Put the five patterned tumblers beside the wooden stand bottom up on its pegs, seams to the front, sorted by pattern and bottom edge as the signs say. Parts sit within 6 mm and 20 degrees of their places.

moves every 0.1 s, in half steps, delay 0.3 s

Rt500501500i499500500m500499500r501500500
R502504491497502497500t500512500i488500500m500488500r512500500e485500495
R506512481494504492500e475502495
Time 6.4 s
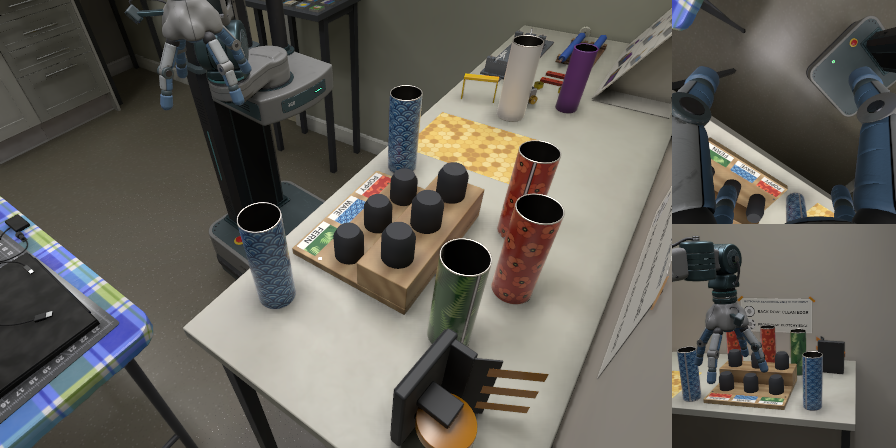C543 R431595454500600500568500574160t500407658i593500658m500593658r407500658e422539523

R507524467489508485500t500511499i489500499m500489499r511500499e477500499
R513534451483512480500t500502501i496500501m500496501r504500501e485500503
R517540441477512478500t500515502i477500503m500477503r523500503e490502505
R516546435471510478500t500506501i491500502m500491502r509500502e493502505
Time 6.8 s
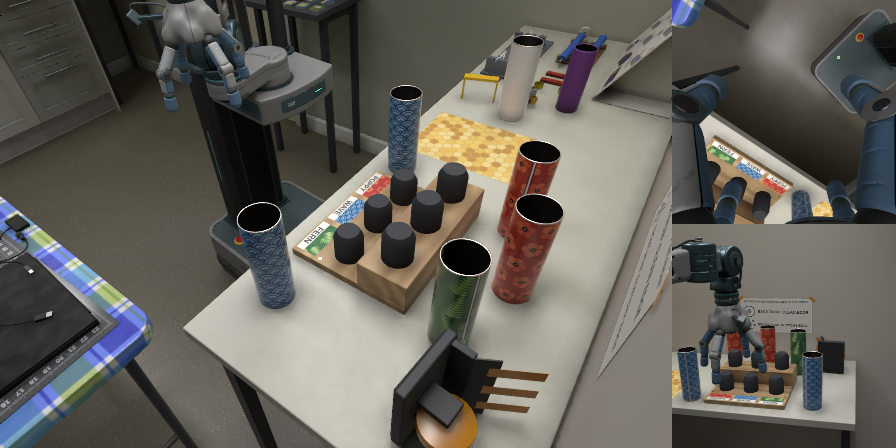C543 R432597451504600497569500572146t500418658i583500658m500583658r417500658e419539522

R518548433470508480500t500517500i475500500m500475500r525500500e493500505
R518546436469508484500t500496499i506500498m500506498r494500498
R515546439468506488500t500492498i512500497m500512497r488500497
R516544442468504491500
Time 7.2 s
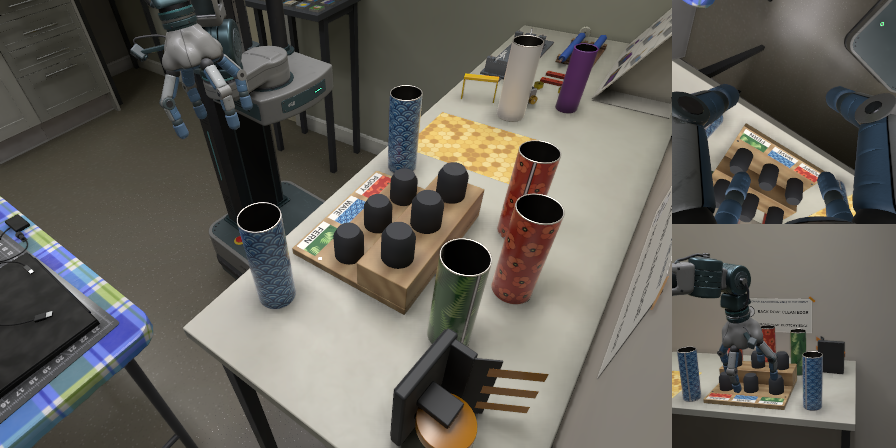C543 R436607437519595478575500566117t500430659i566500660m500566660r434500660e417539521

R516544448468504491500
R516542451468502494500t500498500
R515540455467502495500
R515538458469502497500
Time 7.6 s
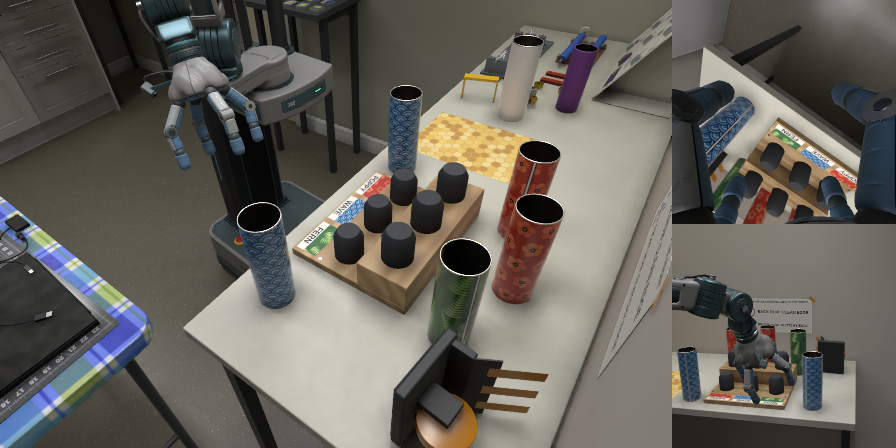C543 R440616424526587457577508563135t500423657i577500658m500577658r423500658e417539520

R514536462469502499500
R513534464469500499500
R512532468467500501500
R512530471467500501500
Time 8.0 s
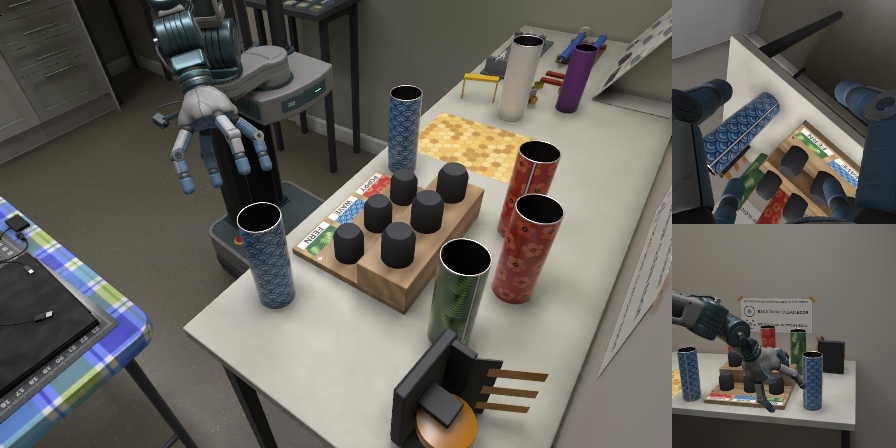C543 R442623415527576441578518559137t500422658i578500657m500578657r422500657e417540517

R512528474469500502500
R511526478470500504500
R510524479469500505500
R510524482469498505500
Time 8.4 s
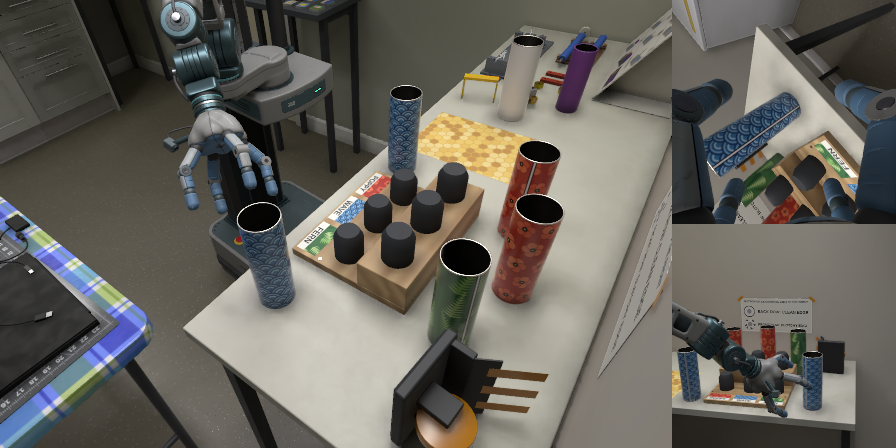C543 R445630407527560424578533553137t500422658i578500657m500578657r422500657e419542508

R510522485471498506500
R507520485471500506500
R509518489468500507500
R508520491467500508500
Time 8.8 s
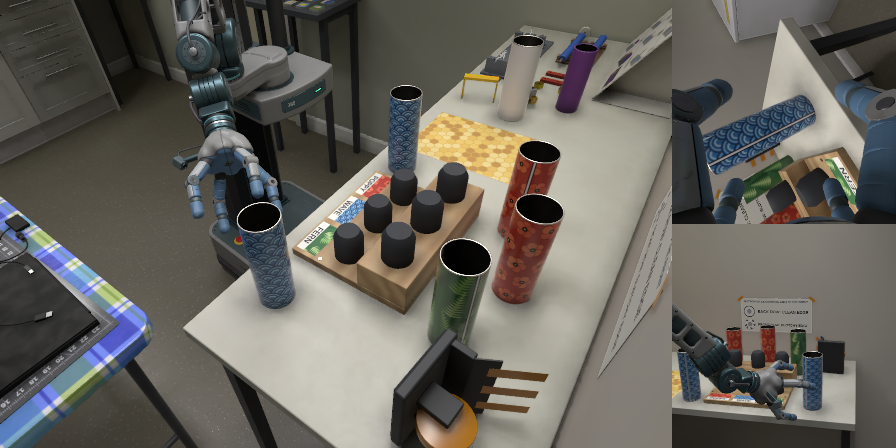C543 R447634403526545414576545547137t500422658i578500657m500578657r422500657e421545501

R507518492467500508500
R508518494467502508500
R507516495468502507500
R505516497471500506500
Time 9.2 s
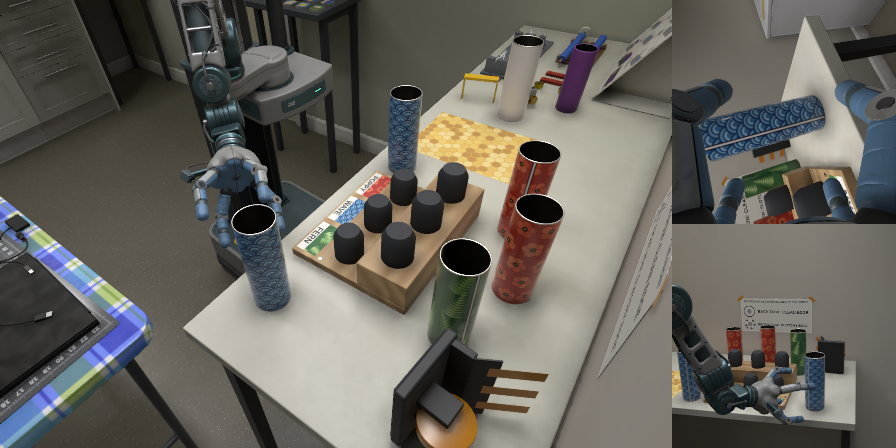C543 R449638401524526406573559535137t500422658i578500657m500578657r422500657e425552489

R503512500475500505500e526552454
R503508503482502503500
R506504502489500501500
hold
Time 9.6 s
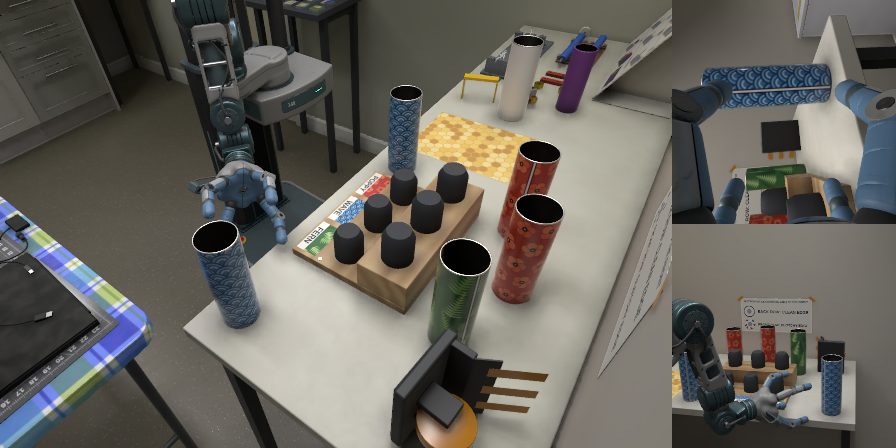C543 R450641400523507403570569521137t500422658i578500657m500578657r422500657e431564477

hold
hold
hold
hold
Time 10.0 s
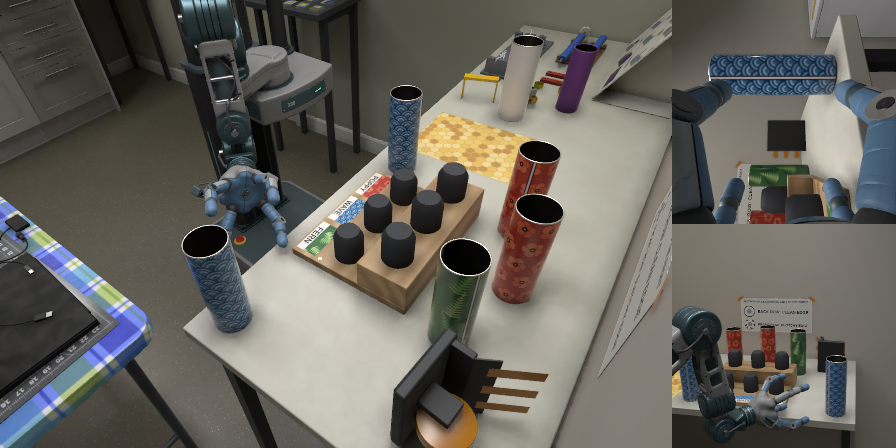C543 R450641400523500403569570516137t500422658i578500657m500578657r422500657e434570472

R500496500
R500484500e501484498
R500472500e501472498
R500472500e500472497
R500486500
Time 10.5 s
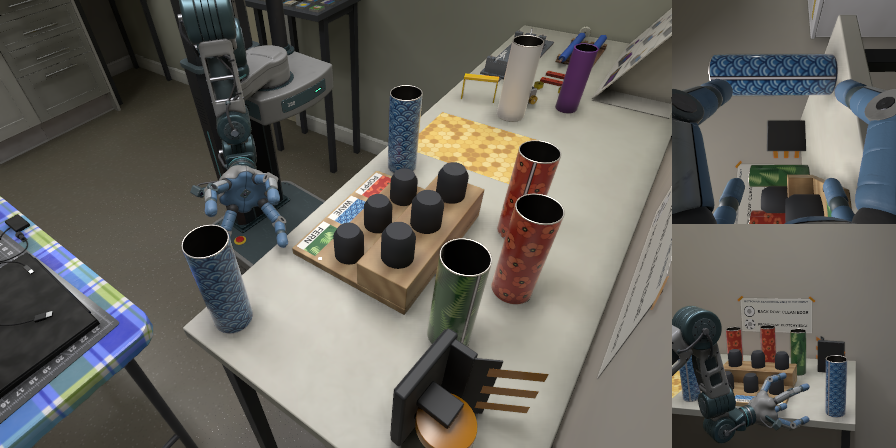C543 R450641400523500403569570516137t500422658i578500657m500578657r422500657e434569472

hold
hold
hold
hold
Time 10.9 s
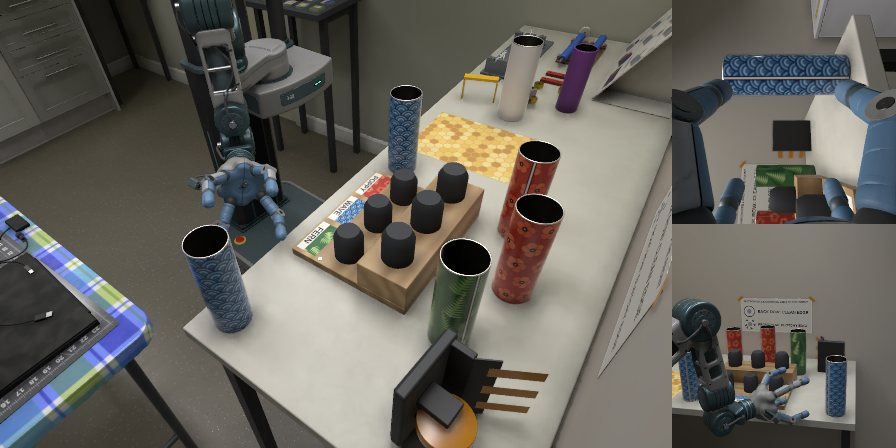C543 R450636400523500403569570516137t500422658i578500657m500578657r422500657e434565472

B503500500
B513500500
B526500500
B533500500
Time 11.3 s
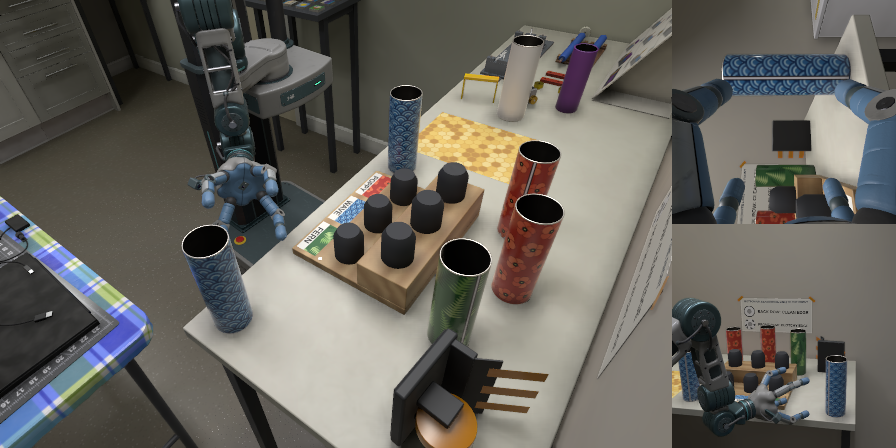C543 R450636400523500403569570516137t500422658i578500657m500578657r422500657e434565472

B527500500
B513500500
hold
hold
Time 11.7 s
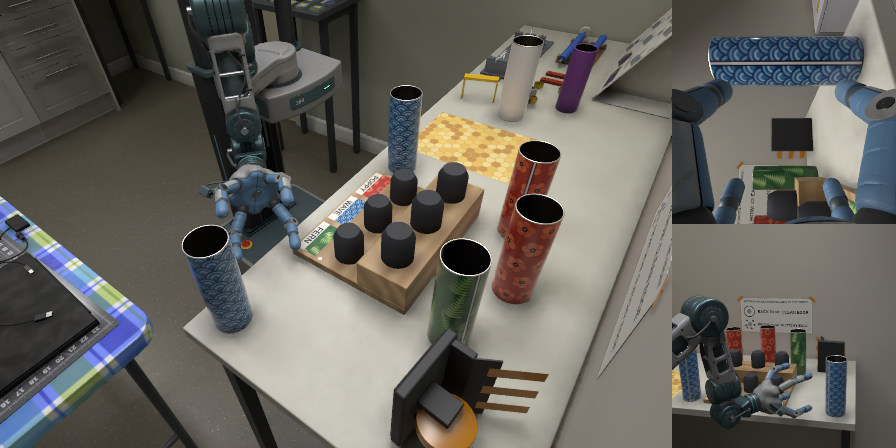C543 R459636392523500403569570516137t500422658i578500657m500578657r422500657e441564466

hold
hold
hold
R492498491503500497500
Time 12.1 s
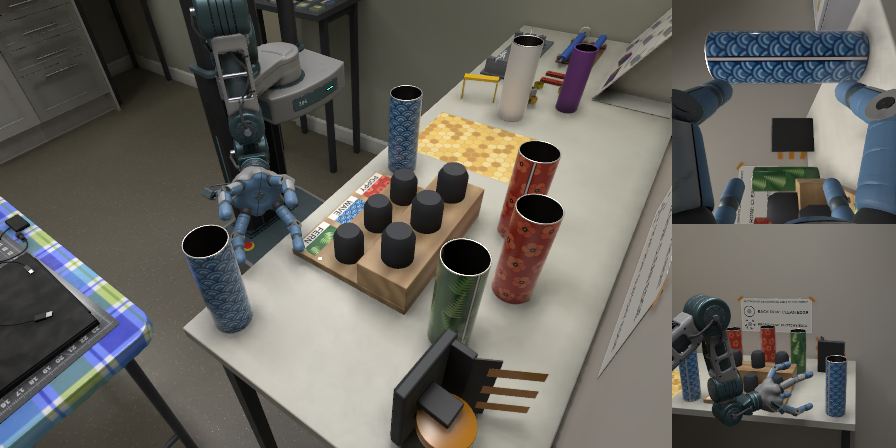C543 R460636392523500403569570516137t500422658i578500657m500578657r422500657e443564464

R483498480505500494500
R471498470508502494500
R465498464508502494500
R463498466507502495500
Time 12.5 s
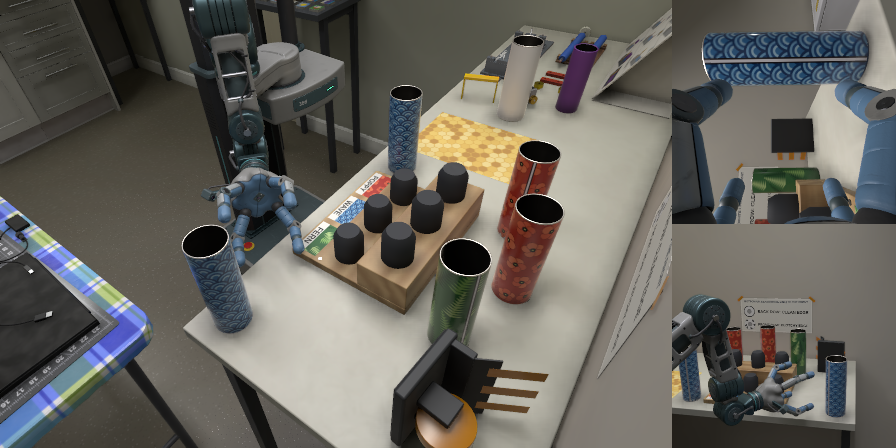C543 R459636390523501403570569517137t500422658i578500657m500578657r422500657e443564464

R460498473
R462498480499502502500
R465500486496500505500
R472504489495498506500
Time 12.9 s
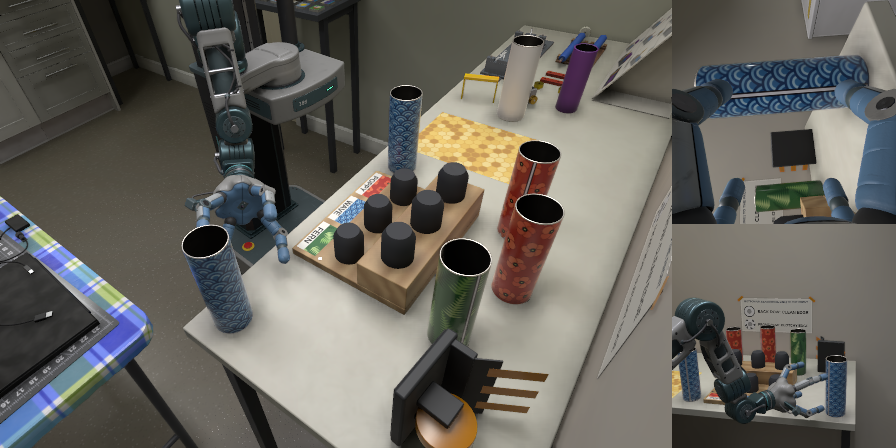C543 R450636382521504402573565519137t500422658i578500657m500578657r422500657e432566472

R473502495493496508500
R480500499495496506500
R487498500496498505500
R494500500
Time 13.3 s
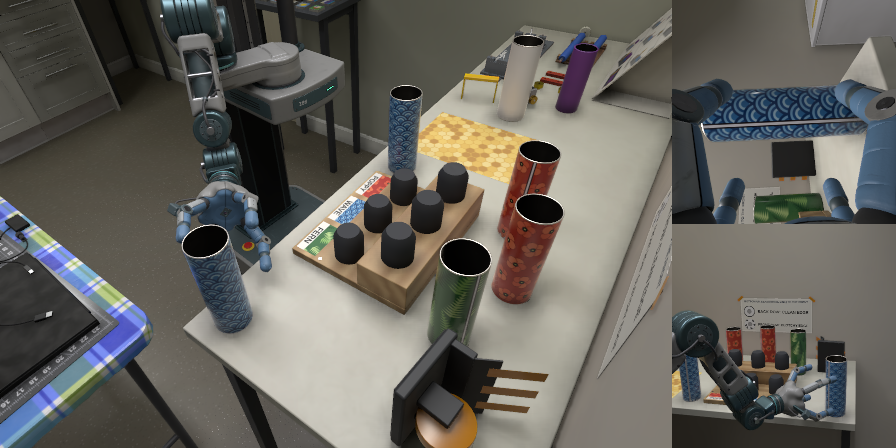C543 R443636380521502402571569516137t500422658i578500657m500578657r422500657e422572477

hold
hold
hold
R504502480t500505500i494500500m500494500r506500500
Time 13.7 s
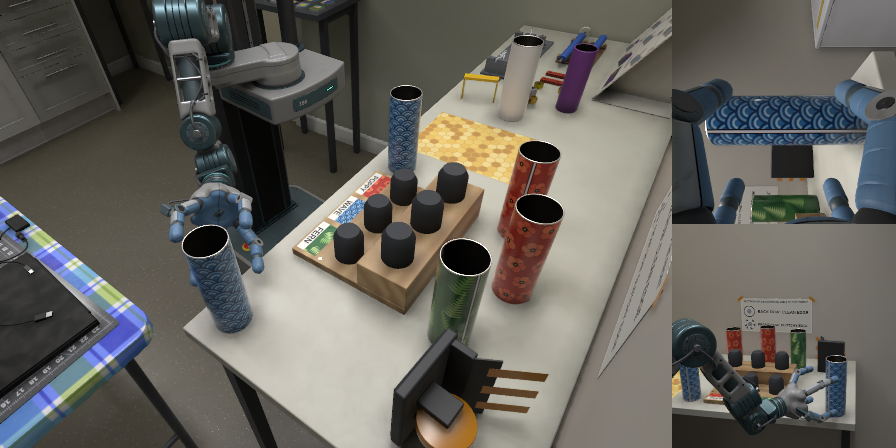C543 R442636380522500402569571516137t500422658i578500657m500578657r422500657e419574479

R507504461499498502500
R510506448t500505500
R509504450t500505500i494500500m500494500r506500500
R511504454t500505500i494500500m500494500r506500500
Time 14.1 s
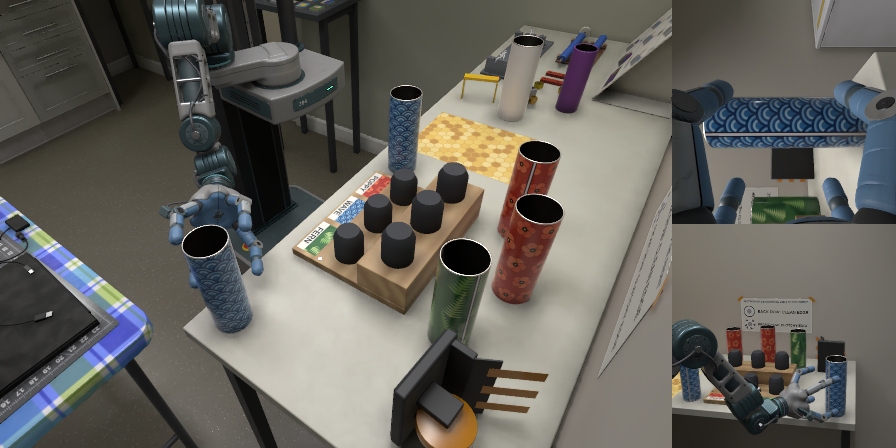C543 R442636376522500403569571516130t500425658i574500657m500574657r426500657e419576477

R510504461t500505500i494500500m500494500r506500500
R507500477t500505500i494500500m500494500r506500500
Rt500505500i494500500m500494500r506500500
R500500500t500505500i494500500m500494500r506500500
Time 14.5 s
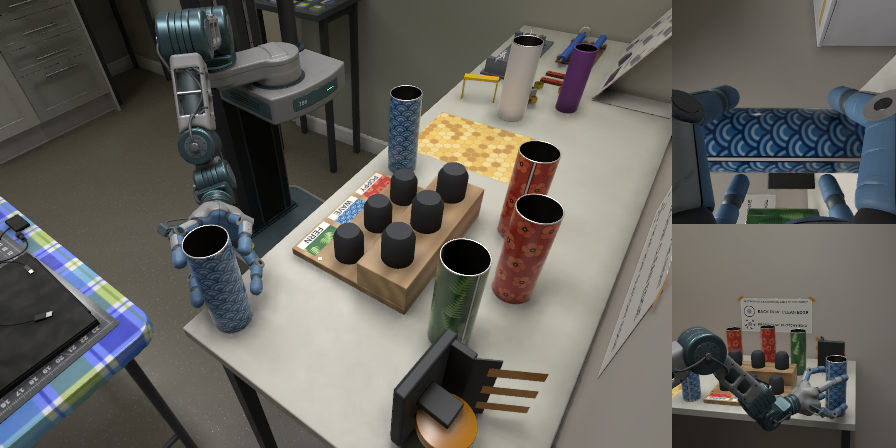C543 R444637366523500403568571516118t500431658i568500657m500568657r432500657e420580472

Rt500505500i494500500m500494500r506500500
Rt500505500i495500500m500495500r505500500
Rt500505500i495500500m500499500r505500500
Rt500501500i499500500m500499500r501500500
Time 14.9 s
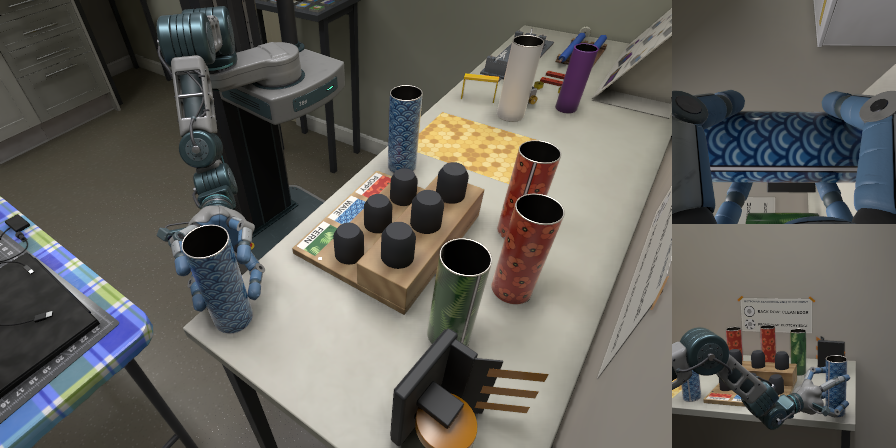C543 R445637365523500403568571516107t500436658i562500657m500562657r438500657e421581472

Rt500512499i481500498m500480498r519500498
Rt500524496i463500492m500461492r537500492
Rt500533492i451500484m500450484r549500484
hold
Rt500530493
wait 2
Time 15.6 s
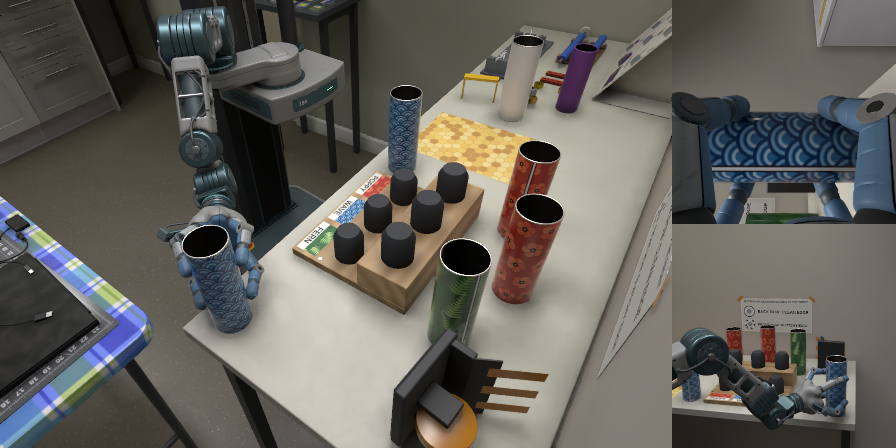C543 R445637365523500403568571516095t500443657i557500657m500557657r443500657e421581472

R500478500500500497500
R503460500502500491500
R511458499509496465500
R522472495521492436500
R526480491526490417500
R531484492529488411500
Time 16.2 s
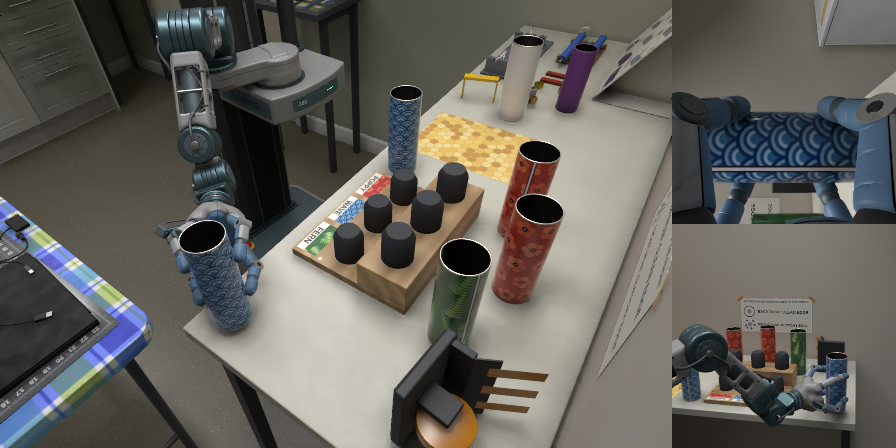C543 R445632365523500403572567517095t500443657i557500657m500557657r443500657e421576473

R534492495533488410500
R534494495534488411500
R535496496538488414500
R534498497540486413500
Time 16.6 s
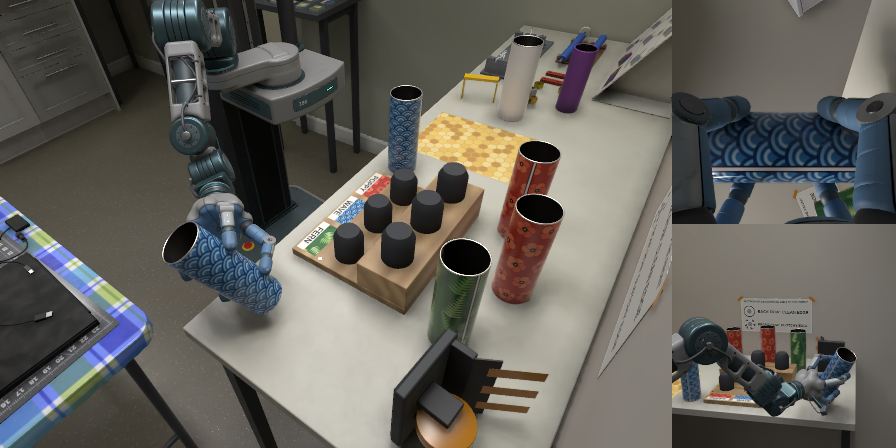C543 R451629363531503405594510531095t500443657i557500657m500557657r443500657e420574471

R534498497542486412500
R535500499543488413500
R537502500545488417500
R537504500546486419500
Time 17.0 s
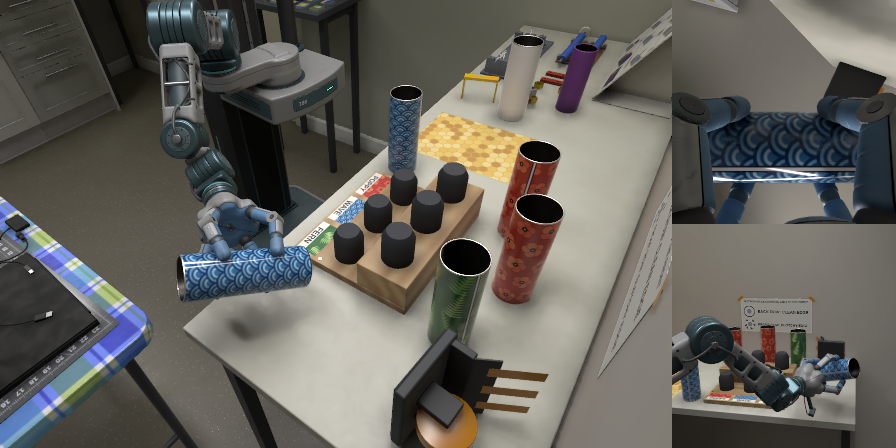C543 R459629363543505410575443532095t500443657i557500657m500557657r443500657e419575467

R534504500549486418500
R534504503551486420500
R536504504552488421500
R534506506554488425500
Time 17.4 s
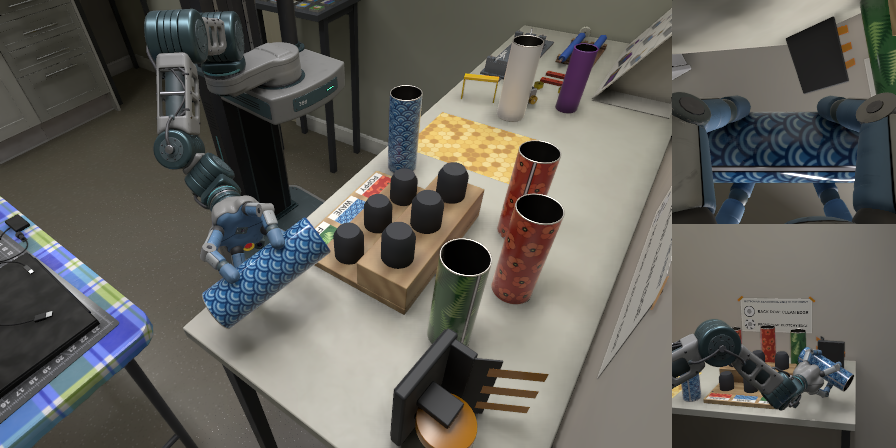C543 R467629363554505416524403510095t500443657i557500657m500557657r443500657e419578462

R530506505549488434500
R523504507543488444500
R516504506531492458500
R512502505521494473500i453501484r547501484
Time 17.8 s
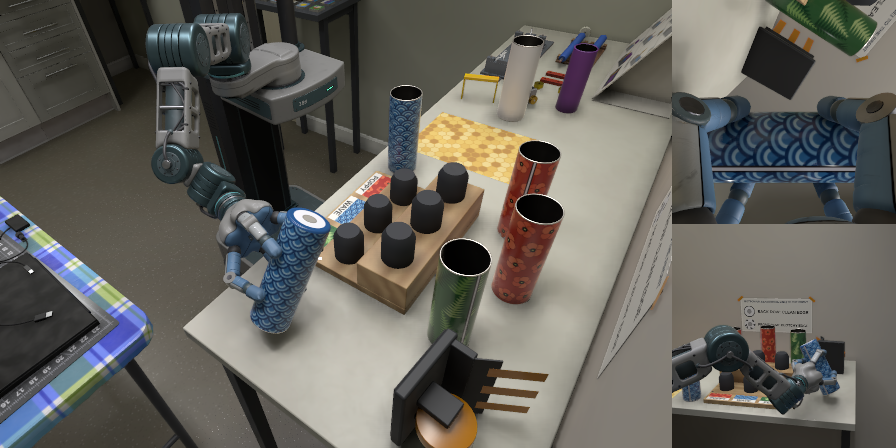C543 R474630363562503422475406476095t500443657i557500657m500557657r443500657e420581458

R507500501512496486500i453501484r547501484
Ri453501484r547501484
Ri453501484r547501484
Ri453501484r547501484
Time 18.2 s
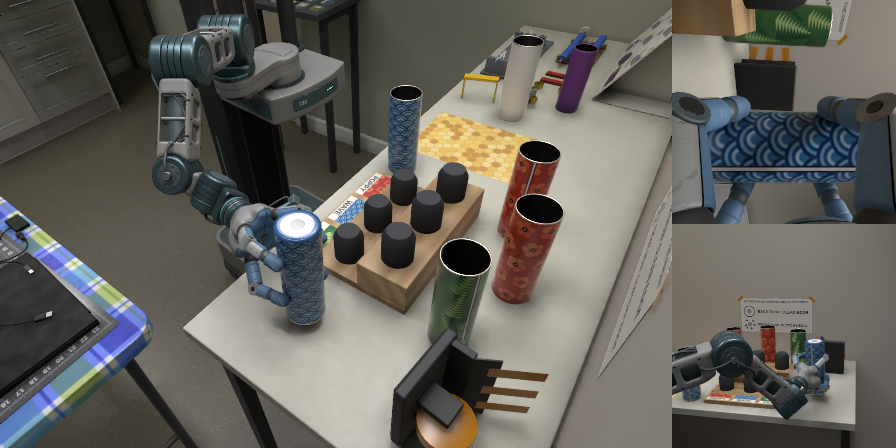C543 R478631365568500427449429452095t500443657i557500657m500557657r443500657e421585456

Ri453501484r547501484
R500496500498504499500i453501484r547501484
R503492497500510497500i453502484r547502484
R505488497500518497500i453502484r547502484
R507484495498528499500i453502484r547502484
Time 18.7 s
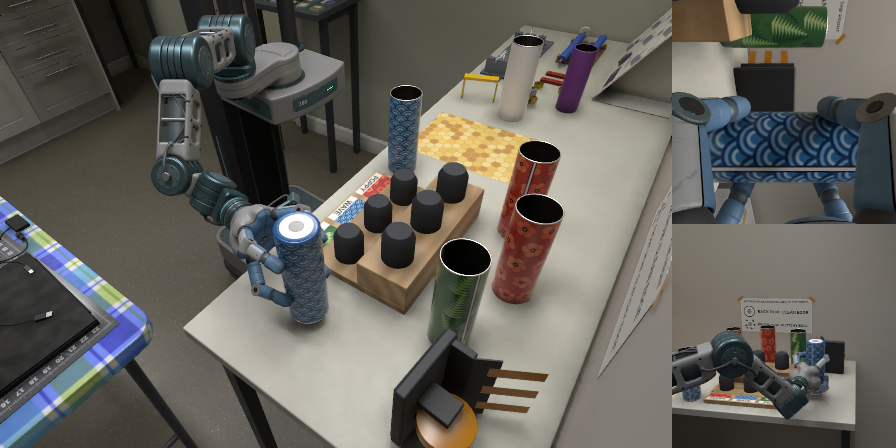C543 R478631365568501427449429451095t500443657i557500657m500557657r443500657e421585456

R506486500497532500500i453502484r547502484
R505494504499532502500i453502484r547502484
R502506507497528503500i453502484r547502484
R501518508495522503500i453502484r547502484
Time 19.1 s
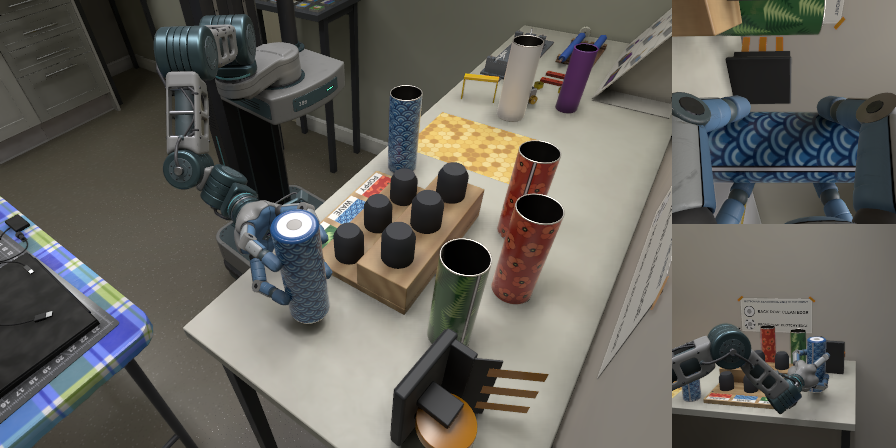C543 R478629363559499419442430459095t500443657i557500657m500557657r443500657e426580456

R499528507497516503500i453502484r547502484
R499530504499508502500i453502484r547502484
R502526501i453502484r547502484
R498524499i453502484r547502484
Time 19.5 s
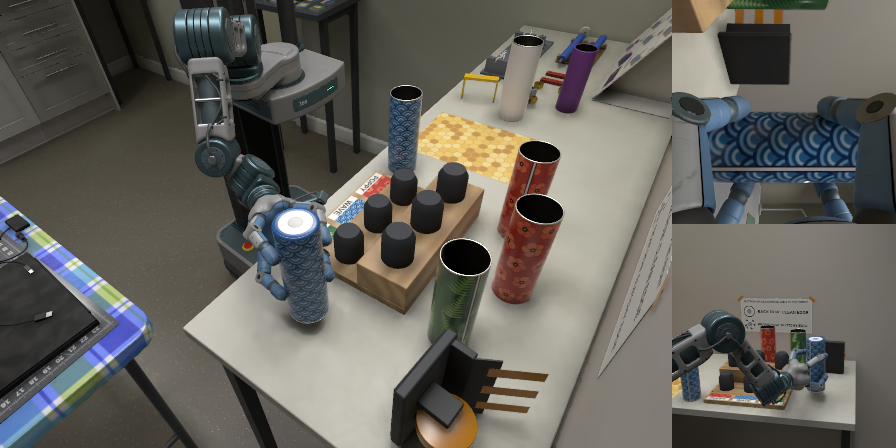C543 R478631365540498409436428473095t500443657i557500657m500557657r443500657e437575456

R500518500i453502484r547502484
Ri453502484r547502484
Ri453502484r547502484
Ri453502484r547502484
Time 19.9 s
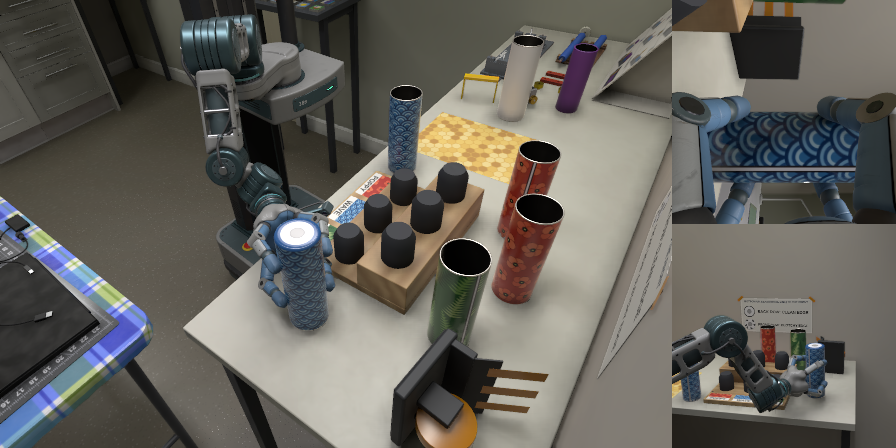C543 R478636365539498408435428475095t500443657i557500657m500557657r443500657e437579454

Ri453502484r547502484
Rt500522496i463502490m500463490r537502490
R500502500t500508500i487501499m500487499r513501499
Rt500499500i501500500m500501500r499500500
R500504500t500497500i503500500m500503500r497500500
Rt500496500i504500500m500504500r495500500
Rt500486500i514500500m500513500r486500500
R500498500t500485500m500514500r485500500
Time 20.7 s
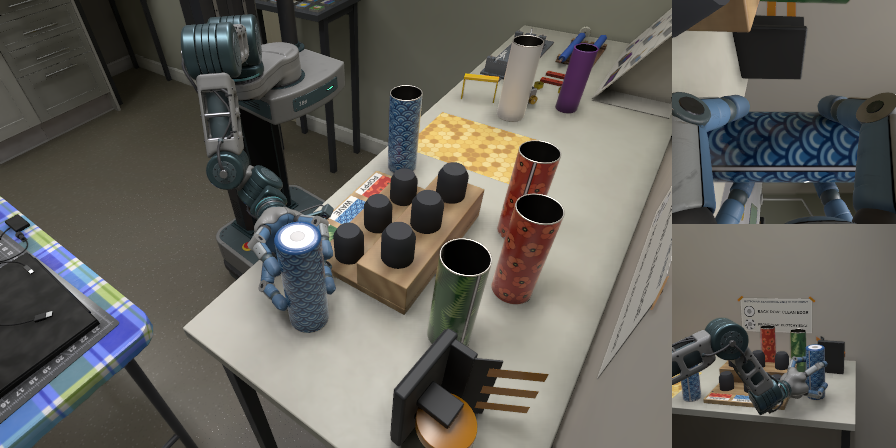C543 R478637365539497408435428475099t500441657i559500657m500559658r442500657e437580454

R501486498504498501500t500492500i509500500m500510500r491500500
R501478498510498503500i502500500m500503500r498500500
R501470498513496506500t500502500m500499500
R502470501516496506500
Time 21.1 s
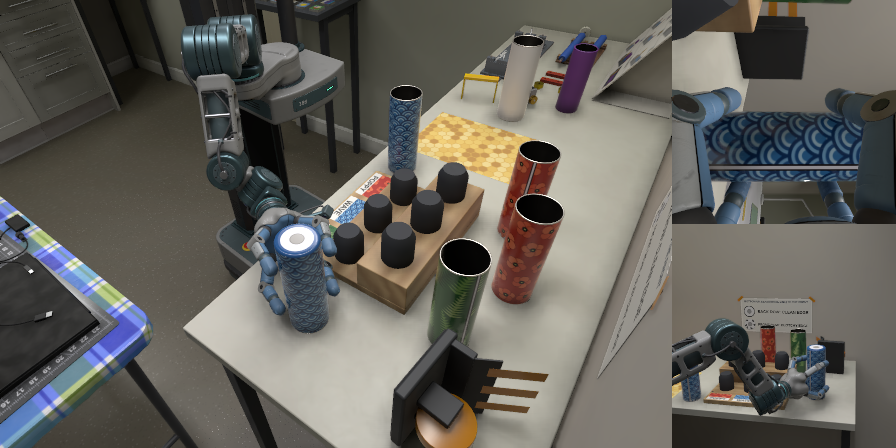C543 R478637365539498408435428474126t500427657i571500658m500571658r428500658e437579454

R497468503517498504500
R499466504520500504500
R499460504528504501500
R499454504535508496500
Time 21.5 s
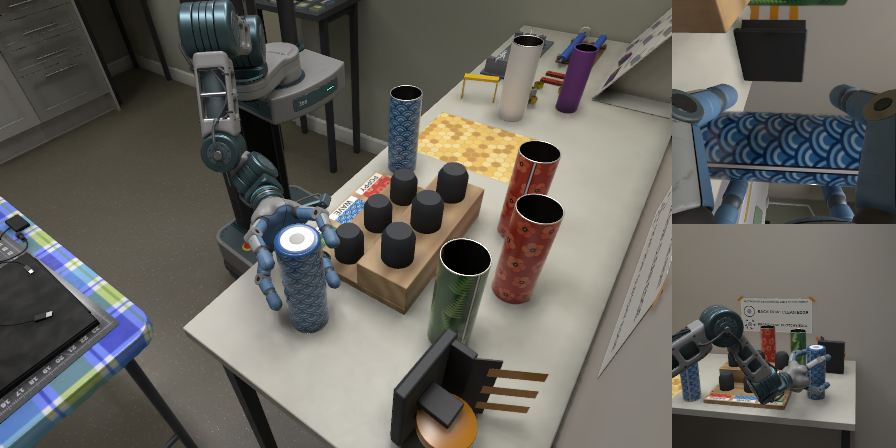C543 R478632364541507409438429467126t500428657i572500658m500572658r428500658e438570457

R498454506540516490500
R496462505543522484500e539440562
R498470506544530480500e540456555
R499474504544536477500
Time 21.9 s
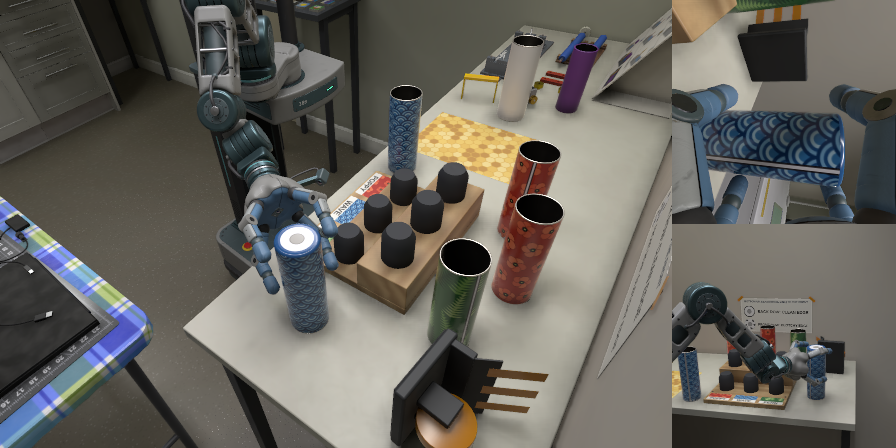C543 R478624366538527412436438453125t500428657i571500658m500572658r428500658e445551470

R505480504542542473500
R507484504540546471500
R507490504538552472500
R510496503535552472500
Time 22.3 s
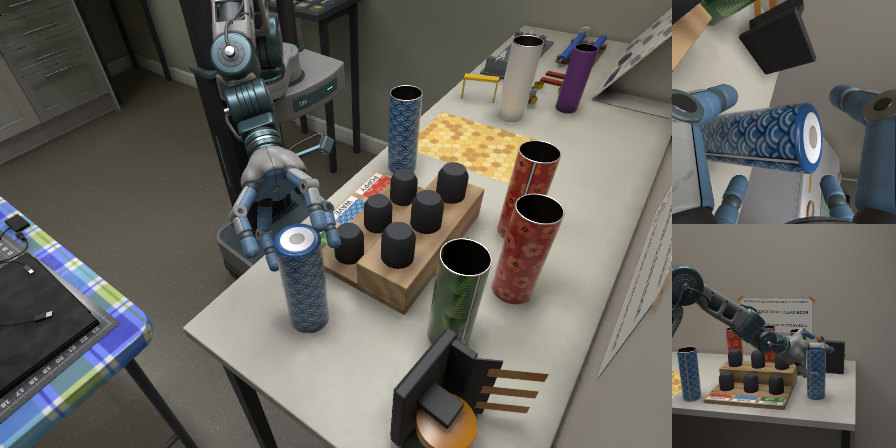C543 R477618367526549417418465454125t500428657i571500658m500572658r428500658e453543479

R513504498528548477500
R509514489520538483500
R506522484509520489500
R503524481503506497500
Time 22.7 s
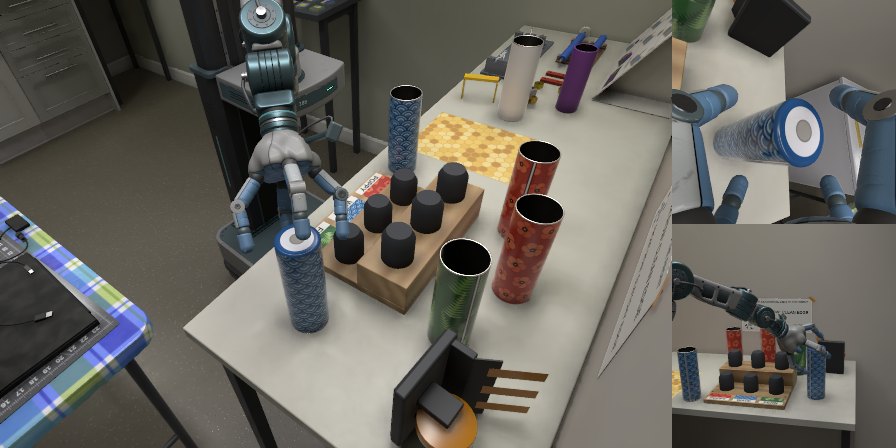C543 R478617368511565425403491478125t500428657i571500658m500572658r428500658e460543481

R499514486
hold
hold
R500500500
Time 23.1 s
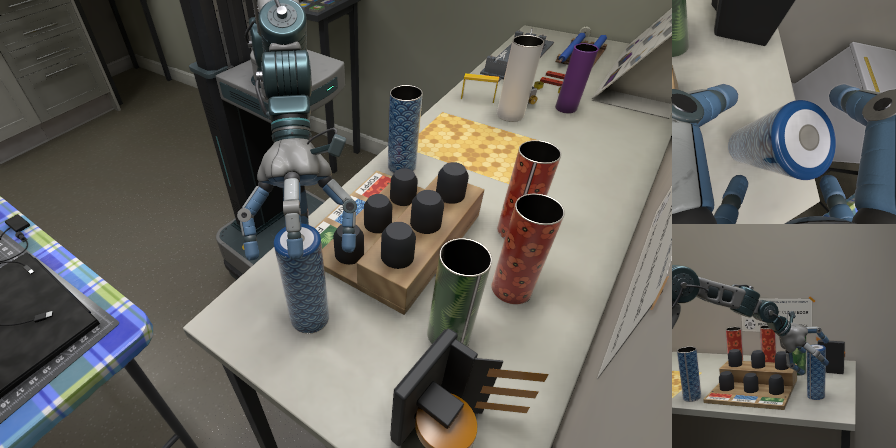C543 R479621365504571430400501495125t500428657i571500658m500572658r428500658e465547476

hold
hold
R500500497
R501502496
hold
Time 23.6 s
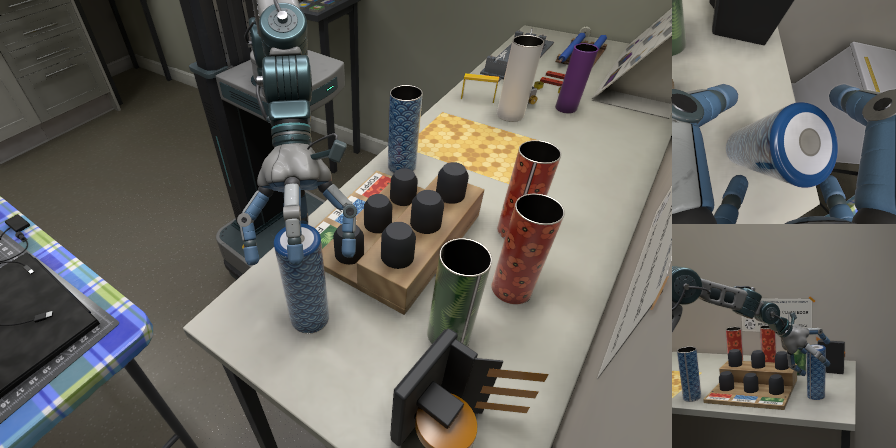C543 R479621364504571430400500495125t500428657i571500658m500572658r428500658e465547476

hold
R500498500
hold
Rt500514500m500488500
Rt500527501m500482501
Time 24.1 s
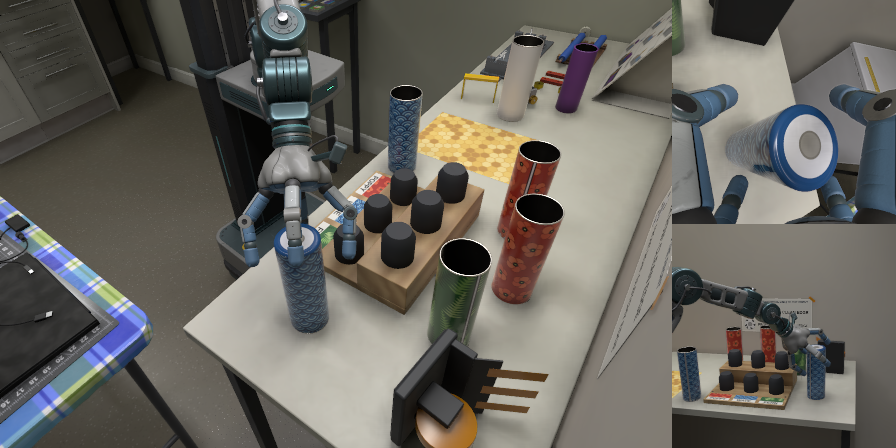C543 R479622364504571430400500495125t500428657i571500658m500572658r428500658e465547475

Rt500525500m500494503
Rt500518500m500482499
Rm500482499
hold
Rm500483497
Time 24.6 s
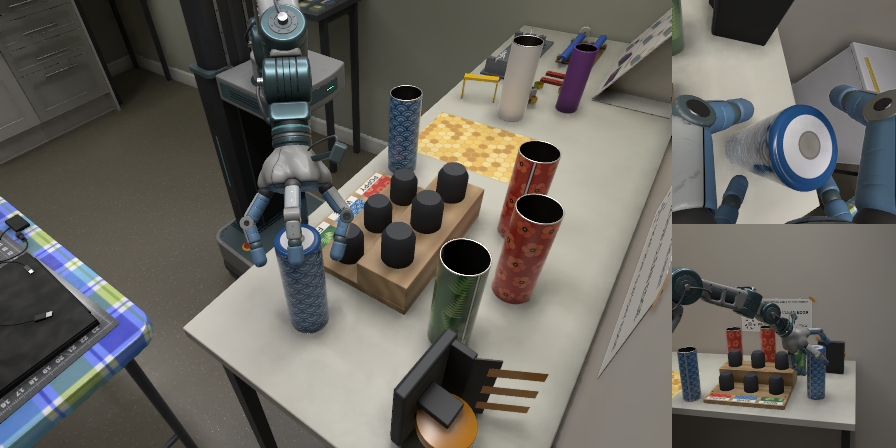C543 R479622364504571430400500495088t500453658i571500658m500560659r428500658e465547475

Rm500483496
Rt500502499m500483495
Rt500504498m500483495
Rt500508498m500484495
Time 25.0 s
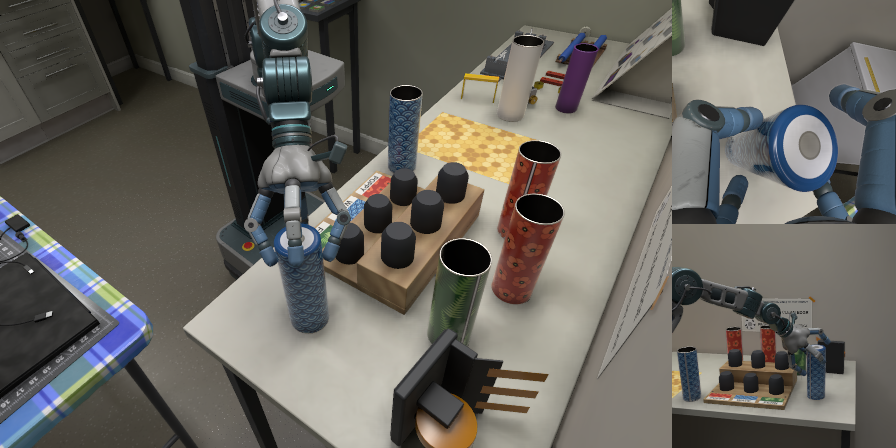C543 R479622364504571430400500495065t500458658i571500658m500541658r428500658e465547475

Rt500512497m500484495
Rt500516496m500484494
Rt500520495
R500488500
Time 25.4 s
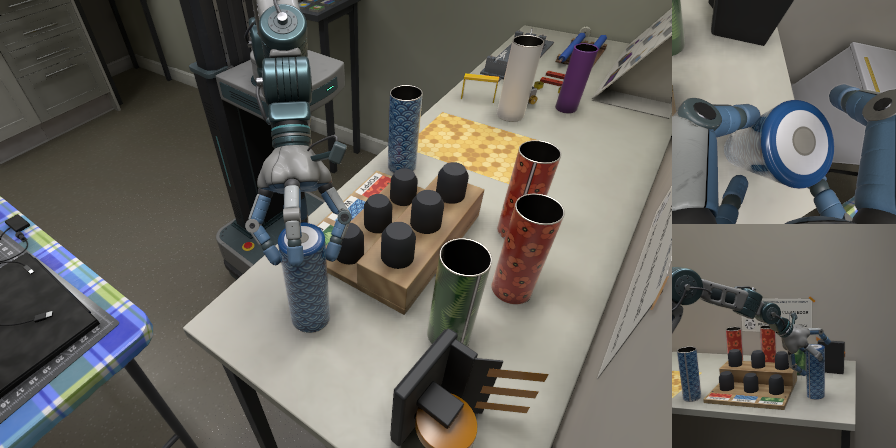C543 R479622364504571430400500495063t500455658i571500658m500536657r428500658e465547475

R500470500
R508448507499498502500
R518428518499492502500t500499500
R534414532500486500500
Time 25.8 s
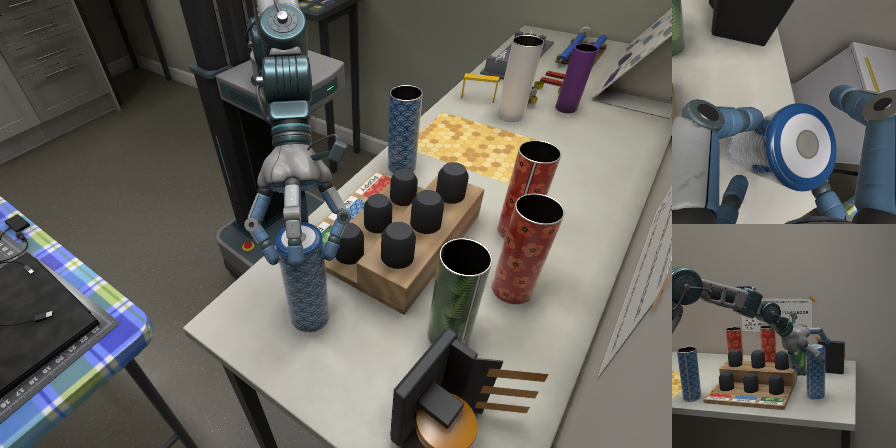C543 R479619364504571430400500495062t500459657i571500658m500540657r428500658e465547476

R541410541500482500500
R550412546500480500500t500507499
R558416552500478500500t500515498
R565422556500476500500t500521496
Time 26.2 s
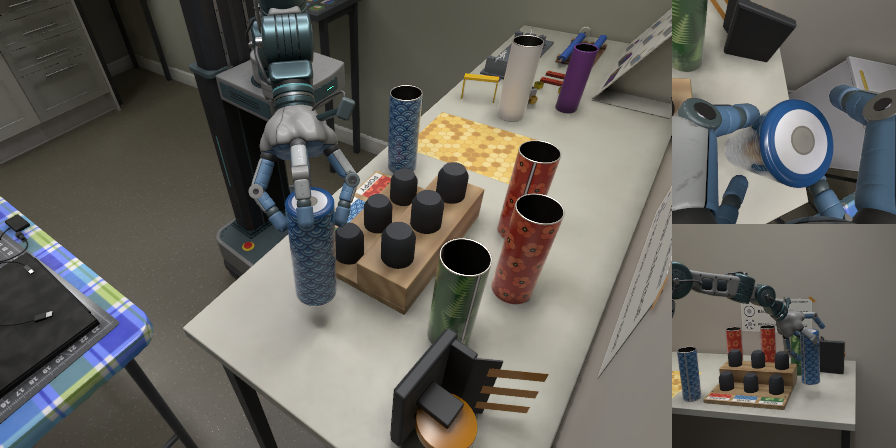C543 R485603369510571430401500486063t500452658i571500658m500534656r428500658e465541484

R568430559500476500500
R577442558500476500500t500506498
R585456557500474500500t500506497
R592472556500474500500t500508496
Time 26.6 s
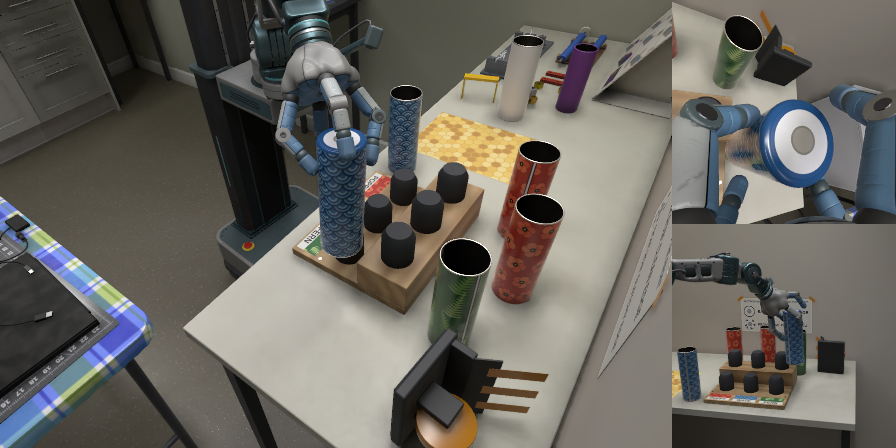C543 R498586381521570432405499470062t500457659i571500658m500538656r428500658e465537494

R593488554500474500500t500514495
R590500549501476498500t500518495
R578506541501478498500t500521495e507500504
R560508531500484500500e506500500
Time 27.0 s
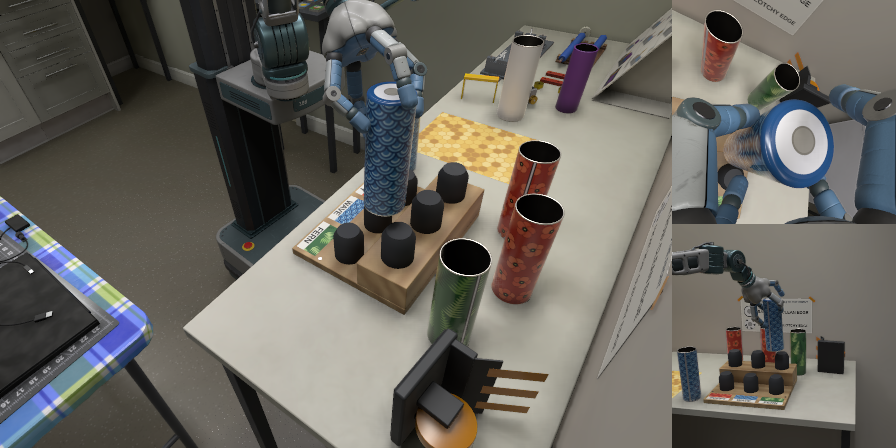C543 R517580393533570437412499453062t500455657i571500658m500536656r428500658e468536500

R541508522500488500500
R527506515
R510502506501496498500
hold
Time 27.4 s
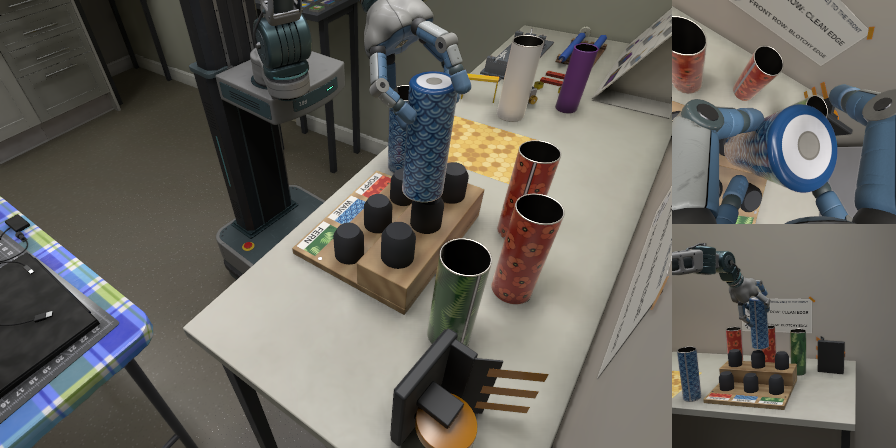C543 R531582400541571442418499442062t500460657i571500658m500541657r428500658e469536501

hold
hold
R498514499
R500530497497500500500
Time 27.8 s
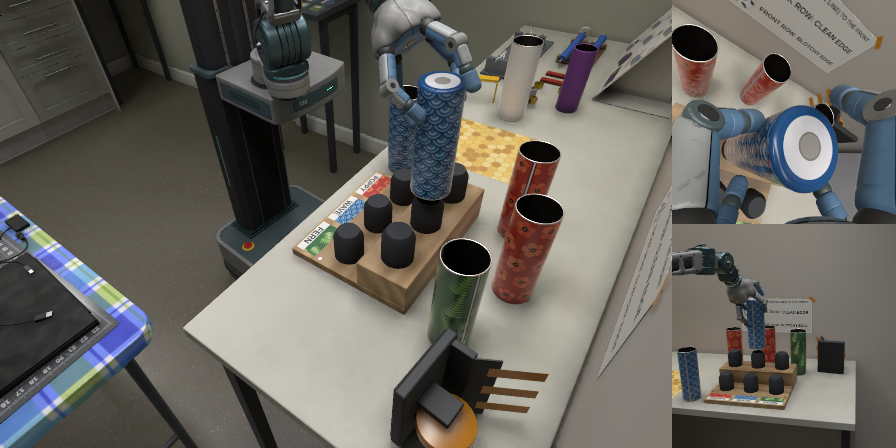C543 R533582401542571443419500441062t500461657i571500658m500542657r428500658e470536500

R498538499
R502538501
R499540502
R499540502
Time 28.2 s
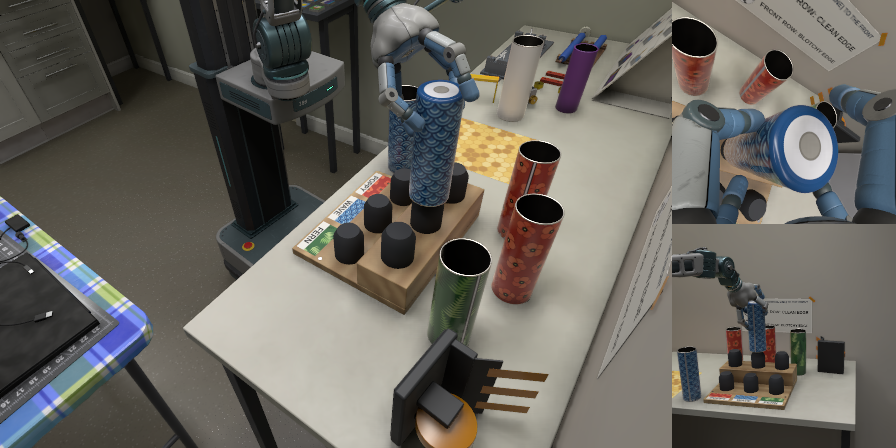C543 R533587400542570442420499441062t500461657i571500658m500542657r428500658e470536500

R500536500
R500530500
R500526500
R499524502
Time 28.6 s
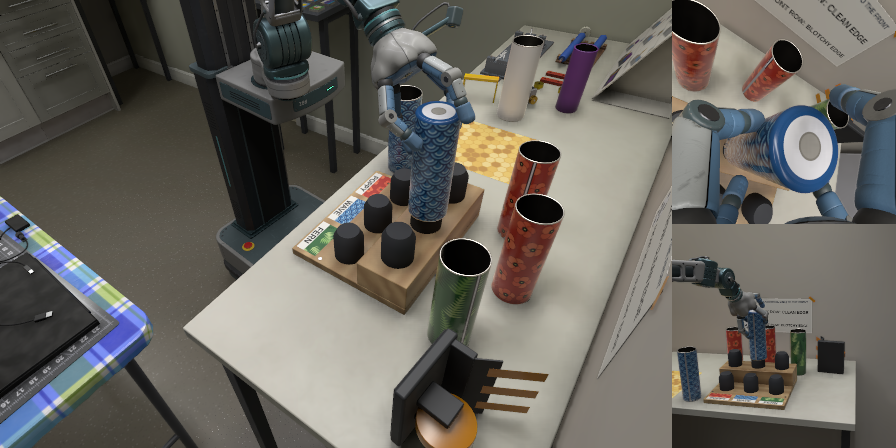C543 R533595400542570442419499441062t500461657i571500658m500542657r428500658e470536500

R499524502
R499522502
R500512500
hold
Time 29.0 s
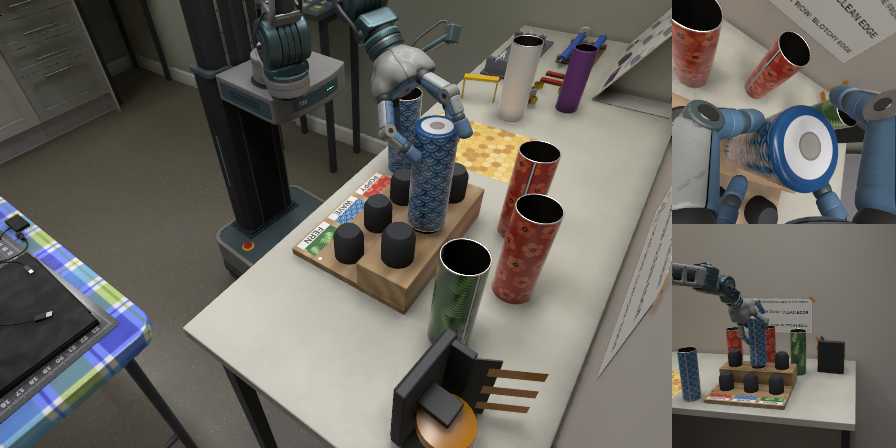C543 R533601400542570442419499441062t500461657i571500658m500542657r428500658e471536498

hold
R500502500t500499500m500489497
Rt500500499m500499500
Rt500498500i502500500m500502500r498500500
Rt500498500i505500500m500505500r495500500
R502502501t500484501i511500500m500517500r489500500
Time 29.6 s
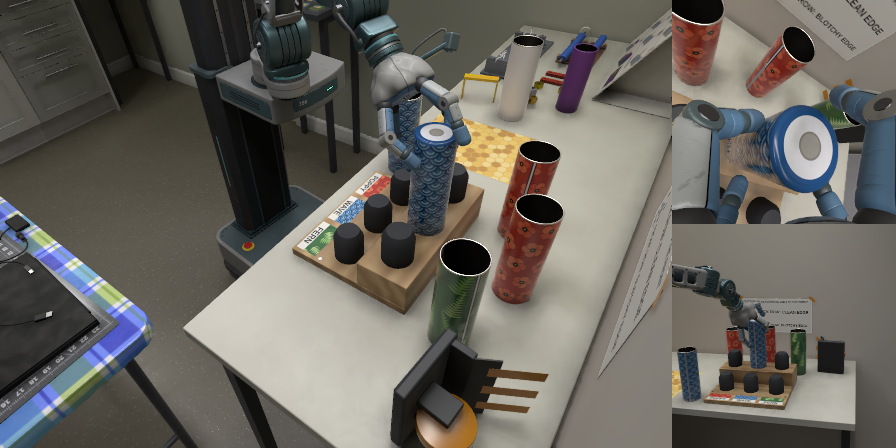C543 R533603400542570442419499441063t500460657i571500658m500542657r428500658e471537498

R500498503t500470500i516500500m500529499r484500500
R492482512t500475500i510500500m500524500r490500500
R488464524t500487500i502500500m500514500r498500500
R501448535503504500500t500497500i495500500m500504500r506500500
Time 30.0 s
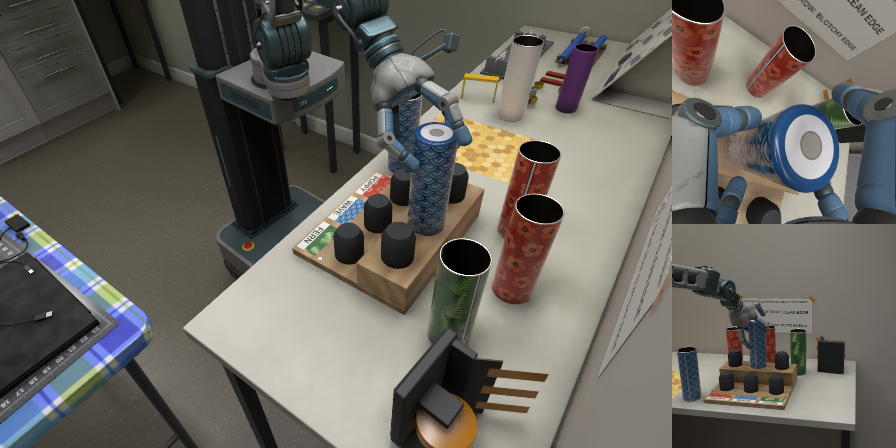C543 R533603400542570442419499441075t500454657i576500658m500548658r424500658e471537498

R520440538504508498500i492500500r508500500
R529448533501510498500i491500500r509500500
R524464524501508498500i490500500r509500500
R514482512i492500500r508500500
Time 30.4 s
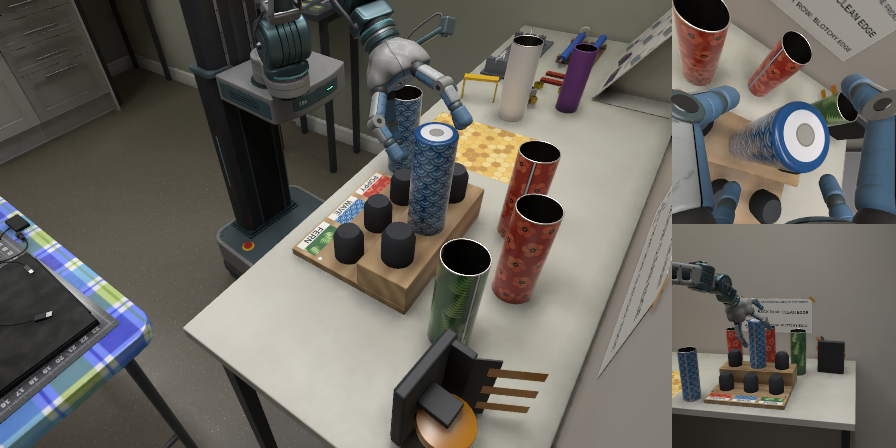C543 R532595406541570442418500442121t500430657i583500658m500570658r418500658e469535505

hold
hold
hold
B501500500
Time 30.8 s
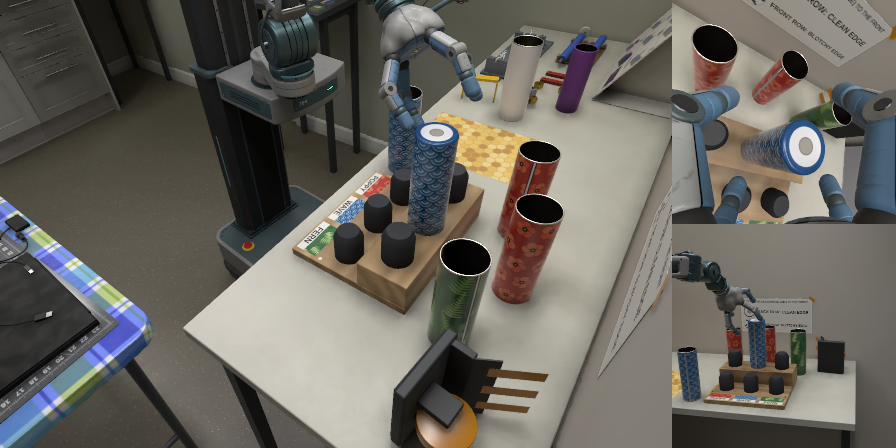C543 R536589410539570441416502446122t500430657i572500658m500570658r428500658e471534508

B510500500
R500500500 B524500500
B538500500
B545500500
B543500500
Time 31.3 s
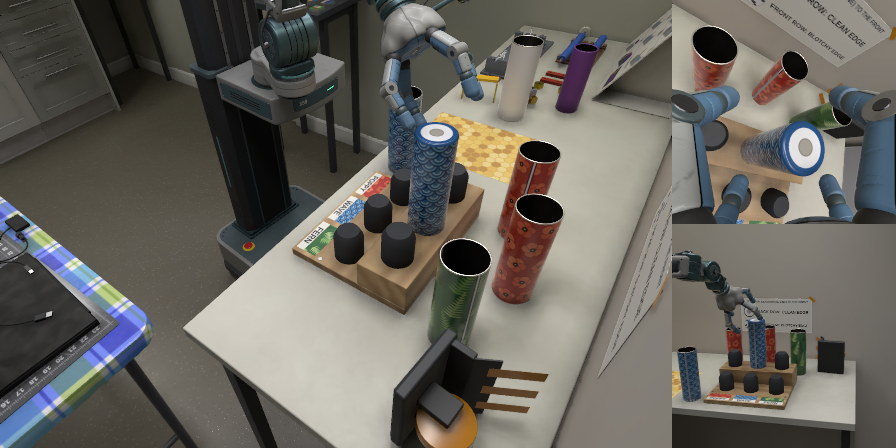C543 R538588408540570441416502446122t500430657i571500658m500570658r429500658e474534505

B533500500
B517500500
hold
hold
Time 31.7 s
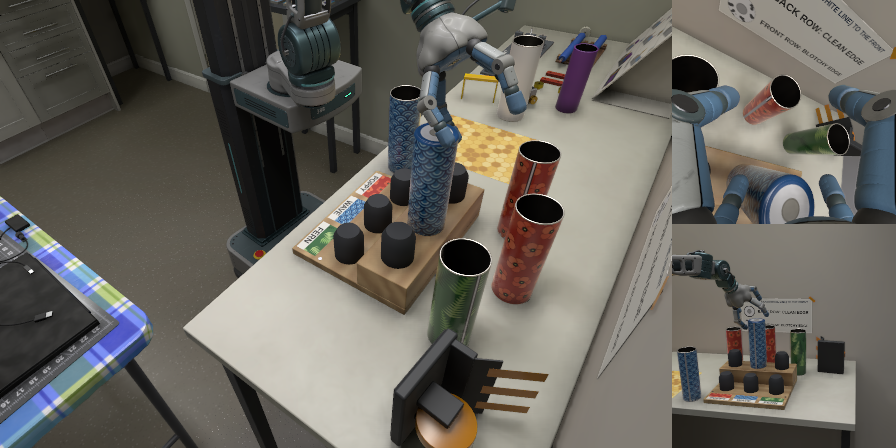C543 R551589396539571441416502446122t500430657i571500658m500570658r429500658e485534495

hold
hold
hold
hold
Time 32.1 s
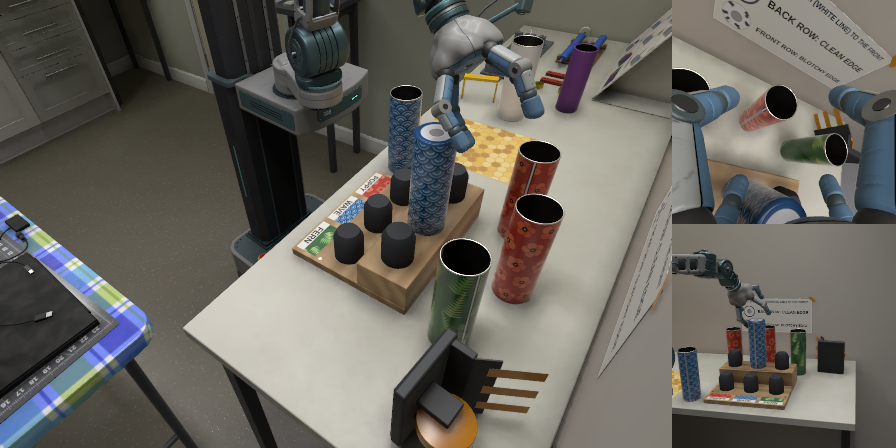C543 R553588394539570441416502446122t500430657i571500658m500570658r429500658e488534492

hold
R515510492503506503500
R528524482505512504500
R546542471508520507500
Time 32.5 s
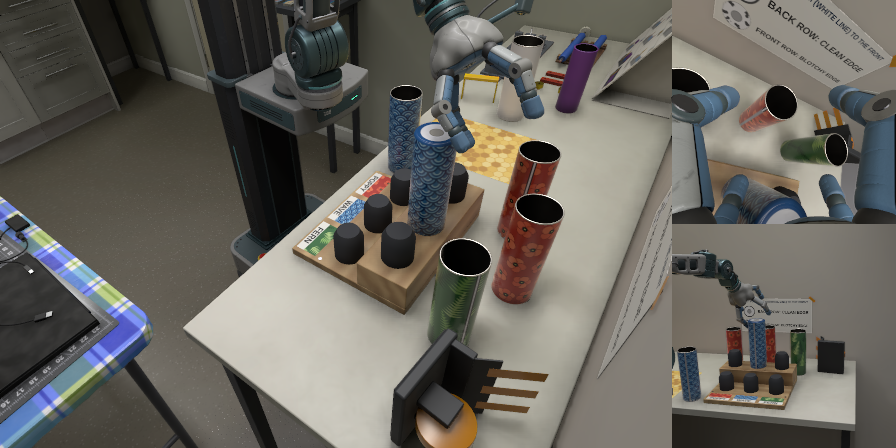C543 R553589394539570441416502446122t500430657i571500658m500570658r429500658e488534492

R550554464509526508500
R546562465509532508500
R536562473509532505500
R524550484506526502500
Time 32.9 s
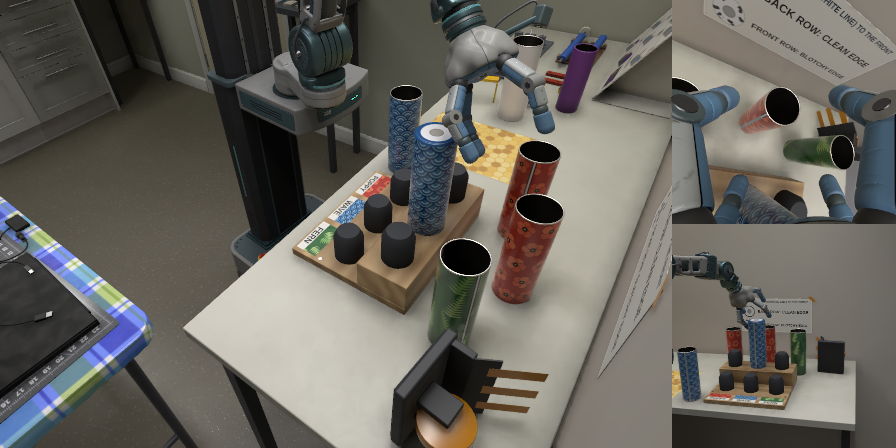C543 R560595389531574441411501455122t500430657i571500658m500570658r429500658e501538485

R512536489502520501500
R505518494500512500500
hold
hold
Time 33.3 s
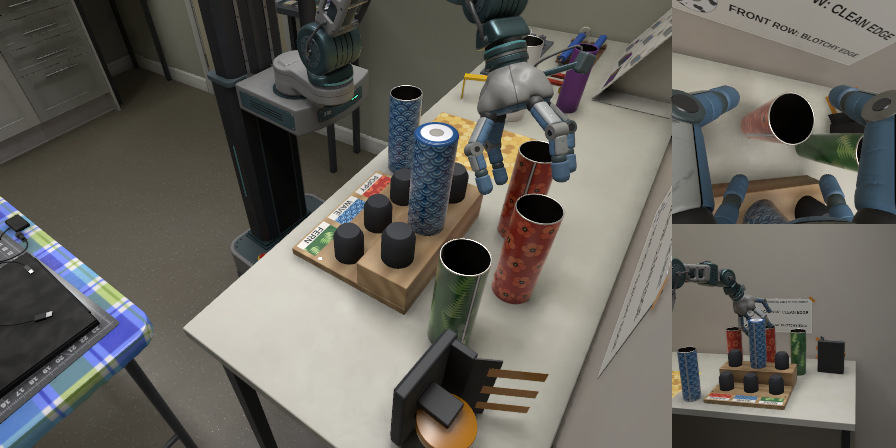C543 R566607384516579441403500474122t500430657i571500658m500570658r429500658e514544479

hold
hold
R504512493
R504524483
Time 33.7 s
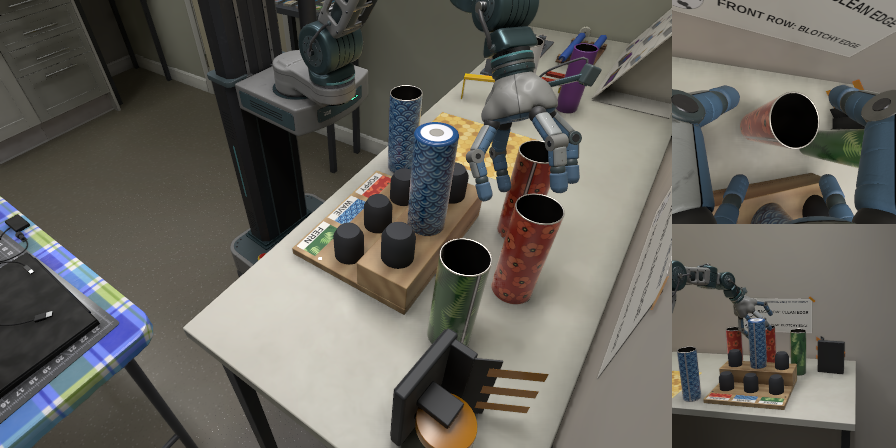C543 R567608384514579440403500478122t500430657i571500658m500570658r429500658e515545479

R504534477
R505536475
R507534477
R507534477
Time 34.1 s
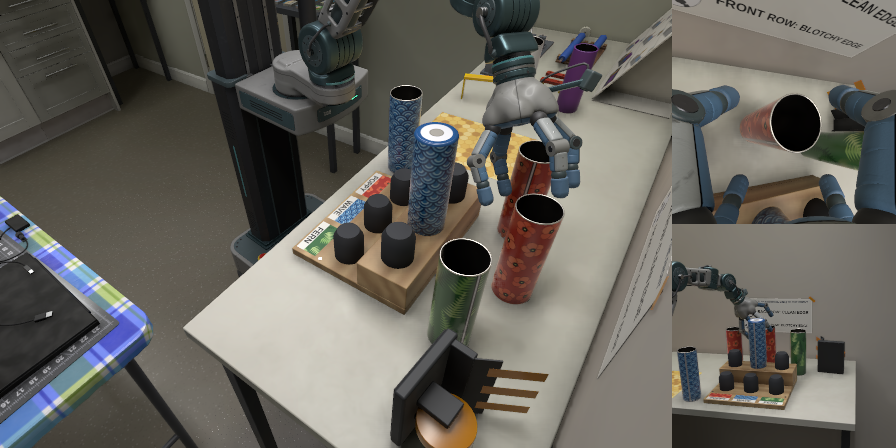C543 R567611381514579440403500478122t500430657i571500658m500570658r429500658e517547476

R504530480
R503524484
R502512491
R500504497
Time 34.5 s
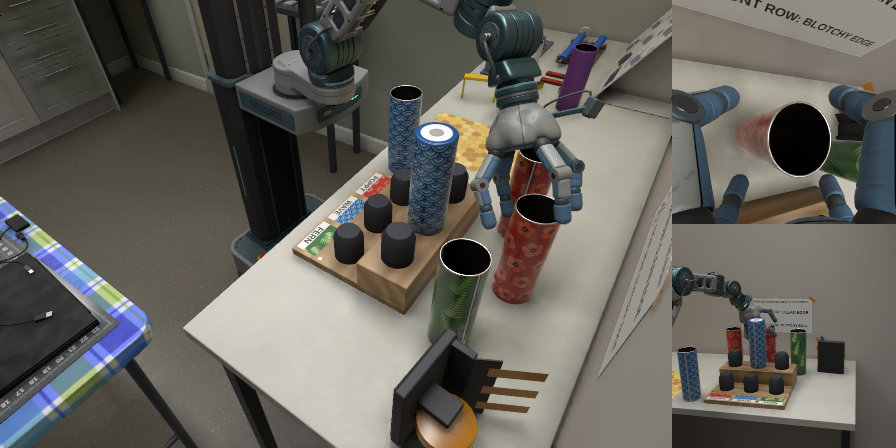C543 R569619377514579440403500478122t500430657i571500658m500570658r429500658e519551471

hold
hold
hold
Rt500525500m500482500
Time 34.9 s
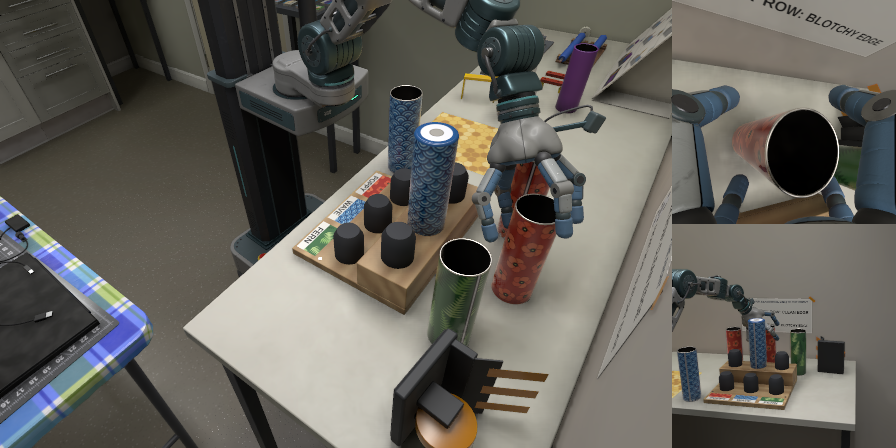C543 R569621375514579440403500478122t500430657i571500658m500570658r429500658e520552470

Rt500526500m500488502
Rt500524500m500486501
Rm500483499
Rm500483498
Rm500483498
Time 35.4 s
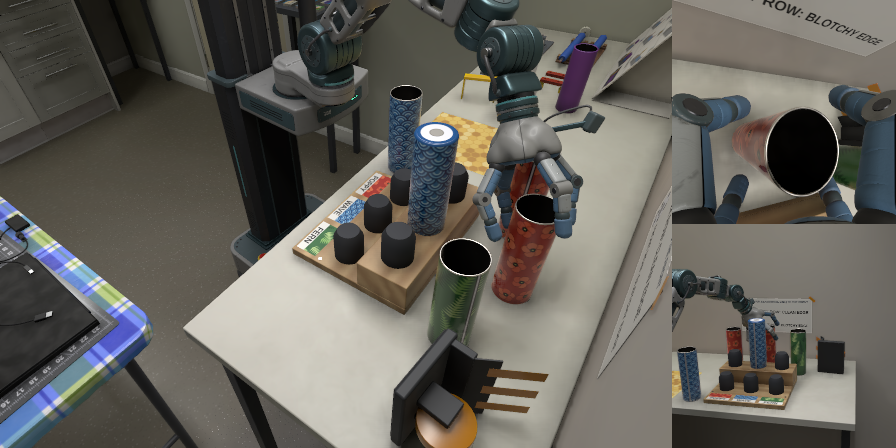C543 R569621375514579440403500478092t500449658i571500658m500560658r429500658e520552470

Rm500483496
Rt500501499m500483496
Rt500503498m500483495
Rt500506498m500484495
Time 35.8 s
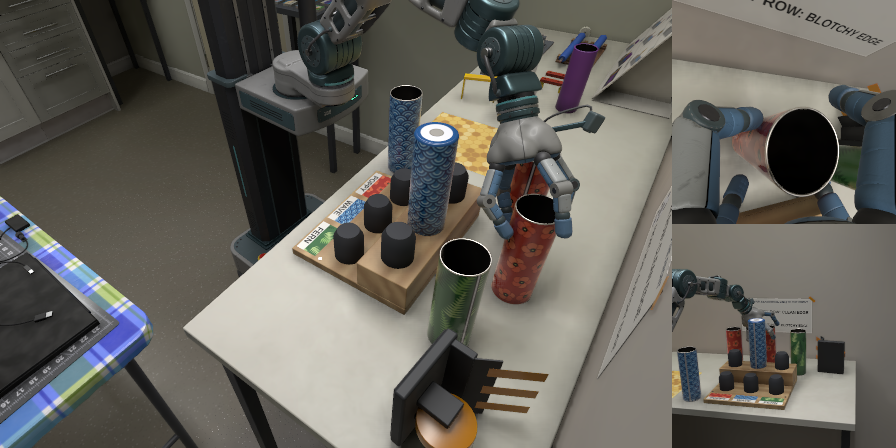C543 R569621375514579440403500478066t500458658i571500658m500543657r429500658e520552470

Rt500511497m500484495
Rt500515496m500484494
Rt500519496
R500488500
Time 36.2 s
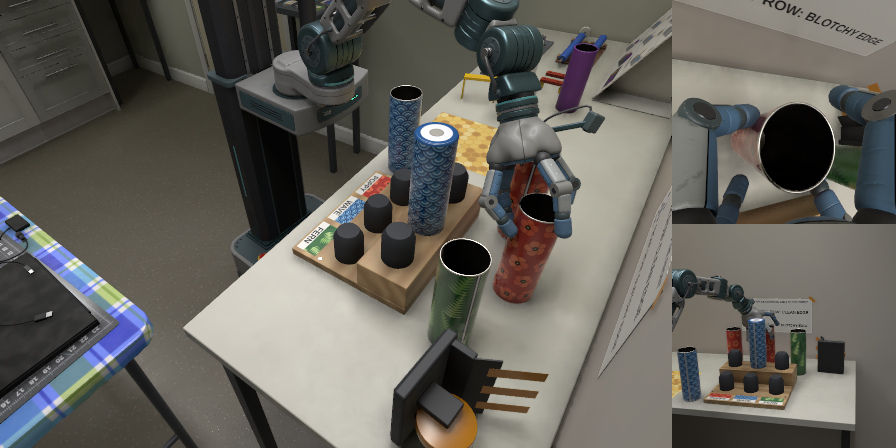C543 R569621375514579440403500478063t500455658i571500658m500536656r429500658e520552470

R500468500
R490444499500498500500
R476420498500494500500
R457406495500492500500
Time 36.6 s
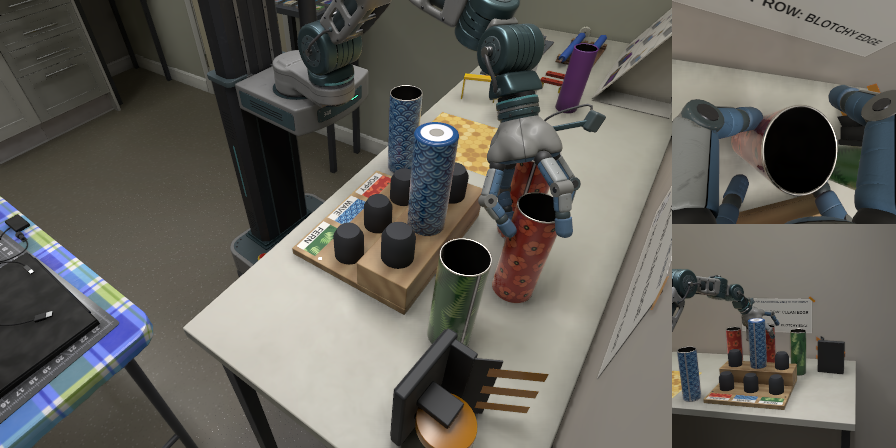C543 R569619375514579440403500478062t500459657i571500658m500540657r429500658e519552471

R443400493501492498500
R433404495501492498500
R425408496500492497500
R413418497501492498500
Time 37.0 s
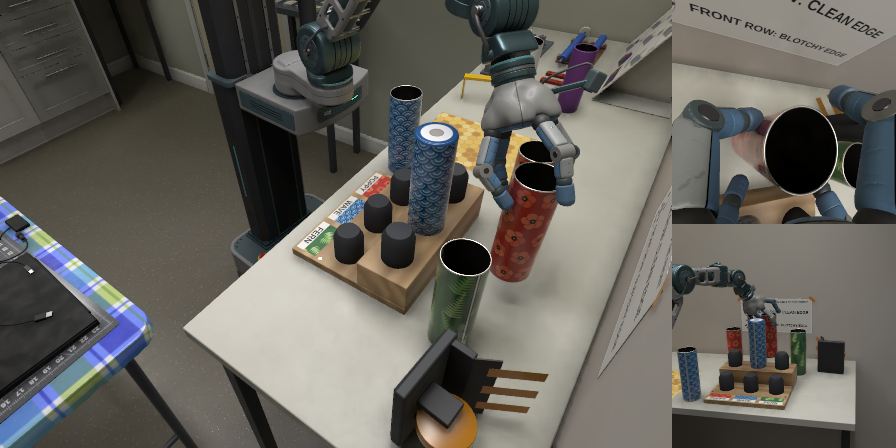C543 R563603374516579441404500473062t500459657i571500658m500540657r429500658e515548473

R402432495500492500500
R394450491499490502500
R387470487500490503500
R385488483500492503500
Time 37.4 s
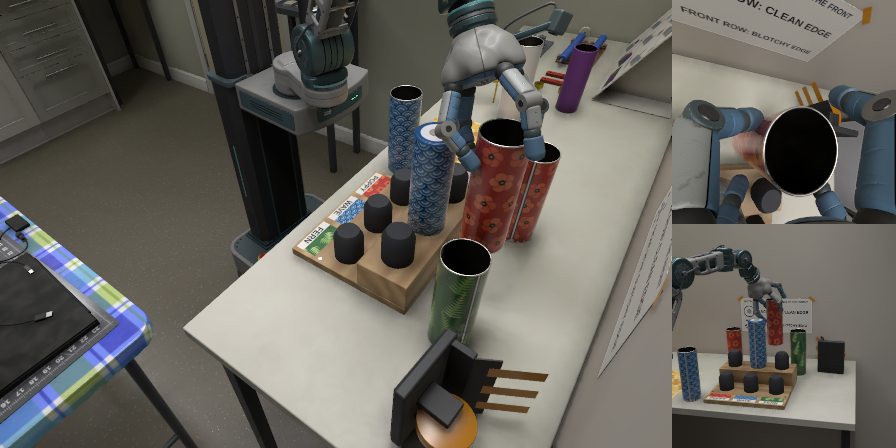C543 R544584373521579442406501467062t500459657i571500658m500540657r429500658e498541475

R386508476500492503500
R390524474499492502500
R393542474499490502500
R402558479500490500500
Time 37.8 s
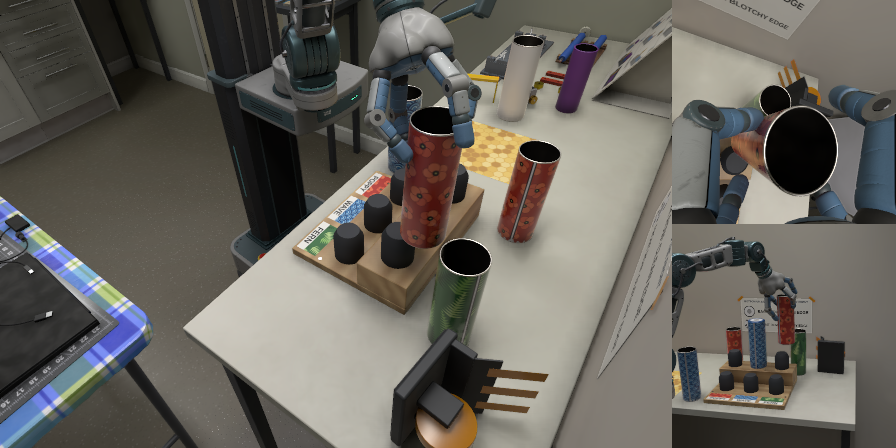C543 R523580370523579443408499462062t500459657i571500658m500540657r429500658e487539476

R408570481501490498500
R414580487501490498500
R418584490501488498500
R429580497501488498500
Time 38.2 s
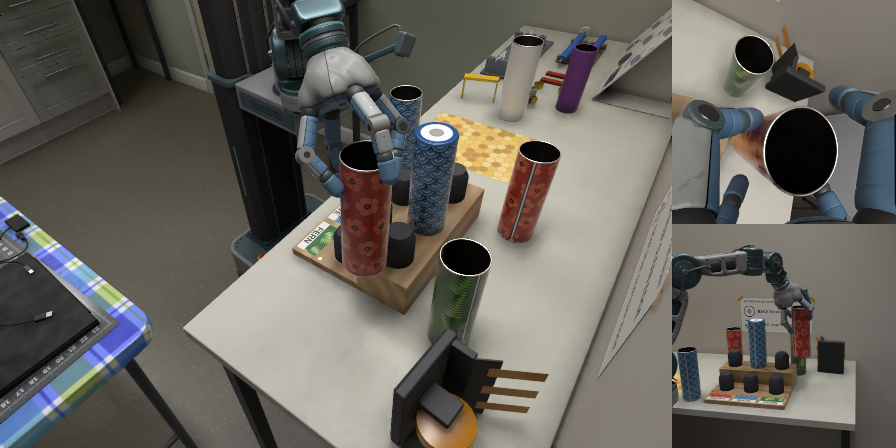C543 R501590365526579444411498455062t500459657i571500658m500540657r429500658e474539473

R439572500501490498500
R452556501500494500500
R465540501500496500500
R480524501500496500500
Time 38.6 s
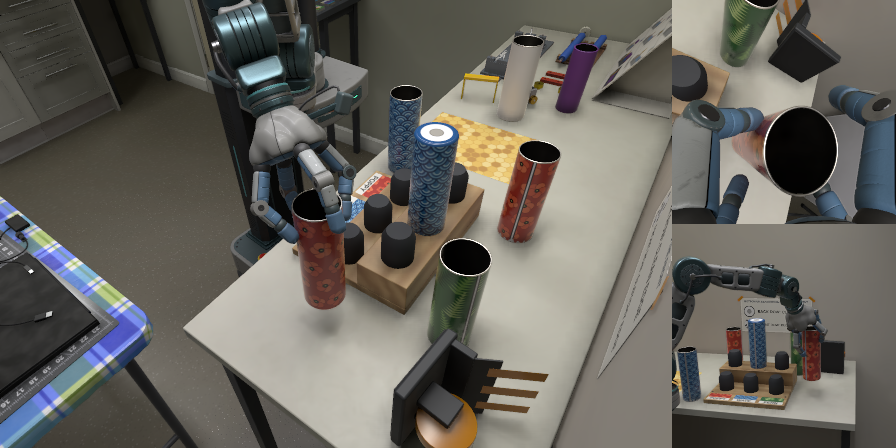C543 R484609364532579448415500447062t500459657i571500658m500540657r429500658e462541467

hold
R499500502500500500500
hold
hold
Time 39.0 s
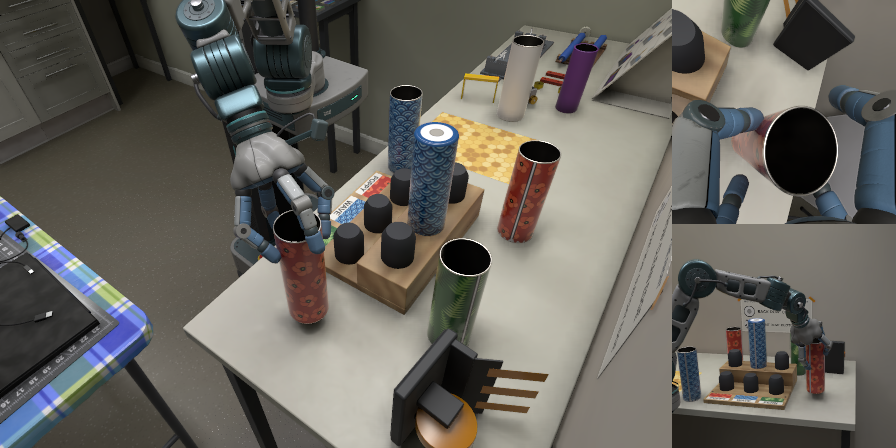C543 R479615364533579449416500445062t500459657i571500658m500540657r429500658e459543465

R498512499501500498500
R497524497503502497500
R496528499
R499524502
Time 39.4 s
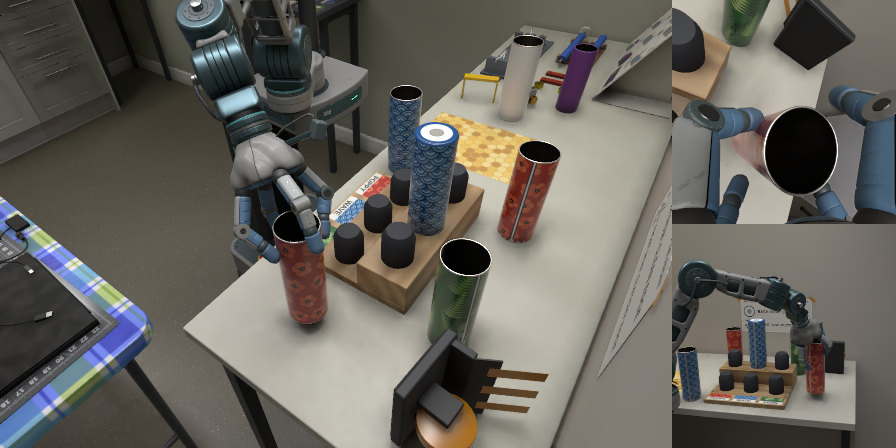C543 R479616364534579449416500445062t500459657i571500658m500540657r429500658e458543464

R500514503
hold
hold
hold
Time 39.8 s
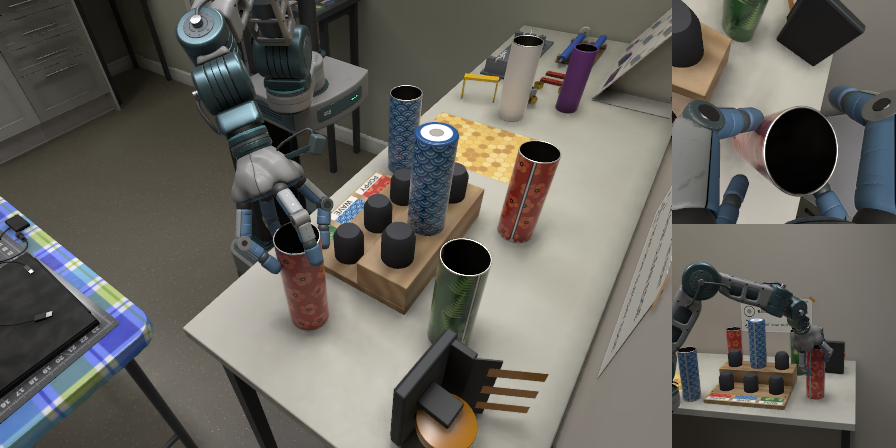C543 R478621364534579449416501446062t500459657i571500658m500540657r429500658e458544463

hold
R500500500t500499500m500490497
R501502498t500499500m500499500
Rt500498500i502500500m500503500r498500500
Rt500498499i505500500m500505500r495500500
Rt500485499i511500500m500518500r489500500
R500500500500498500500t500466499i521500500m500533500r479500500
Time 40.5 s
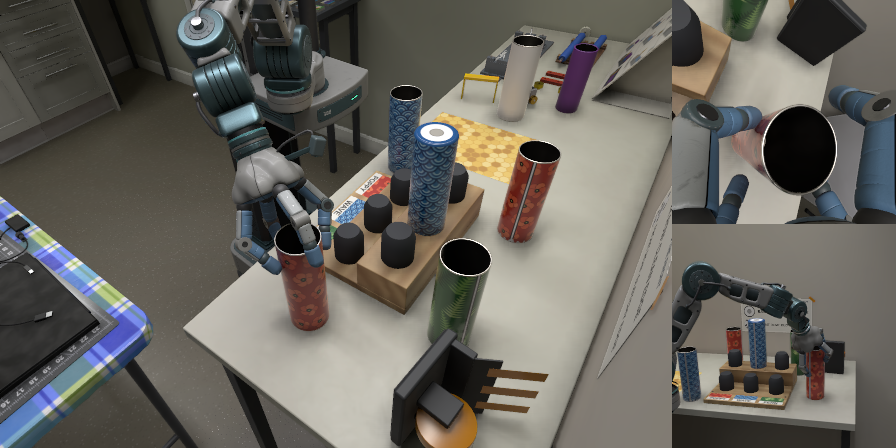C543 R478621364534579449416501446065t500456658i571500658m500540657r429500658e458544462

R499498502494496500500t500467500m500533500e489496506
R496496502486496501500t500480500m500523500r489500499
R493496505479494503500i503500499r497500499
R495496506475492505500i497500500r503500500
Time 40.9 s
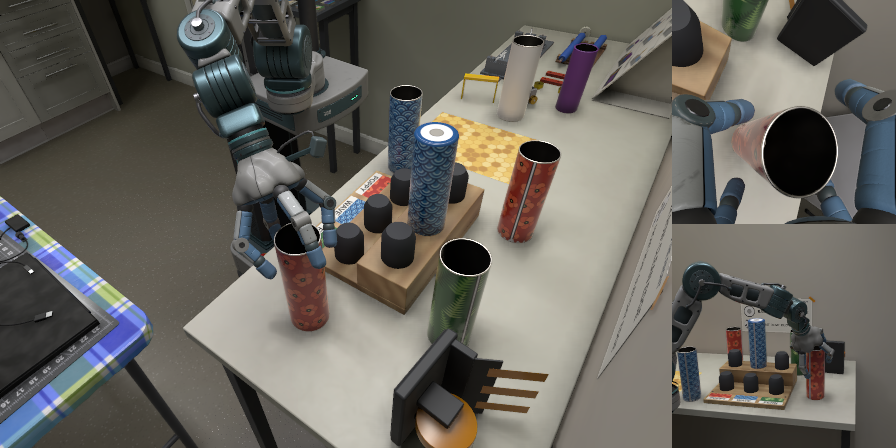C543 R478622364534579449416501445111t500433658i586500659m500563658r413500659e457544463

R495498506472492505500i493500500r506500500
R492500506468492504500i491500500r508500500
R495500509464490506500i491500500r509500500
R497502510461490509500i493500499r508500499
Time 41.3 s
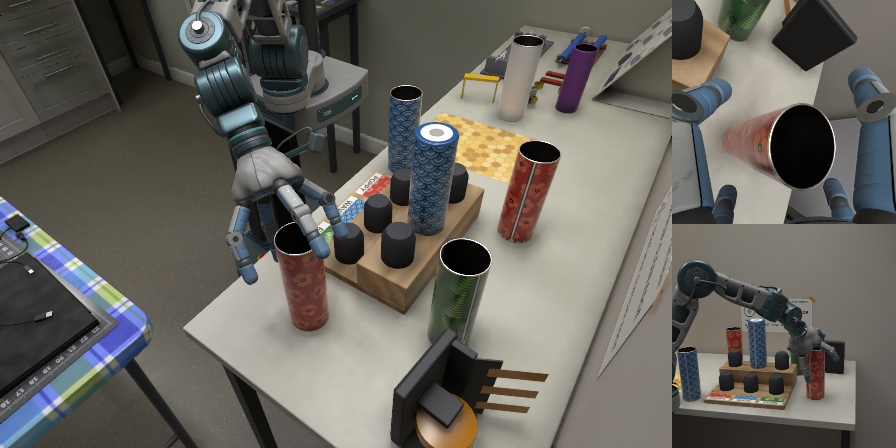C543 R478621364535572440419492442139t500421658i592500658m500579658r408500658e456542466

R498504511460490510500
R498508511460492510500
R500512513460492510500
R504514511460492510500
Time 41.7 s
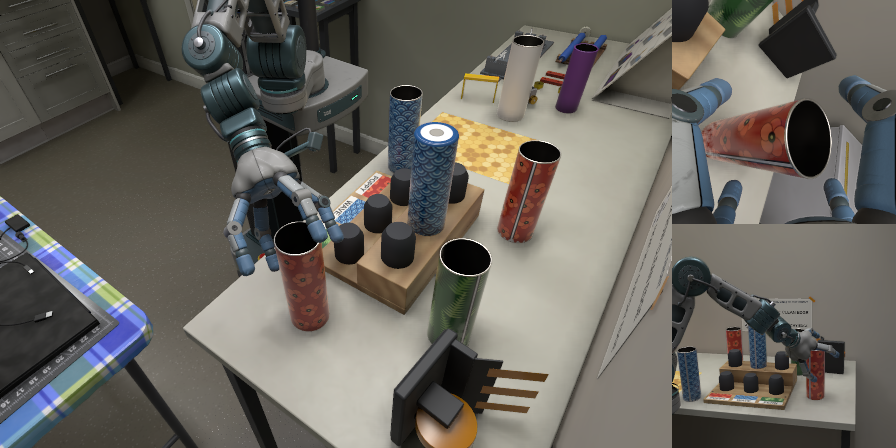C543 R476620366537554424424470442139t500421658i580500658m500579658r420500658e453541469

R504518511458494512500
R505524510460494510500
R502532507464496508500
R499534502468496507500
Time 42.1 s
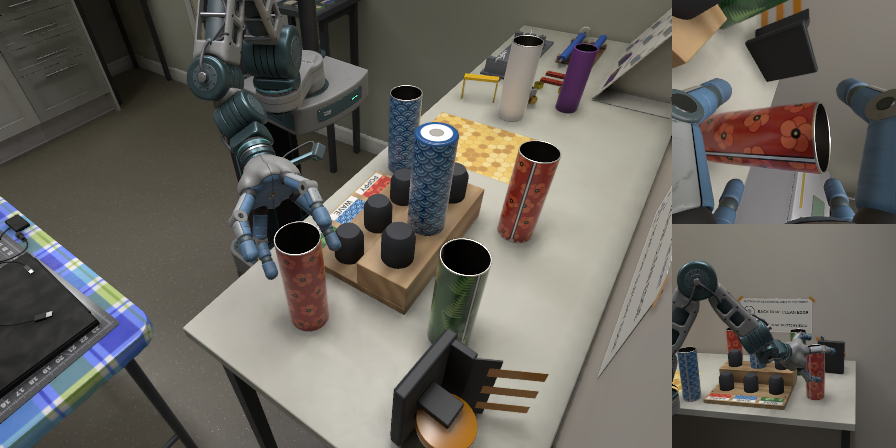C543 R477622368538533414431448450139t500421658i579500657m500579658r421500657e447546462

R500534497475496505500
R500530497480498501500
R500522500486498501500
R500516503490498499500
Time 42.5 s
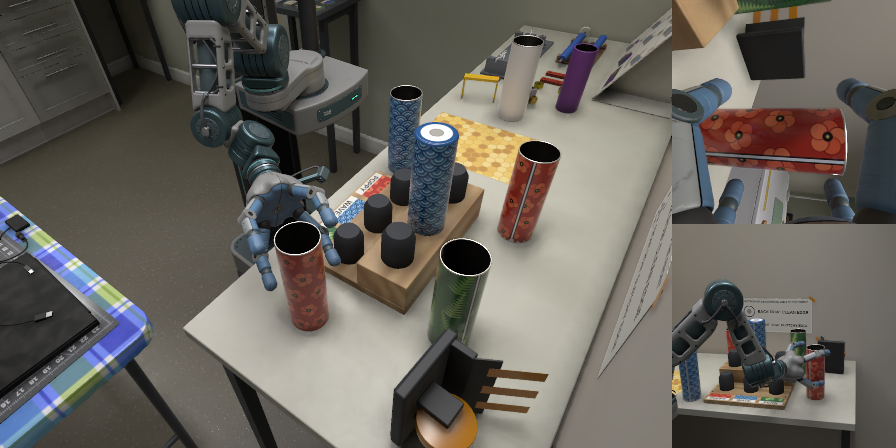C543 R477629369538514409436433463139t500421658i579500657m500579658r421500657e438562449

Re492522503
hold
R500498500
hold
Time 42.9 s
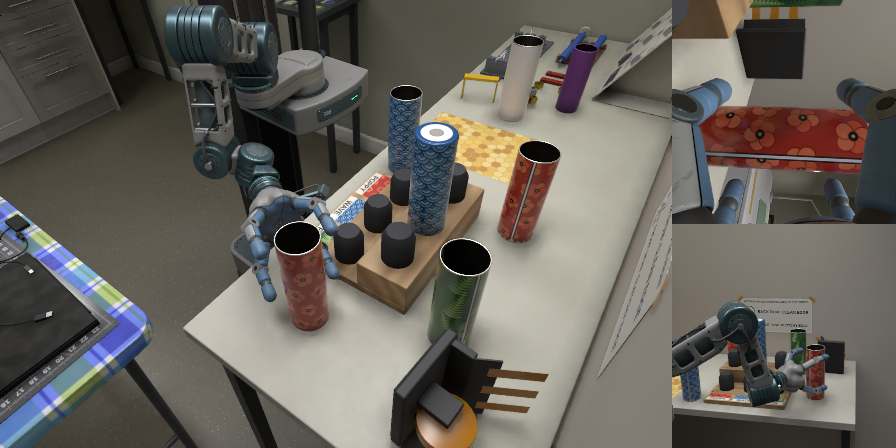C543 R477633369539506408437429468139t500421658i579500657m500579658r421500657e435572446

hold
R503502490t500512500i487500500m500489500r513500500
R507504482500502500500
R510504479t500511500i488500500m500489500r513500500
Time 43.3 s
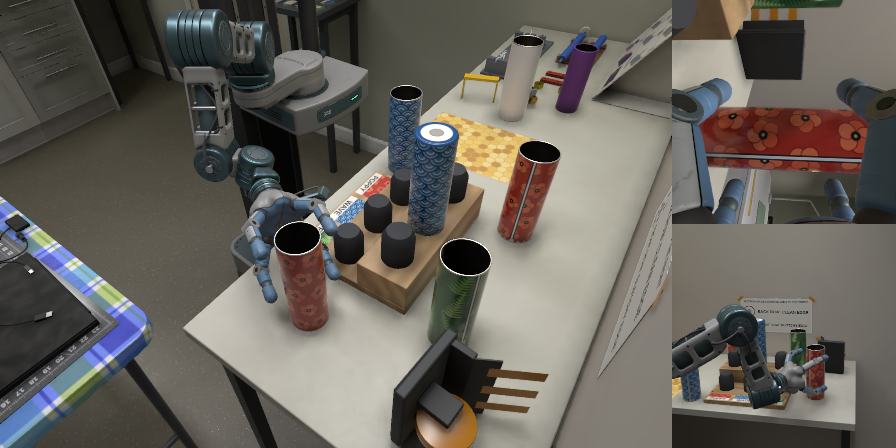C543 R477633369539506408437429469139t500421658i579500657m500579658r421500657e435572447

R507502482t500511500i488500500m500489500r513500500
Rt500512500i488500500m500489500r513500500
Rt500512500i488500500m500489500r513500500
Rt500502500i488500500m500489500r499500500
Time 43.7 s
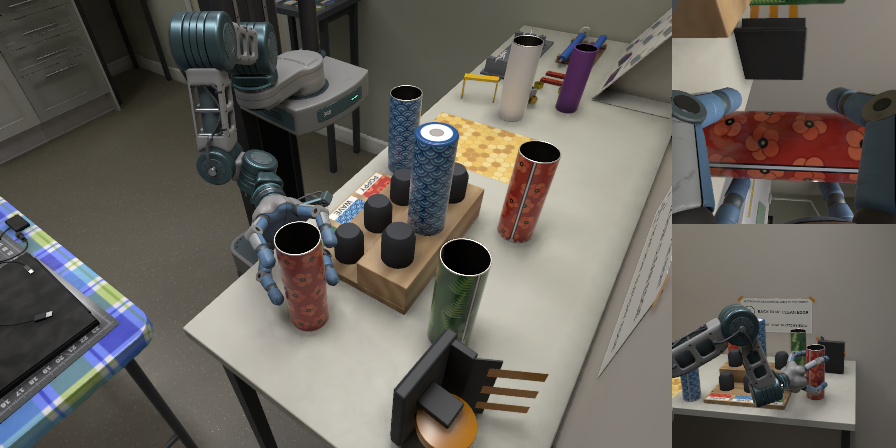C543 R478633365539505408436429469112t500435658i565500657m500566658r436500657e438572445

Rt500505499i492500499m500493499r509500499
Rt500518497i475500496m500474496r528500495
Rt500530493i458500488m500457488r546500487
Rt500532492i453500484m500452485r550500484
hold
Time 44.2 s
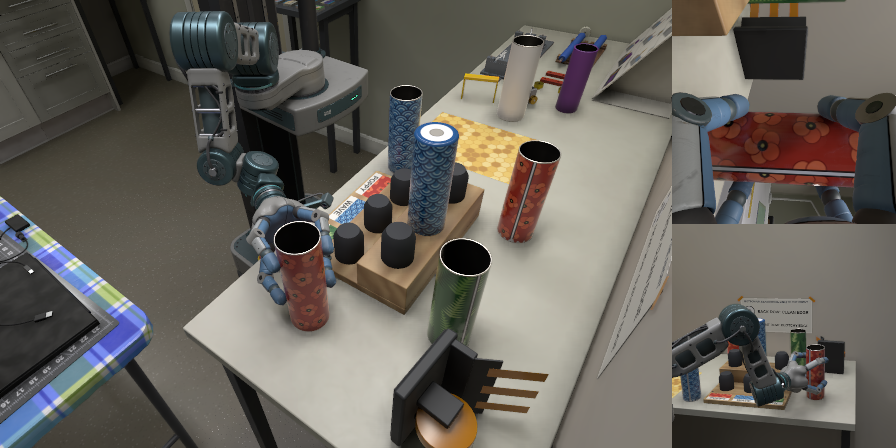C543 R478634365538506408436429469098t500442657i557500658m500559658r441500657e438572445

hold
R500482500
R500466500498500506500m499454485
R496464499487504531500
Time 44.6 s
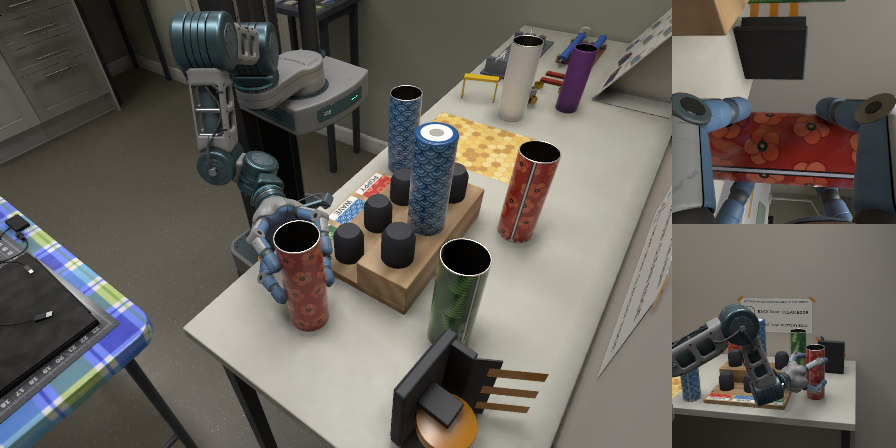C543 R478633365538506408436429469094t500444657i555500657m500557657r443500657e438572445

R491474498479510558500
R486484498473514580500
R482492500471516589500
R479500503474516591500
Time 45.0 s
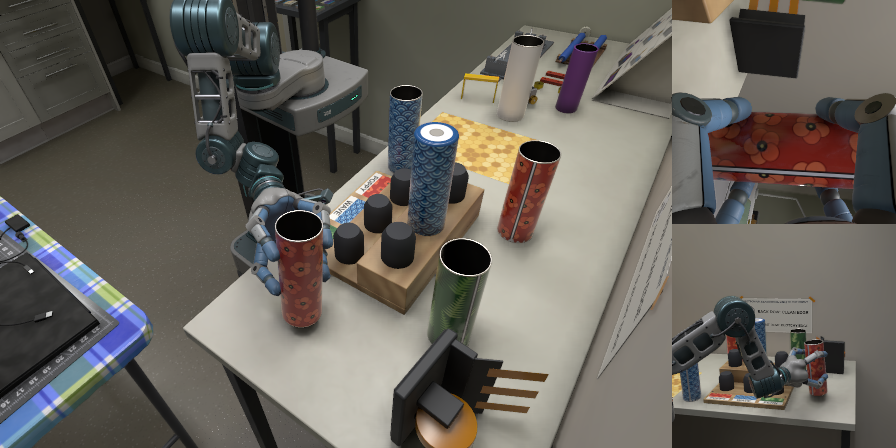C543 R477628364534506406452415477094t500444657i555500657m500557657r443500657e440564448

R478506505477516591500m499454485r549500483
R475506505479516592500m499454485
R471508506480516594500m499454485
R469510508484514595500m498454485
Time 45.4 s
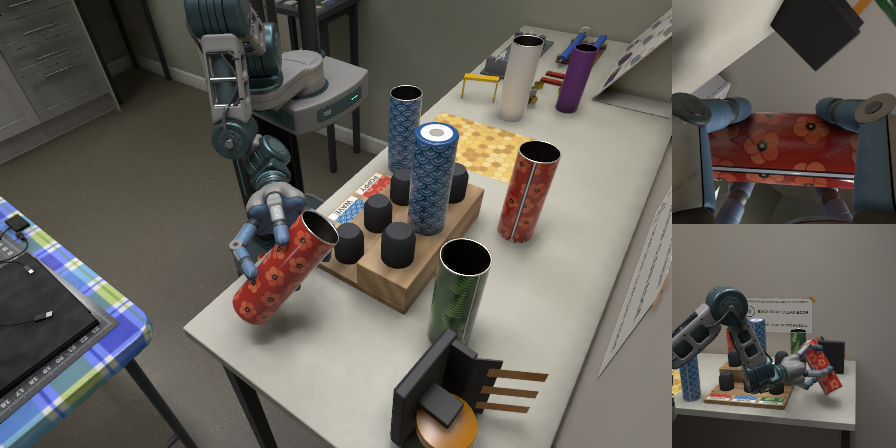C543 R473627365520505402514401497094t500444657i555500657m500557657r443500657e448559450

R470514511486514596500m498454485
R467514511489516599500m498454485
R465516510492516598500m498454485
R464516511495516598500m498454485
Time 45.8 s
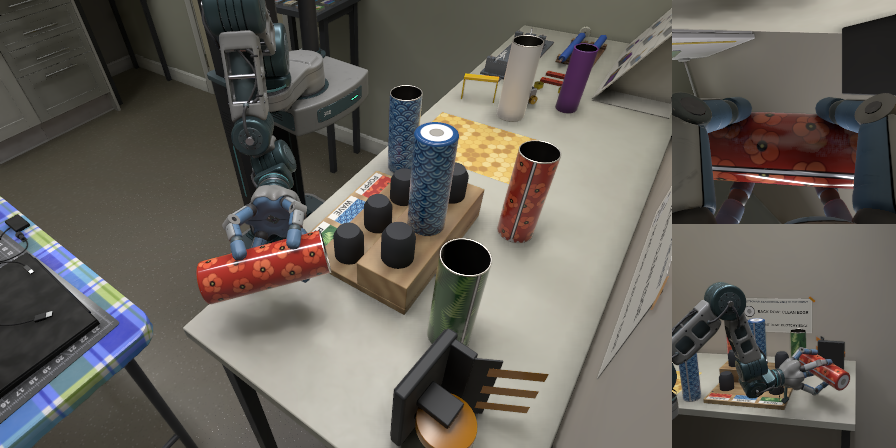C543 R466629366508502400574433505094t500444657i555500657m500557657r443500657e455559448

R463516513496516597500m498454485e517520480
R465516512499516597500m498454485
R464514511503516595500m498454485
R470512511502514586500m498454485
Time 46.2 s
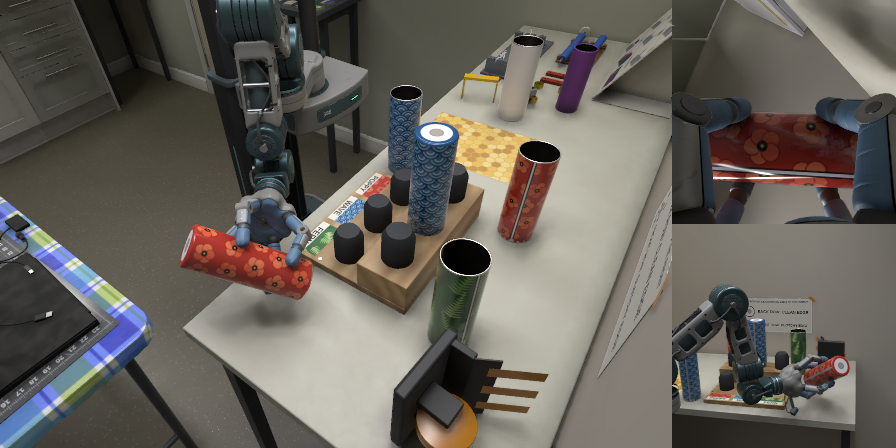C543 R459632368498499400599489498094t500444657i555500657m500557657r443500657e460561445

R474510509503512574500m498454486
R481508507503508555500m497454485
R488504505503506537500t500530493m497454485r548500484
R493502505501504517500m497454485
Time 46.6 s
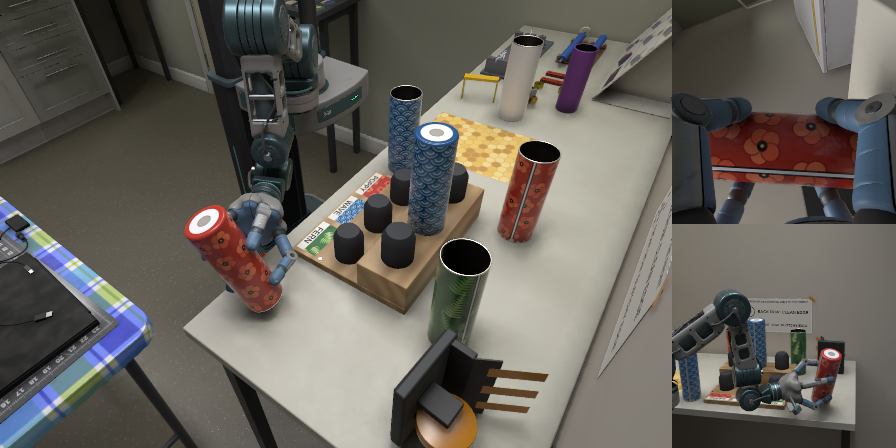C543 R452635371490496401581557489094t500445657i555500657m500557657r443500657e463566442

Rm497454485r549500483
R500500500500502500500m497454485
Rm497454485
R500498500m497454485
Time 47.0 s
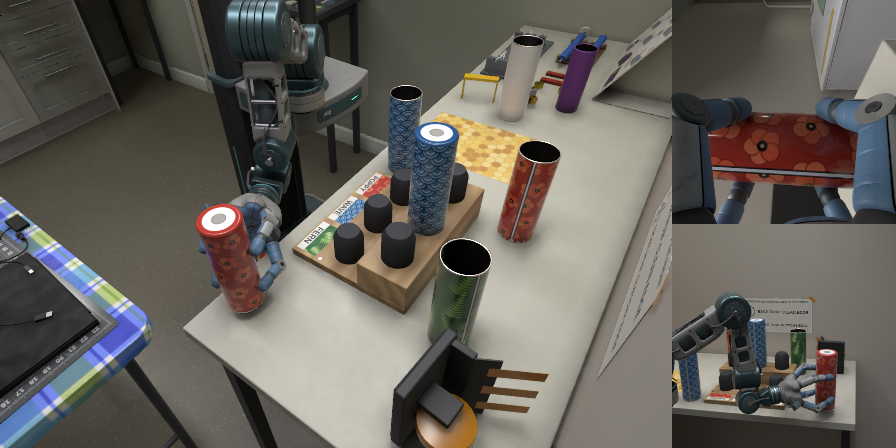C543 R450636371488495401570571488094t500445657i555500657m500557657r443500657e463567441

R498494499500498500500m497454485
R498488499497494500500m497454485
R498484499497490500500m496454485
R496482499496488502500m496454485
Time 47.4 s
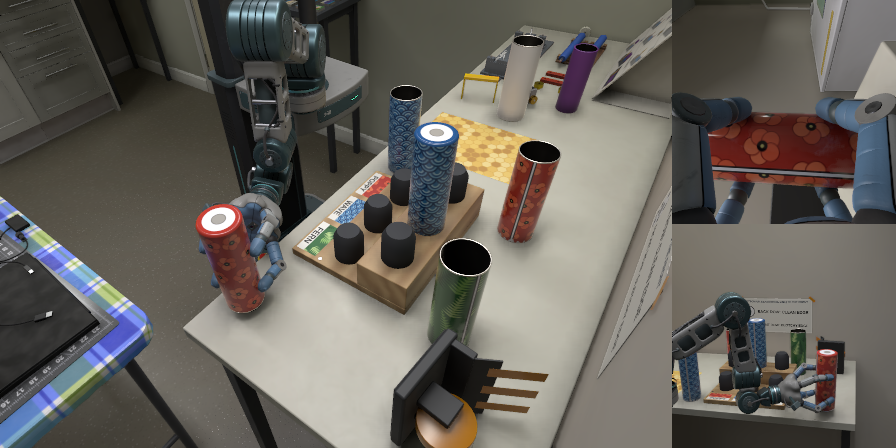C543 R450636371487495401570571488094t500444657i555500657m500557657r443500657e463567441

R494486498496484502500m496454485r548500484
R496494499497482500500m496454485
R497506500498486499500m496454485
R499520502498490499500m496454485r549500483
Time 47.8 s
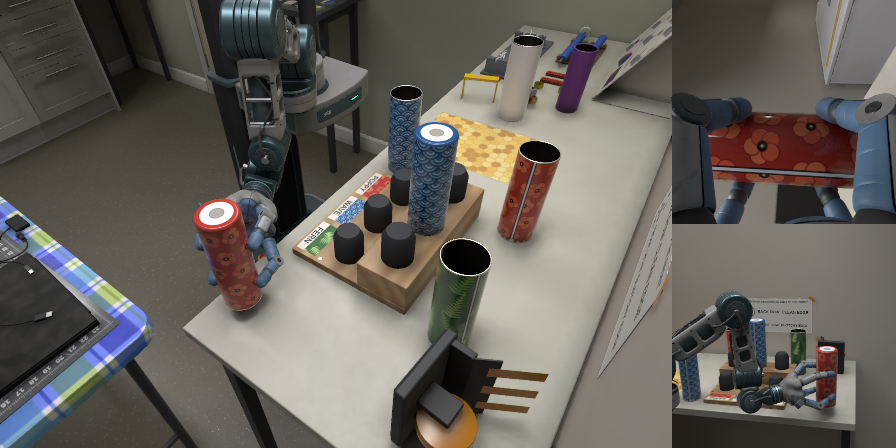C543 R450632371497493400570571492094t500445657i555500657m500557657r443500657e459567441

R500528500500492500500m496454485
R497528500500496500500m496454485
R499524502m496454485
R502522501i455500485m496454485
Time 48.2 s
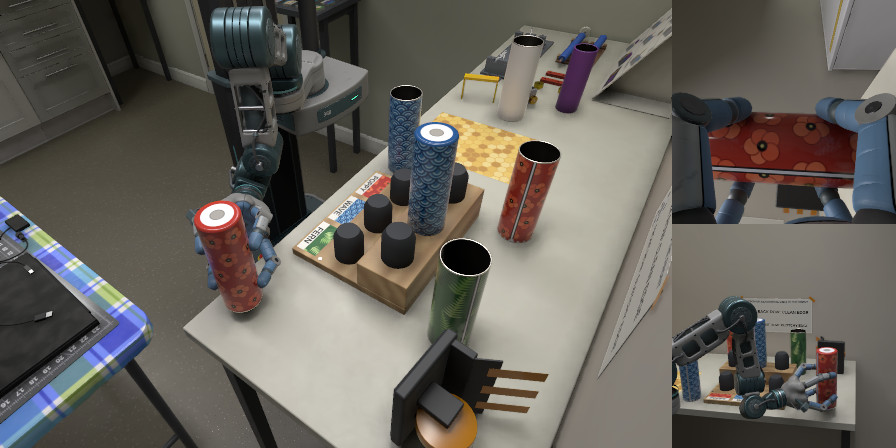C543 R450636371505492400571571498094t500444657i555500657m500557657r443500657e456571439

R500516500m496454485
R500508500m496454485
Rm496454485
Rm496454485
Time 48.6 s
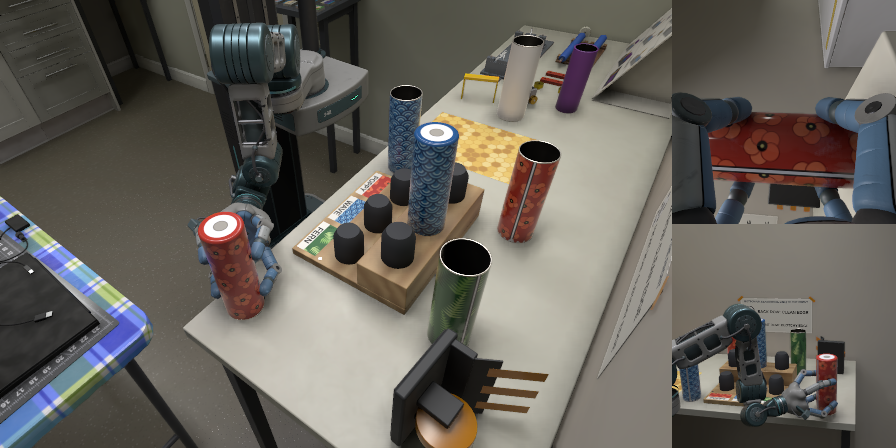C543 R449641371505492400571571498094t500444657i555500657m500557657r443500657e455576437

Ri456500485m496454485
Rt500523496i466500491m497464491r538500490
R500500500t500508499i488500498m499487498r513500498
R500502500t500499500i501500500m500501500r499500500
Rt500497500i503500500m500503500r497500500
Rt500495500i504500500m500504500r496500500
Rt500484500i516500500m500515500r485500500
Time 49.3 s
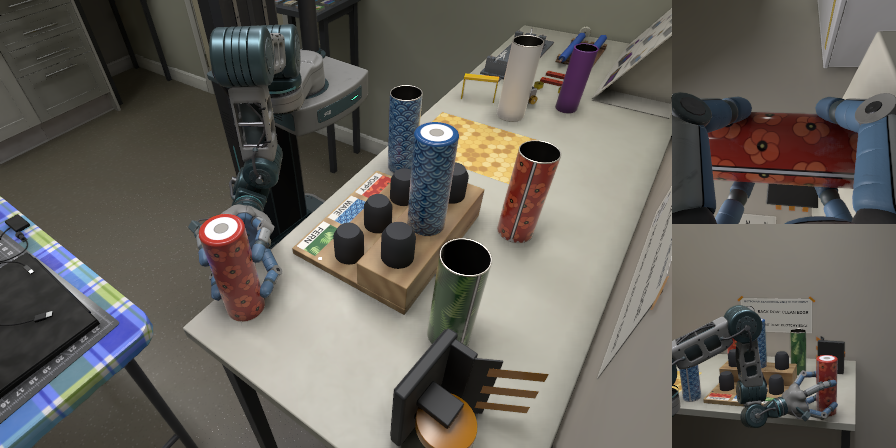C543 R449641371506492400571571498095t500444657i556500657m500558657r442500657e455576437

R500498500t500483500i518500500m500516500r484500500
R500492500506504500500t500490500i512500500m500510500r490500500
R502486501511506499500t500499501i503500500m500501500r498500500
R503482505516508500500r502500500
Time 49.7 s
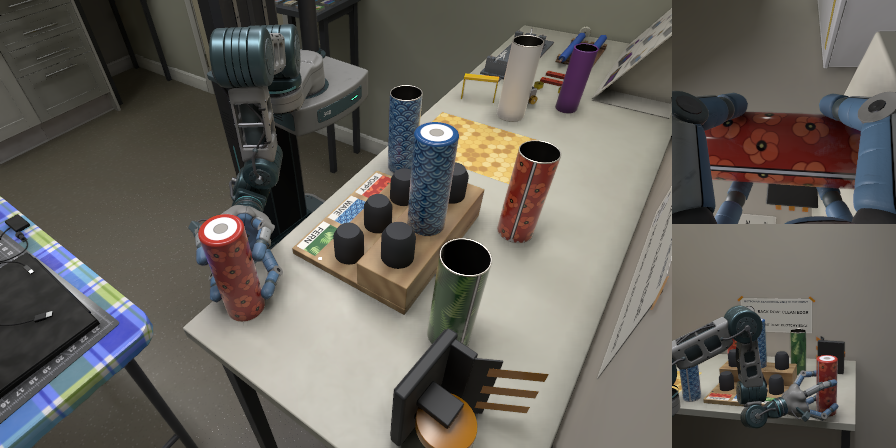C543 R449641371506492400571571498109t500436657i562500657m500564657r436500657e455577437

R502482507518510500500t500502500i498500500
R503480508521512500500t500501500
R505476507524514497500
R506472505524518494500
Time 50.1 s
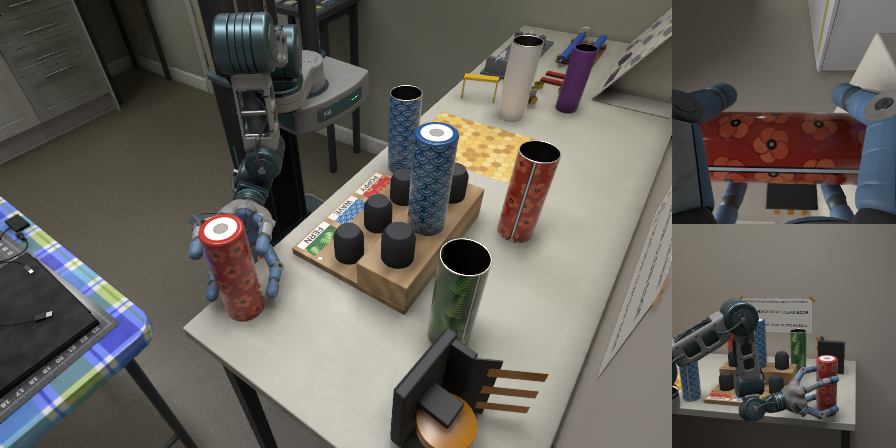C543 R450639371501500400571571501126t500427658i573500657m500573658r427500657e459567441

R508470507524520494500
R509472505522522493500
R510472503520522489500
R511472502517524486500
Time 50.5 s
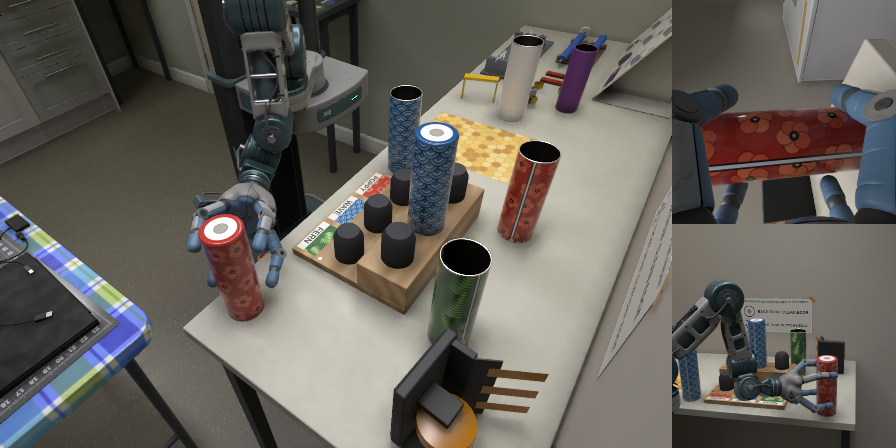C543 R450635373492515401573569505125t500428658i572500657m500572658r428500657e464556449

R511472502516526485500
R510472501514528481500
R508472499512530476500
R507472501511534472500
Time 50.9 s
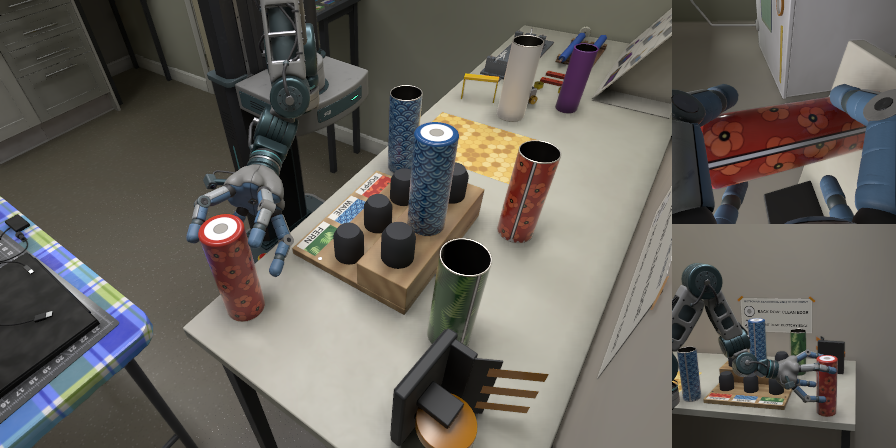C543 R452628374477532408579561501125t500428658i572500657m500572658r428500657e474543464

R507472501510538469500
R506474500507540467500
R503478500506542466500
R504480498504546464500
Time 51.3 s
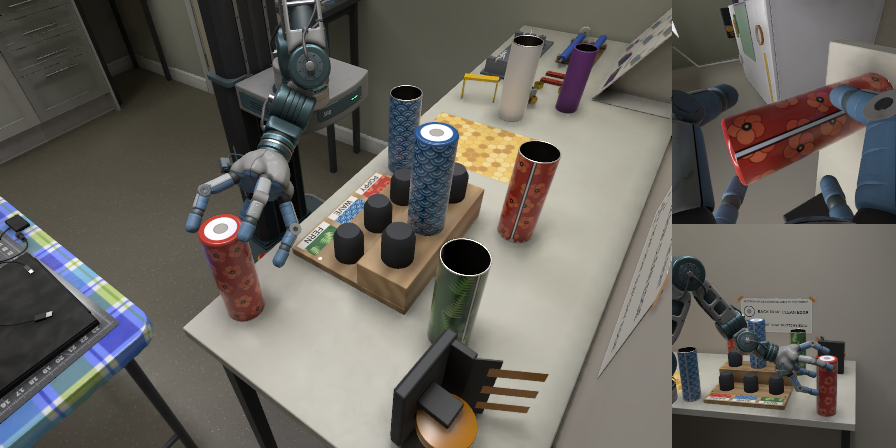C543 R453623374465544418588546487125t500428658i572500657m500572658r428500657e480539473

R505482497503548463500
R501486496502550464500
R498490493499552465500
R495500490498546469500
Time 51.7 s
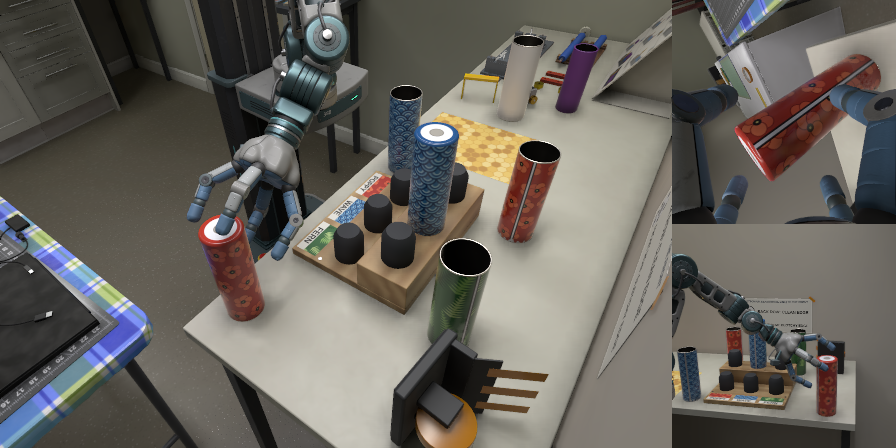C543 R454619374455556431589526463125t500428658i572500657m500572658r428500657e484539474

R490510487498538477500
R485520484499520489500
R482524484
R489516491
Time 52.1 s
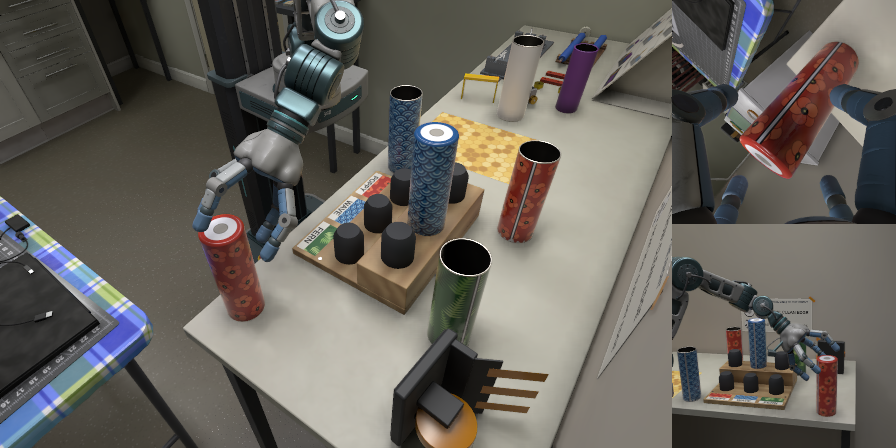C543 R454617373449568448574504433125t500428658i572500657m500572658r428500657e487542469

hold
R500500500500500500500
hold
hold
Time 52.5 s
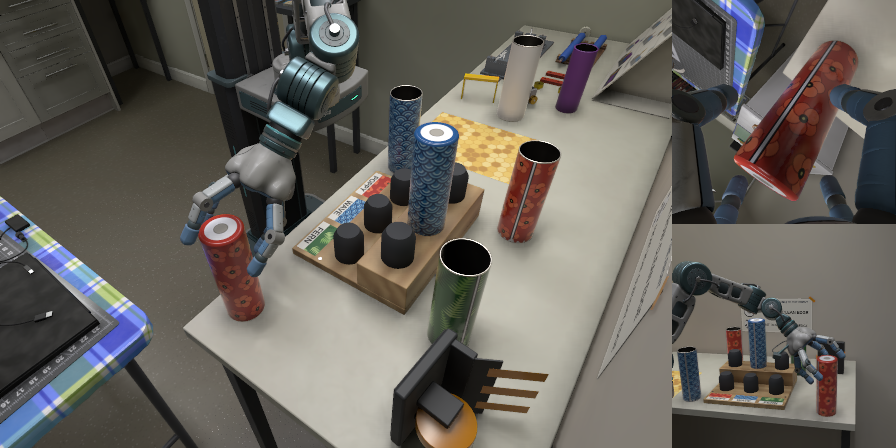C543 R451621370448571452568500427125t500428658i572500657m500572658r428500657e486545464

hold
Rt500512500m500488500
Rt500528500m500482501
Rt500527500m500494504
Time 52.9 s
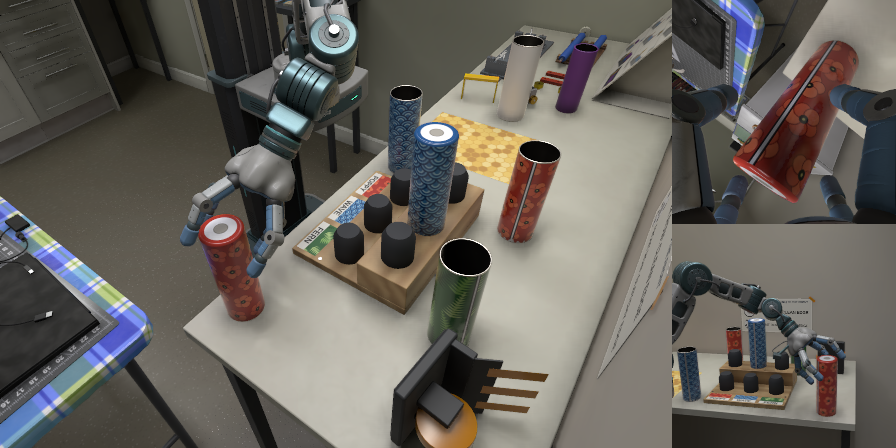C543 R451621370448571452568500427125t500428658i572500657m500572658r428500657e486545464

Rt500518499m500482499
Rm500482498
Rt500503500m500482499
Rm500483497
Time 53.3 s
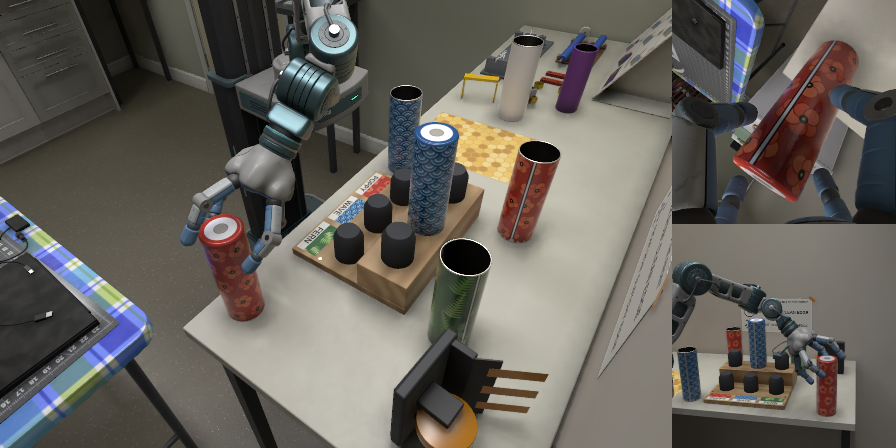C543 R451621370448571452568500427084t500456658i572500657m500559660r428500657e486545464

Rm500483496
Rt500502500m500483496
Rt500504499m500483495
Rt500508498m500484495
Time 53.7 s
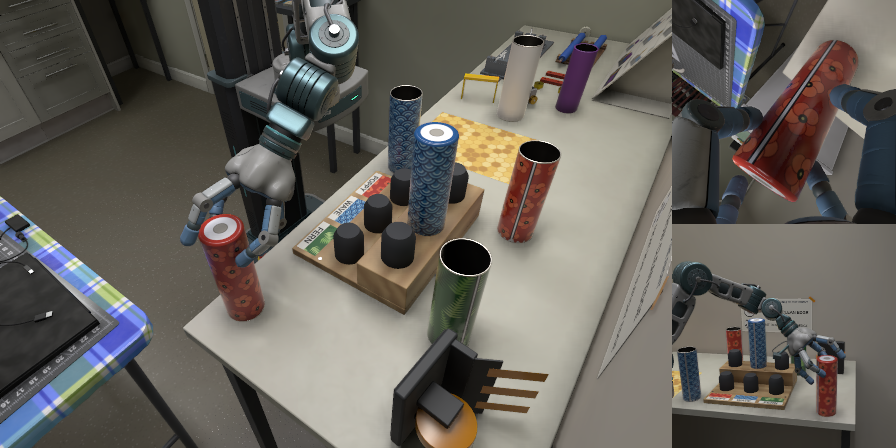C543 R451621370448571452568500427065t500458658i572500657m500541658r428500657e486545464

Rt500512496m500484494
R500500500t500516495
R500490500t500519494
R502470501
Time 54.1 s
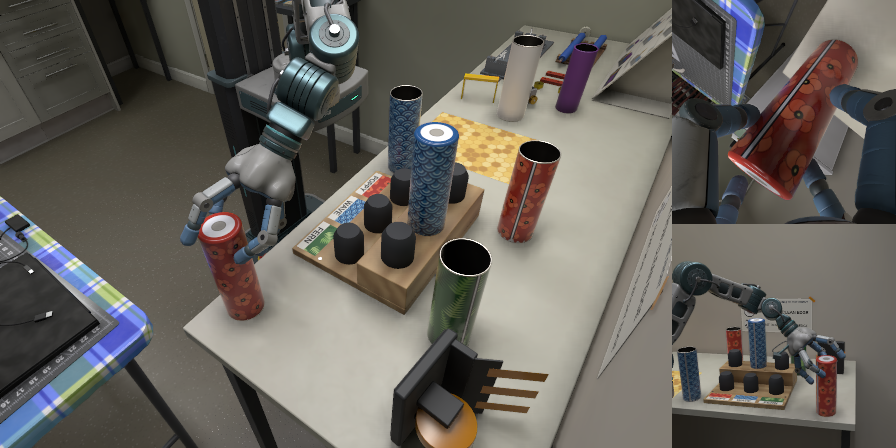C543 R451621370448571452568500427063t500455658i572500657m500536657r428500657e486545464

R515450510500496500500
R539440525500492500500
R560436541500488500500
R575438551500486500500
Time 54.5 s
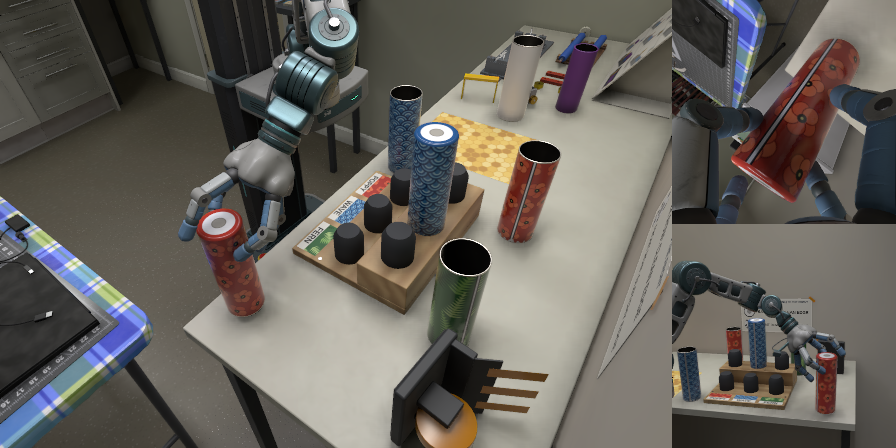C543 R452616371449571452569500427062t500459657i572500657m500540657r428500657e486543466

R579442558500484500500
R581446562500482500500e523476583
R584452565500480500500
R586454566500480500500
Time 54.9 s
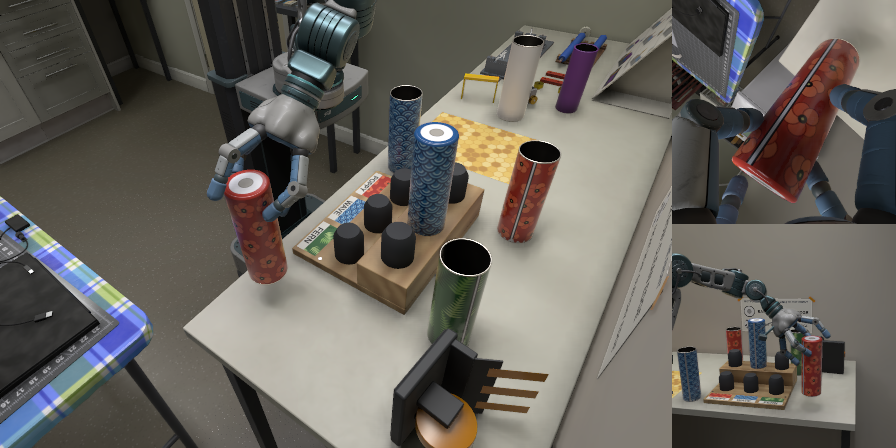C543 R466603381454571446576500435062t500460656i572500657m500541657r428500657e490537481

R587458567502478501500
R586462569502478501500
R589466569500476500500
R589468569500474500500
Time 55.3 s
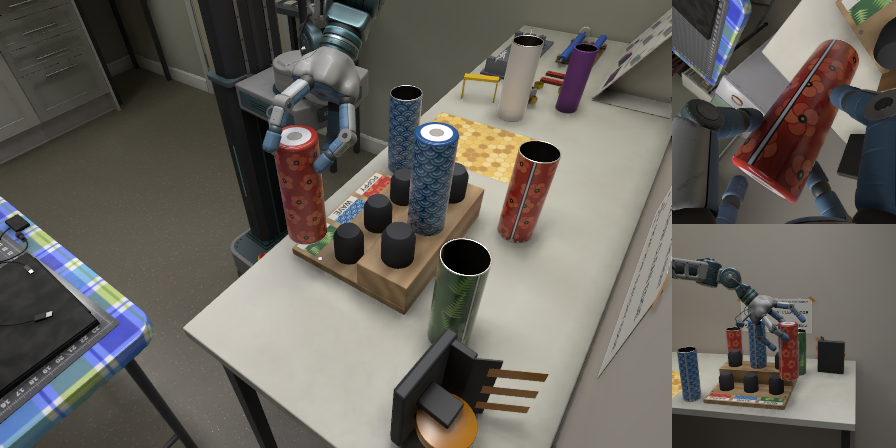C543 R482595393461571441584500445062t500460656i572500657m500541657r428500657e493534495

R590470567503474500500
R591470566502472501500
R595474561500470500500
R598478555500470500500
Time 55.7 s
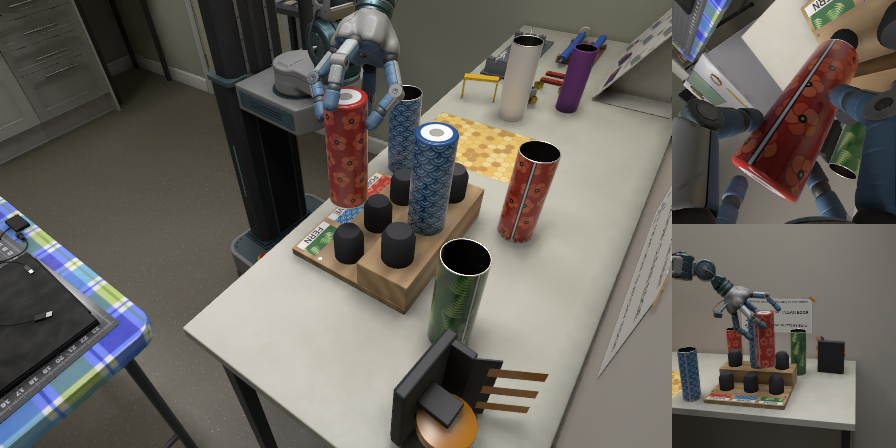C543 R503587409474571434593500464062t500460656i572500657m500541657r428500657e492533513

R604482545501468498500
R609486530501468498500
R602494514501470498500
R592500500500474500500
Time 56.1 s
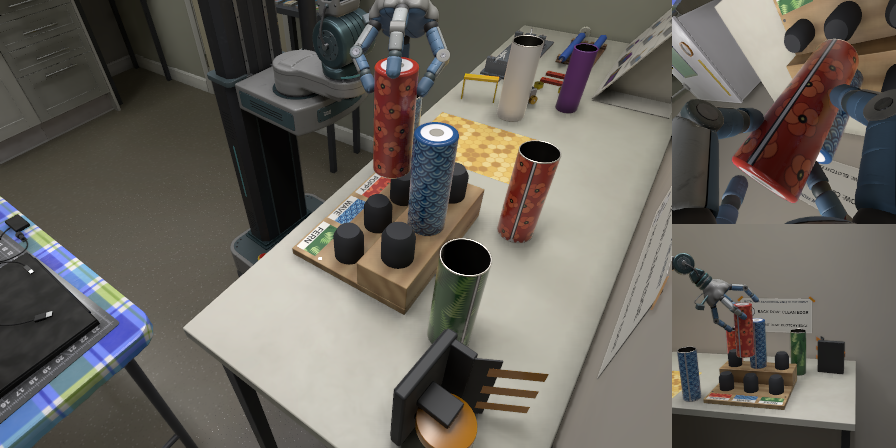C543 R525582420489571430599500485062t500460656i572500657m500541657r428500657e492534520

R572502493500480500500
R551504493500486500500
R530502496498492499500
R513500498498496499500
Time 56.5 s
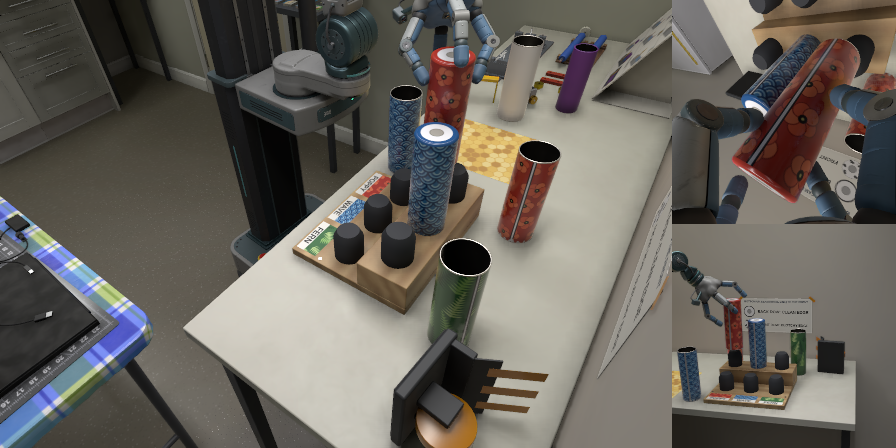C543 R544582421502571430600501504062t500460656i572500657m500541658r428500657e497533518

hold
hold
hold
hold
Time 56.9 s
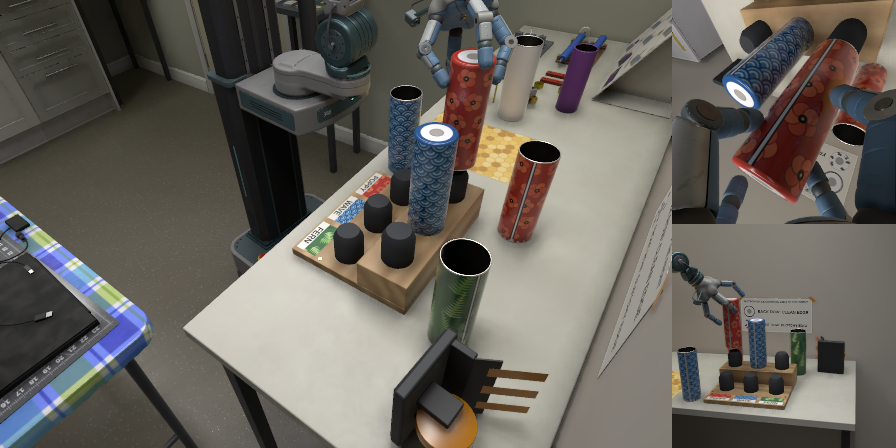C543 R548582421505571429600500508062t500460656i572500657m500541658r428500657e498533516

R497512500498502499500
R497524500497504497500
R499534502497504497500
R499538502
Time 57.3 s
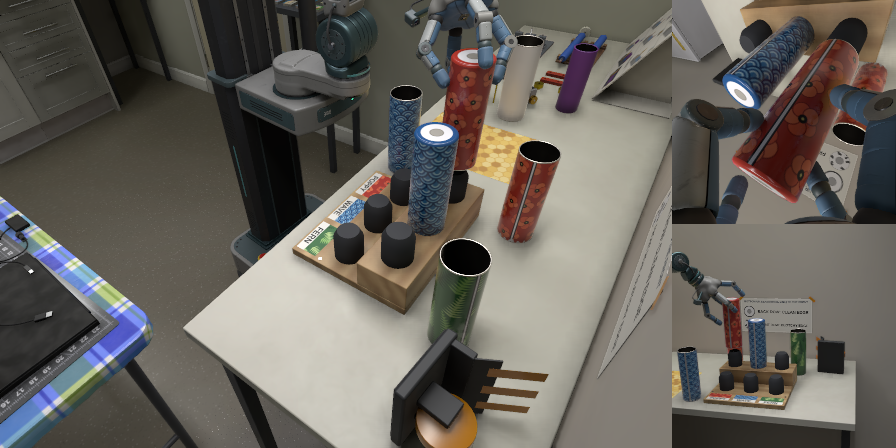C543 R548583421505570429600500507062t500460656i572500657m500541658r428500657e498533517

R499540502
R497540500
R500536500
R500530500
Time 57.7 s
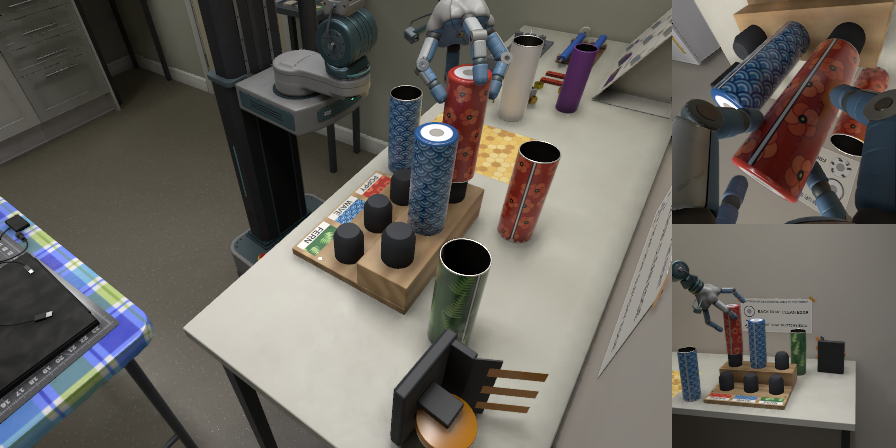C543 R548591421505569428600499506062t500460656i572500657m500541658r428500657e498533516

R500526500
R500526500
R499526502
R499522502
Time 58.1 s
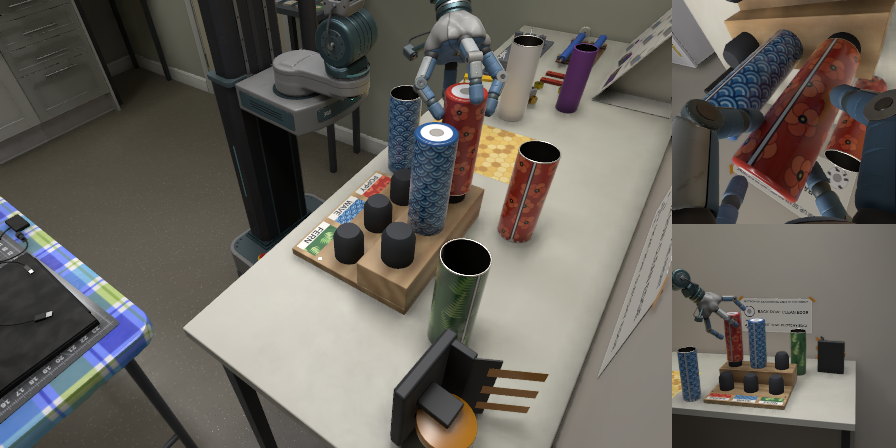C543 R548597421505569428600499506062t500460656i572500657m500541658r428500657e498533516

hold
R500502500
hold
hold
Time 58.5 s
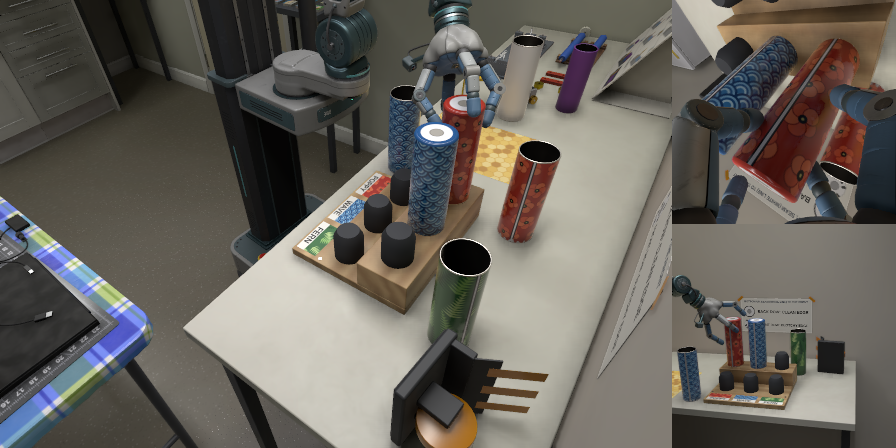C543 R548603421505569428600499506062t500460656i572500657m500541658r428500657e499533515

R500500500t500500501m500490497
R500502500t500501500m500501500
Rt500498500i502500500m500502500r498500500
Rt500497499i505500500m500505500r495500500
Rt500483500i511500500m500516500r489500500
R500498503t500468501i520500500m500536499r480500500
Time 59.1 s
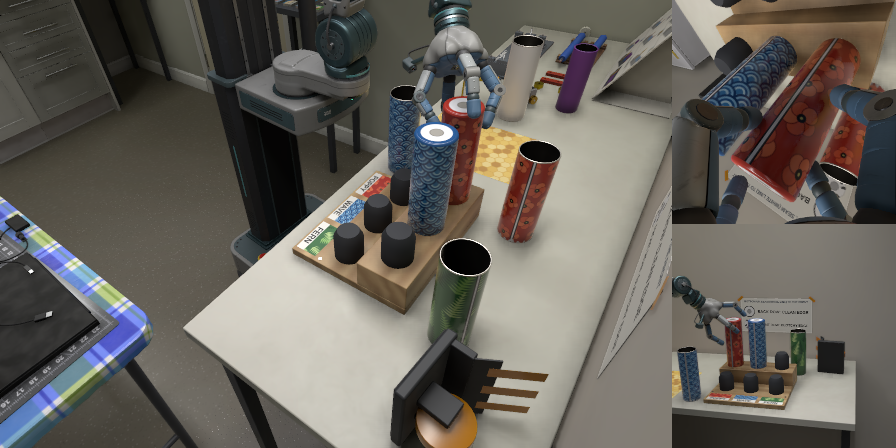C543 R548603421505569428600499506066t500458657i572500657m500543658r428500657e500533514

R500484513t500470501
R503470527500504497500i508500500m500520499r492500500
R525466532500522484500i498500500r502500500
R552472532501542469500i493500500r507500500
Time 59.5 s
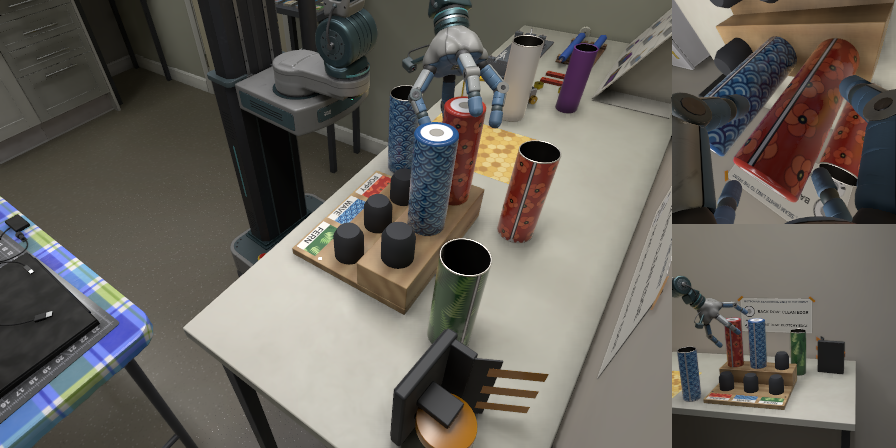C543 R548602422505569428600499506123t500429658i590500658m500571658r410500658e499533515

R575486523500558457500i491500500r509500500
R585494515498564453500i491500499r509500499
R585504505495566451500i492500499r508500499
R582512500492564448500i495500500
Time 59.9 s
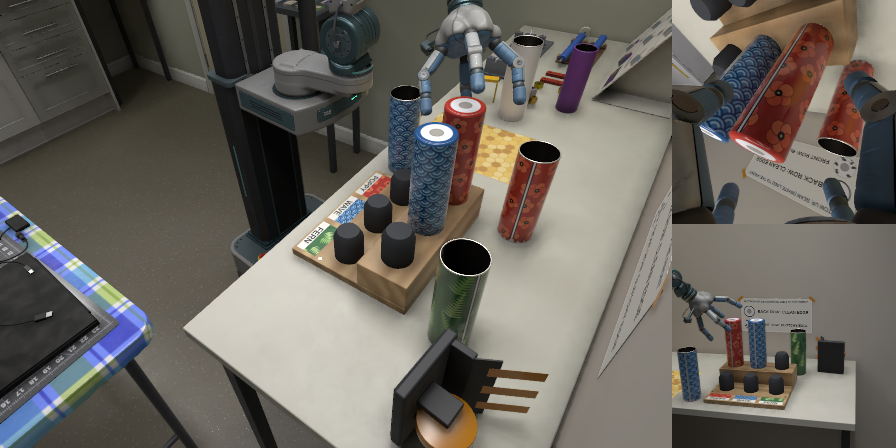C543 R557596428500569428596479479135t500423658i585500658m500577657r414500658e508534517

R575522493489564448500r503500500
R566530491488564447500
R554538486488564447500
R541540480486564446500
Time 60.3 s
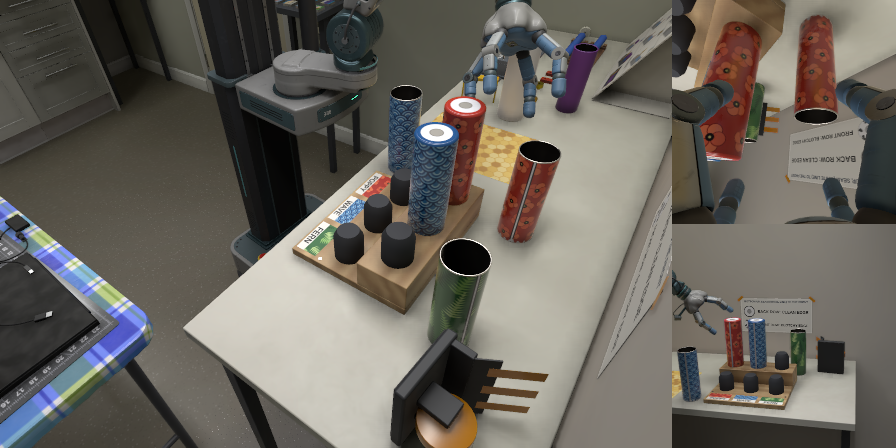C543 R574598428490568427562447442135t500423658i578500657m500577657r422500657e530539514

R530538478486558451500
R520534480487548460500
R512524486489536470500
R506516490493524478500
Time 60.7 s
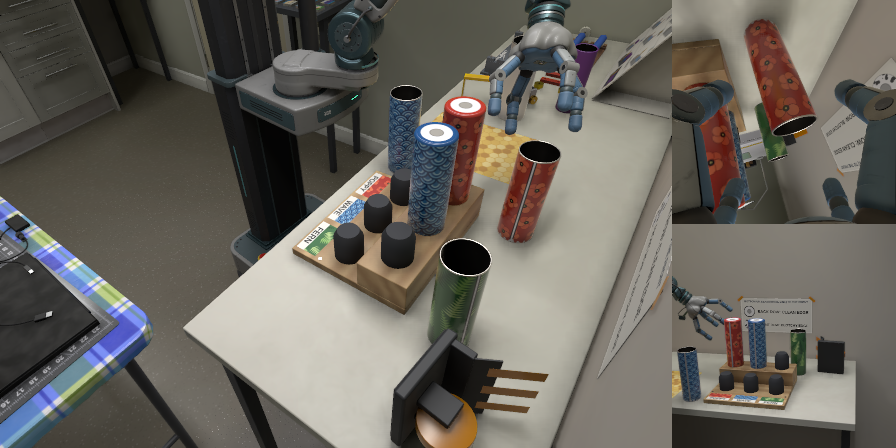C543 R582605425482567428513429431135t500423658i578500658m500577657r423500657e543547511

R502508494496512489500
R500502497498504496500
R500500500
hold
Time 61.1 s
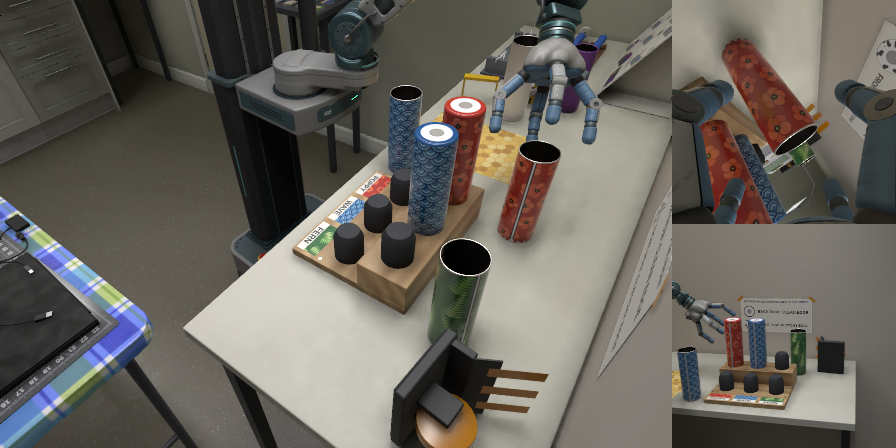C543 R585610422478566428482425436135t500423658i578500658m500577657r423500657e551555508

hold
R496514486
R492528472499498502500
R487538463
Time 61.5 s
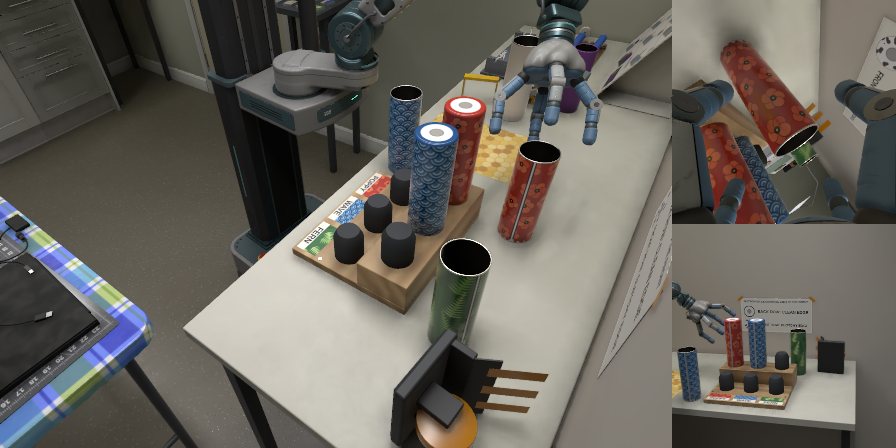C543 R585610422478566428481425437135t500423658i578500658m500577657r423500657e551555508

R487540463
R489536467
R491530471
R496516483
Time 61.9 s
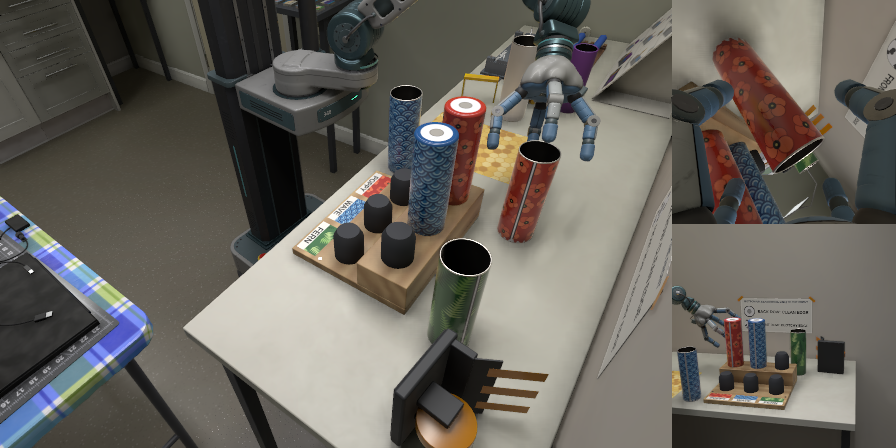C543 R583617415478565428482424437135t500423658i578500658m500577657r423500657e551557503

hold
R500500500
hold
hold
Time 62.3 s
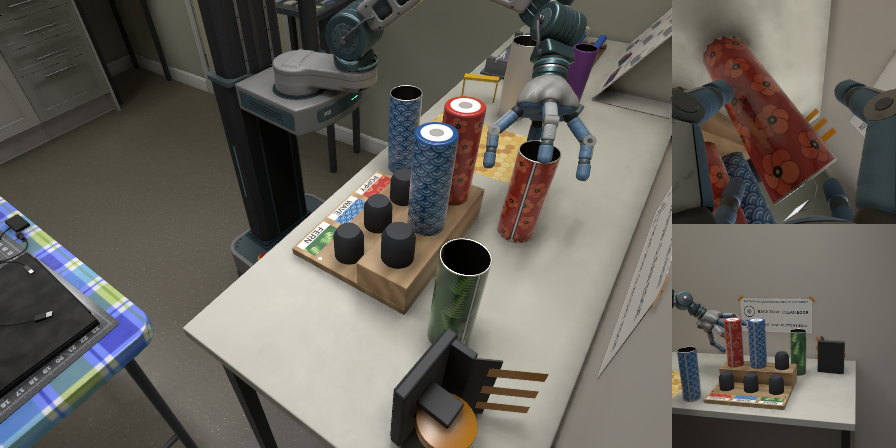C543 R582621411478565428482424437135t500423658i578500658m500577657r423500657e551558500

Ri483500502r518500502
Ri482500502
Ri486500502r512500502
Ri482500500r518500500
Ri482500499r518500499
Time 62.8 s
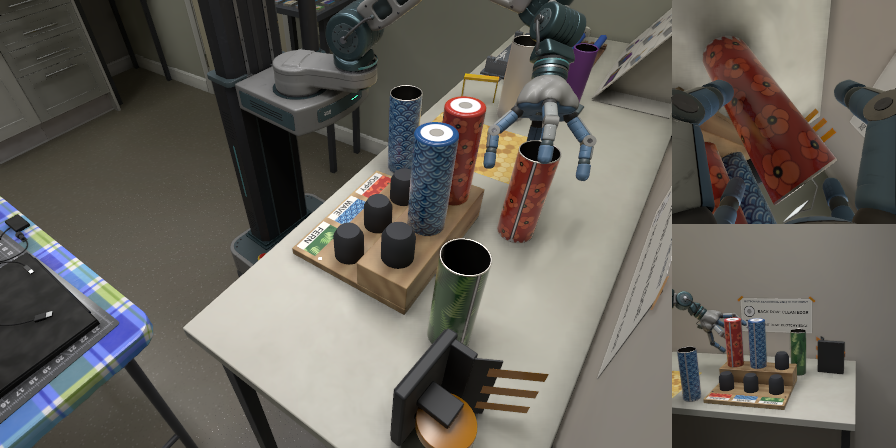C543 R581622411478565428482424437135t500423658i570500659m500577657r431500659e551558500

Ri482500498r518500498
Ri483500497r517500497
Ri483500496r517500496
Ri483500495r517500495
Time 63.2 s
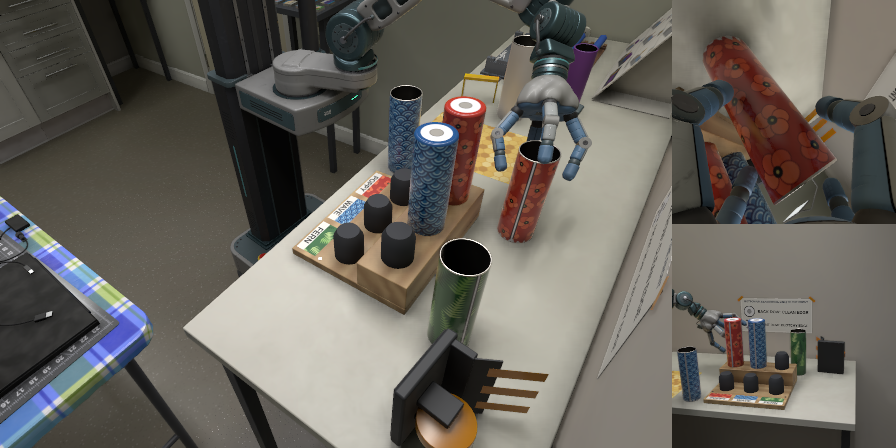C543 R581622411478565428482424437135t500423658i549500659m500577657r451500659e551558500

Ri483500495r517500495
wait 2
R500480500
R498458496
R491436477500494500500
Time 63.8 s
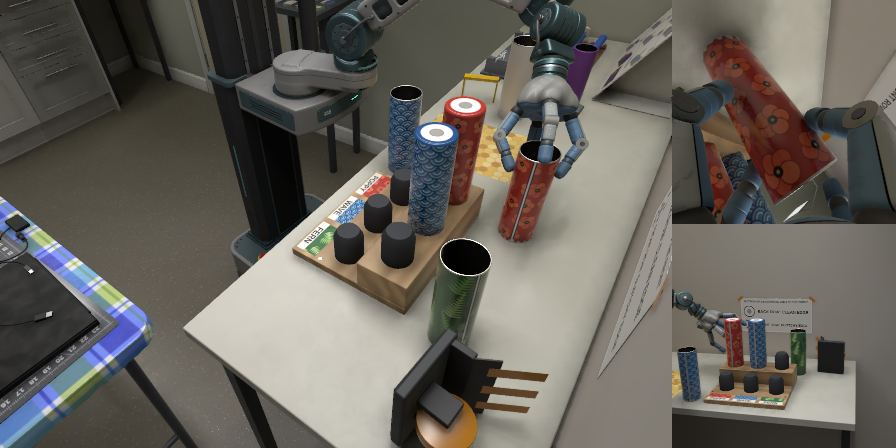C543 R581622411478565428482424437135t500423658i540500658m500577657r459500658e551558500

R480424453500488500500
R464420437500486500500
R452420433500484500500
R441422433500484500500
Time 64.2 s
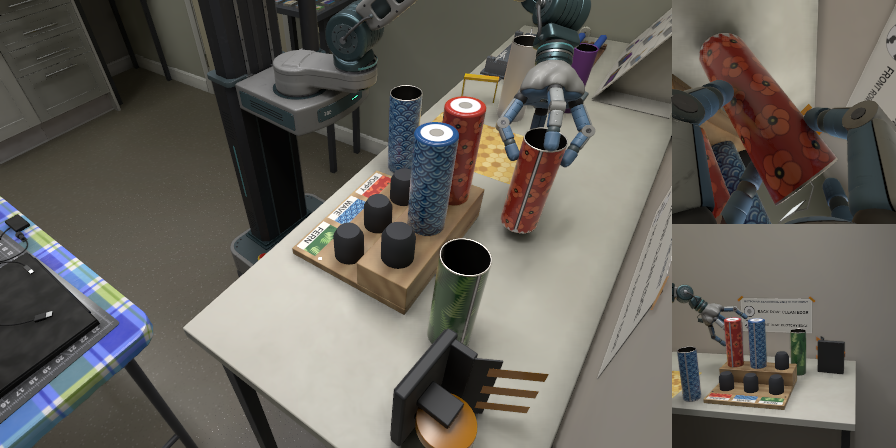C543 R581612408480565427484424437135t500423658i541500658m500577657r459500658e549556500

R430426434498486499500
R423434439500488497500
R418438442500488497500
R412442446498488499500
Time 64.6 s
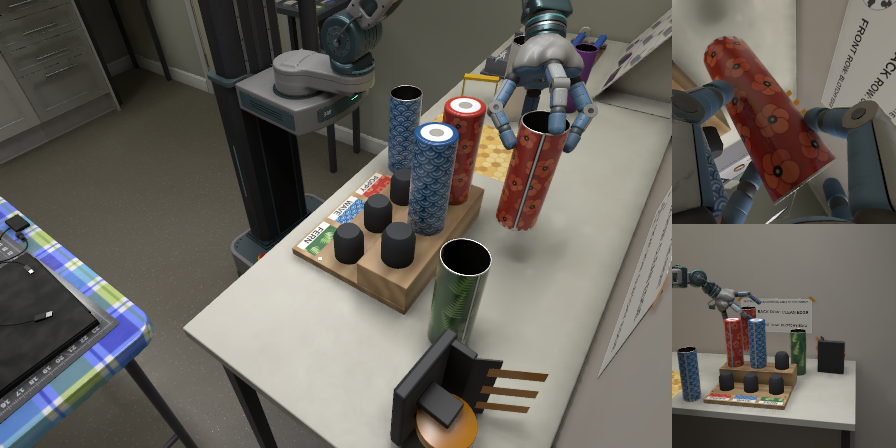C543 R570596394488566425491425435135t500423658i541500658m500577657r459500658e537549495

R406448450498488499500
R402456455500490500500
R395466460500490500500
R392480463500490500500
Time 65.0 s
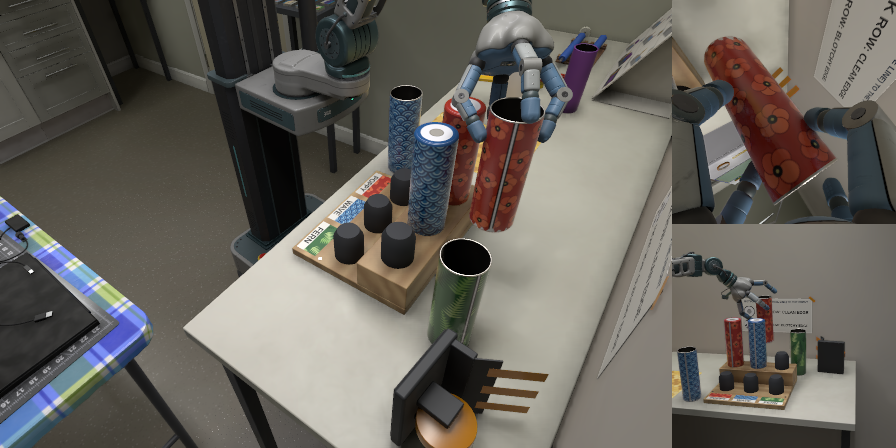C543 R553583382495565424496424435135t500423658i541500658m500577657r459500658e522542491

R388492467500490500500
R390506471502492501500
R389518476502492501500
R392528478500492500500
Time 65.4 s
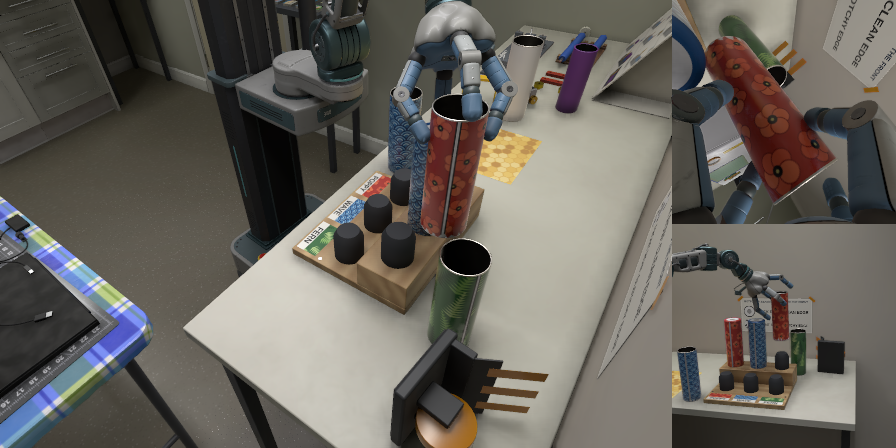C543 R528578373501565424502424435135t500423658i541500658m500577657r459500658e503537489

R391536483500492500500
R393544487500492500500
R396548489500492500500
R395552494501492498500
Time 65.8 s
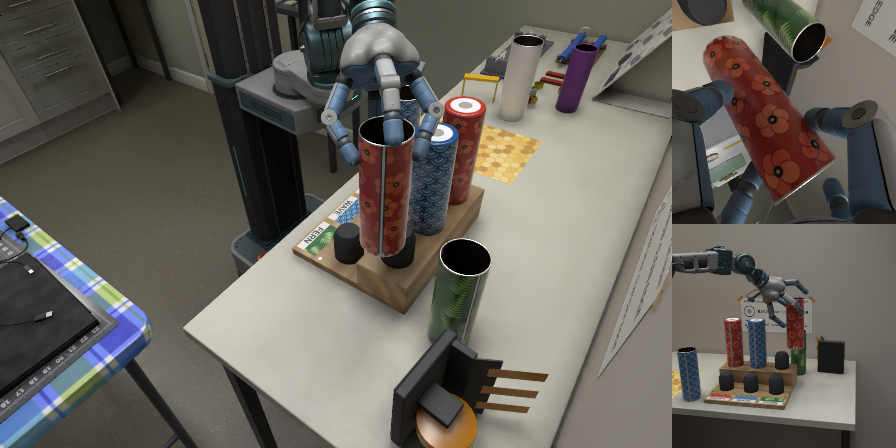C543 R508582369505566425505425434135t500423658i541500658m500577657r459500658e493536489

R396556498501492498500
R398558502500492500500
R400558506500492500500
R401560510501492498500
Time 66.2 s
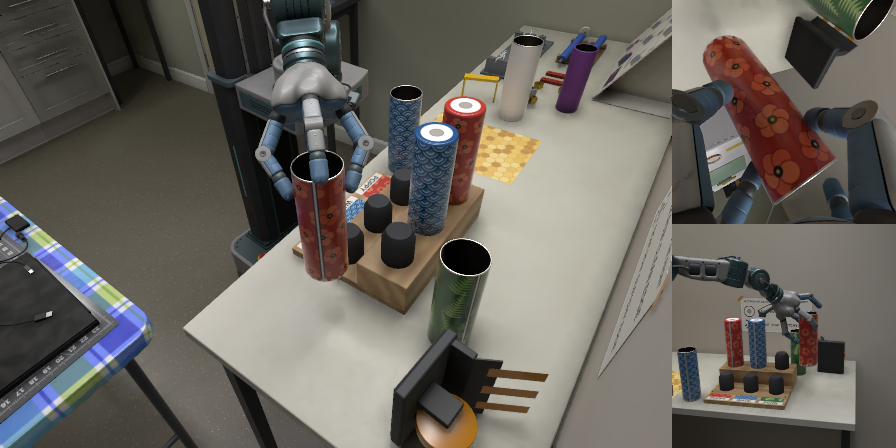C543 R485593367509566425509425435135t500423658i541500658m500577657r459500658e482535486

R403560511501492498500
R414554513500494500500
R429544515500494500500
R449534514
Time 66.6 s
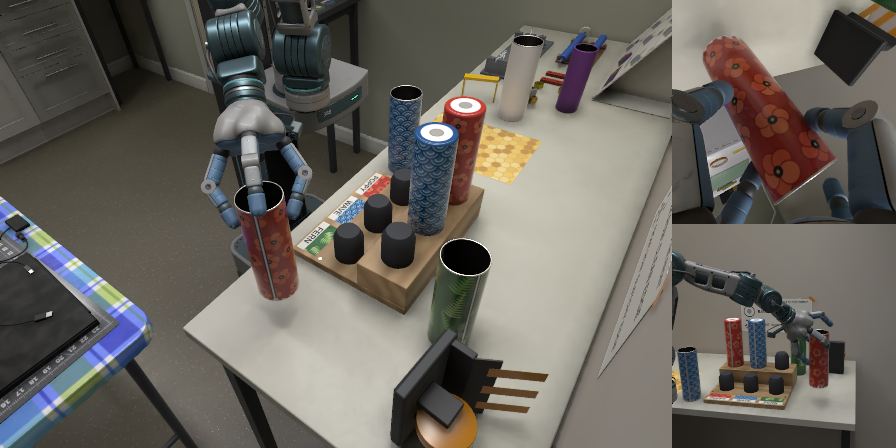C543 R462607368514566426513425435135t500423658i541500658m500577657r459500658e467536480

R464522508
R483512504
hold
hold
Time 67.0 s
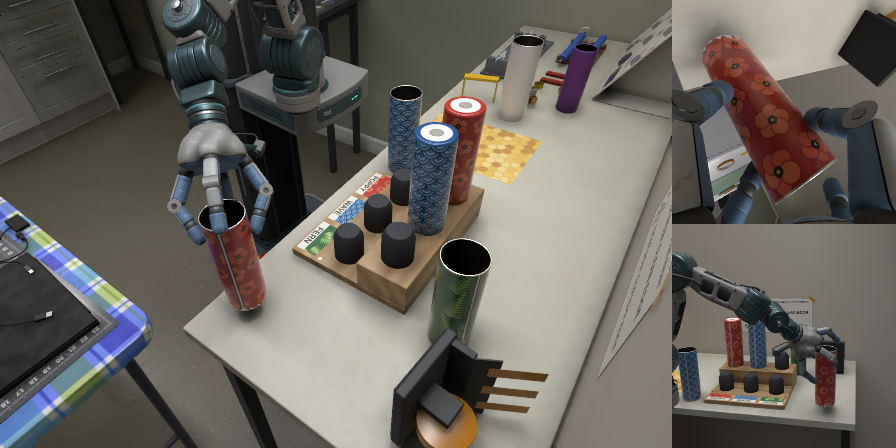C543 R450615371516566427515425436135t500423658i541500658m500577657r459500658e458538477

hold
R500510500500498500500
R500520500
R499524502
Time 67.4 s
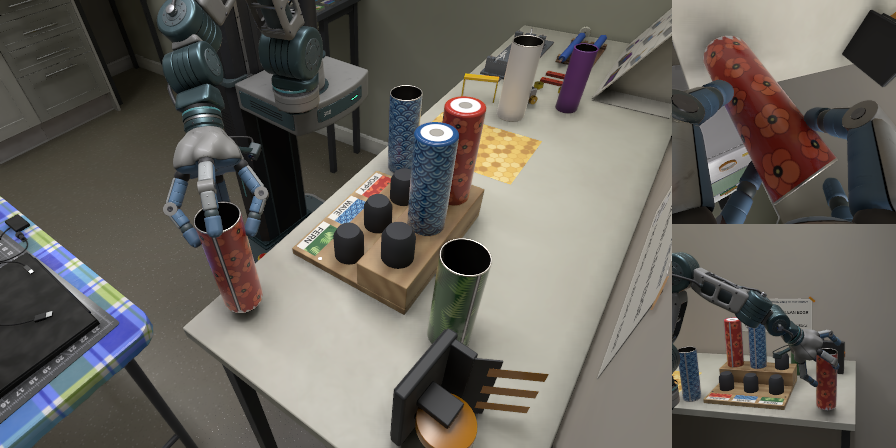C543 R449616371516566427515425436135t500423658i541500658m500577657r459500658e458538477

R502520501
R500512500
R500506500
hold
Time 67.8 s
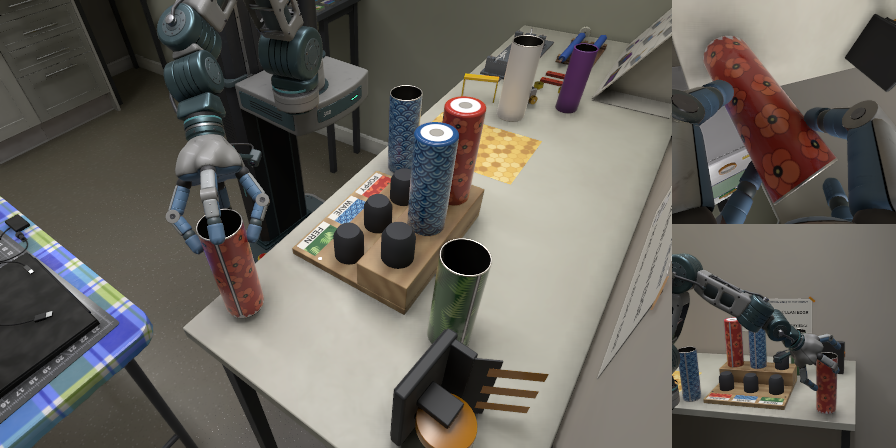C543 R449620371517566427515425436135t500423658i541500658m500577657r459500658e456539475

hold
hold
R500500500i492500498r508500498
Ri501500500r500500501
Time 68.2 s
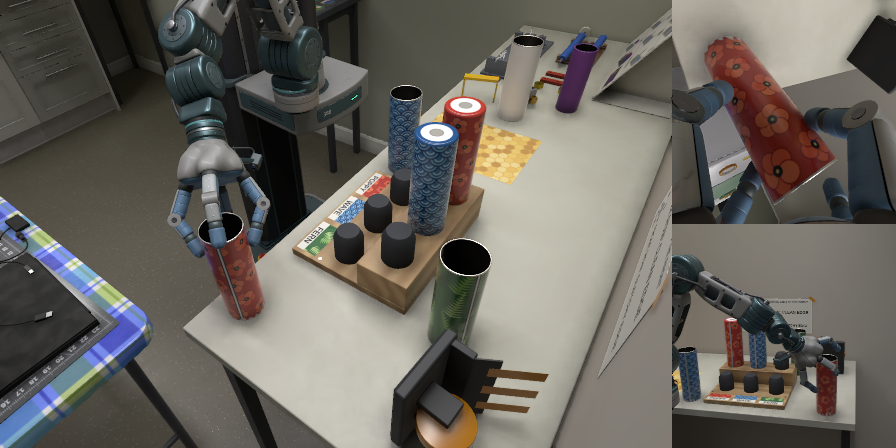C543 R449621371517566427515425436135t500423658i541500658m500577657r459500658e456539474

R500500500t500498500i502500500m500502500r498500500
Rt500495500i504500500m500505500r496500500
Rt500489500i516500499m500511500r484500499
R502500501499498502500t500490500i530500499r470500499
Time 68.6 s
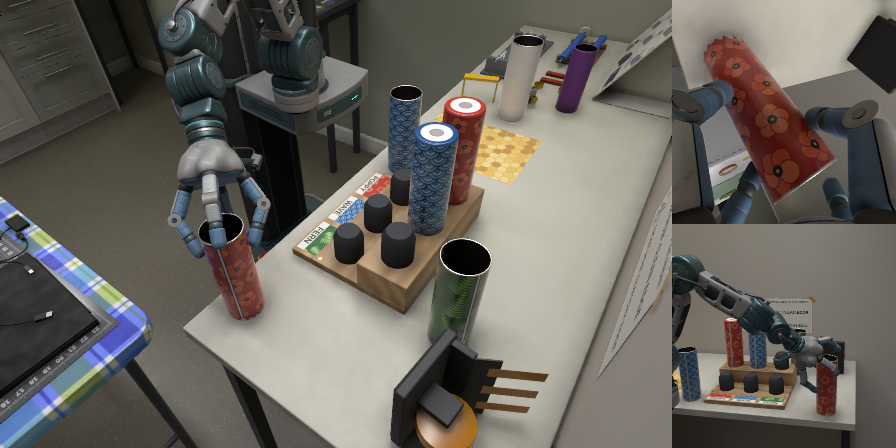C543 R449621371517566427515425436135t500423658i542500658m500577657r458500658e456539474

R503500503494496510500t500496499i533500499m500503500r467500499
R503498503489494522500t500504499m500496500
R506498505485490532500t500508500m500492500
R508502507483488538500t500507500i504500500r496500500
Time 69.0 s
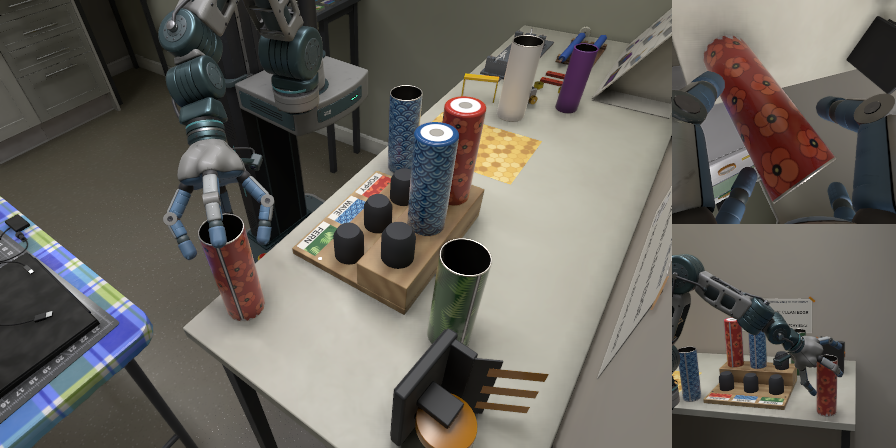C543 R449621371517566426517425437157t500412658i562500658m500587657r438500658e456539474

R509502508482488545500
R511502509481488550500
R515504510480488557500
R517506514481488562500
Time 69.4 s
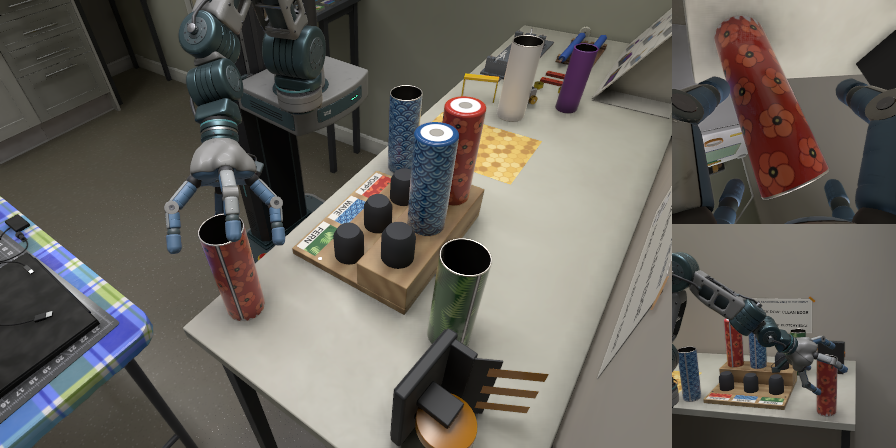C543 R450621372505559419544426449140t500420657i579500657m500580657r421500657e462537477

R521508515482490567500
R523510517485490569500
R521516518487490570500
R518518518487490573500
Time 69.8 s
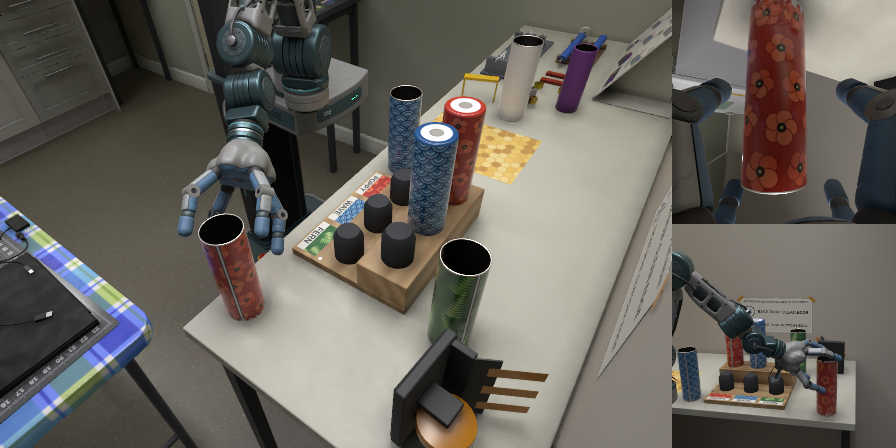C543 R453622374490546412577447464140t500421657i579500657m500579657r421500657e470537478

R516522519490490576500
R510526516494490577500
R501530511497492574500
R492536503497494571500
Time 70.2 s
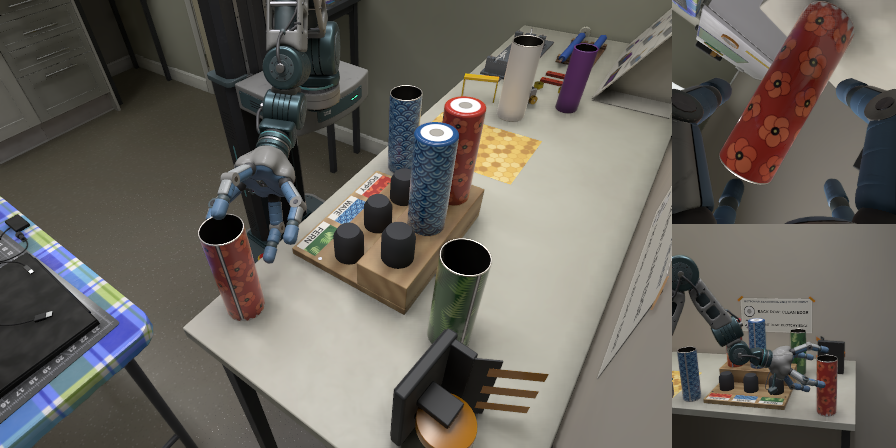C543 R457625378477529407596492474140t500421657i579500657m500579657r421500657e479542470

R484542494498494567500
R481546486497496561500
R477542483497500553500
R482536484495500543500
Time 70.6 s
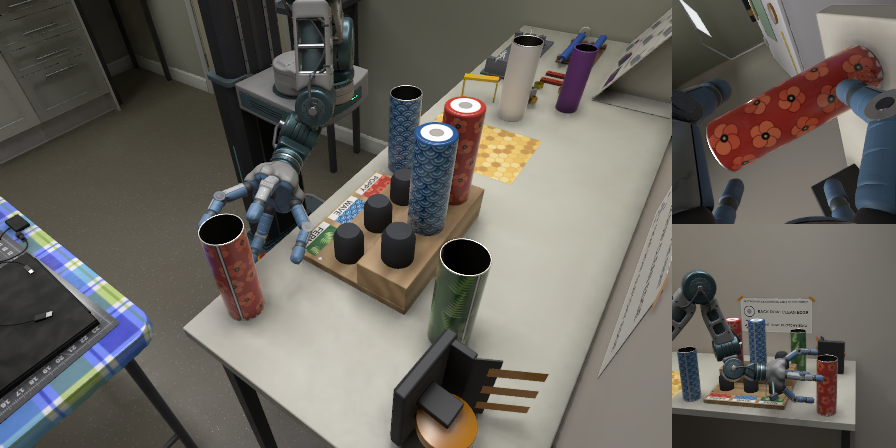C543 R456632379473514405589542481140t500421657i579500657m500579657r421500657e486556457

R485526487495502530500
R487518491499502520500
R493508496499502510500
hold
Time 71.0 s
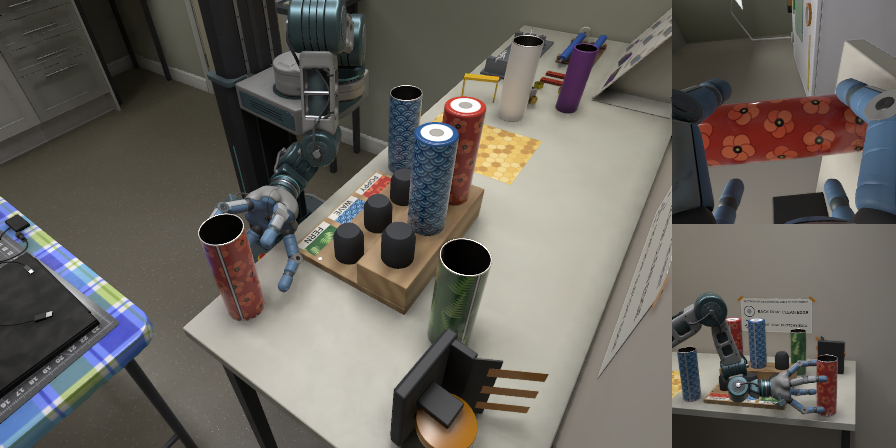C543 R453639376471502404571568480140t500421657i579500657m500579657r421500657e487573452

hold
R500500500
hold
R500502494t500512500i488500500m500488500r512500500
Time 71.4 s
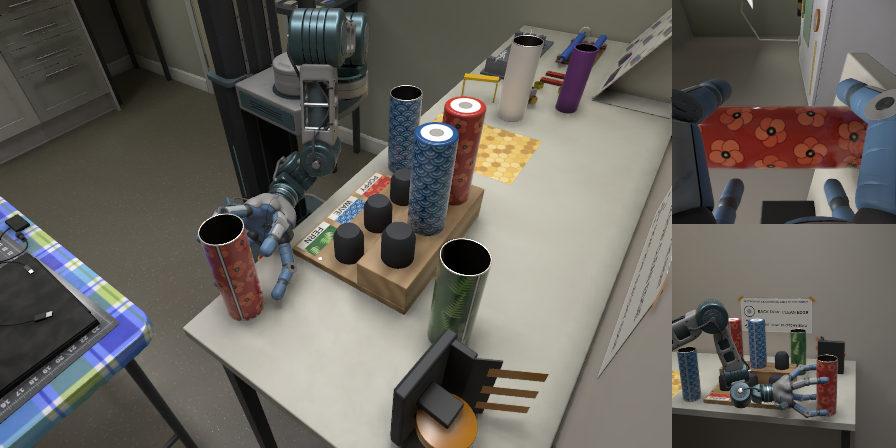C543 R452640375471500404568571479140t500421657i579500657m500579657r421500657e487575452

R496502486
R496504480499500502500t500512500i488500500m500488500r512500500
R494502482t500512500i488500500m500488500r511500500
R498500487t500512500i488500500m500488500r512500500
Rt500512500i488500500m500488500r512500500
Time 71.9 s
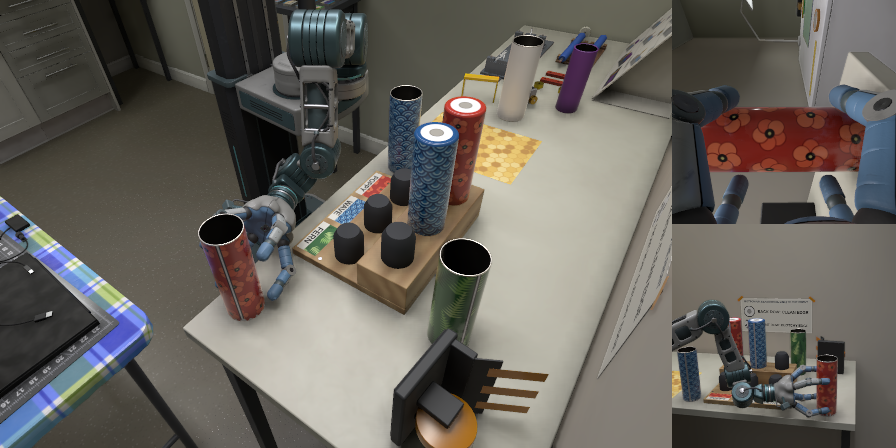C543 R451640373470500405567571479117t500432657i568500658m500568657r432500658e487576450

Rt500497500i488500500m500494500r512500500
R500502500t500505499i492500499m500491499r508500499
Rt500519497i475500495m500473495r526500495
Rt500532493i458500488m500456488r542500488
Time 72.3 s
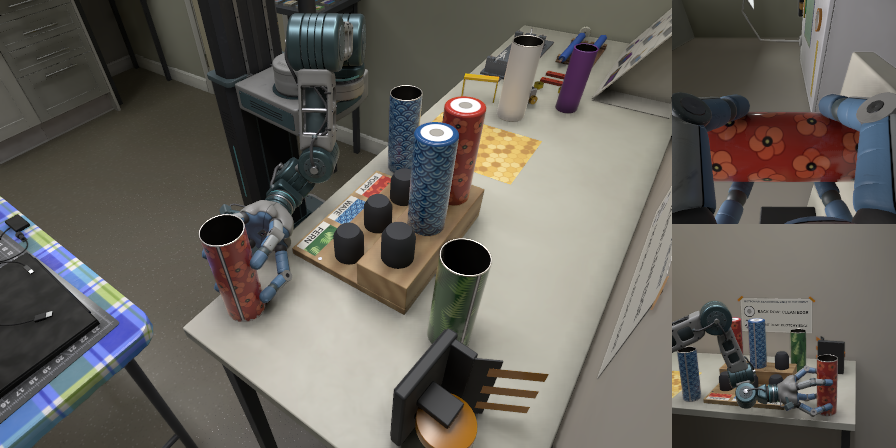C543 R451640371470500404567571479099t500442658i558500658m500560658r440500658e486577449

R500500500t500533492i453500485m500452485r547500485
hold
hold
R500480500500500497500
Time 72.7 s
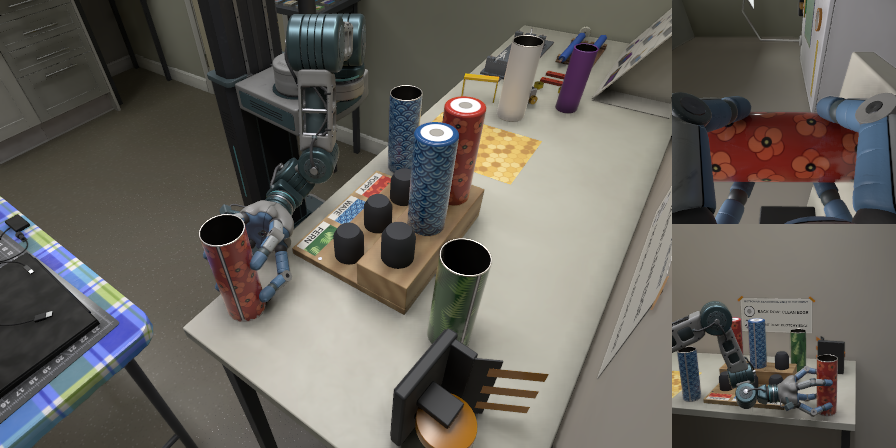C543 R451641371470500404567571479095t500444657i556500657m500557657r443500657e486577449

R502462501498500493500
R507456504488502468500
R515464507478504439500
R519470511471506420500
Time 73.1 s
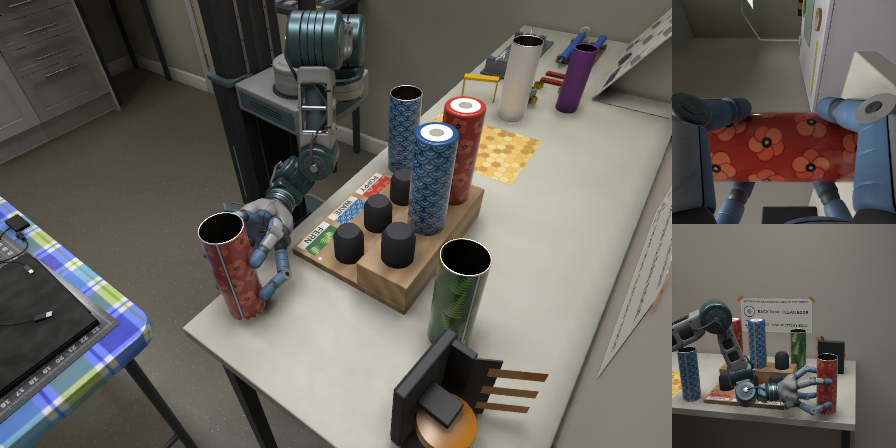C543 R451638371470500404568570479094t500444657i556500657m500557657r443500657e486575449

R518474513468506412500
R517480517466502410500
R517484520466500410500
R516488522466500410500
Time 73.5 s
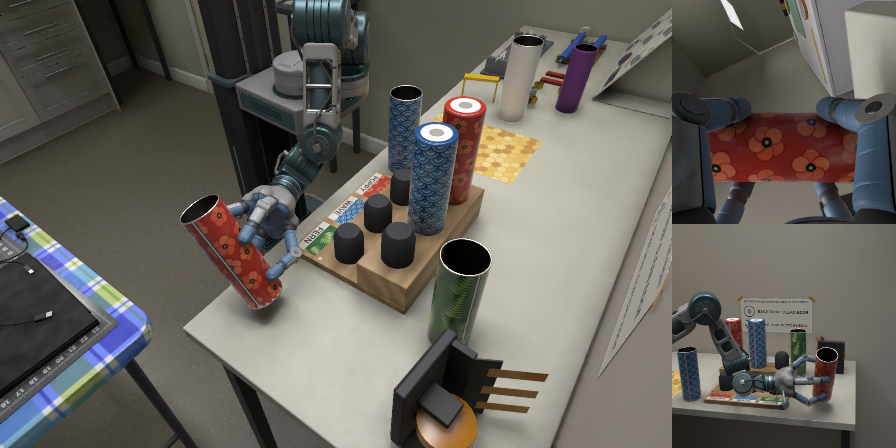C543 R453631373467499406590528468094t500444657i556500657m500557657r443500657e489569456

R517488523465500412500
R516492524467498413500
R512494523468496412500
R510496522468496412500
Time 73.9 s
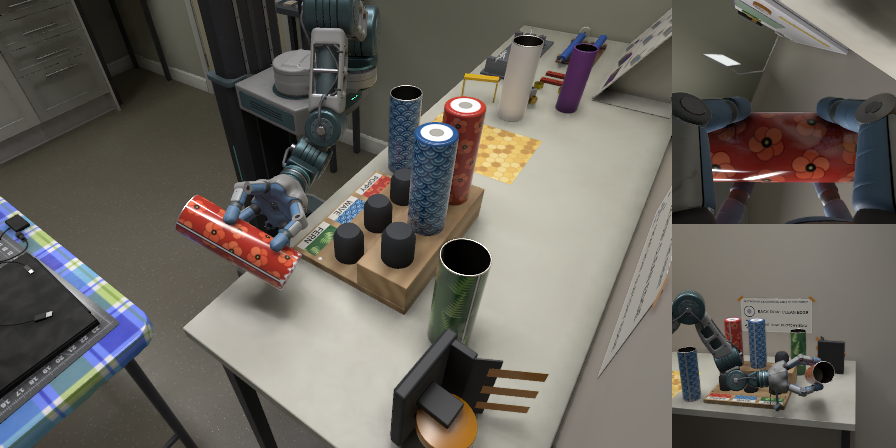C543 R457628377465497406586459469094t500444657i556500657m500557657r443500657e493567467

R513498522469496413500
R514500523469496413500
R510500522469496410500
R510504522470494409500
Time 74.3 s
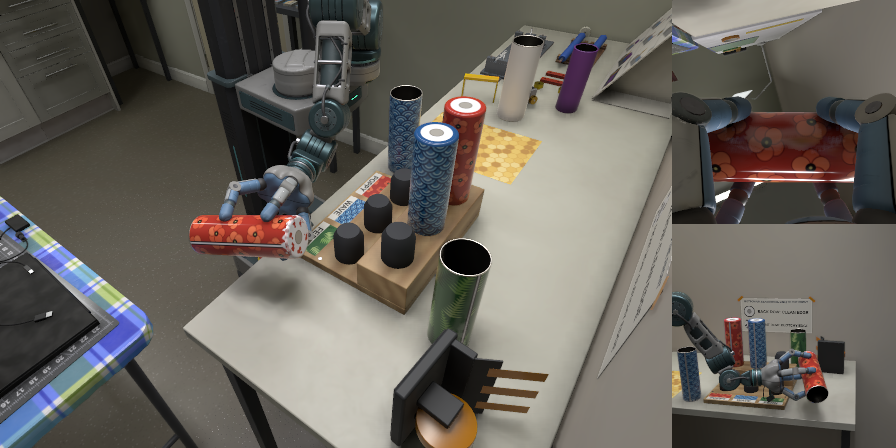C543 R460627382466497406542410487094t500444657i556500657m500557657r443500657e496568476

R510504519472494410500
R508504515475494418500
R510504513479496429500e493498515
R504502511485498447500
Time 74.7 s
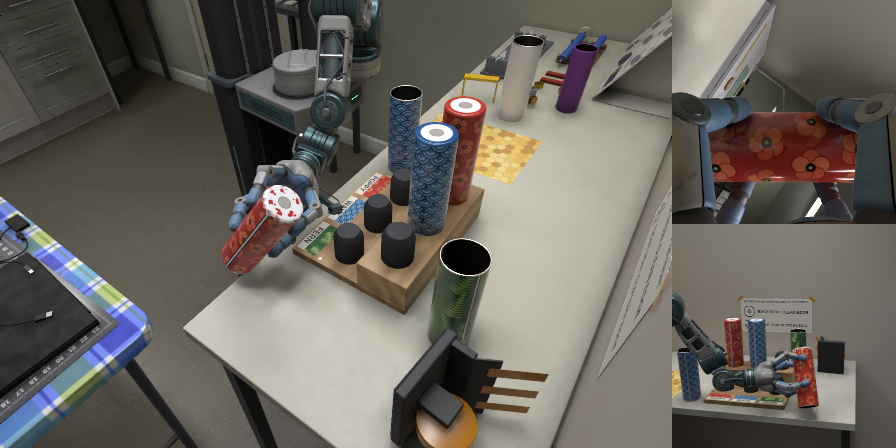C543 R462628386468499405478403509094t500444657i556500657m500557657r443500657e496568483

R505500507490498465500
R502498504494498482500
hold
hold
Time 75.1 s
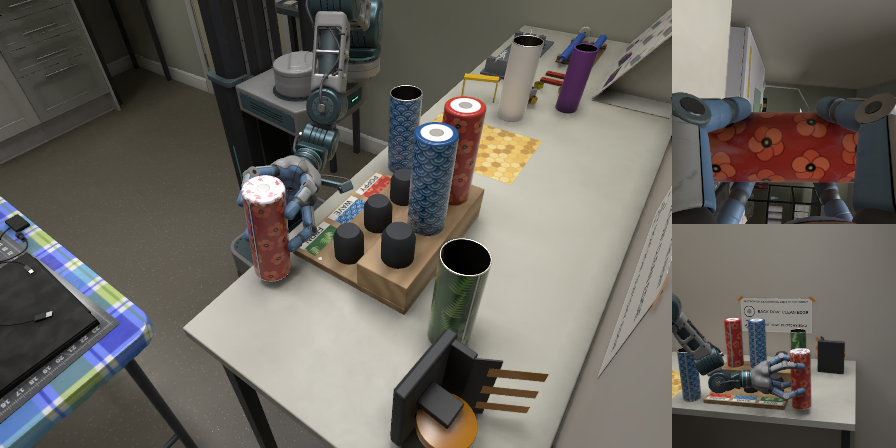C543 R464629389470500405436426520094t500444657i556500657m500557657r443500657e495567486

hold
R501500498500500500500
R501498498
R498494499500502500500
R497490497
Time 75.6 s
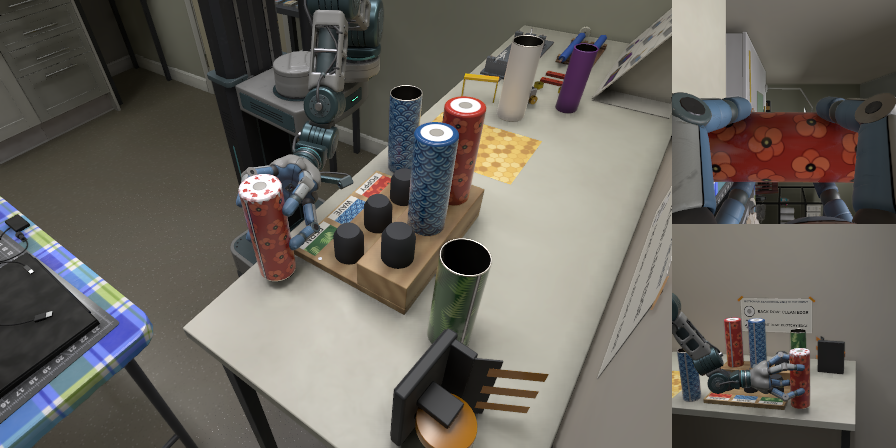C543 R464629389471500404432429521094t500444657i556500657m500557657r443500657e494567486

R498486496500506503500
R498482496500508503500
R501484496502512501500
R498486499500514500500
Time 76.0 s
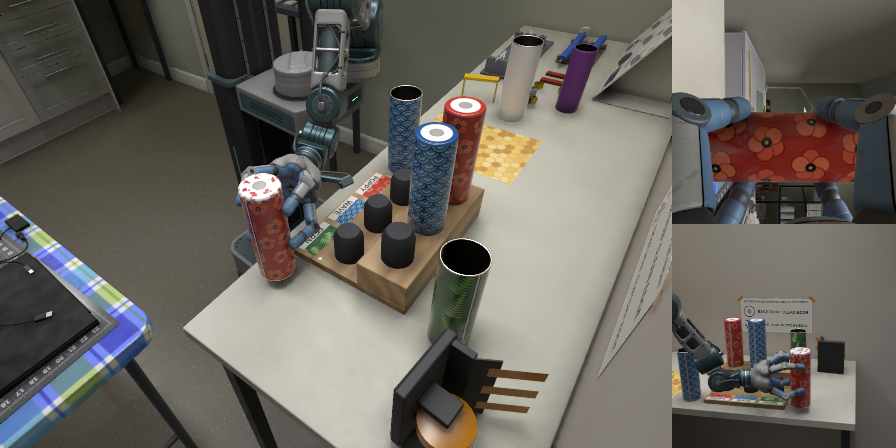C543 R463628389469500405433429521094t500444657i556500657m500557657r443500657e496566485

R503496503499516502500
R505506504499516502500
R505516504498512499500
R505522504498508499500
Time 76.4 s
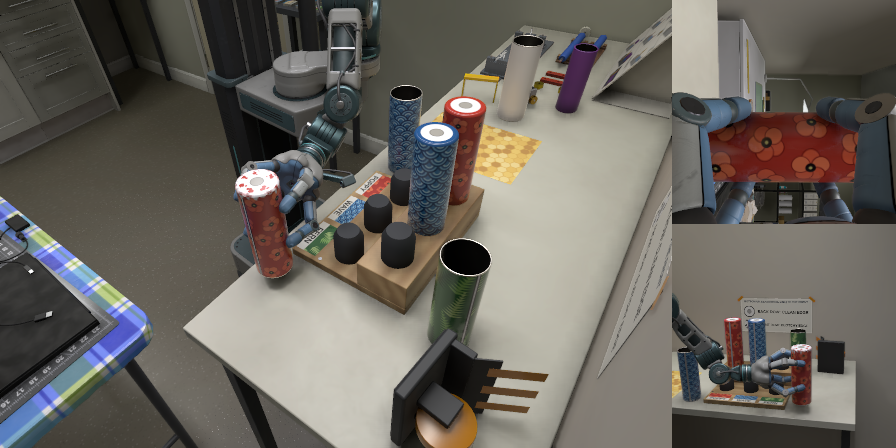C543 R463625388462500408435428526094t500444657i556500657m500557657r443500657e503569486

R503526503
R502526501499504502500
R500524500
R500522500500500500500
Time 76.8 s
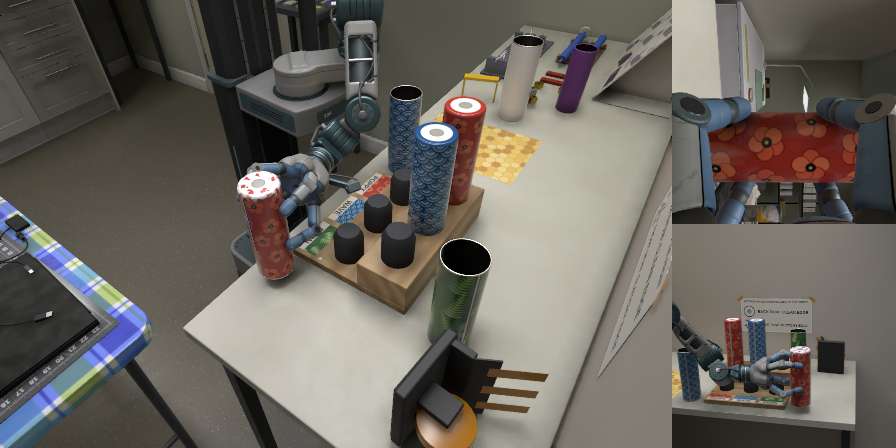C543 R464628389455500411437429531094t500444657i556500657m500557657r443500657e507574486

R500512500i455499485m499453485r546499485
hold
Ri455499485m499453485r546499485
Ri455499485m499453485r546499485
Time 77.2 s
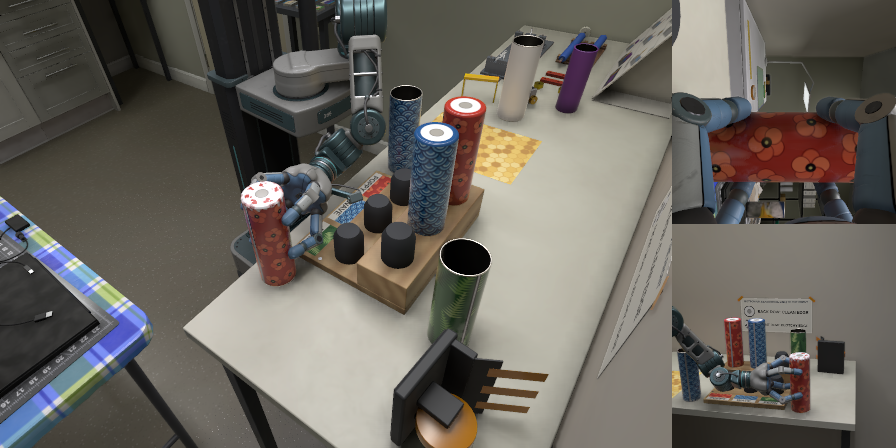C543 R464633389454499411438429533094t500444657i556500657m500557657r443500657e508579484

Ri455499485m499453485r546499485
R500502500t500516498i476500496m499475496r525500496
Rt500499500i500500501m500500499r499500500
R500502500t500498500i502500500m500502500r498500500
Rt500496500i504500500m500504500r496500500
Rt500490500i510500499m500509500r491500500
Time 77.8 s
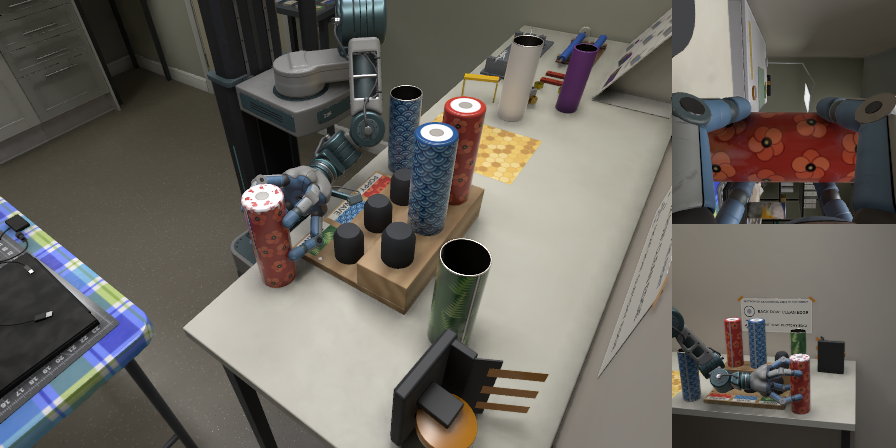C543 R464634389454500411438429532097t500443657i557500658m500558657r442500658e508580484

Rt500486500i515500499m500514500r486500500
R500494500501502498500i512500500m500511500r489500500
R501486498505506497500t500496500i505500500m500504500r495500500
R503478500511508494500
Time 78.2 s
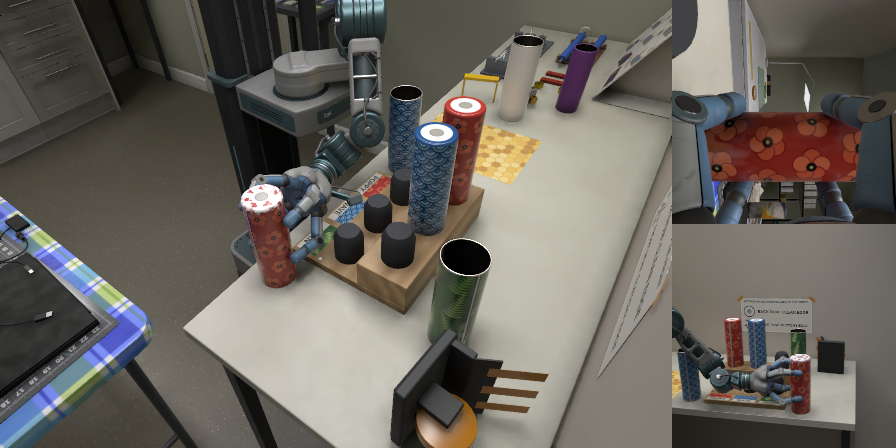C543 R464634389454500411438429532116t500433657i566500657m500567657r434500658e508580484

R504474501512510492500t500502501m500498500r501500500
R506472502513514490500
R506470502516516487500
R506464500519516487500
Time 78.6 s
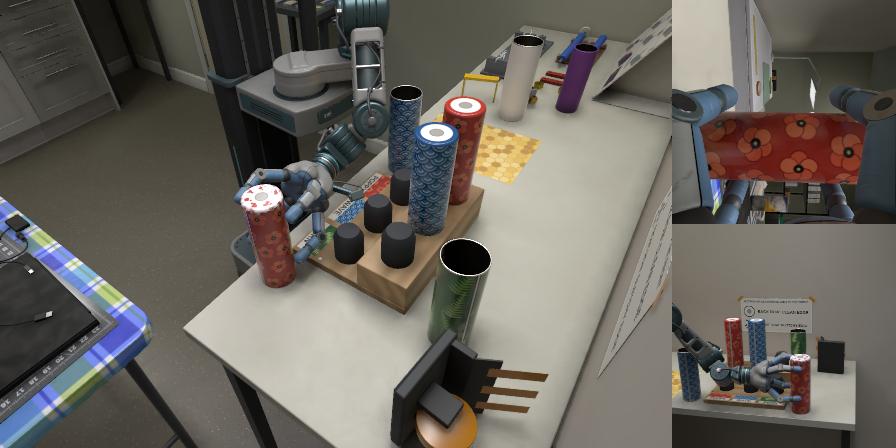C543 R464631389451505413437429532125t500428657i571500657m500572657r428500658e509576485

R506462500522516484500
R507464498523516483500
R506468500526514482500
R504472498527514481500
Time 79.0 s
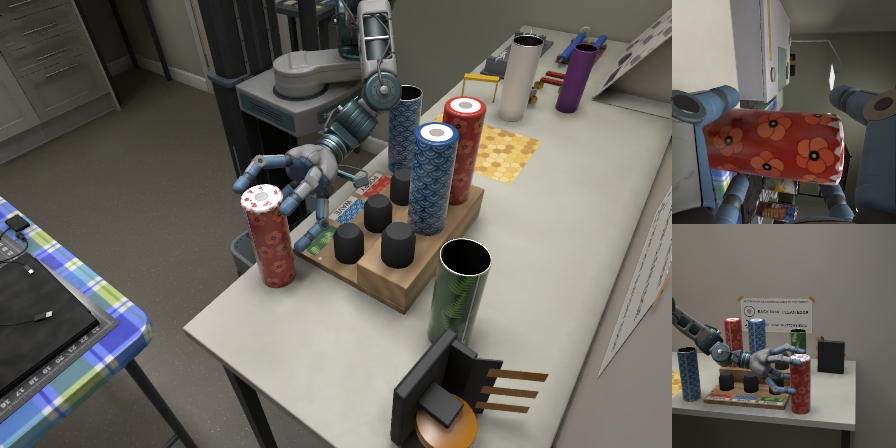C543 R465624390442523422434431530122t500430658i571500657m500571657r429500658e513564490

R503476497527512478500
R501480496527512478500
R498484496527510478500
R497488495528510477500
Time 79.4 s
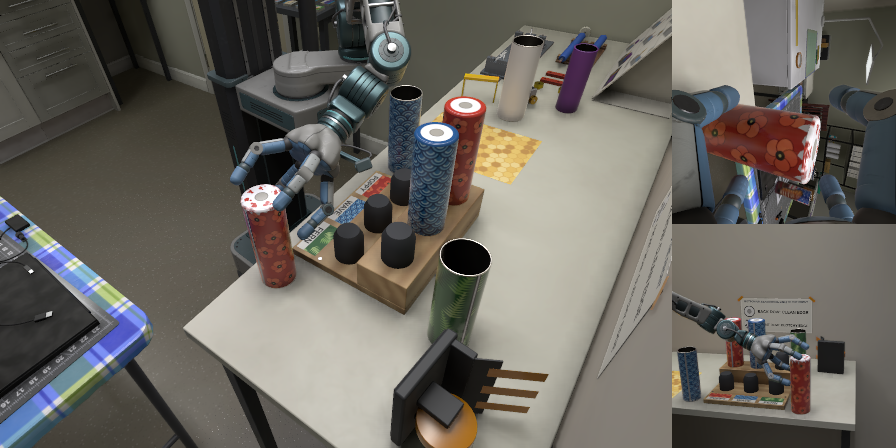C543 R466618390439544434427436524122t500430658i571500657m500571657r429500658e513556492

R495488493527508475500
R495492493527508475500
R495494493526506473500
R492496493526506470500
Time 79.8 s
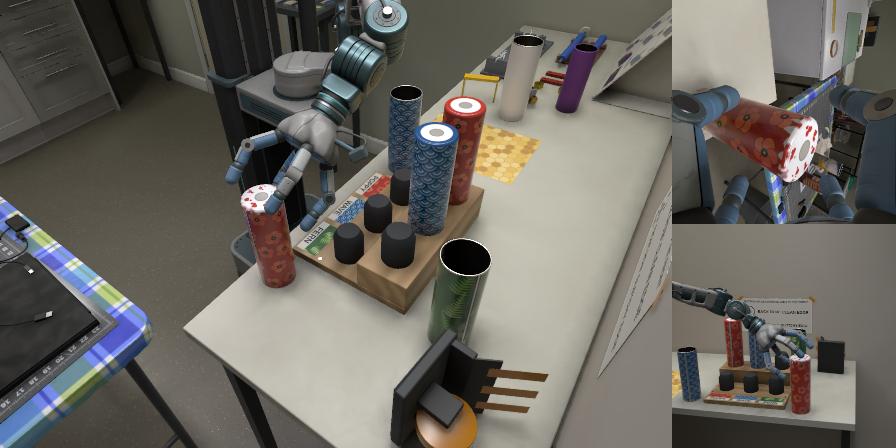C543 R466616389444565449419444518122t500430658i571500657m500571657r429500658e510552487

R490498494526506470500
R492500493525508468500
R492502493523508467500
R492504493523508467500
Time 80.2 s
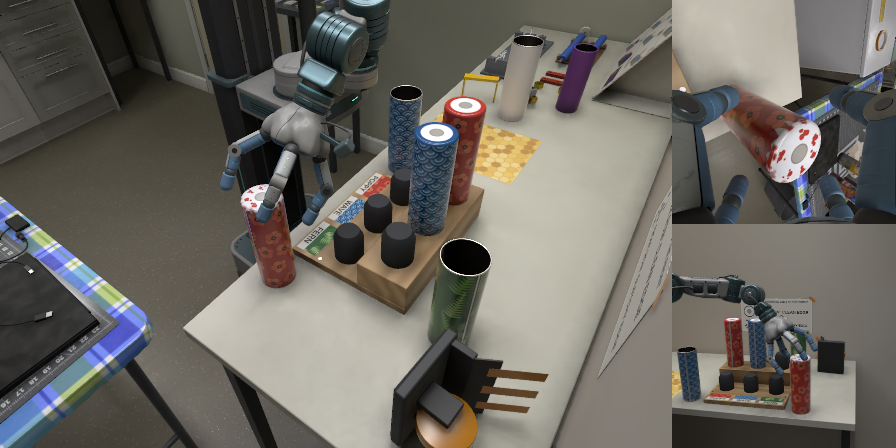C543 R465615388455582463411457513122t500430658i571500657m500571657r429500658e506552481

R490506494522510466500
R492508493523512464500
R491506495523512464500
R491506495522510469500
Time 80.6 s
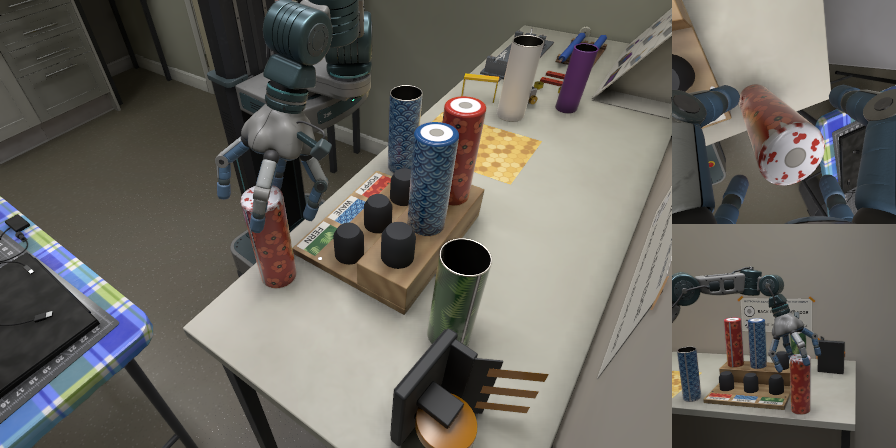C543 R465616387474595480404476513122t500430658i571500657m500571657r429500658e498554470

R491506498518508473500
R494504500515506479500
R496504502512506484500
R497502500506502490500
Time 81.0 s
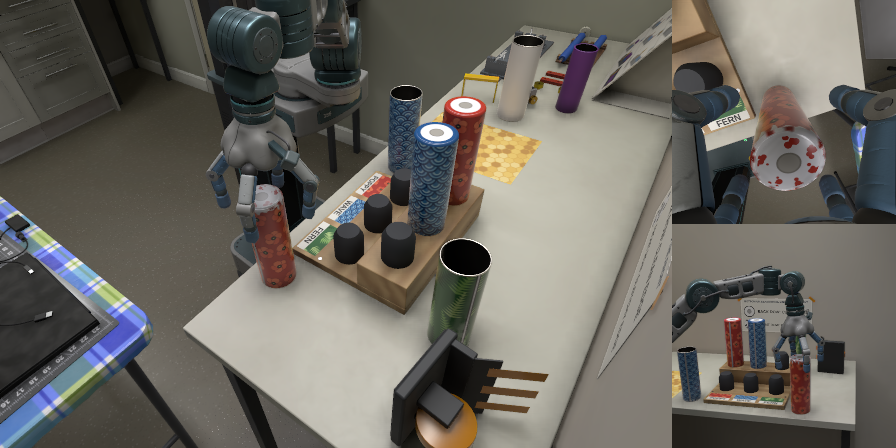C543 R464617387496600497402497518122t500430658i571500657m500571657r429500658e486558458

hold
hold
R500510500502502501500t500505500i493500500m500494500r506500500
R498520499t500511500i487500500m500488500r512500500
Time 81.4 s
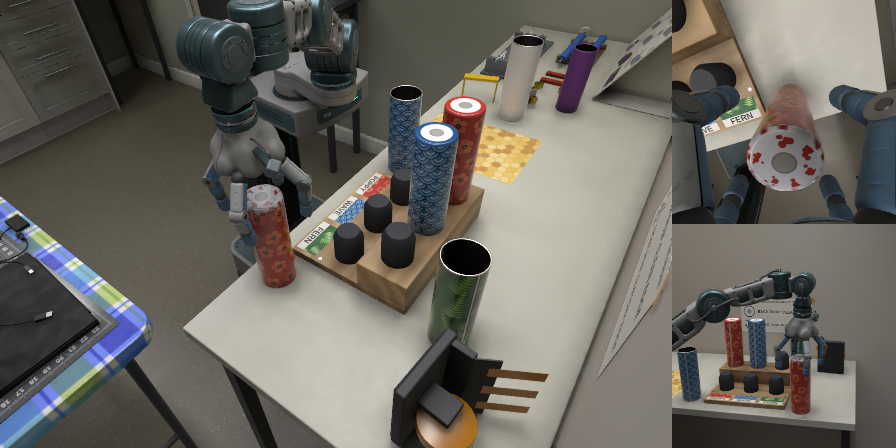C543 R463618387506600503402505520122t500430658i571500657m500571657r429500658e480566451

R498522499t500511500m500488500r512500500
R500518500t500511500i488500500m500488500r512500500
R500510500t500511500i488500500m500488500r512500500
Rt500512500i488500500m500488500r512500500
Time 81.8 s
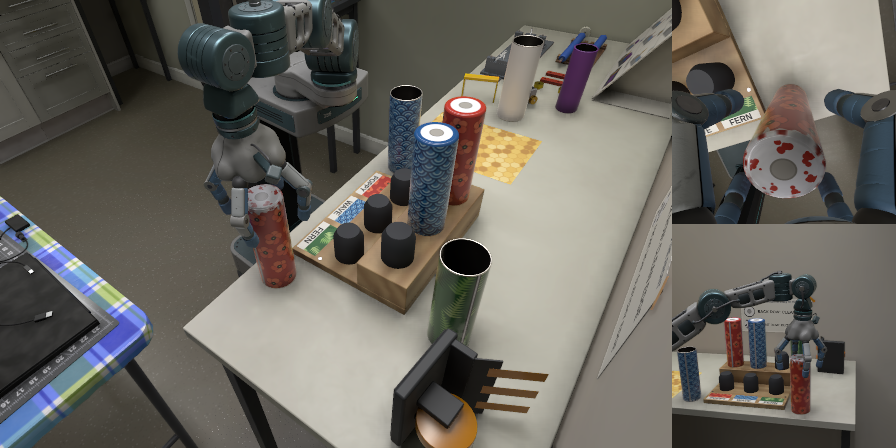C543 R463621387506600504402505521104t500439658i561500657m500561657r438500658e481567451

Rt500512500i488500500m500488500r512500500
Rt500513500i488500500m500488500r512500500
Rt500513500i488500500m500488500r513500500
Rt500513500i488500500m500492500r513500500
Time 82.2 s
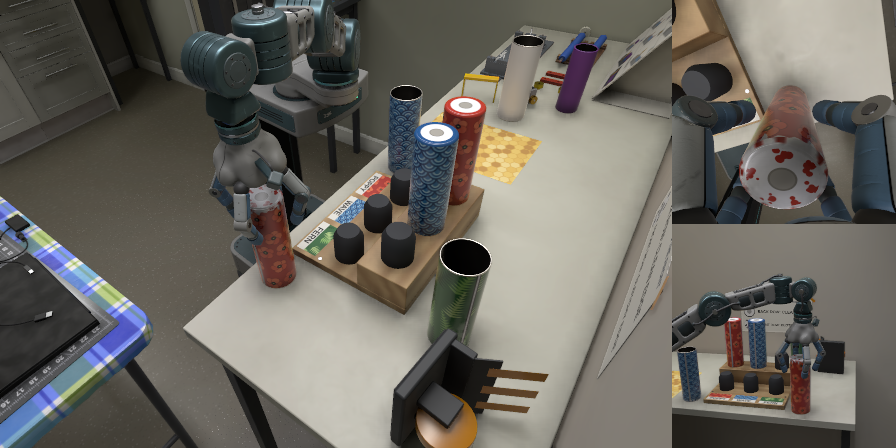C543 R463622387506600504402505521076t500453658i548500657m500548658r451500658e481568450

Rt500502499i498500499m500498499r502500499
Rt500513494i481500493m500480493r518500493
Rt500524489i465500484m500463484r535500484
Rt500532485i455500476m500454476r545500476
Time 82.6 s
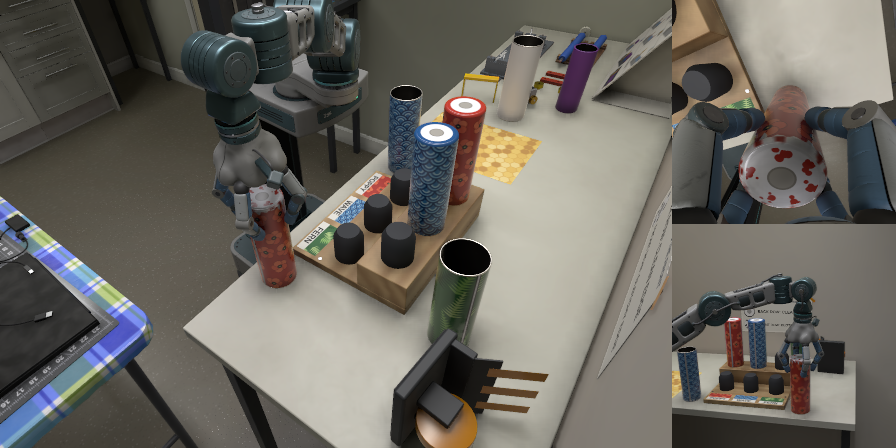C543 R463622387506600504402505521064t500461659i542500659m500543658r459500659e481568450

Rt500530486r544500477
R500488500i456500477
R500470500500498500500
R505460504497482503500
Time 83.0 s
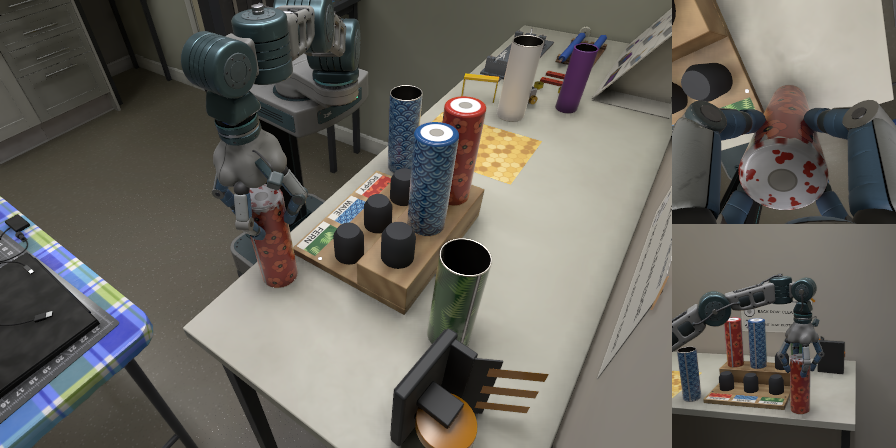C543 R463622387506600504402505521060t500462657i540500657m500541657r460500657e481568450

R516464509491456508500
R527470515487432512500
R531472519485418514500
R527472521490410512500
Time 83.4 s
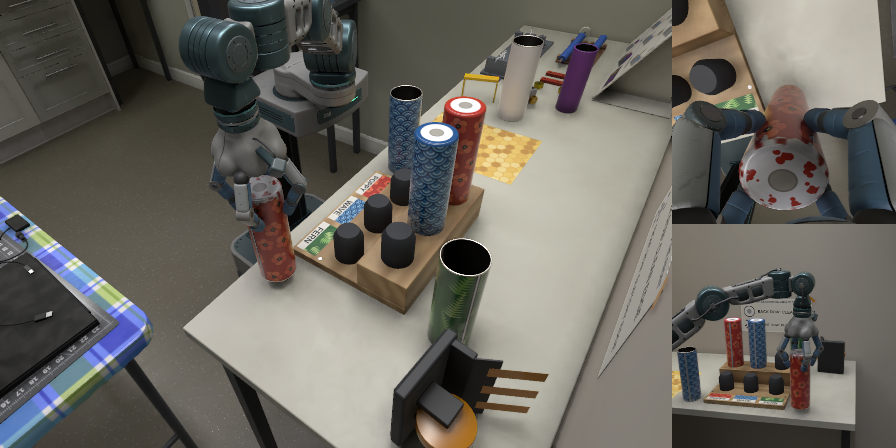C543 R464616388503600502400502507060t500462657i540500657m500541657r461500657e482561454

R529468525492406512500
R532466527494406510500
R535462530497406510500
R534462532499406510500
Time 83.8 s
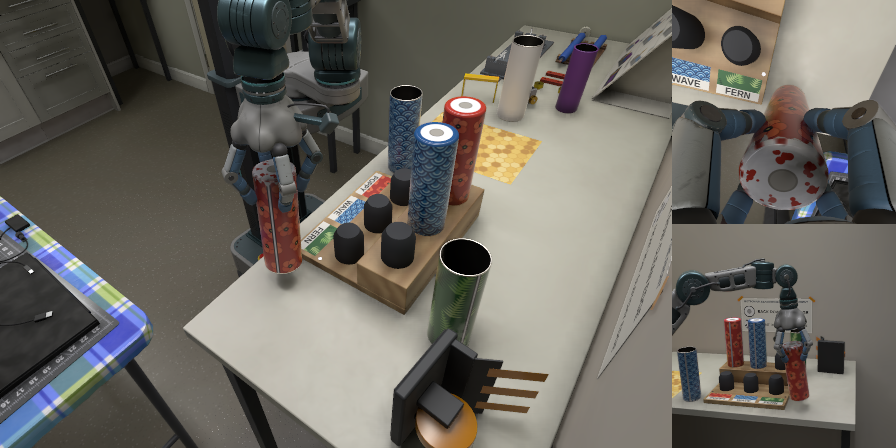C543 R470610391495600492416492446060t500462657i540500657m500541657r460500657e488549467

R534462532499406510500
R537464534499406510500
R541466535501406511500
R544472535501406514500
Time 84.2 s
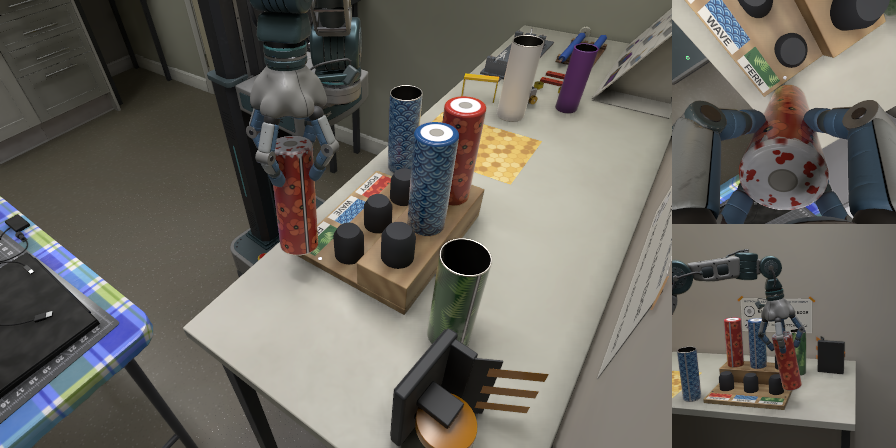C543 R478603398495599486471486405060t500462657i540500657m500541657r461500657e491542478

R547476535501406514500
R548480536501406511500
R548484536502404513500
R549490535502404513500
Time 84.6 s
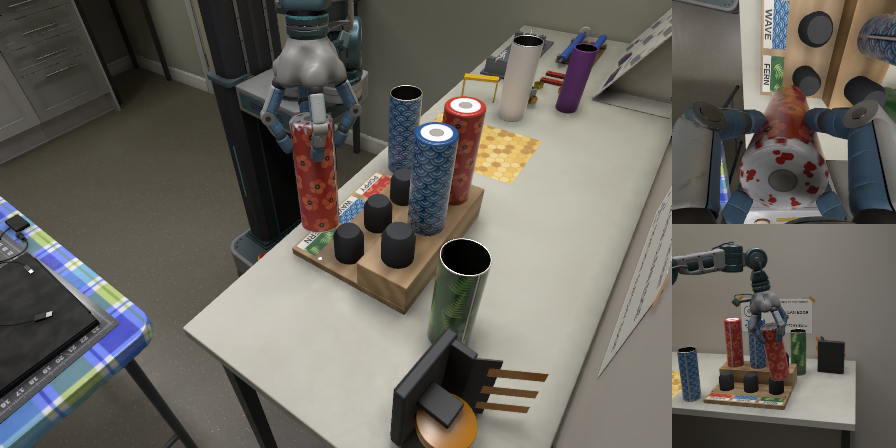C543 R487597405496599483539486409060t500462657i540500657m500541657r461500657e494538488

R552492534501406514500
R551494536501406511500
R552496537501406511500t500529487i456501477m501454476r543501477e517496533
R552500537502406513500i456501477m501454476r543501477e516498530
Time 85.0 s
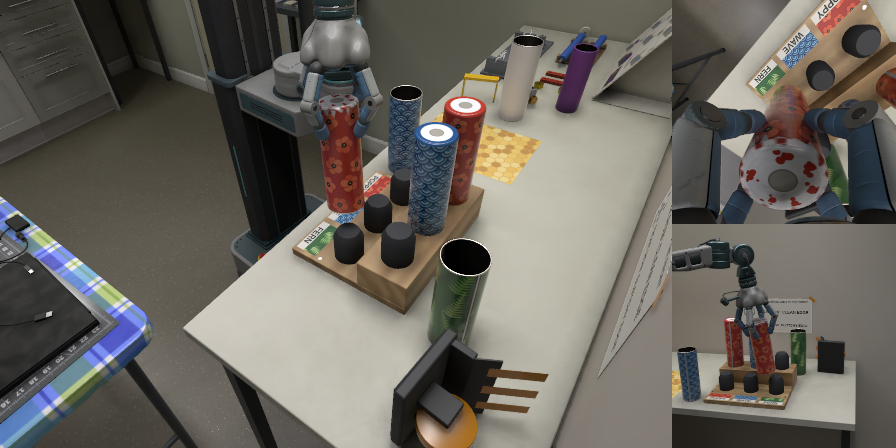C543 R497594412499598483590493456060t500462657i540500657m500541657r461500657e496536496

R554502539502404513500i456501477m501454476r543501477e511498528
R552502537502404510500i456501477m501454476r543501477e508496525
R551502539502404510500i456501477m501454476r543501477e507498522
R553506540502404510500i456502477m501454476r543502477
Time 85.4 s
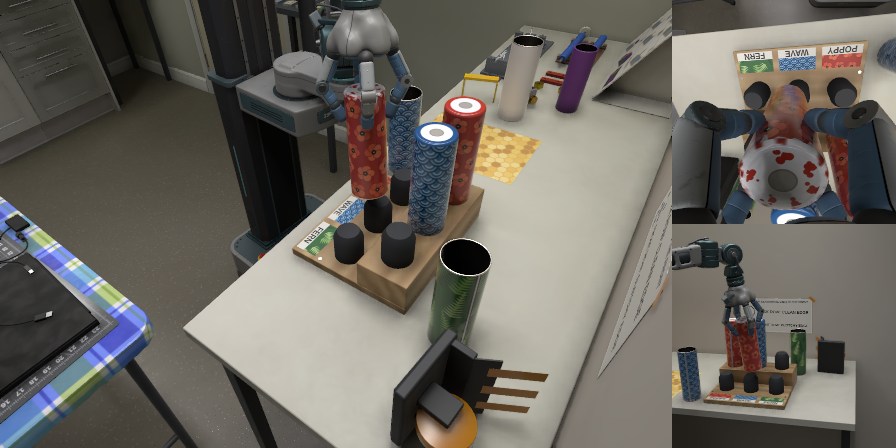C543 R508594419501599484599501515060t500462657i540500657m500541657r461500657e499536501

R551508539505406510500i456502477m501454476r543502477
R544506538506412508500i456502477m501454476r543502477
R539506534505420507500i456502477m501454476r543502477
R532506527502436504500t500529488i456502477m501454476r543502477
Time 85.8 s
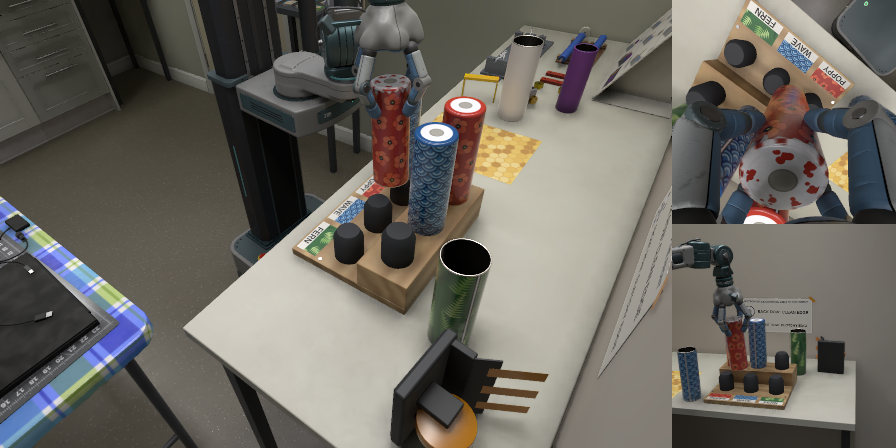C543 R520596429504599489558507581060t500462657i540500657m500541657r461500657e501535506

R523504520503454503500i456502477m501454476r543502477
R512502510502472501500i456502477m501454476r543502477
R505500504502488501500i456502477m501454476r543502477
Ri456502477m501454476r543502477
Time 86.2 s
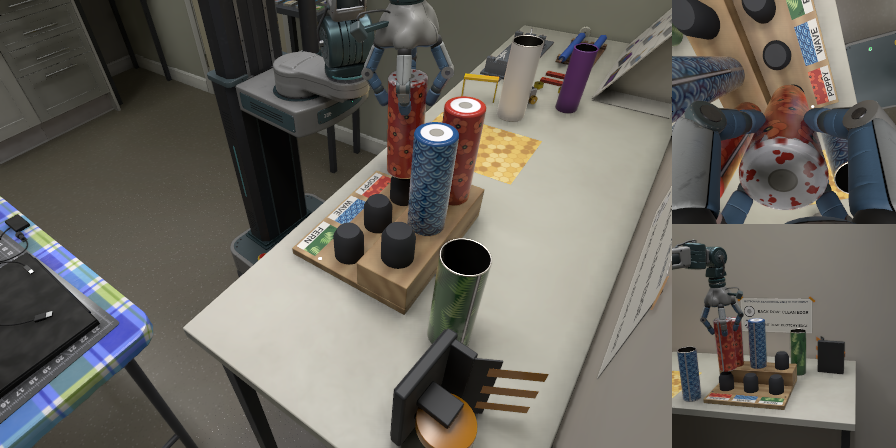C543 R527597435505600493514506599060t500462657i540500657m500541657r461500657e501535507

Ri456502477m501454476r543502477
Ri456502477m501454476r543502477
R498500499i456502477m501454476r543502477
R497510497503500500500i456502477m501454476r543502477
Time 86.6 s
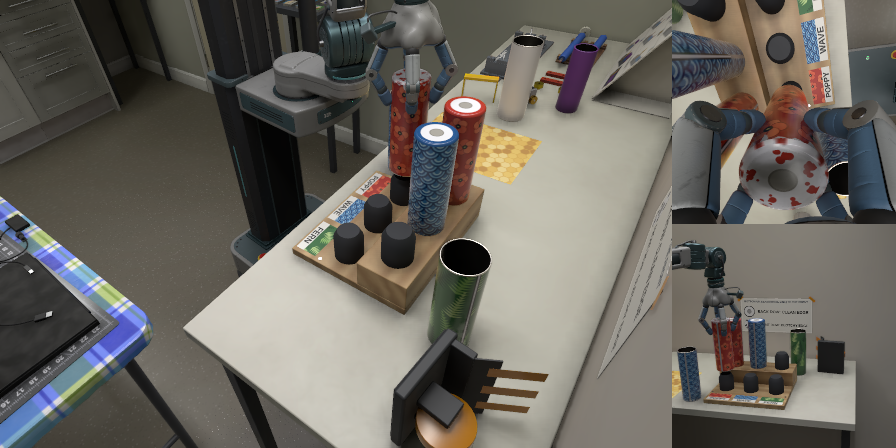C543 R527597435504600494508505600060t500462657i540500657m500541657r461500657e501535507

R498524496506500500500i456502477m501454476r543502477
R498534496i456502477m501454476r543502477
R498536499i456502477m501454476r543502477
R499538502i456502477m501454476r543502477
R499538502i456502477m501454476r543502477
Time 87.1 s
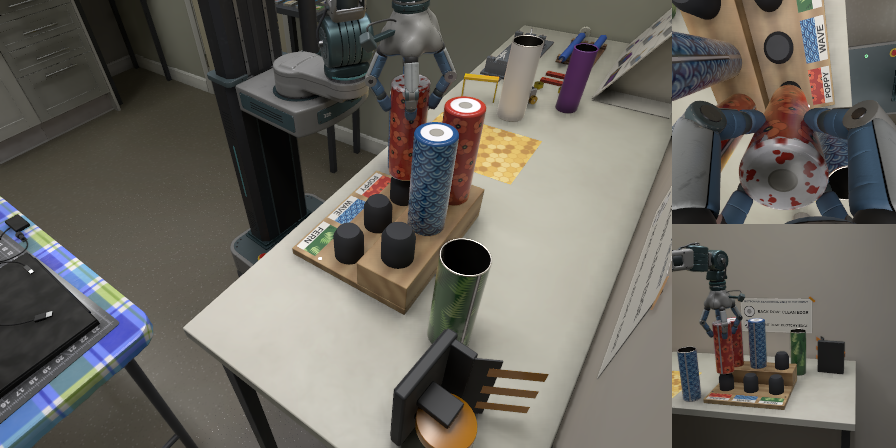C543 R527602435505600497508503600060t500462657i540500657m500541657r461500657e502535505

R500536500i456502477m501454476r543502477
R502530501i456502477m501454476r543502477
R502528501i456502477m501454476r543502477
R500526500i456502477m501454476r543502477
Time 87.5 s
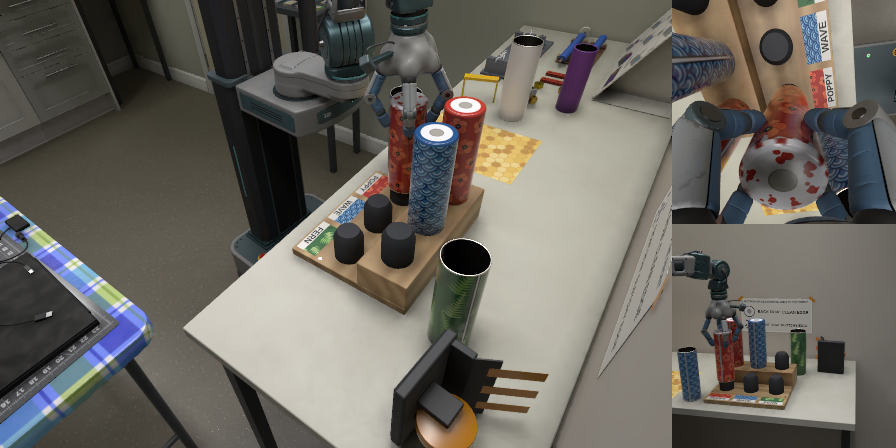C543 R527610435505600497508503600060t500462657i540500657m500541657r461500657e502535505

R500524500i456503476m501454476r543503477
R499520502i456503476m501454475r543503477
R499512502i456503476m501454475r543503477
Ri456503476m501454475r543503477
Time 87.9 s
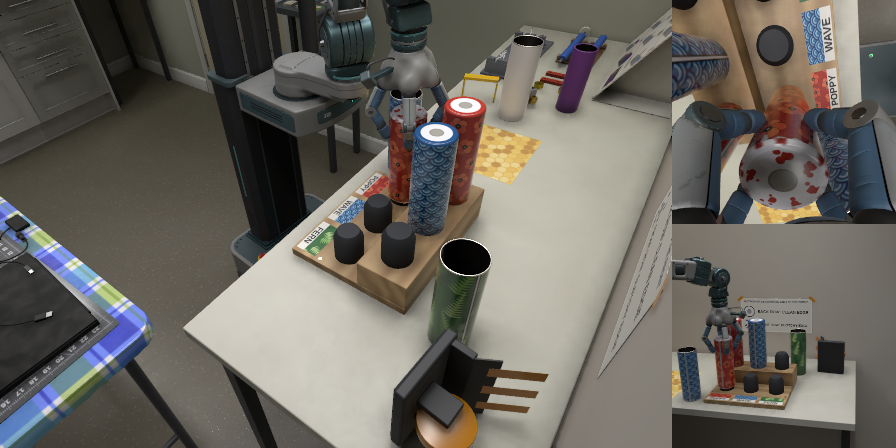C543 R527616435505600497508503600060t500462657i540500657m500541657r461500657e503536504

Ri456503476m501454475r543503477
Ri456503476m501454475r543503477
Rt500528488i456503476m501454475r543503477
R500500500t500515495i476502491m501475491r524502491
Rt500501500i500500501m500501500r500500501
R500502500t500498500i502500500m500502500r498500500
Rt500496500i504500500m500504500r496500500
Rt500489500i510500499m500509500r490500499
Rt500475500i523500499m500523499r477500499
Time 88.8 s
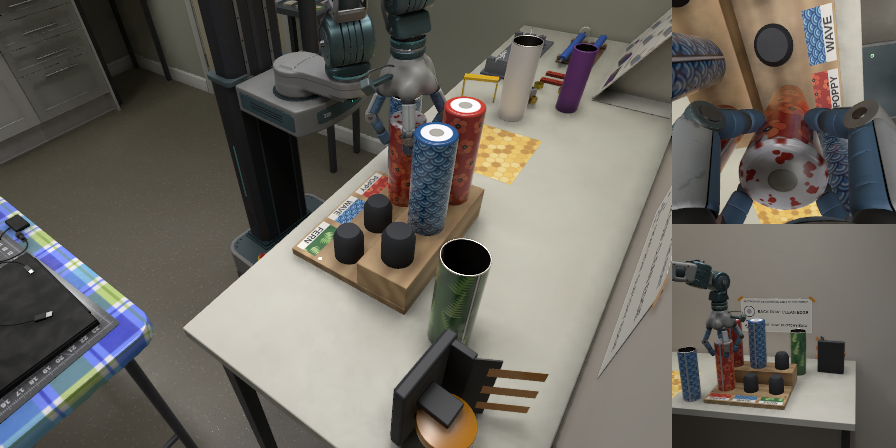C543 R527618435505600497508503600062t500461657i541500657m500542657r460500658e503536504

R499488502t500468500i531500500m500531500r469500500
R497466500500502500500t500472500i528500500m500527500r472500500
R489456501501514496500
R475458505505536491500t500494500
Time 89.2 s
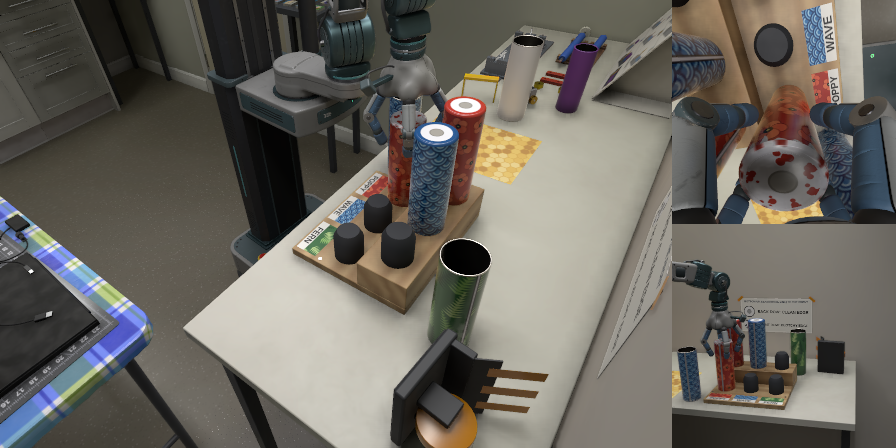C543 R527618435505600497508503600096t500442658i556500657m500558658r444500658e503536504

R462466507508558488500
R459474502507570485500i501500500
R460482500510574485500
R460490500514576483500
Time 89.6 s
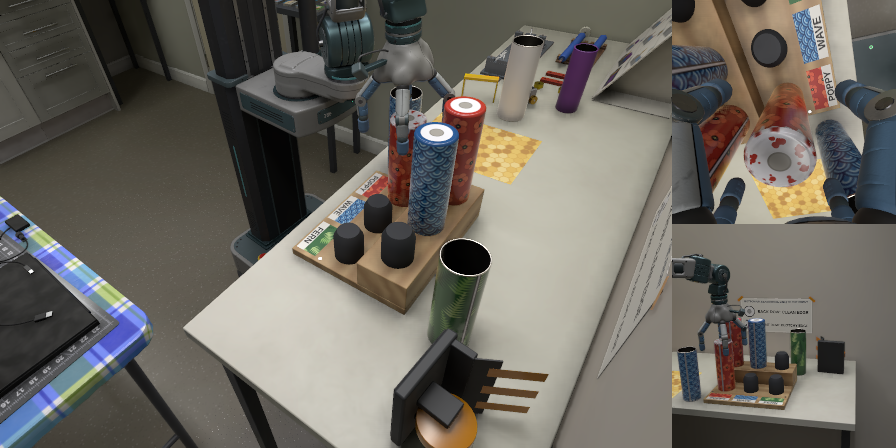C543 R524610436508600497526500597139t500421658i579500657m500579658r422500658e500535506

R462496501517576483500
R463498503520576483500
R462502504523578483500
R461506506528578482500
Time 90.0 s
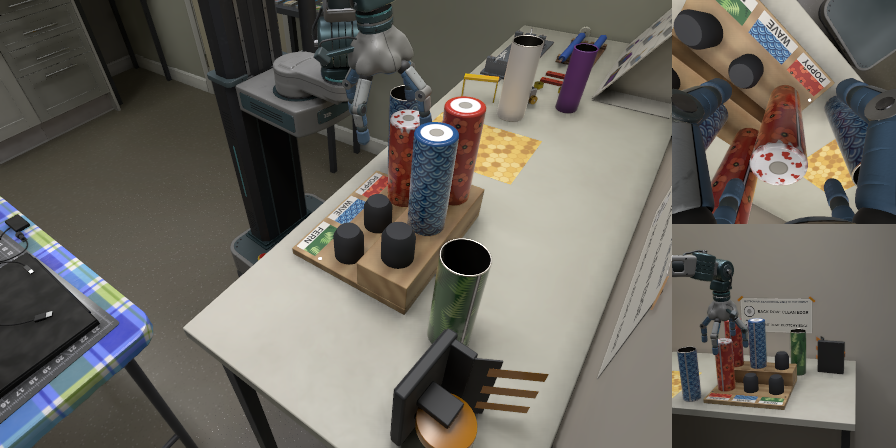C543 R517606436516599498567491574139t500421658i579500657m500579658r421500658e496535506

R462508507533578481500
R462512507537578482500
R465516510541580483500
R468520512546580484500
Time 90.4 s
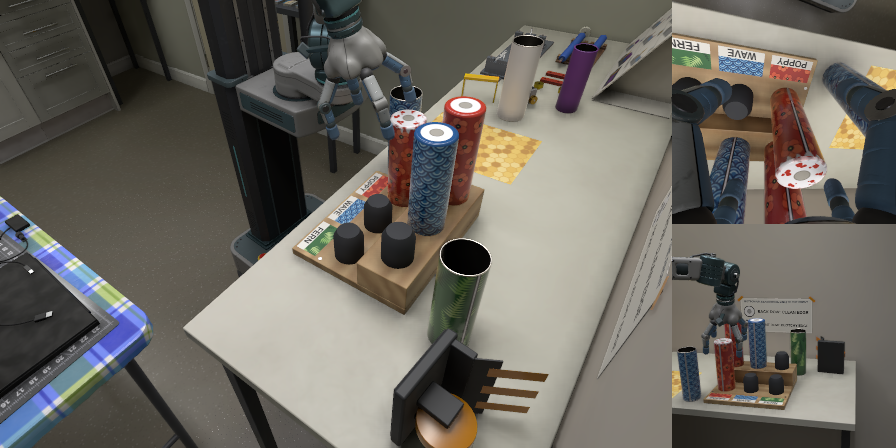C543 R508606437530595501594471517139t500421658i579500657m500579658r421500658e490535500

R471526515550578485500
R476532519557574486500
R483536520561572487500
R487540521566570488500
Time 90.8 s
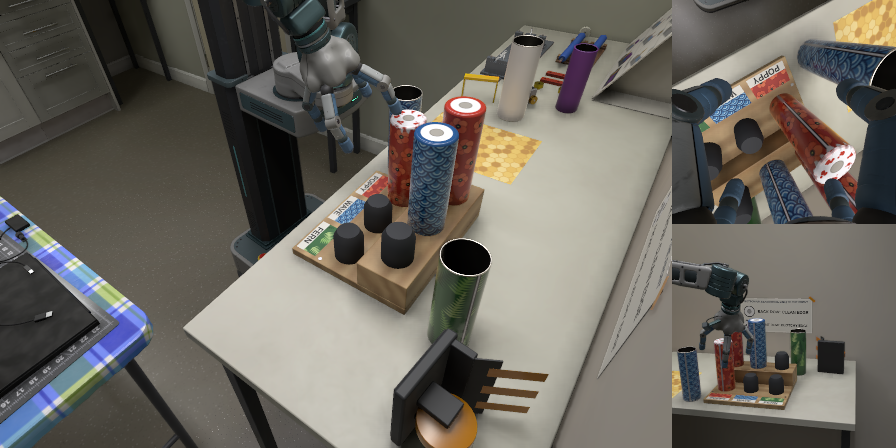C543 R501609440544590508581464453139t500421658i579500657m500579658r421500658e482536493

R492540525570568492500
R493540526575564493500
R498538524578558496500
R499536526579556497500
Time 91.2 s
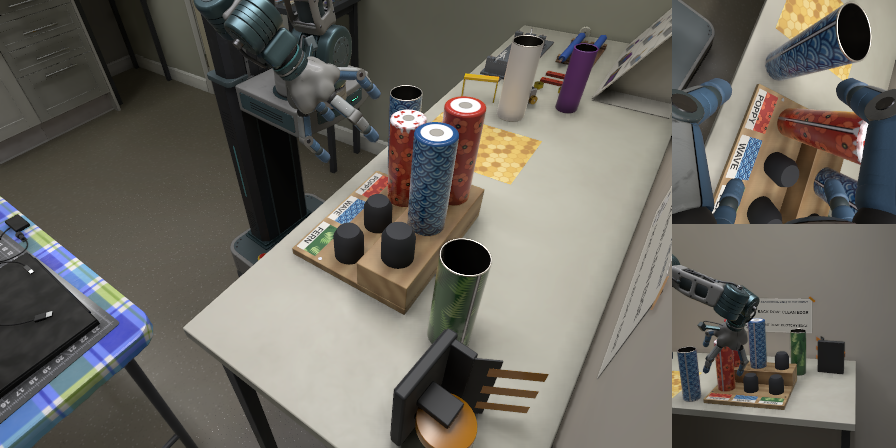C543 R499616444557580518547486413139t500421658i579500657m500579658r421500658e474538486

R503534527581552498500
R506532526585548499500
R510530522587542501500
R514526520587540503500
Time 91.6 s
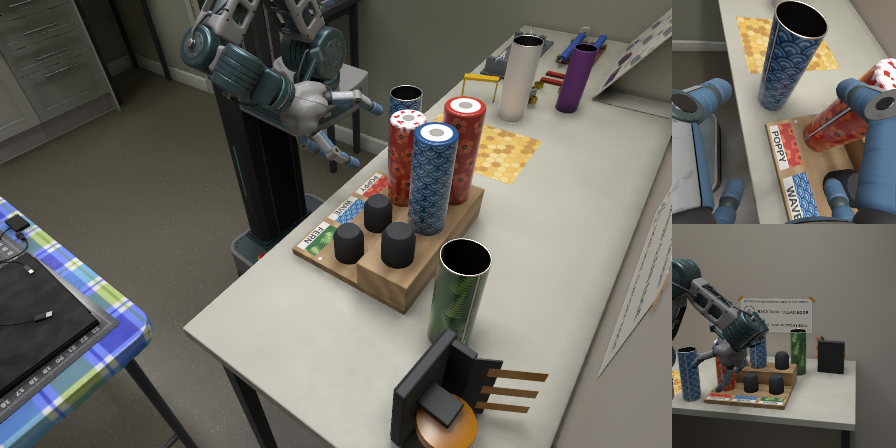C543 R498624449571564530505538408139t500421658i579500657m500579658r421500658e462543475

R520524523588536505500
R524524524591532505500
R528524519593526506500
R535520517593522506500
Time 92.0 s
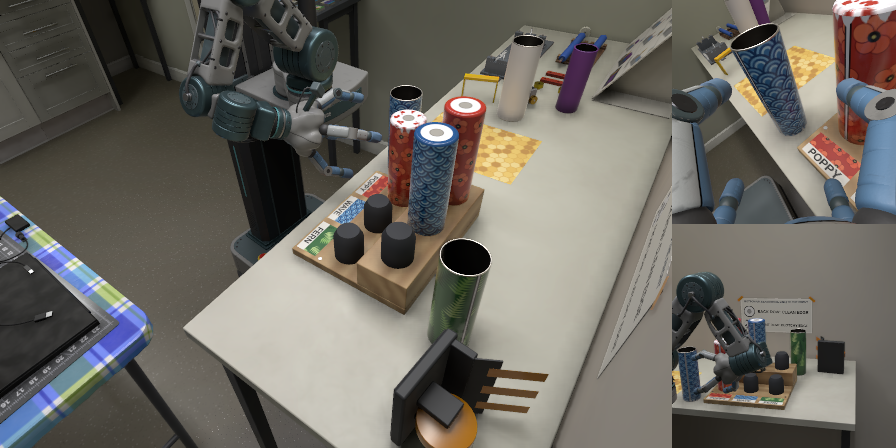C543 R501630455583539539478588458139t500421658i579500657m500579658r421500658e447555461

R539518515587518506500
R538516514577512508500
R532512512563508507500
R525510508544506504500
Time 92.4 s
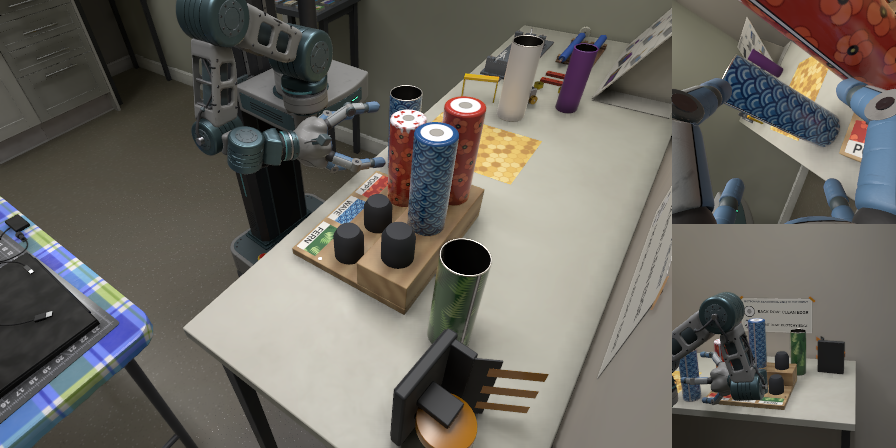C543 R508634460590514541473592527139t500421658i579500657m500579658r421500658e440570450

R515506505526504504500
R507502501
R502500501502500501500
hold
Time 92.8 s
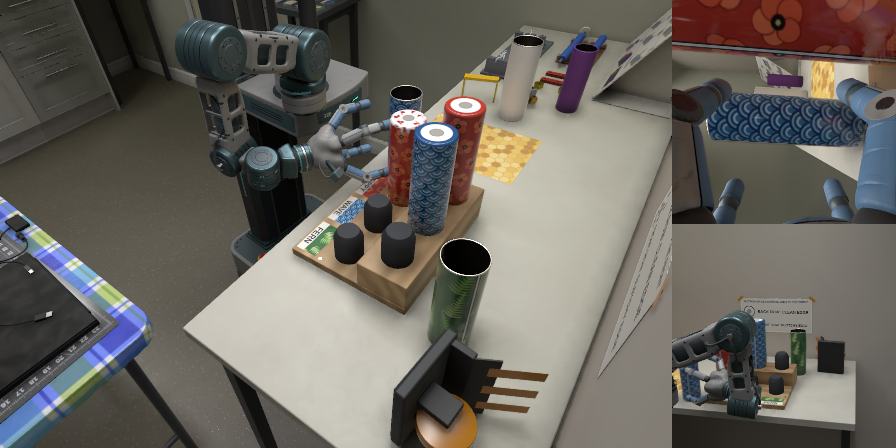C543 R514636462592501540473574562139t500421658i579500657m500579658r421500658e439578446

hold
R518502507498500499500t500505500i495500500m500496500r505500500
R537502516
R548504521i495500500m500496500r505500500
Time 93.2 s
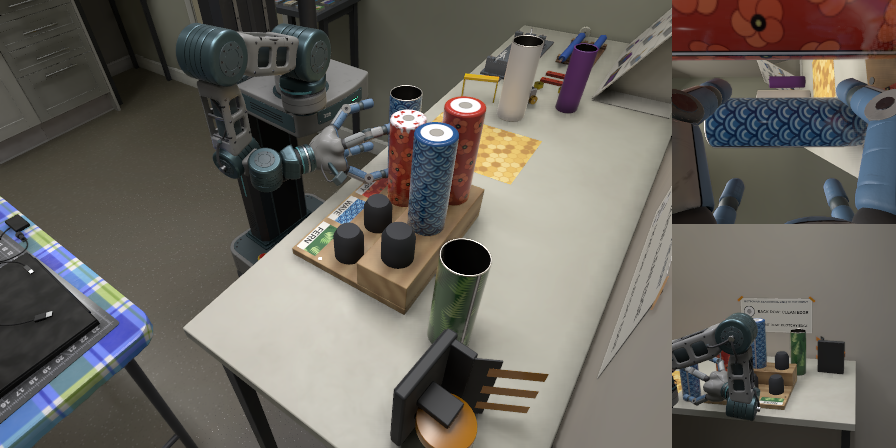C543 R515636462592500539472570565139t500421658i579500657m500579658r421500658e439578446

R548504521t500505500i495500500m500496500r505500500
R544504519t500505500i495500500m500496500r505500500
R537504516t500505500i495500500m500496500r505500500
R521502510t500505500i495500500m500496500r505500500
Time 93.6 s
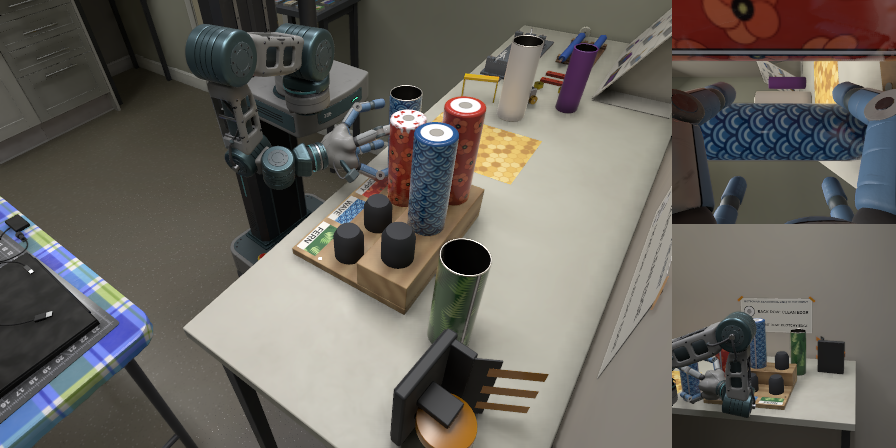C543 R524637466592500539473571565130t500426658i574500657m500575658r427500657e446579444

Rt500505500i495500500m500496500r505500500
Rt500505500i495500500m500496500r505500500
Rt500505500i495500500m500495500r505500500
Rt500505500i495500500m500495500r505500500
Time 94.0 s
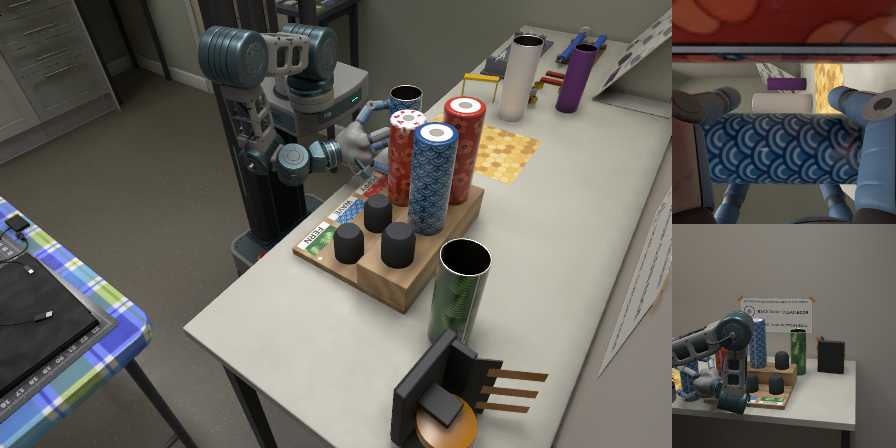C543 R529638468592500539473571565120t500432658i569500657m500571658r432500657e449579443

Rt500505500i495500500m500495500r505500500
Rt500505500i495500500m500495500r505500500
Rt500505500i495500500m500495500r505500500
Rt500499500i495500500m500495500r499500500
R502500501t500499500i495500500m500495500r499500500
Rt500506500i492500500m500492500r509500500
Rt500520497i473500495m500473496r529500496
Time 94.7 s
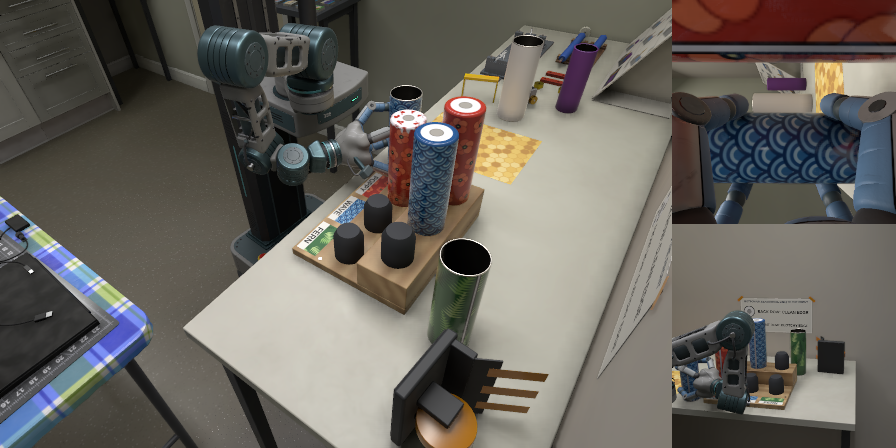C543 R529637468592500539473571565102t500441658i560500657m500562658r439500657e449579444

Rt500531493i456500487m500456488r546500488
Rt500532492i452500484m500451485r549500485
Rt500531492
Rm500453485
hold
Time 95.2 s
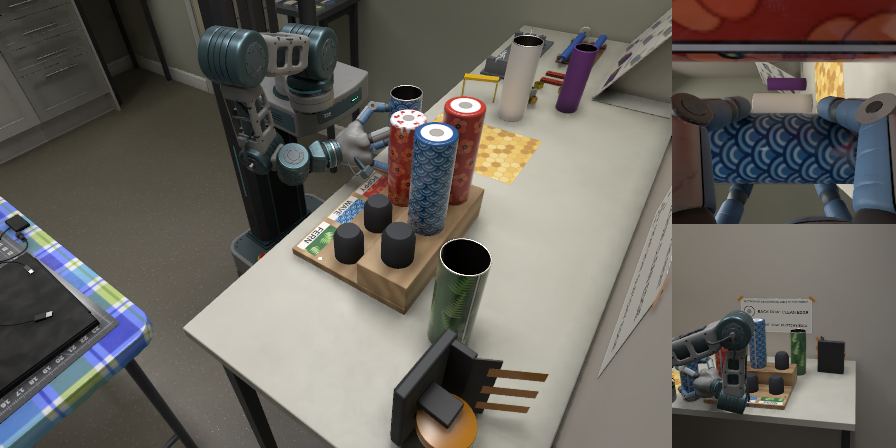C543 R529637468592500539473571565095t500444657i556500657m500558657r442500658e449579444

R500490500
R500472500
R486462498486502488500
R459462496466506468500
R440472496447510454500
R438484502434512451500
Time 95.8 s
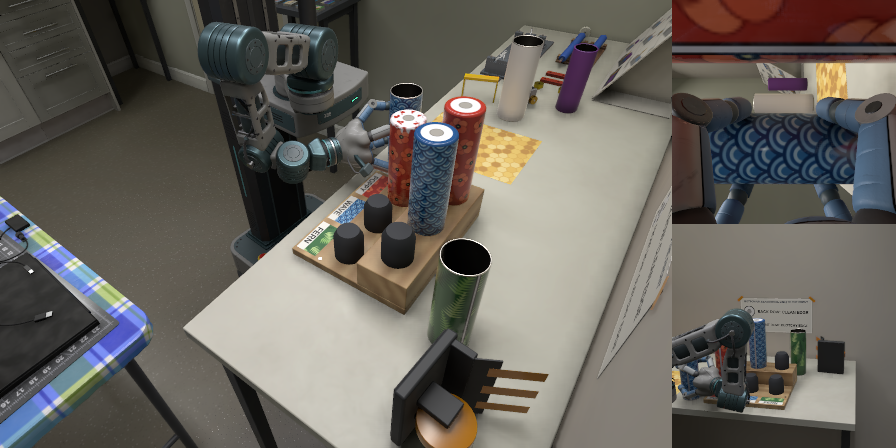C543 R529635468592500539472571565094t500445657i555500657m500558657r442500658e450576444

R452494509429514454500
R464498511426516457500
R477502512423516460500e478526523
R485504511421516463500
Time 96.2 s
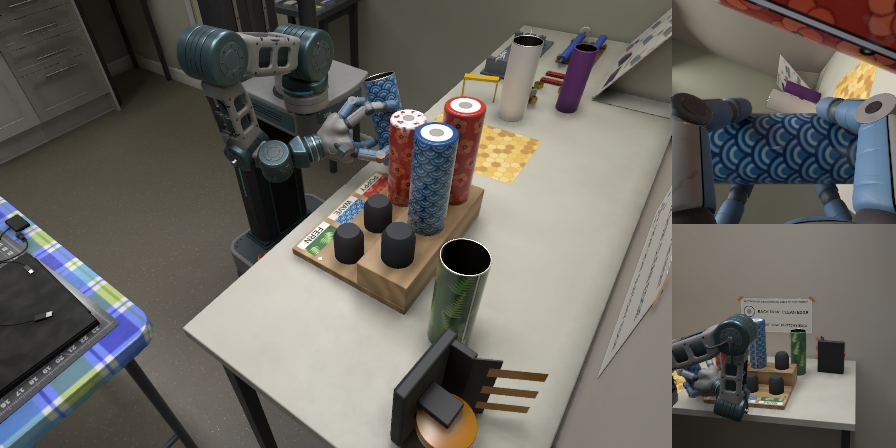C543 R517629468593486535503595530094t500445657i555500657m500558657r442500658e435582448

R498504511421518466500
R506504508420518468500
R516506506419518472500e513502503
R526508504417520476500
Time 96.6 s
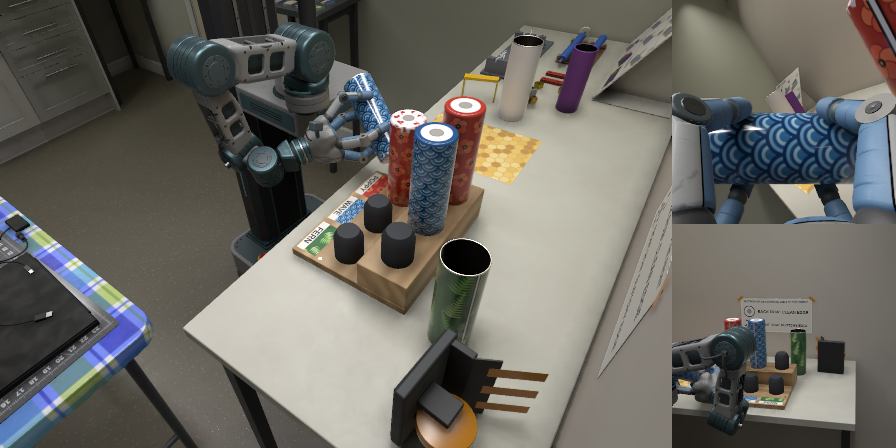C543 R513629470592479533531591473094t500445657i555500657m500558657r443500658e431586452

R533508502416522478500
R537508500413522481500i453501484m501453485r547501484
R538508496412524485500
R533504492413526491500i453501484m501453486r547501485
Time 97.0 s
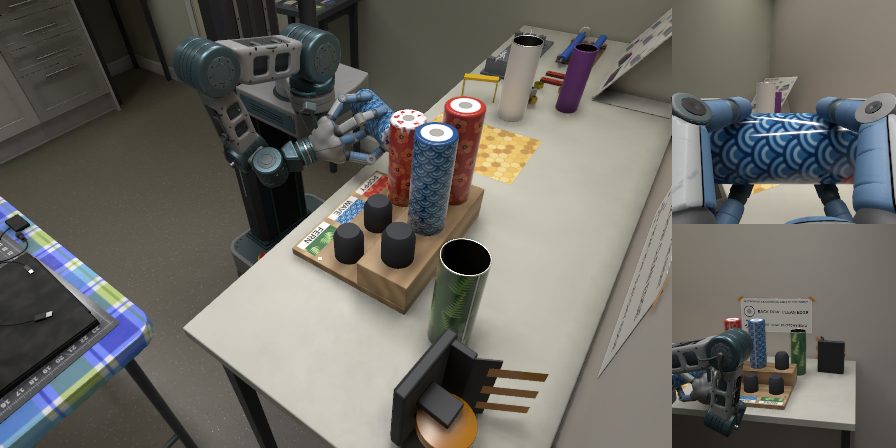C543 R516631471593480532538552423094t500445657i555500657m500558657r443500658e435586454

R528500492413528494500i453501484m501453486r547501485
R524498494413528497500i453501484m501453486r547501485
R518496494419526499500i453501484m501454486r547501485
R515496497429522500500i453501484m501454486r547501485
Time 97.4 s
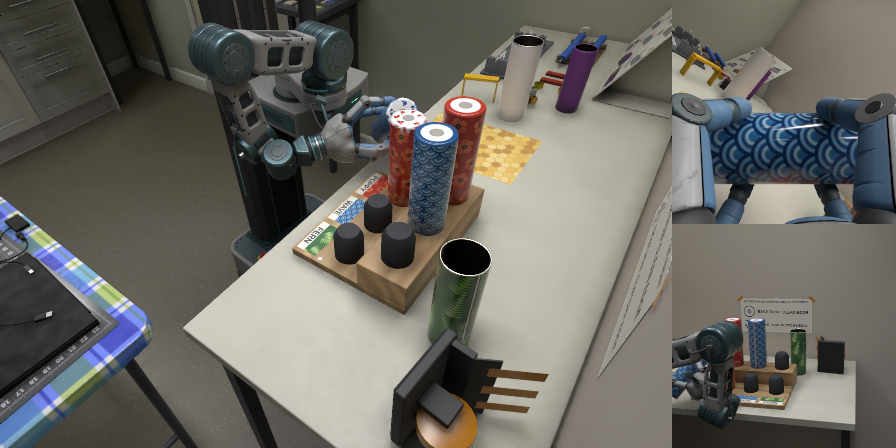C543 R523632470596488526526499403094t500445657i555500657m500558657r443500657e441581459

R511496499445518500500i453501484m501454486r547501485
R507496501462512501500i453501484m502454486r547501485e520488544
R504496501477508502500i453502484m502454486r547502485
Ri453502484m502454486r547502485
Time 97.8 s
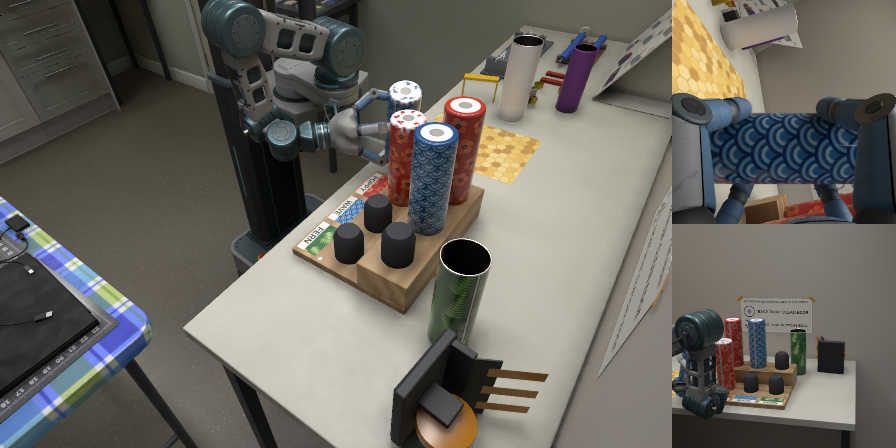C543 R528632468599498511508444417094t500444657i555500657m500558657r443500657e446574470

R498500499i453502484m502454486r547502485
Ri453502484m502454486r547502485
Ri453502484m502454486r547502485
R501498498497498500500i453502484m502454486r547502485
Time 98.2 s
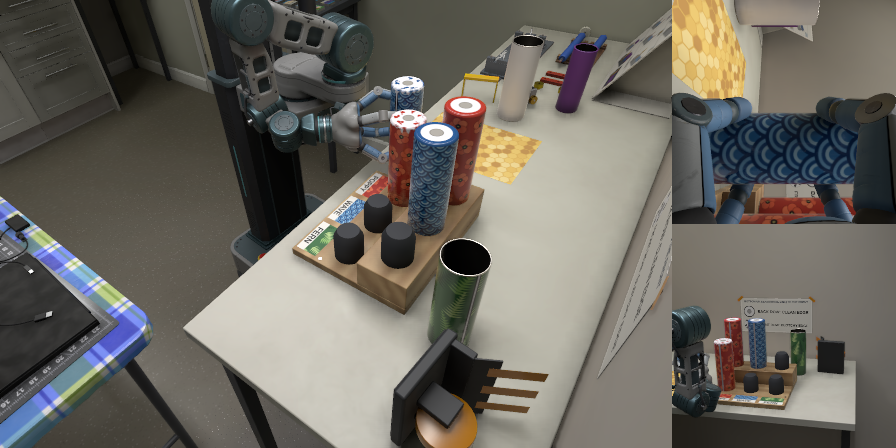C543 R529632468600500505503429429094t500444657i555500657m500558657r443500657e449572476

R506498490490496505500i453502484m502454486r547502485
R514494483487492510500i453502484m502454486r547502485
R522486484491484513500i453502484m502454486r547502485
R522480490500480516500i453502484m502454486r547502485
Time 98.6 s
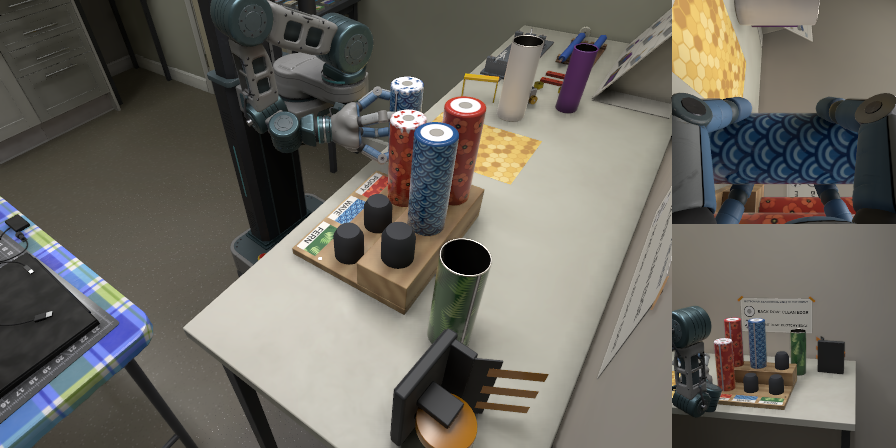C543 R529632468600500505504429430094t500444657i555500657m500558657r443500657e449572476

R505490504512482505500i453502484m502454486r547502485
R483502517519488490500i453502484m502454486r547502485
R476512516512494484500i453502484m502454486r547502485e455546472
R482516511499496486500i453502484m502454486r547502485e463540479
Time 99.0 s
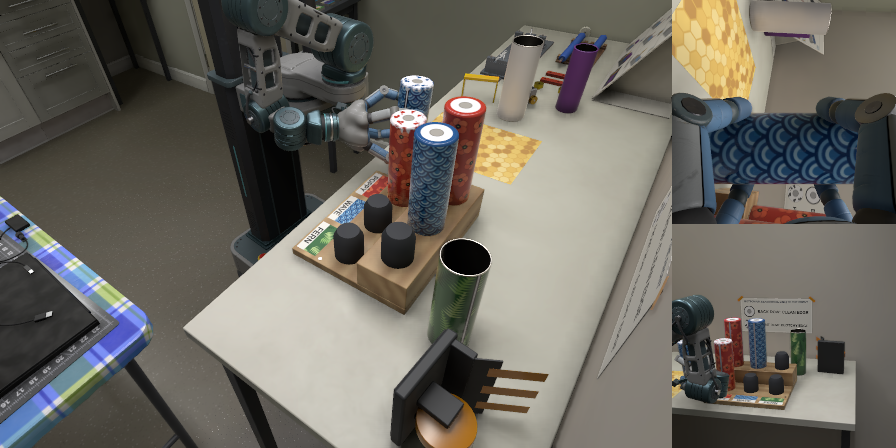C543 R533629466598511518520427435094t500444657i555500657m500558657r443500657e459565470

R492520506497498492500i453502484m502454486r547502485e476532482
R496524502i453502484m503454486r547502485e483524486
R500524500i453502484m503454486r547502485
R501522498i453502484m503454486r547502485
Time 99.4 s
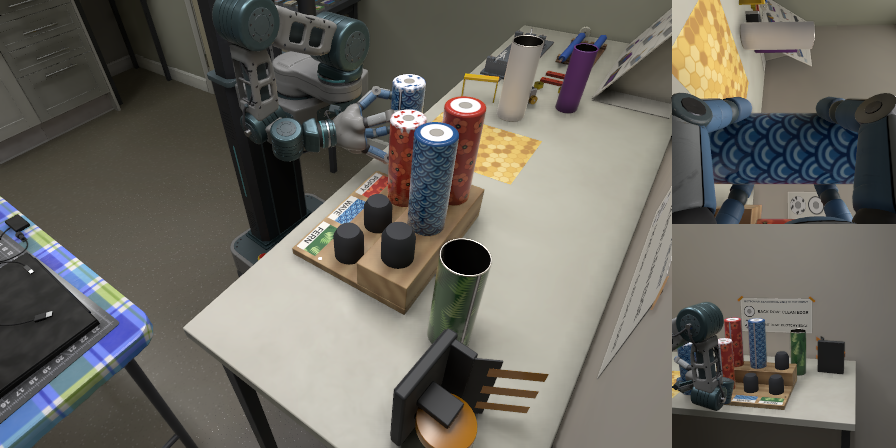C543 R529632469597500523516429431094t500444657i555500657m500558657r443500657e451574465

R500514500i453502484m503454486r547502485
R500504500i453502484m503453486r547502485
Ri453502484m503453486r547502485
Ri453502484m503453486r547502485
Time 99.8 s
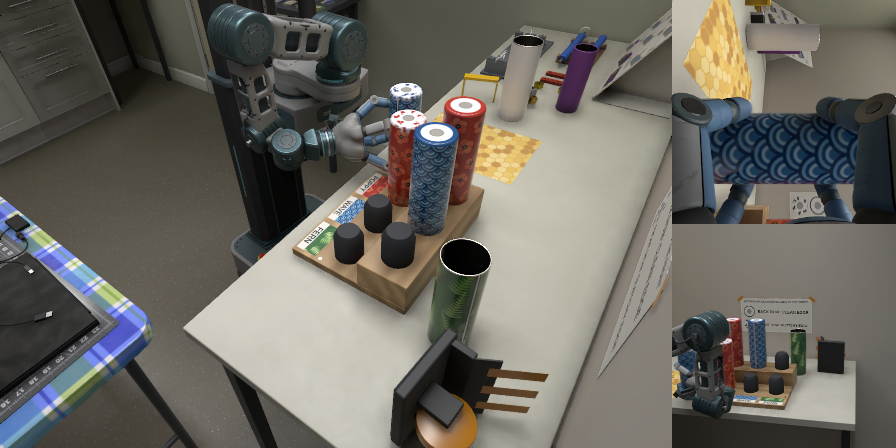C543 R529636468597499523516429431094t500444657i555500657m500558657r443500657e450578463

Ri453502484m503454486r547502485
R500500500t500516498i475501495m502475496r525501496
R500502500t500499500i501500500m500500501r501500500
Rt500498500i502500500m500502500r498500500
Rt500496500i504500500m500504500r496500500
Rt500490500i510500500m500509499r490500500
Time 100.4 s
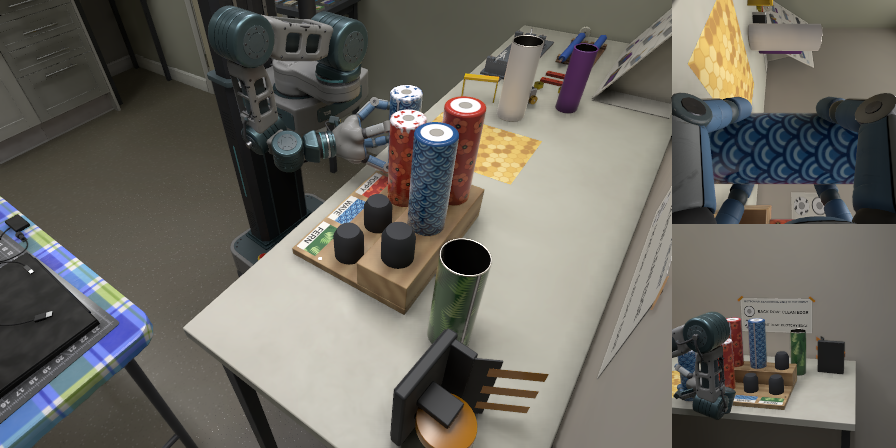C543 R529637468597500523516429431095t500444657i556500657m500558657r442500658e450578463

Rt500485500i515500500m500514499r486500500
R498498499499498504500t500489500i512500500m500511500r490500500
R496492499498496509500t500496500i505500500m500504500r496500500
R493486496497496513500t500501500m500499500r501500500
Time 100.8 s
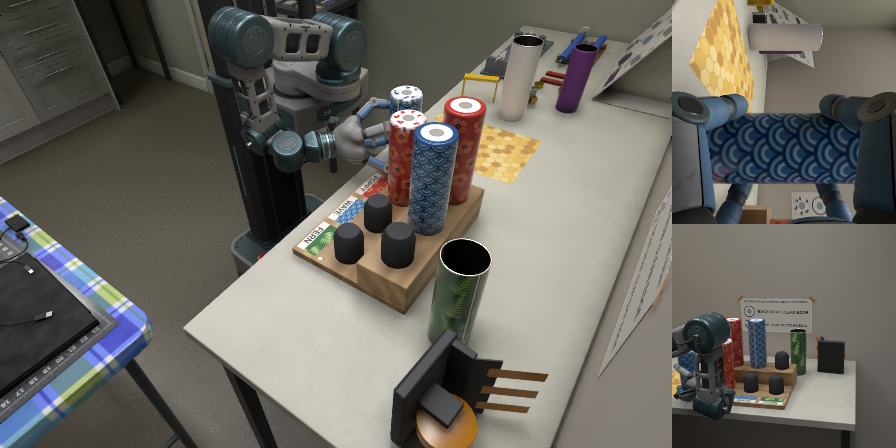C543 R529637469597500523516429431105t500439657i561500657m500563658r437500658e450578463

R492484493494494516500i499500500
R492482493493494520500
R494480495492492522500
R497478497490492523500
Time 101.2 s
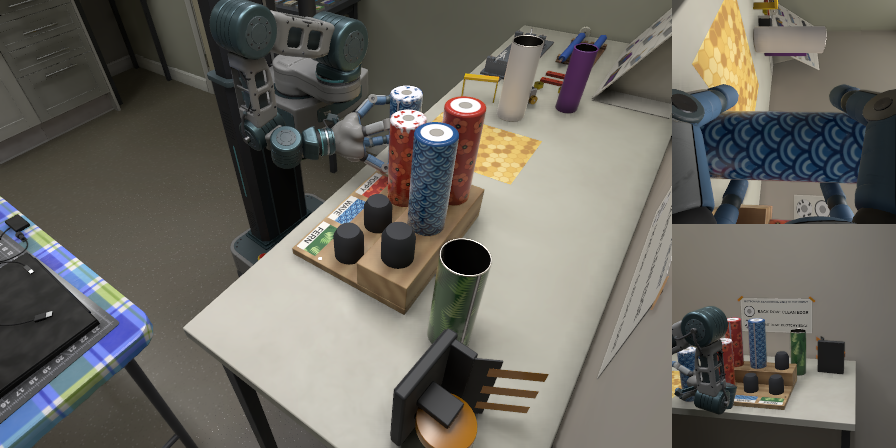C543 R527635468597507525523429433124t500429657i571500657m500572657r429500658e453569465

R500474497489490528500
R504472498487488534500
R510472501484488534500
R515474505483486532500
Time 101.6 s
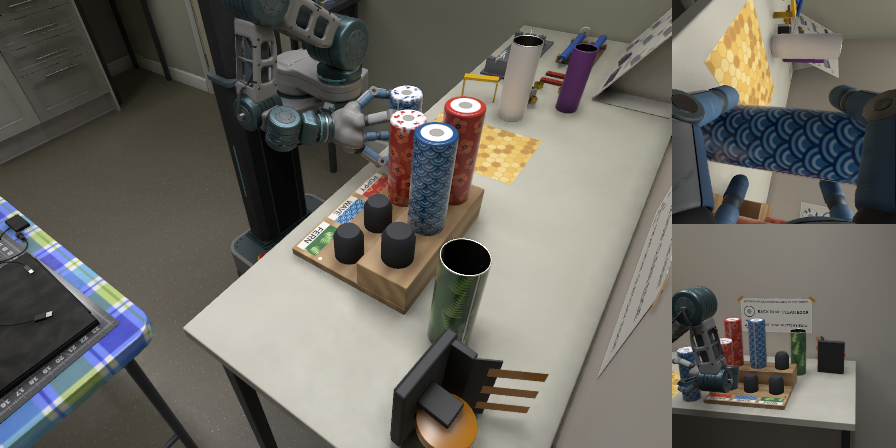C543 R526632467593523529536430438123t500429657i571500657m500571657r429500658e460559469

R518474507480484533500
R516476509477482533500
R515480513474478530500
R514482515474474530500
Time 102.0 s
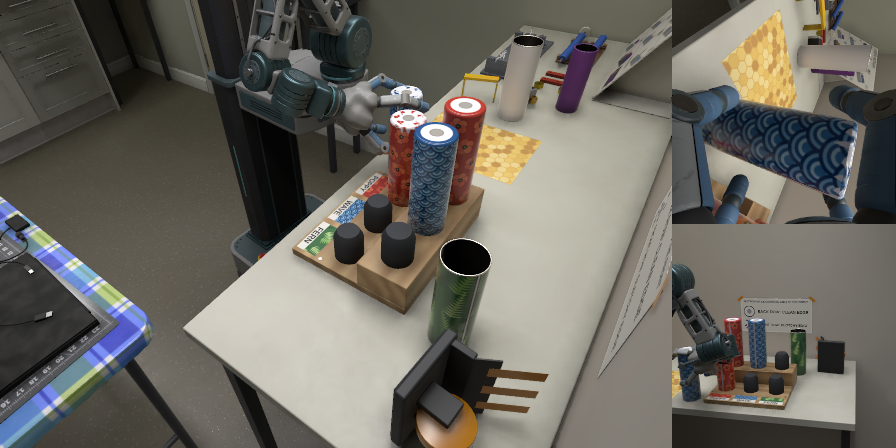C543 R528626468579551533561437452123t500429657i571500657m500571657r429500658e481541485

R512486513474470530500
R509488511474468530500
R505490507472466529500
R504488501474464530500
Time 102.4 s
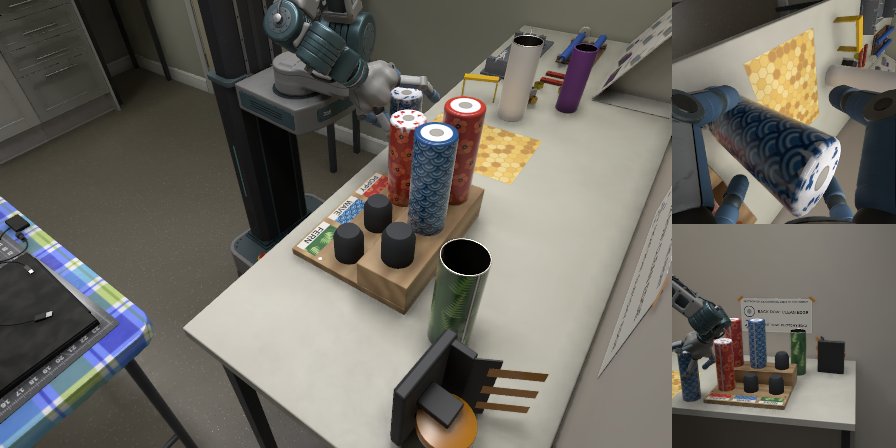C543 R530623470559574533581447476123t500429657i571500657m500571657r429500658e495535501

R502486494477464530500
R500484487479468527500
R499484486483474523500
R499486489488480516500
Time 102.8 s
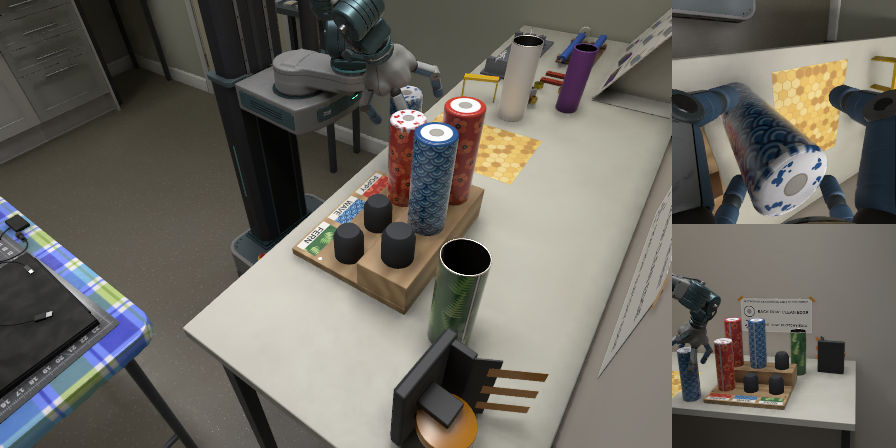C543 R531621471536588530592461503123t500429657i571500657m500571657r429500658e502534510

R499490492492488512500
R498492493496494507500
hold
hold
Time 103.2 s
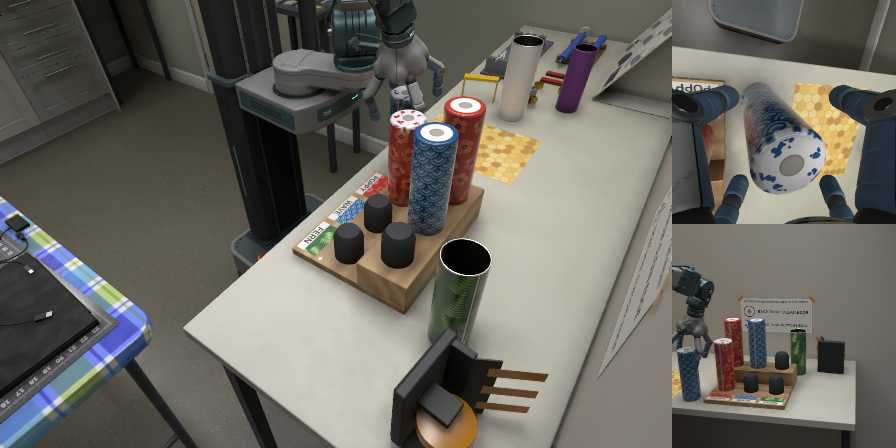C543 R530618469515596524594478526123t500429657i571500657m500571657r429500658e505534517

hold
R502510501500498500500t500513500i488500500m500487500r511500500
R503520503
R503524503t500512500i488500500m500488500r511500500
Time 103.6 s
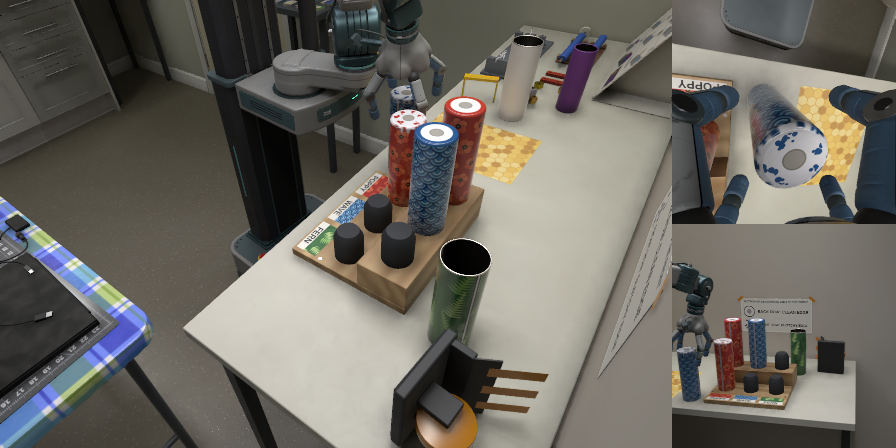C543 R530617468512597523594482528123t500429657i571500657m500571657r429500658e506534517

R500520503t500512500i488500500m500488500r511500500
R499510502t500512500i488500500m500488500r512500500
Rt500512500i488500500m500488500r512500500
Rt500512500i488500500m500488500r512500500
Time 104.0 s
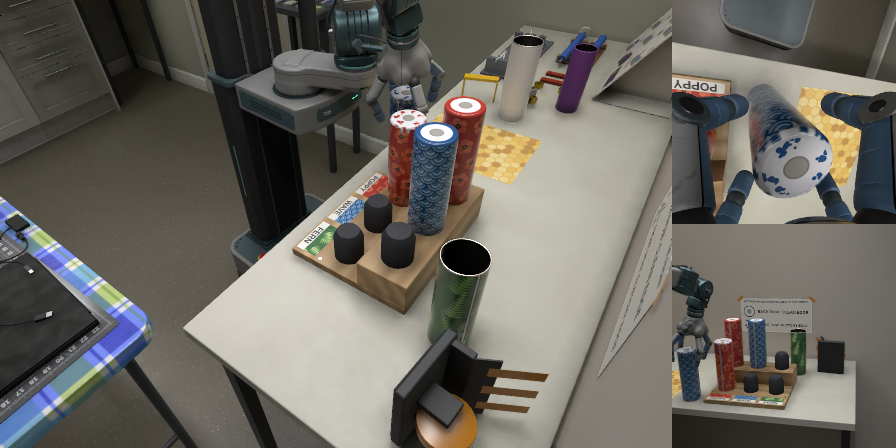C543 R530621468511597523594482529099t500442657i560500658m500559657r439500658e506534517

R500500500t500512500i488500500m500488500r512500500
Ri488500500m500488500r513500500
Rt500497500i500500499m500501500r513500500
Rt500507498i490500497m500490497r509500497
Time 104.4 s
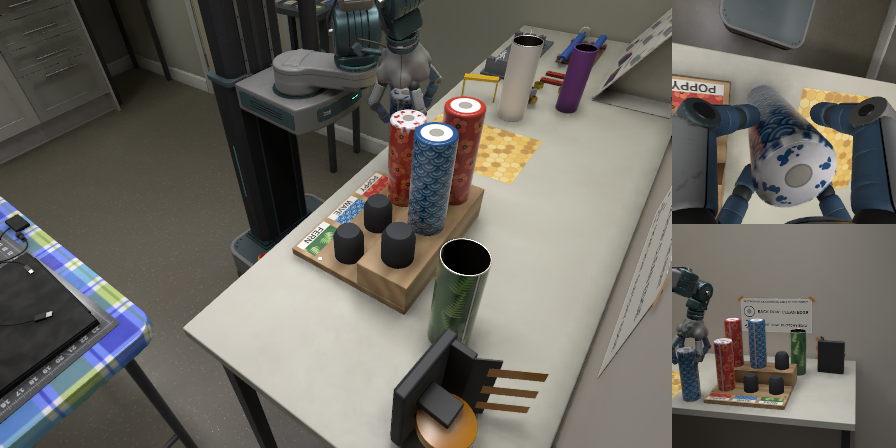C543 R530622468511597523594482529071t500456657i547500658m500546657r452500658e506534517

Rt500519493i472500489m500472489r525500489
Rt500530488i455500479m500457480r538500480
Rt500531486i452500476m500454477r542500477
Ri453500476
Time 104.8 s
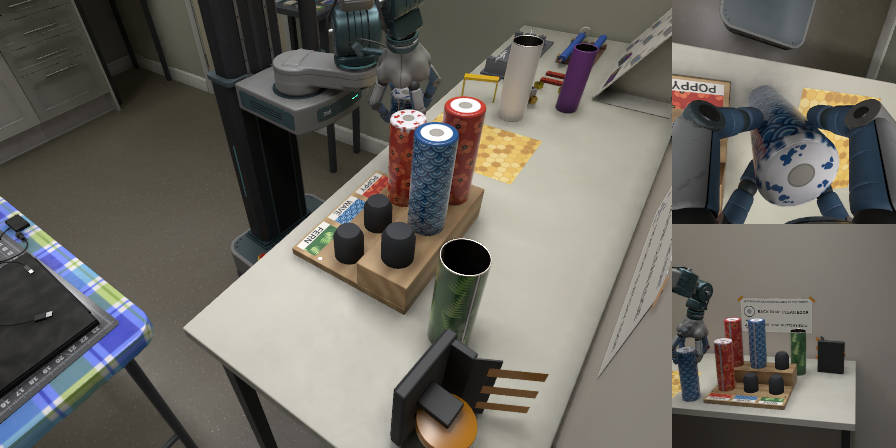C543 R530622468511597523594482529064t500460658i544500658m500543658r460500658e506534517

R500490500
R500474500m501455477
R488458492499510502500m501455477
R466446478498532506500
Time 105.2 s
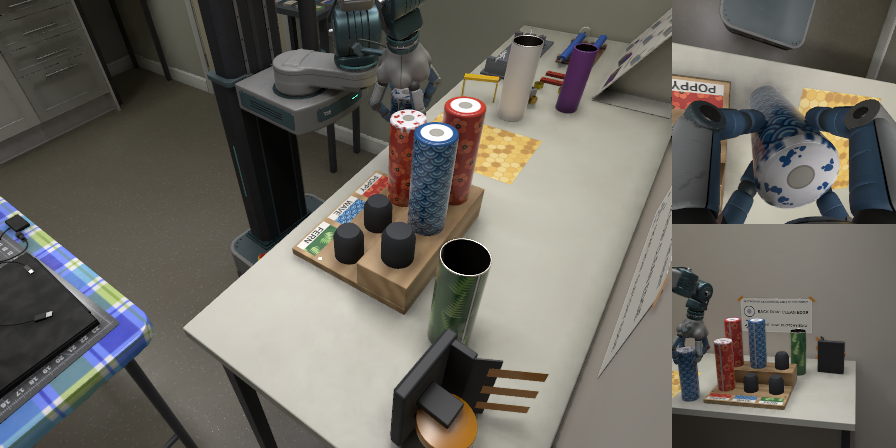C543 R530622468511597523594482529062t500462657i542500657m500542657r461500657e506534517

R446442459496552507500
R432448441496568507500m501455477
R428458427495576506500m501455477
R432464420495578506500m502455477
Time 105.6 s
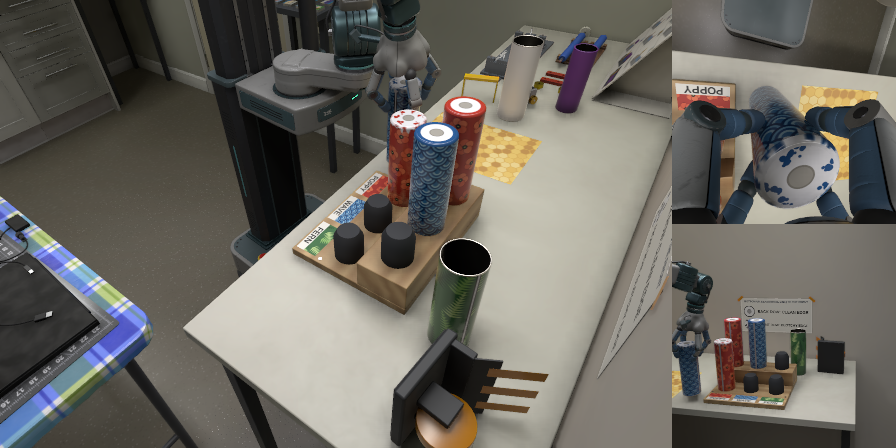C543 R526613465512597520598485515062t500462657i542500657m500542657r461500657e504533518

R443466414495578503500m502455477
R456468407493578502500m502455477
R476472403494576498500m502455477
R497474402495576493500m502455477
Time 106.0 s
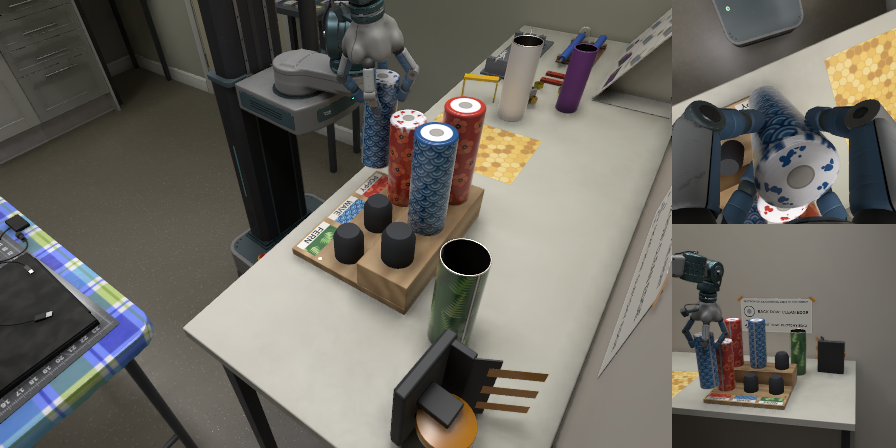C543 R512604450515599508592489462062t500462657i542500657m500542657r461500657e500534510

R509480407495570490500m502455477
R518488418496562489500m502455477
R522494437499548489500m502455477
R519496453499534489500m503455477
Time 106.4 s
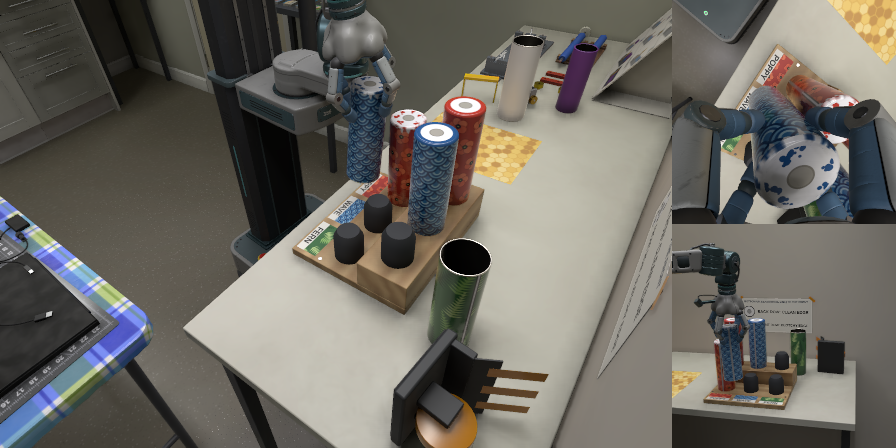C543 R508598429518598495558486420061t500462657i542500657m500542657r461500657e494535497

R512498471499522492500m503455477
Rm503455477
Rm503455477
Rm503455477
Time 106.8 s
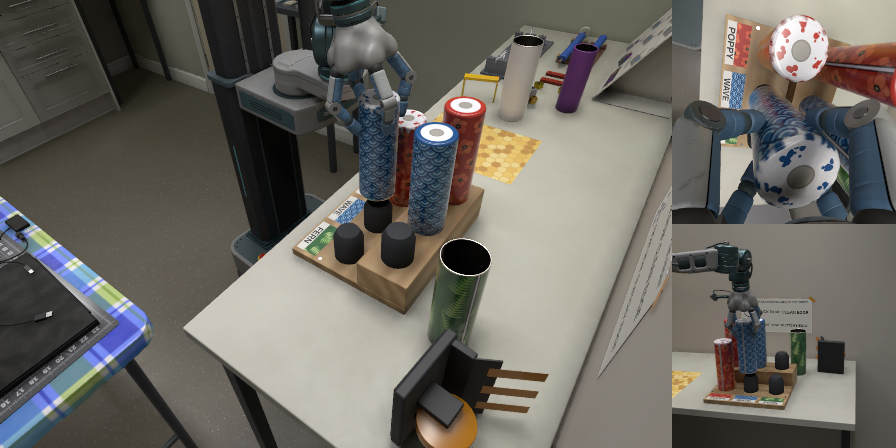C543 R512597416522597489529482406061t500462657i542500657m500542657r461500657e492536489

Rm503455477
R500500500m503455477
R499506502500498503500m503455477r541500478
R496514502502498504500m504455476
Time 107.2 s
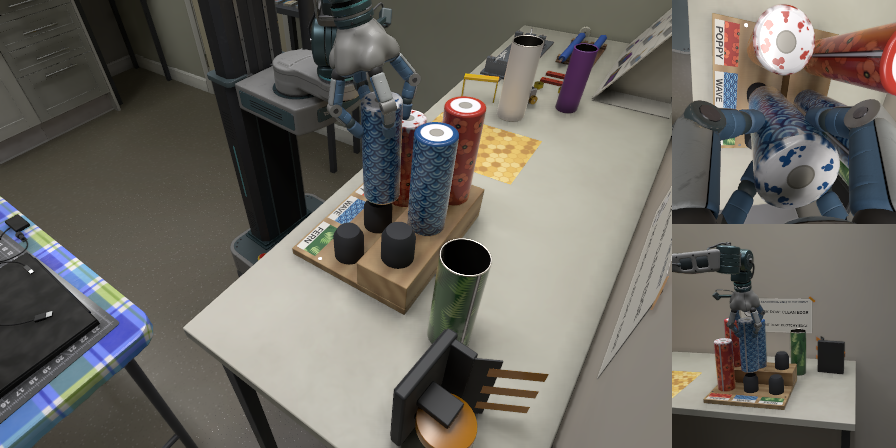C543 R512597415523597488526482405061t500462657i542500657m500542657r461500657e492536489

R496520502m504455476
R496524502i453500475m504455477
R499526502m504455477
R500528500499500502500m504455477
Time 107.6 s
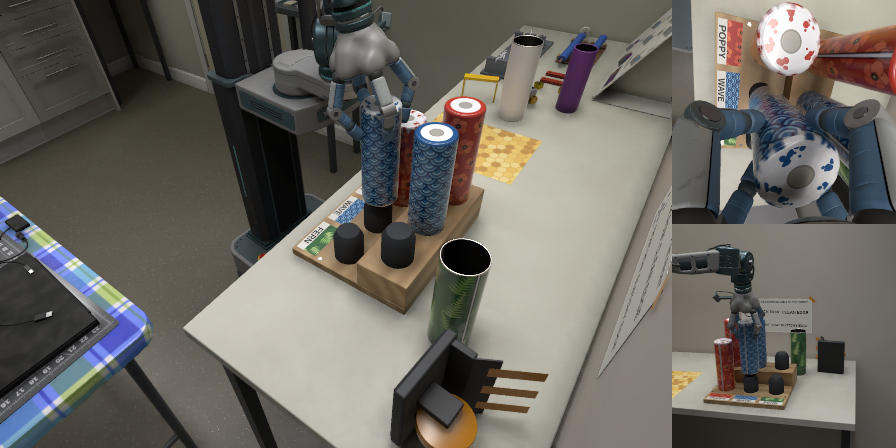C543 R512599416522597489528483405061t500462657i542500657m500542657r461500657e493536490

R498532499m504455477r541500479
R500534500m504455477
R500532500m504455477
R500530500m504455477
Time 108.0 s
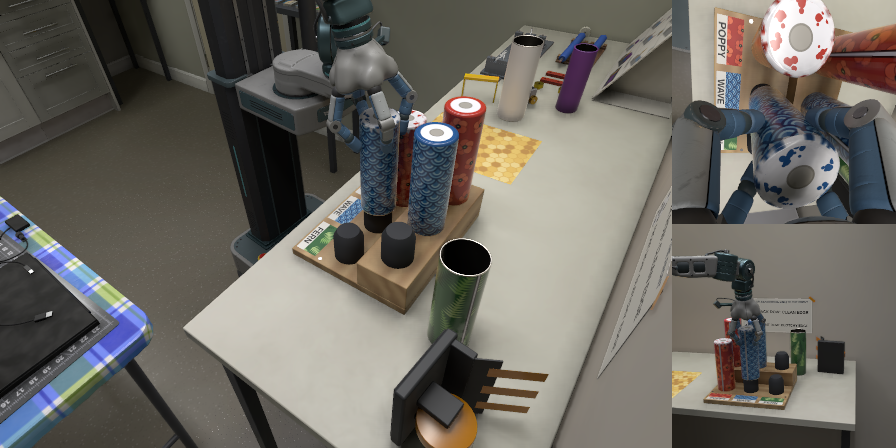C543 R511606415521597489528483405061t500462657i542500657m500542657r461500657e495537492

R499528502m504455477e510510501
R500526503m504455477
R500524503t500529487m504455477r540500479
R500520500m504455477
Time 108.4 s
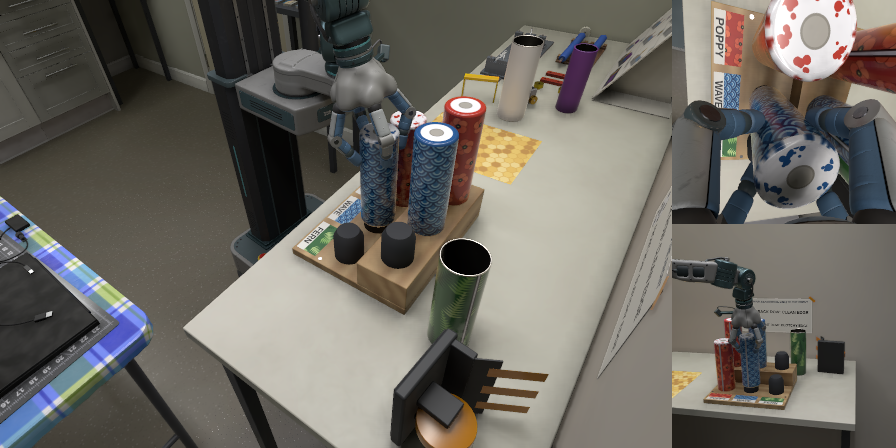C543 R511613415521597489528483405061t500462657i542500657m500542657r461500657e497538492

R498514499m504455477
Rm504455477
Rm505455477
Rm505455476
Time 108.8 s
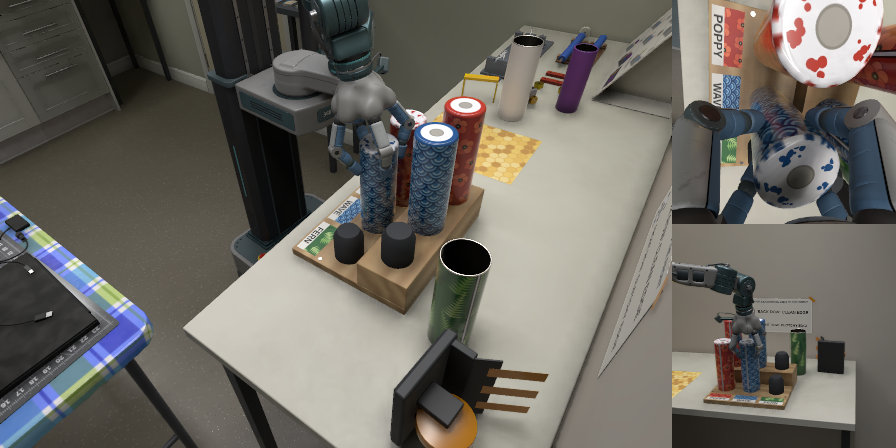C543 R511618416521597489528483405061t500462657i542500657m500542657r461500657e498539492

Rm505455476
R502500501t500515495i474500491m503475492r522500492
Rt500501500i499500500m500500501r501500500
R500502500t500498500i502500500m500502500r498500500
Rt500496500i504500500m500504500r496500500
Rt500489500i510500500m500509499r489500500
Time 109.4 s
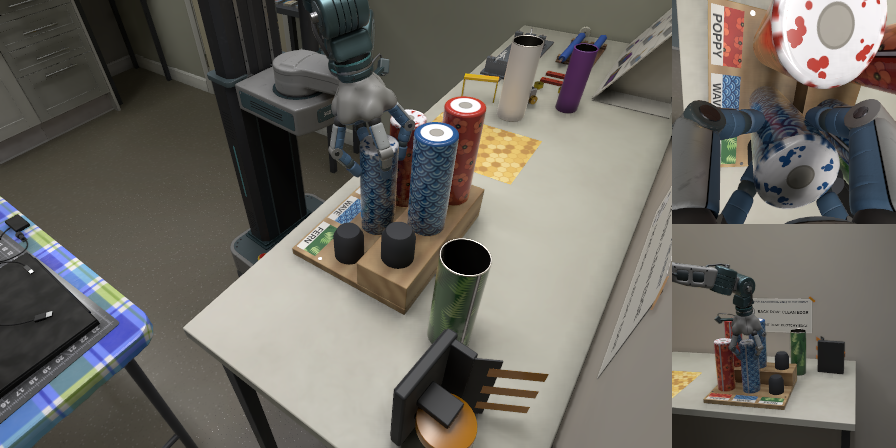C543 R511618416521597488528483405062t500461657i542500657m500542657r461500657e498539492

Rt500474500i523500499m500523499r476500499
R499490502t500468500i531500499m500531499r468500499
R497474503t500473500i526500500m500526500r471500500
R500454500499504502500r482500500
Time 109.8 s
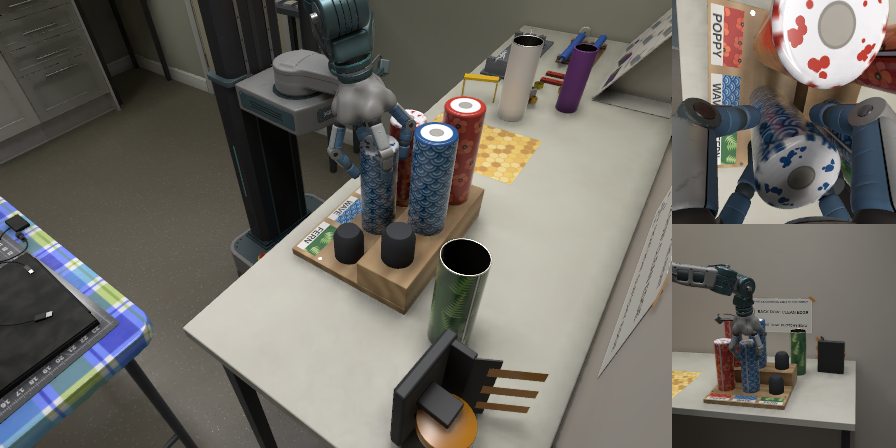C543 R511618415521597489528483405087t500448657i553500658m500553658r449500658e498539492

R510438495497514503500
R516430490495522506500
R519434490495524506500
R518444492493522505500
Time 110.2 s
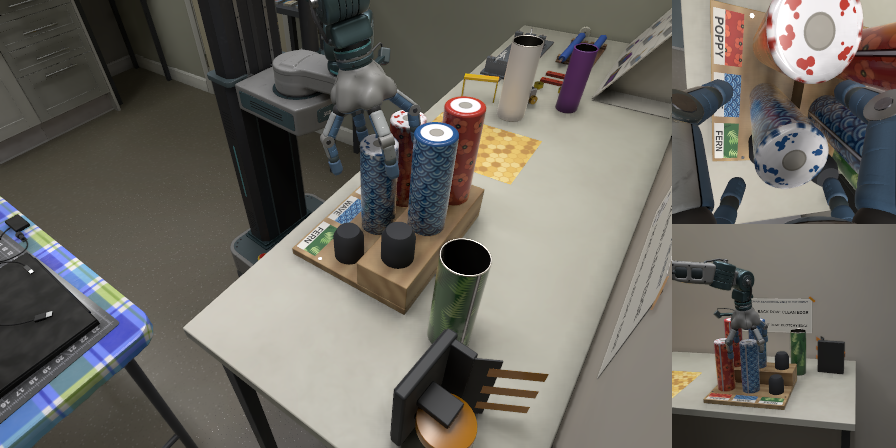C543 R512609415519597486524482405138t500421657i579500658m500578658r422500658e498538494

R514460493495516503500
R508474497497510500500
hold
hold
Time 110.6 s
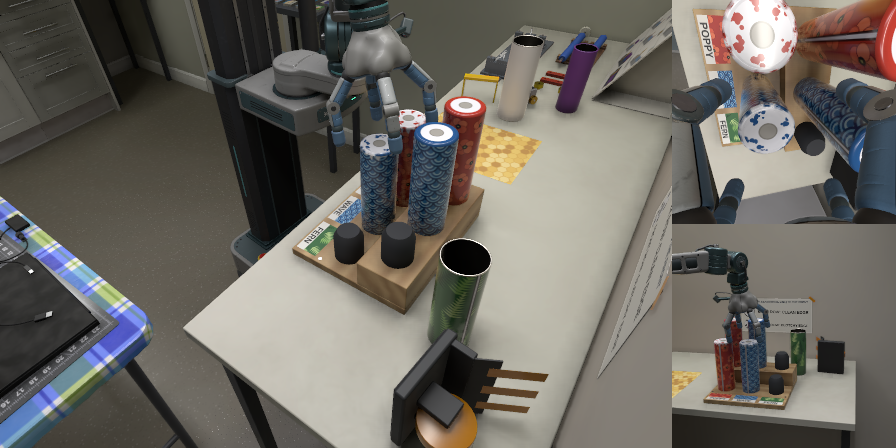C543 R515598413514597480510479403139t500421657i579500658m500579658r421500658e500537496

hold
hold
R500500500 B504500500
B517500500
B533500500
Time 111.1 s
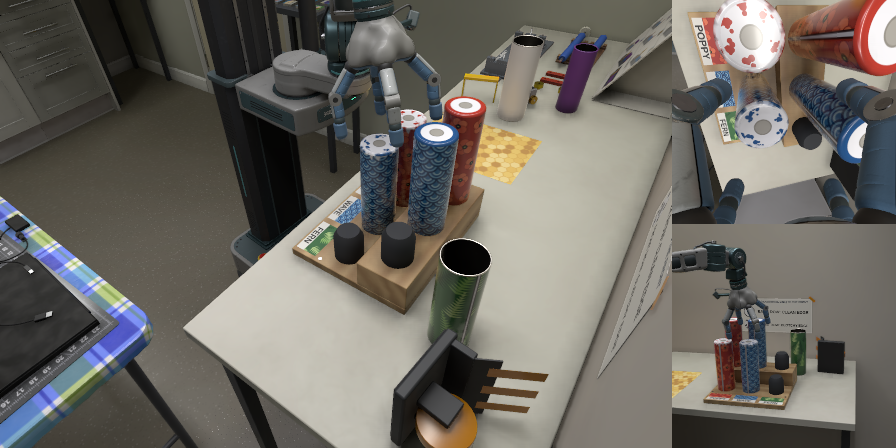C543 R515596413513597479507478403139t500421657i579500658m500579658r421500658e500537497

B543500500
B544500500
B537500500
B523500500
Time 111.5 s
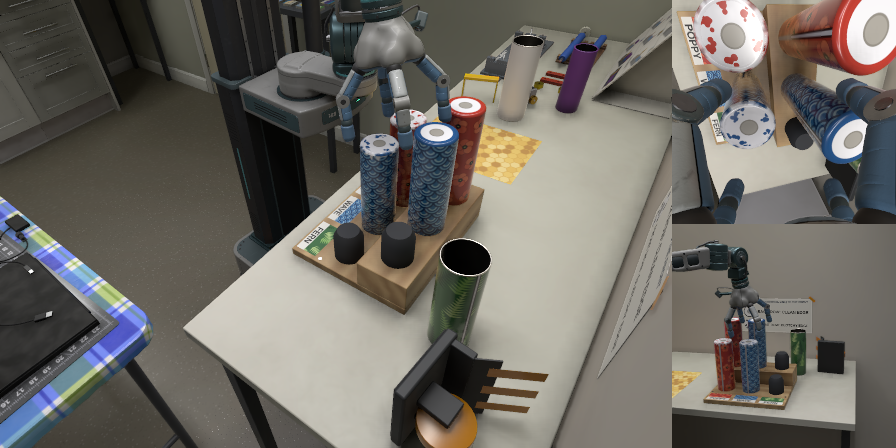C543 R523596406513597479507478403139t500421657i579500658m500579658r421500658e510537489

hold
hold
hold
hold
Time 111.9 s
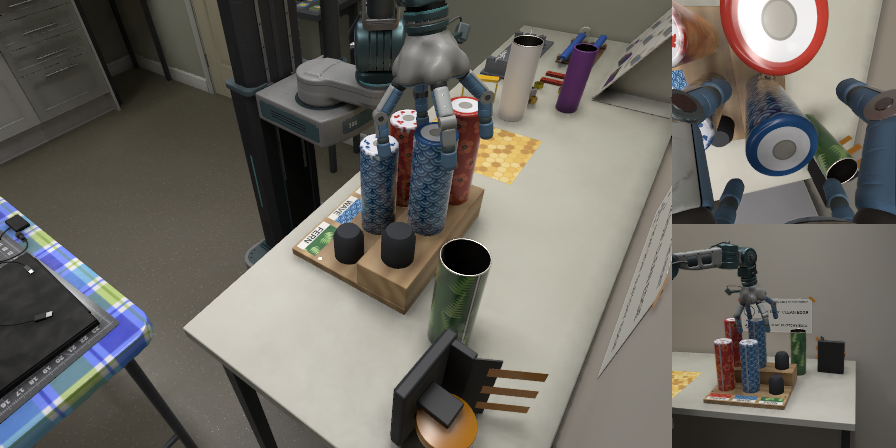C543 R533597397513597480508479403139t500421657i579500658m500579658r421500658e517537481

hold
hold
hold
hold
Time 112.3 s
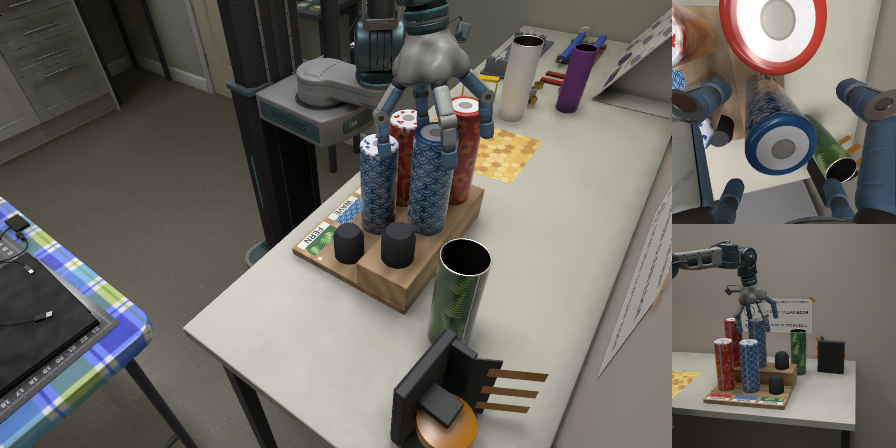C543 R532596397513597479508478403139t500421657i579500658m500579658r421500658e517537481

R505494494497506500500
R513486485494514500500
R526482473489524501500
R538482459486532498500
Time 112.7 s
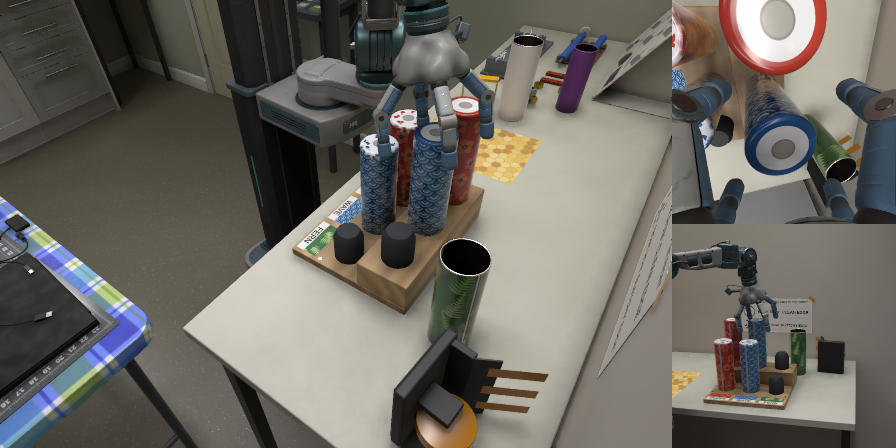C543 R532596397513597479507478403139t500421657i579500658m500579658r421500658e518537481

R550486445480538496500
R555494434477542493500
R553506432473540495500
R546516434470538498500
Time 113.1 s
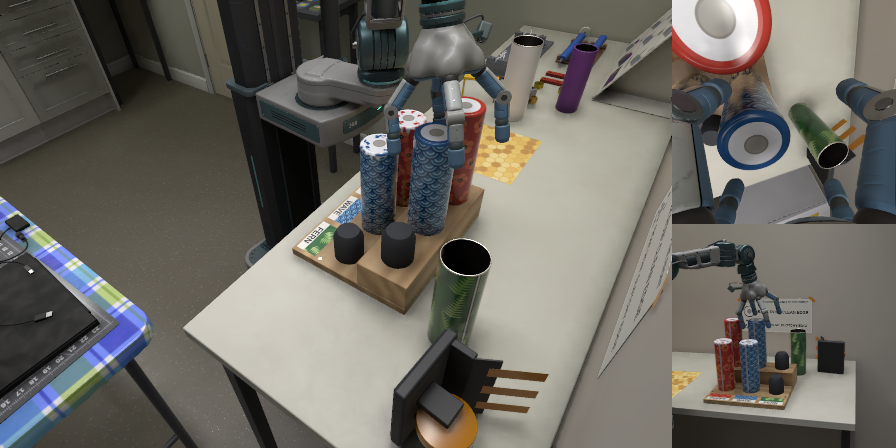C543 R538592390509595469488470405139t500421657i579500658m500579658r421500658e523538481

R538524440469538502500
R534532445468540504500
R530542452465542507500
R525548461462542507500
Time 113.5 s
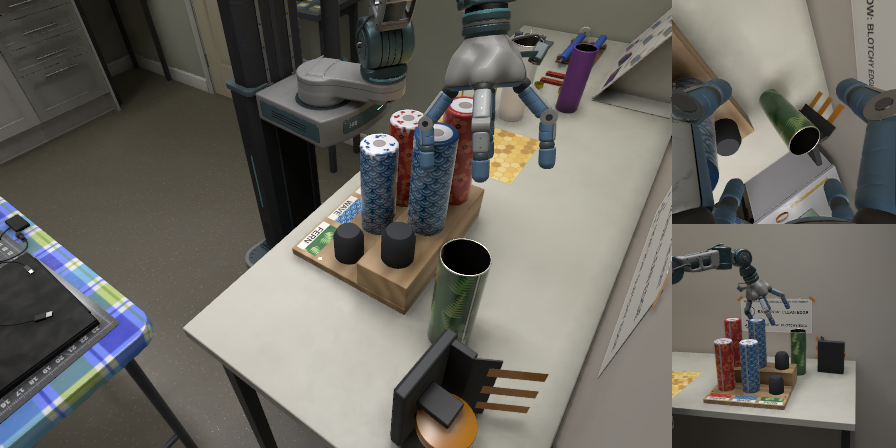C543 R548594376500587451461455420139t500421657i579500658m500579658r421500658e533543477

R520554470461542509500
R515558476459540507500
R509564484458538506500
R505566491455536506500
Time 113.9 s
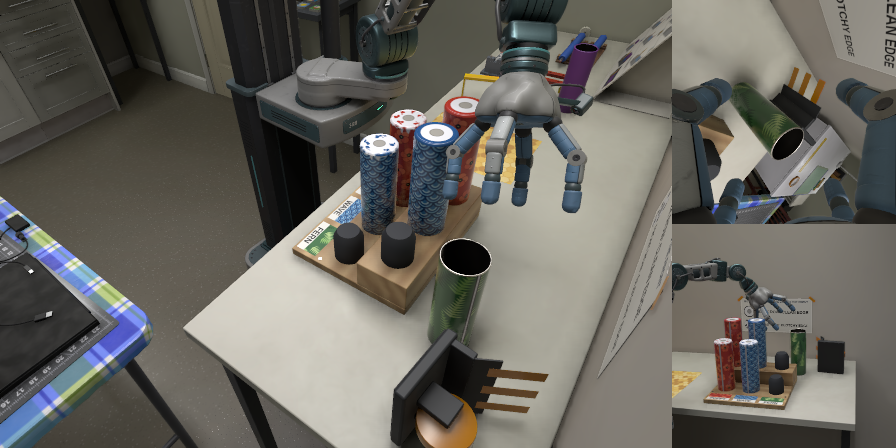C543 R553603366480573434443437447139t500421657i579500658m500579658r421500658e546551473

R498568496455534506500
R496572499455530503500
R485574503455526503500
R481574507455520503500
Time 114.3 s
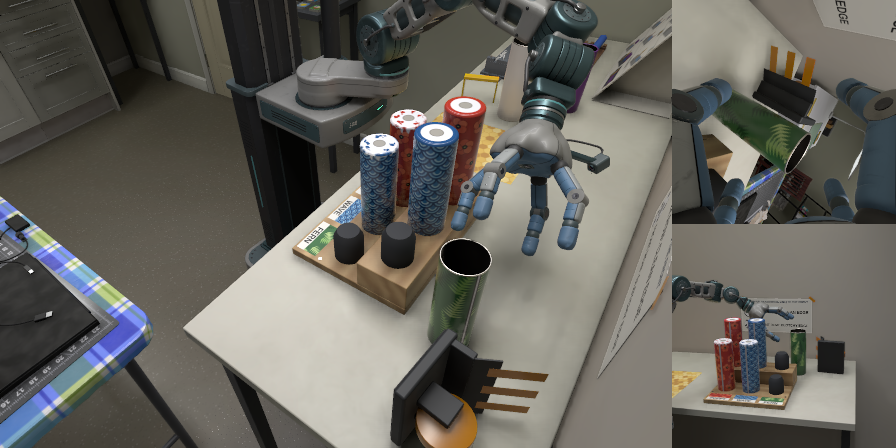C543 R554615362458550424436424485139t500421657i579500658m500579658r421500658e559567469

R481568507459514502500
R478558507465510501500
R481544507473506501500
R486530507482504500500
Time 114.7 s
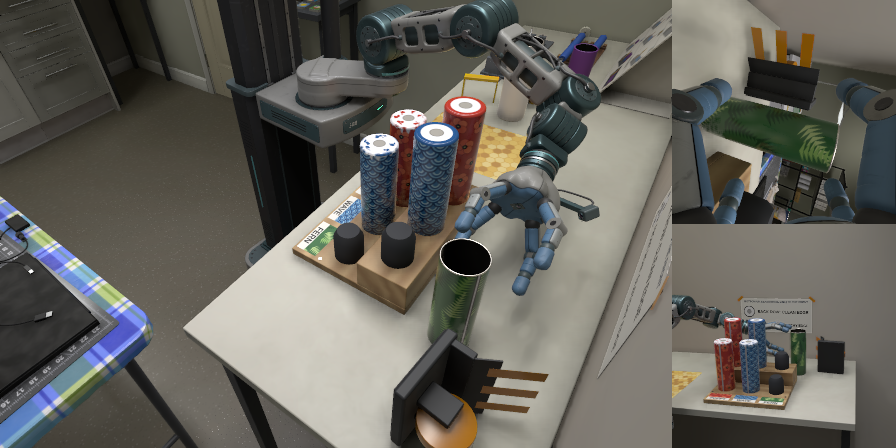C543 R551629363444525421438425521139t500421657i579500658m500579658r421500658e566588466

R493514505
hold
hold
R487504484t500505500i496500500m500495500r505500500
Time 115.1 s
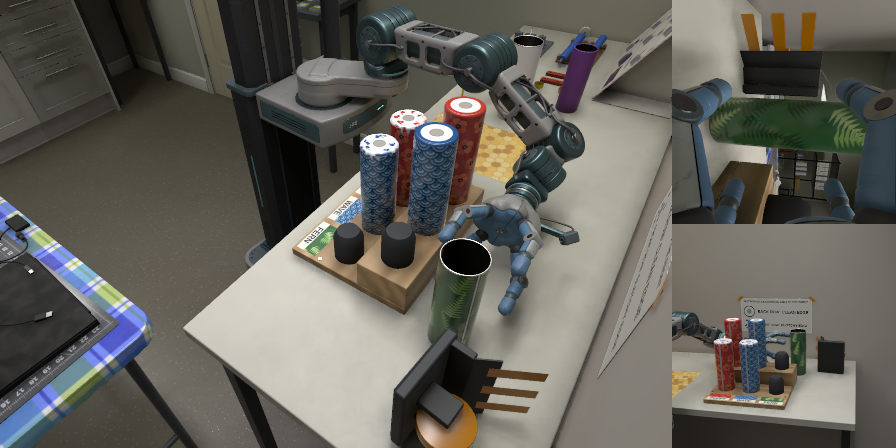C543 R547637364440512420439430536139t500421657i579500658m500579658r421500658e567598465

R475510468499500502500
R466512457t500505500i496500500
R468510457t500505500i496500500m500495500r505500500
R473508461t500505500i496500500m500495500r505500500
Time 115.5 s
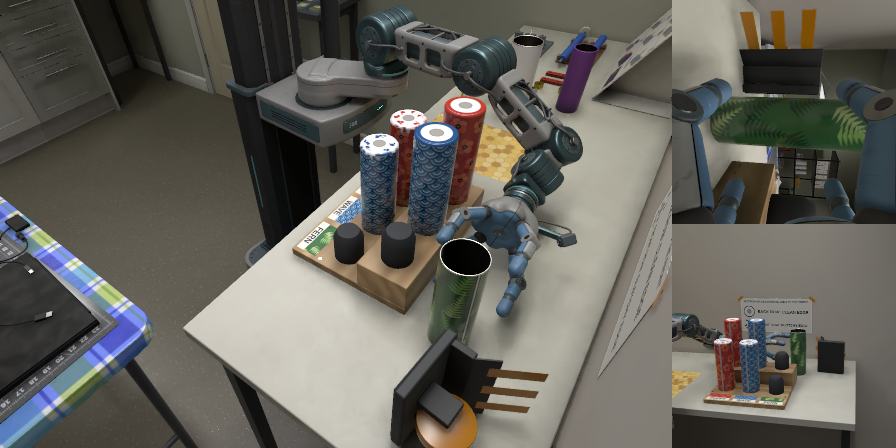C543 R546638363440511421439430537135t500423657i578500658m500577658r423500658e566600462

R476508469502500501500t500505500i496500500m500495500r505500500
R484504481t500505500i496500500m500495500r505500500
R495502493t500505500i496500500m500495500r505500500
Rt500505500i496500500m500495500r505500500
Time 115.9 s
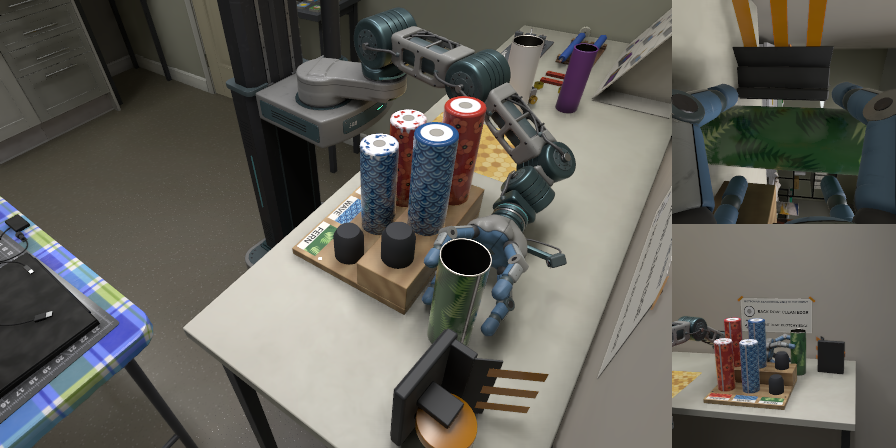C543 R539640354440510421439430537123t500430657i573500658m500571658r429500658e562603456

Rt500505500i496500500m500495500r505500500
Rt500505500i496500500m500495500r505500500
Rt500505500i496500500m500495500r505500500
Rt500505500i496500500m500495500r505500500
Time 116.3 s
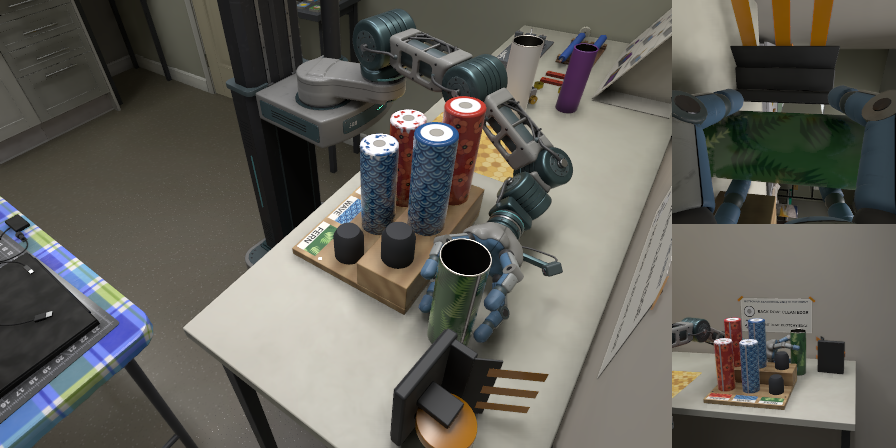C543 R538640352440510421440429537113t500435657i569500658m500567657r433500658e561603455

Rt500505500i495500500m500495500r505500500
Rt500501500i495500500m500499500r505500500
Rt500499500i495500500r499500500
Ri495500500m500501500r499500500
Ri495500500
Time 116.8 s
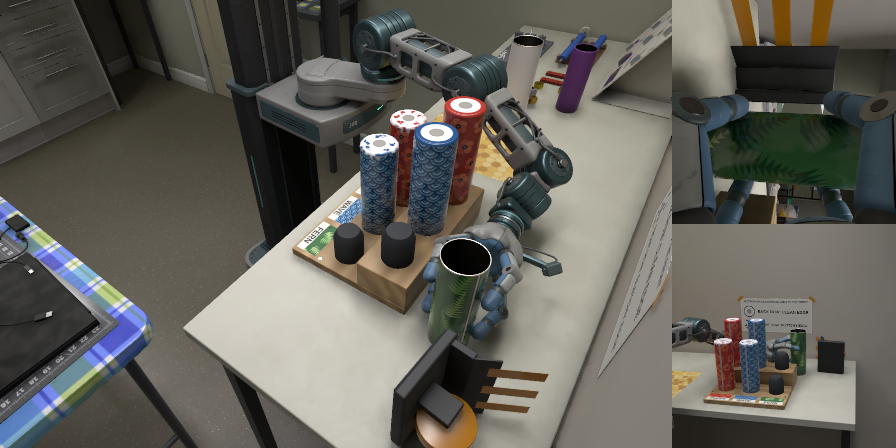C543 R538640352440510421440429537100t500442657i563500658m500560658r440500658e561603455

Ri495500500
Rt500505500i493500500m500492500r508500500
Rt500518497i474500495m500472496r527500496
Rt500529493i458500487m500456488r544500488
Rt500532492i452500484m500451485r548500485
R500490500t500530493i453500484e499496507
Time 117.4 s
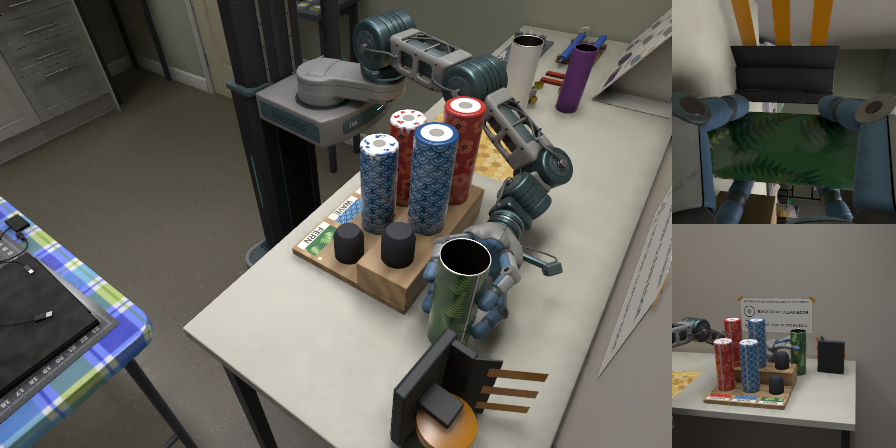C543 R538640352440510421440429537097t500443657i556500658m500559658r442500658e561603455

R500472500i454500484
R501446498501498498500
R502426494503496497500
R499412492505494494500
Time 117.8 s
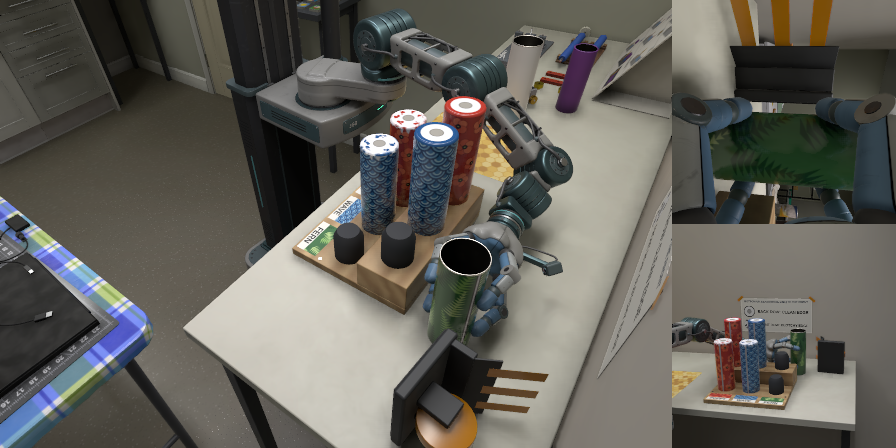C543 R538638352440510421440429537094t500445657i555500657m500557657r443500657e561602456

R496402489506490490500
R488396490503488484500
R479396490500488482500
R465404491497488476500
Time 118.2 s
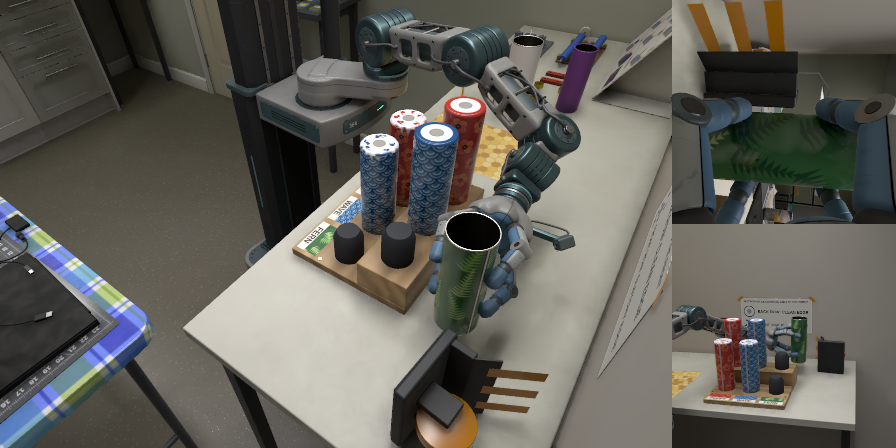C543 R538621350444515418435431531094t500445657i555500657m500557657r443500657e559584459

R451410492492486469500
R436422495486486464500
R425440496483486462500
R417462495480486459500
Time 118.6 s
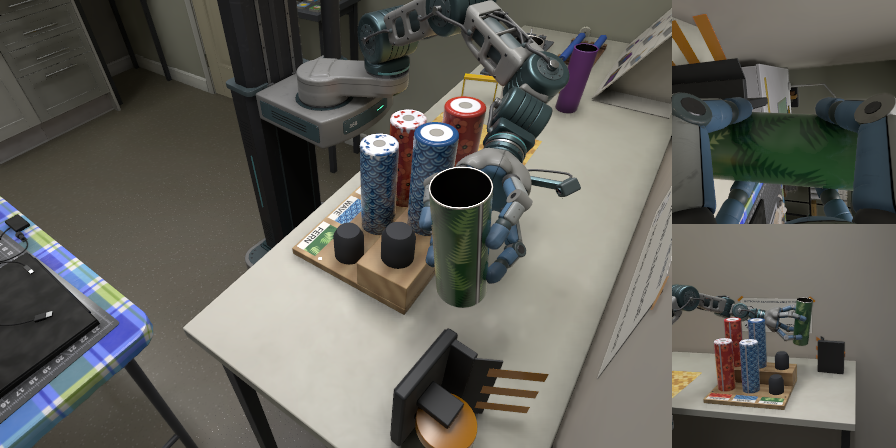C543 R532601348456522413421444526094t500445657i555500657m500557657r443500657e548564467

R412478498480488456500
R408492505478490452500
R410504510476492451500
R410516512475494449500
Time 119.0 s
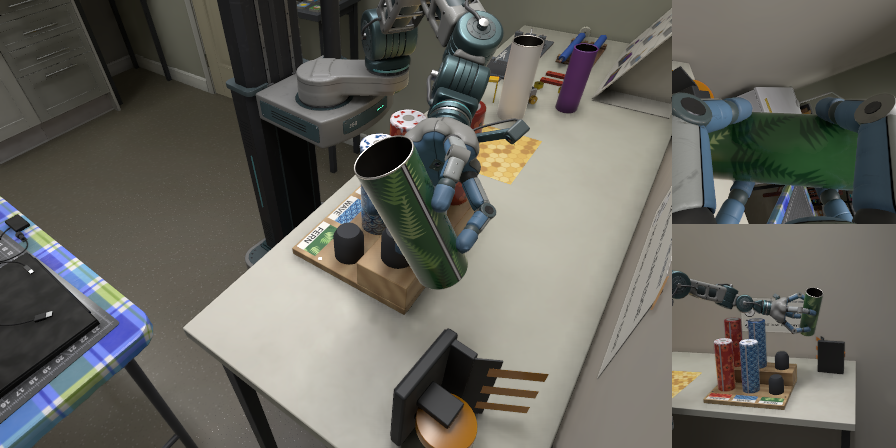C543 R515592348471520407407473523094t500445657i555500657m500557657r443500657e532552474

R412524516473496445500
R412530522473498440500e437516496
R415536525473500437500
R420542529471504433500
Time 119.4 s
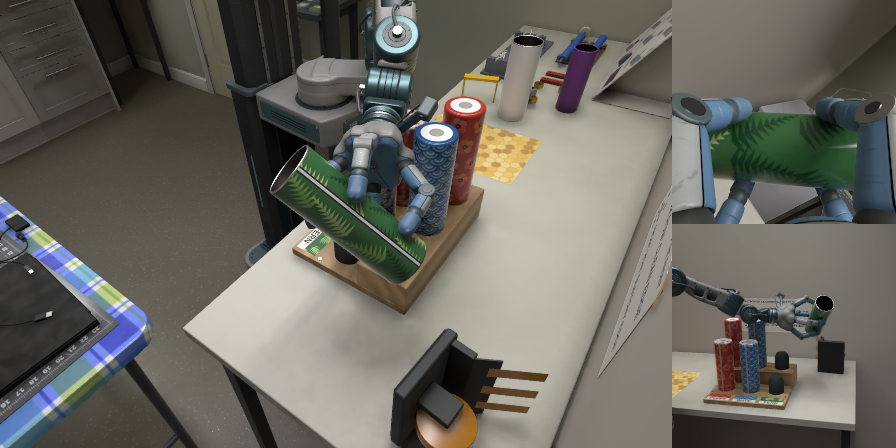C543 R497594350481512402403514520094t500445657i555500657m500557657r443500657e519550475

R424548530469506426500
R429552531466508423500
R434554533464510422500
R443556533464512419500m501453485
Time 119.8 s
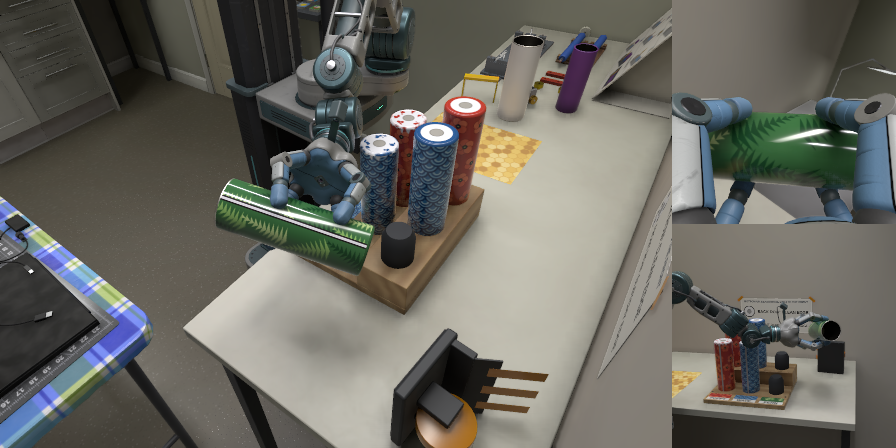C543 R480602356482499402423563514094t500445657i555500657m500557657r443500657e506555472

R448554529463512418500
R452552525461512419500
R454552523463512421500m501453485e448534432
R455548522464514422500m501453485e438540434
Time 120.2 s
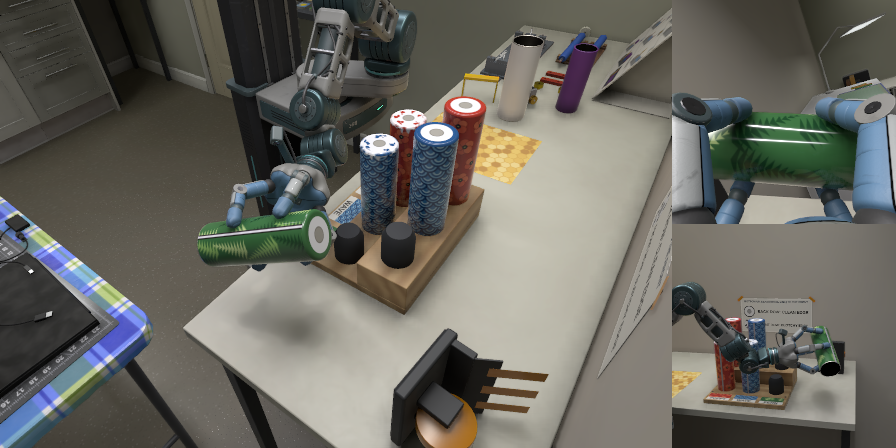C543 R468612363472489405466594499094t500445657i555500657m500558657r443500657e499562467

R455542519465514425500i454501484m501453485r547501485
R463534513467514434500i454501484m501453485r547501485
R472526508472512447500i454501484m501453485r547501485
R478520507480510462500i454501484m501453485r546501485
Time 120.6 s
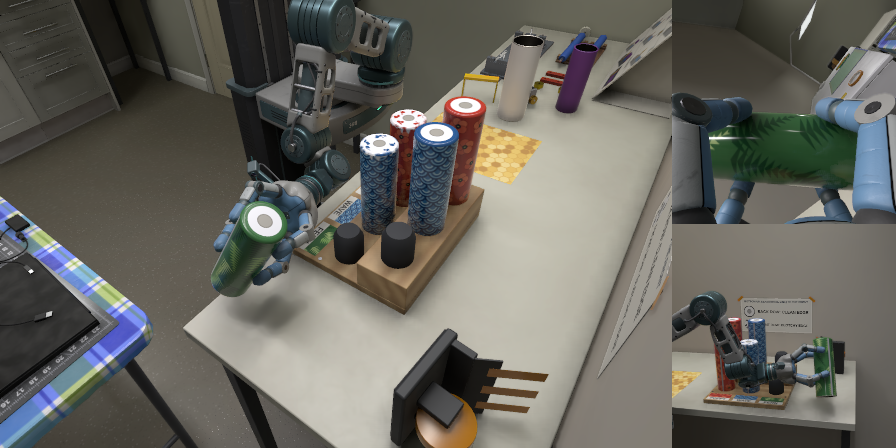C543 R457624369452486413528591470094t500445657i555500657m500558657r443500657e486571450

R485512505485508474500i454501484m501453485r546501485
R492506503492506485500i454501484m501453485r546501485
Ri454501484m501453484r547501485
Ri454501484m502453484r547501485
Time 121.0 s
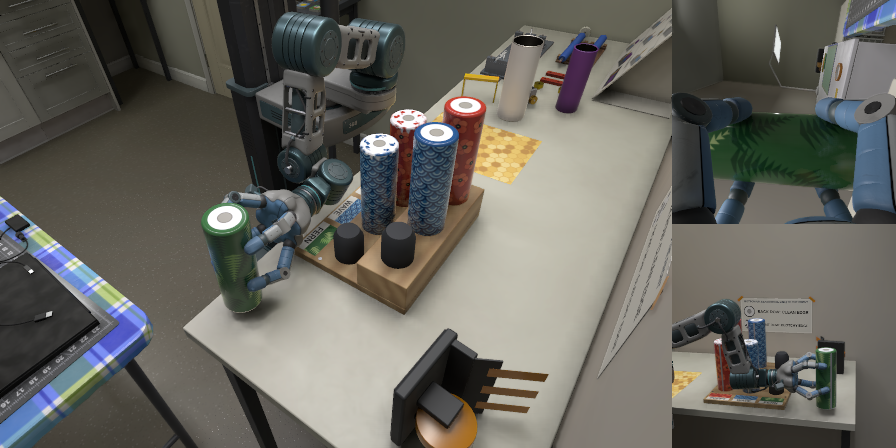C543 R451628371441489420551572453094t500445657i555500657m500557657r443500657e482576443

Ri454501484m502453485r546501485
Ri454501484m502453485r546501485
R500502500i454501484m502453485r546501485
R497510500i454501484m502453485r546501485
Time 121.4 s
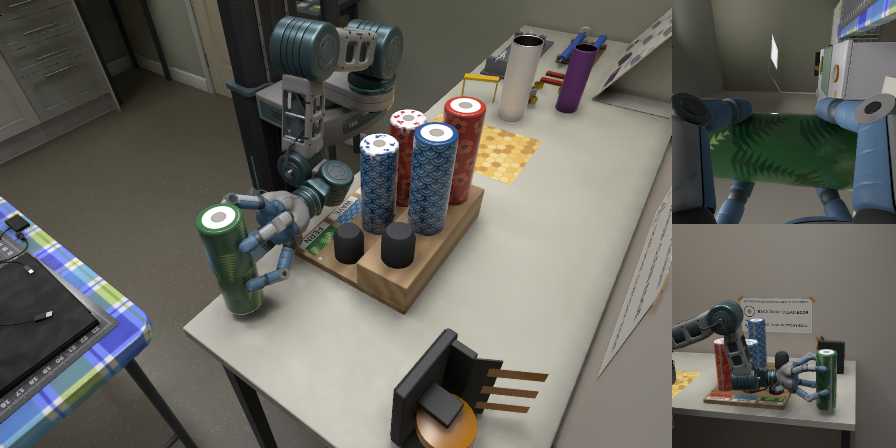C543 R451629371440489421552570451094t500445657i555500657m500557657r443500657e482576442

R496520499502498501500i454501484m502453485r546501485
R497524500i454501484m502453485r546501485
R500520500i454501484m502453484r546501485
R503512500i454501484m502453484r546501485
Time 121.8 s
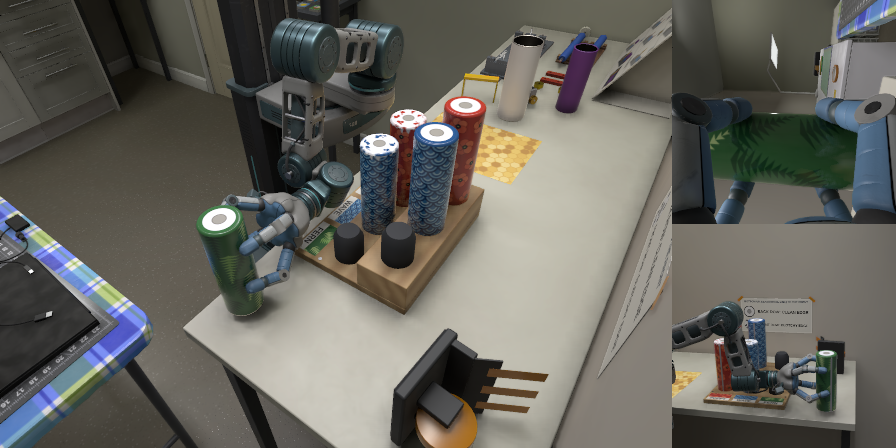C543 R450631371440490420552571452094t500445657i555500657m500557657r443500657e481578442

R500504500i454501484m502453484r546501484
Ri454501484m502453485r546501485
Ri454501484m502453484r546501485
Ri454501484m502453484r546501485
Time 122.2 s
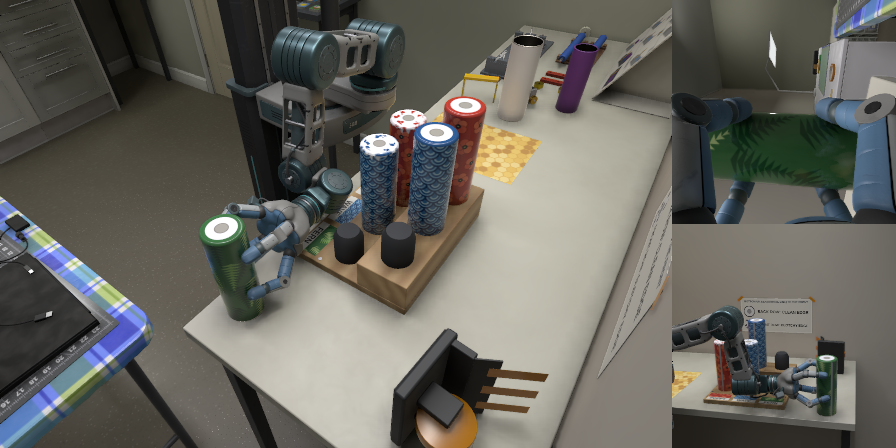C543 R450634371441490420552571452094t500445657i555500657m500557657r443500657e481581442

R500500500t500515498i475501495m501475496r525501496
R500502500t500501500i499500500m500500501r500500499
Rt500498500i502500500m500502500r498500500
Rt500496500i504500500m500504500r496500500
Rt500490500i511500500m500509499r491500500
Rt500485500i516500500m500514499r486500500
R506496508503500503500t500487500i513500500m500511500r490500500
R514492520512498508500t500495500i506500500m500504500r496500500
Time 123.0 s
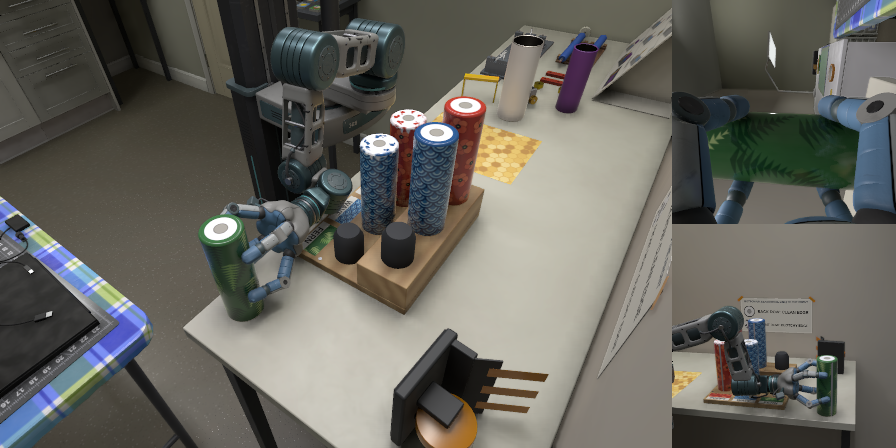C543 R450634371441490420552571452105t500439657i560500657m500563658r438500657e481581442

R524486531523496517500i501500500m500499500
R528484538530494523500t500502501i499500500
R528482538538492533500
R524480534546488545500
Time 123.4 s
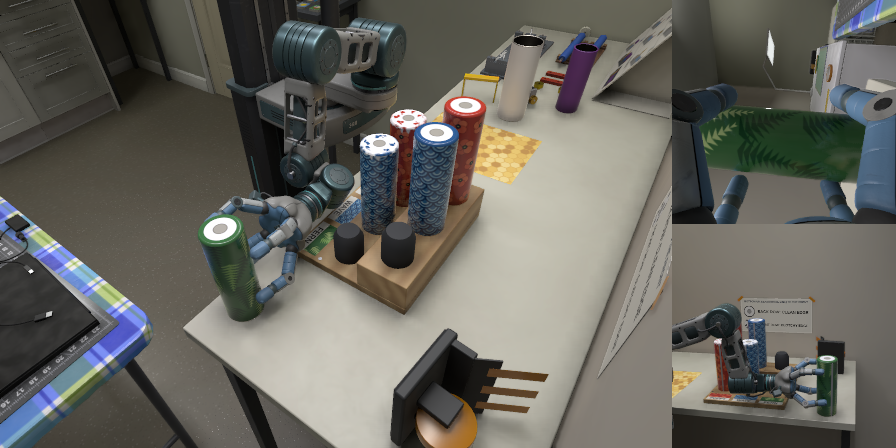C543 R452633373442492419549576457126t500428657i572500658m500572657r429500657e482579444

R515478526553484558500
R508476518558478568500
R501476511556476572500
R496478505555476574500
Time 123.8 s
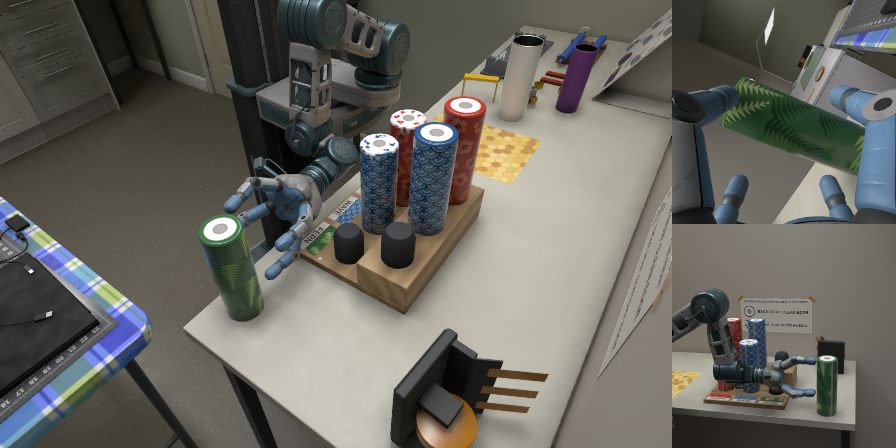C543 R458629381450503413521597491123t500429658i571500658m500571657r429500657e486563455

R496480499554476573500e522446542
R492482493552474571500e526454541
R489480491551472573500e526460538
R489480491550470574500e527468536
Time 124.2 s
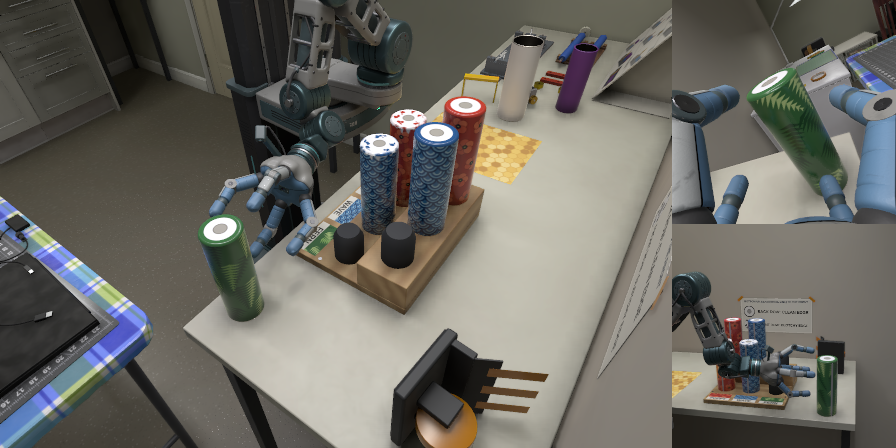C543 R459625382461516409466589530123t500429658i571500658m500571657r429500657e491550467

R491482489548468573500
R489484488548464573500
R491482489547462575500
R488484490545458573500
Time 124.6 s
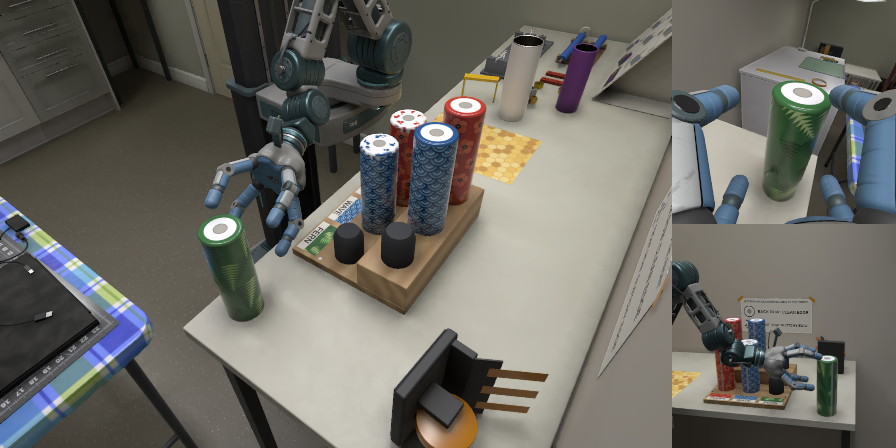C543 R457622380468530410420543542123t500429658i571500658m500571657r429500657e496544474

R491486489545456570500
R491488489543452569500
R491488489541450569500
R491492489539446568500
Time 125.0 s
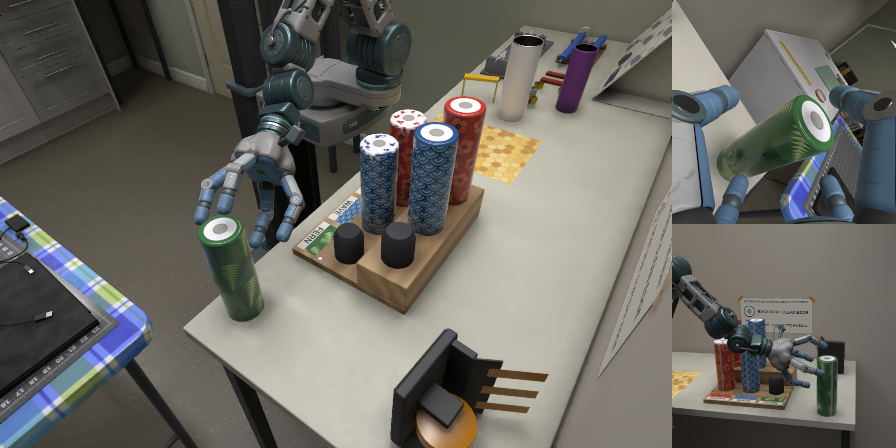C543 R455619378474543413403490524123t500429658i571500658m500571657r429500657e498541477

R492492488538444567500
R492492488537442564500
R494494489536440563500
R494496489536438563500
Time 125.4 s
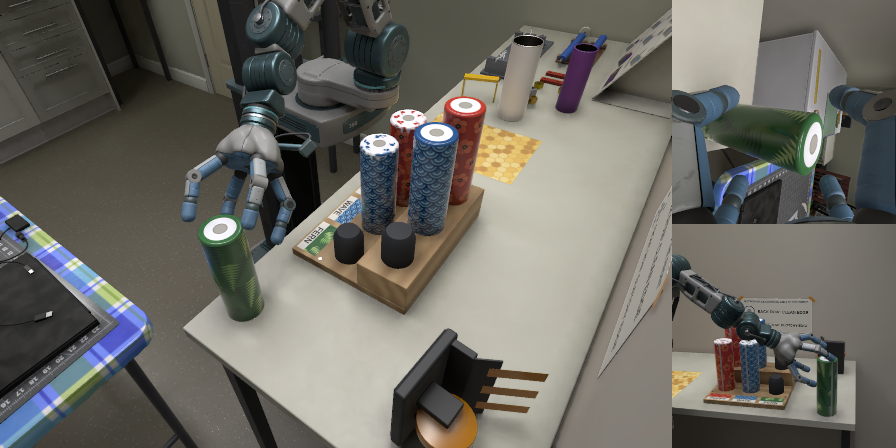C543 R453617376481558421425439473123t500429658i571500658m500571657r429500657e498540477

R495496490534436561500
R495496490533432557500
R495498490532430554500
R495500490532430554500
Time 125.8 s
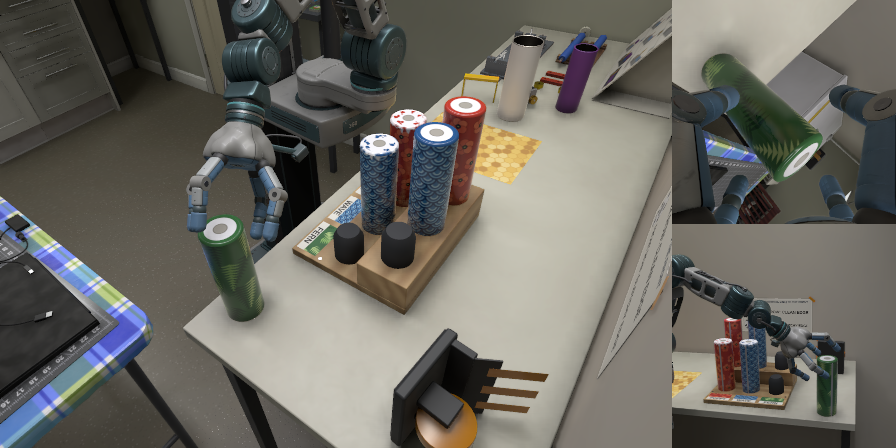C543 R452616374486570430479429433123t500429658i571500658m500571657r429500657e496540474

R498500490532428551500
R497498492530426547500
R497500492529424546500
R497500492529422543500
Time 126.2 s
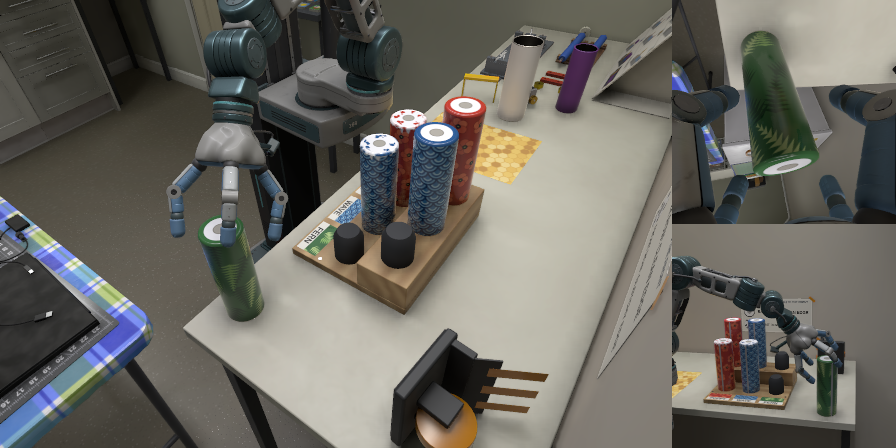C543 R451616372489581442543451424123t500429658i571500658m500571657r429500657e493542468

R501502493529422540500
R500502494528420538500e491520468
R498502496528420535500
R500502497527420533500
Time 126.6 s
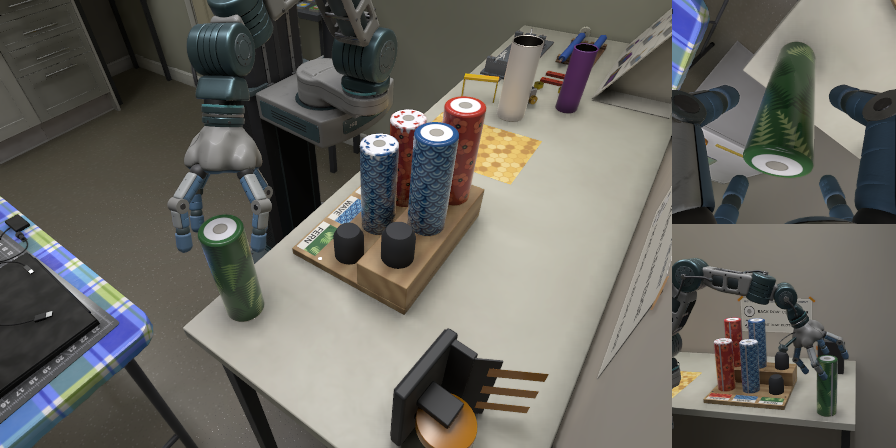C543 R450616371491589455589486456123t500429658i571500658m500571657r429500657e490544462

R500504497523424528500
R500502497520432523500
R500500500517444517500
R500500500512460510500
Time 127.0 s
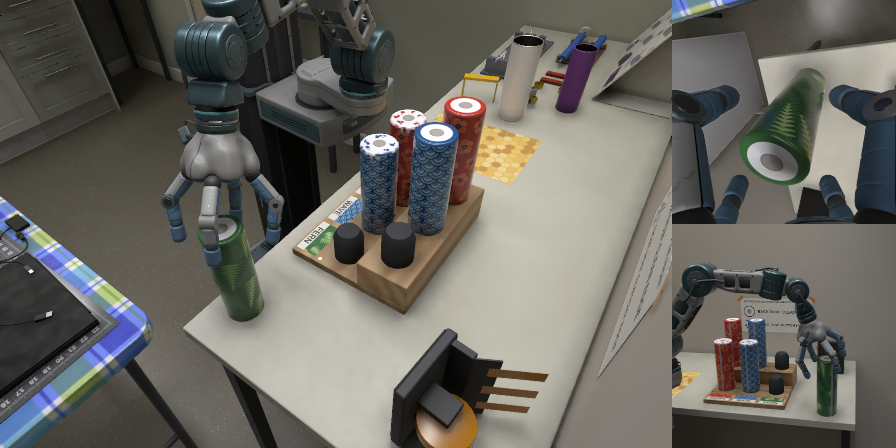C543 R450617371492594467599511505123t500429658i571500658m500571657r429500657e488547456

R500502500508476507500
R500500500503490503500
hold
hold
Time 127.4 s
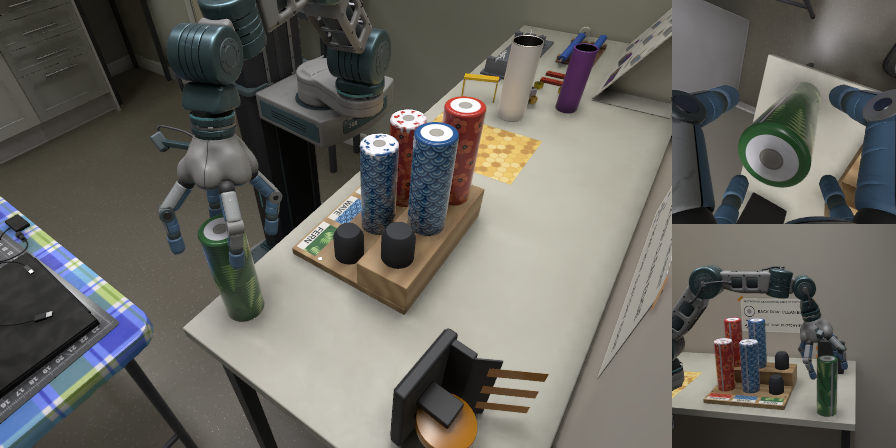C543 R450617371492596475589518542123t500429658i571500658m500571657r429500657e487549452

hold
R498510496t500505500i494500500m500493500r506500500
R498520493t500511500i488500500m500487500r512500500
R498522493t500511500i488500500m500487500r512500500
R500518497t500511500i488500500m500488500r512500500
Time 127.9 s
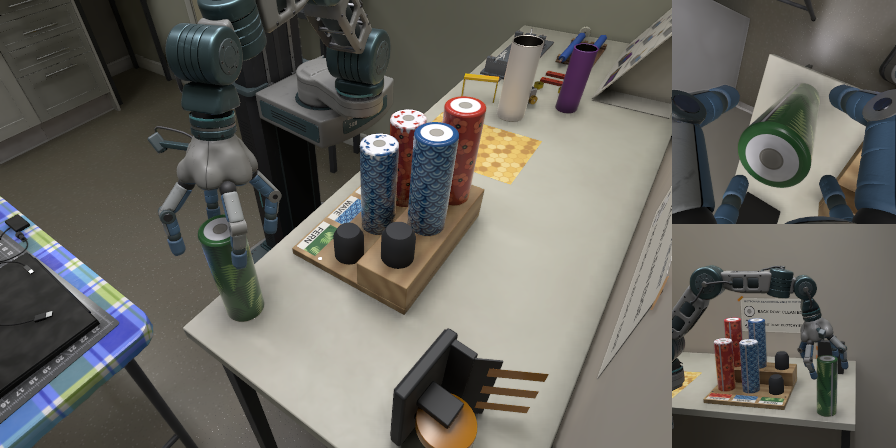C543 R450617371492597475588518544123t500429658i571500658m500571657r429500657e486549452

R500510500t500511500i488500500m500488500r512500500
Rt500512500i488500500m500488500r512500500
Rt500512500i488500500m500488500r512500500
R500500500t500513500i488500500m500488500r512500500
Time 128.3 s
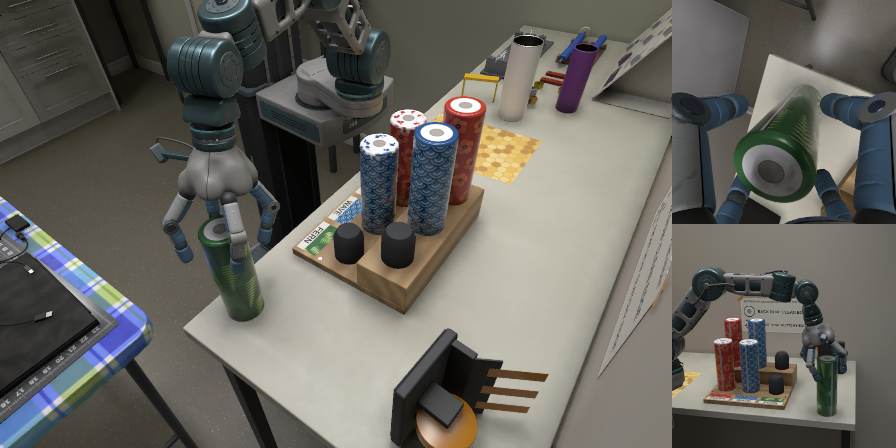C543 R450622369492597475588518544094t500443658i557500658m500556657r443500657e486550450

Rt500513500i488500500m500488500r512500500
Rt500507500i487500500m500488500r512500500
Rt500507498i492500498m500492498r507500498
Rt500518492i475500490m500475490r524500490
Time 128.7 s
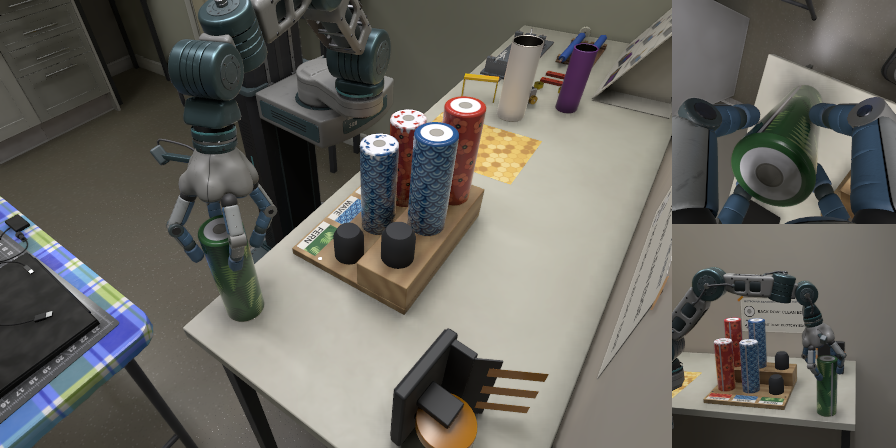C543 R450622369492597475588518544066t500458658i544500658m500543658r457500658e486550450

Rt500529487i459500480m500459480r540500481
Rt500532486i455500476m500454476r544500477
Rm500455476
R500490500
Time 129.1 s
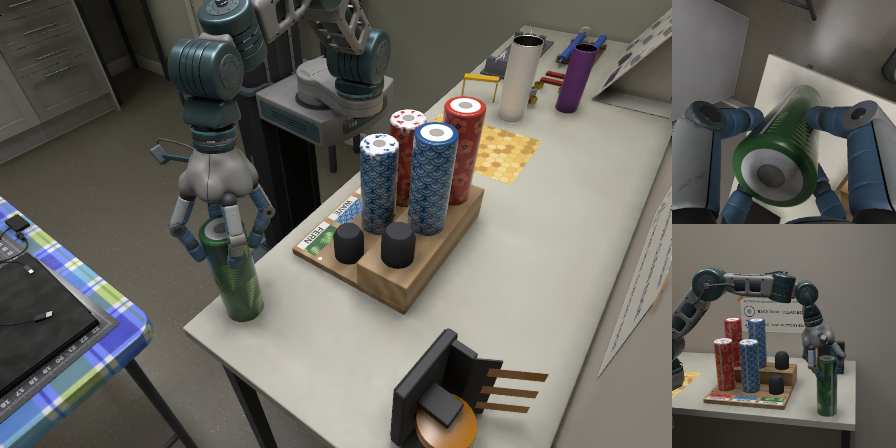C543 R450622370492597475588518544063t500459658i542500658m500542658r459500658e486550450

R500472500
R510454498498506496500
R527446499496518486500
R545446499495530478500
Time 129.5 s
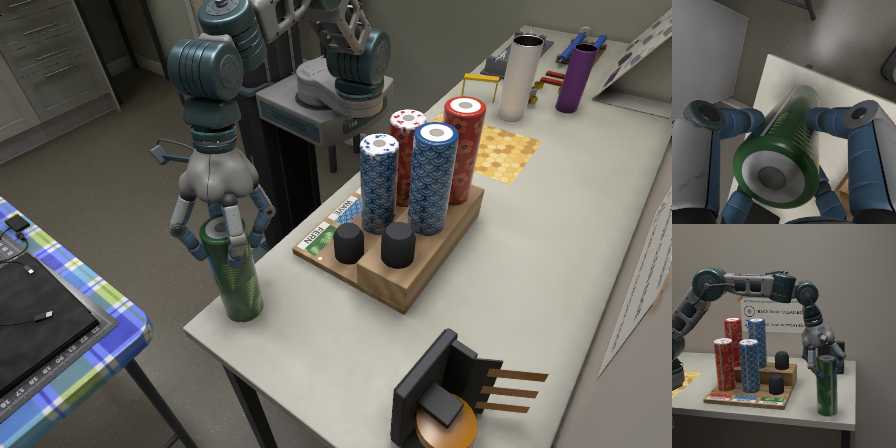C543 R450621370492597476588518544061t500460657i541500658m500541658r460500657e486550450

R557444499497536476500
R565444501500536476500
R571444503501532477500
R576442507502526483500
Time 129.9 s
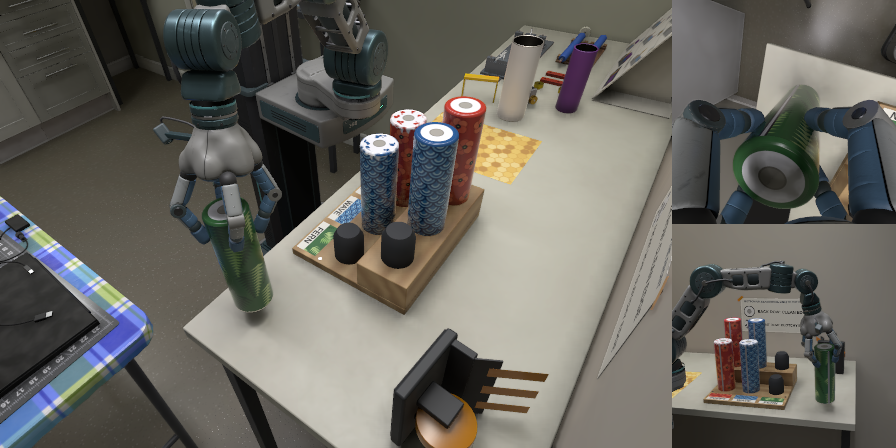C543 R455611369498597474594511533061t500460657i541500658m500541658r460500657e485547452

R580440508505518491500
R585438512509506502500
R583436516511496512500
R588440523511492518500
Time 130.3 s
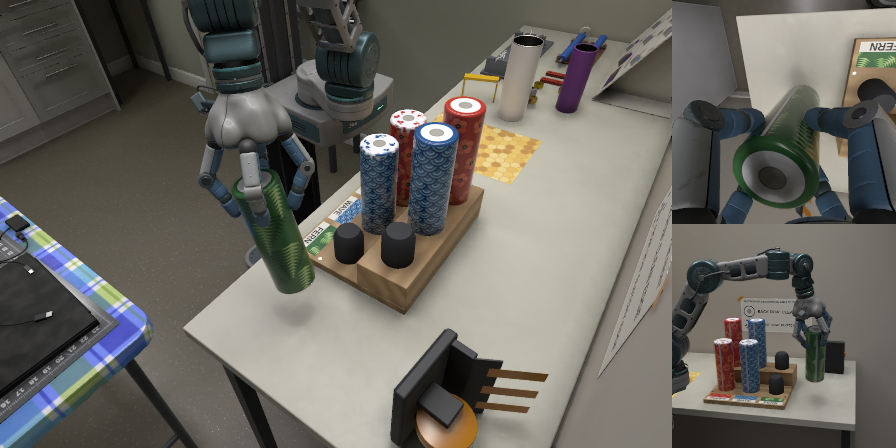C543 R472598370505596474600497508061t500460657i541500658m500541658r460500657e486543454

R593448527511494520500
R601462526508500518500
R605476525503506515500
R598492521498510511500
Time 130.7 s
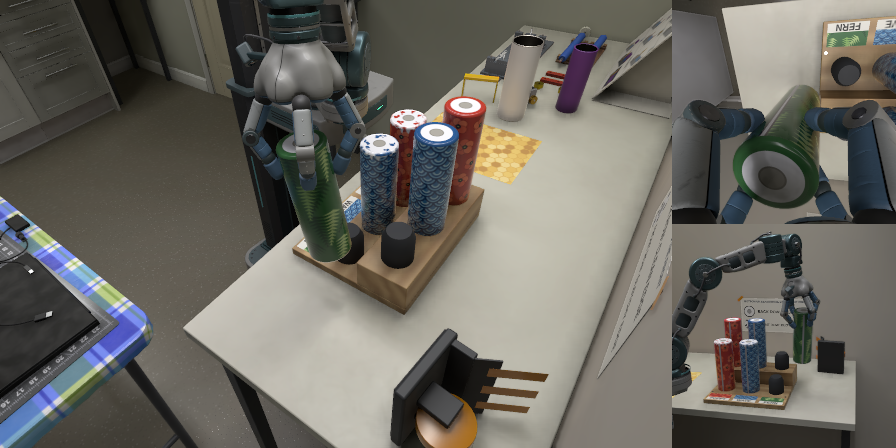C543 R489585374497598481599505510061t500460657i541500658m500541658r460500657e494543452

R585504515495510509500
R566510509495510506500
R546510505497508503500
R529506504499504502500
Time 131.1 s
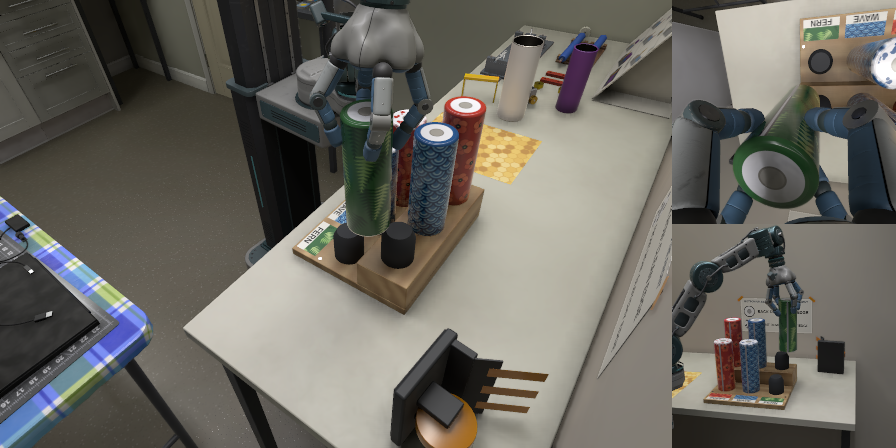C543 R508581378486598483599515506061t500460657i541500658m500541658r460500657e505547450

hold
hold
hold
R497510500502502494500
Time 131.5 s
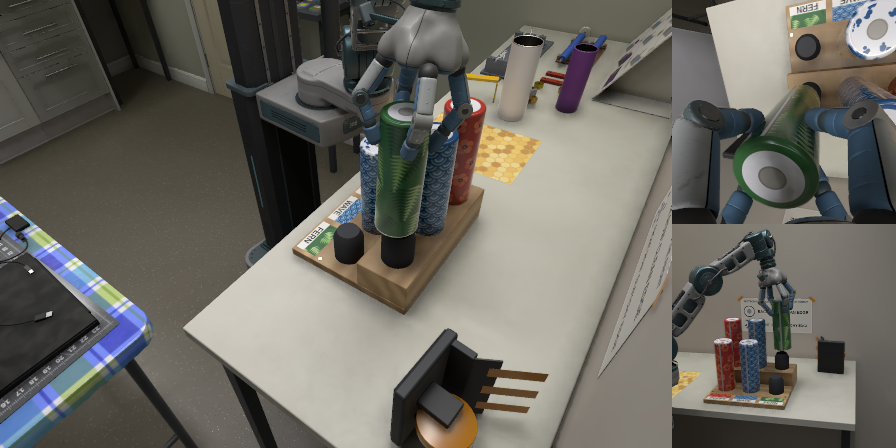C543 R518583379482597481598519500061t500460657i541500658m500541658r460500657e513550449

R497520500505502491500
R496524499
R500524500
R502524501
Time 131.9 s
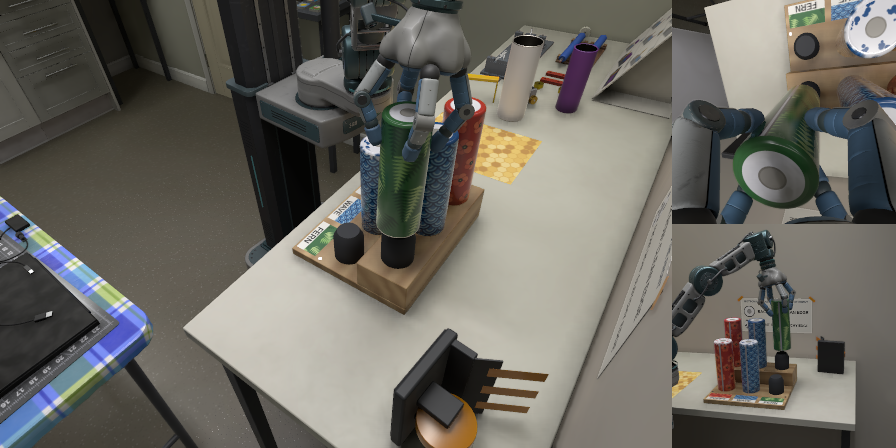C543 R518584380483597482599517500061t500460657i541500658m500541658r460500657e513550449

R500524503499500502500
R499528502
R500532500
R500532500t500530487i456501476m501455475
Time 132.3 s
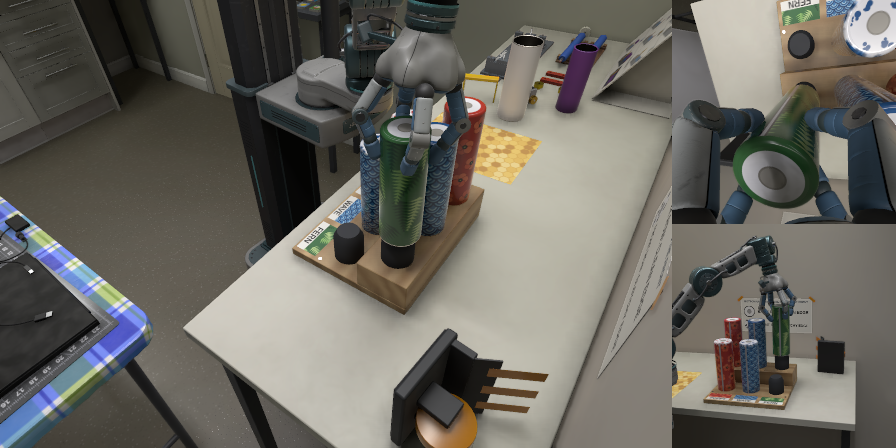C543 R518589379486598484599515500061t500460657i541500658m500541658r460500657e512551449

R500530500501500498500
R500526500
R500526500
R499524502
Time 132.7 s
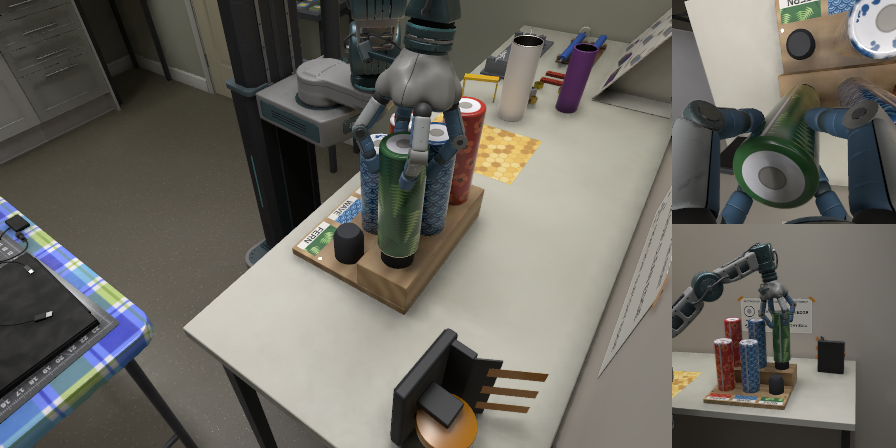C543 R518596379485597483599515500061t500460657i541500658m500541658r460500657e513556448

R500522503
hold
R500504500
hold
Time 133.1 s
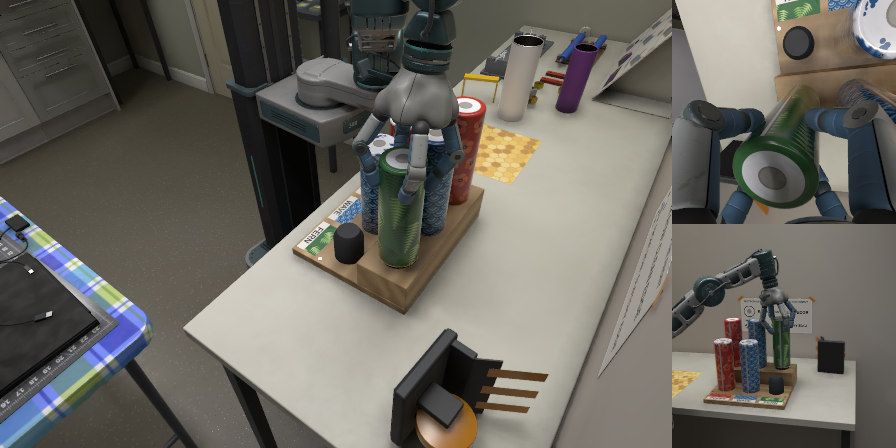C543 R518602380486598483599514500061t500460657i541500658m500541658r460500657e513561447

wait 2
R500500500t500516495i476501491m501475491r523501492
R500502500t500499500i499500500m500499500r499500500
Rt500498500i502500500m500502500r498500500
Rt500496500i504500500m500504500r496500500
Rt500490500i510500500m500510500r490500500
R500498500t500482500i518500499m500517499r483500500
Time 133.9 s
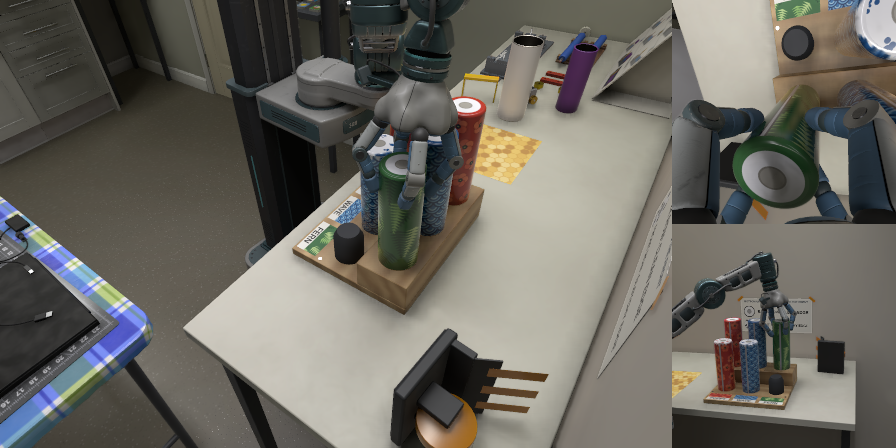C543 R518603380486598483599514500065t500459657i542500658m500542658r459500657e514561447

R502482501t500487500i513500499m500513499r486500500
R502462507i507500500m500507500r492500500
R491442519499500502500
R478430531497502503500
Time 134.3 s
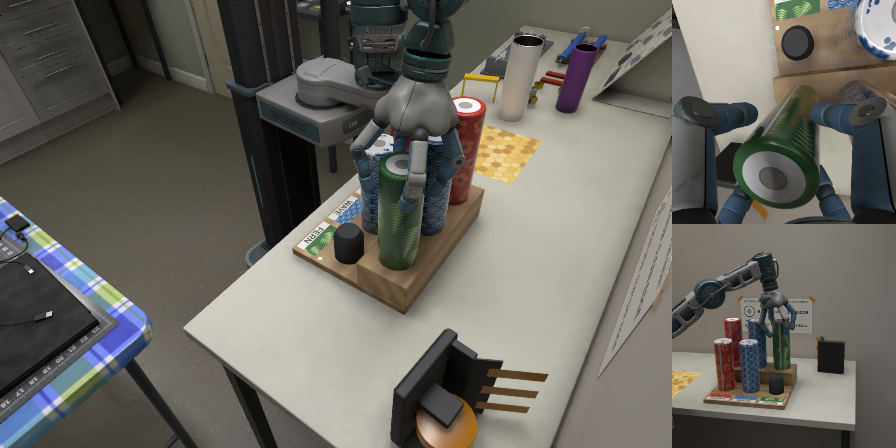C543 R518603380486598484599514500090t500445657i555500658m500554658r447500658e514560447

R458428546498504506500
R439434556499506507500
R424446561502506507500
R418458561505508507500
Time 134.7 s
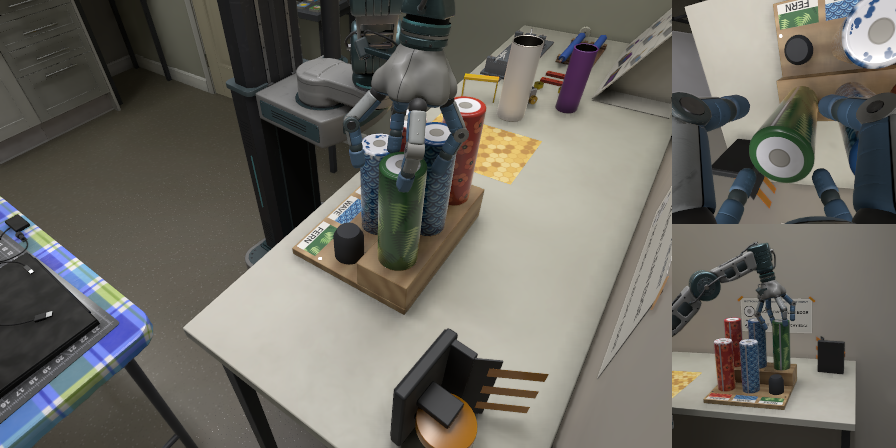C543 R516592383485597483599516499098t500442657i558500658m500558658r442500657e513553452

R423470555505508507500
R434476546503506505500
R450484534505504504500
R466490524503504503500
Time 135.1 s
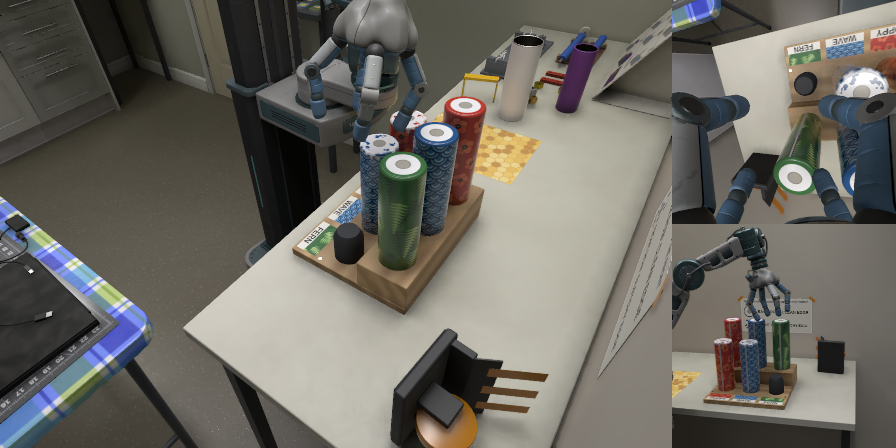C543 R499580397478596484598521494098t500442657i558500658m500558658r442500657e508542466

R484496510
hold
R500500500
hold
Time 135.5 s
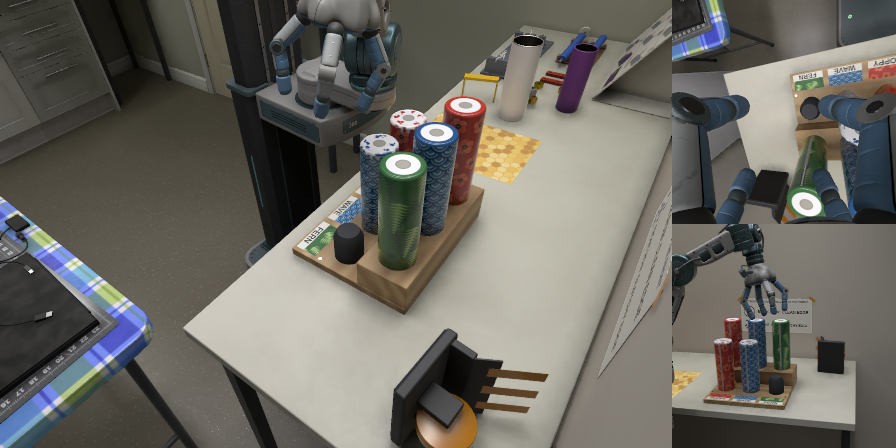C543 R490577403476596486597523492098t500442657i558500658m500558658r442500657e506540470

hold
hold
hold
hold
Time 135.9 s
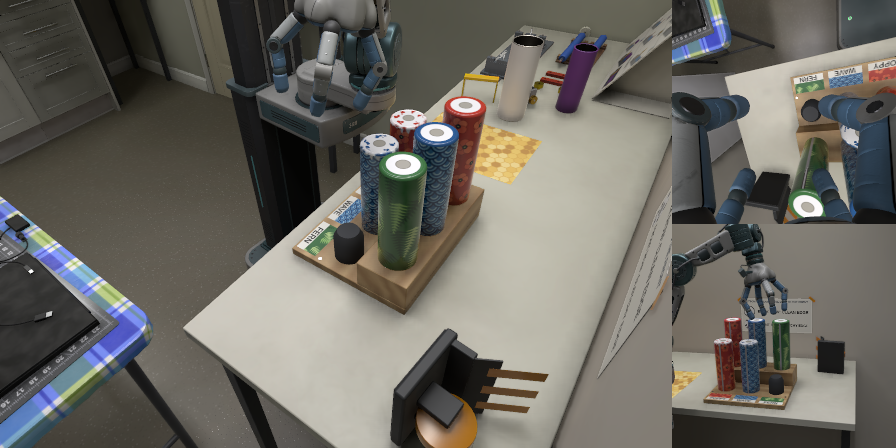C543 R490577404476596487597523491098t500442657i558500658m500558658r442500657e506540470

hold
hold
hold
hold
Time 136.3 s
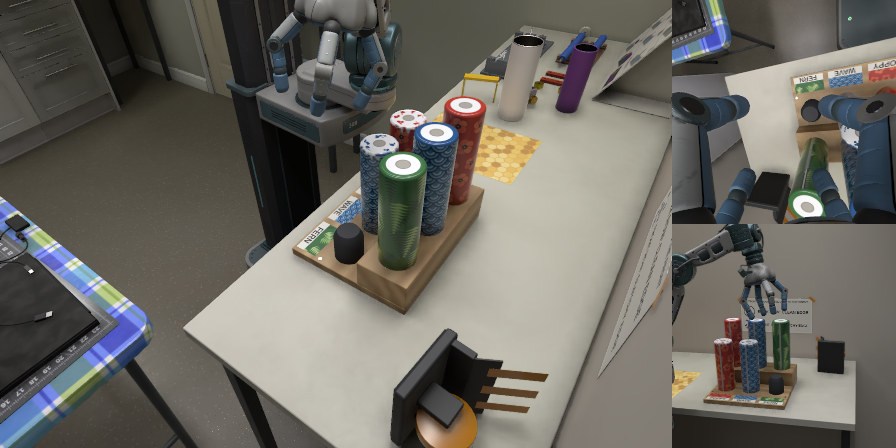C543 R490577404476596487597523491098t500442657i558500658m500558658r442500657e506540470

hold
hold
hold
hold
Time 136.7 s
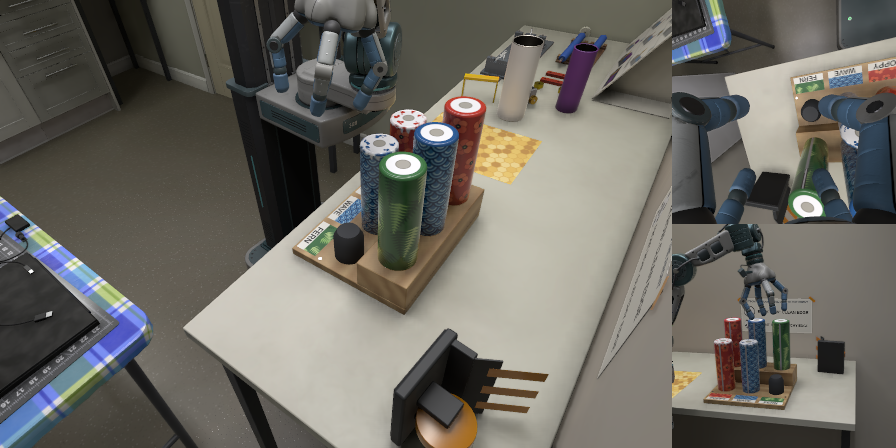C543 R490577404476596487597523491098t500442657i558500658m500558658r442500657e506540470

done
